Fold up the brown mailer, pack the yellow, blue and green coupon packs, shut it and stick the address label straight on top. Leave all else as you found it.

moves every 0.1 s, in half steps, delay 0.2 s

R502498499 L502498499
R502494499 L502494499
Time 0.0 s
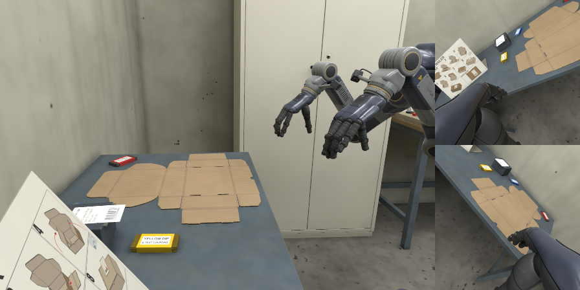C517 R568568516500600500406500467096t515488623i521606624m504606625r487607622l472604602e638574550 L579557432500600500595500533096t515512623i521394624m504394625r487393622l472396602e657559455

R504480499e500482500 L504480499e500482500
R504464499e502466499 L504464499e500466500
R504452499e498456501 L504452499e498456501
R501448497e495454504 L503450497e496454501
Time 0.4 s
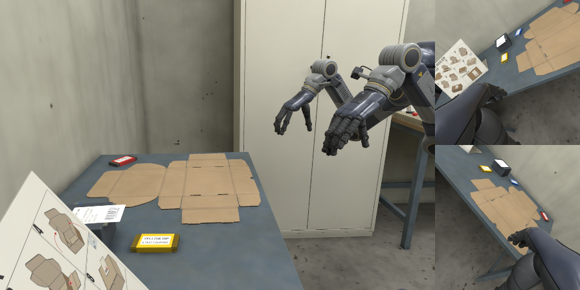C517 R568565516500600500406500467096t515488623i521606624m504606625r487607622l472604602e637572550 L579554432500600500595500533096t515512623i521394624m504394625r487393622l472396602e657558455

R501452497e497456503 L501454497e498456501
R502460499e502462499 L502462499e500460500
R502460499e502462499 L502462499e500462500
R502464499e503466497 L504464499e502464499
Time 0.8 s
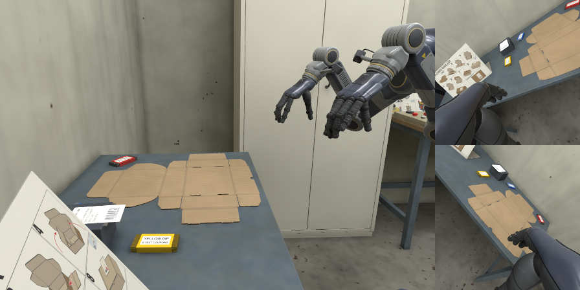C517 R568554516500600500406500467096t515488623i521606624m504606625r487607622l472604602e637562551 L579544432500600500595500533096t515512623i521394624m504394625r487393622l472396602e656548455

R503478497e508478493 L504478499e506474498
hold
hold
hold
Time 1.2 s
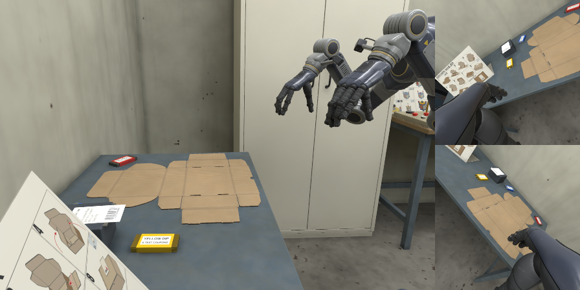C517 R568549516500600500406500467096t515488623i521606624m504606625r487607622l472604602e637554550 L579538432500600500595500533096t515512623i521394624m504394625r487393622l472396602e657540455

hold
hold
B501497498
B505490492
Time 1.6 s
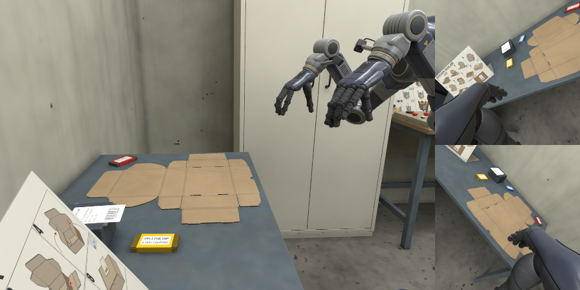C517 R568549516500600500406500467096t515488623i521606624m504606625r487607622l472604602e638554550 L579538432500600500595500533096t515512623i521394624m504394625r487393622l472396602e657540455

L500498500 B510479483
B515467474
R496504508 B519457467
B522451462
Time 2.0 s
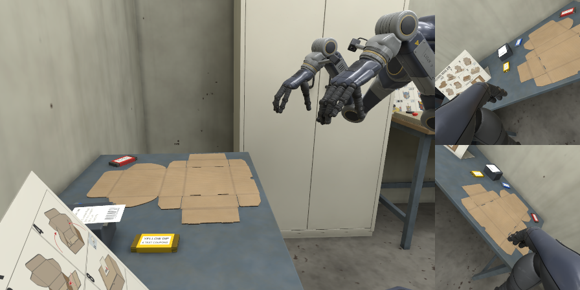C517 R567548524500600500404500471096t515488623i521606624m504606625r487607622l472604602e637554554 L574538440500600500596500529096t515512623i521394624m504394625r487393622l472396602e654540459

B524447458
B525445457
B524446457
B522449460
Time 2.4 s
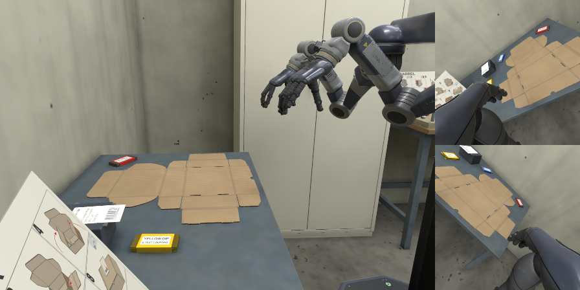C517 R560549557500600500402500482096t515488623i521606624m504606625r487607622l472604602e634555576 L557538473500600500598500517096t515512623i521394624m504394625r487393622l472396602e640540480

B520455464
B517463470
B513472478
B508483487
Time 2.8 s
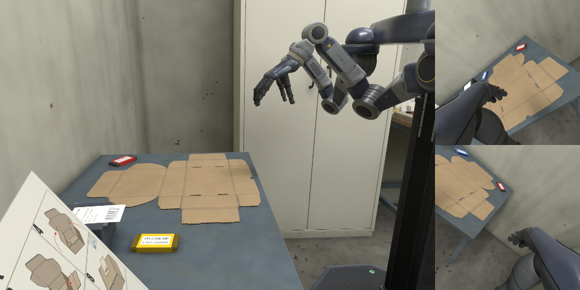C517 R558549592500600499400500495096t515488623i521606624m504606625r487607622l472604602e634554604 L544538509500600499600500504096t515512623i521394624m504394625r487393622l472396602e626540508

hold
hold
hold
hold
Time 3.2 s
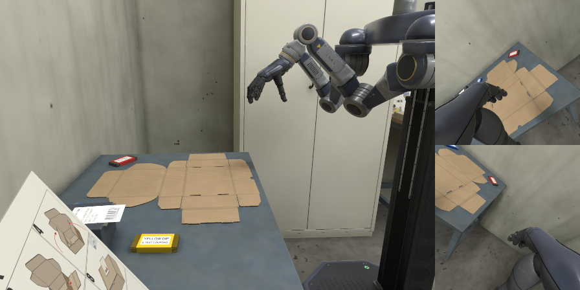C517 R558549598500600500400500498096t515488623i521606624m504606625r487607622l472604602e635554609 L543538515500600500600500502096t515512623i521394624m504394625r487393622l472396602e624540513

hold
hold
hold
hold
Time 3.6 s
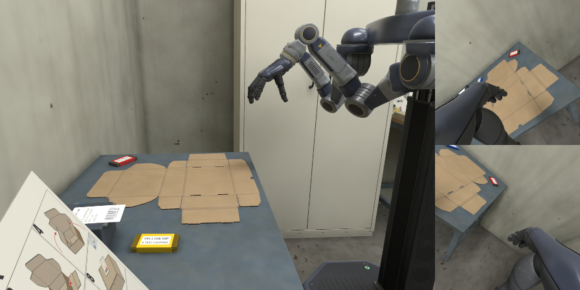C517 R558549598500600500400500498096t515488623i521606624m504606625r487607622l472604602e635554609 L543538515500600500600500502096t515512623i521394624m504394625r487393622l472396602e624540512

hold
hold
hold
L498498501501500502500
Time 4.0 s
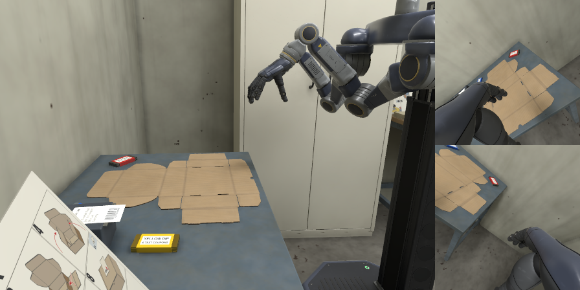C517 R558549598500600500400500498096t515488623i521606624m504606625r487607622l472604602e635554609 L543538514500600500600500502096t515512623i521394624m504394625r487393622l472396602e624540513

L492494501501502504500
L482488502501504508500e482504495
L470482504502504512500e472510492
L460480507501504516500e465512490
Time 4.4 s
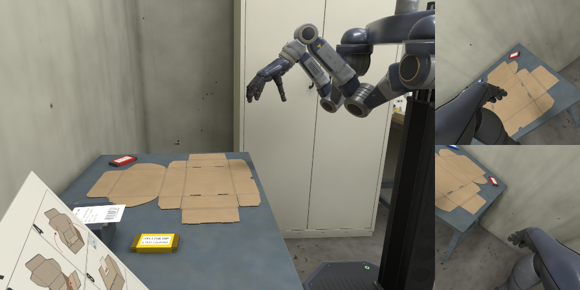C517 R558549598500600500400500498096t515488623i521606624m504606625r487607622l472604602e635554609 L540537515497600500600503501096t515512623i521394624m504394625r487393622l472396602e622540512

L451474510502506518500e460512488
L445470512500510521500e452514482
L440470511502512525500e448518477
L435472513500512525500e445520472
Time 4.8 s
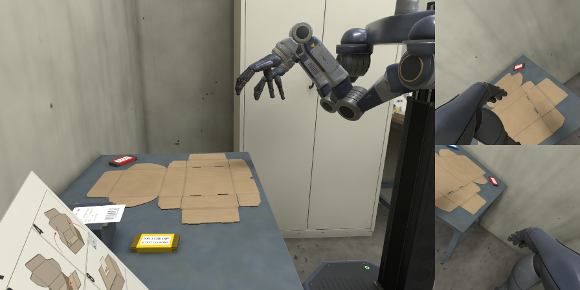C517 R558549598500600500400500498096t515488623i521606624m504606625r487607622l472604602e635554609 L530532517486599501599514497096t515512623i521394624m504394625r487393622l472396602e616542510

L431474514500514525500e438520465
L430480512499516523500e436522458
L430484510497516524500e435524450
L429490508497516524500e435524443
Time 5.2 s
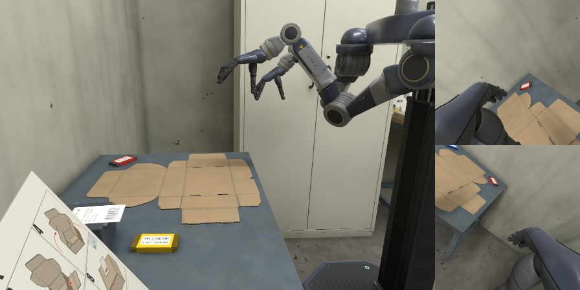C517 R558549598500600500400500498096t515488623i521606624m504606625r487607622l472604602e635554609 L515526521468595503594532487096t515512623i521394624m504394625r487393622l472396602e603546504

L430498504499516521500e437522436
L430504498498516520500e439520429
L432514491497516516500e441518422
L434530484497516511500e447518416
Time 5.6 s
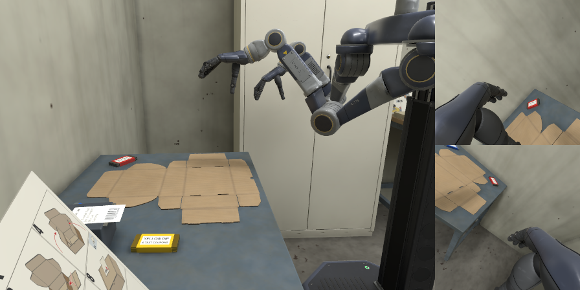C517 R558549598500600500400500498096t515488623i521606624m504606625r487607622l472604602e635554609 L496525523452588505584547473096t515512623i521394624m504394625r487393622l472396602e586552488

L435542475499514509500e454516412
L438548464500512506500e461514407
L442546450500510506500e467510406
L445540440500508506500e472506406
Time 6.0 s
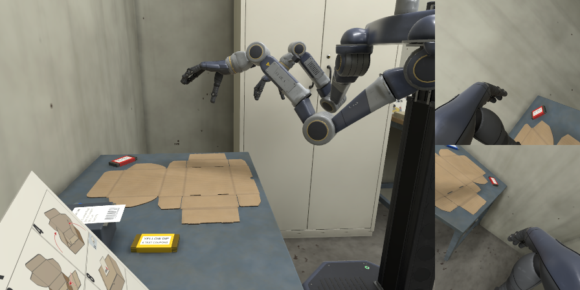C517 R558549598500600500400500498096t515488623i521606624m504606625r487607622l472604602e635554609 L480534518447584508577552463096t515512623i521394624m504394625r487393622l472396602e575555469

L450540430502504506500e477502404
L454542423e485498404
L458548415e493496408
L463556407502500499500e500496410
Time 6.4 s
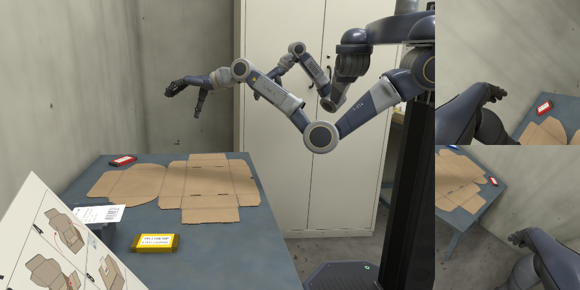C517 R558549598500600500400500498096t515488623i521606624m504606625r487607622l472604602e635555609 L470542505444583510574555461096t515512623i521394624m504394625r487393622l472396602e571556453

L472560400504496499500e508498413
L477562396505494496500e513496418
L483564396504492494500e518496425
L491562396506490494500e521496430
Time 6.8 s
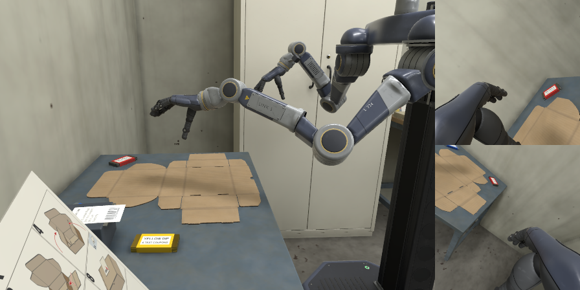C517 R558549598500600500400500498096t515488623i521606624m504606625r487607622l472604602e635555609 L461557482445583510576554464096t515512623i521394624m504394625r487393622l472396602e572555428

L496560398506490494500e523494436
L501556401506490494500e524494444
L505550406507490496500e524496452
L508546415505490496500e524496458
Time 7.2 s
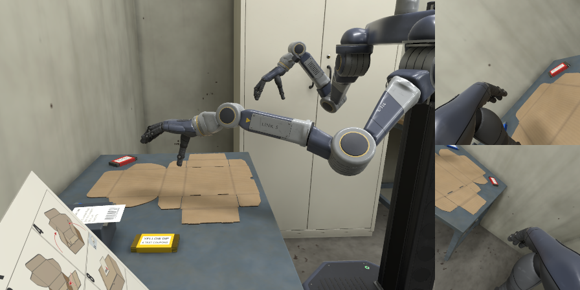C517 R558549598500600500400500498096t515488623i521606624m504606625r487607622l472604602e635555609 L460569462448585510580552471096t515512623i521394624m504394625r487393622l472396602e576554417

L509540425505490496500e520496464
L511534437505490496500e516496472
L511526450503492497500e514496479
L509518463501496497500
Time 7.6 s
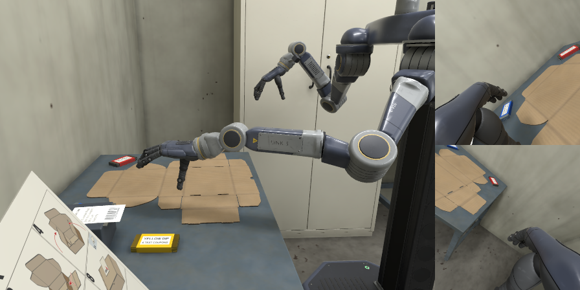C517 R558549598500600500400500498096t515488623i521606624m504606625r487607622l472604602e635555609 L461579444450586510584551480096t515512623i521394624m504394625r487393622l472396602e581554407

L507512477501498497500
L503504489
hold
hold
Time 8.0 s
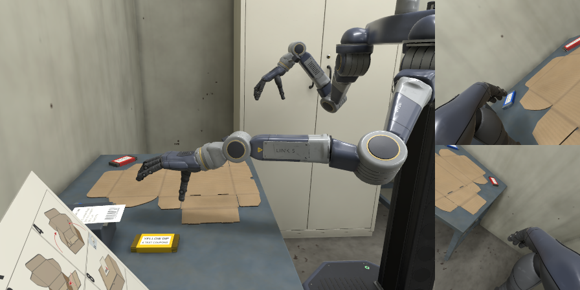C517 R558549598500600500400500498096t515488623i521606624m504606625r487607622l472604602e635555609 L463583437451587510585550484096t515512623i521394624m504394625r487393622l472396602e584553403

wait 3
L504498499
L504496499
hold
hold
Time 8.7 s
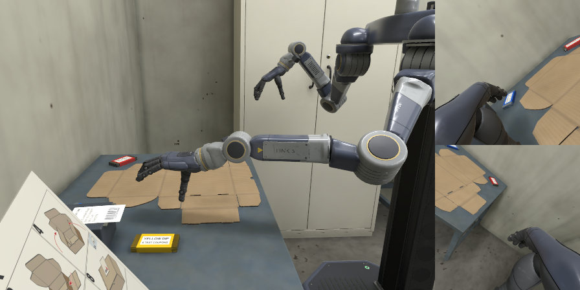C517 R558549598500600500400500498096t515488623i521606624m504606625r487607622l472604602e635555609 L463583437451587510585550483096t515512623i521394624m504394625r487393622l472396602e584553403

hold
R475508483499498504500t500503501i500498501m500499500r500498500l500499501 Lt500497501i500502501m500501500r500503500l500502501
R446518465499496509500t500509503i500495502m500497501r500497500l500498501 Lt500488503i500506502m500503501r500505500l500503502
R431524457499494511500t500505501i500498501m500499500 L502500499t500498501i500502501m500501500
R426524455497494511500t500515503i500492502m500494500r500497500l500498501 Lt500486503i500508502m500506500r500505500l500504502
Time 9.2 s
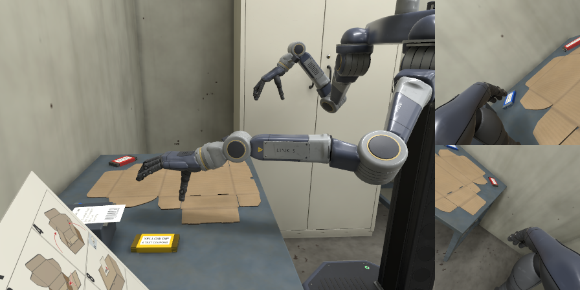C517 R556549596499600499400499497096t515488623i521605624m504606625r487606622l472604602e634555608 L463583437451587510585550483096t515512623i521395624m504394625r487394622l472396602e584553403

R423526451498494513500t500499500i500501500m500501500e458514486 L504498499501498502500t500500499i500501500m500502499r500503500l500501501
R419528451498494513500t500508501i500497501m500498500r500497500l500498501e460514486 Lt500498499i500501499m500504499r500505500l500503501
R416528448499494515500t500495498i500501499m500497499l500501500e454516481 L502498499500500500500i500496498m500505500
R412530444499492515500t500504501i500497501m500497500r500497500l500497502e453516478 Lt500498499i500500498m500506500r500505500l500505502
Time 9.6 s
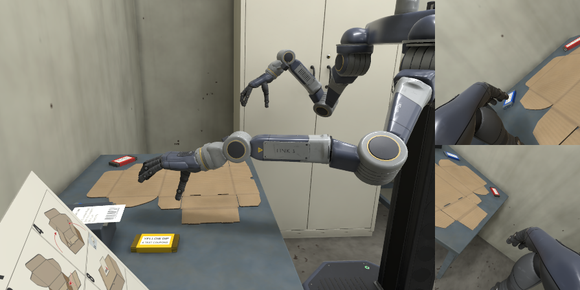C517 R537556585490599498401490492088t515498626i521600626m504603626r488602622l472601604e622560605 L463583437451586509585550484084t515501626i521405627m504399625r488400622l472400605e585554404

R408532444499492515500t500496499i500502499m500498500l500501499e453514478 Li500502498m500506500
R408532444497494516500t500498499i500502498m500496500r500496500l500498501e450512476 Lt500490501i500498499m500503500r500501500l500499500
R408532444497494518500l500499501e450508476 Lt501476500i500505501m500507500r500503500l500499500
R406530444497492518500t500500499i500498499m500495500r500496500l500497502 Lt500495500i500503499r500505500l500501501
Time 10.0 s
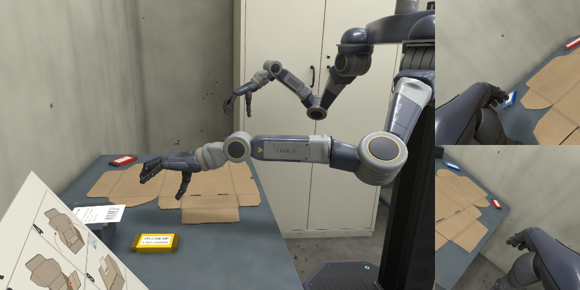C517 R516563573480598495403479487085t515499626i521597627m504600625r488599622l472600604e611562600 L463583437451587509585550484079t515500624i521406626m504405625r488406622l473408608e585554404

R406530444497492516500t500502500i500503499m500499500r500498500l501496502 Li500508499m500505500
R408532444499494515500t500514501i500501499m500496500r500498500l501496502 Lt499501499i500501499m500504500r500504500l500503501
R411530447499494517500t500504500i500504498m500497500r500498500 Lt500504500i500503500m500501501
R412528449497494516500t500503500i500499498m500496500r500496500l500496501e447490473 Lm500501500
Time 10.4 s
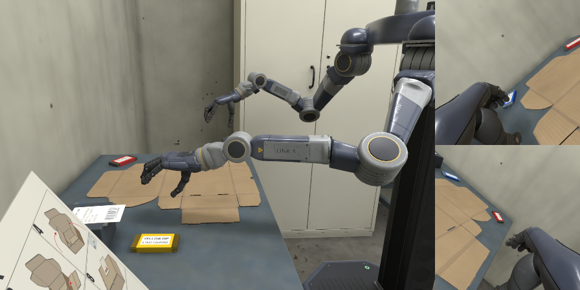C517 R495570560470595492407469482081t515498625i521593628m504595625r488595622l472597606e599563594 L463583437451587509585550484065t515491625i521411625m504411625r488410622l473411609e585554403

R415528452497494516500t500498499r500497500e445484474 Lt500504500i500502500
R420526455499494515500t500501499m500497500r500496500l500498501e446484471
R425524457498496513500t500502500i500506499m500498500r500498500l500499501e446482469
R430520460498496513500t500514500i500499501m500494500r500497500l500497501
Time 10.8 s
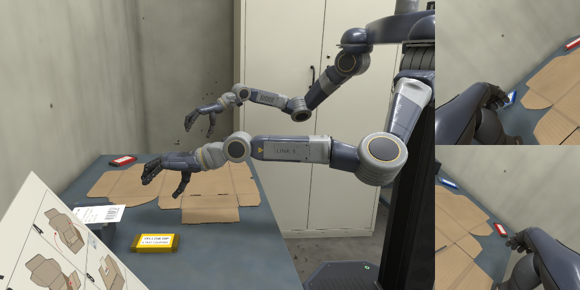C517 R477576550462592489411460478073t515503625i521591627m504592625r488592622l473592608e590561590 L463583437451587509585550484065t515493625i521413626m504413625r488412622l473412610e585554403

R438518464497496511500t500502500i500497499m500497500l500497501
R446516469497496509500i500493499
R467508483498498507500t500504500i500499500m500498500
Rt500497500i500498500m500501500
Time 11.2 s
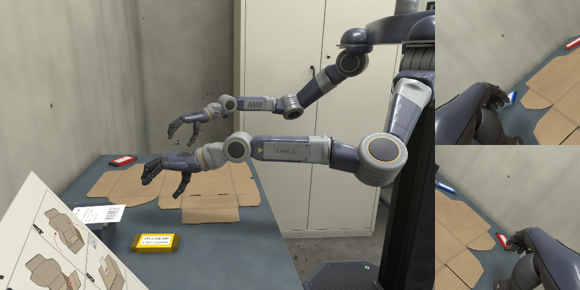C517 R460582539454588486416452475063t515510625i521590626m504587625r488588622l473590609e577555581 L463583437451587509585550484066t515494624i521413626m504413625r488412622l473412610e585554403

Rm500501500
hold
hold
hold
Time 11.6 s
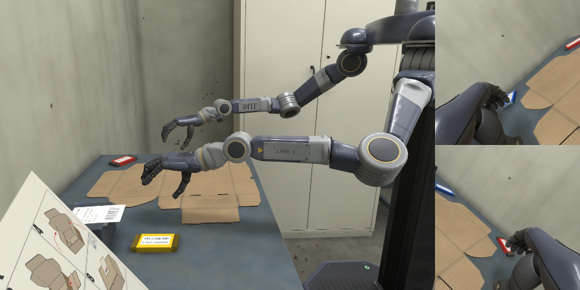C517 R457583538452587485417450474064t515508625i521588626m504587625r488588622l472590609e576554581 L463583437451587509585550484066t515494624i521413626m504413625r488412622l473412610e585554403

hold
R504496501
hold
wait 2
R504530501t500503500i500499500m500499500r500497500l500498500 L504528505t500497500i500501500m500501500r500503500l499500500
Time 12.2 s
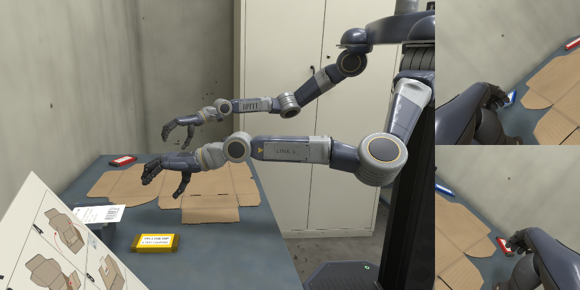C517 R457583538452587485417450475066t515506624i521587626m504587625r488588622l472590609e576555581 L463583437451587509585550484066t515494624i521413626m504413625r488412622l473412610e585554403

R504558501t500511500i500495500m500497500l500497500 L502556508t500490500i500504500m500502500l499501500
R506558500500502500500t500505500i500498500m500499500 L503558510t500497500i500501500m500501500r500503500
R510540499t501516499i500491500m500494500 L507542508t500488499i500506500m500504500l500499499
R520520496t500496500i501500500m500499500 L518524509t500503500i500501500m500501500
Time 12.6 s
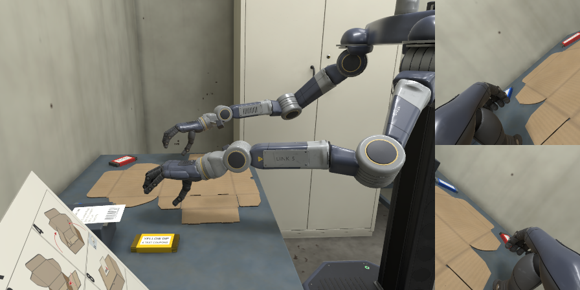C517 R458592538452587485417450475056t515513625i520584626m504586625r488586622l473587609e577557579 L463592438451587509585550484058t515487624i521415626m504414625r488414622l473416611e585557406

R530506494 L528508508t500504500
R542502499502500493500t499490500 L540504508498500492500t500510501
R555506501505500484500t500491500i500502500 L551506507497502484500t500511500e524512490
R562508503506500479500t500491500 L558510504495502478500t500512500e524506484
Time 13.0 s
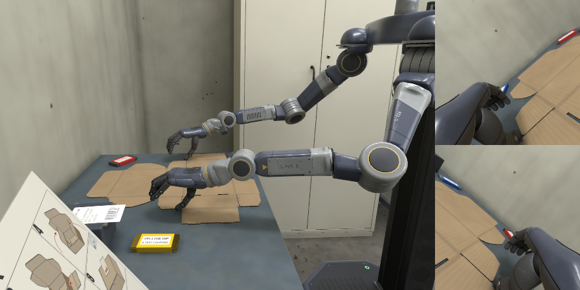C517 R462595537452587486417450475053t515516624i521583626m504584625r488585622l472587609e580561578 L467595439451587509585550484052t515483624i521417626m504416625r488415622l474417611e588560407

R566510504507502477500t500490500 L564512504494502477500t501512500e525506486
R573510504506502479500t500490500 L569512505498500480500t501513500
R577510502503502484500t500489500e544522511 L571512506497500484500t501513500
R579510504503500489500 L576512507498502488500t501513500
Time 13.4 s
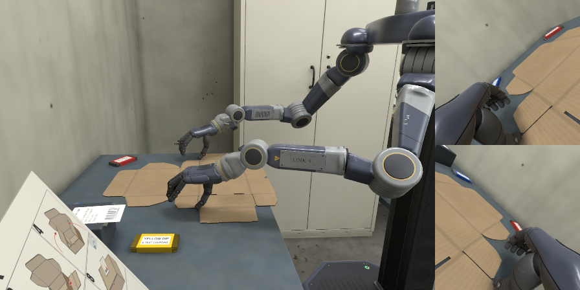C517 R478596538467594490410465474057t515512624i521584626m504584625r488585622l472587609e590567580 L482596441465594507592535482055t515486624i521416626m504415625r488415622l474417611e596564404

R575510505503500491500t500490500 L573512506499502490500t501514500
R556510503t500490500 L554512505
R534506501501500496500 L532508502498500494500t501513500
R513494502501500496500t501490499 L512494498t501513499
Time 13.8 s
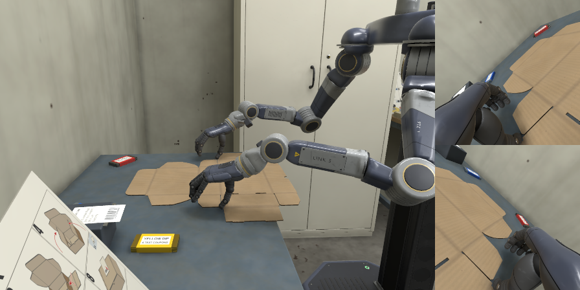C517 R493596539472596492408471474059t515510624i521584626m504584625r488585622l472587609e601572581 L496596442471595506593530481059t515489624i521416626m504415625r488415622l474417611e606569405

R497474503 L497476497
R485446501t501499500 L487448498t500504499e474474479
R485434499t500506501 L487434498t499493500
R491456499t500508501 L493456498t499490501
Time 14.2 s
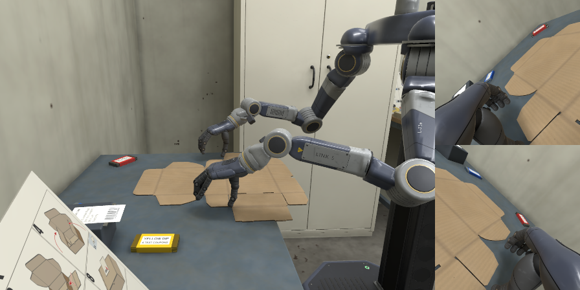C517 R493592540474596492407473474068t515501624i521584626m504584625r488585622l472587609e600572582 L496593441473596505594527480070t516501624i521416626m504415625r488415622l474416611e606568404

R500484500 L499484503
Lt500495500
Lt500498500
hold
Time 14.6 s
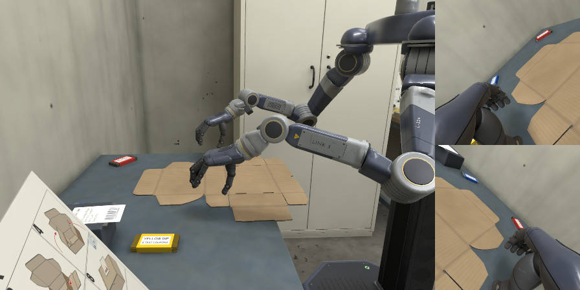C517 R491585540474596492407473474060t516509625i521584626m504584625r488585622l472587609e595568584 L494585441473596505594528480060t515491624i521416626m504415625r488415622l474416611e601564401

hold
L501500497
hold
L502500499
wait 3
B496501500
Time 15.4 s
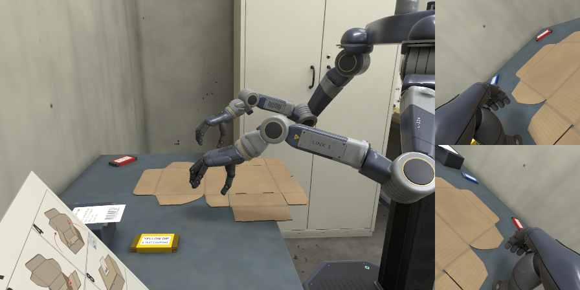C517 R491585540474596492407473474060t516509625i521584626m504584625r488585622l472587609e595568584 L494585441473596505594528480060t515491624i521416626m504415625r488415622l474416611e601564401

B484502501
B469503501
B461504501
B465505501
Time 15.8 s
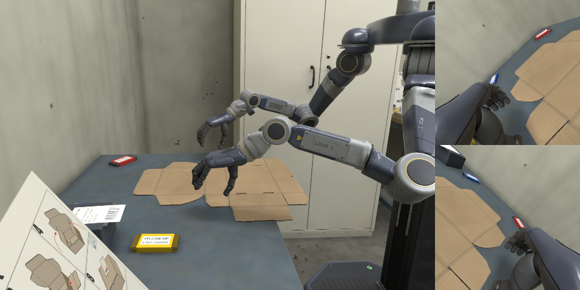C517 R497586539474596492407473474060t516509625i521584626m504584625r488585622l472587609e602568583 L500586440474596505594527480060t515491624i521416626m504415625r488415622l474416611e608564400

B478503501
hold
hold
hold
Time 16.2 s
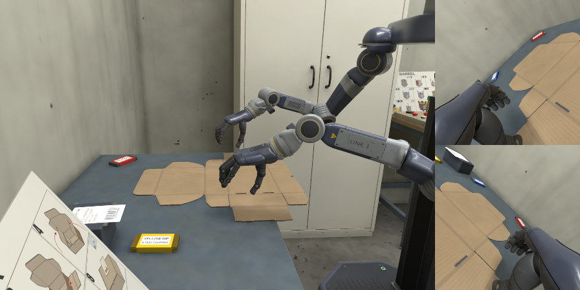C517 R510584537473596492408472474060t516509625i521584626m504584625r488585622l472587609e612568582 L513585439472596505594528481060t515491624i521416626m504415625r488415622l474416611e619564399

hold
hold
hold
hold
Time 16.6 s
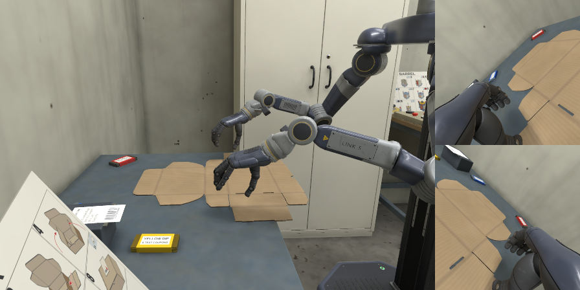C517 R507585538474596492407473474060t516509625i521584626m504584625r488585622l472587609e611568582 L511586439473596505594527481060t515491624i521416626m504415625r488415622l474416611e618564399

hold
hold
hold
R485494499501474510500 L519502525499510496500t500497500i500501500m500501500r500501500l499498499
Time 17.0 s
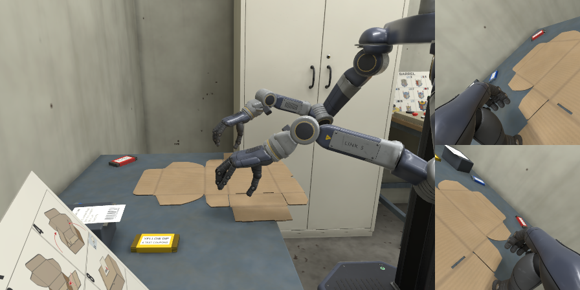C517 R508585537474596492407473474060t516509625i521584626m504584625r488585622l472587609e612568582 L511585439473596505594527481060t515491624i521416626m504415625r488415622l474416611e618564399

R464490499500448521500 L531508551495520491500t500498500r500502500l499497499
R455492504499442523500 L538512572494526487500t500494500i500503500m500502500r500503500l499499499
R458494507499446521500 L544514584493530485500t500499500i500501500r500502500l499497499
R466496505498456520500 L551514591491532486500t500496500i500502500r500502500l499500498e472486505
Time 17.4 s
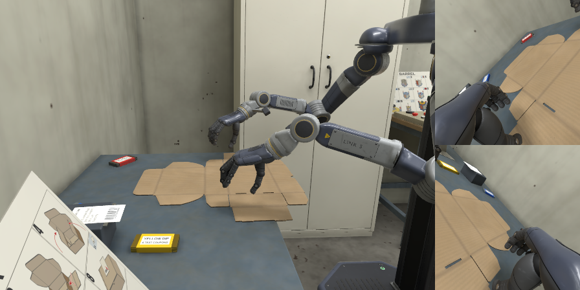C517 R502584537468593485420465452060t516509625i521584626m504584625r488585622l472587609e610565585 L516587446478597505593523471058t515489624i521417626m504416625r488416622l473417611e618564399

R473498502499464517500 L553514590493534484500t500488499i500507500m500504500r500503500l499500498e465482507
R481504500501470515500 L551516584493532484500t499500500i500501500m499500500l499498498e462484512
R483506499500474513500 L547518579493530485500t500492499i500505499m500503500r500503500l500501499e462488519
R485508501499478511500 L539518567494526489500t500504500i501500500m500503500e468492519
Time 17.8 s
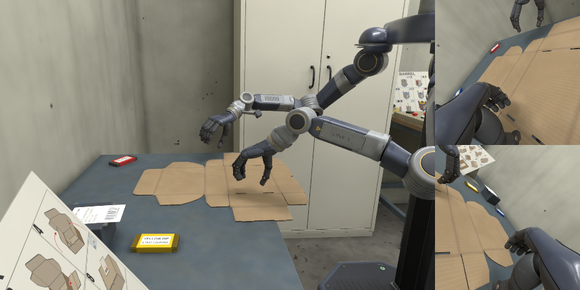C517 R495584537462589474444455430060t516509625i521584626m504584625r488585622l472587609e602559586 L527590466491600504585510448046t515481624i521422626m504419625r488419622l473419610e612561401

R489510499499482509500 L530520553497520490500t500502500i500501500m500502500r500502500e475494519
R495510497500486506500 L521524533498512494500m500502500l500501500
R501512497499492504500 L511526515499506498500
R504514499499496503500 L506522504501502502500
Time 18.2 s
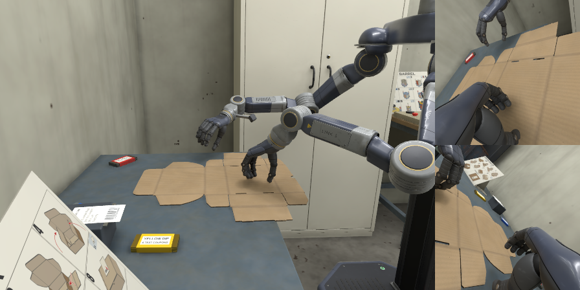C517 R491586537460586467459451423060t516509625i521584626m504584625r488585622l472587609e596556582 L534595480499600500574501433046t515483624i521423625m504421625r488422622l473419609e605559404

R504516499501498502500 L504516501500500506500m500501500
R502518499501498502500 L506514498499500517500
R502520499499498503500 L510514497499500530500t500499500i501499500
R501518489 L508514498498500526500
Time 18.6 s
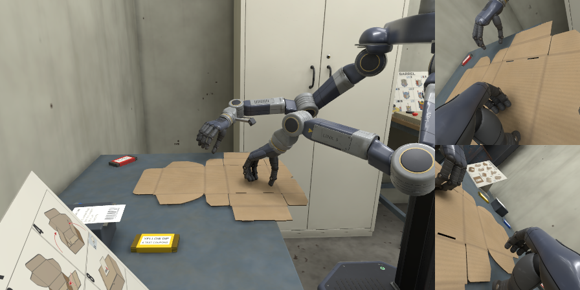C517 R492590537460585465464450421060t516509625i521584626m504584625r488585622l472587609e595556580 L535598481493600500573505432047t515485624i521424625m504423625r488422622l473420609e608562405

R501512479500498500500
R507494468500494506500 L502512499499500503500
R512474465500492513500 Lt500498501
R519452467507488515500 Li500498501m500500501
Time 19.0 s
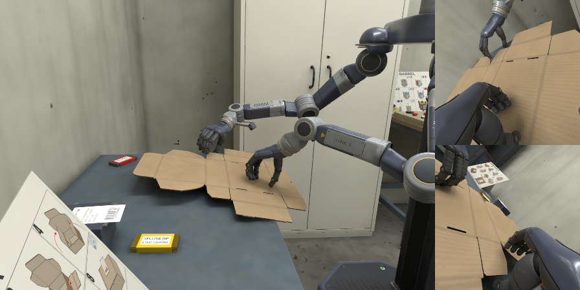C517 R492592532459583463467449421060t515509625i521584626m504584625r488585622l472587609e595558578 L536598481481598500572514432047t515485624i521423625m504423625r488422622l473420609e614566406

R524434465514482512500e500488521
R521438447522482503500t502505500e481468519
R512458427534488493500t503505500e460452507 Lt501498500
R506480414539494489500e446444488
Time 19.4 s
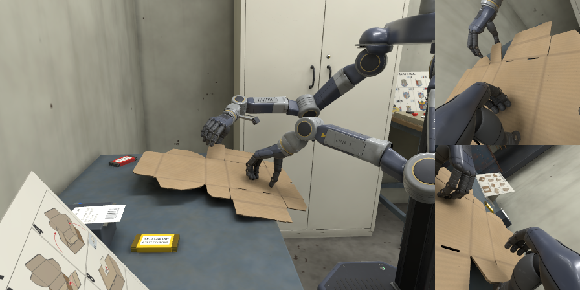C517 R496580524456584467480455413062t514507624i521584626m504584625r488585622l472587609e595556581 L536598481480598499572514432046t515484625i521424626m504423625r488422622l473420609e614567406

R502498409540498487500
R499520414534502489500 Lt501498500i501498500
R494536424525504494500
R495530453514504498500 Lt501498499i501497500
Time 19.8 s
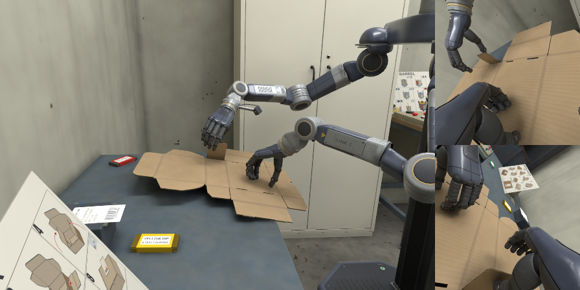C517 R497580506465593492480484403060t515509624i521584626m504584625r488585622l472587609e583544575 L536598481480598499572514432046t515484625i521423626m504423626r488422622l473420609e614566406

R499510485
R503474528485500501500
R508442565468498500500 L499514498499500498500t501497500i500499500
R515442592463498495500e540520558 L497516499500500487500
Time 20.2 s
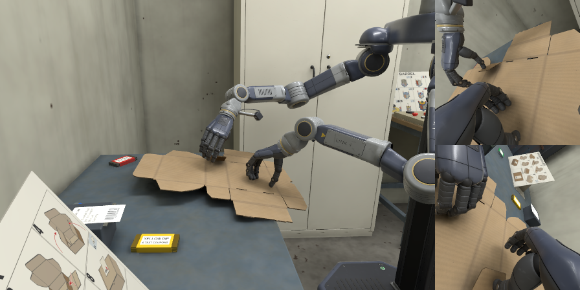C517 R497582502466594495478487403059t516510624i521584626m504584625r488585622l472587609e582544572 L536598481481598500572514432047t515484624i522422626m504422626r488422622l473420609e614566406

R523462602466500492500t500499500e543520555 L493518498501498477500
R551486591474502490500t499499500e560536554 L493522498499498471500m501501500
R587504573483502487500e578550552 L495524497500500473500
R607518558489502485500e592556544 L499524498500500481500i499499500
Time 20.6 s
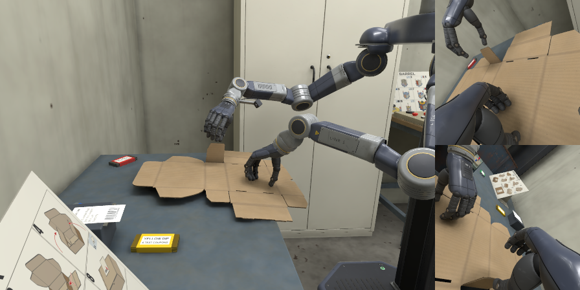C517 R503573522470591472477464410059t516510624i521584626m504584625r488585622l472587609e593550585 L535598481494600500573504432047t515485624i522423625m504423625r488422622l473420609e608562406

R614530547491502486500t500499500e600558530
R622540540492500488500e612562514 Lm500499501
R627548534492498490500e619564497 Lt502495501
R623550529495498491500e615558479
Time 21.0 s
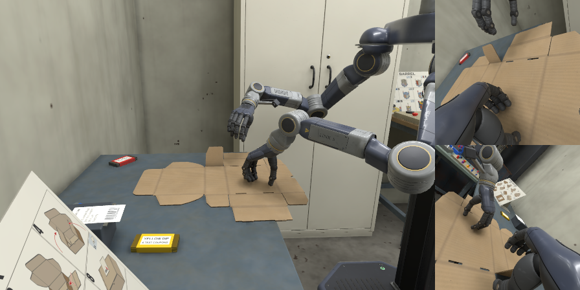C517 R529578533477591465472460413060t515510624i521584626m504584625r488585622l472587609e616563592 L535598481501600501573500432047t515485624i521423625m504423625r488422622l473420609e605560406

R611548523497498490500e604550464 L503524497t502494501i499498501
R569532513e564530471
R527514504499498496500e522508491
Lt502495499m500498501
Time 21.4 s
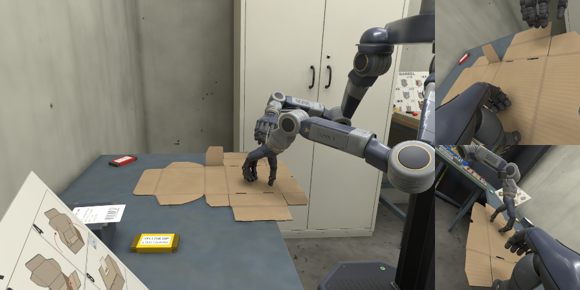C517 R551587538481590462470458414060t515509624i521584626m504584625r488585622l472587609e637574585 L535598481501600501573500432046t514484625i521423625m504423625r488422622l473420609e605560406

hold
L503526497
Lt503494499
R497502499
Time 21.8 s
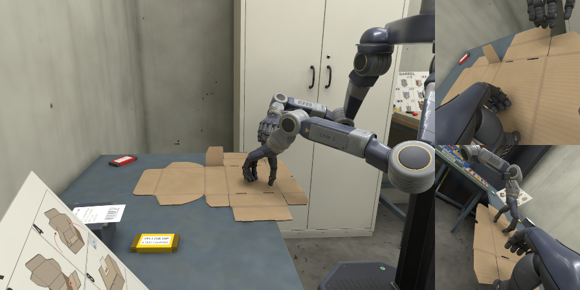C517 R552588538483591461471458414060t515509624i521584626m504584625r488585622l472587609e638574586 L535598481501600501573500432047t514485625i521423625m504423625r488422622l473420609e605560406

hold
R497502499
Lm501498502
hold
hold
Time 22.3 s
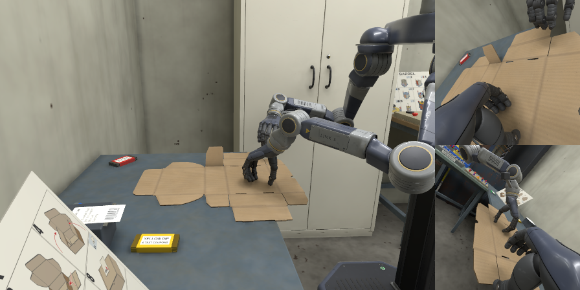C517 R551588538483591461471458414060t515509624i521584626m504584625r488585622l472587609e637574586 L535598481501600502573501432044t516482624i521423625m504423625r488422622l473420609e605560406

R500538500496500501500 Lt501497500m500497502
R499572498492500502500 Lt500498500
R500560481492500502500
R501526464 Lm500496502
R500484466500498500500 Lt500498501i500499500
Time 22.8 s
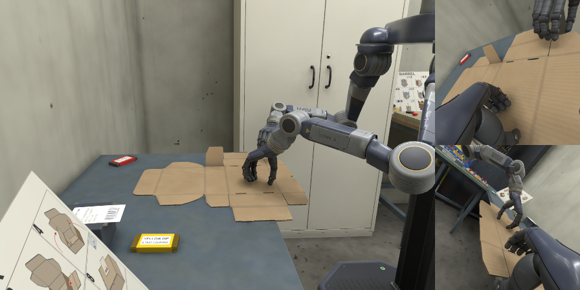C517 R551599536482588457471453416060t515509624i521584626m504584625r488585622l472587609e640577580 L535598481500600502573501432044t516482624i520422626m504424625r488422622l473420609e605560406

R500452475502496499500 Lt499499501
R500440468510496497500e475482531 Lm500495502
R500444454519496494500t500503500e459474541
R499460437529494491500e437466539 Lt499500500
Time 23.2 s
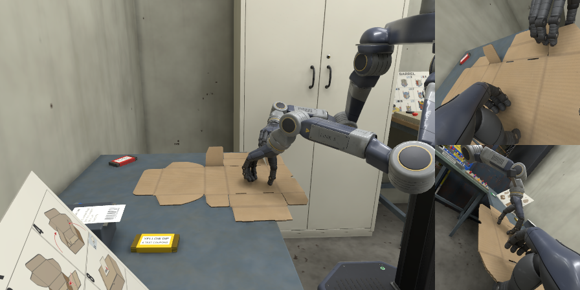C517 R552591530483590460473456414062t515507624i521584626m504584625r488585622l472587609e637576582 L535598481501600501573500432044t516482625i520422625m504424625r488422622l473420609e605560406

R499476427534494489500e418460533 Li501500500
R499494420537494490500t501503500e405458518 Lt498501500m500495502
R501512418535492491500e403460498 Lt498501500m500494502
R502530423529492493500e418470481
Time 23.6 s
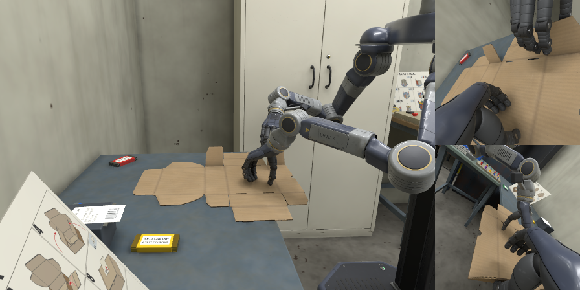C517 R552586515492598483475481405061t515508624i521584626m504584625r488585622l472587609e619567589 L535598481501600501573500432044t516482624i521422625m504424625r488422622l473420609e605560406

R504538436522492497500t500503500 Lt498502500
R505526463512496498500 Lt497502500i500501500
R500504494499502503500 Lm500493502
R498466532478512509500
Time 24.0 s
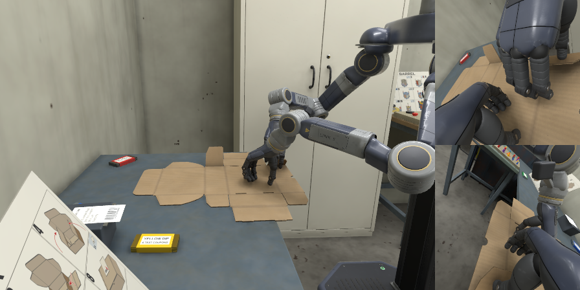C517 R553592503496600500480499402060t515509624i521584626m504584625r488585622l472587609e606563585 L535598481501600501573500432044t516482624i521422625m504424625r488422622l473420609e605560406

R494438565459522517500 Lt497503500m499493502
R487446590457532522500 Lt496503500m499492502
R483466602465540522500t500499500e630552479 Li501501500
R480486605475538514500e602536471
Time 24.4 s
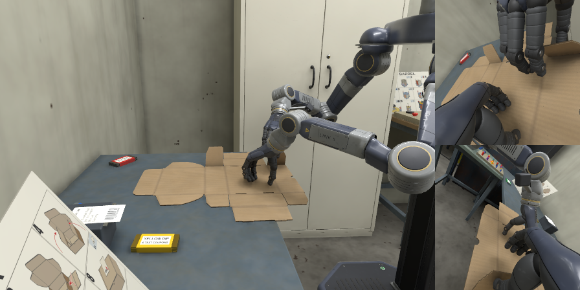C517 R551582515483596478466473410058t515511624i521584626m504584625r488585622l472587609e625571587 L535598481501600501573500432044t516482624i521422625m504424625r488422622l473420609e605560406

R479502604486532509500t500498500e569522473 Lt497504501
R480518595493528504500 Lm500492502
R482534580496524501500 Lt496504501m500491502
R481552559496518501500 Lt496505500i500502500
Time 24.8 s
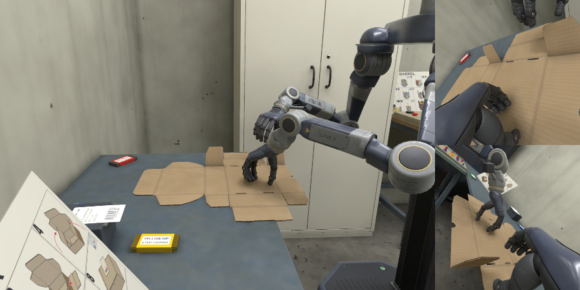C517 R546581534469591472449459424059t515510624i521584626m504584625r488585622l472587609e640576582 L535598481501600501574500432044t515482624i521422625m504424625r488422622l473420609e605560406

R481566540497514503500
R482574521499512503500 Lt496506500
R478568509499508503500e504506480
R467540502 Lm500490503
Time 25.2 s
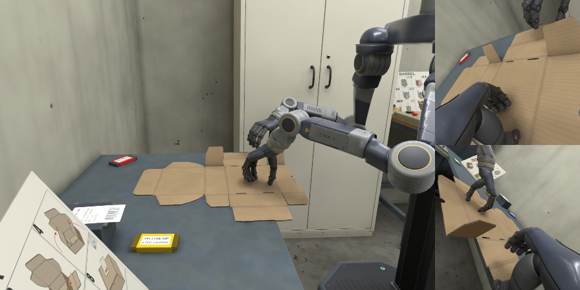C517 R542593547463589473440455433060t515509624i521584626m504584625r488585622l472587609e647580574 L535598481501600501574500432044t515482624i521423625m504424625r488422622l473420609e605560406

R460506498501500502500t500501500i500499500m500499500r500499500
R473462494500490506500 Lt496506501i500502501
R493428492499482511500i500498500m500498500r500497500l500498500
R502412480500474513500t499508500i500498500m500499500r500494500l500494500 Lt495507501
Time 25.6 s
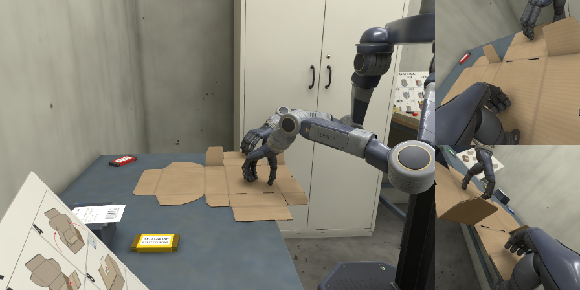C517 R535597547461588472442453433060t516508624i521584626m504584625r488585622l472587609e642578577 L535598481501600501574500432044t516482624i521423625m504423625r488422622l473420609e605560406

R506412467503470510500t499516499i500494500m500497500l500495500e461468555 Lt495507500m501490502
R505420450509470501500t500527496i499488499m500494499e446458562 Lt495508500
R504428436513470494500t500527495i499488499m500494499e428448557
R501446420520472489500t498494501i500501500m500498500e412442546 Lt496508500i500502499
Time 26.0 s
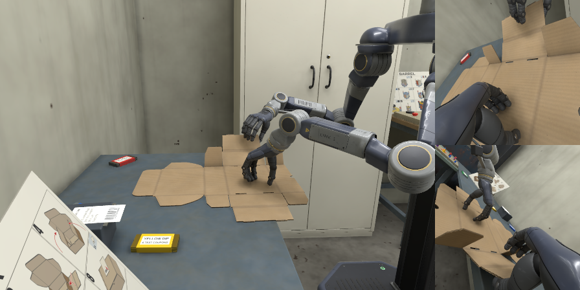C517 R536579540463587467460452422043t517521624i521577625m504581625r488579622l473581609e634572589 L535598481501600501574500433046t515483625i521423626m504422626r488422622l473420609e605560406

R500464410527474487500i501505501m500499501r500499500l500499500e397434532 Lm500492502
R502480403535476484500t498480503e385426514 Lt498505500
R504494396539480483500t499489500e377422490 Li500499500m500493502
R504510396540482487500e381428463 Lt500502500i500499500m500495501
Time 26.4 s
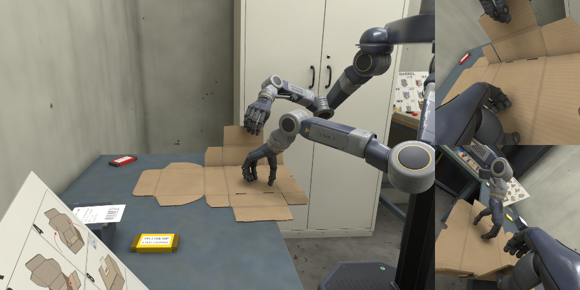C517 R537570522478595479473474407047t514515625i521577626m504577625r488578622l472581609e611557596 L535598481501600501574500432048t513486625i521425625m504421625r488422622l473420609e605560406

R504522404537484490500t501498500e399442447 Lt502494499i500502500m500501500
R502518441522492495500t502502501 Lt502488499i500505500m500503500
R504504486t502504501 Lt503485498i500505499m500504500r500499500
R520488536490504501500t502506500 L505524496t502488499i500504500
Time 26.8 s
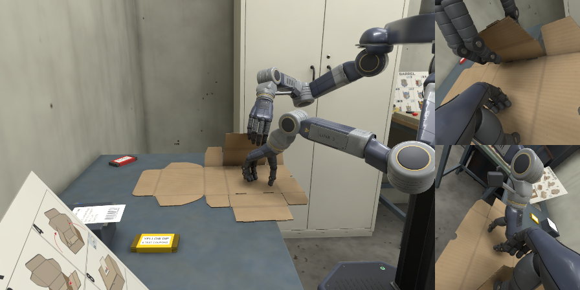C517 R538573504487599502483500401054t514508624i521577626m504577625r488578622l472580609e592545589 L535598481501600501573500432049t513486624i521424625m504421625r488422622l473420609e605560406

R538478563479506500500t501507500 L505518496t502491499i500503500m500503500
R542476545480506498500t501506500 L505494490t501496500i500499500m500502500l500499500
R534482508487508498500t501505500 L503468478t500505501i500496501m500500501r500498500l500498500e495482485
R510506478494520496500 L484448463504502505500t500510501i500494500m500497500e496476476
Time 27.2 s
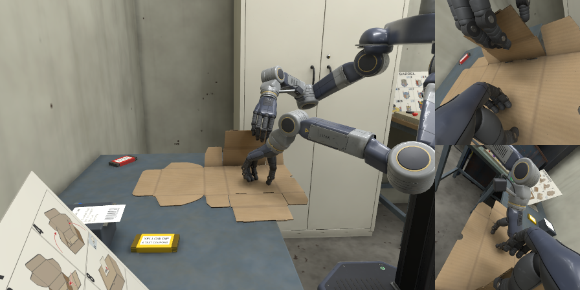C517 R543570512487599494479491403049t515513625i521577626m504577625r488578622l472580609e598548593 L535598481501600501573499432038t515477623i521426625m504422625r488421622l473420609e605560406

R484536465503536489500t500500499 L464446449507506515500i500495500
R464564468507552483500 L449458441511508520500t500506500i500496500m500497500r500498500l500498500
R453576478509558482500e476510464 L435470435514510523500t500504500i500497500m500497500r500498500l500497500
R460564486506548487500e479508469 L423480431515510527500r500498500
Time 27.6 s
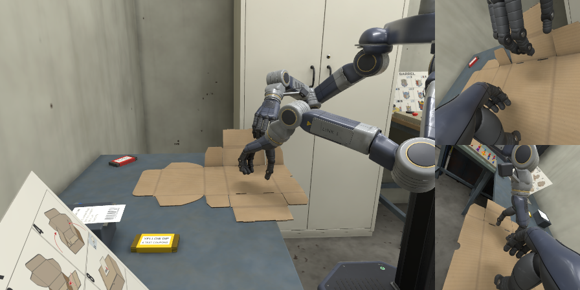C517 R541577507493600495454493412045t516517624i521577626m504577625r488578622l472580609e600553590 L528587471493600505570509429051t515486624i521420625m504420625r488419622l473417609e606557400

R474542492504532492500 L417484426516512530500t500503500i500498500m500497500r500497500l500498500
R489520497503516497500 L415486427517512532500r500498500
L418488428515512533500t500502500i500498500m500498500r500498500l500498500
L425492436514512529500l500499500
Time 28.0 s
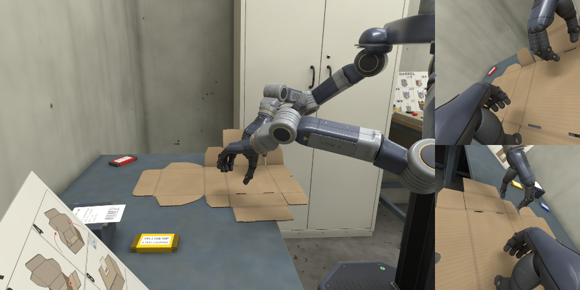C517 R535587505500600500433500426046t515516624i521577626m504577625r488578622l472580609e597554586 L511584457476596517561529426056t515489624i521418625m504417625r488417622l472414609e608556399

L436492447512510525500t500501500
L465494471507504516500
hold
hold
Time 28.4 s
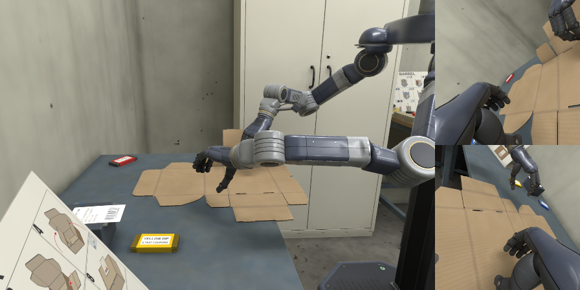C517 R535587505500600500432500427046t515516624i521577626m504577625r488578622l472580609e597554585 L495581444460587529548548426059t515490624i521416625m504416625r488416622l472413609e602556403

L504500501498500501500
R502500499
hold
hold
hold
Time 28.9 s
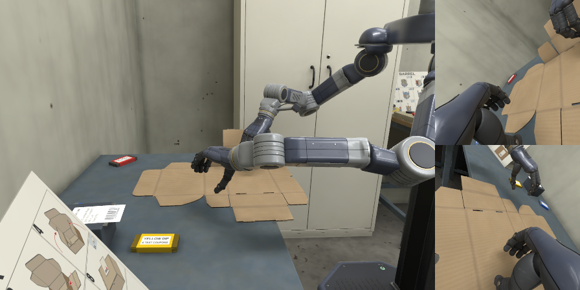C517 R535587505500600500432500426046t515516624i521577626m504577625r488578622l472580609e597554585 L494582444458586529547548426059t515490624i521416625m504416625r488416622l472413609e602556404

R504498501
hold
hold
hold
R499534496 L502508499500502500500
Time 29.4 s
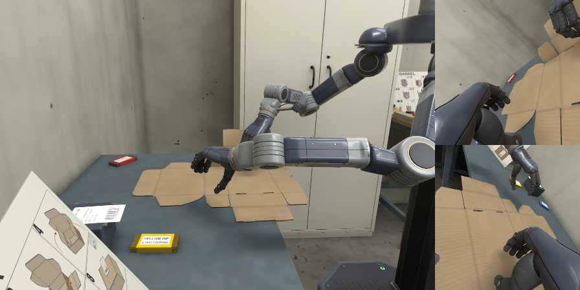C517 R535587505500600500432500426046t515516624i521577626m504577625r488578622l472580609e597554585 L494582444458586529547548426059t515490624i521416625m504416625r488416622l472413609e602556404

R495566491500498500500 L504518499501502502500
R498562492 L504522499501502502500
R499542498499498503500 L504524499501502502500
R503524501499500509500 L504524501501504504500
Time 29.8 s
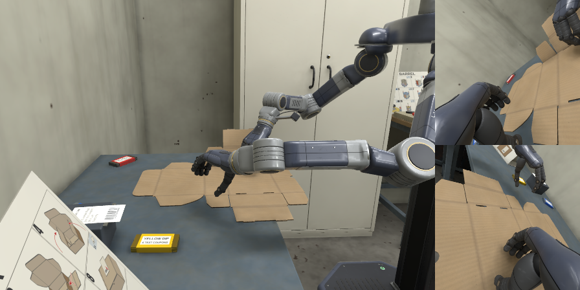C517 R535597503500600500433501426046t515516624i521577626m504577625r488578622l472580609e599558583 L495585444458586530546548426059t515490624i521416625m504416625r488416622l472413609e602557405

R508518504501500515500 L504524501
R508518504501500523500t499500501e536522507 L503526501501502502500
R508518504502500525500m500501500e542526507 L501524504501502502500
R506518504501500516500i499502500e530520501 L500516519
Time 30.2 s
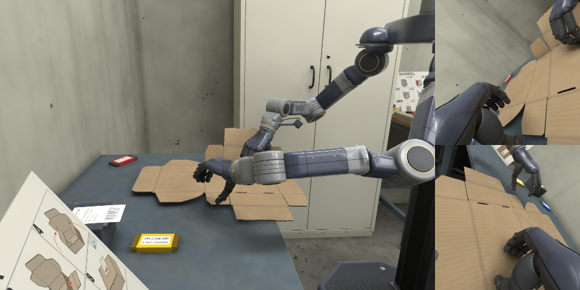C517 R535598503491600499434493426045t515516624i521576626m504577625r488578622l472580609e603561583 L495590444457585531544550425059t515490624i521416625m504416625r488416622l472413609e602558406

L500506532501502502500
L507484534499506511500e506506500
Ri500502500m500501500 L514460529495512518500e514506491
L519442532490516514500e504494486
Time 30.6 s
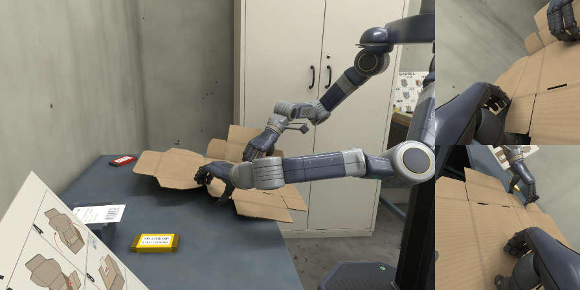C517 R535598503480598498435485425045t515517625i521577625m504577625r488578622l472580609e609564585 L496591449454583533539552424060t514491624i521416625m504416625r488416622l472413609e603560408

R499516504m500501501 L516436543483518506500e488478483
L510448562473514494500t503496500e468460485
Ri500503500 L502468577466510486500e448444496
L496488585463506485500t503496500
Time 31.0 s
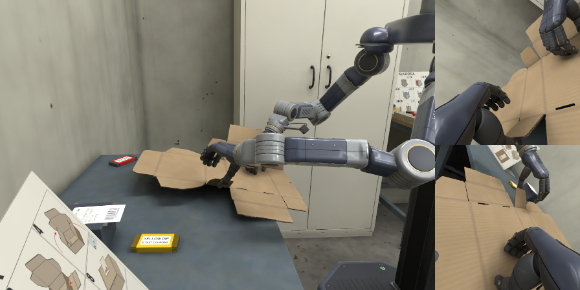C517 R535598503480598498435486425045t515517625i521577625m504577625r488578622l472580609e608564585 L499580456453583529528546415062t513493624i521416625m504416625r488416622l472413609e603558406

L493506589464500486500
L491526581469496489500t502497501
Ri500501501 L488536567477494493500
L492524539
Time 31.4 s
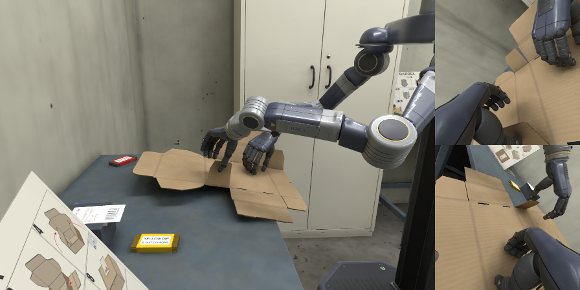C517 R535598503480598499435486425046t515517625i521578625m504577625r488578622l472580609e608564585 L498581476464593503529515406060t516491624i521416625m504416625r488416622l472413609e588544411

Rt500499500i500500501 L500504506500500500500
R497516503502502493500m500501501 L508470468517502501500t500498500
R495514504501502485500i501500500 L515442436532502502500e538518448
R495512504503500476500t500498500i501499500 L520446412537500498500t499500499e545522445
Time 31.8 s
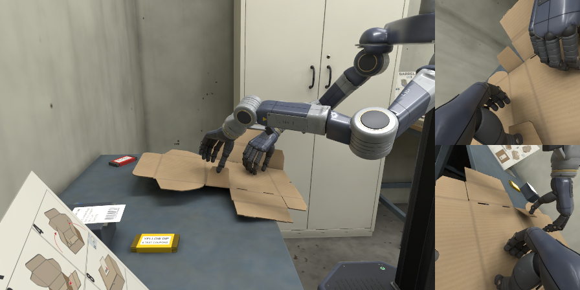C517 R535598503482598498434487426046t515517624i521578626m504577625r488578622l472580609e607564585 L498581478465594503530514406058t516489625i521416625m504416625r488416622l472413609e587544413

R492508502503500470500t500496500i500501500m500503501r500501500l500501500 L528466405534500495500t499501499e550526452
R494504502503500476500 L558488420525500492500t499502500
R497496503502500487500t499495500i500502499m499504500r500502500l500502500 L591504439517498488500
R495478504501498496500m499505500 L609516454511498488500
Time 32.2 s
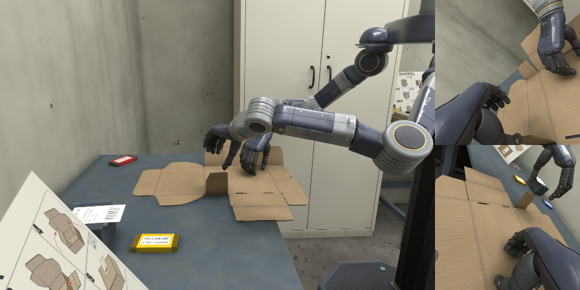C517 R534598503499600499433499425046t515516624i521578626m504577626r488579622l472581609e601559584 L503573461467591524531535412058t516489624i521416625m504416625r488416622l472413609e595548404

R484458501502490499500t500501500i500501500m499503500r499500500l500499500 L615526465509498489500e598552477
R464456499504470499500i500499500m500499500r500499500l500499500 L621536471507500489500e606554491
R445468499504450499500t500504500i500497500m501496499r500498500l500498500 L625544476507502489500e613558510
R438484497503442501500t501508500i500496500m501497500 L622548481508502491500e612558529
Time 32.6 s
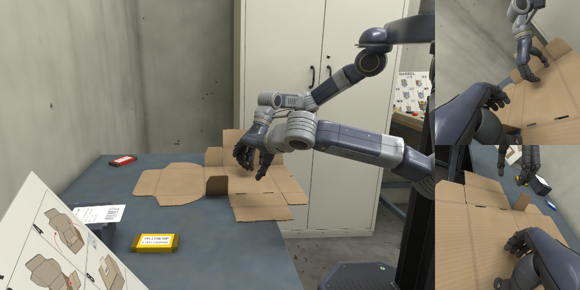C517 R531592503502600501439502421053t515513624i521580625m503582626r487580622l472581609e596555583 L527577452473591532535540415060t515491625i521416625m504416625r488416622l472413609e616560396

R444500497503446501500t500502500i500499500m500498500 L611546487506500492500e602550542
R463520495503462501500t501508499i500496500m500498500 L578534494
R480534496501478502500t500498500i500501500m500499500 L541518497501502496500
R491544499501490502500 L517508501
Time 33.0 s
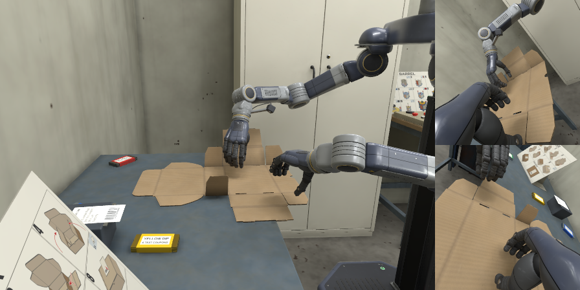C517 R518591502502600505476505403043t515519624i521577625m504578625r488578622l472580609e581543572 L553587448478590537538543418060t515491625i521416625m504416625r488416622l472413609e644574404

R497546499 L507502502
R501540502500500500500
R504536505
R504538505m500503501
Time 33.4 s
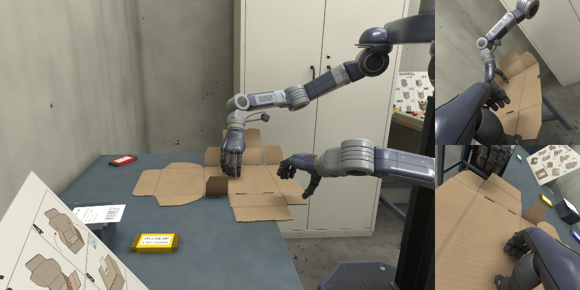C517 R516598501500600503481503402043t515517624i522575624m504575624r488578622l472580609e581545569 L555588448479591537537542417060t515491625i521416625m504416625r488416622l472413609e645575405

Ri499504502m500505501
Ri499506502m500506502
Rm500507502
Ri499508502
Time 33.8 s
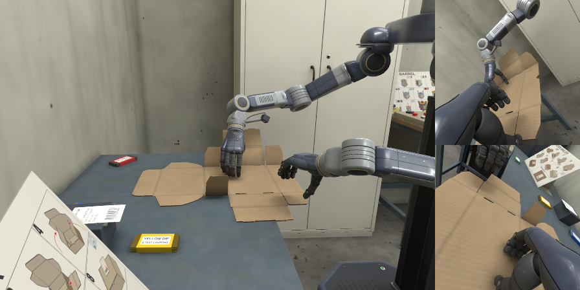C517 R516598501500600502481502402043t515516624i521573624m504574624r488578622l472580609e581546568 L555588448480591537537542417060t515491625i521416625m504416625r488416622l472413609e645575405

Ri499509502m500507502
Ri499510503m499508503 L496502501
Ri499511503 L494502502
Ri499512503m499508503
Rm500508502
Ri500513501
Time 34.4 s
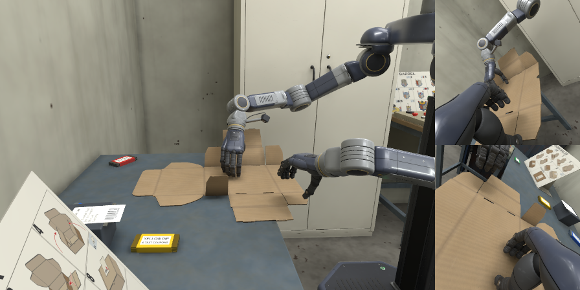C517 R517598501500600501481501402043t515516624i521573625m504576625r488578622l472580609e582546568 L555588448479591537537542417060t515491625i521416625m504416625r488416622l472413609e645575405

Ri500514501
L496522499503500501500
Ri499515500 L497558497507500502500
L496568508507500502500
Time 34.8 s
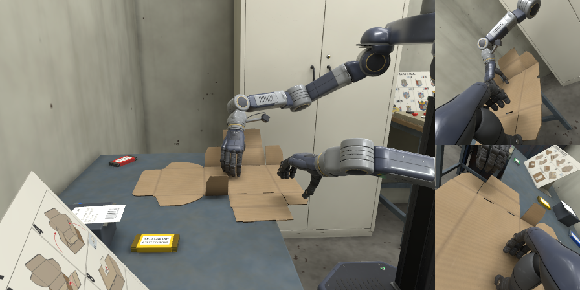C517 R517598501500600501481501402045t515516624i521574626m504578626r488578622l472580609e582546568 L555588448479591537537542417060t515491625i521416625m504416625r488416622l472413609e645575406

Ri499516500 L495546529505500503500
L495506535503502501500
Ri499517501m500505502 L498468526500504500500e491494486
Rm500504502 L497446524495504497500
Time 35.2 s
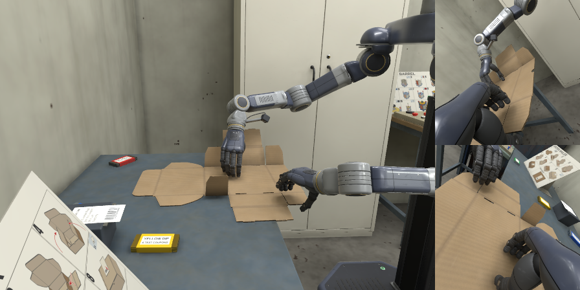C517 R517598501500600501481501402045t515516624i521575625m504579625r488578622l472580609e582546569 L555599452478588541536547419060t515491625i521416625m504416625r488416622l472413609e646578413

Ri499518501 L496442539485504494500
L493452555475504489500t501497500
Ri499519500m500503502 L493468568470506487500
Ri499519500 L491486576466506486500
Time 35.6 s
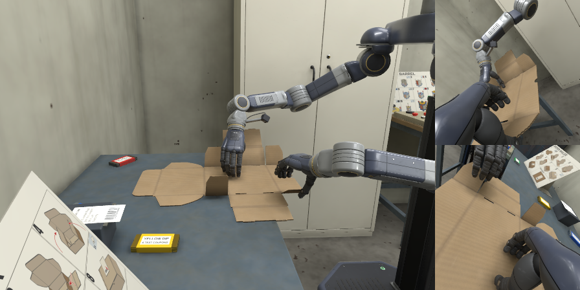C517 R517598501500600501481501402045t515516624i521575625m504579625r488578622l472580609e582546569 L555588459482592535535539415062t514493624i521416625m504416625r488416622l472413609e639574404

Ri499519500 L491504581464506486500t501497500
Ri499519500m499502502 L492522578469508489500e400458503
Ri499519500 L494538571476508491500t501497500
R503538503m499502502 L496536552484506495500
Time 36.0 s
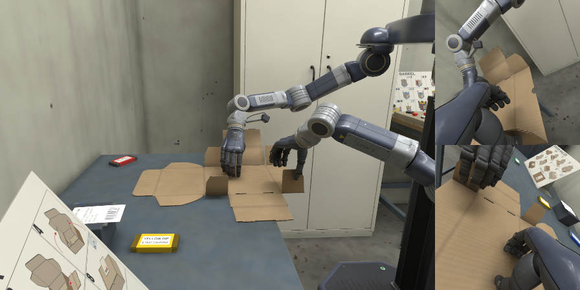C517 R516598501500600501481501402046t515516624i521577625m504579625r488578622l472580609e582546569 L554587475493599510533511406061t515492624i521416625m504416625r488416622l472413609e616564400

L499518521t501497500
Rm499501502 L499488484511494507500
L500452449531482517500
L497440419542472524500
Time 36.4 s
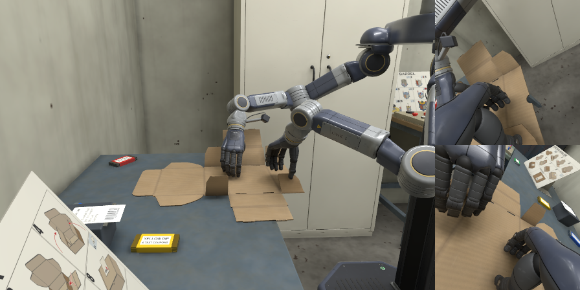C517 R517598501500600500482500402046t515516624i521577625m504579625r488578622l472580609e582546569 L554592483496600500530501405059t515490624i521416625m504416625r488416622l472413609e613563403

Ri500519500m499500502 L491456400540464525500t500501500e642556515
Ri500519500 L486478393530462520500e623546536
L486494391517464513500t500502500e591530540
L485510396509470508500
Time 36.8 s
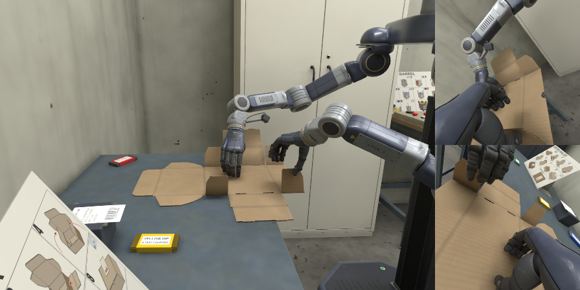C517 R517598501500600501481500402047t515516624i521578625m504578625r488578622l472580609e582546569 L552581469478595523545531416058t515489624i521416625m504416625r488416622l472413609e635572403

Ri500516499 L485526408505474503500
Rm500500501 L482544426503478501500
Ri500513499 L483562447503482501500
Ri500511500 L481572466503486501500
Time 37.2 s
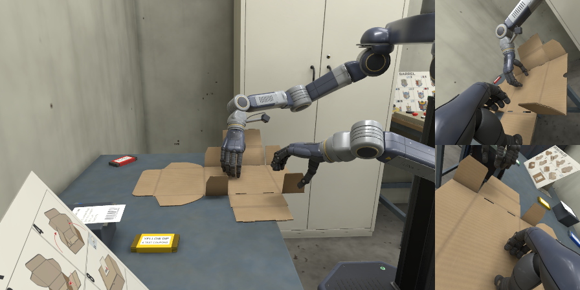C517 R517598501500600500481500402048t515516624i521581626m504579626r488578622l472580609e582546569 L550582446465590525560542433060t515490624i521416625m504416625r488416622l472413609e650578412

Rt500505500i500503501m500499501 L477574482503490501500e506510532
Rt500511499i500496500m500497500 L470558493501496502500
Rt501516497i500492499m500496499 L461528496501498502500
Rt501513498i500492500 L464486499499504504500
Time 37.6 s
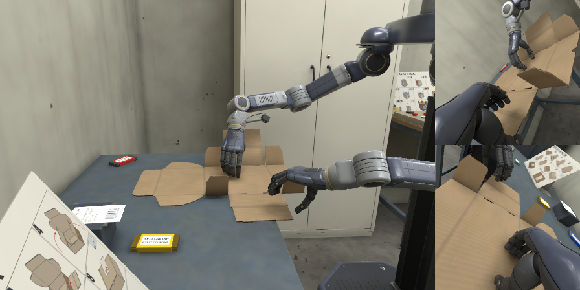C517 R516598501500600500481500402047t515517624i521582625m504578625r488578622l472580609e582546568 L545598438460589523567545441060t515491624i521416625m504416625r488416622l472413609e653581420

Rt500506499i500494500m500498500 L482442504499514509500
Rt500496501m500501501 L496416514500522513500t499495500i500502500m500501500r500506500l500506500
Rt499486502i500500502m500504502 L502410527497528511500t498485499i500506500m500503500e470470440
Rt499486502m500505502 L501416542494532506500t498475497i500511499m500506499e454460431
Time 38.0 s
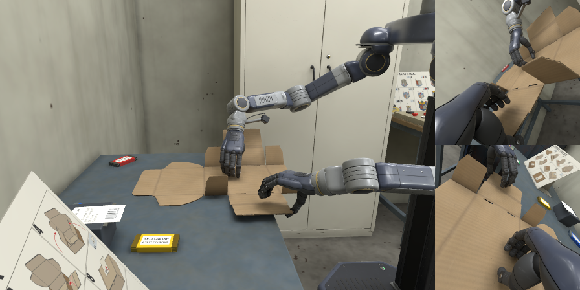C517 R516598500500600501481501402031t516530622i521578624m504574624r488578622l472580609e582546568 L539594438458587525562547438062t518493624i521416625m504416625r488416622l472413609e649578413

Rt499486502i500499502m500506502 L496424558491530497500t499465493i499516498m500509499
Rt499489501 L493438576484528489500t499480496i499509499m500505499
Rm500506501 L492458587478526484500t498515502i500494501m500500501r500499500
Rt500493500i500498501 L493474595471526482500t498525504i501492501m500499501r500501500l500501500
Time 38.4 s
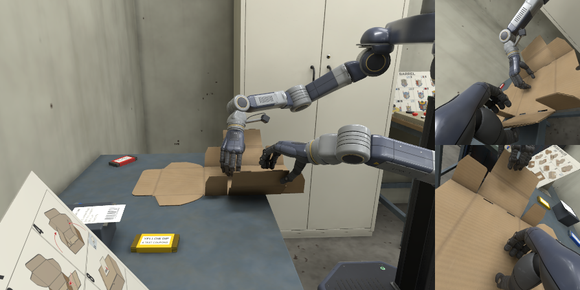C517 R516598500500600501481501402043t515519624i521579625m504575625r488578622l472580609e582546568 L540576446461587530546547424033t517472622i521427624m504422624r488421622l472419609e639570399

L493488601464524480500t498526503e370416490
Rt500499499 L492504606460520481500t500514500e370416513
Rt500504500i500497501 L494522603462516485500t501507500e380430544
Rt500506500 L496524579472512490500t502501500
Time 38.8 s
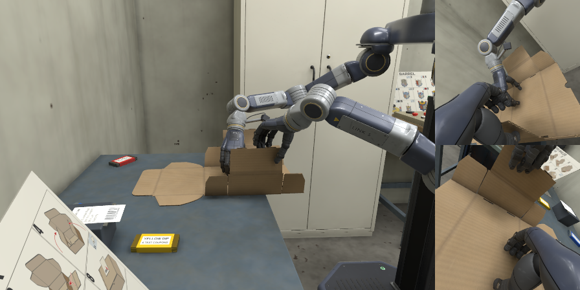C517 R516598500500600500481500402053t515510625i521579625m504578625r488578622l472580609e582546568 L539570469481597512532518407052t513490624i521423625m504423625r488422622l472420609e606549393

Ri500496501 L498512539487506498500t502497500
Rt500504500m499503501 L512498492503500501500t502494500
Rt500504500 L531484452515494501500t502492500
Ri499494500 L541476447519492500500t501491500
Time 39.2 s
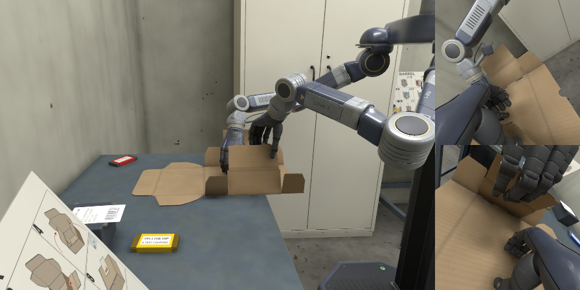C517 R516598501500600500481500402051t515514625i521580626m504579625r488578622l472580609e582546568 L538573481487599496526499403056t514494624i521423625m504423625r488422622l472420609e596544399

Rt500504499m500502501 L540476468519494500500t501492500
L535490499518490503500t500496500i500498500m500498500r500498500l500498500
Ri500495500m500502501 L533512529516482505500
Rt500499500 L538534538518472509500t499504500i500495500m500496500r500496500l500496500e569562513
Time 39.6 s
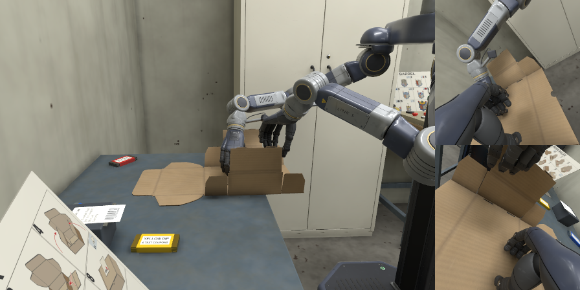C517 R516598500500600500481500402047t515516624i521578626m503578625r488578622l472580609e582546568 L546569473486599507531511405048t516486624i521423625m504423625r488422622l472420609e607550393

Rt500498501i500495501 L543552528523462513500e611572512
L549556520526458515500t500505500i500495500m500496500r500496500l500496500e645580531
Ri499494501m500502502 L544546517523464513500t500504500m500496500r500496500e641568546
Rt500498500 L532538515521470512500l500498500e616536534
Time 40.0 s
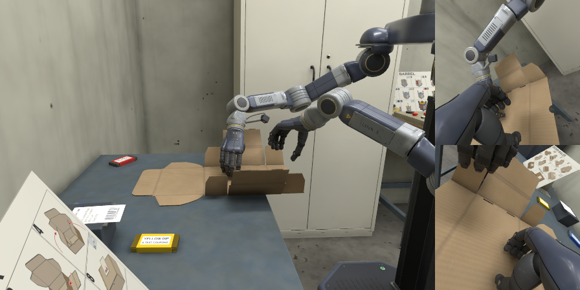C517 R516598500500600500481500402045t515518624i521578625m504578625r488578622l472580609e582546568 L554576479476595518548528417053t515487624i521419625m504419625r488419622l472416609e625563394

Rt500499500m501501501 L526538510518472509500e595510513
Ri500494500 L520526508510482505500e558500504
Le521500501
Ri500494499 L501506502500500500500
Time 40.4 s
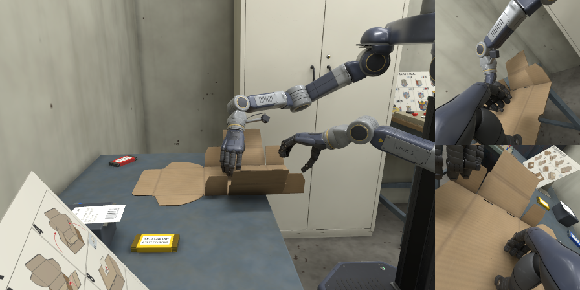C517 R516598500500600500481500402047t515516625i521578626m504578626r488578622l472580609e582546568 L562585483460588526564547439060t515491624i521416625m504416625r488415622l472413609e654572402

Rm501501500
hold
Rt500501500
Rm500501501
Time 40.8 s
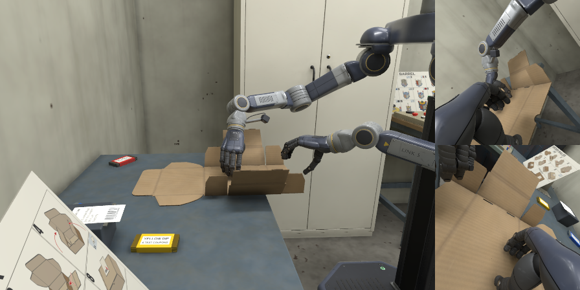C517 R516598500500600500481500402047t515516625i521578626m504578625r488578622l472580609e582546568 L563585483459587526564548440060t515491624i521416625m504416625r488415622l472413609e655572402

hold
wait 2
L497532499502498506500e506488481
L497562497506498511500e513480470
Rm500500501 L496568495506498511500e515484480
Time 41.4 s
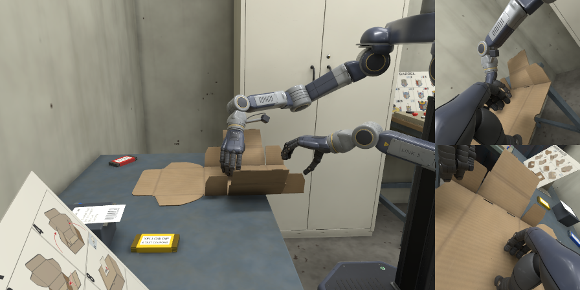C517 R516598500500600500481500402047t515516625i521578625m504578625r488578622l472580609e582546568 L563586483459587527564548441060t515491624i521416625m504416625r488415622l472413609e655572402

L490556495505498509500e511496496
Rt501502499 L479536499
L468512500
L475478500500498500500
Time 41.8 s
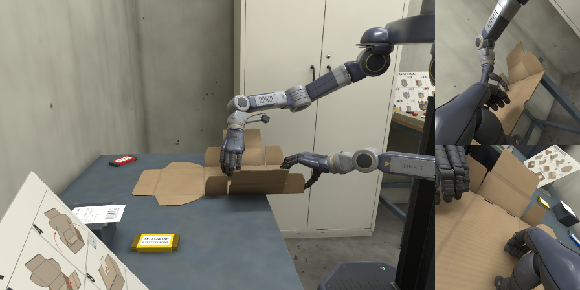C517 R516598500500600500481500402047t515516624i521578625m504578625r488578622l472580609e582546568 L560600482452583529561555443060t515491624i521416625m504416625r488415622l472413609e656570398

Rt500499500 L487452500500494500500
L482442502499492496500
L468444500497492490500t498497500
L458450501493490485500t497495500
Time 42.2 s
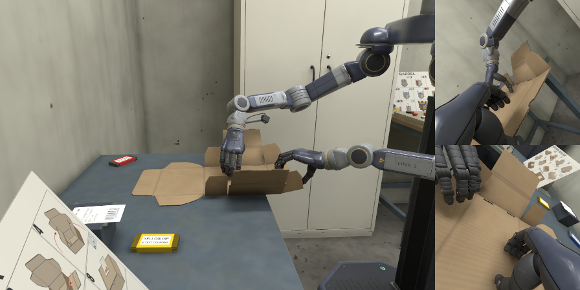C517 R516598500500600500481500402045t515517624i521577625m504577625r488578622l472580609e582546568 L557593481452583528563555445063t517494624i521416625m504416625r488415622l472413609e654570399

L452462501491488480500t497493500
Ri500494501 L451476499490488476500t496492500
L451490497488486475500e406498522
L449496498488486475500t496494500i500496500m500497500r500497500l500497500e393476501
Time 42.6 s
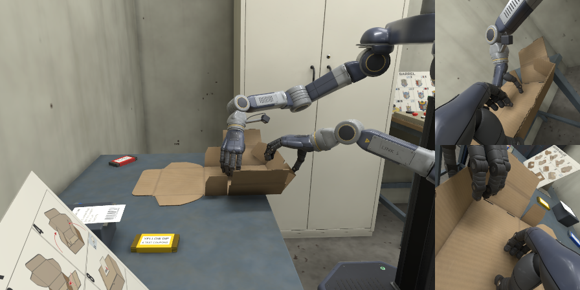C517 R516598500500600500481500402046t515517624i521577625m504578625r488578622l472580609e582546568 L547584481464591519575541449064t516495624i521416625m504416625r488415622l472413609e639577409

L454504500489486474500l501497500e400468497
Ri500494500m499500501 L463520502489486472500l501497500
L473534500487486473500t496497501i500496500m500496500r500496500l500497499
L479544500487488473500t496495501i500498500m500498500r500498500l500498499
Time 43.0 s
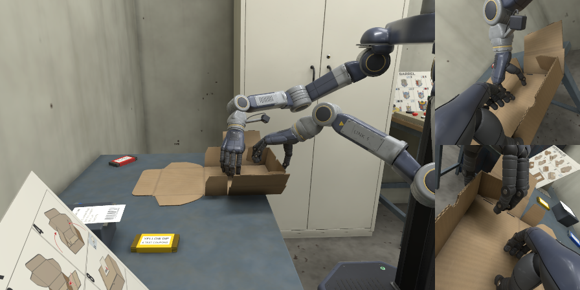C517 R516598500500600500481500402046t515516624i521577626m504578626r488578622l472580609e582546568 L540584481480598510586522454068t516496624i521413625m504413625r488412622l472410609e622572409

L481546500488488470500t496501501i500493500m500492500r500493500l500493497
L483542499489488472500t497501500m500494500r500494500l500495498
L491542499490492482500t499502500
Rt500497501i501497500m500503501r500502500l500502500 L502544499496496493500t500501500
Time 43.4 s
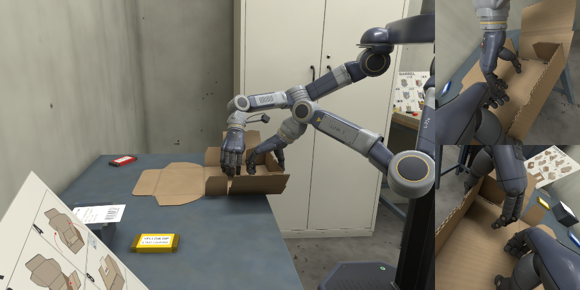C517 R516598500500600500481500402046t515516624i521577626m504577626r488578622l472580609e582546568 L538594481505600499592495462079t512500625i522406625m504406625r488406622l473405607e606566414

R503528516 L506542498t501499501
R500512519i501498499m500504500 L505538496
R493478523 L505538496t501498501m500499502
R482438529506498500500t500502500i500498500m500497500r500499500l500499500e484460516 L505538496t501498501i499500501
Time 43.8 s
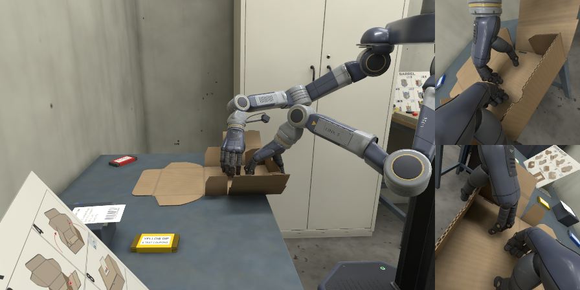C517 R516598501500600501481501402051t515514625i521579626m504581626r488580622l472582609e582546568 L538598481505600498593495464082t513502624i521405625m504405624r488404622l472404606e607567415

R478422535497494509500t500505499m500499499 Lt502498500m501499502
R477436545489488516500t500502500m500498500r500498500l500498500 Lm501498502
R473456553484484522500t500503500i500498500m500498500r500496500l500496500 Lt501501500m501501502r500501500
R471468558481482527500t501513498i499492499m500495500r500494500l500494500 Lt500498500i500502500m501503501r500507500l500506502
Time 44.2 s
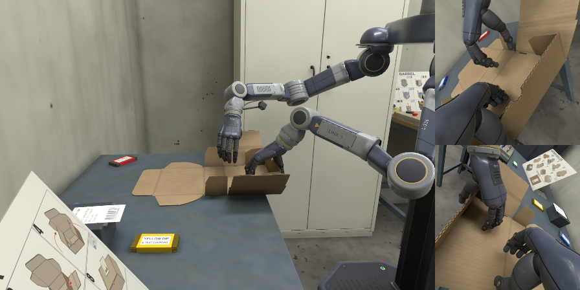C517 R512584509494600499486498401046t515517624i521575626m504580625r488579622l472581609e581541574 L539598481502600499593498464081t515501625i521405626m503405624r488404622l472404606e610569414

R470476562478478530500t500505500i500497500m500495500 L503536497t500494501i500505500m501504501
R467482567475476531500t500504500i500497500m500495500r500495500l500495500
R468486563476478531500t499500501i500499500m500495500r500496500l500496500 Lt500497501i500503501m501503501
R474488555480480528500m500495500 Lt500501500i500502500m501502501
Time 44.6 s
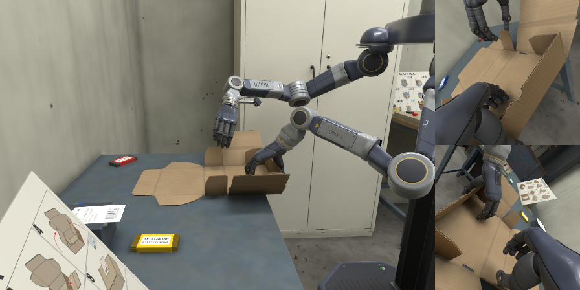C517 R506578520476595483501483401034t516524624i521571625m504576625r488573622l472575609e585543579 L538598481502600499593498464079t515500625i521406625m503406624r488410622l472409608e610569414

R483492533487486519500t500505499i500497499m500498499 Lt500502500i500501500m501501501
R491498511t501512497i500493499m500497499 Lt500502500
Rt500499500i500500501m500498500 Li500500501
R499502498500500500500i500502501m500499501 Lt500501500
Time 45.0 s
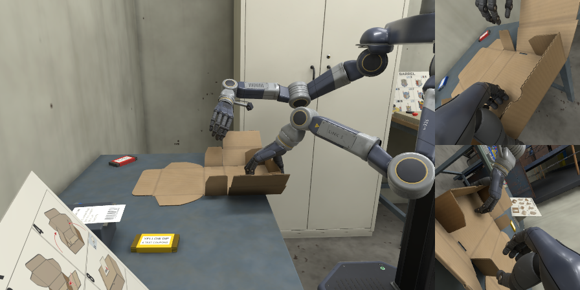C517 R500575529463587467517472406025t516528624i521567625m504571625r488570622l472572609e586544580 L538598481502600500593498464081t515502625i521406625m503406624r488411622l472410608e610569414

R500502500
R498504501t500500501i500499500m500498500r500497500l500497500 L505536496t500497500i500501500
R491522490501500497500t500505499i500496499m500499499e493494492 L505538496493500492500t500492501i500504500m501503501
R481546479503502497500t500502500i500498500m500498500r500498500l500498500e484494476 L507540496493500498500t500492501
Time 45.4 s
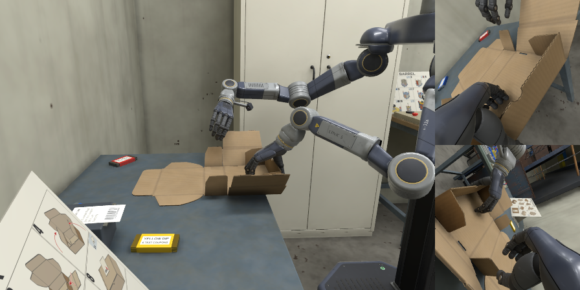C517 R500575529463587467517472406029t515525624i521568626m504569625r488569622l472571609e586544580 L538598481502600500593498464083t515503625i521406625m503406624r488411622l472410608e610569414

R475558475501502497500t500504499i500498500m500499500r500496500l500496500e479496461 L507540496492500496500i500504501m501504502r500501500
R475560476t501515496i500493498m500496499e477492455 Lt500499500i500503501m501503501r500502500l500501501
R483540487t500502500i500497500m500496500e483494468 L507536496t500502500i500502501
Rt501510497i500494498m500496499 Lt500503499
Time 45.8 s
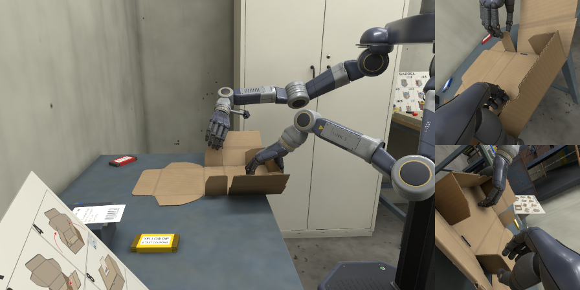C517 R496587525464588468516472405019t515531623i521564625m504567625r488565622l472567609e581543572 L538599481497600499593503464075t515497625i521407625m503407624r488412622l472410609e613570414

R500502500t499493502i500502501m500500501 Lm501502501
Rt500502500i500499500m500499500r500496500l501496500 Lt500502499i500501500
Rt499494502i500503501r500498500l501498500
Rt500501501i500497501m500495500r500495500l500495500
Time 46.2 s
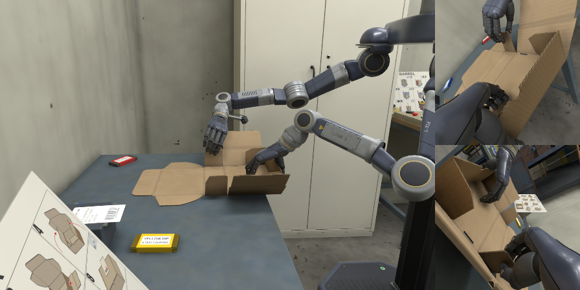C517 R495588524464588468516472405013t515535623i521561624m504564625r488564622l472566609e581543571 L539599481497600499593503464079t515500625i521406625m503406624r488413622l472411609e613570414

Rt500501501r500495500l500495500
Ri500496500m500496500r500495500
Rt500504500i500494500m500495500r500495500l500495500
Rt500504500i500494500r500495500l500495500 Lt500500501
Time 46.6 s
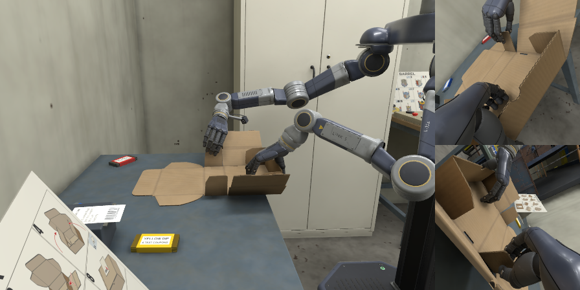C517 R495589524464588468516472405010t515534624i521560626m504560625r488558622l472560609e581543571 L539599481497600499593503464081t515502624i521406625m503406624r488413622l472411609e612570415

Rt500504500i500494500m500495500r500495500l500495500
Rt500504500i500495499m500495500
Rt500499500i500498499m500495500
Rt501512496i499492497m500498499r500497500l500497500
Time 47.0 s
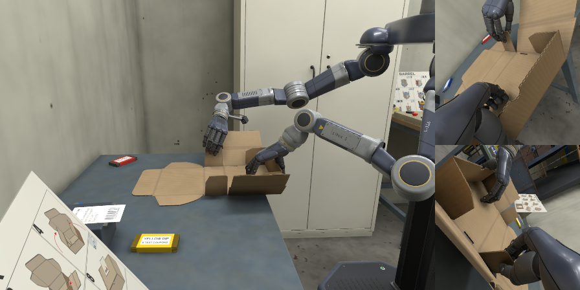C517 R495588524464588468516472405001t515538625i521554626m504554625r488552622l472554609e581543571 L539599481497600499593503464083t516503625i521405625m503406624r488413622l472411609e613570414

Rt503526488i499485494m501496497r500497500
Rt505538479i498479490m501493495
R508494498508506499500t505536480r501494497
R521486493514514498500i497478489m500492495r501493496l500499500
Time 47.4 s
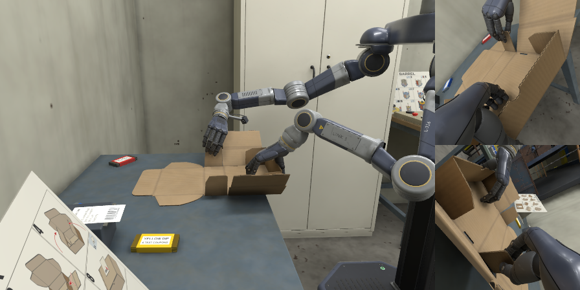C517 R495589524464588468516472405000t516540624i522553626m504552625r487550622l472551609e581543571 L539599481497600499593503464082t516503625i521405625m503406624r488413622l472411609e613570414

R533482491516518499500r501492496
R544486488521518506500m500492496r501493497
R554490485523514512500i499480490m501493496 L504536494494500487500
R558496483520508515500e545520542
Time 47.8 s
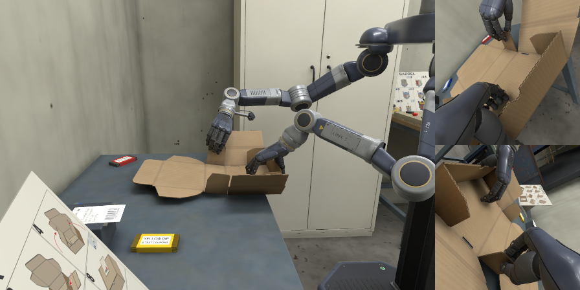C517 R500587523461590482506483402000t515539624i520551625m504552624r487550622l472550609e586547578 L539599482497600499593503463081t515503625i522407625m504407624r488413622l472411609e613570414

R558506483516502516500
R559516487509498516500
R558530492504498513500m500493497r502492496
R546544493502498512500
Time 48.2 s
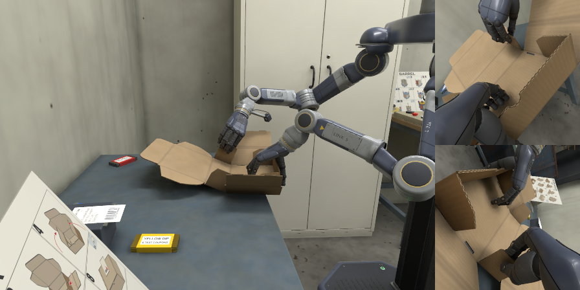C517 R510586522447585497502498400000t513540624i520552625m505552624r486550622l472550609e597553587 L539599482497600500593503463081t515504625i522406625m505410624r488413622l472411609e613571414

R532556496502498512500i499478489m500492496r502493497
R518564498502496512500
R508570499502496512500
R501572502502496514500
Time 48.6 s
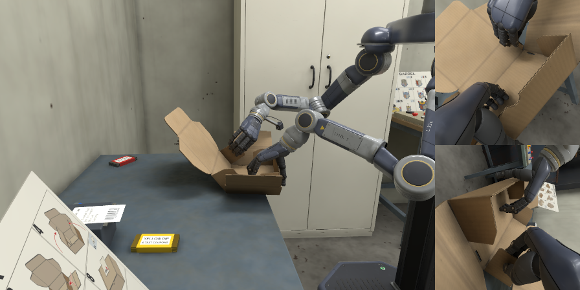C517 R518589521433574497503499400000t509541623i521554626m504553624r487551622l472550609e611563588 L540599482497600499593503463082t515503625i522405625m505408624r488413622l472411609e613570414

R492568502501496516500
R488566502501498516500t511535482l502498499e539528483 Lt500499500
R487558500502498518500 Lt500498500i500505501
R487552492502498514500 Lt499496500i500506501
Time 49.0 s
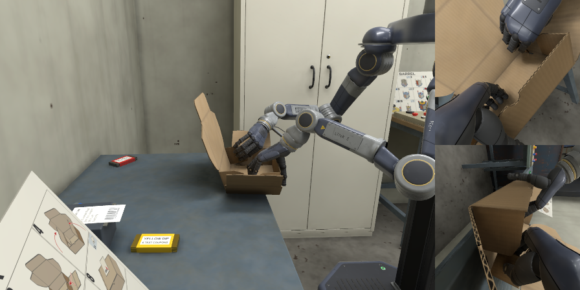C517 R520592521422562496504499400000t509541622i521554626m504552624r487550622l471551610e620569586 L540599482497600499593502463083t516503625i521402624m505406623r488413622l472411609e613570415

R486544482501498508500 Lt499497500
R486544471501496504500 Lt499499500
R488544462503494503500 Lt500501500i500506501
R492542469503494501500
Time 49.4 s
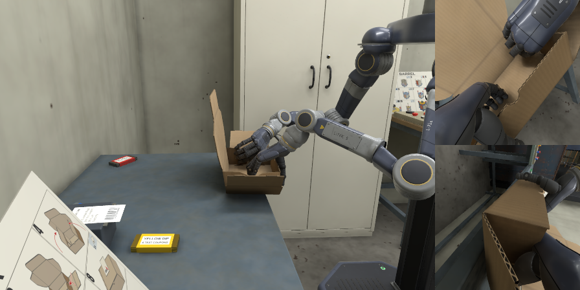C517 R519594519414551498502499400000t509540623i522553626m504552624r487549622l471551609e627574581 L539599482497600498593502464080t515499625i520402624m504406623r488413622l472411609e612570415

R496540482 Lt500501500
R498540486 Lt500501500
Li501504501
hold
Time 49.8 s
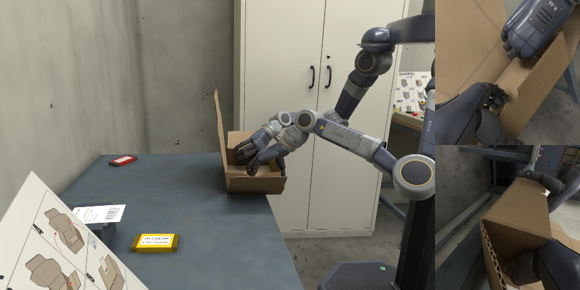C517 R519594517414551499501500400000t509539623i522553626m504551624r487549622l471550609e626575580 L539599482496600498593503464081t515501625i520403624m504407623r488413622l472411609e612570415

hold
L500516494t500501500m500501502r500499500e484488495
L503492495i501502501m500499502r500495500l500496499e474482492
L503446495t500502500i500499501m500497502r500491500l500492497e460470492
L499400496499500496500i500498500m500497500r500491500e447458492
L486394496503502503500i500499500r500495500e453458490
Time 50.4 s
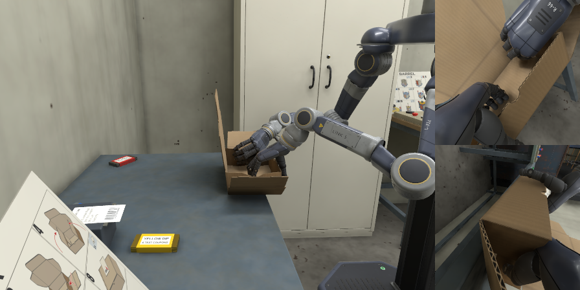C517 R519594517414552499501500400000t509540623i522553626m504551624r487549622l471550609e626575580 L540598481500600497593499464081t515502625i521406625m504407625r488411622l472410609e610569414

L471412495506502511500t500498500i500503500m500502500r500501500l499500500e467466490
L460428492508502518500t500496500i500502500m500501500l500501501e484478489
L453436492512504523500t500485501i500507501m500504500r500505500l500504501e496488487
L444444491516506529500t500497500i500503500m500504500e504496486
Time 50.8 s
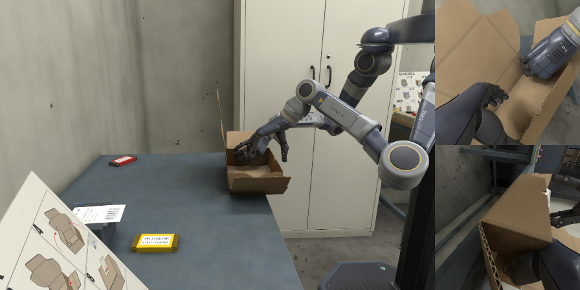C517 R519594517414552499502500400000t509540623i522553626m504551624r487549622l471550609e626575580 L537574480494600500593505463082t515502625i521405626m504405625r488404622l472404607e601560411

L438452491516506530500t500499499i500503500m500505500r500505500l500503501
L436462489514504529500t500502499i500502499m500504500
L431470489513504527500t500499499i500503500m500505500r500504500l500501500
L426482486512506523500t500496500i500504500r500503500
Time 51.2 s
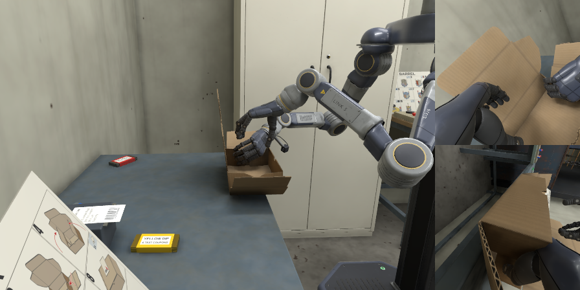C517 R519594517414552499501500400000t509540623i522553626m504551624r487549622l471550609e626575580 L525561479473596511587529461072t515496625i521410626m504409625r488410622l473411609e602560409

L422494486511508520500t500492500r500504500l499501500
L414508482509510514500t501479499i500510500m500505500l499499499e489484493
L420520475506512511500t501475497i500513499m500507499r500502500l499500499e487478487
L483516455500520506500t502470493i500518498m500512498r499500500l499499499e519488462
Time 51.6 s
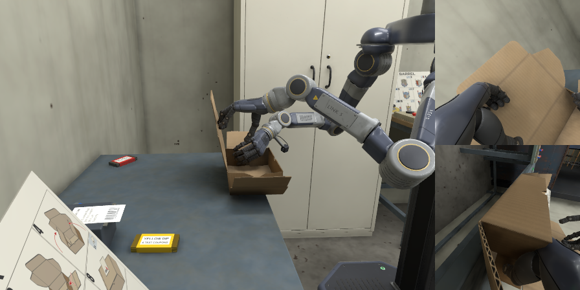C517 R518594517414551499502500400000t509540623i522553626m504551624r487549622l471550609e626575580 L509557476459589521579546459062t515491625i521414626m504413625r488416622l473416611e601558408

L550508435496530501500t499510501i500498500m500502500r499501500l499499499
L579506426494538500500r499502500l499498498
L576510425491542499500t498519503i500493501m500498501r499505500l499501498
L568516423489548499500i500499500r500503500l500504499
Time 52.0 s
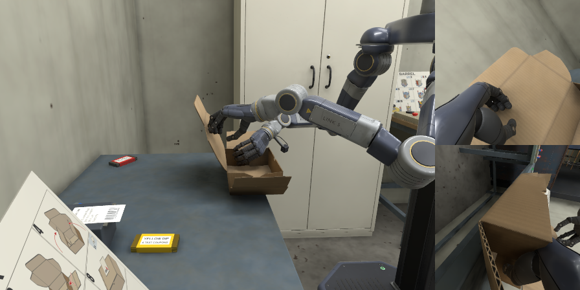C517 R518594517414551499502500400000t509540623i522553626m504551624r487549622l471550609e626575580 L507558468459587527570549449025t517466621i521428625m504423624r488417621l473419611e606556401

L559520422490550501500t500499500i500502500m500503500r500503500l499498499
L547524419493546504500t500494500m500501500l500500499
L538530416497538505500t500499500m500501500
L528536413501528504500i500501500l500501500
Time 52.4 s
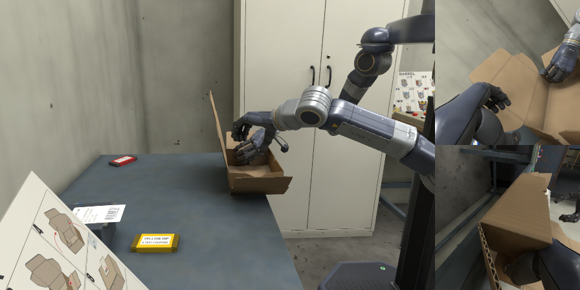C517 R518594517414552499502500400000t509540623i522553626m504551624r487549622l471550609e626575580 L523561450467588533548546425049t515485624i521421625m504421625r487421622l473420610e617557392

L518540412505520503500e514498491
L509544411509510503500e512498492
L502542417512502505500e510502497
L498528450509500503500
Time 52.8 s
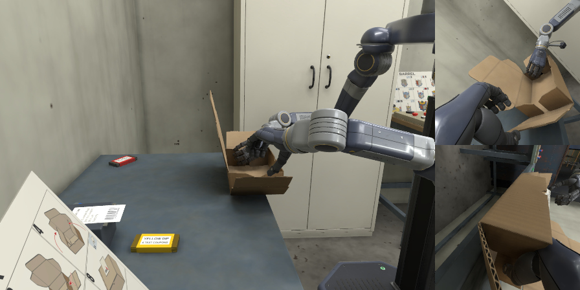C517 R518594517414552499502500400000t509540623i522553626m504551624r487549622l471550609e626575580 L530567431470586541529549417046t515484624i521422625m504422625r487422622l473420609e621557390

L498512486
hold
hold
hold
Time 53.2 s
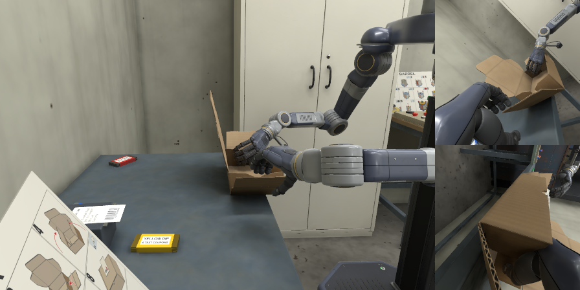C517 R518594517414552499502500400000t509540623i522553626m504551624r487549622l471550609e626575580 L531573420468582547526555421047t515484624i521423625m504422625r487422622l473420609e623558390

hold
L492504501
hold
L492504502
hold
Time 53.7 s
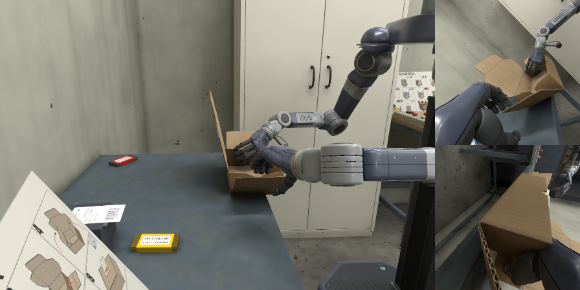C517 R518594517414552499502500400000t509540623i522553626m504551624r487549622l471550609e626575580 L531573420468583546526555421047t515484624i521423625m504422625r487422622l473420609e623558390

hold
hold
L513518502502496499500
L526538502504494501500
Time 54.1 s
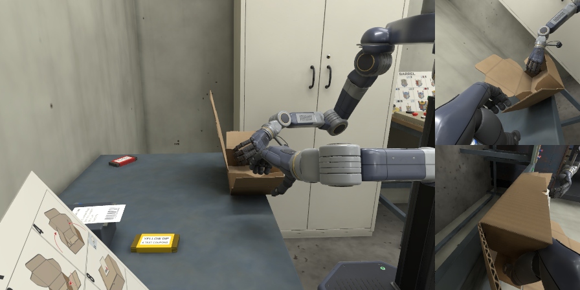C517 R518594517414552499502500400000t509540623i522553626m504551624r487549622l471550609e626575580 L530573420468583546526555421047t515484624i521423625m504422625r487422622l473420609e622558390

L518566503508500504500
L500582506510506505500
L489562531510512505500
L484526556511516507500e475502514
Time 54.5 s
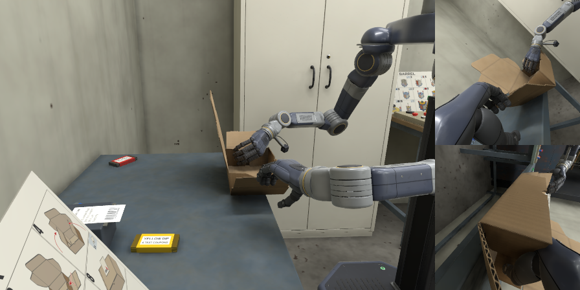C517 R518594517414552499502500400000t509540623i522553626m504551624r487549622l471550609e626575580 L535585421466579551525560424047t515484624i521423625m504422625r487422622l473420609e626564395

L483498564511518507500
L483482563511518507500
R501532491500494506500 L482470561511520507500
R503526491499494509500 L480468561509522508500
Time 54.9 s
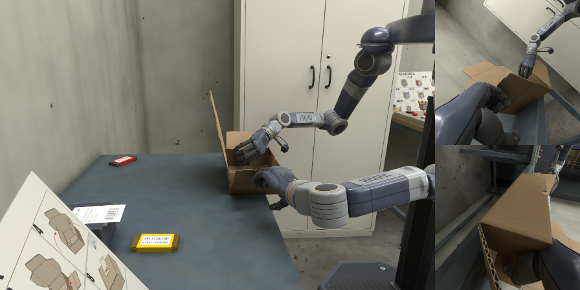C517 R518594517414552499502500400000t509540623i522553626m504551624r487549622l471550609e626575580 L532586434469572562511567427047t515484624i521423625m504422625r487422622l473420609e620564398

R505522490499494511500 L481472563509524508500
R506518492498494513500 L482480561509524508500
R506516492 L489490537506514504500
L498496513
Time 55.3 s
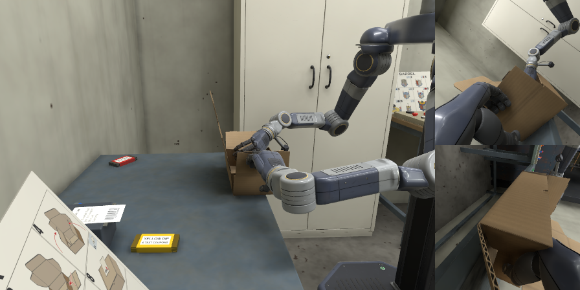C517 R519594516413549498503501400000t510540623i522553626m504552624r487550622l471550609e627575580 L528579447477566571494572431046t515484624i521423625m504422625r487422622l473420609e609561402

hold
hold
hold
hold
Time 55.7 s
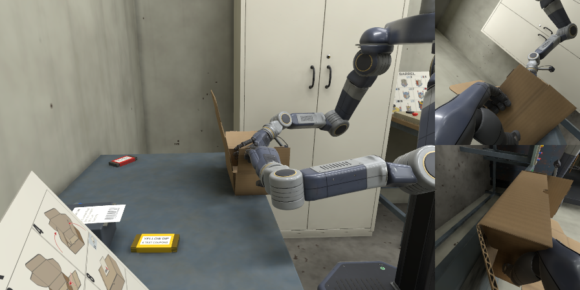C517 R519594516413548497503500400000t510540623i522553626m504552624r487550622l471550609e628575580 L528579449478565573493573432046t515484624i521423625m504422625r487422622l473420609e608560403

L501502502m500500501
L504500501
hold
hold
hold
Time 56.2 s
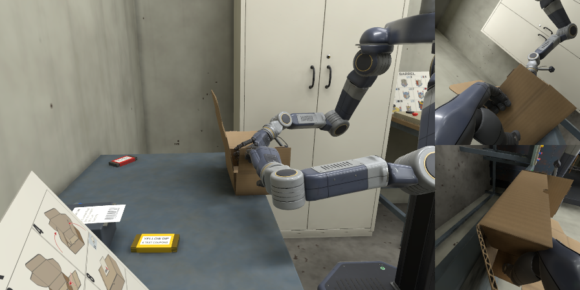C517 R519594516412548497504500400000t510540623i522553626m504552624r487550622l471551609e628575580 L529579449478565572493573432046t515484624i521423625m504423626r487422622l473420609e609561403

R507524496499498503500 L507504523499502503500m500500499e506504498
R511528496499498498500 L516508543497504503500
R511530494499498498500 L515514554484502501500
L510516551472498499500
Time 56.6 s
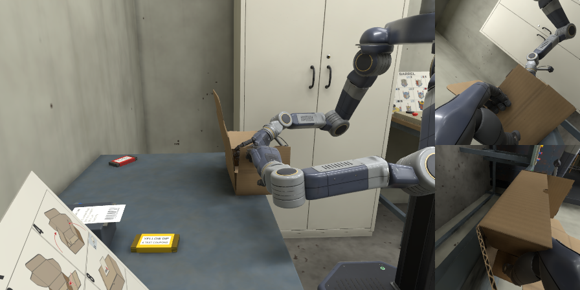C517 R520594516414550498503500400000t509540623i522552626m504552624r487550622l471550609e628575580 L530580453478566572491572431046t515484624i521424625m504423625r487422622l473420609e610562403

R509528495499496503500 L507514535480498498500
Li501497500
Li501496500
L499504504498500501500
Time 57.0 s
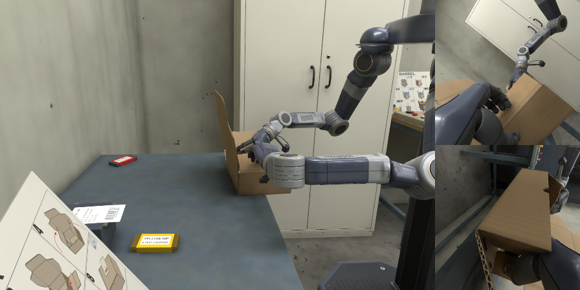C517 R520594516414552497503501400000t509540623i522552626m504552624r487550622l471550609e627575580 L532582459477574563492563423045t515484624i520425625m504423625r487422622l473420609e613564403

Li501497501
R507526496499498504500
R510526499499502504500 Li501498501
R511526503497506505500 L502504506496498499500
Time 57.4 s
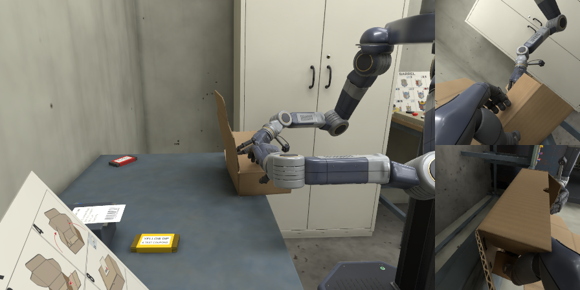C517 R520594516415552498503501400000t509540623i522552626m504552624r487550622l471550609e627575580 L532582459477574563492563423046t515484624i521422625m504423625r487422622l473420609e613564403

R511526503497506505500 L503504510485496501500
R511526503499504504500 L503506516470490499500
R509526501499502503500 L504512524448484496500e506484475
L503518528437480495500t500499500i499501500r500502500l500503500e494472468
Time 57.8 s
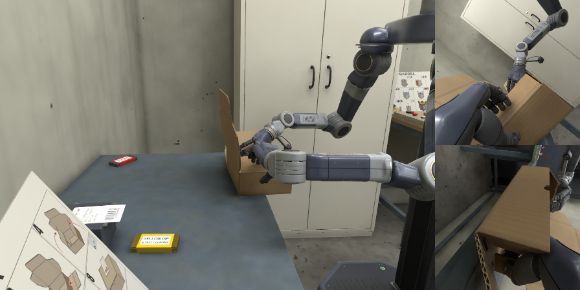C517 R521595518415552503498501400000t508539624i521551625m504551624r487550622l472550609e630577577 L532583460475581554496554416047t515484624i522421626m504423625r487422622l473420609e614564402

R506524498 L499522523441482498500t501492499i499505499m500502500r500505500l500506500e478466478
L495524516451486499500l500505500e471468488
L492522509466490500500
L495520504479494500500t500498500
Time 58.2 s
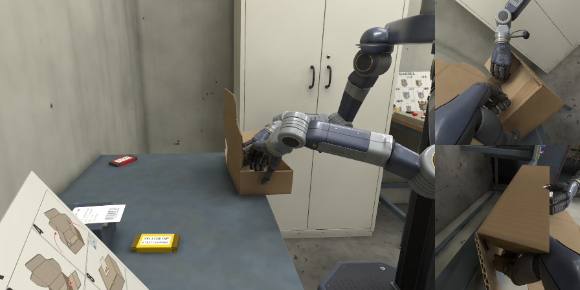C517 R521595518415552503497501400000t508539624i521551625m504551624r487550622l472550609e630577577 L532587464473596512508514401040t515478624i521423625m504424625r487426622l473425609e610557397

L498516501489498499500t500497500i500504500m500502500r500503500l500503500
L500516500494498500500
L498518501494498500500t500497500i500504500m500503500r500503500l500503500
L496520499488498502500t500497500i500504500r500502500l500502500
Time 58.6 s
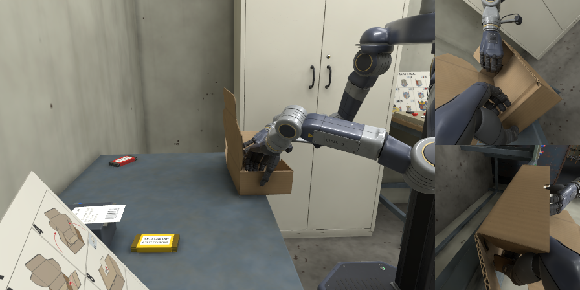C517 R521595518415552503497501400000t508539624i521551625m504551624r487550622l472550609e631577577 L531591464473596501512504401035t516475623i521426625m504426625r487429622l473427609e608556397

L486526502478494503500m500502500r500502500l500502500
L482528504473492502500t500496500i500504500m500502500r500502500l500502500
L488518502t500494499i500504500m500503500r500502500l500502500
L497506499496498501500t500492499i500504500r500502500l500502500
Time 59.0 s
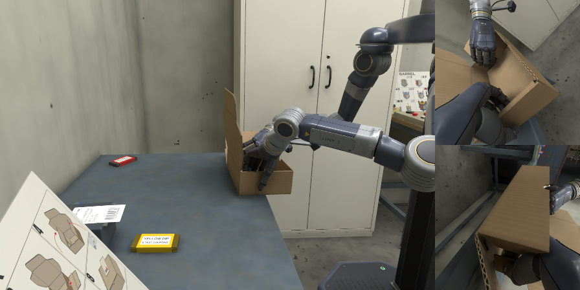C517 R521595518415552503497501400000t508539624i521551625m504551624r487550622l473550609e631577577 L529595464471595489515493401031t516474624i521428625m504428625r487431622l473429609e606555398

L501500496t500491498i500505500m500503500r500502500l500502500
Lt501490498i500506499m500504499r500502500l500502500
L501502496t501490498i500508499m500505499l500502500
L500502494501502502500t501489497i500509498m500506498r500503499l500502500
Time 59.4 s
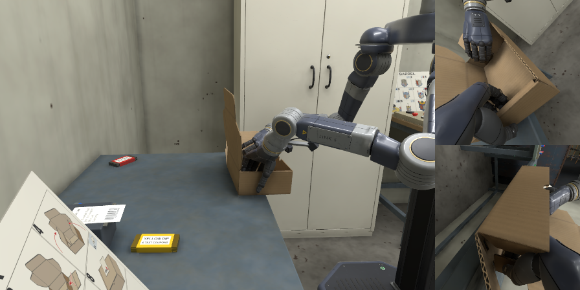C517 R521595518415552503497501400000t508539624i521551625m504551624r487550622l473550609e631578577 L528596463471594484516489402027t515471624i521429625m504430625r487433622l473432609e604554399

L500500494503502501500t501488497i500510498l500502500
L500500494503500501500t501487496m500507498
L500500494t501487496i499511497
L500500494501500502500t501486496i499512497r501503499
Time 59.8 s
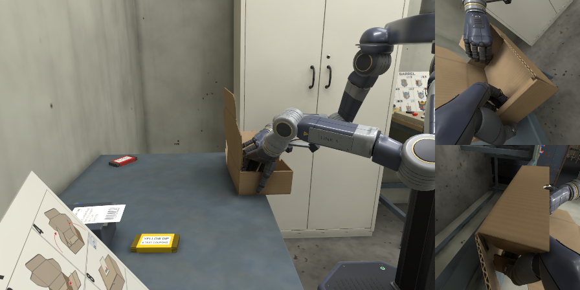C517 R521595518415552503497501400000t508539624i521551625m504551624r487550622l473550609e631578577 L529596462470594486515491402024t516469623i521430625m504431625r487433622l473434609e606554398

L499500492i499513497m500507498
L499500492501500502500t501485495i500513497m500508498
Lt501484495i500514497l500501500
Lt501484495i500514497m501509498r500503499l500502500
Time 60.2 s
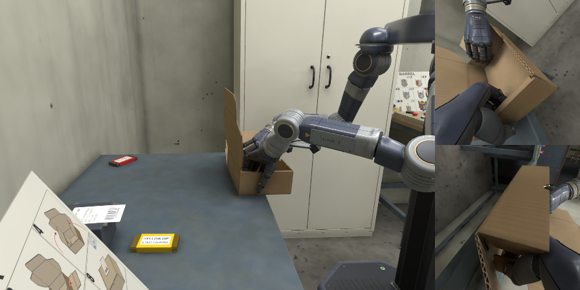C517 R521595518415552503497501400000t508539624i521551625m504551624r487550622l473550609e631578577 L529596462469594487515492401020t516467623i521431625m504432625r488434621l473434609e607555398

Lt501484494i499514496r500503499
Lt502483494i499514496m501509498r500503499l500502500
Lt502482493i499514496m500508497l500502500
Lt502482493m500508497r500503500
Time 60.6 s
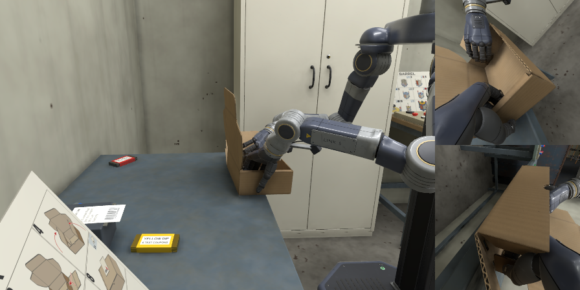C517 R521595518415552503497501400000t508539624i521551625m504551624r487550622l473550609e631578577 L529596461469594487515492401013t516463622i521436625m504436625r488436620l473436609e607555398

Lt502482493i500513496m500508497r500501500l500502500
Lt502481493i500512496
Lt503481492i500511496m500506498r500501500
R506522498497498505500 Lt503479490i499513495m500507497l500502500
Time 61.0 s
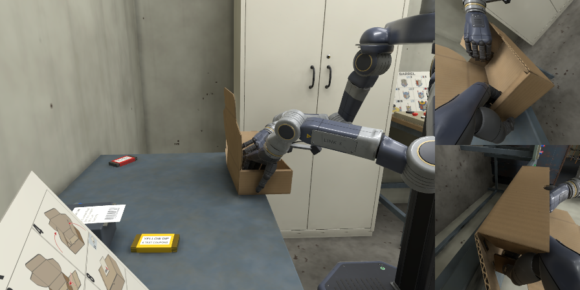C517 R521595518415552503497501400000t508539624i521551625m504551624r487550622l473550609e631578577 L529596460469594487515491402005t516460621i521440624m504440624r488438620l473438609e607555398

R506516498499498509500 Lt503477489i499514495m500508497l500502500
R508514498499498509500 L502498506502500499500t503476489i500515495m500509497r500502500
R507514496 L501498504504500501500t504475488i500515494l500501500
R505514496497498505500 L501498502507502502500t504473487i500516494m501510497l500502500
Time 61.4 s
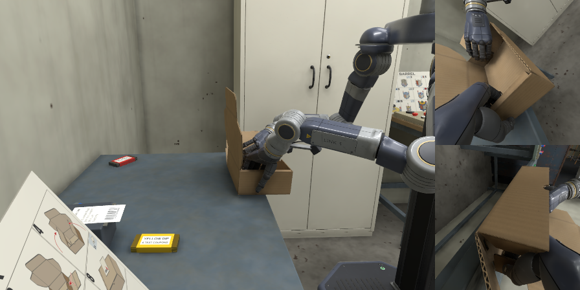C517 R521594518414550503497501400000t508539624i521551625m504551624r487550622l473550609e632578576 L528596461469594487515492401004t515460622i520441624m504440624r488439620l473440609e607555397

L503498501509504501500t504472486i499517493m501510496r500503499
L502498499509504503500t504471485i499518493m501511496l500503499
L500498500509502503500e511504496
L499498498511502503500
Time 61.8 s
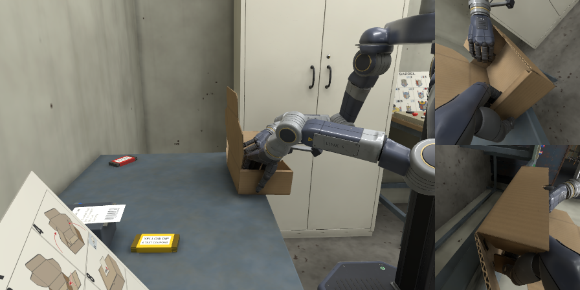C517 R521594518413549503497501400000t508539624i522551625m504551624r487550622l473550609e633578576 L529596460467594494513498401004t516460622i521442625m504441625r488440621l473441610e610557397

L499498498509502503500
L499498498507502502500
L499498498504500501500
hold
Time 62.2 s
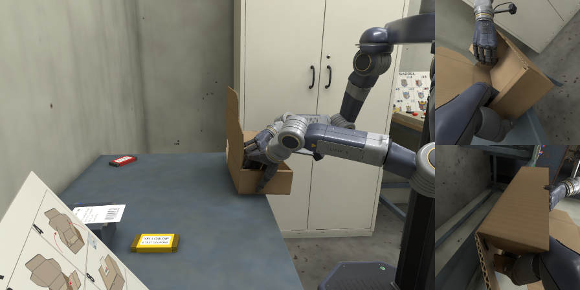C517 R521594518413549503497500400000t508539624i522551625m504551624r487550622l473550609e633578576 L528596460465594500511504401003t516460622i521442625m505441625r488440621l472440609e612558397

hold
R497516497499502498500 L487502500501502496500
R489514497500504494500 L474506498501504489500
R482514497501506496500 L468504498503504491500
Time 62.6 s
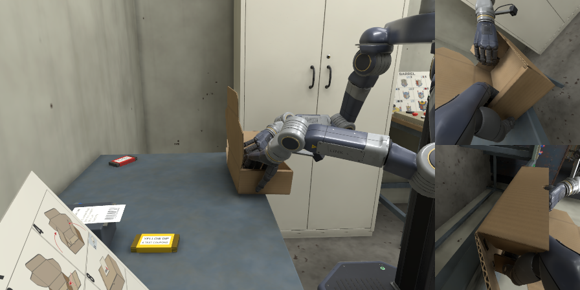C517 R521594518413549503497500400000t509539624i522551625m504551624r487550622l473550609e633578576 L528596460466594502510505401003t516459622i521441625m505441625r488440621l473440609e612558397

R480512498499506498500 L466502499502504493500
R483512499500506500500 L470500499501506497500
R485510501 L475500502
R494510500499502504500 L486500502
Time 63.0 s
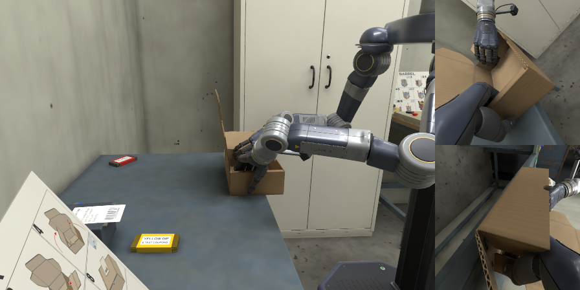C517 R518595518416554507492501400000t509539624i522551625m504551624r487550622l472550609e628577575 L522596460473596504505505400003t516460622i521442625m505441625r488440621l472440610e604554400

L496500501500500500500m500511494r500504499l502504499
hold
hold
L504502501500498527500
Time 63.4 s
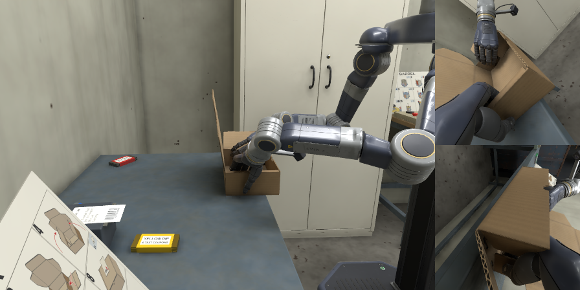C517 R517595518416554509490501401000t509539624i522551625m504551624r487550622l472550609e627577575 L519596460473596504503505400003t516460622i521442625m504441625r487440621l473440609e600552402

L509506501498500551500e573550480
L511506501498500558500e582556488
L507506502498500553500t504472486i499518492r501505498l500503499
L505512503500502538500
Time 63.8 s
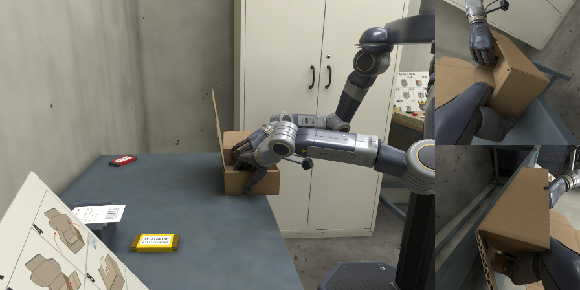C517 R517595518416554509490501401000t509539624i522551625m504551624r487550622l472550609e627577575 L519597460451587503502504400003t515460622i521442625m504441625r487440621l473440610e608557399

L503520501500502521500
L502536499500502513500
L500548500500502513500t504468483m500509496r500503499
L500550500499504511500
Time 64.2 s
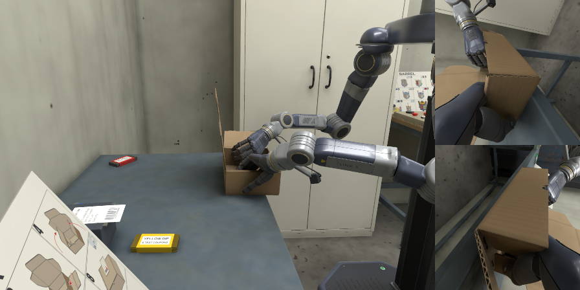C517 R517594518415552509490501400000t509539624i522551625m504551624r487550622l472550609e627578575 L520596460434575503501505400003t516461623i522443624m504442625r488441621l473440609e619565400

Rt510537480l502498499
hold
hold
hold
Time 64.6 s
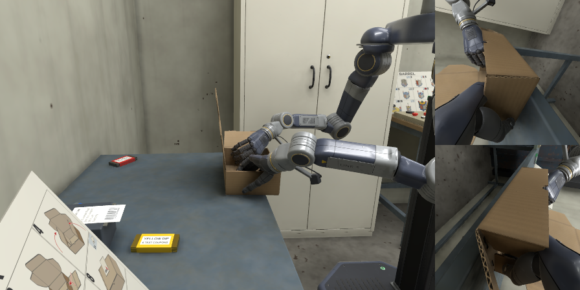C517 R517594518415553509490501401000t509539624i522551625m504551624r487550622l473550609e627578575 L520597460434575502501504400003t514460622i522443625m504441625r487440621l473440609e619566401

R496512499t509532484i498483492m501494497r501494497l501499499 L501544502497500511500
R496510501t503514495i499493497m500498499r501498499l501499500 L499540504491496511500
Rt500499500i501500500m500501500r500501500l500501500 L500534506487494513500
Rt500498500i501502500m499502500r500502500l500502500 L501530508485496513500
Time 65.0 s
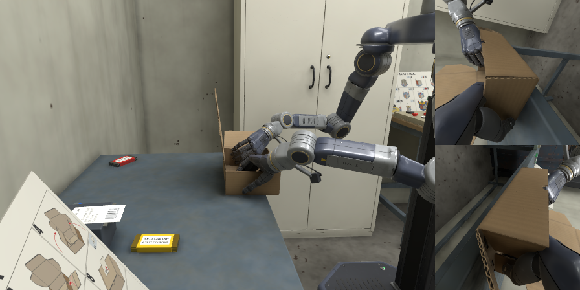C517 R517594518416553509490501401000t509539624i521551625m505551624r487550622l473551609e627578575 L520597460434575499504501400003t514460622i521442625m504441625r487440621l473440609e619565401

Rt500497500i500503500m500503500r500503500l499504500 L500528506491498511500
R500502500t500497500i500504500m500504500r500504500l500504500
R515480501t503491500i500512500m500511501r500512500l500511500
R533450504t506489500i500512500m500511501r501511499l500514500
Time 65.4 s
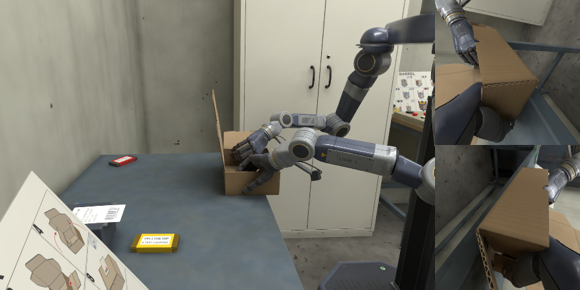C517 R517595518416554509490501401003t508535624i521553625m504554624r487553622l473553609e627577575 L520597461432573491508495400004t514461623i521443624m504441625r487441621l473441609e619567402

R540428508499500503500t507490500m500509501
R540422512497500499500t504498500i499503500m500503500r500504500
R531432524489500487500t501501500i499503500m500503500r500505500l500504500
R521444533481502475500t500499500i500505500m500505500r500507500l500505500
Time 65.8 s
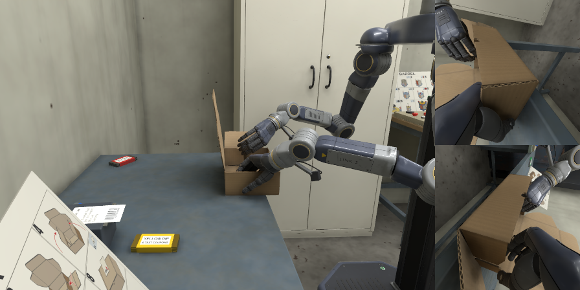C517 R524583520416553508490500400026t515524624i522565625m504565625r488564621l472567609e631579574 L520597461432573491508495400004t514461623i521443624m504441625r487441621l473441609e619567402

R511454539474502464500i500505500l500505500
R502458544467500456500t500496500i500504500m500505500r500504500l500504500
R496464552463500451500t500496500i500504500m500504500r500504500l500504500
R492472559460502448500t500496500i500504500m500504500r500504500l500504500
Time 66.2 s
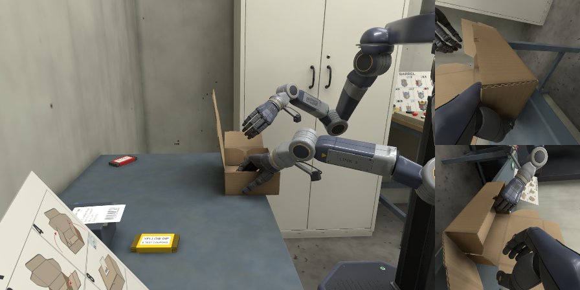C517 R529570528432574496488484402032t515523624i521570625m504570625r488571622l472573609e624572584 L520597461432573491508495400004t514461623i521443624m504441625r487441621l473441609e619567402

R491482562459502452500t500495500i500505500m500505500r500505500l500505500
R494492565460500461500i500504500l500504500e487474525
R496500573465500469500t500497500l500503500
R497504581472500478500r500501500
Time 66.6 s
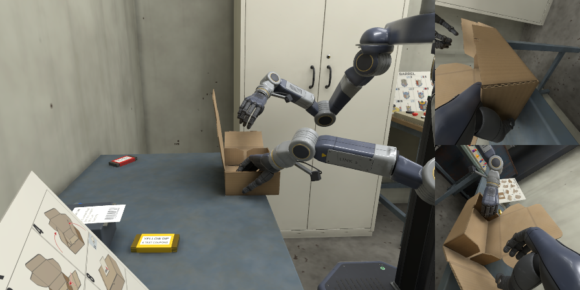C517 R529566539459587475479464409041t515519624i521575625m504575625r488576622l472578609e618566590 L520597461432573491508495400004t514461623i521443624m504441625r487441621l473441609e620567402

R502524590476502491500
R503550592480502502500
R500590559483496506500
R496614514485490507500e498516480
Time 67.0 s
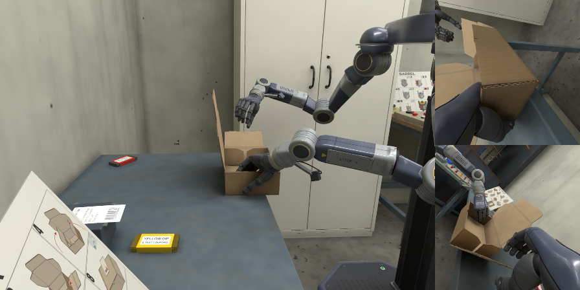C517 R530570558469584456473448419045t515517624i521577625m504577625r488577622l472580609e619564593 L520597461432573491508495400004t514461623i521443624m504441625r487441621l473441609e620567402

R492584469488486508500e487510479
R490536442490484508500e479506480
R490500436490482508500e474500483
R488480439490482508500e469494489
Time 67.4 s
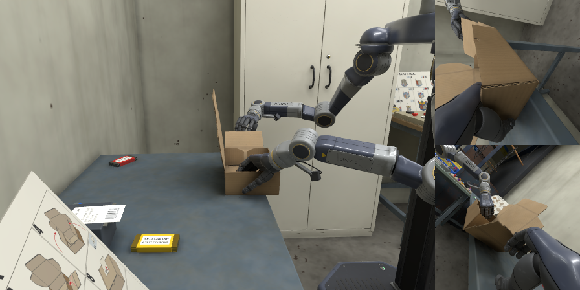C517 R529587558469576444483437424045t515517624i521577625m504577625r488577622l472580609e619567589 L520597461432573491508495400004t514461623i521443624m504441625r487441621l473442609e620567402

R487468441492480507500
R487466441492478507500
R486470437490478508500
R485482433490474508500
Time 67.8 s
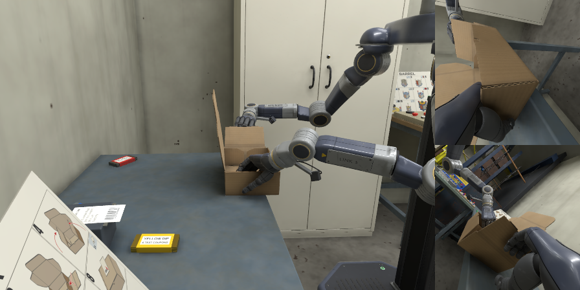C517 R526582544474570434498431428045t515517624i521577625m504577625r488577622l472580609e612566586 L520597461432573491508495400004t514461623i521443624m504441625r487441621l473442609e620567402

R482496432496474506500m500501501
R485508433504480505500
R495518439528494503500e490494495
R503524444553508502500e518504515
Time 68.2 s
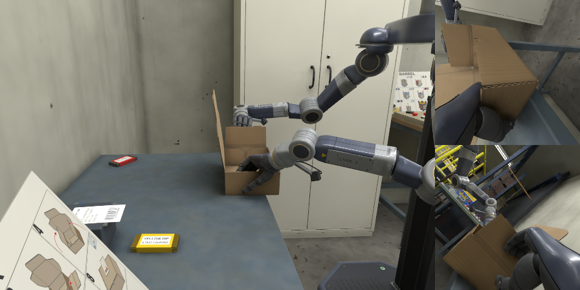C517 R524579529484566426514428432045t515517624i521576625m504577625r488577622l472580609e600561581 L520597461432573491508495400004t514461623i521443624m504441625r487441621l473442609e620567402

R503522457564516502500i500502500
R498520469562516503500i500501500m500499499r500498500l500498500
R493520479556516505500t501506500i500496500m500497499
R493524484550514505500t501507500i500494500r500494500l500494500
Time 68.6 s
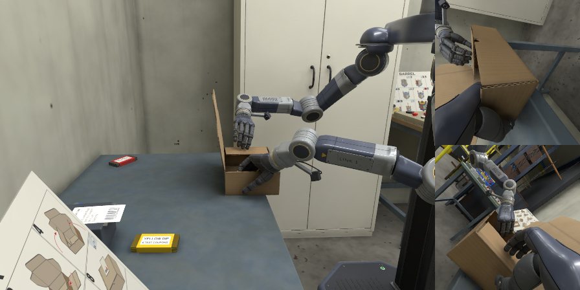C517 R523584519479590462510464407046t515517624i521578625m504577626r488577622l472579609e600559583 L520597461432573491508495400004t514461623i521443624m504441625r487441621l473442609e620567402

R494522489539510504500
R496522495526508502500l500496500
R496520499513504502500t500504500i500496500m500497500r500497500l500497500e495492504
R498518501507502502500t500504499i500496500r500497500l500497500
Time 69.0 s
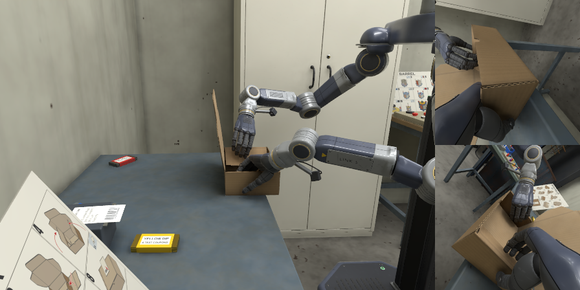C517 R522588518474596490504491400037t516522624i521574625m504575625r488572622l472574609e597556583 L520597461432573491508495400004t514461623i521443624m504441625r487441621l473442609e620567402

R499516503507502502500t500505499m500497500r500497500l500497500
R496520501509502501500t500505499i500496500m500498500r500497500l500497500
R488528495518504505500t500505500m500498500
R481532494525508506500t500506499i500495499m500498500r500498500l500498500
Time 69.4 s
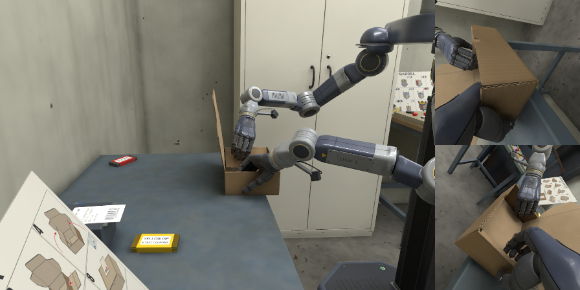C517 R522592518472596499501499400031t515525623i521571625m504571625r488568621l472570609e596555584 L520597461432573491508495400004t514461623i521443624m504441625r487441621l473442609e620567402

R486520496518506505500t501509499i500495499m500497500r500498500l500498500
R494508500t501511498i500494499m500497500r500498500l500498500
R499504503t501512497l500498500
R499504504t501513497i500494499m500497499r500498500l500498500
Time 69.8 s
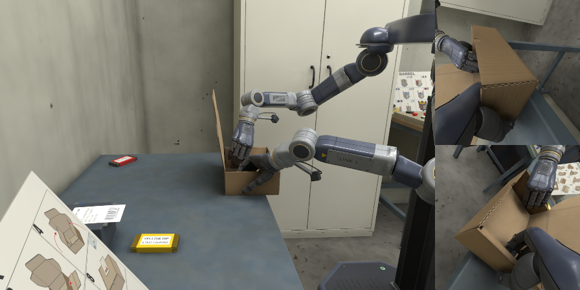C517 R519596518469594512497512401027t516526624i521568625m504568625r488566621l472568609e593553582 L520597461432573491508495400004t514461623i521443624m504441625r487441621l473442609e620567402

R499504504498500501500t501513497i500493499m500497499l500498500
R499504504t501513497i499491498m500496499
R498504507498500501500t501514496i499490498r500498500
R499504509496498501500t501515496i499489498m500495499r500497499l500499500
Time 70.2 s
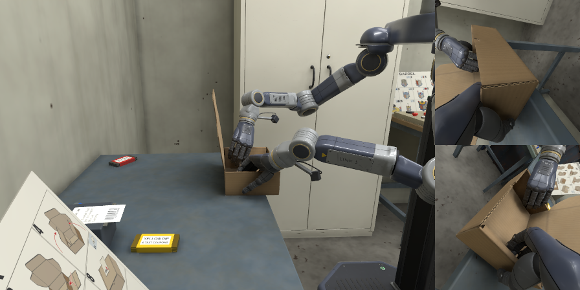C517 R519596519468594512497511401024t516528624i521569625m504568625r488565622l472566609e594554582 L520597461432573491508495400004t514461623i521443624m504441625r487441621l473442609e620567402

R499502509496498501500t501516495i500488497
R499502509496498501500t501517495i500487497m500494498r500497499l500499500
R497502509492498501500
R497502511490498501500t501518494i499485496m501493498l500499500
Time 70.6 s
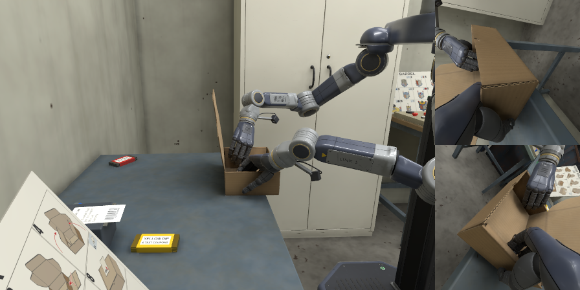C517 R519595519467594509498509400022t516530623i521568625m504567625r488564621l472565609e595554583 L520597461432573491508495400004t514461623i521443624m504441625r487441621l473442609e620567402

R497502511488496502500t501519494i499484496r500497499l500499500
R497500511485496501500t502519493i499483495m501492497r500496499
R497500511487496500500t502520493i499483495m500491497l500499500
R498500507490498501500t502519493i499483495m500491497r501495498l500498500
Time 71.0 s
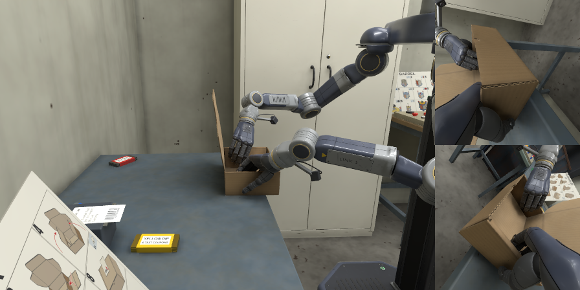C517 R519595520466594499501500400017t516534622i521566625m504566625r487563621l472564609e598557584 L520597461432573491508495400004t514461623i521443624m504441625r487441621l473442609e620567402

hold
Rt502518494i500485495m500492498r501495498l500498500
Rt502518493i500487495m500494498l500498500
R501500497498498501500t502519492i500488495m500494498l500498500
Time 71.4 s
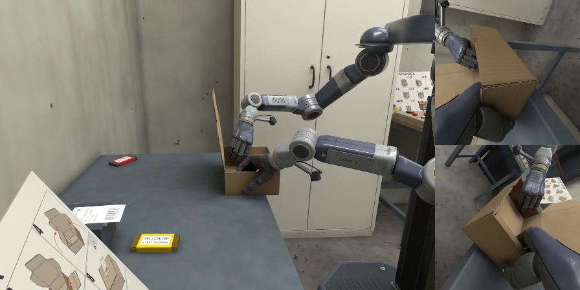C517 R519596521466594495502496400004t516539621i520558624m504559623r488560620l472562609e600558584 L520597461432573491508495400004t514461623i521443624m504441625r488441621l473442609e620567402

Rt502521491i500486495m500494498l500498500
Rt502522491m500493498
R501500496499500503500t502523490i499485494m500492497r500497499l500498500
R503504497499498523500t503525488i498483493m501491496l501497500
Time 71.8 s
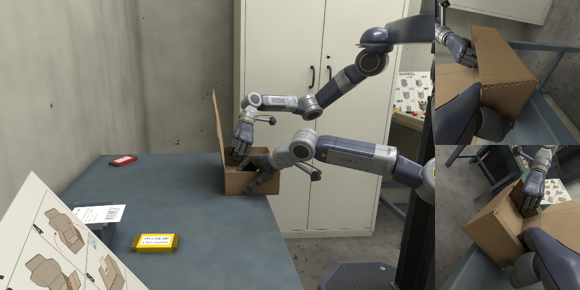C517 R519596521465594494503495400004t516540622i521558624m504559624r488559620l472560609e600558584 L520597461432573491508495400004t514461623i521443624m504441625r488441621l473442609e620567402

R508506498500498546500t503527487i498482493l501497499e568546509
R508506498499498549500t503528487m501491496r500497499l501497499
R506508498497498541500
R501516497497498528500t504529486i501482492m500491496
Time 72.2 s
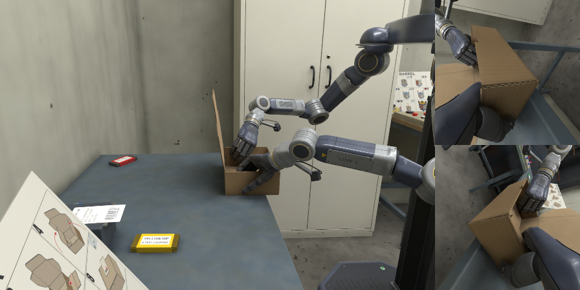C517 R519596521446584494505496400003t516539622i519558624m505558624r488559620l472558609e607563585 L520597461432573491508495400004t514461623i521443624m504441625r487441621l473442609e620567402

R501526497499498515500
R499540498501498508500
R499550498501496508500t504531483m500492496r500499500
R502552499
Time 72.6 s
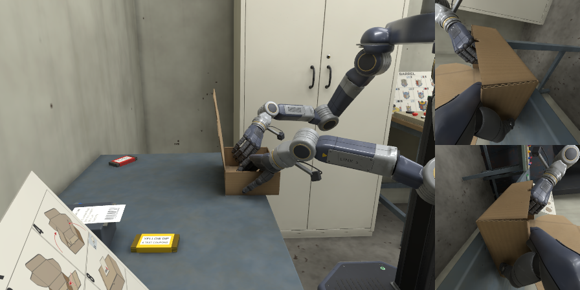C517 R519596521432573492505494400003t516539623i523556625m504557624r488558620l473558609e617570583 L520597461431572491508495400004t514461623i521443624m504441625r487441621l473442609e620567402

hold
hold
hold
R502528499500496506500t504526488i497486494m500494497 L499514503499502503500t505473487i499513494m501508496e510504497
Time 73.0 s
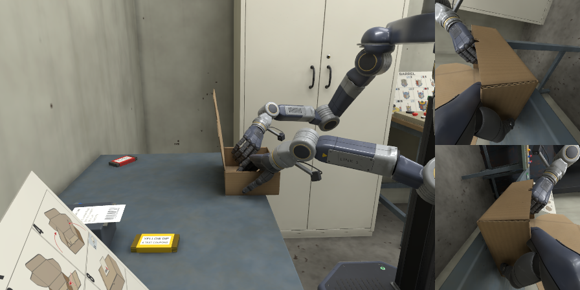C517 R519596521433574493505494400003t515539622i524557625m504558624r488559620l472558609e617570583 L520597461432572491508495400004t514461623i521443624m504441625r487441621l473442609e619567402

R502510499499498504500t504522490i497488495m500495497r500499500 L499502503499500503500t504477490i499511496m501506497r500502500e504500494
R494496502499498504500t503519493i497490496m500495498l500498500 L493494504t504480491i499510496
R484488507t503517493i498490496m500496498 L484488507501500504500t503482493i499509497m500505498l499500500
R463488516t502515494i498491496 L466488517t503484494i499508497
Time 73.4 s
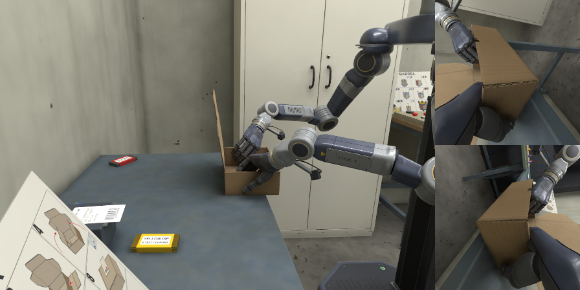C517 R519596522434575494504495400004t515539622i522557625m504558624r488559621l472559609e616570583 L519597461432573490508494400004t514461623i521442625m505441625r487441621l473442609e618566401

R445492524t502514495i499491497 L449492525501498504500t503485494
R431496527499498503500m500496498r500499500 L434498530m500505497
R424496531498498501500t502513495i500492497e438458497 L426500532t502486495i500507498m500504498
R422498532m501497499e436456489 L423500534500498500500l501500500
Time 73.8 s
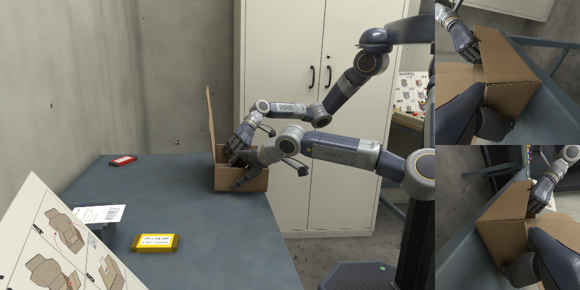C517 R509595525433574493505495400005t514538623i521558625m504558625r488559621l472559610e611567584 L510595465432573490509495400005t514461623i521442625m504441625r487441621l472441609e611563403

R420498532t502513495e434456477 L423498536
R422498532501498502500e431452468 L425498535501498502500t502486495
R428498530t502513496i499493498 L430500531l499500500
R452500520498500501500 L452502522501498502500t502487495
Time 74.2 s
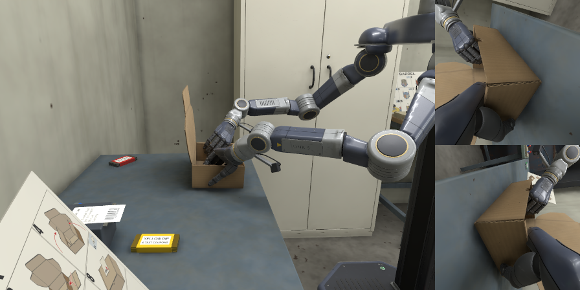C517 R488594534433574491507495400005t514538623i521558625m505558625r488559621l472558610e593554580 L490595473432573489510495401005t514462623i521442625m504441625r487441621l473441609e592553415

R478504509t501509497i500495498m500498499 L478504511t501490496i499505498m500503498
R494506502t501503499i500498499m500499500r500499500l500499500 L495506504t500497499i500502500m500501500r500501500l501500500
R502504499t500499500i500501500m500501500r500501500l500501500 L503506501t500501500i500499500m500499500r500499500l501499500
R504504499t500498500i500502500m500502500r500502500l500502500 Lt500502500i500497500m500497500r500497500l501498500
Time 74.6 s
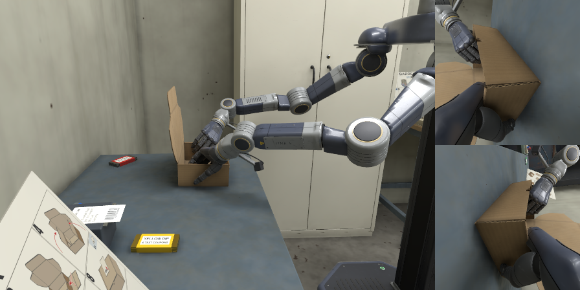C517 R481595537433574491507494400005t514538623i521558625m505558625r488559621l472559610e586549575 L482596476432573489511495401006t514462623i521442625m504441625r487441621l472441609e587550421

Rt500497500i500504500m500504500r500504500l500502500 Lt500503500i500496500m500496500r500496500l500496500
Rt500497500i500505500m500505500r500505500l500505500 Lt500503500i500495500m500495500r500495500l500495500
R504496501t500493500i500507500m500506500r500506500l500510500 L504494501t501508500i500494500m500494500r500494500l499492500
R513466502t500493501m500505500l500509499 L513466502t501507501l499493500
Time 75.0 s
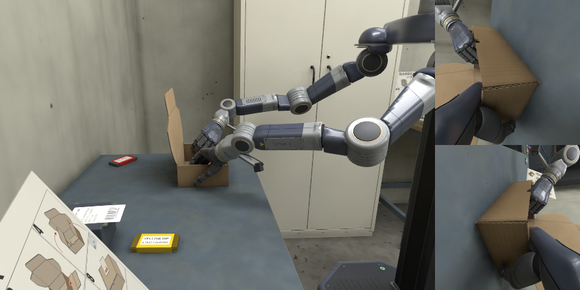C517 R481596536433574491507494400013t514534623i521562625m505562625r488563621l473561610e586549574 L482597477432573489511495401013t514466623i521438625m504437625r487437622l473437609e587550422

R525434505r500503501 L524434503r500497500
R536416507500502500500e524494549 L535418499502498499500e503480459
R544418513499506496500t501496500i500503500m500503500r500503500l500503500 L546418493503494495500t500504500i500497500m500497500r500497500l500497500
R549434526494518487500r500503500 L551432477509482489500
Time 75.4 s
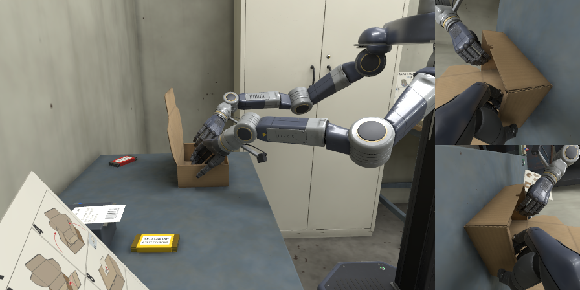C517 R485584538433574491506494400024t514527624i521567625m505567625r488567622l473570609e590549582 L487585477432573489511496401025t514473624i521434625m504433625r487432622l473431609e588548416

R553454540491530478500t500496500i500504500m499504500r500504500l500503500 L555452461515470480500t501504500i500496500m500497500r500497500l500496500
R559468552488540470500t500496500i500504500m500504500r500504500l500503500 L562466446520460472500t501504500i500496500m500497500r500496500l500496500
R565474563484550465500t500495500i500504500m500504500r500504500l500504500 L571472433525452467500t500504500i500496500m500496500r500496500l500496500
R570480572483558459500t500495500i500505500m500504500r500505500l500504500e548494545 L577478420530444463500t500505500i500495500m500495500r500495500l500495500
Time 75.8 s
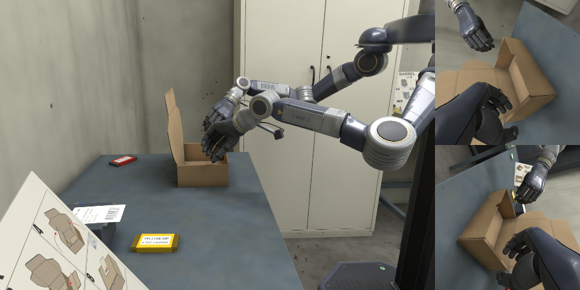C517 R495574545441581498489490401031t515524624i521570625m504571625r487571622l473573609e596549590 L498574471442580485527501404032t515476624i521430625m504430625r487429622l473427609e591547408

R572484578481562456500t500496500m500504500l500504500e546488544 L579480413531440458500t500504500
R570486580479562454500t500495500i500505500m500505500r500505500l500505500e542488539 L576484412531440458500t500506500i500495500m500495500r500495500l500495500
R567488581479562456500 L573488413529442459500t500504500
R560488573483556459500t500494500i500505500m500505500r500505500l500505500 L562490425524450465500t500505500i500495500m500495500r500495500l500496500e536506476
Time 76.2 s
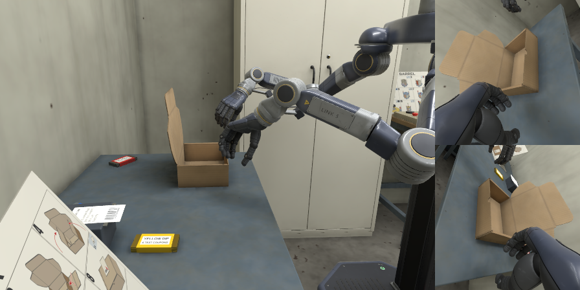C517 R512570562470595506444488418042t515518624i521576625m504576625r487576622l473578609e608549600 L516570453474596487566508425042t515481624i521425625m504424625r487424622l473422609e602551399

R551490559487546466500t500496500 L547492445519462473500l500497500e527502481
R530494534494526481500 L526496470511480484500t500503500
R509498510498508492500 L510498491504494494500
hold
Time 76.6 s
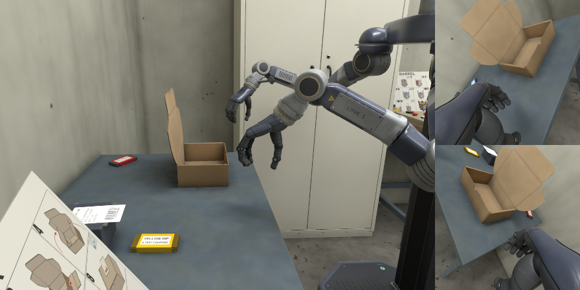C517 R525568577499600500415499447053t515513624i521581625m504581625r487581622l473584609e616546607 L529568439499600500588500452053t515487624i521419625m504419625r487419622l473417609e611554393

R501498497500500500500
R502498499
hold
hold
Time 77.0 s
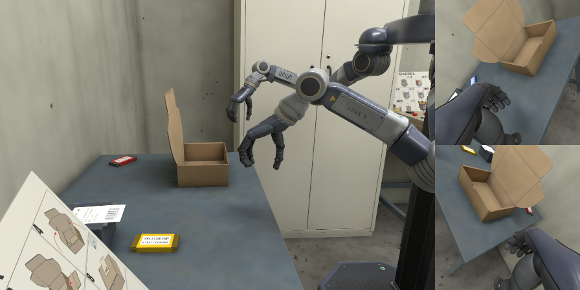C517 R525568577500600500415500447053t515512624i521581625m504581625r487581622l473584609e616546607 L529568439500600500588500453054t515488624i521419625m504419625r487419622l473417609e611554393

L502498499
hold
L504498499
hold
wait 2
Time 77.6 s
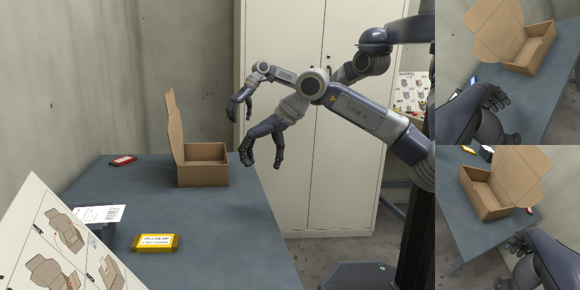C517 R525568577500600500415500447053t515512624i521581625m504581625r487581622l473584609e616546607 L529568439500600500588500453054t515488624i521419625m504419625r487419622l473417609e611554393

B502500500
B507500500
B515500500
B524500501
B532500501
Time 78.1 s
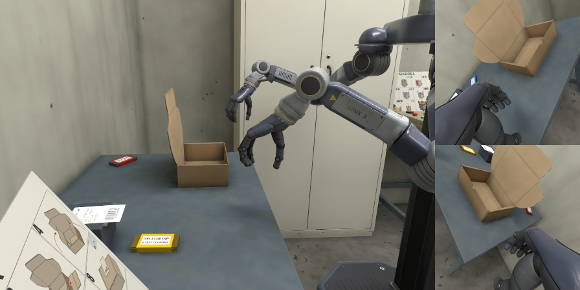C517 R524568577500600500415500447053t515512624i521581625m504581625r487581622l473584609e614546607 L528568439500600500588500453054t515488624i521419625m504419625r487419622l473417609e610554393

B538501501
B543501501
B548501501
B552500501
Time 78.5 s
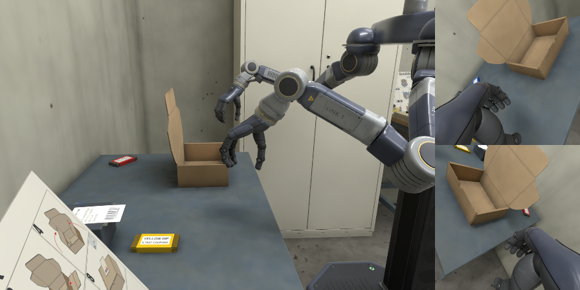C517 R507568576500600500415500447053t515512624i521581625m504581625r487581622l473584609e595546606 L512568438500600500588500453054t515488624i521419625m504419625r487419622l473417609e592554392

B554500501
B556500501
L502498499 B556501501
B555501501
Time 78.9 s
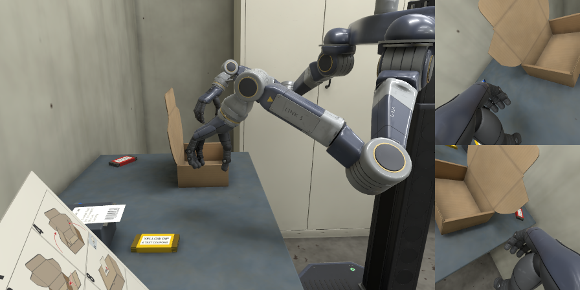C517 R484568574500600500415500447053t515512624i521581625m504581625r487581622l473584609e571546605 L489568437500600500588500453054t515488624i521419625m504419625r487419622l473417609e568554391

B553501501
B550500501
B545500501
R504498501 B539500501
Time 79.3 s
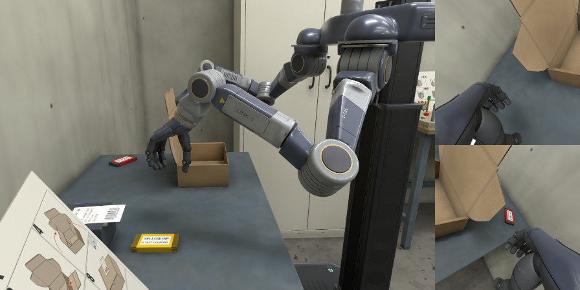C517 R459568573500600500415500447053t515512624i521581625m504581625r487581622l473584609e547546604 L465568435500600500589500454054t515488624i521419625m504419625r487419622l473417609e545554390

B533501501
B527501501
B520500500
B511500500
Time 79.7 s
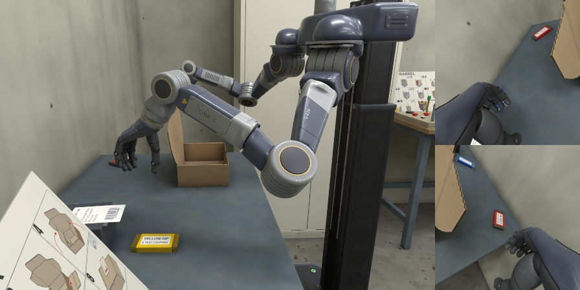C517 R444568572500600500416500446053t515512624i521581625m504581625r487581622l473584609e535546603 L450568434500600500589500454054t515488624i521419625m504419625r487419622l473417609e533554389

hold
hold
hold
hold
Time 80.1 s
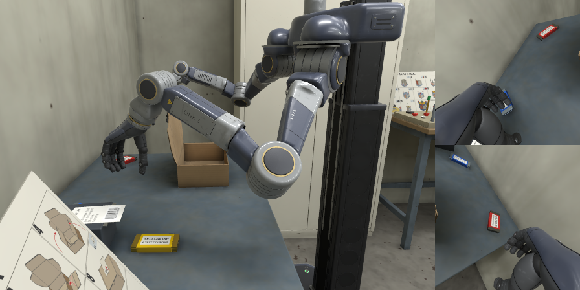C517 R438568571500600500416500446053t515512624i521581625m504581625r487581622l473584609e529546603 L444568433500600500589500454054t515488624i521419625m504419625r487419622l473417609e527554389

hold
hold
hold
hold
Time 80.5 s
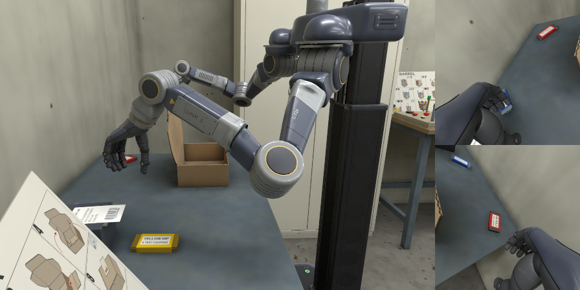C517 R439568571500600500416500446053t515512624i521581625m504581625r487581622l473584609e529546603 L444568433500600500589500454054t515488624i521419625m504419625r487419622l473417609e527554389

L513500483500530500500t500503500i500497500m500497500r500497500l500497500
L524504465500562500500i500496500m500496500r500496500l500496500
L529504453500574500500t500505500i500495500m500495500r500495500l500495500
L532504450500576500500
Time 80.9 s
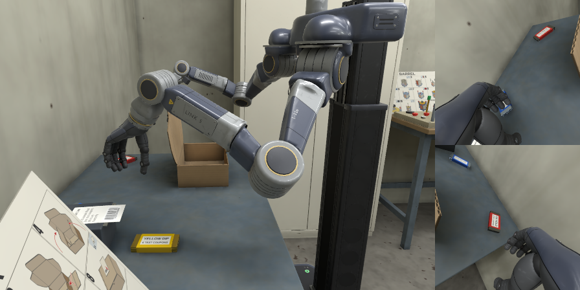C517 R439568571500600500416500446053t515512624i521581625m504581625r487581622l473584609e529546603 L446568431500600500580500440056t515489624i521418625m504417625r487417622l473415609e529553387

L534508449502570499500t500505500i500495500m500496500r500495500l500497500
L532510450500564500500i500497500r500497500l500499500
L533514452500560500500t500505500i500495500m500495500r500495500l500496499
L534520451500554500500e494478489
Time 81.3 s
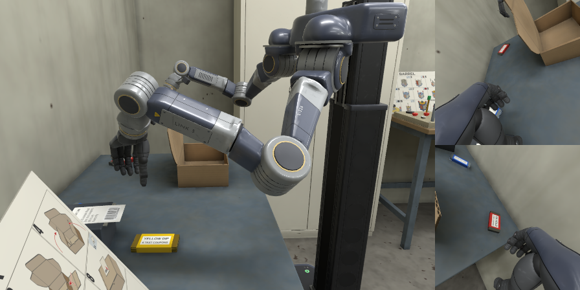C517 R439568571500600500416500446053t515512624i521581625m504581625r487581622l473584609e529546603 L453570420500600500538500407066t515494624i521412625m504413625r487412622l473410609e528549384

L535526446500540500500e506486487
L534530443500524500500e517498488
L537540440500510500500e528510489
R502498499 L536544442e533514491
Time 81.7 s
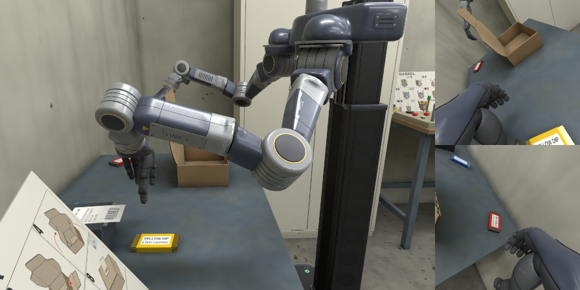C517 R439568571500600500416500446053t515512624i521581625m504581625r487581622l473584609e529546603 L460575409500600501503501400074t515498624i521409625m504409625r487408622l473408608e530546381

L524528465
hold
hold
hold
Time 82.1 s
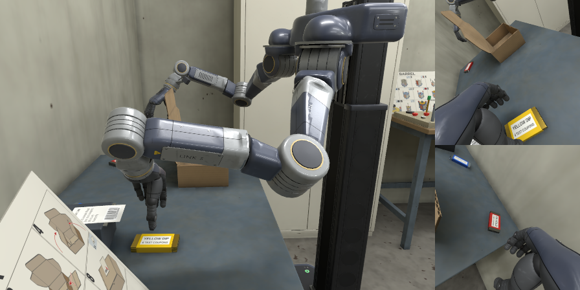C517 R439568571500600500416500446053t515512624i521581625m504581625r487581622l473584609e529546603 L466582399500600501500501400074t515498624i521409625m504408625r487408622l473408608e535549380

hold
L501528497498502501500t500499500i500502500r500502500l499500500
L499554496t501493500i500505500m500502500r500503500l499502501
L499556498t500497500i500503500m500503500
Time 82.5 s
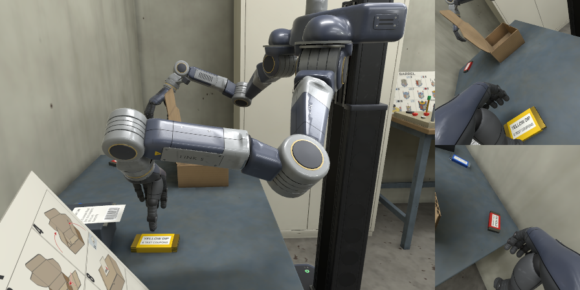C517 R439568571500600500416500446053t515512624i521581625m504581625r487581622l473584609e529546603 L466582399500600500500500400074t515498624i521409625m504408625r487408622l473408608e535549380

L502546499t501492500i500505500r500504500l500502500
L503538501t500499500i500502500m500503500l500501500
L503532501t500493500i500505500
L500518500t500502500i500499500m500502500
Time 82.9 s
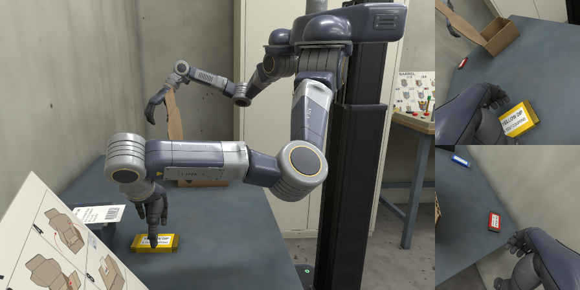C517 R439568571500600500416500446053t515512624i521581625m504581625r487581622l473584609e529546603 L466594399500600500500500400066t515493624i521413625m504411625r487411622l472411609e536552383

hold
hold
Lt500496500i500506500m500504500r500504500l500505500
Lt500488500i500513500m500512500r500512500l500513500
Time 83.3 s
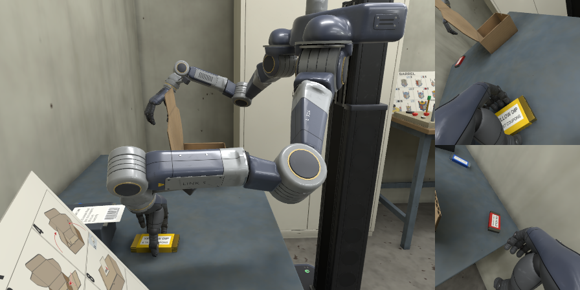C517 R439568571500600500416500446053t515512624i521581625m504581625r487581622l473584609e529546603 L465598399500600500500500400063t515491624i521414625m504413625r487413622l472411609e536554384

Li500513500m500512500r500512500l500512500
Lt500489500i500506500m500512500r500511500l500510500
Lt500496500i500502500m500499500r500501500l500502500
Lt501482497i499507499m500500499r501502499
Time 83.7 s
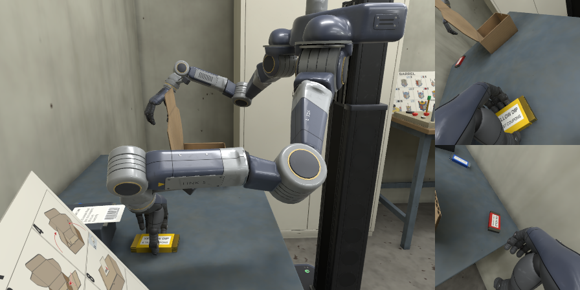C517 R439568571500600500416500446053t515512624i521581625m504581625r487581622l473584609e529546603 L465598399500600500500500400048t515486625i521423625m504423626r487423622l473423609e536554384

Lt502470493i499513498m501503498r501504499
Lt502469492i499515497m501506498r501504499
L503492501t502468491i500519496m501510498l500502500
L503454501i500520496m500510498l500503500e496482489
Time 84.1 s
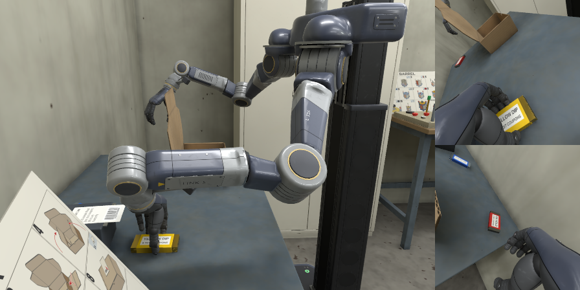C517 R439568571500600500416500446053t515512624i521581625m504581625r487581622l473584609e529546603 L465598399500600500500500400046t516483625i521423625m504422625r487423622l473424609e536554384

L503420501t501469491e494470481
L503434501
hold
L502494499
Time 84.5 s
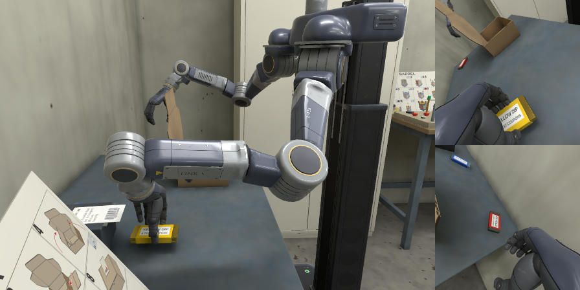C517 R439568571500600500416500446053t515512624i521581625m504581625r487581622l473584609e529546603 L465588399500600500499500400045t516483624i521423625m504423625r488423622l473427609e535550381

hold
L504490505
L509462533500494500500
L517432564501488502500
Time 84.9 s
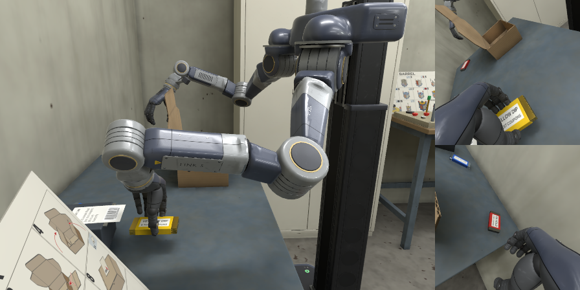C517 R438568571500600500416500446053t515512624i521581625m504581625r487581622l473584609e529546603 L466587399500600500500500400045t516483624i521423625m504423625r488423622l473427609e535550381

L529428581501484502500e522500491
L541440588500480500500t500468491e530500488
L556462593502476499500e537524503
L566482600502472499500e542544520
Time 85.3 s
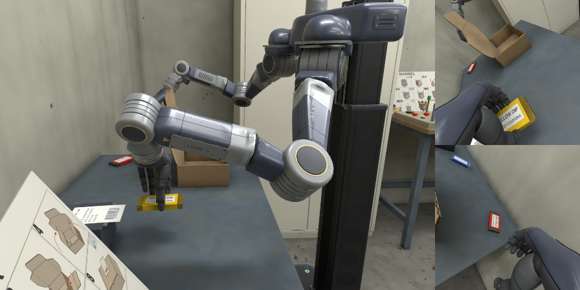C517 R439568571500600500416500446053t515512624i521581625m504581625r487581622l473584609e529546603 L469576410500600500507500400045t516483624i521423625m504423625r488423622l473427609e538551380

L568492606502466499500e543550528
L564494612500462500500e534548533
L554496619500458500500e515544539
L540498624502452499500e492536540
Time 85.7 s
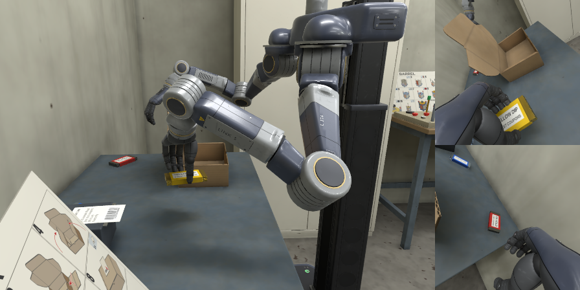C517 R439568571500600500416500446053t515512624i521581625m504581625r487581622l473584609e529546603 L483571435500600500532500405045t516483624i521423625m504423625r488423622l473427609e549561386

L521498628502446499500
L505498631500442500500
L499498626500444500500
L499498618503446501500e375476562
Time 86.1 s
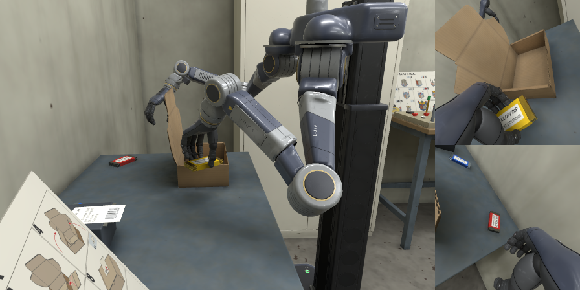C517 R439568571500600500416500446053t515512624i521581625m504581625r487581622l473584609e529546603 L490572463501600499565499424045t516483624i521423625m504423625r488423622l473427609e540567396

L497502608501446502500e367454569
L495506601501444502500e387462598
L495522588503446501500e432490608
L498546572503450501500e474510595
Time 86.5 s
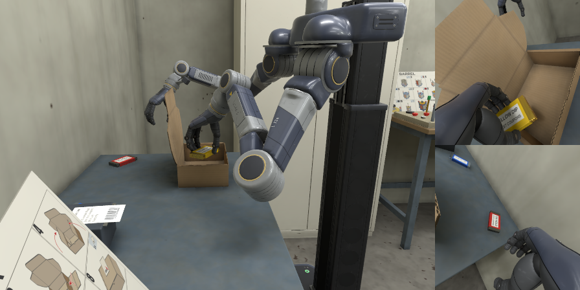C517 R438568571500600500416500446053t515512624i521581625m504581625r487581622l473584609e529546603 L489572486501600499588499452045t516483624i521423625m504423625r488423622l473427609e518562407

L498568551501454502500e501522569
L498584532501458502500
L499578515500470500500
L499556504
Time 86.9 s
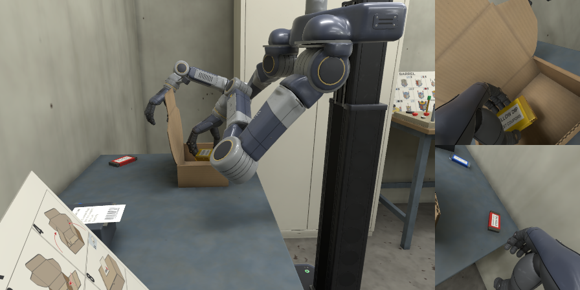C517 R439568571500600500416500446053t515512624i521581625m504581625r487581622l473584609e529546603 L488585503500600500600500493045t516483624i521423625m504423625r488423622l473427609e512565430

L500534500t499484497i500510499m500505499r500502500
L501516497t500499500i500500501m500501500r500501500
L503504497t500501500i500499500m500499500r500498500l500498500
Lt500502500i500497500m500497500r500497500l500497500
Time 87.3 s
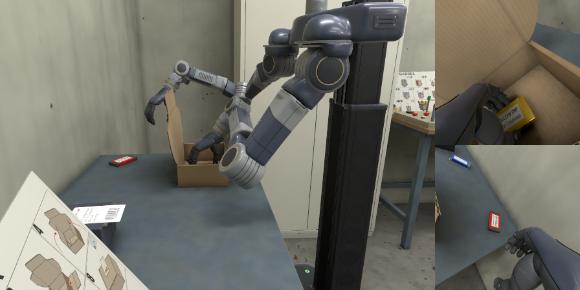C517 R439568571500600500416500446053t515512624i521581625m504581625r487581622l473584609e529546603 L488597505500600500600500502046t516484624i521423626m504423625r488423622l473427609e516568430

L504500499500500500500t500503500i500496500m500496500r500496500l500495500
Lt500509500i500492500m500492500r500492500l500488500
L503470495500506500500t499507500i500495500m500495500r500495500l500490500
L504420492500518500500t499503500i500498500m500498500
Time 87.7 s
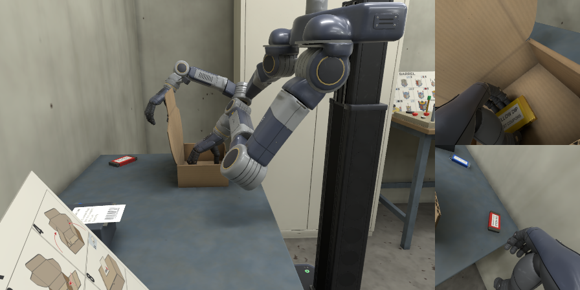C517 R439568571500600500416500446053t515512624i521581625m504581625r487581622l473584609e529546603 L488597505500600500600500502053t516487625i521419626m504419625r488419622l473423609e516568430

L506394479500530500500l500497500
L507400462500536500500
L505424437500540500500t500499500l500499500
L505456412500546500500e533494395
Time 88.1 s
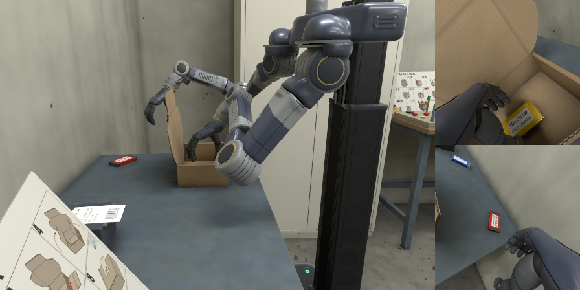C517 R439568571500600500416500446053t515512624i521581625m504581625r487581622l473584609e529546603 L488583503500600500599500489062t515492625i521415626m504415625r488415622l473414609e512564428

L506482395500546500500e579518386
L504492391500544500500e617540413
L503496394500540500500e621534433
L501496392500528500500
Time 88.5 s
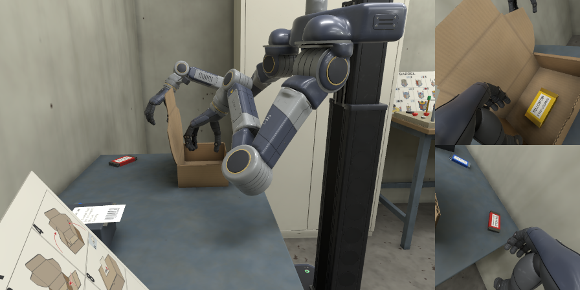C517 R439568571500600500416500446053t515512624i521581625m504581625r487581622l473584609e529546603 L489572485500600500590500457061t515491625i521415626m504415626r488415622l473413609e520564409

L496496390500514500500t500501500i500499500m500498500r500499500l500499500
L485496397497500499500
L473498410497488499500t500503500i500496500m500496500r500496500l500497500
L461498424500470500500t500503500l500497499
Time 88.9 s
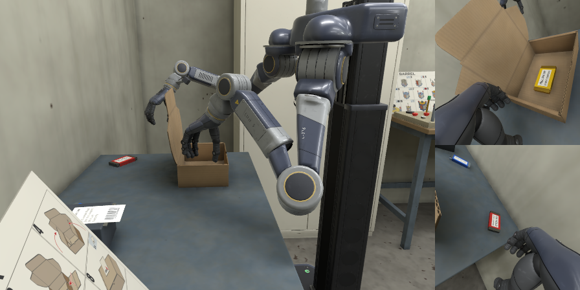C517 R439568571500600500416500446053t515512624i521581625m504581625r487581622l473584609e529546603 L488571459499600501579501439062t515491625i521415626m504415625r488414622l473412609e547569395

L452498438500454500500t500504500i500496500m500497500r500496500l500497499
L443498453497440499500t500504500i500496500m500497500r500496500l500497499e469488495
L431496464498428501500e444482497
L421498471498422501500e425480508
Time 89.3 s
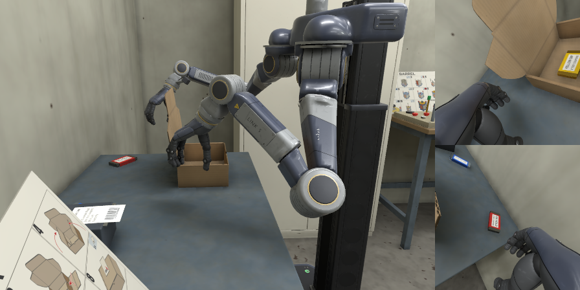C517 R439568571500600500416500446053t515512624i521581625m504581625r487581622l473584609e529546603 L479571444500600501593500462069t515495625i521411626m504411626r487410622l473411609e547568394

L415498477500420500500e411476517
L407496486499420503500e400468528
L403498494499418503500e392460542
L398498497498418501500e392454554
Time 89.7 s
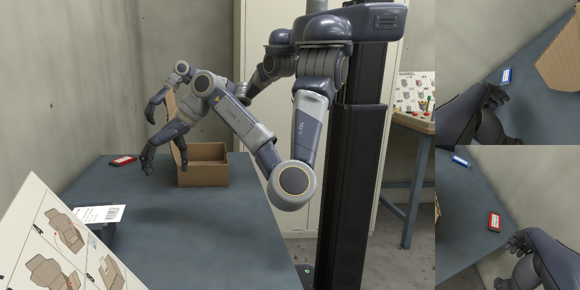C517 R439568571500600500416500446053t515512624i521581625m504581625r487581622l473584609e529546603 L463571438501600501599499513073t515497625i521409626m504409625r487408622l473407608e534564395

L392498497498422501500e396448568
L396502498499432503500e411446569
L402510496499442503500e427446568
L408522496499456503500e441450565
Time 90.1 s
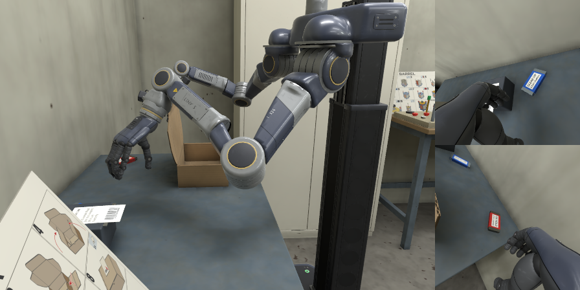C517 R439568571500600500416500446053t515512624i521581625m504581625r487581622l473584609e529546603 L437571437501600500569499572073t515497625i521408626m504409625r487408622l473407608e507551410

L412532495499470503500
L417542496501484502500
L423548496
L453536497
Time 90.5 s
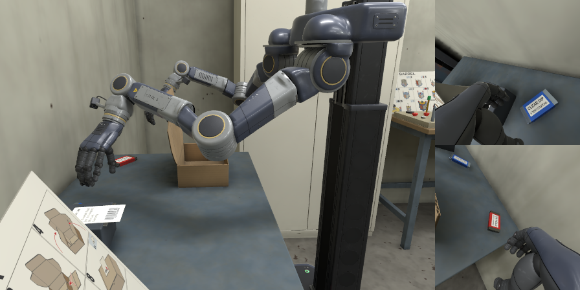C517 R439568571500600500416500446053t515512624i521581625m504581625r487581622l473584609e529546603 L419575436500600500546500589073t515497625i521408626m504409625r487408622l473407608e498543421

L485514499
hold
hold
hold
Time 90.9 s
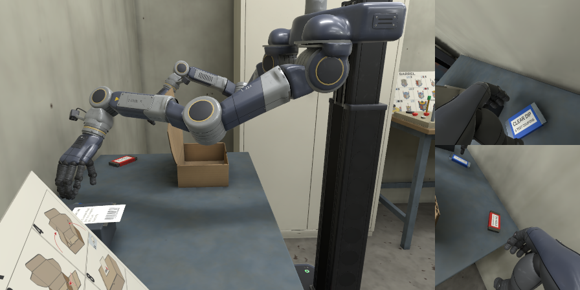C517 R438568571500600500416500446053t515512624i521581625m504581625r487581622l473584609e529546603 L408582435500600500544500590073t515497625i521408626m504409625r487408622l473407608e493538429

hold
L499526498t500501500i500499500r500502500l500501500
L497554497t500494500i500501500m500502500r500504500l500502501
L499556496t500498500i500500499m500503500r500502500
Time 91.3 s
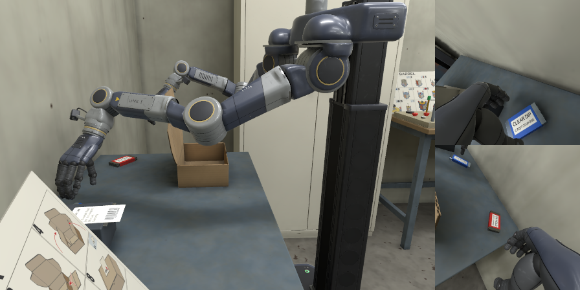C517 R439568571500600500416500446053t515512624i521581625m504581625r487581622l473584609e529546603 L408583435500600500544500590073t515497625i521408626m504409625r487408622l473407608e494539430

L501546497t500497500i500502500m500504500r500504500l500503501
L502538499t500499500i500503500
L502530499i500504500r500502500
L503516497
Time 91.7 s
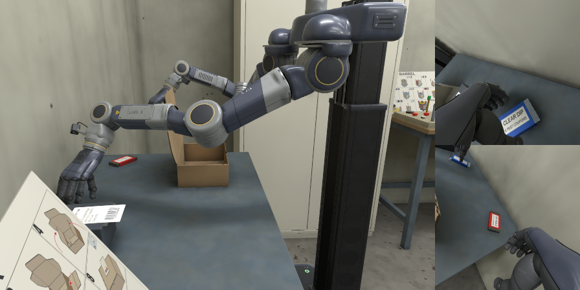C517 R439568571500600500416500446053t515512624i521581625m504581625r487581622l473584609e529546603 L407594435500600500544500590069t515494625i521409626m504412626r488411622l473409609e494541432

Lt500498500i500499500m500501500
Lt500491500i500502500m500503500
Lt500499500i500503500r500503500l500503500
Lt500492500i500510500m500511500r500511500l500512500
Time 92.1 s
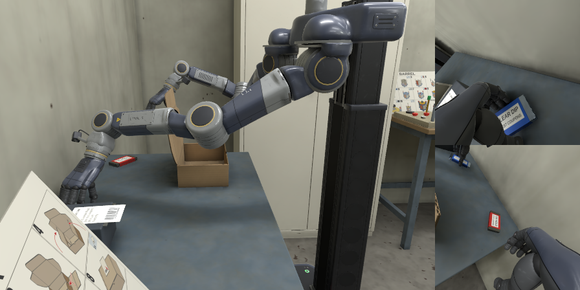C517 R439568571500600500416500446053t515512624i521581625m504581625r487581622l473584609e529546603 L407598435500600500544500590065t515493625i521413626m504413626r488413622l473411609e494542433

Lt500490500i500511500m500512500r500512500
Lt500490500i500511500m500512500r500512500l499510500
Lt500500499i500500499m500501499r500501500l499503500
Lt500488498i500504499m500503498r500502499
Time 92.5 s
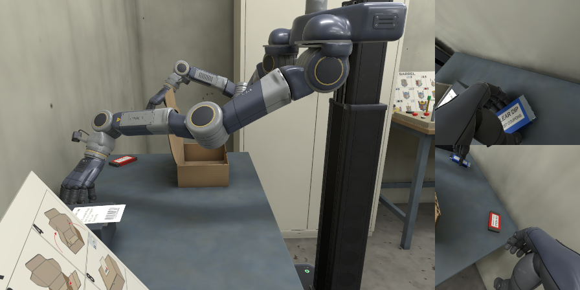C517 R439568571500600500416500446053t515512624i521581625m504581625r487581622l473584609e529546603 L407598435500600500544500590049t515485625i521421626m504422626r488422622l473422609e495542433

Lt501475494i499509498m501505498r500503499
Lt502468492i499514498m501508498
L502490499
L502454499t501469492i500517497m500512498r501504499l500503500
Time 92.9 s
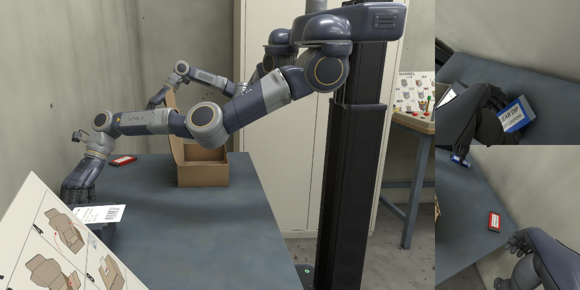C517 R439568571500600500416500446053t515512624i521581625m504581625r487581622l473584609e529546603 L407598435500600500544500590046t516484624i521423625m504423625r487423622l472425609e495542433

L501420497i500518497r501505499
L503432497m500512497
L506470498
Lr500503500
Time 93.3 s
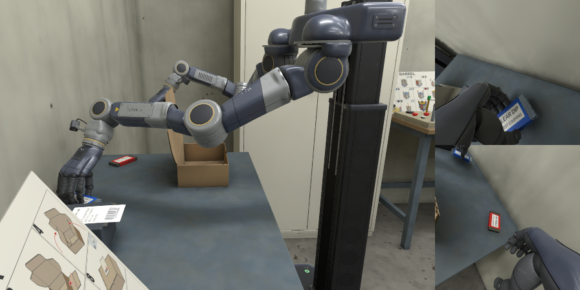C517 R439568571500600500416500446053t515512624i521581625m504581625r487581622l473584609e529546603 L407587435500600500545500590045t516483624i521422625m504423626r488427621l472427609e494539431

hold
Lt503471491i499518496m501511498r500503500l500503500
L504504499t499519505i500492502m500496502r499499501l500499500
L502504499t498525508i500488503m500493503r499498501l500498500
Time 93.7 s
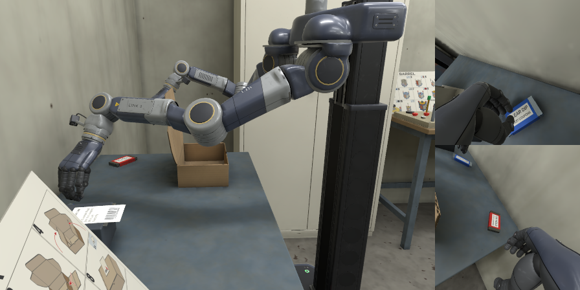C517 R439568571500600500416500446053t515512624i521581625m504581625r487581622l473584609e529546603 L407586435500600500544500590004t517455618i521439623m504434623r488430621l472427609e494539430

L499506496501500502500t498527507i500484503m500489502r500493500l500493500
L496508495501500504500t499510502i500495501m500497501r500498500l500498500
L497510490501500504500t500511500i500491500m500492500r500492500l500492500
L495512491504502505500t500502500i500499500m500499500r500499500l500499500
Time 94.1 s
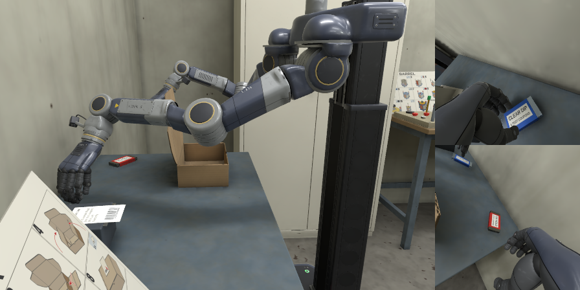C517 R439568571500600500416500446053t515512624i521581625m504581625r487581622l473584609e529546603 L406587435499600500544500590037t515478624i521427625m504427625r487426622l472424609e494539431

L495514491504502505500t500509500i500491500m500491500r500491500l500491500
L496516493502500506500t500502500i500499500m500498500r500498500l500497500
L498518494501500504500t500510500i500490500m500490500r500490500l500490499
L499520496t500502500i500499500m500498500r500499500l500499500
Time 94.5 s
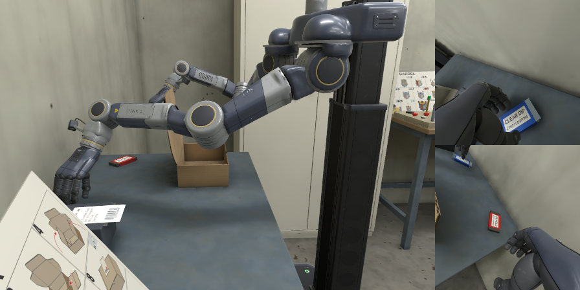C517 R439568571500600500416500446053t515512624i521581625m504581625r487581622l473584609e529546603 L404591433495600502545500589052t515486625i521420626m504420626r487419622l472416610e495541430

L501528497501500502500t500506500i500494500m500494500r500494500l500495499
L504532499
L503522497r500497500l500498500
hold
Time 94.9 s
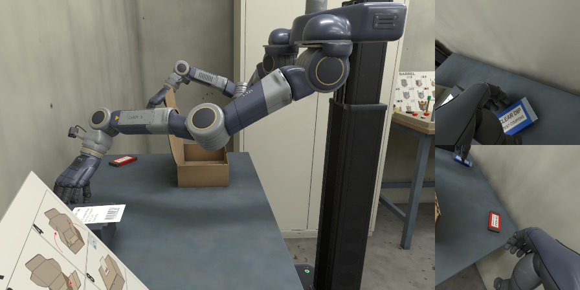C517 R439568571500600500416500446053t515512624i521581625m504581625r487581622l473584609e529546603 L404597433494600503545500589062t515492625i521414626m504414626r487414622l472411609e495543431

hold
L502498499t500497500i500502500m500504500r500503500l500504500
Lt500488500i500511500m500512500r500511500l500511500
Lm500512500r500512500l500511500
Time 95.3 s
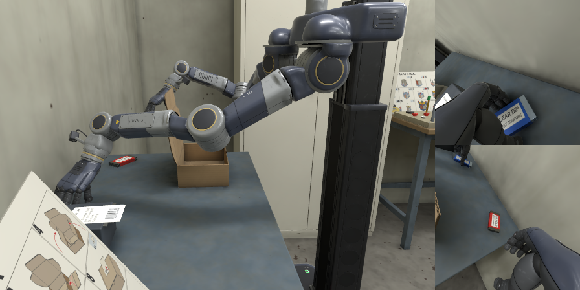C517 R439568571500600500416500446053t515512624i521581625m504581625r487581622l473584609e529546603 L404598433494600503545500589065t515493625i521413626m504413626r487413622l472411609e495543431

Lt500489500i500511500m500512500r500512500l500510500
Lt500498499i500502499m500502499r500505500l500504500
Lt501482496i500508498m500504498r500502499
Lt502467491i500514497m500506497r501504499
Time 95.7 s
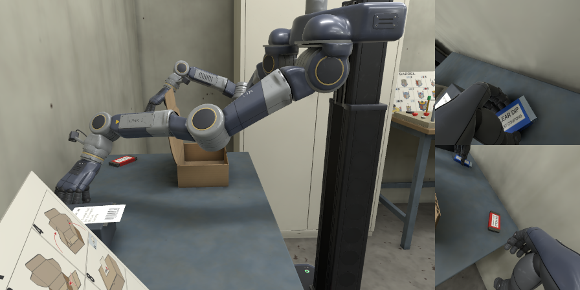C517 R439568571500600500416500446053t515512624i521581625m504581625r487581622l473584609e529546603 L404598433494600503545501589047t515486625i521423626m504424626r487424622l473424610e495543431

L504498499t503463489i500517496m500509497
L504496499t502463489i500520496m500512497l500501500
L503480497r500505499l500503500
L503462497i499521496e494486487
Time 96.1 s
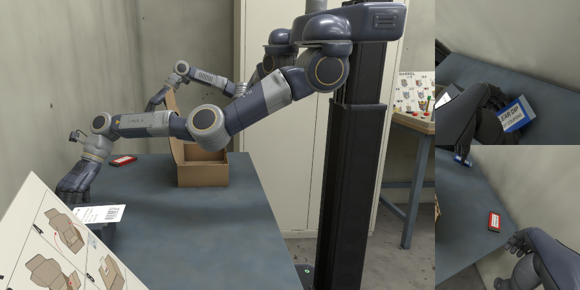C517 R439568571500600500416500446053t515512624i521581625m504581625r487581622l473584609e529546603 L404599433494600503545500589045t516483624i521423625m504423625r488424622l473425609e495543431

L501444497
L502438499
L503456501
L504482499
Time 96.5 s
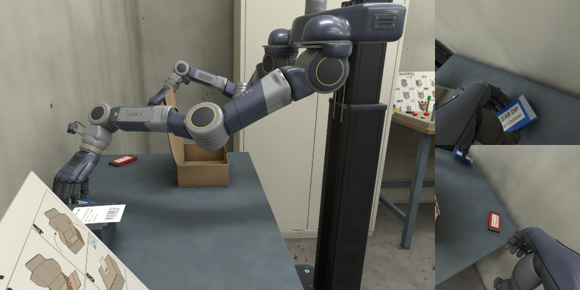C517 R438568571500600500416500446053t515512624i521581625m504581625r487581622l473584609e529546603 L404591433494600503545500589045t516483624i520423625m503424625r487424622l473428610e495541429

hold
hold
L523472501500514500500
L547450503500528500500
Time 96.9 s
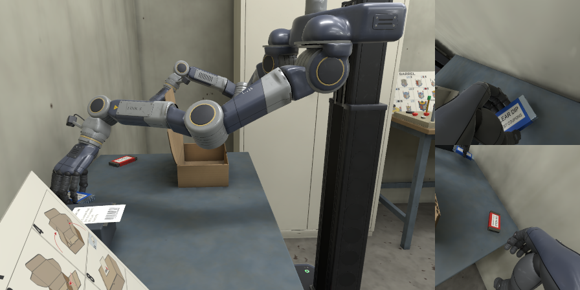C517 R438568571500600500416500446053t515512624i521581625m504581625r487581622l473584609e529546603 L404587433494600503545500589045t516483624i520423625m503424625r487424622l473428610e494540428

L560442504500534500500t500463488
L573444506500542500500
L589448507499550498500e555538430
L606462508499556498500e568542431
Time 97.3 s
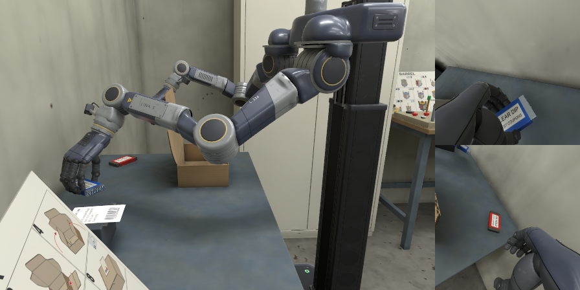C517 R439568571500600500416500446053t515512624i521581625m504581625r487581622l473584609e529546603 L414578434494600504563501578045t516483624i520423625m503424625r487424622l473428610e500546418

L619480510499560498500e581550440
L630490510499562498500e593552449
L636496510497564497500e600552459
L635498515497564497500e600548472
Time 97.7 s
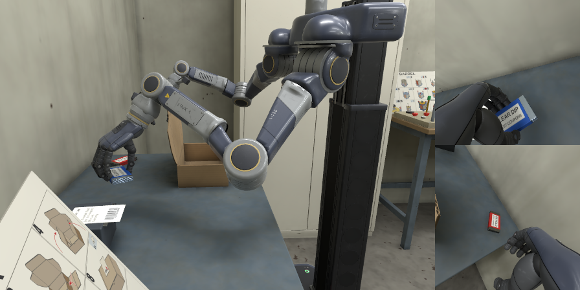C517 R439568571500600500416500446053t515512624i521581625m504581625r487581622l473584609e529546603 L441572436497600505592501539045t515483624i520423625m503423625r487424622l473428610e521559401

L633498520499564498500e600542484
L630496525499564498500e597536494
L626496531497560499500e588532505
L608498549499546498500e560526516
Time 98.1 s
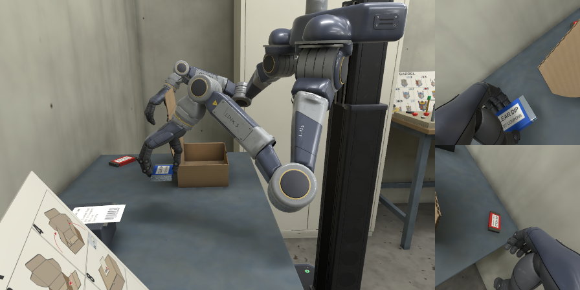C517 R439568571500600500416500446053t515512624i521581625m504581625r487581622l473584609e529546603 L466572440499600504600501498045t515483624i520423625m503423625r487424622l473428610e538567397

L586498571501530497500e523522524
L555500591501516497500e478510522
L528500605501504497500e432496518
L510500615501494497500e385468508
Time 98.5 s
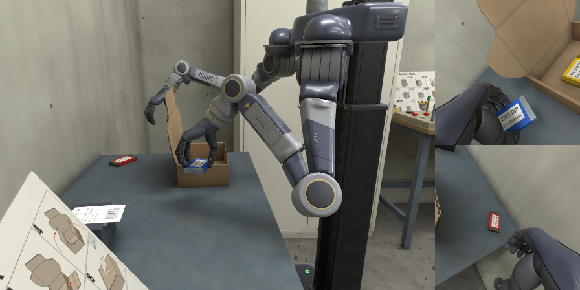C517 R439568571500600500416500446053t515512624i521581625m504581625r487581622l473584609e529546603 L488572452500600503595501469045t515483624i520423625m503423625r487424622l473428610e552574401

L502500621501486497500e346440512
L499500625502482499500e349442552
L500500624503480501500e382466597
L501512611504478501500e431488605
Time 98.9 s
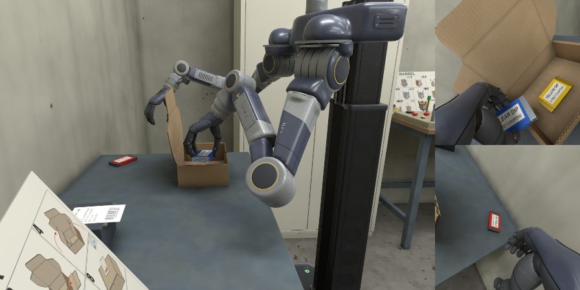C517 R438568571500600500416500446053t515512624i521581625m504581625r487581622l473584609e529545603 L489572478501600503597499474045t515483624i520423625m503423625r487424622l473428610e529567404

L501534592504476501500e469504586
L500558565504476501500e500516557
L499576542504476501500e525530532
L499572521504482501500e537534515
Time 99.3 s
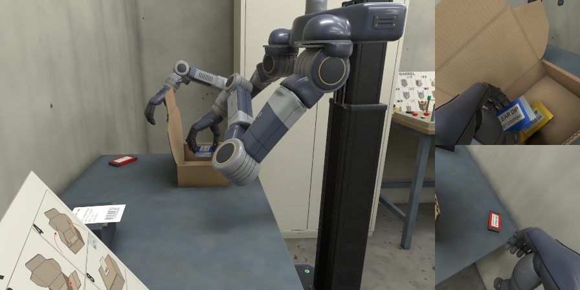C517 R439568572500600500416500446053t515512624i521581625m504581625r487581622l473584609e529546603 L488580502500600505600500494045t515483624i520423625m503423625r487424622l473428610e512564427

L502554506t500465490i500519495m501511497e531526498
L502532499t500483497i500509499m501505499r500502500e518512492
L503514497500500500500t501500500i500499500m499500500r500499500
L504504499t501501500i500498500m500498500r500498500l500498500
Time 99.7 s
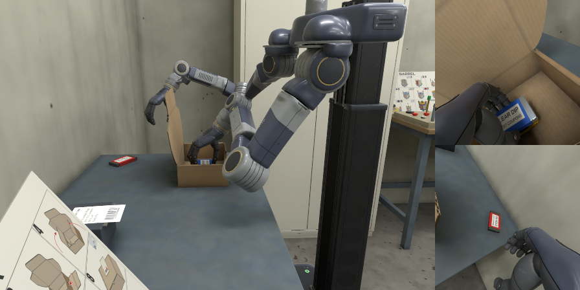C517 R439568571500600500416500446053t515512624i521581625m504581625r487581622l473584609e529546603 L487593505500600507600500502045t514484624i520423625m504423625r487423622l473428610e518569428

Lt500502500i500497500m500497500r500497500l500496500
Lt500503500i500496500m500496500r500496500l500495500
L501498497t500509500i500492500m500493500r500492500l500487500
L504466492500506500500t500506500i500495500m500496500r500495500
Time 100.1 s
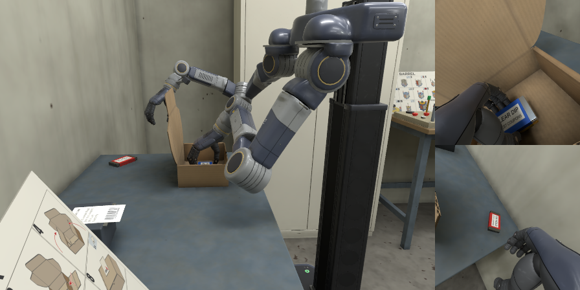C517 R439568571500600500416500446053t515512624i521581625m504581625r487581622l473584609e529546603 L488594505500600507600500502051t515486624i520420625m503421625r487421622l473425610e518570428

L506416487498514501500t500503500i500498500
L508400472496520501500t500499500e458466495
L507414449496524499500e472470467
L504444421496528499500e507488430
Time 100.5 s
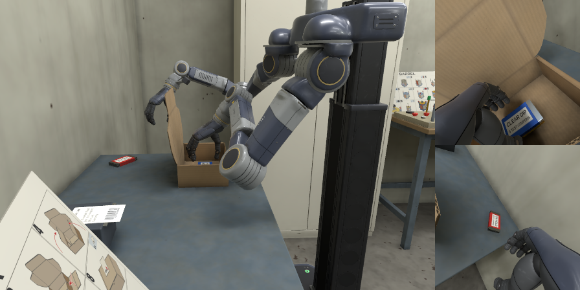C517 R439568571500600500416500446053t515512624i521581625m504581625r487581622l473584609e529546603 L488580502500600506600501493061t515492624i520415626m503416625r487415622l473413610e513565428

L504474398496532501500m501500500e547506398
L505492387496532501500e587522394
L505494385498528501500
L505496385498524501500
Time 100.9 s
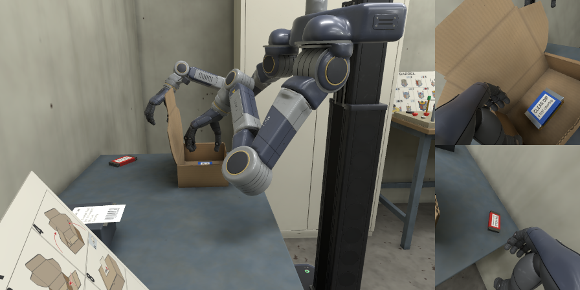C517 R439568571500600500416500446053t515512624i521581625m504581625r487581622l473584609e529546603 L489572482500600503595501470061t515491624i520415626m504416625r487415622l473413610e523566409

L507498380496518501500
L510498377496510499500m500499500r501499500
L515496373496506499500e617496460
L520496369498504501500t500501500i501499500m500498500r500498500l500499500e620492474
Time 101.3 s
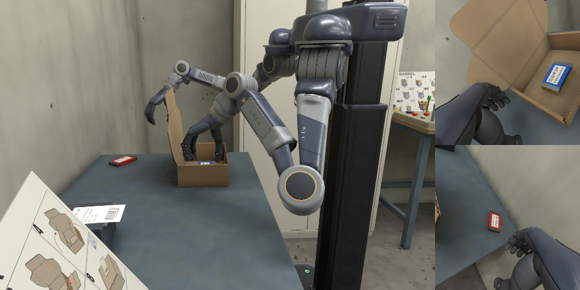C517 R439568571500600500416500446053t515512624i521581625m504581625r487581622l473584609e529546603 L490571459500600502591501458061t515491624i520415626m504416625r487415622l473413610e543568396

L524498368498498501500e613494493
L526500367497490499500t500502500i500498500l500498500e597494506
L528498367499484498500r500499500
L530498366499482498500t500502500i500498500m500499500r500499500e550512532
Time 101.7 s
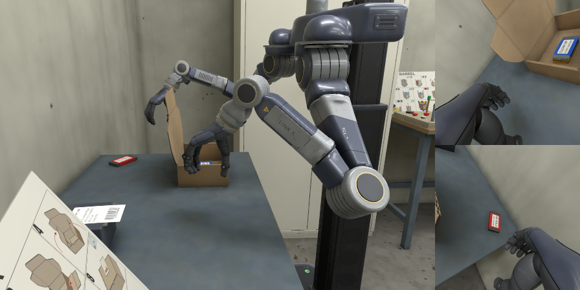C517 R439568571500600500416500446053t515512624i521581625m504581625r487581622l473584609e529546603 L495571431499600500590501457062t515492624i521415626m504414625r487414622l473412609e569568391

L532498367498480501500r500499500e512532549
L535500369500480500500m500498500r500498500l499498499e490530541
L537500368499478498500t500501500i500499500e487514517
L537500368497476499500t500502500i500499500m500498500r500498500l499497499e491500497
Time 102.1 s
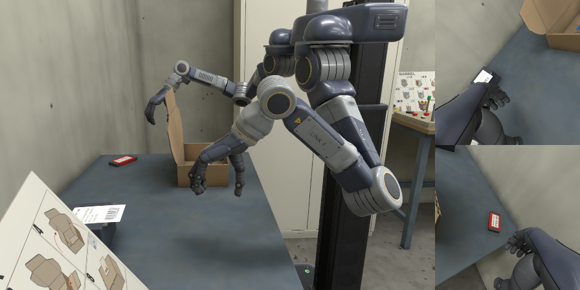C517 R439568571500600500416500446053t515512624i521581625m504581625r487581622l473584609e529546603 L502570398499600501596501472066t515494624i521413626m504413625r487412622l473412610e580572401

L538500370497476499500i500499500e482498489
L536498372499478498500t500502500i500498500m500498500r500499500l500495498e469496483
L536500377499478498500r500499500l500496499e472488473
L534500379497480499500t500502500i500498500m500498500r500498500l500496499e483480466
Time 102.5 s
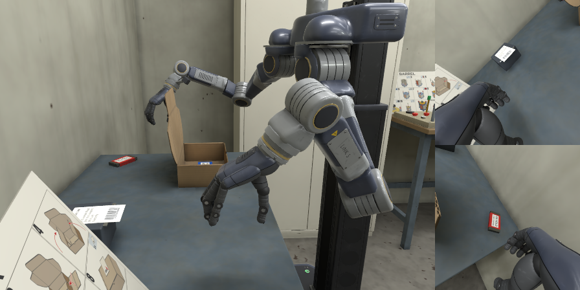C517 R439568571500600500416500446053t515512624i521581625m504581625r487581622l473584609e529546603 L510570369499600501599501489069t515495624i521411626m504411625r487411622l473411609e576572399

L532498380497482499500
L532500384497484499500i500499500l499498499
L529506390497486499500i500499500m500499500
L527512395499488498500
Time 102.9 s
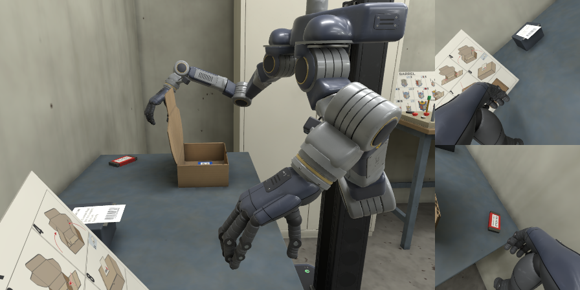C517 R439568571500600500416500446053t515512624i521581625m504581625r487581622l473584609e529546603 L518570343499600501600501503072t515497625i521410626m504409625r487409622l473409608e575566391

L524522400499490498500
L522536407497492499500
L521546415
L518548427
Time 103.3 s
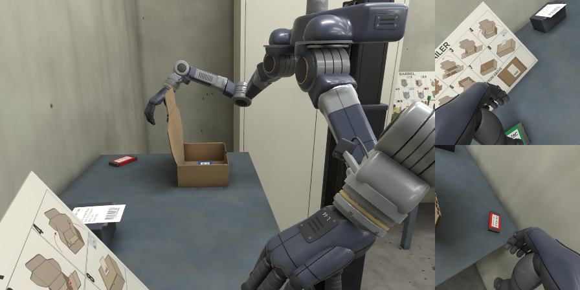C517 R439568571500600500416500446053t515512624i521581625m504581625r487581622l473584609e529546603 L524575320500600501599500511073t515497625i521409626m504409625r487409622l473410609e575558382

L509532457
hold
hold
hold
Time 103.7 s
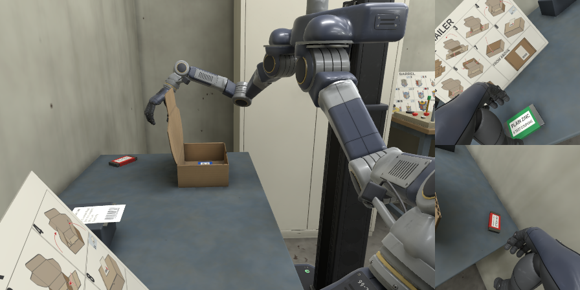C517 R439568571500600500416500446053t515512624i521581625m504581625r487581622l473584609e529546603 L526582310500600501599500511073t515497625i521409626m504409625r487409622l473410609e573554379

hold
hold
hold
hold
L501498502
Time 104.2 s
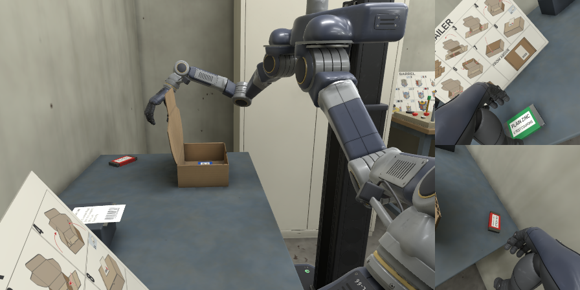C517 R439568571500600500416500446053t515512624i521581625m504581625r487581622l473584609e529546603 L526582310500600500599500511073t515497624i521409626m504409625r487409622l473410609e573554379

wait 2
L501528497504500501500t500498500m500501500r500501500l500498499
L503554495509500501500t501491500i500504500m500503500r500502500l500499500e497498499
L501556497507500502500t500497500i500501500m500501500
L503546497503498501500t501487500i500507500m500504500r500503500l499500500
L503540501t500501500i500502500
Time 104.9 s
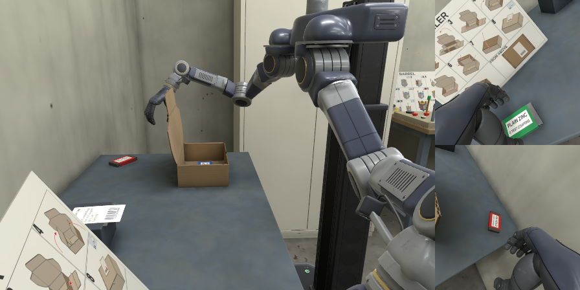C517 R439568571500600500416500446053t515512624i521581625m504581625r487581622l473584609e529546603 L526588310500600504599500511070t515495625i521410626m504410625r487410622l473411609e573554379

L503530501500500500500t500494500i500503500
L501516502t499506500i500499500
hold
L503500501
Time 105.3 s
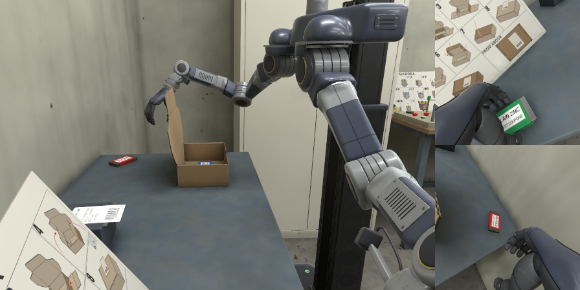C517 R439568571500600500416500446053t515512624i521581625m504581625r487581622l473584609e529546603 L526598310499600505599500512059t515488625i521414626m504413625r487412622l473411609e572555379

Lt500497500i500503500m500504500r500504500l500504500
Lt500490500i500511500m500512500r500512500l500512500
Lt500490500m500512500r500512500
Lt500490500i500511500m500512500r500512500l500510500
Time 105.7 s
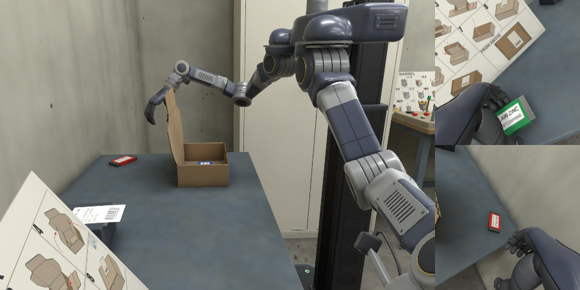C517 R439568571500600500416500446053t515512624i521581625m504581625r487581622l473584609e529546603 L526598310499600505599500512063t515492625i521414626m504414625r487413622l473412609e572555380

Lt500501500i500501500m500500499r500505500l500504500
Lt501486498i500506499m500502499r500502499
Lt502471493i499512497m500505498r501503499
Lt503462489i499518496m500509498r501505499
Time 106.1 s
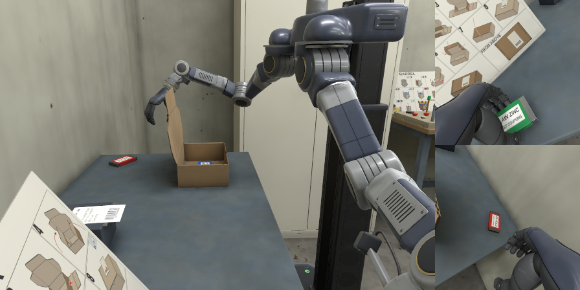C517 R439568571500600500416500446053t515512624i521581625m504581625r487581622l473584609e529546603 L526598310499600505599500511049t515487625i521423626m504423626r487425622l473425609e572555380

L500490500r501505499
L500454500t502463488i500522495m500513497l500503500
L500418500
L503432501
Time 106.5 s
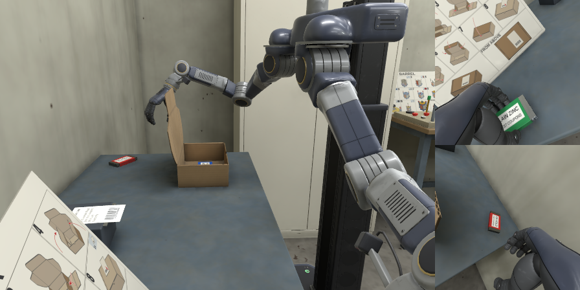C517 R439568571500600500416500446053t515512624i521581625m504581625r487581622l473584609e529546603 L526597310500600506599500512045t516483625i521423626m504423625r487424622l473426609e572555379

L503470503t501463488
hold
hold
L488462533500510500500
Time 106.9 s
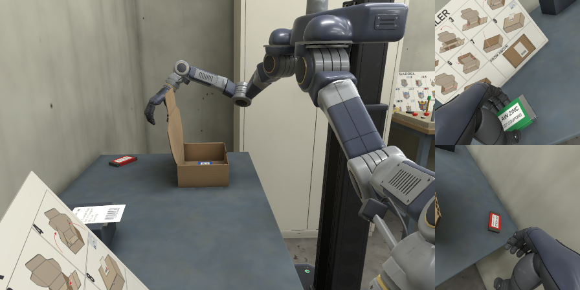C517 R439568571500600500416500446053t515512624i521581625m504581625r487581622l473584609e529546603 L526587310499600505599500512045t516483625i521423626m504423625r488424622l473428609e572553378

L476428567500518500500
L472424587500520500500e509518516
L473438597500520500500e507524521
L471462606501520502500e502534531
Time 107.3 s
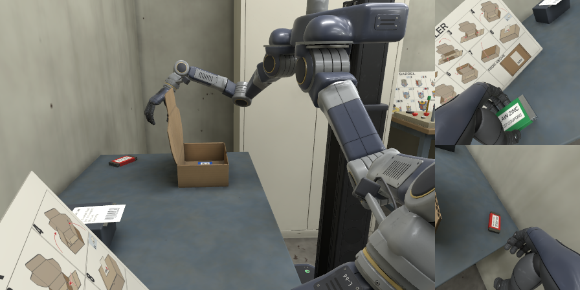C517 R439568571500600500416500446053t515512624i521581625m504581625r487581622l473584609e529546603 L523580316500600505600500505045t516483625i521423626m504423625r488424622l473428609e573554379

L470482613501518502500
L470494619500518500500t500463488
L469496624500518500500
L466496629500518500500
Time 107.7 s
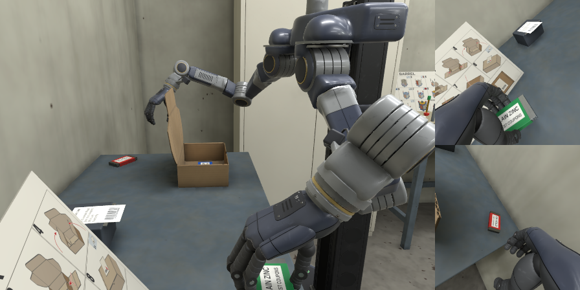C517 R439568571500600500416500446053t515512624i521581625m504581625r487581622l473584609e529546603 L515572342500600504599500489045t516483625i521423626m504423625r488424622l473428609e573564388

L465496631501518502500e488538548
L466496633501518502500e488534548
L467496637500518500500e484530547
L467498639500518500500e481528546
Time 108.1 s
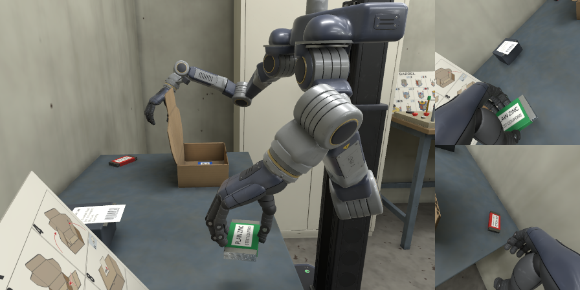C517 R439568571500600500416500446053t515512624i521581625m504581625r487581622l473584609e529546603 L509571366501600503597500477045t515483625i521423626m504423625r488424622l473428609e571571397

L467498639500516500500e481526544
L469496638501516502500e480522542
L471496638503514501500e479518538
L475496636502512499500e478514530
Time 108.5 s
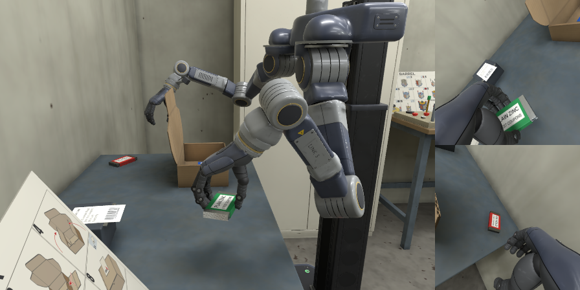C517 R439568571500600500416500446053t515512624i521581625m504581625r487581622l473584609e529546603 L500572400501600502593500463045t515483625i521423626m504423625r488424622l473428609e566579410

L477496636500510500500e478510522
L478496633e473508515
L480498631e466502507
L482498632501498502500e457498497
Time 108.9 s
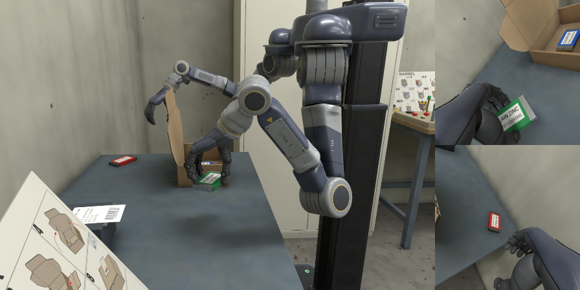C517 R439568571500600500416500446053t515512624i521581625m504581625r487581622l473584609e529546603 L494572431502600502589499455045t515483625i521423626m504423625r488424622l473428609e560581415

L487498633501492502500e438492491
L492498635503484501500e407474472
L495498638502478499500e360450464
L496500636502472499500e332430494
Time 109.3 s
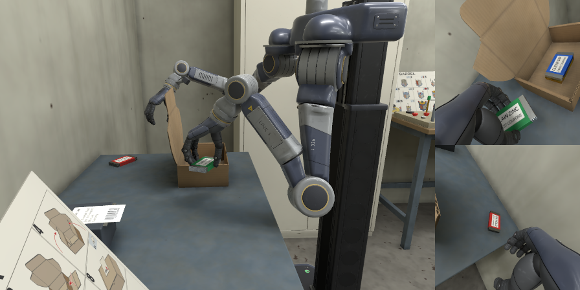C517 R439568571500600500416500446053t515512624i521581625m504581625r487581622l473584609e529546603 L490572457501600501591499458045t515483625i521423626m504423625r488424622l473428609e552580415

L496502630503468501500e339424542
L495510615503468501500e389450578
L497524600504468501500e443482590
L497550575504468501500e488506571
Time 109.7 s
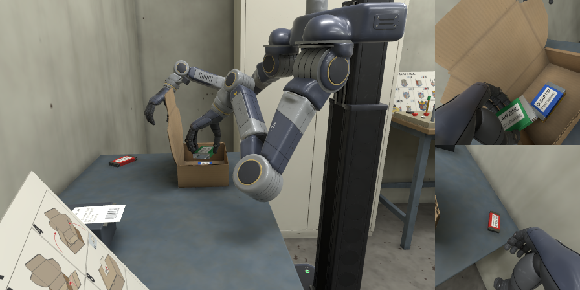C517 R438568571500600500416500446053t515512624i521581625m504581625r487581622l473584609e529546603 L489573487501600502597499476045t515483625i521423626m504423625r488424622l473428609e519566415

L495566550504470501500t500463488m501513497r500505499e512518544
L497560522503480501500e520520515
L501546502t499472493i499517497m501510498r500504499e518516496
L501526497t500490498i500506499m500504499r500502500e511510490
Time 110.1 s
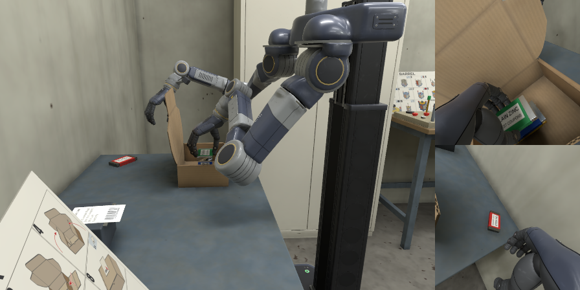C517 R439568571500600500416500446053t515512624i521581625m504581625r487581622l473584609e529546603 L488585505500600505600500501045t515483624i521423626m504423626r487423622l473428609e514567432

L501508497t501501500i500499500m499500500r501500500l500499500
Lt501502500i500497500m499498500r500498500l500497500
Lt501502500i500496500m500496500r500497500l500496500
Lt500503500i500496500m500495500r500495500l500495500
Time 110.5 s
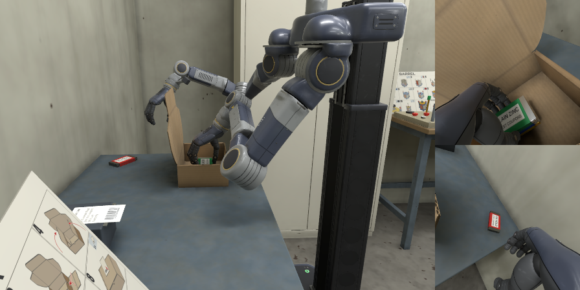C517 R439568571500600500416500446053t515512624i521581625m504581625r487581622l473584609e529546603 L487591505500600505600500503048t515486624i521422626m504422626r488423622l473428609e516568430

L503494497t500508500i500493500m500493500r500493500l500488500
L504472494500506500500t500506500i500496500m500496500r500495500l500489500
L505444490500512500500t500503500i500498500
L506424487497516499500t500499500
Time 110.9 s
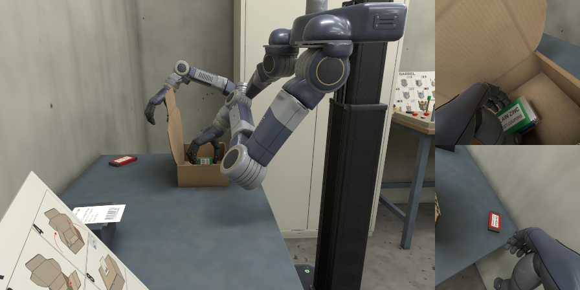C517 R439568571500600500416500446053t515512624i521581625m504581625r487581622l473584609e529546603 L488590505500600505600500503057t515489625i521417626m504417626r488418622l473421610e516568430

L506418487497516499500e460464507
L504448492498512501500
L503482497
L504498499500500500500
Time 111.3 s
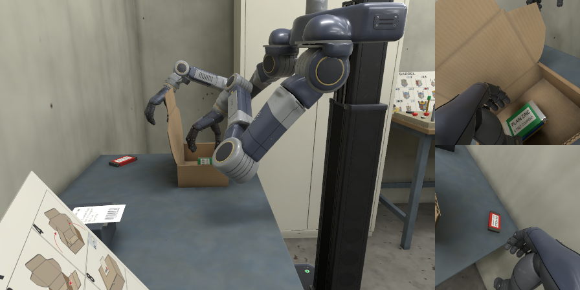C517 R439568571500600500416500446053t515512624i521581625m504581625r487581622l473584609e529546603 L488575503500600504600500492061t515491625i521415626m504415626r487415622l473413609e510563431

hold
B499500500
L501500497 B493498500
B481494500
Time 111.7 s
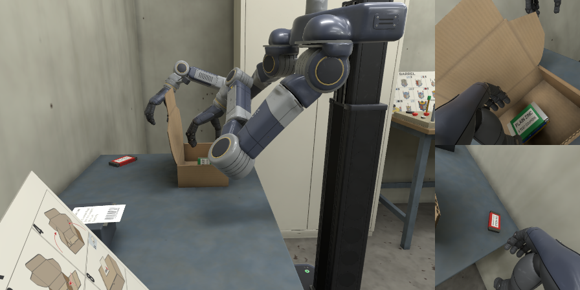C517 R439568571500600500416500446053t515512624i521581625m504581625r487581622l473584609e529546603 L489573503500600504599500490061t515491625i521415626m504415626r487415622l473413609e509562432

B468489499
B457486499
B449484499
B444482499
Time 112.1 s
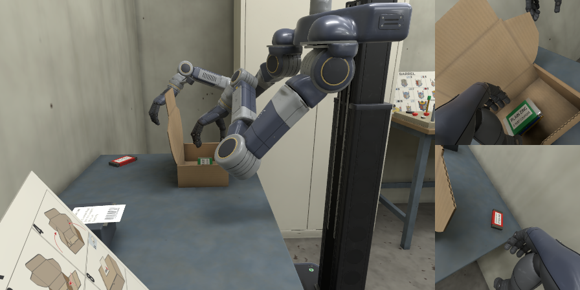C517 R445569574501600500416501446053t515512624i521581625m504581625r487581622l473584609e537546606 L495573505501600504600500490061t515491625i521415626m504415626r487415622l473413609e516562434

B443481498
B445482498
B450484499
B458487500
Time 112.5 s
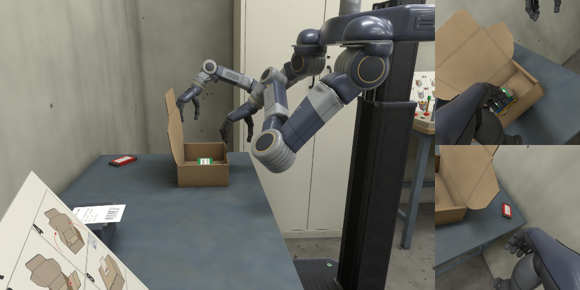C517 R471568584500600500415500447053t515512624i521581625m504581625r487581622l473584609e561546614 L520573515500600504599500489061t515491625i521415626m504415626r487415622l473413609e540562443

B469490499
B481494499
hold
hold
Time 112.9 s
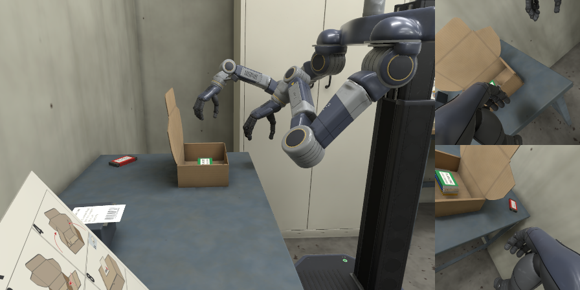C517 R491568591500600500415500447053t515512624i521581625m504581625r487581622l473584609e582546622 L541573522500600504599501489061t515491625i521415626m504415626r487415622l473413609e560562451

hold
hold
hold
hold
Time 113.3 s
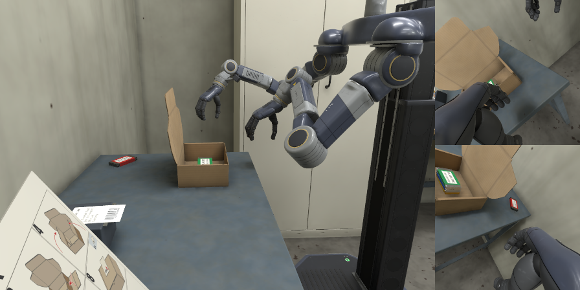C517 R490569591500600500415500447053t515512624i521581625m504581625r487581622l473584609e581546622 L540573522500600504599500489061t515491625i521415626m504415626r487415622l473413609e560562450

hold
hold
hold
hold
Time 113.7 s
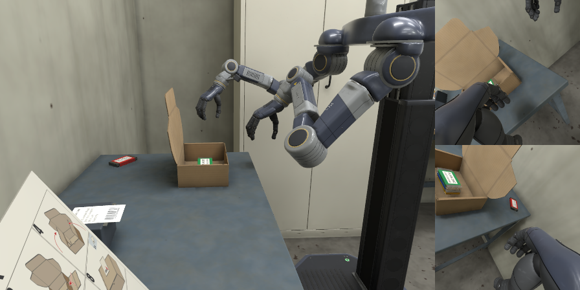C517 R491568591500600500415500447053t515512624i521581625m504581625r487581622l473584609e582546622 L541573523500600504599500489061t515491625i521415626m504415626r487415622l473413609e560562451

hold
Le480478490
Le462454481
Le459446478
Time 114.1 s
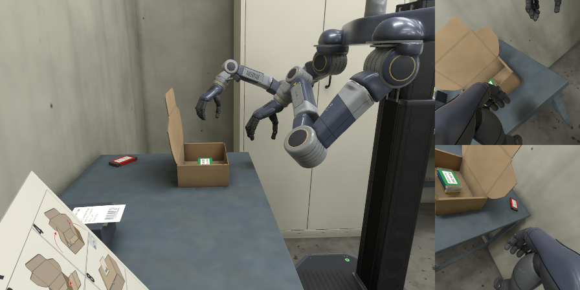C517 R491568591500600500415500447053t515512624i521581625m504581625r487581622l473584609e582546622 L540573522500600504599500489061t515491625i521415626m504415626r487415622l473413609e560562451

Le462442481
Le465440482
Le466436486
Le476450491
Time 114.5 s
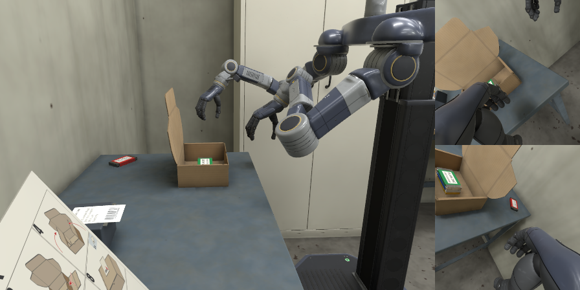C517 R491568591500600500415500447053t515512624i521581625m504581625r487581622l473584609e582546622 L540573522500600503599500489061t515491625i521415626m504415626r487415622l473413609e550547446

hold
hold
R501494491t500502500i500499500m500499500r500499500l500499500 L498496494m500501500r500501500
R494466462499508503500t501504500i500498500r500498500l500498500 L476484472506498500500t500497500i500501500r500502500l500502500
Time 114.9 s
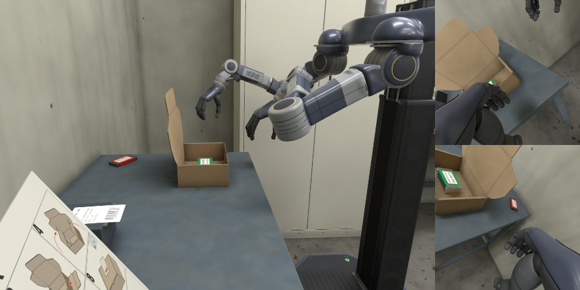C517 R491568591500600500415500447053t515512624i521581625m504581625r487581622l473584609e582546622 L541573522500600503599500489061t515491625i521415626m504415626r487415622l473413609e546541445

R485436427499516504500t501509500i499496500m500498500r500496500l500496500 L452470448513498500500t501488499i500506500m500504499r500504500l500504500
R481416403500518506500t500502500i500499500m500499500 L437460430515498499500t500498500i500501500m500501500e530492404
R478408394498520507500t500506500i500497500m500498500r500496500l500496500 L431456424515496499500t501488499i500507499m500505499r500504500l499503500e535488407
R477406392497522505500t499500500i500497500m500497500r500497500 L428452422515496499500t499501500i500503500m500503500e542492415
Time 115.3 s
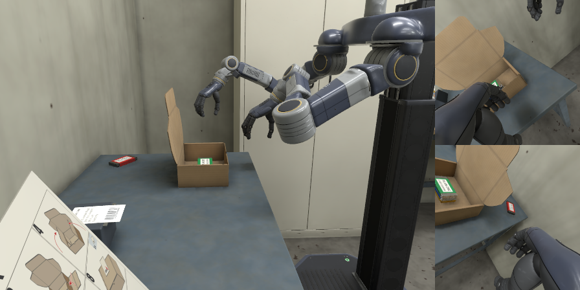C517 R489561584499600499412498452048t515516624i521579625m504580625r487580622l473582609e578543621 L535570517500600508600500490056t515488624i521417626m504417626r487417622l473416610e549541436

R475408390497522505500t500503500i500495500m500495500r500496500l499496500 L424450422515496499500t500494500i500504500m500502500r500504500l500503500e545496424
R472416389497522505500i500496500m500495500r500497500 L420448417517496501500t501484497i500509499m500505499e546496435
R468426390499520503500t500503500i500496500m500495500r500496500l500496500 L420448415517496501500t500501500i500501500m500502500r500504500l500504500e543496444
R462434390500520500500t500499500i500499500m500498500 L417450413519496500500t500494499i500505500m500504500e536498461
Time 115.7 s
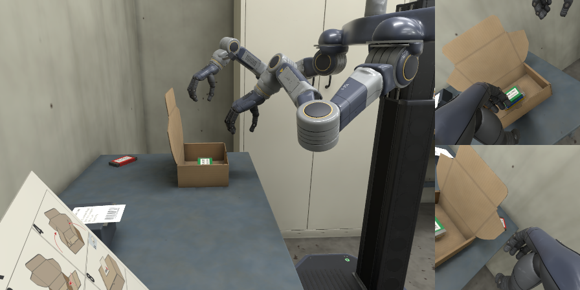C517 R483541560494600499406494467041t515520624i521575625m504577625r487575622l473577609e561531615 L518559501501598519600501493046t515482624i521422625m504421625r487421622l472419610e558539417

R455444388499518496500t500504500i500498500r500497500l500496500 L418452415519496500500t499507502i500500501m500503501r500504500e527498472
R448454385499518492500t500502500i500498500m500497500r500498500 L418458417521496500500t500499500i500501500m500499500l500503500e517496482
R444464386501518489500i500499500m500499500r500497500l500497500 L421462425521494500500t500492499i500505499m500502500r500504500l500504500e509494489
R449474403503514489500t500507499i500496500m500497500 L434472439519494500500t500499500i500502500m500501500e503496495
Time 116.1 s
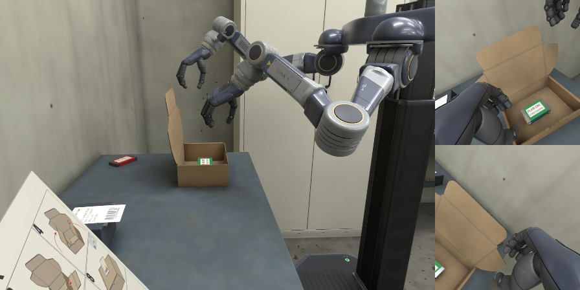C517 R473525532496600499402496483035t515522624i521572625m504573625r488571622l473573609e540511589 L497547480500594535600501496035t515477624i521427626m504425625r488426622l472423610e567538406

R458482423501512491500t500501500i500501500m499500500 L449482454515496501500t500493498i500506499m500504499
R462486435499510492500t500506499i500497500m500498500r500499500l500499500 L456486462513496502500t500505501i500500501m500503500r500501500l500502500
R472490452500508494500t500500501m500497500 L451488459517496501500t500503501i500501500m500505500r500502500l500502500
R486496475501504497500t500504500m500499500 L438494451523496499500t500503501i500500501r500503500l500503500
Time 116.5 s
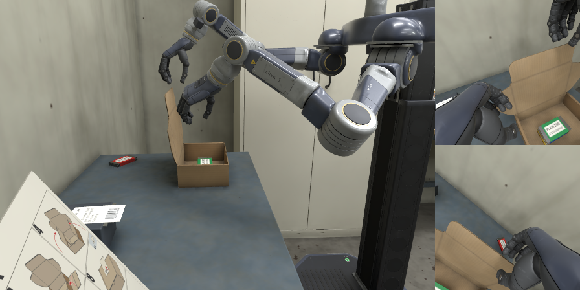C517 R462520511505600500400505494029t515526624i521570625m504570625r488568622l473570609e536499562 L483541467499588547600501500027t515471623i521432625m504427625r488429622l472426609e567537405

R493500492t500498500m500498500 L433512457534496500500t500499500i500503500m500504500r500504500l500504500
Rt500498500 L436536472544496500500t500495499i500503499m500501500l500503500
L458538486536498501500t501485496i500508498m500503499
L484518495517498501500t500497500i500503500m500501500
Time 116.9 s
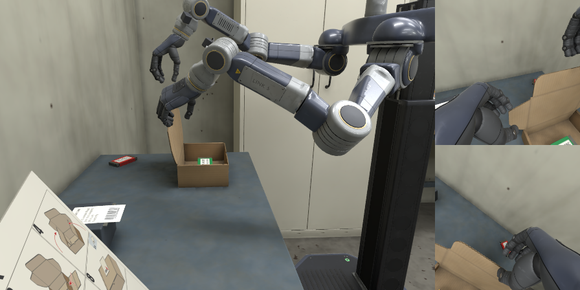C517 R459519505508600501400508497024t515529624i521567625m504569625r488568622l473570609e537496554 L471541458499578562600500502028t515475624i521432626m504431625r488432622l472430610e565539408

Lt501492498i500506499m500503499
Lt500503501i500499500m500500501
Lt499506502i500496501m500500501
Lt499508502
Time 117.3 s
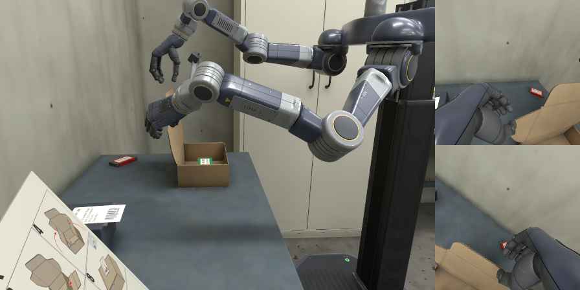C517 R459519505507600501400507497026t515526624i521567625m504567625r488568622l473570609e537496554 L465546457498567575600500503014t516465622i521439624m504434624r488433622l472431610e564543412

hold
R504500505 L504498505i500499500
hold
hold
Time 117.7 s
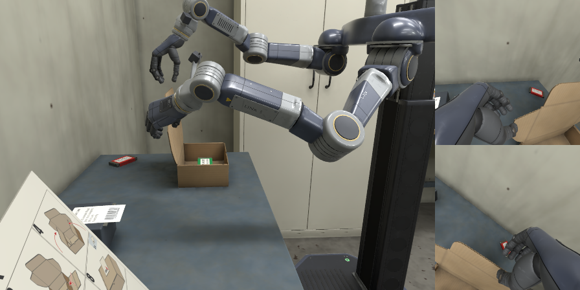C517 R459519505507600501400507497026t515526624i521567625m504567625r488568622l473570609e537496554 L465546457498567574600500503023t515472624i521434626m504433626r488433622l472431610e564543412

R503498503
hold
R503502501r500498500l500498500
R504520501499500496500t500508498i500497499m500498499
R507540502500500494500t500503500i500497500m500496500r500496500l500496500
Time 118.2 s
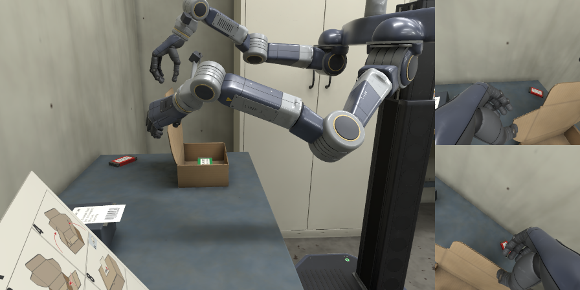C517 R459519506507600500400507497026t515526624i521567625m504567625r488568622l473570609e537496555 L465546457498567574600500503024t515472624i521434625m504433626r488433622l472431610e564544412

R507550502500500494500t500503500i500497500
R507552502500500494500t500501501i500498501m500496501r500496500l500496500
R507542502500500494500i500497500m500497500l500497500
R505526503t500503500i500496500m500495500r500495500l500495500
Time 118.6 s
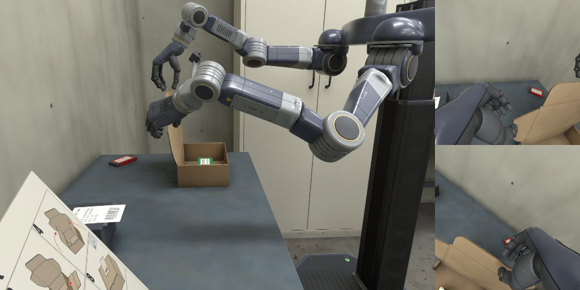C517 R460528505512599500401512497019t515530624i521564625m504564625r488564622l473566609e536502556 L465546457498567574600500503024t515472624i521434625m504433626r488433622l472431610e564543412

R505512503t500504500i500495500m500495500r500495500l500495500
R503502503500500500500t500504500i500496500m500495500r500495500l500495500
Rt500504500i500496500m500495500r500495500l500495500
Rt500504500i500495500m500495500r500495500l500495500
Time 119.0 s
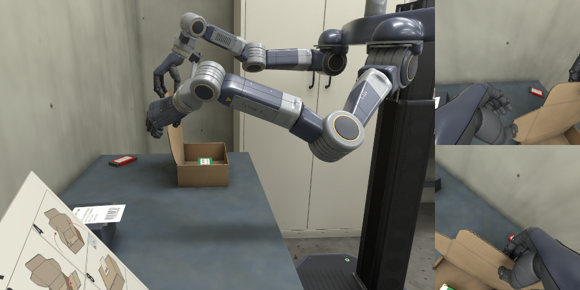C517 R460534505514599501401514497010t515534624i521560625m504558625r488558622l473560609e536504556 L465546457498567574600500503024t515472624i521434625m504433626r488433622l472431610e564543412

Rt500504500m500495500r500495500l500495500
Rt500504500i500495500m500496500r500496500l500496500
Rt500501500m500499500r500496500l500496500
Rt501516494i499492497m500496498r500497499l500497500
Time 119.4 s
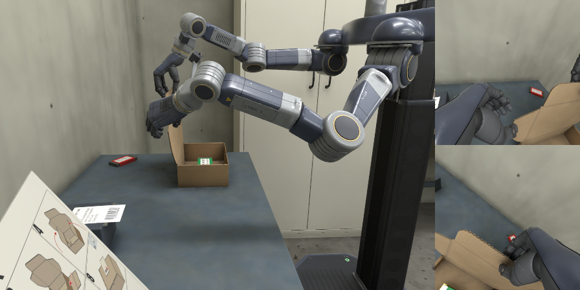C517 R460534505514599501401514497002t515537624i521555625m504554626r487553622l473555609e536504556 L465546457498567574600500503024t515472624i521434625m504433626r488433622l472431610e564543412

Rt503530485i499486493m501492495r501495498
R505500503501500502500t505537479i499483491m501490494r501494497e502498506
R516498503501502515500t505535480l501498499e498512539
R527498504499502528500t505535480i499482491m500489494r501493497l501497499
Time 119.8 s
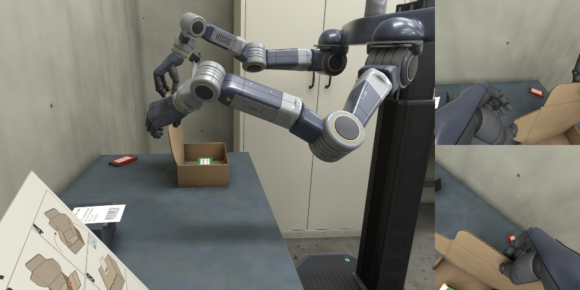C517 R460534505514599501401514496000t515539624i521552625m504552625r487552622l472552609e536504556 L465546457498567574600500503024t515472624i521434625m504433626r488433622l472431610e564544412

R535498505498502539500
R540500506498502545500
R542502505498502547500
R542506505498502551500
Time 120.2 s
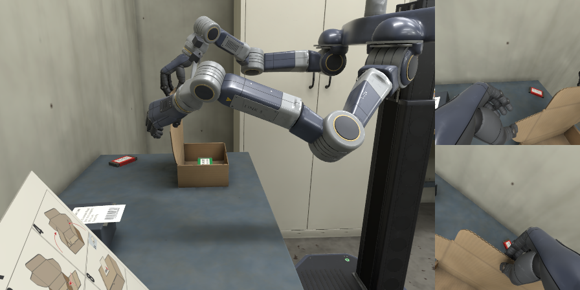C517 R464533505495600500400495496000t515540624i519551624m502552625r487552622l472552610e535510569 L465546457498567574600500503024t515472624i521434625m504433626r488433622l472431610e564543412

R542508505498502558500e515534552
R537514505498502558500 Le499496498
R531522505498504558500
R529534505498504558500
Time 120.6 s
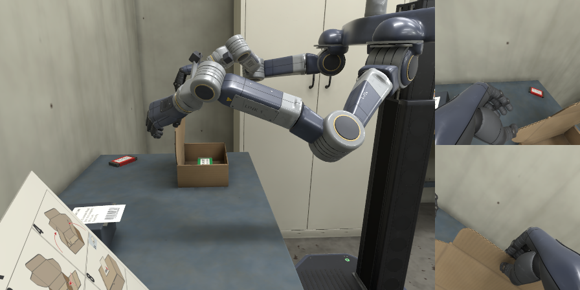C517 R472534506456590499410456496000t515540623i519552624m502552625r487552622l472554610e538518582 L465546457498567574600500503024t515472624i521434625m504433626r488433622l472431610e564544412

R527546506496504558500t504530485i500485492m503491495l501495498
R528554503496504539500t502513495i500493497m501496498r501497499l501497499
R527558500498502513500t500499500i499500500m499500500r500501500l500501500e509536495
R522558497500502494500t499498500i497501500m499501500r500502500l499504501e504522494
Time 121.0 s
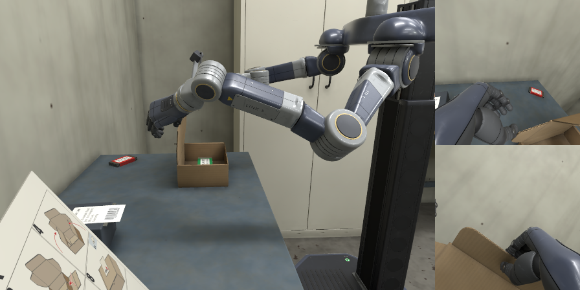C517 R479538506419559497441419497000t515541623i522552625m503553625r487552622l472553610e543531587 L466546457498567574600500503024t515472624i521434625m504433626r488433622l472431610e564543412

R516560499500502479500i499500500m500499500r500501500e504520494
R503564501500502468500t500501499i500499499m501497498r500500499l500503500
R490566501502502461500t501502498i500501498m501497497r501503499l501506500
R486552502500500468500t501497498i500512499m502505497r501513499l501513500
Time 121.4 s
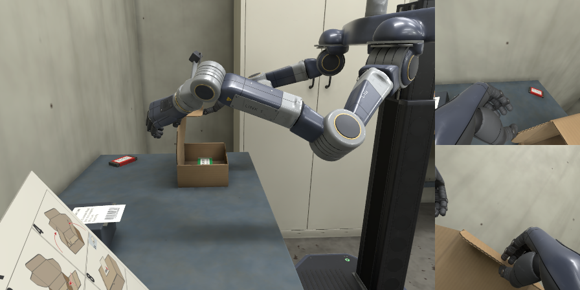C517 R484547506422562497438422498016t514529625i519558626m500563628r486557624l472556610e544534586 L465546457498567574600500503024t515472624i521434625m504433626r488433622l472431610e564543412

R493518504499500485500i501513500m502510498r501512499l498514499
R513470519501496479500t500492501m503511499l500510499
R529428539502488461500i501503500m503505499r500504500l500505499e502442552
R517412560502486455500i501502500m502500500r500503500e508428563
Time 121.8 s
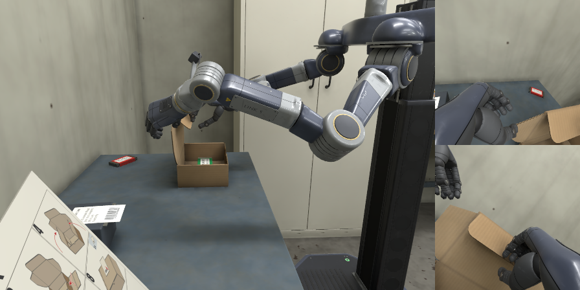C517 R482556506433574498426433497024t515528624i520567625m501568625r487566622l473567610e544536586 L465546457498567574600499503024t515473624i521434625m504433626r488433622l472431610e564543412

R491416575501490458500m501498501e515436558
R469438586489492461500i501500500e529464564
R459464593476494464500i500499500r500499500l500499500e540492565
R454486605462496466500t501504499m500501500r500499500e549522560
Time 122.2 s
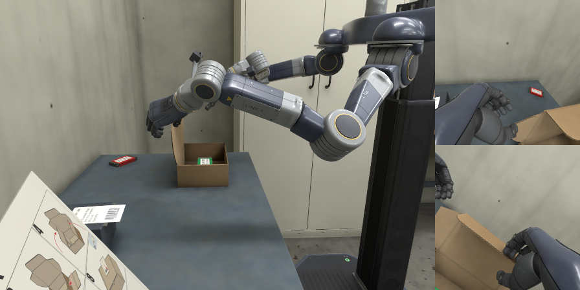C517 R485540517458591495410458490031t515525624i521570625m504571625r488570622l473572609e546523598 L465546457498567574600500503024t515473624i521434625m504433626r488433622l472431610e564543411

R449500614451498466500t500501500m500499500e552544550
R446512610445498467500t500503500e540552527
R446522598444498470500t500500501r500498500l500498500e523548505
R445542570441498475500t500503499i500499500e508552485
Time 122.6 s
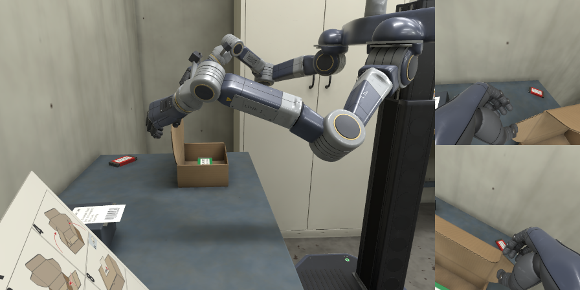C517 R475535539485594469402482494028t515527624i521570625m504570625r488569622l473571609e556526612 L465546457498567574600500503024t515473624i521434625m504433626r488433622l472431610e564543411

R447560543440498484500t501514496i500492499m500496499l500498500e500560468
R464548520460500492500t500499500i500497500m500497500
R489520506t501506499i500498500m500498500
R502500499498500501500t500493502i500502501
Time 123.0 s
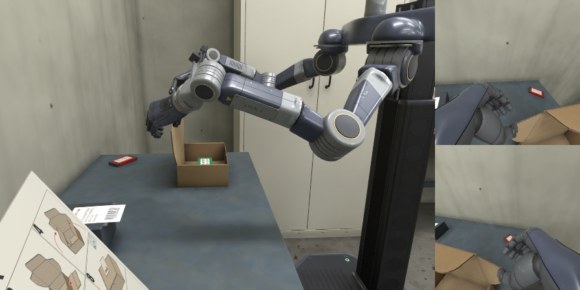C517 R463543554502572430400499496022t515531623i521567625m504568625r488567622l473570609e559538610 L465546457498567574600500503024t515473624i521434625m504433626r488433622l472431610e564543411

hold
hold
hold
hold
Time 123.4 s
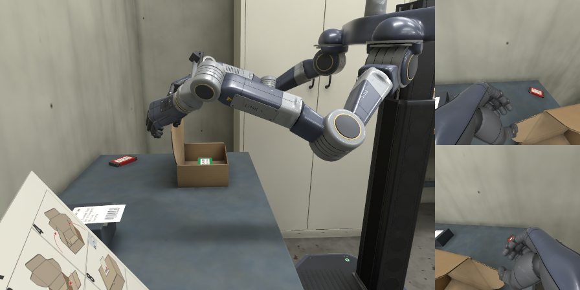C517 R462546555503567426400500497022t515529624i521566625m504566625r488567621l473569609e559540608 L465546457498567574600500503024t515473624i521434625m504433626r488433622l472431610e564543411

R504498499
R505498496
R503498497
hold
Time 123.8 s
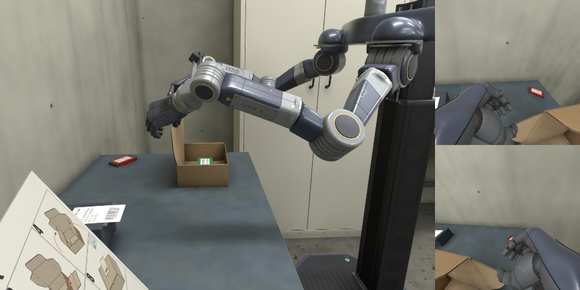C517 R462546554503567426400500497023t515528624i521566626m504566625r488567621l473569609e559540608 L465546457498567574600500503024t515473624i521434625m504433626r488433622l472431610e564543412

hold
R511514484500504494500t500502500i500497500m500498500r500498500l500498500 L508514518501500496500t500498500i500503500m500503500r500503500l500503500
R520530464501506489500t500504499i500497499m500499500r500494500l500494500 L512530536501500489500t501495499i500503499m500502499r500506500l500506500
R517540455499502492500t501515496i500492498m500497499l500494500 L509540547t502484496i499508498m500505498
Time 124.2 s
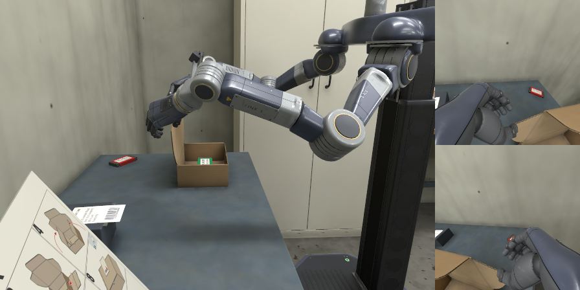C517 R462547553503567426400502498023t515528624i521566626m504566625r488567622l473569609e559540608 L465547459499567574600498503023t515472624i521434625m504434626r488434622l472432610e565544412

R510540455t500504500i500495500m500496500r500495500l500495500 L505540547t500496500i500505500m500505500r500506500l500506500
R505524471i500498501r500495500l500495500 L503524528i500502501r500506500l500506500
R503506491t499497502i500498501m500497501r500495500l500495500 L503506510499500498500t499503502i500501501m500503501r500506500l500506500
Rt499501501i500496500m500496500r500495500l500495500 L504498499t499499501i500504500m500505500r500506500l500506500
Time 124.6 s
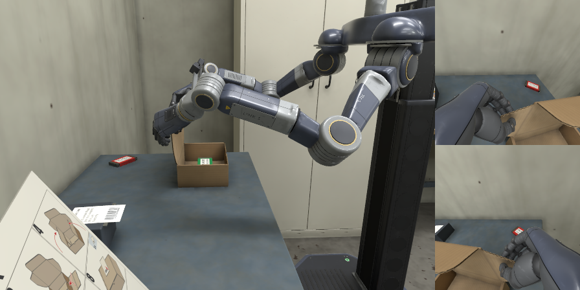C517 R465554544505567426400506498009t516537623i521560625m504563625r488561622l473563609e560544606 L467555467501567575600494503009t516463623i521440625m504439625r488441622l472438610e565547415

Rt500503500i500495500m500496500r500495500l500495500 Lt500497501i500505500m500505500r500506500l500506500
Rt500504500i500495500m500495500r500495500l500495500 Lt500496500i500505500m500505500
Rt500504500i500495500m500496500r500496500l500496500 Lt500495500i500505500m500505500r500500499
Rt500502500i500495500m500495500r500499500 Lt500498499i500505500m500503500r500502499
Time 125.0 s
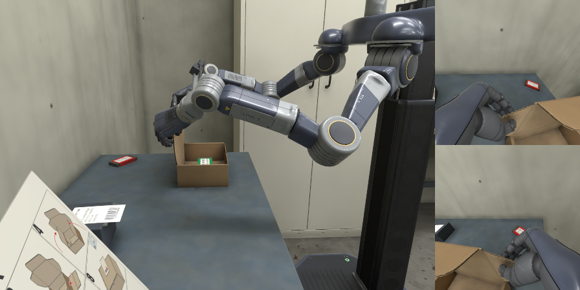C517 R465555544505567426400506499006t515536624i521556626m504558625r488555622l473556609e560545605 L467555467502567574600494503005t515464625i521444625m504444625r487447622l472446610e564547415

Rt500499500m500495500 Lt501484494i500507497m500503498r501504498l500501500
R502500499t500504499i500497499m499500500r500498499l500498500 Lt503472487i499513493m500506496
Rt502518493i499491496m500498498r500497499l500497500 Lt505465482i499516491m501508495r501505498
Rt503531486i498485493m500495496r501496498
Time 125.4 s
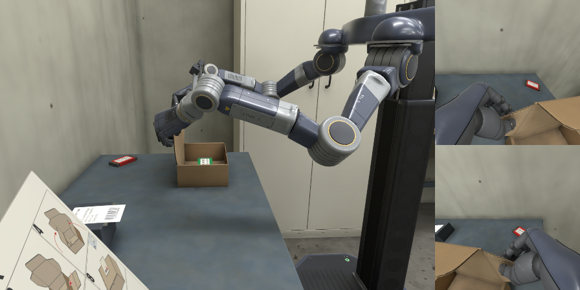C517 R465555544505567426400506499001t515536625i521552626m504553625r487553622l473553609e560545605 L467555468502567574600494503000t515461624i521448625m504447625r488448622l472448610e564547415

R504500501502504499500t504535481i498480490m501492495r501495498 L504498499501496502500i500517492m501509496r501506497l500501500
R515500501503520501500t504533483 L512500498499480503500
R526502502502540506500i501479490 L525500500497460505500i503518492e542530482
R535502499502554508500 L535500503498446507500t503468483r500505498
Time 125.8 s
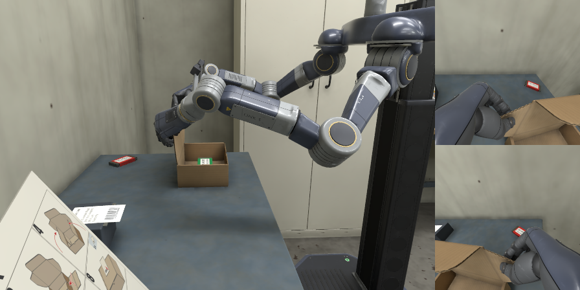C517 R465555544500567426400505505000t515541623i520552626m504553624r488552622l473550609e562546606 L467555468496567574599495510000t516460624i519448625m504447625r488448622l472449610e567549414

R538502494502560506500r501494497 L538500507500440506500
R534502489499560504500i498480490m500492496 L533500510499440503500
R533502485501558502500e501534466 L530500515500442500500
R536500474500550500500e488524462 L531500525502450499500m500509495r502508497
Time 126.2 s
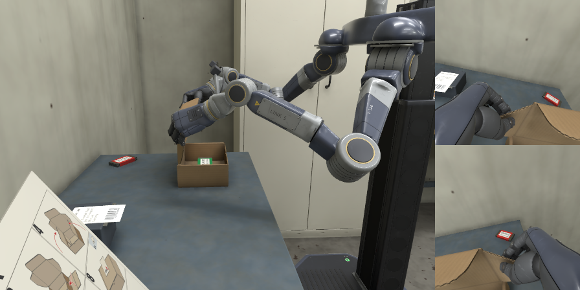C517 R471555543470568433409500541000t515540624i521552626m505553624r488554622l473550609e569553608 L473555469467567566589500545000t515460624i517448625m504447625r487447622l472449610e575557413

R541500464498538501500t503527487i498484492m500494497r501494497 L537500536502462499500t504473487i502515493m500507496r502506497
R546502460498518501500t501510496i499493497m500498499r500498499 L542502539500480500500t501490497i501506498m500503499r500502499
R548506459500500500500t500498500i501499499m500501500r500502501l500501500 L544506538500500500500t500501500i501500500m500499500r499497501l500499500
R540506449499488498500t500497500i502499499m500502500r500506502l500502500 L537504549500512500500t500503500i501500499m501498500r499494502l500498500
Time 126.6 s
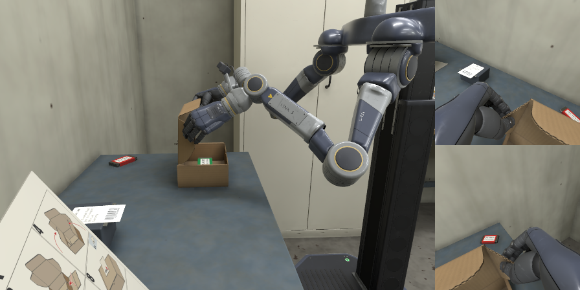C517 R478555539448567447428499569000t515541624i519555626m504553624r488550620l473550609e569561599 L480555474446567551568501573000t515459624i516446625m503447625r488451621l472449610e576565423

R530504436499482498500t499496500i501498499m500503500r500507501l500504500e488498489 L526504561501518497500t499504500i500501499m501498500r499493501l500496500
R516502446499484498500t498497500i500495498m500505500r500506500l500505500 L512504549501516497500t498503499i500503498m501498499r500494500l500495500
R508504466499486498500t496499499i501492497m500505500r500506500l500507500 L505506528t495501499i502509497m501499498r500493500l500493500
R498506501503474497500t494490499i501495496m500512501r500509500l500515500 L498510494497522497500t494509499i504503497m501490499r501489500l501488500e509492476
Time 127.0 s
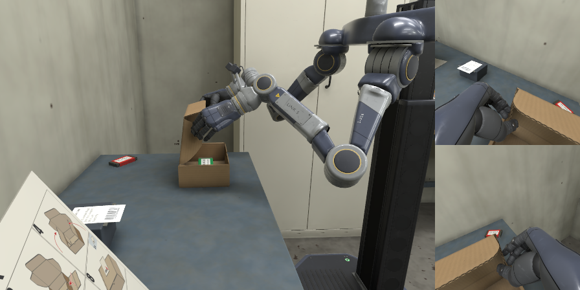C517 R484555532451567444425499566016t520534625i520572629m504557624r488557622l473554609e569561597 L485555482448567554573501569017t519467625i514430627m504441627r486443622l473445610e576566425

R493508536509460495500t494498499i501485495m500504501r500504500l499508500 L495508458492538494500t495503499i505509496m500496499r501495500l500494500e523482448
R491504568515448493500t498491500i500501496m500509501r500510500l499511500 L491502427487552492500t500510500i506493498m500490500r501491499l500489500e525466429
R489500575519440494500t500497500i500501497m500503500r500505500l500506500 L489500422480560492500t501502500i505496499m500497500r500496499e513448424
R484494562530444503500t501492500i500511500m500510500r500510500l500511500 L486494437469556502500t502508500i502488501m500491500r500490500l500490500e497442438
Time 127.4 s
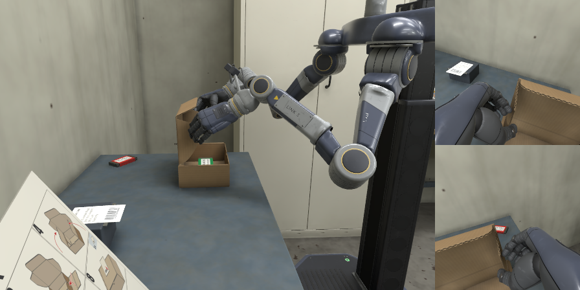C517 R483557538469573439410499544021t514527624i521563624m504565625r488565622l472566609e573557607 L485557474466572560587501548022t513473624i519437623m504434625r488435622l473435610e580562416

R481492540542450512500t501497500i500506502m500504500r500503500l500505500 L483492461459548511500t501503500i500494502m500496500r500495500e484444459
R481492519549454520500t501493501i500509503m500507500r500507500l500507500 L483492480451544516500t500507501i499492502m500493500r500493500l500492499
R480490509552456525500t501497501i500504502m500503500r500503500l500503500 L481492487446544522500t500503500i499497501m500497500r500497500l500496499
R480492502551458528500t500495500i500506501m500505500r500506500l500505500 L477494495447544526500t500505500i499495500m500495500r500495500l500495500
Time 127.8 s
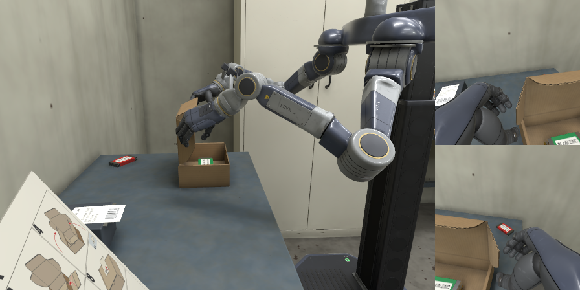C517 R480557548485586450401488509035t515522624i521572624m504573625r488573622l472575609e573547616 L482557465482585550598512515037t515479624i522427625m504427625r488427622l473426610e579553407

R475492500547458529500t500498500i500502500m500502500r500502500l500502500 L474492498452542526500t500502500i500498500m500498500r500498500
R464494499538460527500t500495500i500505500m500505500r500505500l500505500 L466494499460540526500t500505500i500495500m500495500r500495500l500495500
R456496495529464524500t500498500i500502500m500502500r500502500l500502500 L456494502469536523500t500503500i500497500m500497500r500497500l500497500
R463496483514468518500t500494500i500506500m500506500r500506500l500505500e475486487 L461496517485532520500t500506500i500494500m500494500r500494500l500495500e476484510
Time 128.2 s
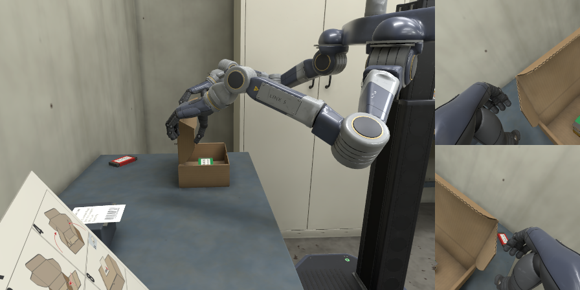C517 R472556550476595480411471465046t515516625i521578626m504578625r488578622l472580610e566536617 L475556462476595519591529470047t515484624i521422625m504422625r487422622l473419609e572542404

R477496468501472515500t500498500i499502500m500502500r500502500l500502500e480498483 L475496531499528515500t500503500i500498500m500498500r500498500l500498500
R503496457495478510500t500494500i499505500m500505500r500505500l501503500 L501496542506522511500t500505500i500495500m500496500r500496500l500496500
R527496455494484508500t500497500i500502500m500502500r500502500l500502500 L524494547507516508500i500498500
R538494454494486508500t500496500i500504500m500504500r500503500l500504500 L534496548505514509500t501503500i500497500m500497500r500497500
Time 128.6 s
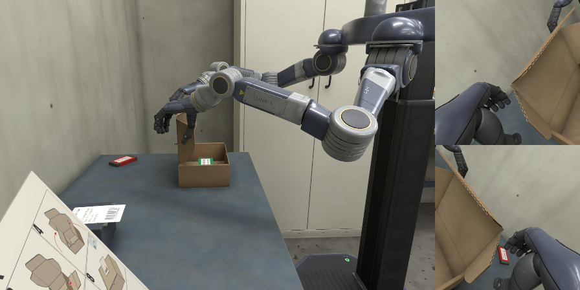C517 R467555543470593479424463446055t515512625i521582626m504582625r488583622l473584610e563535614 L469555468469593520579537450057t514489624i521417625m504417625r487417622l473415609e569541406

R535498453492486509500i500502500m500502500l500502500 L534498546505514509500i500499500
R531504452492486509500m500501500 L528504548507514508500
R527508453492488507500t501500500e504520492 L524506547507512508500e505520509
R519504468495492504500t501503500m500499500r500495500l500495500 L517504532506508504500
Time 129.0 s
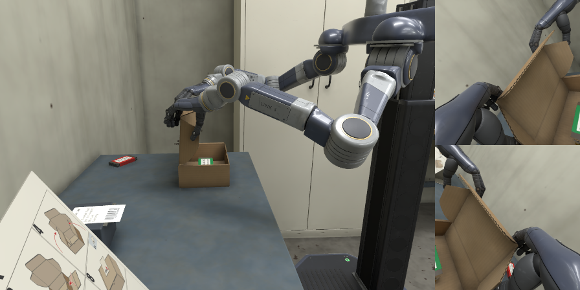C517 R473555534467590472432457441063t514507625i521586626m504586625r488586622l473588610e564539614 L475555478466590526571543445063t514493624i521415625m504415625r487414622l473412609e570545407

R509500489t502510500i500496500m500497500 Lt501498500
Rt502517499i500493500m500496499 Lt501497500
Rt502518499i500492500
Rt501511499m500496500l500499500 Lt502497500
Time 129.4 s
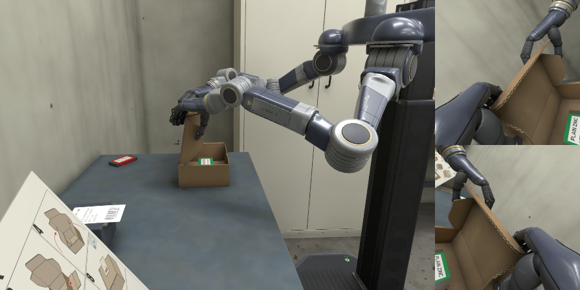C517 R476556529466588468436453439060t514509625i520585626m504584625r488581622l473583610e565542613 L477556483465588531567547443064t514493624i521415625m504415625r487414622l473412609e571548409

Ri501493499m500495500r500494500l500495500 Lt502497501
R511506501t500502500i500497500m500498500r500497500l500497500 L510504499t501496500i500501500m500501500r500506500l500506500
R528518501501498502500t500499500i500501500m500502500r500501500l500501500 L528516497t501491500i500504500m500502500
R541528503 L541524495500498500500t501483499i500509500m500504500
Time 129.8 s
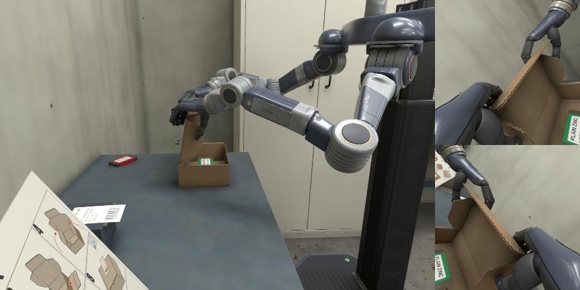C517 R476556529466588468436453439046t515518624i521580625m504578625r488577622l473579610e565542613 L478556483465588531567547443063t515493624i521415625m504415625r487415622l473414610e572549408

R545532502500498500500t501497500i500503500m500504500r500504500l500504500 L545530496t502473496i500514499m500507499
R543536503t501501500i500499500m500499500r500501500l500499500 L545532496t503479497i500511499
R539538504i500498500 L541536497t502485497i500513498m500508499r500503500l500502500
R535538505t502504500i501498500m500499500r500496499l499497500 L537540498t501498500i500511499m500506500r500509500l500509500e540526502
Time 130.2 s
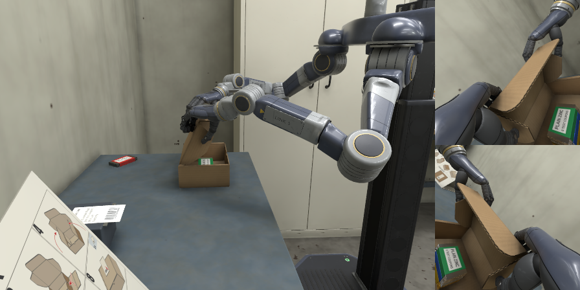C517 R485563530466588468437453438052t513515624i520584625m504582625r488581622l473583610e573549615 L486562482464588531568547444037t515473623i521421625m504421624r487420622l473418609e581556408

R530538503t503515498i501492500m500498500 L533544498t500502500i500509499r500509500e539524502
R521530501t504526495i500487499m500495499 L524538496t500504501i500506500r500507500e531520505
R511514501t503525494i500487498 L512522498t501504501i500504500m500499501e513510502
Rt502516496i500489498m500494499r500498500l500497499 L504508499t502503501i500503500
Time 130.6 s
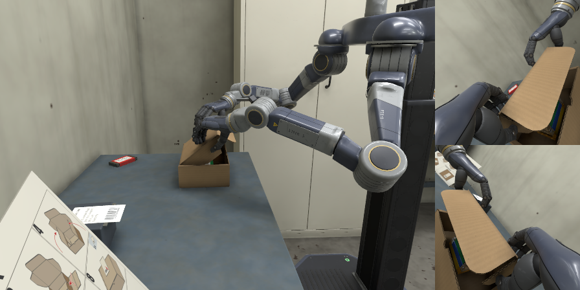C517 R491570531466588467437453439044t514521624i521581625m504580625r488578621l472580610e580554615 L493570482464588531568548444034t514475623i521424625m504427624r487428622l473426609e588560408

Rt500503500i500491499m500496500r500494500l500494499
Rt499498501i500494500l500494500 Lt502502500i499502500m500499500
Rt499496501i500496500m500500501r500495500l500496500
Rt499496501i500498500m500501501 Lt503501500
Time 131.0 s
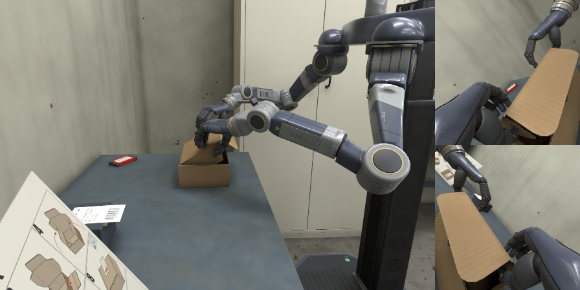C517 R492572531466588467437453439029t515531623i521576625m504573624r488574621l472575609e581555615 L493571481464588531568547444039t513479624i522424625m504426625r487430622l473427609e590562409

R501500502
Rt501500500i500499500 Li500501500
Rm500501500 Lt502500500
Rt502501500
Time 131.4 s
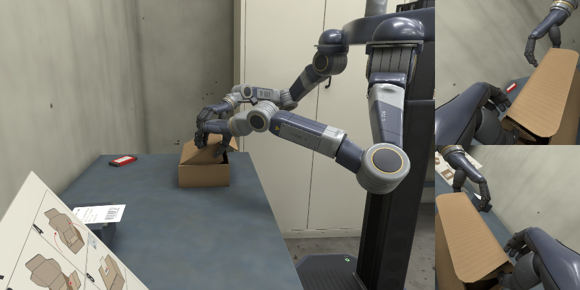C517 R491571531466588467437453438035t513524624i521575625m504573625r488570621l472572609e581555615 L493572481465588531568547443041t513481624i521425625m504425625r487430622l473427609e590562409

hold
Rt502500500i501500500
R509484510501504497500t501500500i501500500 L504500499t501500500
R518462524503510495500t499500500i500501500e506482517 Lt501500500i500499500
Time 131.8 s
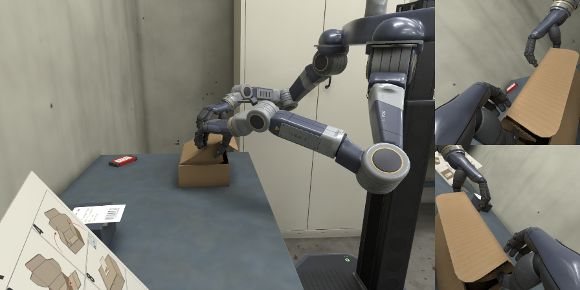C517 R491571531466588468437453438036t513523624i521575625m504574625r488570621l472572609e581555615 L493572481465588531568547443042t513482624i521424625m504425625r487430622l473427609e590562409

R533448519507520489500t500499500i499502500m500502500r500502500l500502500e501496504 L504500499t500502500i500499500m500498500r500498500l500498500
R547448503513536483500t500493500i499505500m500505500r500508500l500509500e478512478 Lt500503500i500497500m500496500r500496500l500496500
R546458481515550480500t501491500m500505500r500510500l500510500e445506461 Lt501504500i500497500m500496500r500496500l500496500
R531478448511554484500t502492500m500504500e411496439 L502500499t501503500m500497500r500497500l500497500
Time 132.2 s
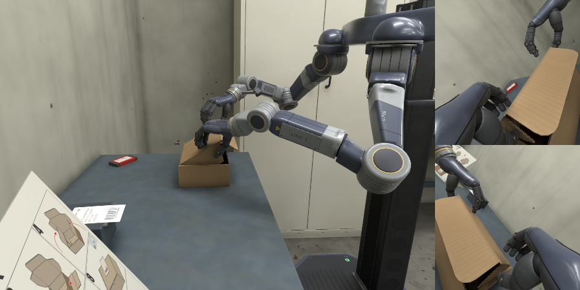C517 R497564535469592475427460444038t513523624i521577625m504575625r488571621l472574609e582554616 L494572481465588530568547443044t512483624i521423625m504424625r487429622l473426609e590562408

R517496423505550490500e399494417 Li500498500
R504510423503538495500 Lt502501500
R497522438501526497500 Lt502501500
R491530461500514500500
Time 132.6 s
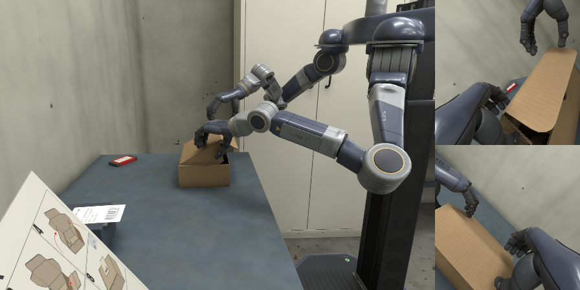C517 R502561521473596493407472476051t515514624i521580625m504580625r488580621l472583609e562554599 L494572481465588531568547443051t513486624i521419625m504420625r487425622l473423609e590562409

R486532477501506502500 L503498501
R478534490 L502496499i500501500
R477534499499500509500 L506486485
R492532502496500520500t502501501e536528514 L512470458i500501500
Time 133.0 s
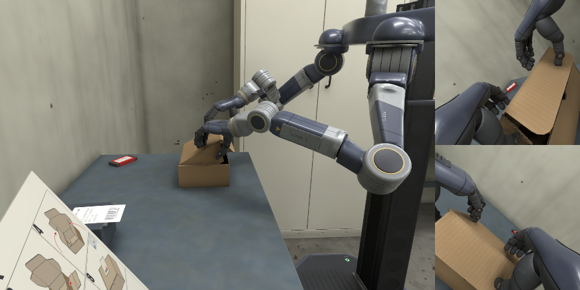C517 R499568515473596495405472483053t514512624i521580625m504580625r488580621l472583609e560556592 L494572481465588531568547443053t514487624i521419625m504420625r487425622l473423609e590562408

R509528501495500523500m500501500r500501500l500501500 L515458436i500501500r500494500l500496500
R521522500 L510452421498496501500t500499500l500495500
R527516500500500500500t501502500i500501500m500502500r500502500l500502500 L498456417500488500500t501497501r500498500l499499500e518472471
R535510497503500489500 L478466419499480498500t501489500i500505500m500503500
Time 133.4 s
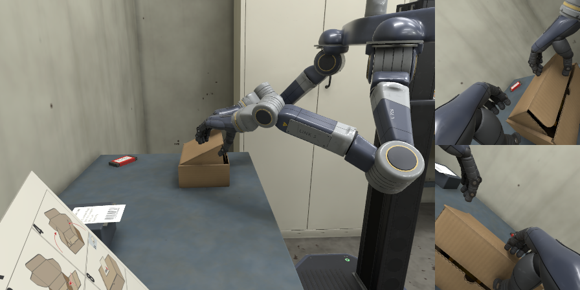C517 R498573515461592493409461484055t515511625i521581625m504581625r488581621l472583609e566561594 L496565470464588530568547444052t514487624i521420625m504420625r487423622l473420609e594559405

R539510498503500482500t500499500i501499500 L456474422498472494500t501495500m500505500r500504500l500504500
R537512498502498480500i501498500 L433478425498466494500i500502500m500501500
R530518501503498482500m501497500 L417482426496460495500t501489498i500506499m500504499r500505500l500504500
R521524501503500484500i500498500m501496500 L403484429496456495500t500501500i500501500m500501500e435458500
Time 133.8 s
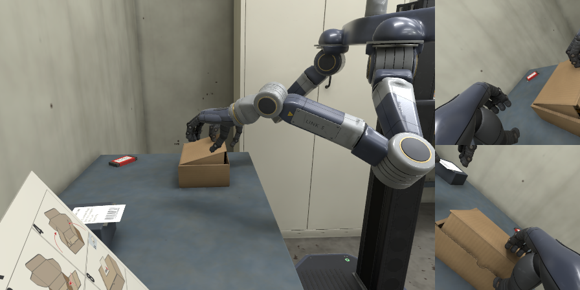C517 R507576515471596495406471483057t516512625i521584625m504585625r488582621l472585609e568563593 L486557450462590522580544459041t515480624i521424625m504424625r487424622l473422609e593552399

R515528501502500487500i500498500 L397484430496454495500t500492499i500506500m500504500r500505500l500505500e427454507
R509528501502500493500i500499500m500496500 L399486436496456495500t499503501i500500501m500501500r500502500l500501500e423458517
R505522503m500496500 L416488448496462495500t500498501i500505500m500505500r500504500l500504500e432464522
Ri500501500 L442490464497472497500e452474520
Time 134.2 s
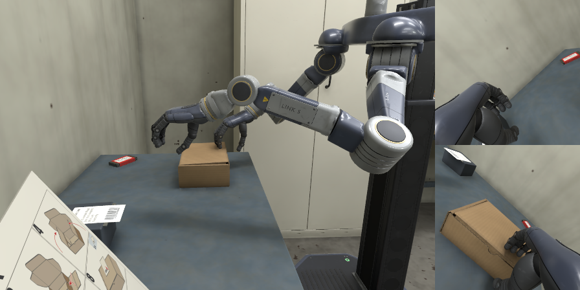C517 R510582515480598497404479482056t516511625i521582625m504583625r488582621l472585609e569564593 L464555433462592507591539487032t515475623i521428625m504427625r487429622l473426609e578542400

R504494505 L468494479498484501500m500504500r500502500e473486513
R504470511e486486509 Lt500493499i500504499m500501500
R497448522498494501500t499501500i499499500m500499500r500499500l500498500e486476521 Lt500499500i500501500m500501500
R487446538497480503500t500507499i499495500m500499500 L503498501t500501500
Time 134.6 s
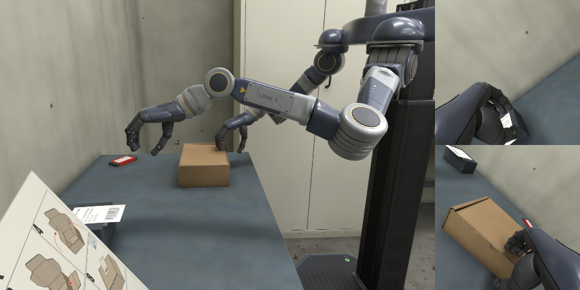C517 R510580516480598497404479482055t516511625i521582625m504580625r488582621l472585609e568563594 L456553427463593501593538499027t515474624i521432625m504431625r487431622l473429609e571539403

R476458554497466503500t500504500m500498500r500496500l500496500
R465468568495454504500i500498500 Li500499500
R460476576494448506500t500511498i500493499m500494499r500494500l500495500
R459480574494448506500t500501500i500499500m500499500
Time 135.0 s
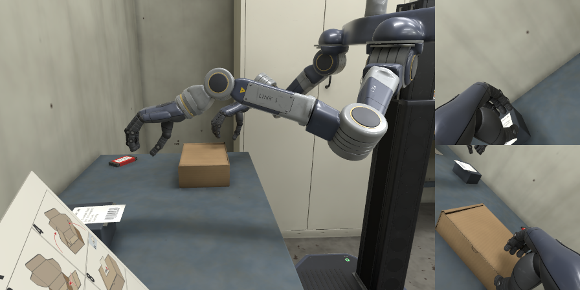C517 R505571526479597489411477460047t515516625i521578625m504578625r488579621l473581609e573557607 L456553427462593501593538499028t515474624i521432625m504431625r487431622l473429609e571539403

R460484570494450506500t500513498i500492499m500496499 L503500501
R457486569494452506500t500498501i500500501m500499501l500498500
R457486569494450506500t500504500i500498500m500498500r500497500l500497500
R457486567492448507500t501515497i500492499m500495499
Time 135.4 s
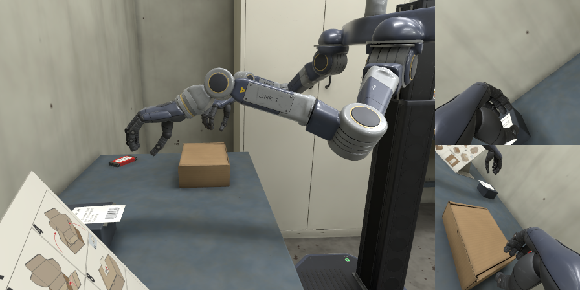C517 R495567542481596478433471431033t515525624i521572625m504574625r488575621l473577609e579547620 L456553427462593501593538499028t515475624i521432625m504431625r487431622l473429609e571539403

R458486564492448507500t500499500i500499500m500498500r500495500l500495500
R458486564494448506500t500508498i500495499m500497499
R466488551496458506500t499495502i500502501m500501501
R485492524497478505500t500508498i500495499m500498499
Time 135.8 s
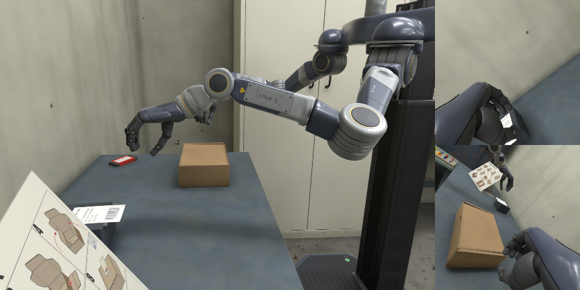C517 R487565555487594468461465415026t516530623i521569625m505572625r488571621l473573609e574545618 L456553428462593501593538499028t515475624i521432625m504431625r487431622l473429609e571539403

Rt500494502i500501501m499499501
Rt500494501m499498501
Rm500499501
hold
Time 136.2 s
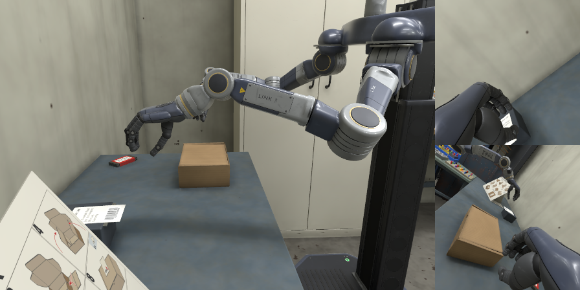C517 R483564560490593464475463411027t515527624i521568625m504570625r488570621l473572609e566541615 L456553427462593501593538499028t515475624i521432625m504431625r487431622l473429609e571539403

Rt500499500
R502502499 L501500497
hold
hold
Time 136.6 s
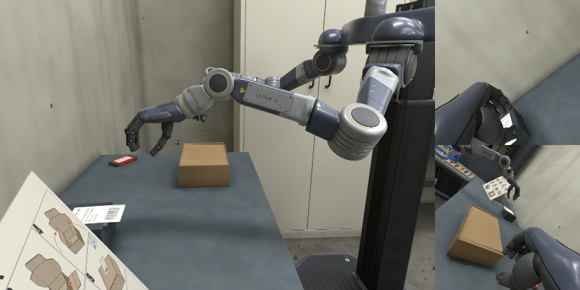C517 R483564560490593464475463411030t515524624i521569626m504570626r488570621l473572609e566541615 L455554427462593501593538499028t515475624i521432625m504431625r487431622l473429609e571539403

hold
B500503500
B502514500
B504530499
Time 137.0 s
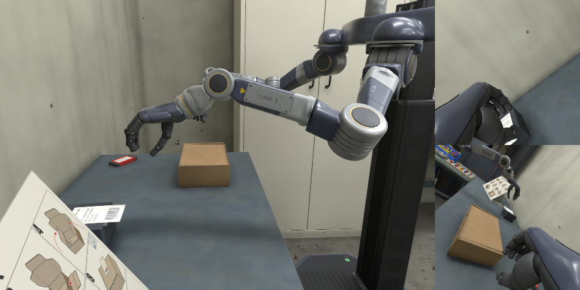C517 R483564559489593464475463411030t515524624i521569626m504570626r488570621l473572609e566541614 L456554427462593501593538499028t515475624i521432625m504431625r487431622l473429609e571539402

B506544499
L499504485502498499500 B507551500
L501502491 B507550500
B506542500
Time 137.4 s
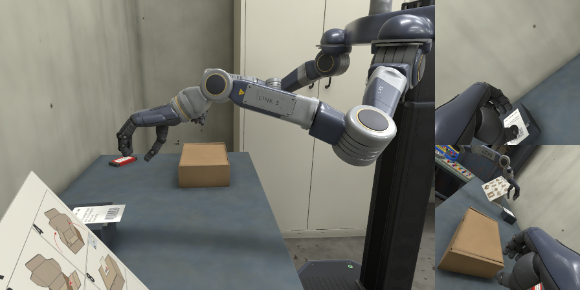C517 R482564542489593464475463411030t515524624i521569626m504570626r488570621l473572609e564541597 L453554409462593500593538499028t515475624i521432625m504431625r487431622l473429609e569539385

B504528499
B502512499
hold
R502500508
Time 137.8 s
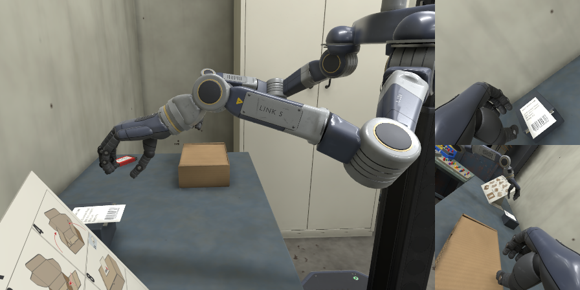C517 R480564528489593465475463410030t515524624i521569626m504570626r488570621l473572609e563541584 L452554395463593501593538499028t515475624i521432625m504431625r487431622l473429609e567539372

hold
hold
hold
hold
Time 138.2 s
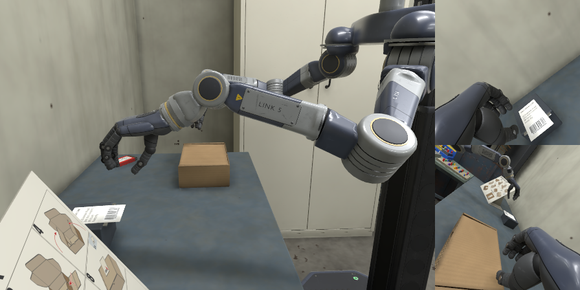C517 R480564530489593464474463411030t515524624i521569626m504570626r488570621l473572609e563541584 L452553398462593500593538499028t515475624i521432625m504431625r487431622l473429609e567539373

hold
hold
L509538514499492517500i500501500m500501500r500501500
L515576527497484537500t500499500l500501500
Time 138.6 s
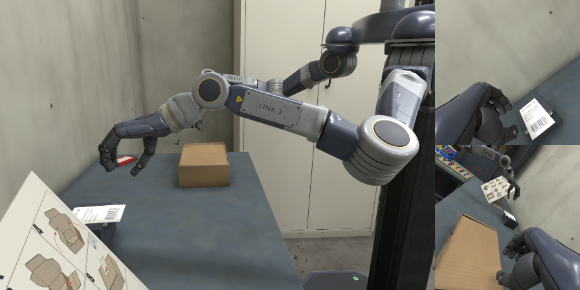C517 R480564529489593464475463411030t515524624i521569626m504570626r488570621l473572609e563541584 L452554397462593500593538499028t515475624i521432625m504431625r487431622l473429609e567539372

L512586532498486540500t500496499
L508580531498488539500t500499500
L503574522496492533500
L498568513497496524500m500501500l500501500
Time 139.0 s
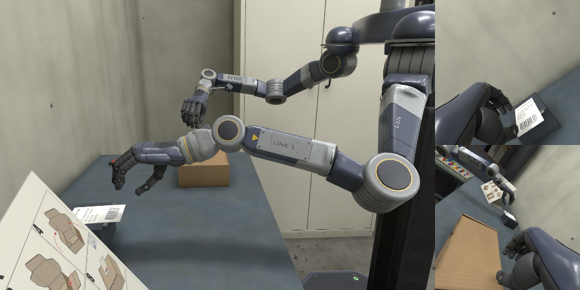C517 R480564529489593464475463411030t515524624i521569626m504570626r488570621l473572609e563541584 L453570403439579494578562508025t515472624i521433625m504432625r487432622l473430609e579564386

L489550504497498516500t500497499i500502500
L479530500497498509500t500499500i500501500r500501500
L470510497t500497500
L465500497501500502500t500501500i500501500m500501500r500502500l500502500
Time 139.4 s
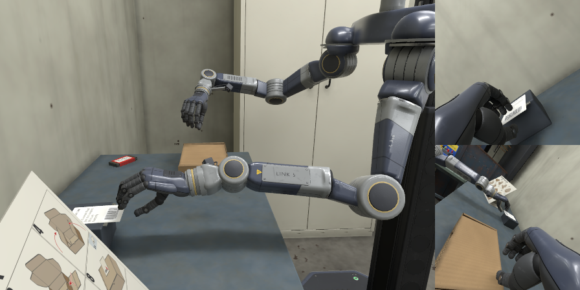C517 R480564529489593464474463411030t515524624i521569626m504570626r488570621l473572609e563541584 L450581404429570491570571508024t515472624i521433625m504433625r487432622l473431609e582573398

L473492494t500499500r500503500l500503500
L486488496t500495499i500504500m500502500r500506500l500506500
L497490497t500497500i500504500m500504500l500505500
Lt500497500i500504500m500504500r500505500l500506500
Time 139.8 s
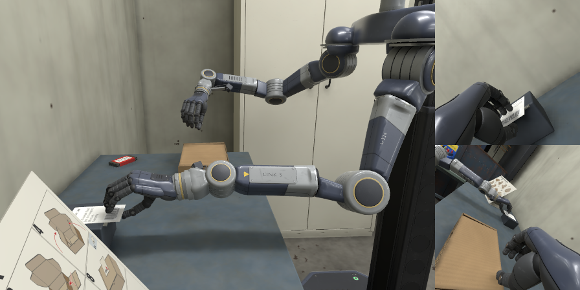C517 R480564529489593464474463411030t515524624i521569626m504570626r488570621l473572609e563541584 L443581404429569492569572508021t515471624i521435625m504434625r487436622l473434609e576571401

Lt500498501i500505500m500504500r500505500l500506500
Li500505500m500504500r500505500l500506500
Lt500497500i500505500m500504500r500505500l500506500
Lt500495500i500505500m500504500r500505500l500506500
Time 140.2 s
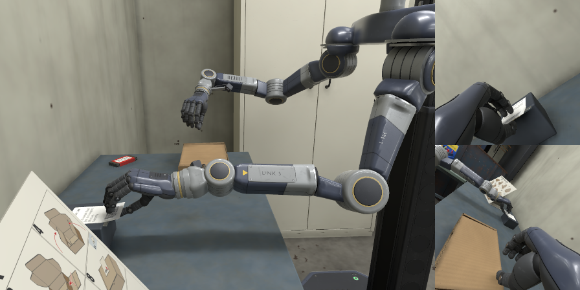C517 R480564529489593464475463411030t515524624i521569626m504570626r488570621l473572609e563541584 L443581404428569491569572508013t515468624i521440625m504438625r487441622l473440610e576571401

Lt500495500i500505500m500504500r500505500
Lt500496500i500505500m500504500
Lt500495500i500504500m500505500
Lt500499500i500501500
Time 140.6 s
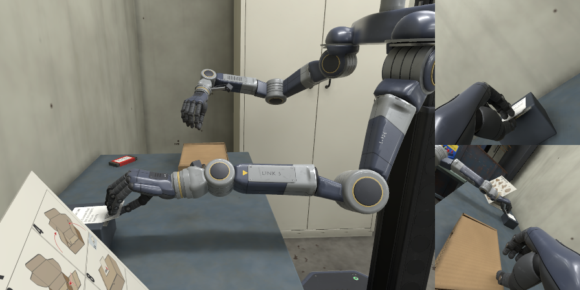C517 R480564529489593464474463411030t515524624i521569626m504570626r488570621l473572609e563541584 L443581404428569491569572508003t515463625i521446626m504443625r487447622l473447610e576571401

Lt500498499i500503499m500499500l500502500
Lt500493497i500506498m500500499r500502499l500503500
Lt501487496i500508497m500502499
L502498499t501484494i499510496m500503498r500502499
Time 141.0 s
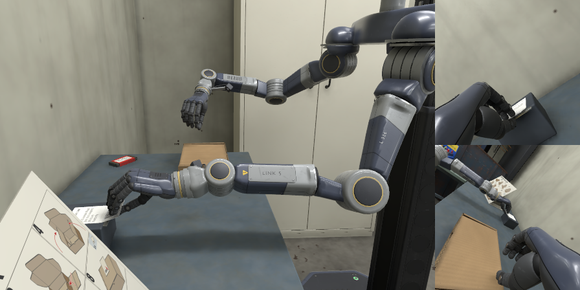C517 R480564529489593464475463411030t515524624i521569626m504570626r488570621l473572609e563541584 L443580404428569491569572508001t515462624i521447626m504445625r487448622l472449610e576571401

L500488500t501486495r501503499
L498474501i499510496
L499460503t501488496
L498452507i500510496
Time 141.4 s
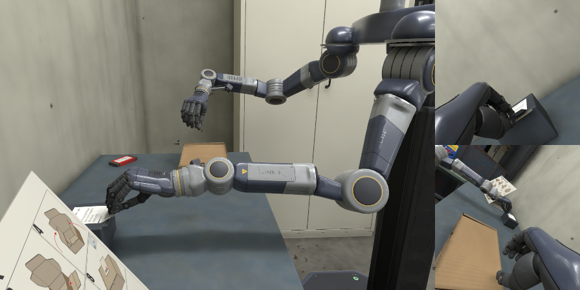C517 R480564529489593464474463411030t515524624i521569626m504570626r488570621l473572609e563541584 L443579404428569491569572508000t515459624i520448626m504447624r487448622l473450610e575571401

L496440514m500503499e479472473
L492430521t501490496
L498430532
L508438544
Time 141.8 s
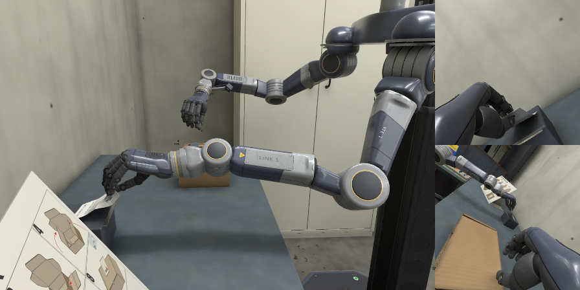C517 R480564529489593464475463411030t515524624i521569626m504570626r488570621l473572609e563541584 L442567406428569491569572508000t515458623i522448626m504446625r488451621l473450610e572567396

L517456553501500502500
L523472564499502504500
L530488572
L537496581499502504500e508522531
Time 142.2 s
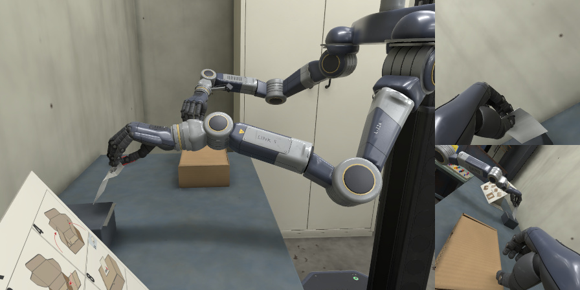C517 R480564529489593464474463411030t515524624i521569626m504570626r488570621l473572609e563541584 L444555419427568492568573508000t515458623i522448626m504446625r488451621l473450610e569565397

L546500590499502504500
L553502596499502504500
L556500602500502506500
L560500607500504506500e513518540
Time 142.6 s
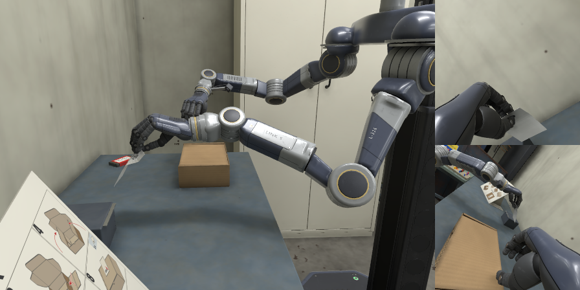C517 R480564529489593464474463411030t515524624i521569626m504570626r488570621l473572609e563541584 L452555436426566492566575506000t515458623i522448626m504446625r488451621l473450610e571569403

L563502610499504504500e508514537
L566502611500502506500t502490497m501505498e505512541
L568502610500502506500e500508540
L567502609500504506500
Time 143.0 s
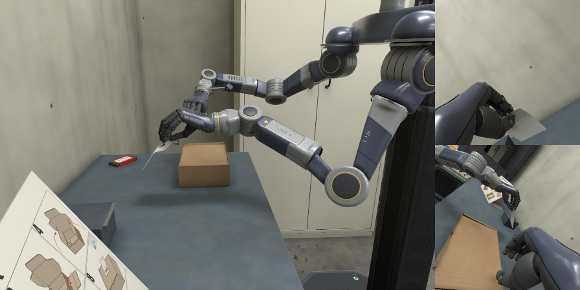C517 R480564529489593464475463411030t515524624i521569626m504570626r488570621l473572609e563541584 L467556463422562494562578505000t515458623i522448625m504446625r488451621l473450610e575575415

L566502607500504506500
L565502603499502504500
L561500596499502504500
L556500589499504504500
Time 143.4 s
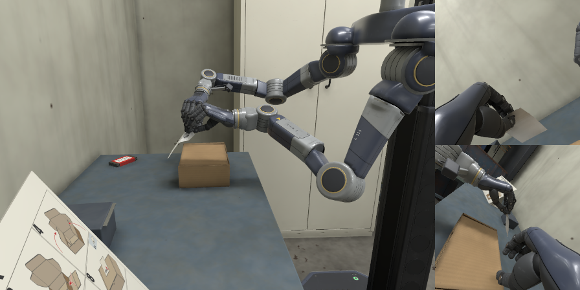C517 R480564529489593464475463411030t515524624i521569626m504570626r488570621l473572609e563541584 L479556484420559495559581503000t516458624i522448626m505447625r488451621l473450610e574575422

L549502581499504504500
L544502570499502504500e480484540
L529498543
L511498513
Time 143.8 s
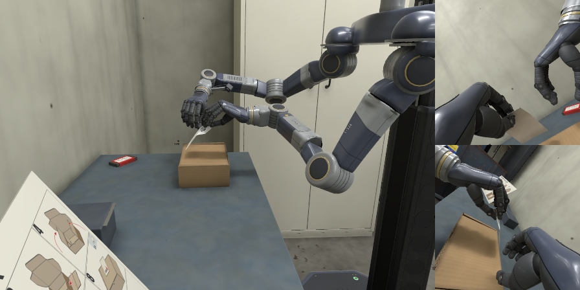C517 R480564529489593464474463411030t515524624i521569626m504570626r488570621l473572609e563541584 L491556504417556497556583502000t516458624i522448626m505447625r488451621l473450610e571573432

hold
hold
hold
hold
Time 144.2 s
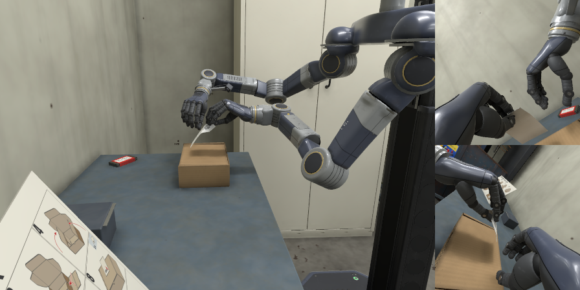C517 R480564529489593464474463411030t515524624i521569626m504570626r488570621l473572609e563541584 L493556508417556497556583502000t516458624i522448626m505447625r488451621l473450610e569572435

hold
L503498497
hold
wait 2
R496502489 L487518498504496501500
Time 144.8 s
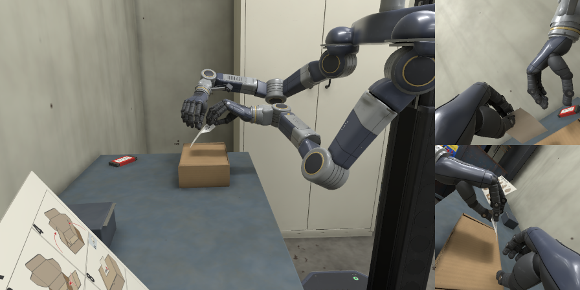C517 R480564529489593464475463411030t515524624i521569626m504570626r488570621l473572609e563541584 L493556508417556497556583501000t516458624i522448626m505447625r488451621l473450610e569572435

R491506480 L474536498506490500500
R488508477 L479536499
R488508475 L493528498
R489508472 L510524499
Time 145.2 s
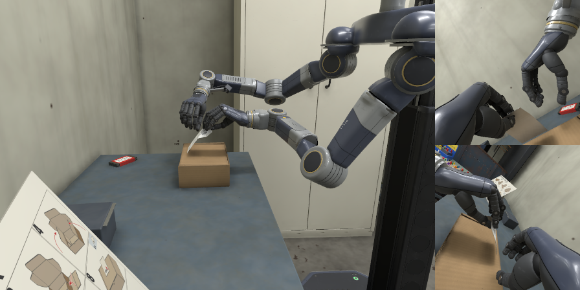C517 R479565527489593464474463411030t515524624i521569626m504570626r488570621l473572609e562541583 L490561508417556495556583506000t516458624i522448626m505447625r488451621l473450610e568571437

R490510470 L520524498
R489510468 L525526498
R491510465 L523526501i498510496
R493510458 L521530500
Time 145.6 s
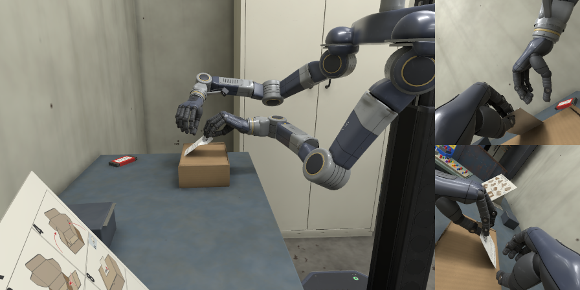C517 R475568520490593464475463411030t515524624i521569626m504570626r488570621l473572609e558542578 L492568507417556495556583506000t516458624i522448626m505447625r488451621l473450610e571573436

R496512449e486502482 L518532498
R501514439500500500500e487504481 L514530498
R503518438e489510478 L510524499
R503522453e492512482 L506512500
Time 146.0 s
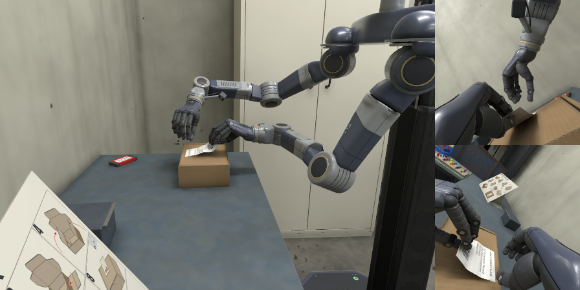C517 R474571509490593464474463411030t515524624i521569626m504570626r488570621l473572609e555543575 L496575508417556495556583506000t516459624i521448626m505447625r488451621l473450610e574575436

R505526469 L504504499
R503530484
R502530493 Lt502493497i500507497m500503498
R503518497 L501494497t501497499i500503499m500501499
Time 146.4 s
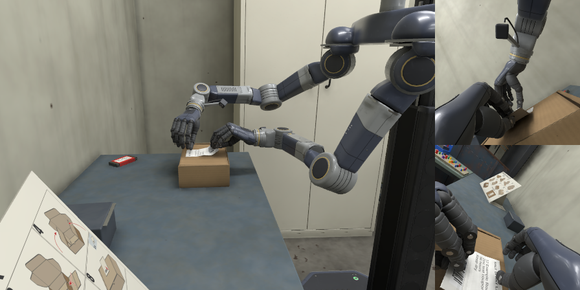C517 R474576502490593464475463411030t515524624i521569626m504570626r488570621l473572609e554545572 L496577508417556495556583506000t516459624i521448626m505447625r488450621l473450610e574575436

R503514497 L499490498t500501500i500499500m500499500r500499500l500499500
Rt500496501 Lt500502500i499498500m500497500r500497500l500497500
Rt500495501 Lt500503500i500496500m500496500r500495500l500496500
Rt500494502 Lt500504500i500495500m500495500r500495500l500495500
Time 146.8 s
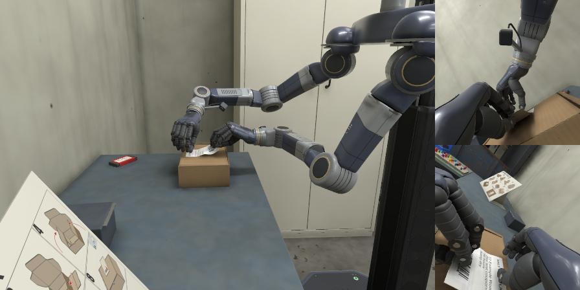C517 R474578502489593464474463411026t515528623i521569626m504570626r488570621l473572609e555546571 L496576508417556495556583506000t515460624i521447626m504446624r488450621l473449609e574575436

Lt500508500i500492500m500495501r500491500l500490500
Rt499493502 Lt500508500i500494500m500496501r500492501
Rt499492501 Lt500507500
Rt499491501 Lt500505500r499497500l500496500
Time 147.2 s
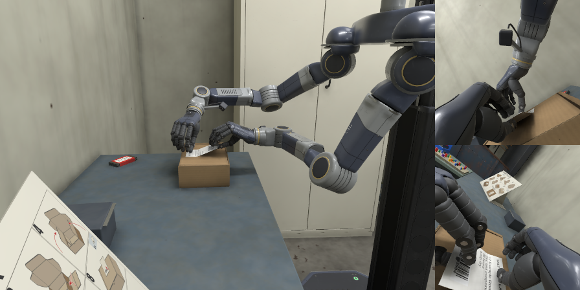C517 R474578502489593464474463411026t516528624i521569626m504570626r488570621l473572609e554546571 L496576508417556495556583506013t515468624i520440625m504440625r488441621l473440609e574575436

hold
Rt499491501 Lt500501500m500499500
Rt499491502 Lt499500500
Rt499490502 Lt499499500e487492500
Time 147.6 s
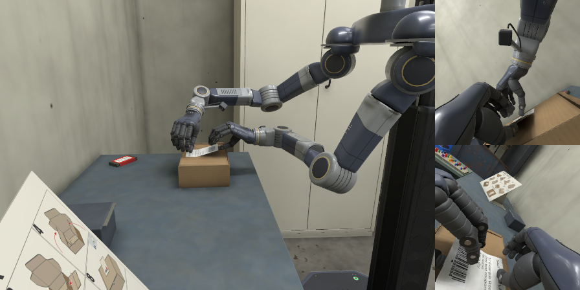C517 R474578502490593464474463411027t515527624i521569626m504570626r488570621l473572609e554546571 L496576508417556495556583506018t515472624i521438626m504439625r487438621l473436609e574575436

L502498499t499498500e472484497
Rt499489501 Le462476493
Lt500498500e458472493
Lt500498500e456470495
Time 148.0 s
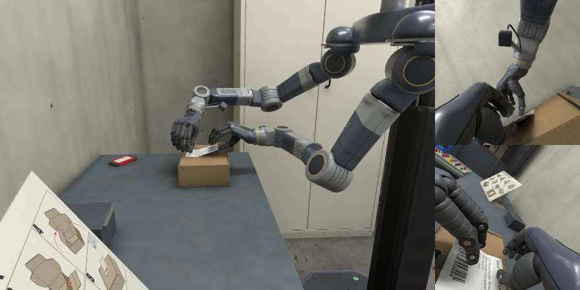C517 R474578502489593464474463411028t515526624i521569626m504570626r488570621l473572609e554546571 L496576508417556495555583506018t515471624i521438626m504438625r487438621l473436609e571573435

Rt499489501 Le455468498
Le456464500
Lt500499500e461462502
Rt499488502
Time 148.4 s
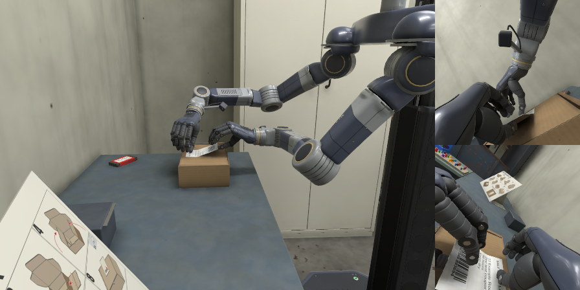C517 R474578502489593464474463411028t515526624i521569626m504570626r488570621l473572609e554546571 L496576508417556495555583506016t515469624i521438626m504438625r487438621l473436609e562567434

hold
hold
hold
hold
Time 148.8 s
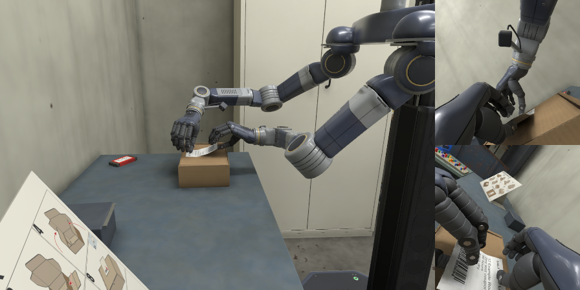C517 R474578502489593464474463411029t515525624i521569626m504570626r488570621l473572609e554546571 L496576508417556495556583506015t515468624i521438626m504438625r487438621l473436609e557562434

Rt499488502 L521498500t500501500
L542498499e504506501
Rt499487501 L547496497t500500501e504506499
L536494486499502498500t500501500i500498500m500499500r500498500l500498500
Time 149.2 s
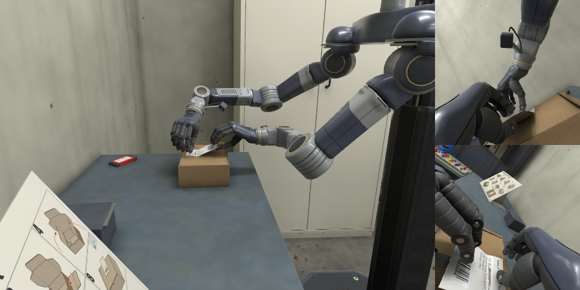C517 R474578502489593464474463411029t515525625i521569626m504570626r488570621l473572609e554546571 L499575508417556495556583506015t515468624i521438626m504438625r487438621l473436609e557562434

L511492450499510490500
L489488415497516484500t500502500i500498500m500498500r500498500l500498500e508504382
Rt499486501 L480494406497518484500e513494374
L478504414498516486500t500501500e518488389
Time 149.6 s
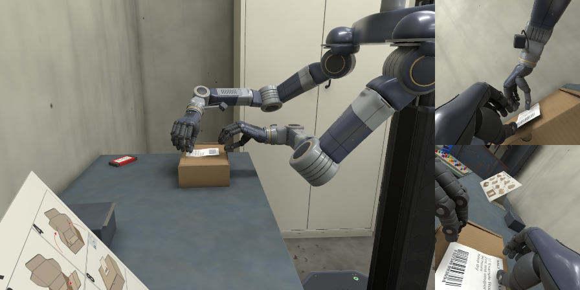C517 R474578502489593464474462411029t515526624i521569626m504570626r488570621l473572609e554546571 L505574501420560498560580502017t515469624i521437625m504437625r487436621l473434610e559564427

L480520437499508490500e519490422
L483534461
R511514503 L490526482
R522514503 L496510495500500500500
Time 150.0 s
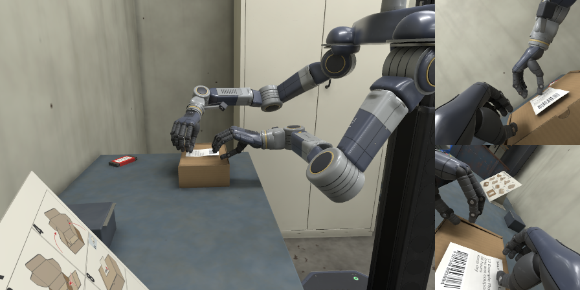C517 R474578501489593464474463411030t515524624i521569626m504570626r488570621l473572609e554546571 L500578484426567505567574496019t515470624i521436626m504436625r487436621l473434610e563563402

R539514504 Lt499504501
R554514504t504486502 Lt499506501
R562512503e547524527 Lt499507501
R568512501t508486502e549522528 Lt499508502
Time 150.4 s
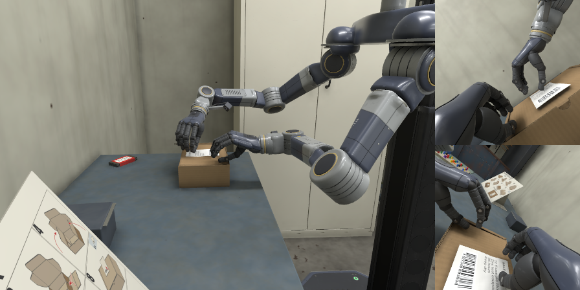C517 R481578502488593464475463411029t509525624i521569626m504570626r488570621l473572609e560550574 L500579484426567505567574495015t516466623i521436626m504436625r487436621l473434610e564563401

R568514501t510487502e549524522 Lt499509502
R563514500t511487502e547524516
R549512501t510488502e537520511 Lt498510502
R534508500t508489502e525514506 L499502498t498511502
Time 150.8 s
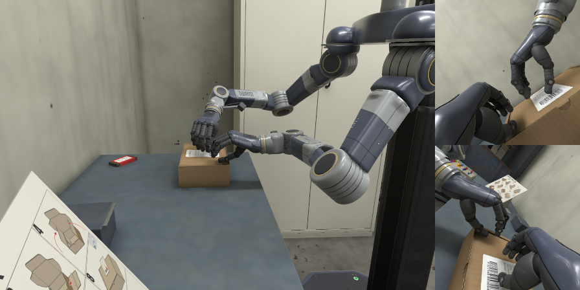C517 R494578502488593464475463411031t513523624i521569626m504570626r488570621l473572609e570553580 L500579484426567505567574495016t516467623i521436626m504436625r487436621l473434610e564562401

R519486506t508490501e511498509 L501480491t498512502
R508462518499502498500t506488500i500504500m500503500r500503500l500504500e503484516 L505456484499502496500t498515502i500496500m500497500r500496500l500497500
R502446539499508498500t499498499r500504500e510480524 L505446471498506492500t499511500i500495500m500495500r500495500l500495500
R501446563500514500500t495504499i500504500m500504500r500505500l500505500e522480529 L508450460498510486500t501499499i500497500m500497500r500497500l499497500
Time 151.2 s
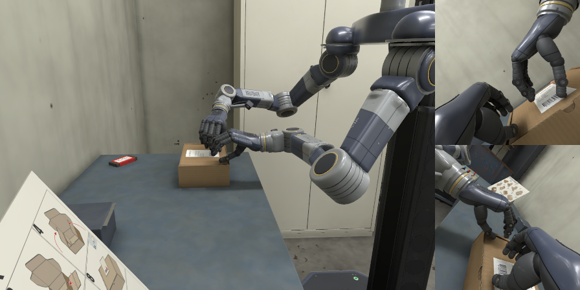C517 R498576504489593464474463411040t521514626i521569626m504570626r488570621l473572609e573554581 L500576482426567505567574495024t514475625i521436626m504436625r487436621l473433610e563562400

R499452587502520499500t494505499i500505500m500505500r500505500l500505500e534480533 L507454451496512482500t501501499i500493500m500492500r500493500l499492500
R496456604501526497500t496502500i500505500m500505500r500505500l500505500e541480535 L507458445495514478500t501497499i500496500m500496500r500496500l500496500
R494460616502528499500t498497500i500506500m500507500r500506500l500506500e542480533 L507464443496518474500t500507500i500490500m500490500r500490500l500490500
R495464615504528499500t499499500i500502500m500503500r500502500l500502500e541480529 L507466443496518474500t500501500i500497500m500497500r500497500l500498500
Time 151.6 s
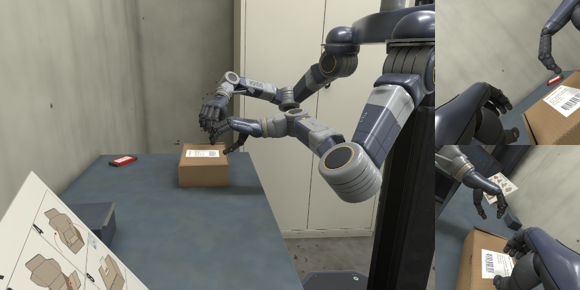C517 R497565520485593467463464415044t516516625i521575626m504575626r488576621l473578609e578550588 L501566473435576509575565488035t515480624i521430626m504429625r487429621l472427610e564556389

R497468606504526499500t500494500i500507500m500507500r500507500l500505500e533480525 L505470446496516476500t500509500i500490500m500490500r500490500l500490500
R496474590502522499500l500505500e525482519 L506474454496514480500t500508500i500492500m500492500r501492500l501494500
R496482554502514499500 L504484473498508488500l500494499
Lr500497500l500497499
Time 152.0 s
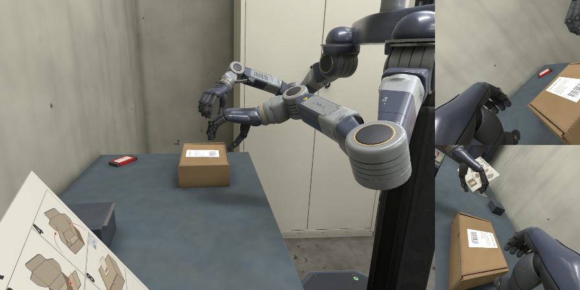C517 R495557544480594472446465424054t515512625i521581626m504582626r488582621l473584609e587546595 L503559461452587513583550475049t515485624i521421626m504421625r487420621l472418610e568541373

hold
R501500497 L502500499500500500500
hold
hold
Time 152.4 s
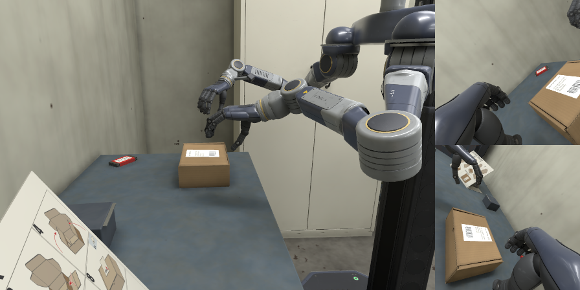C517 R495556549479594473443466426060t515509625i521584626m504585626r488585621l473587609e589544596 L503558460455588514584547473060t515491624i521416626m504416625r487415621l473413609e569536369

R504498499
R503498497
hold
hold
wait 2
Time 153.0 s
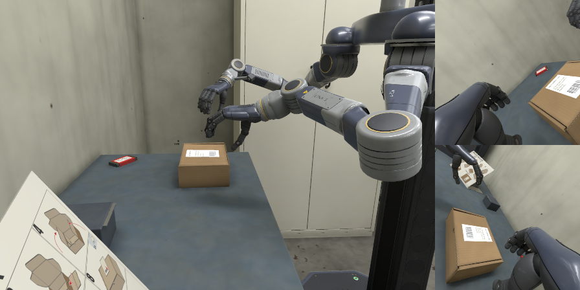C517 R495556549479594473443466425060t515509625i521584626m504585626r488585621l473587609e589544596 L503558460455588514584547473060t515491624i521416626m504416625r487415621l473413609e569536369

hold
hold
hold
hold
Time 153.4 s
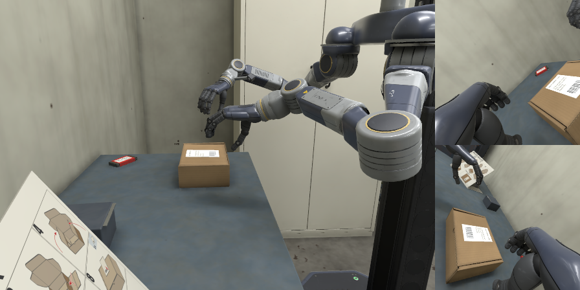C517 R495556549479594473443466425060t515509625i521584626m504585626r488585621l473587609e589544596 L503558460455588514584547473060t515491624i521416626m504416625r487415621l473413609e569536369

hold
hold
hold
hold
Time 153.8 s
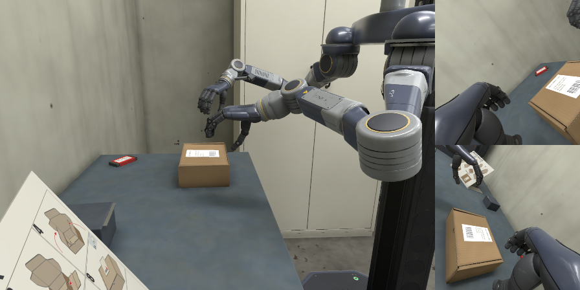C517 R495556549479594473443466425060t515509625i521584626m504585626r488585621l473587609e589544596 L503558460455588514584547473060t515491624i521416626m504416625r487415621l473413609e569536369

done
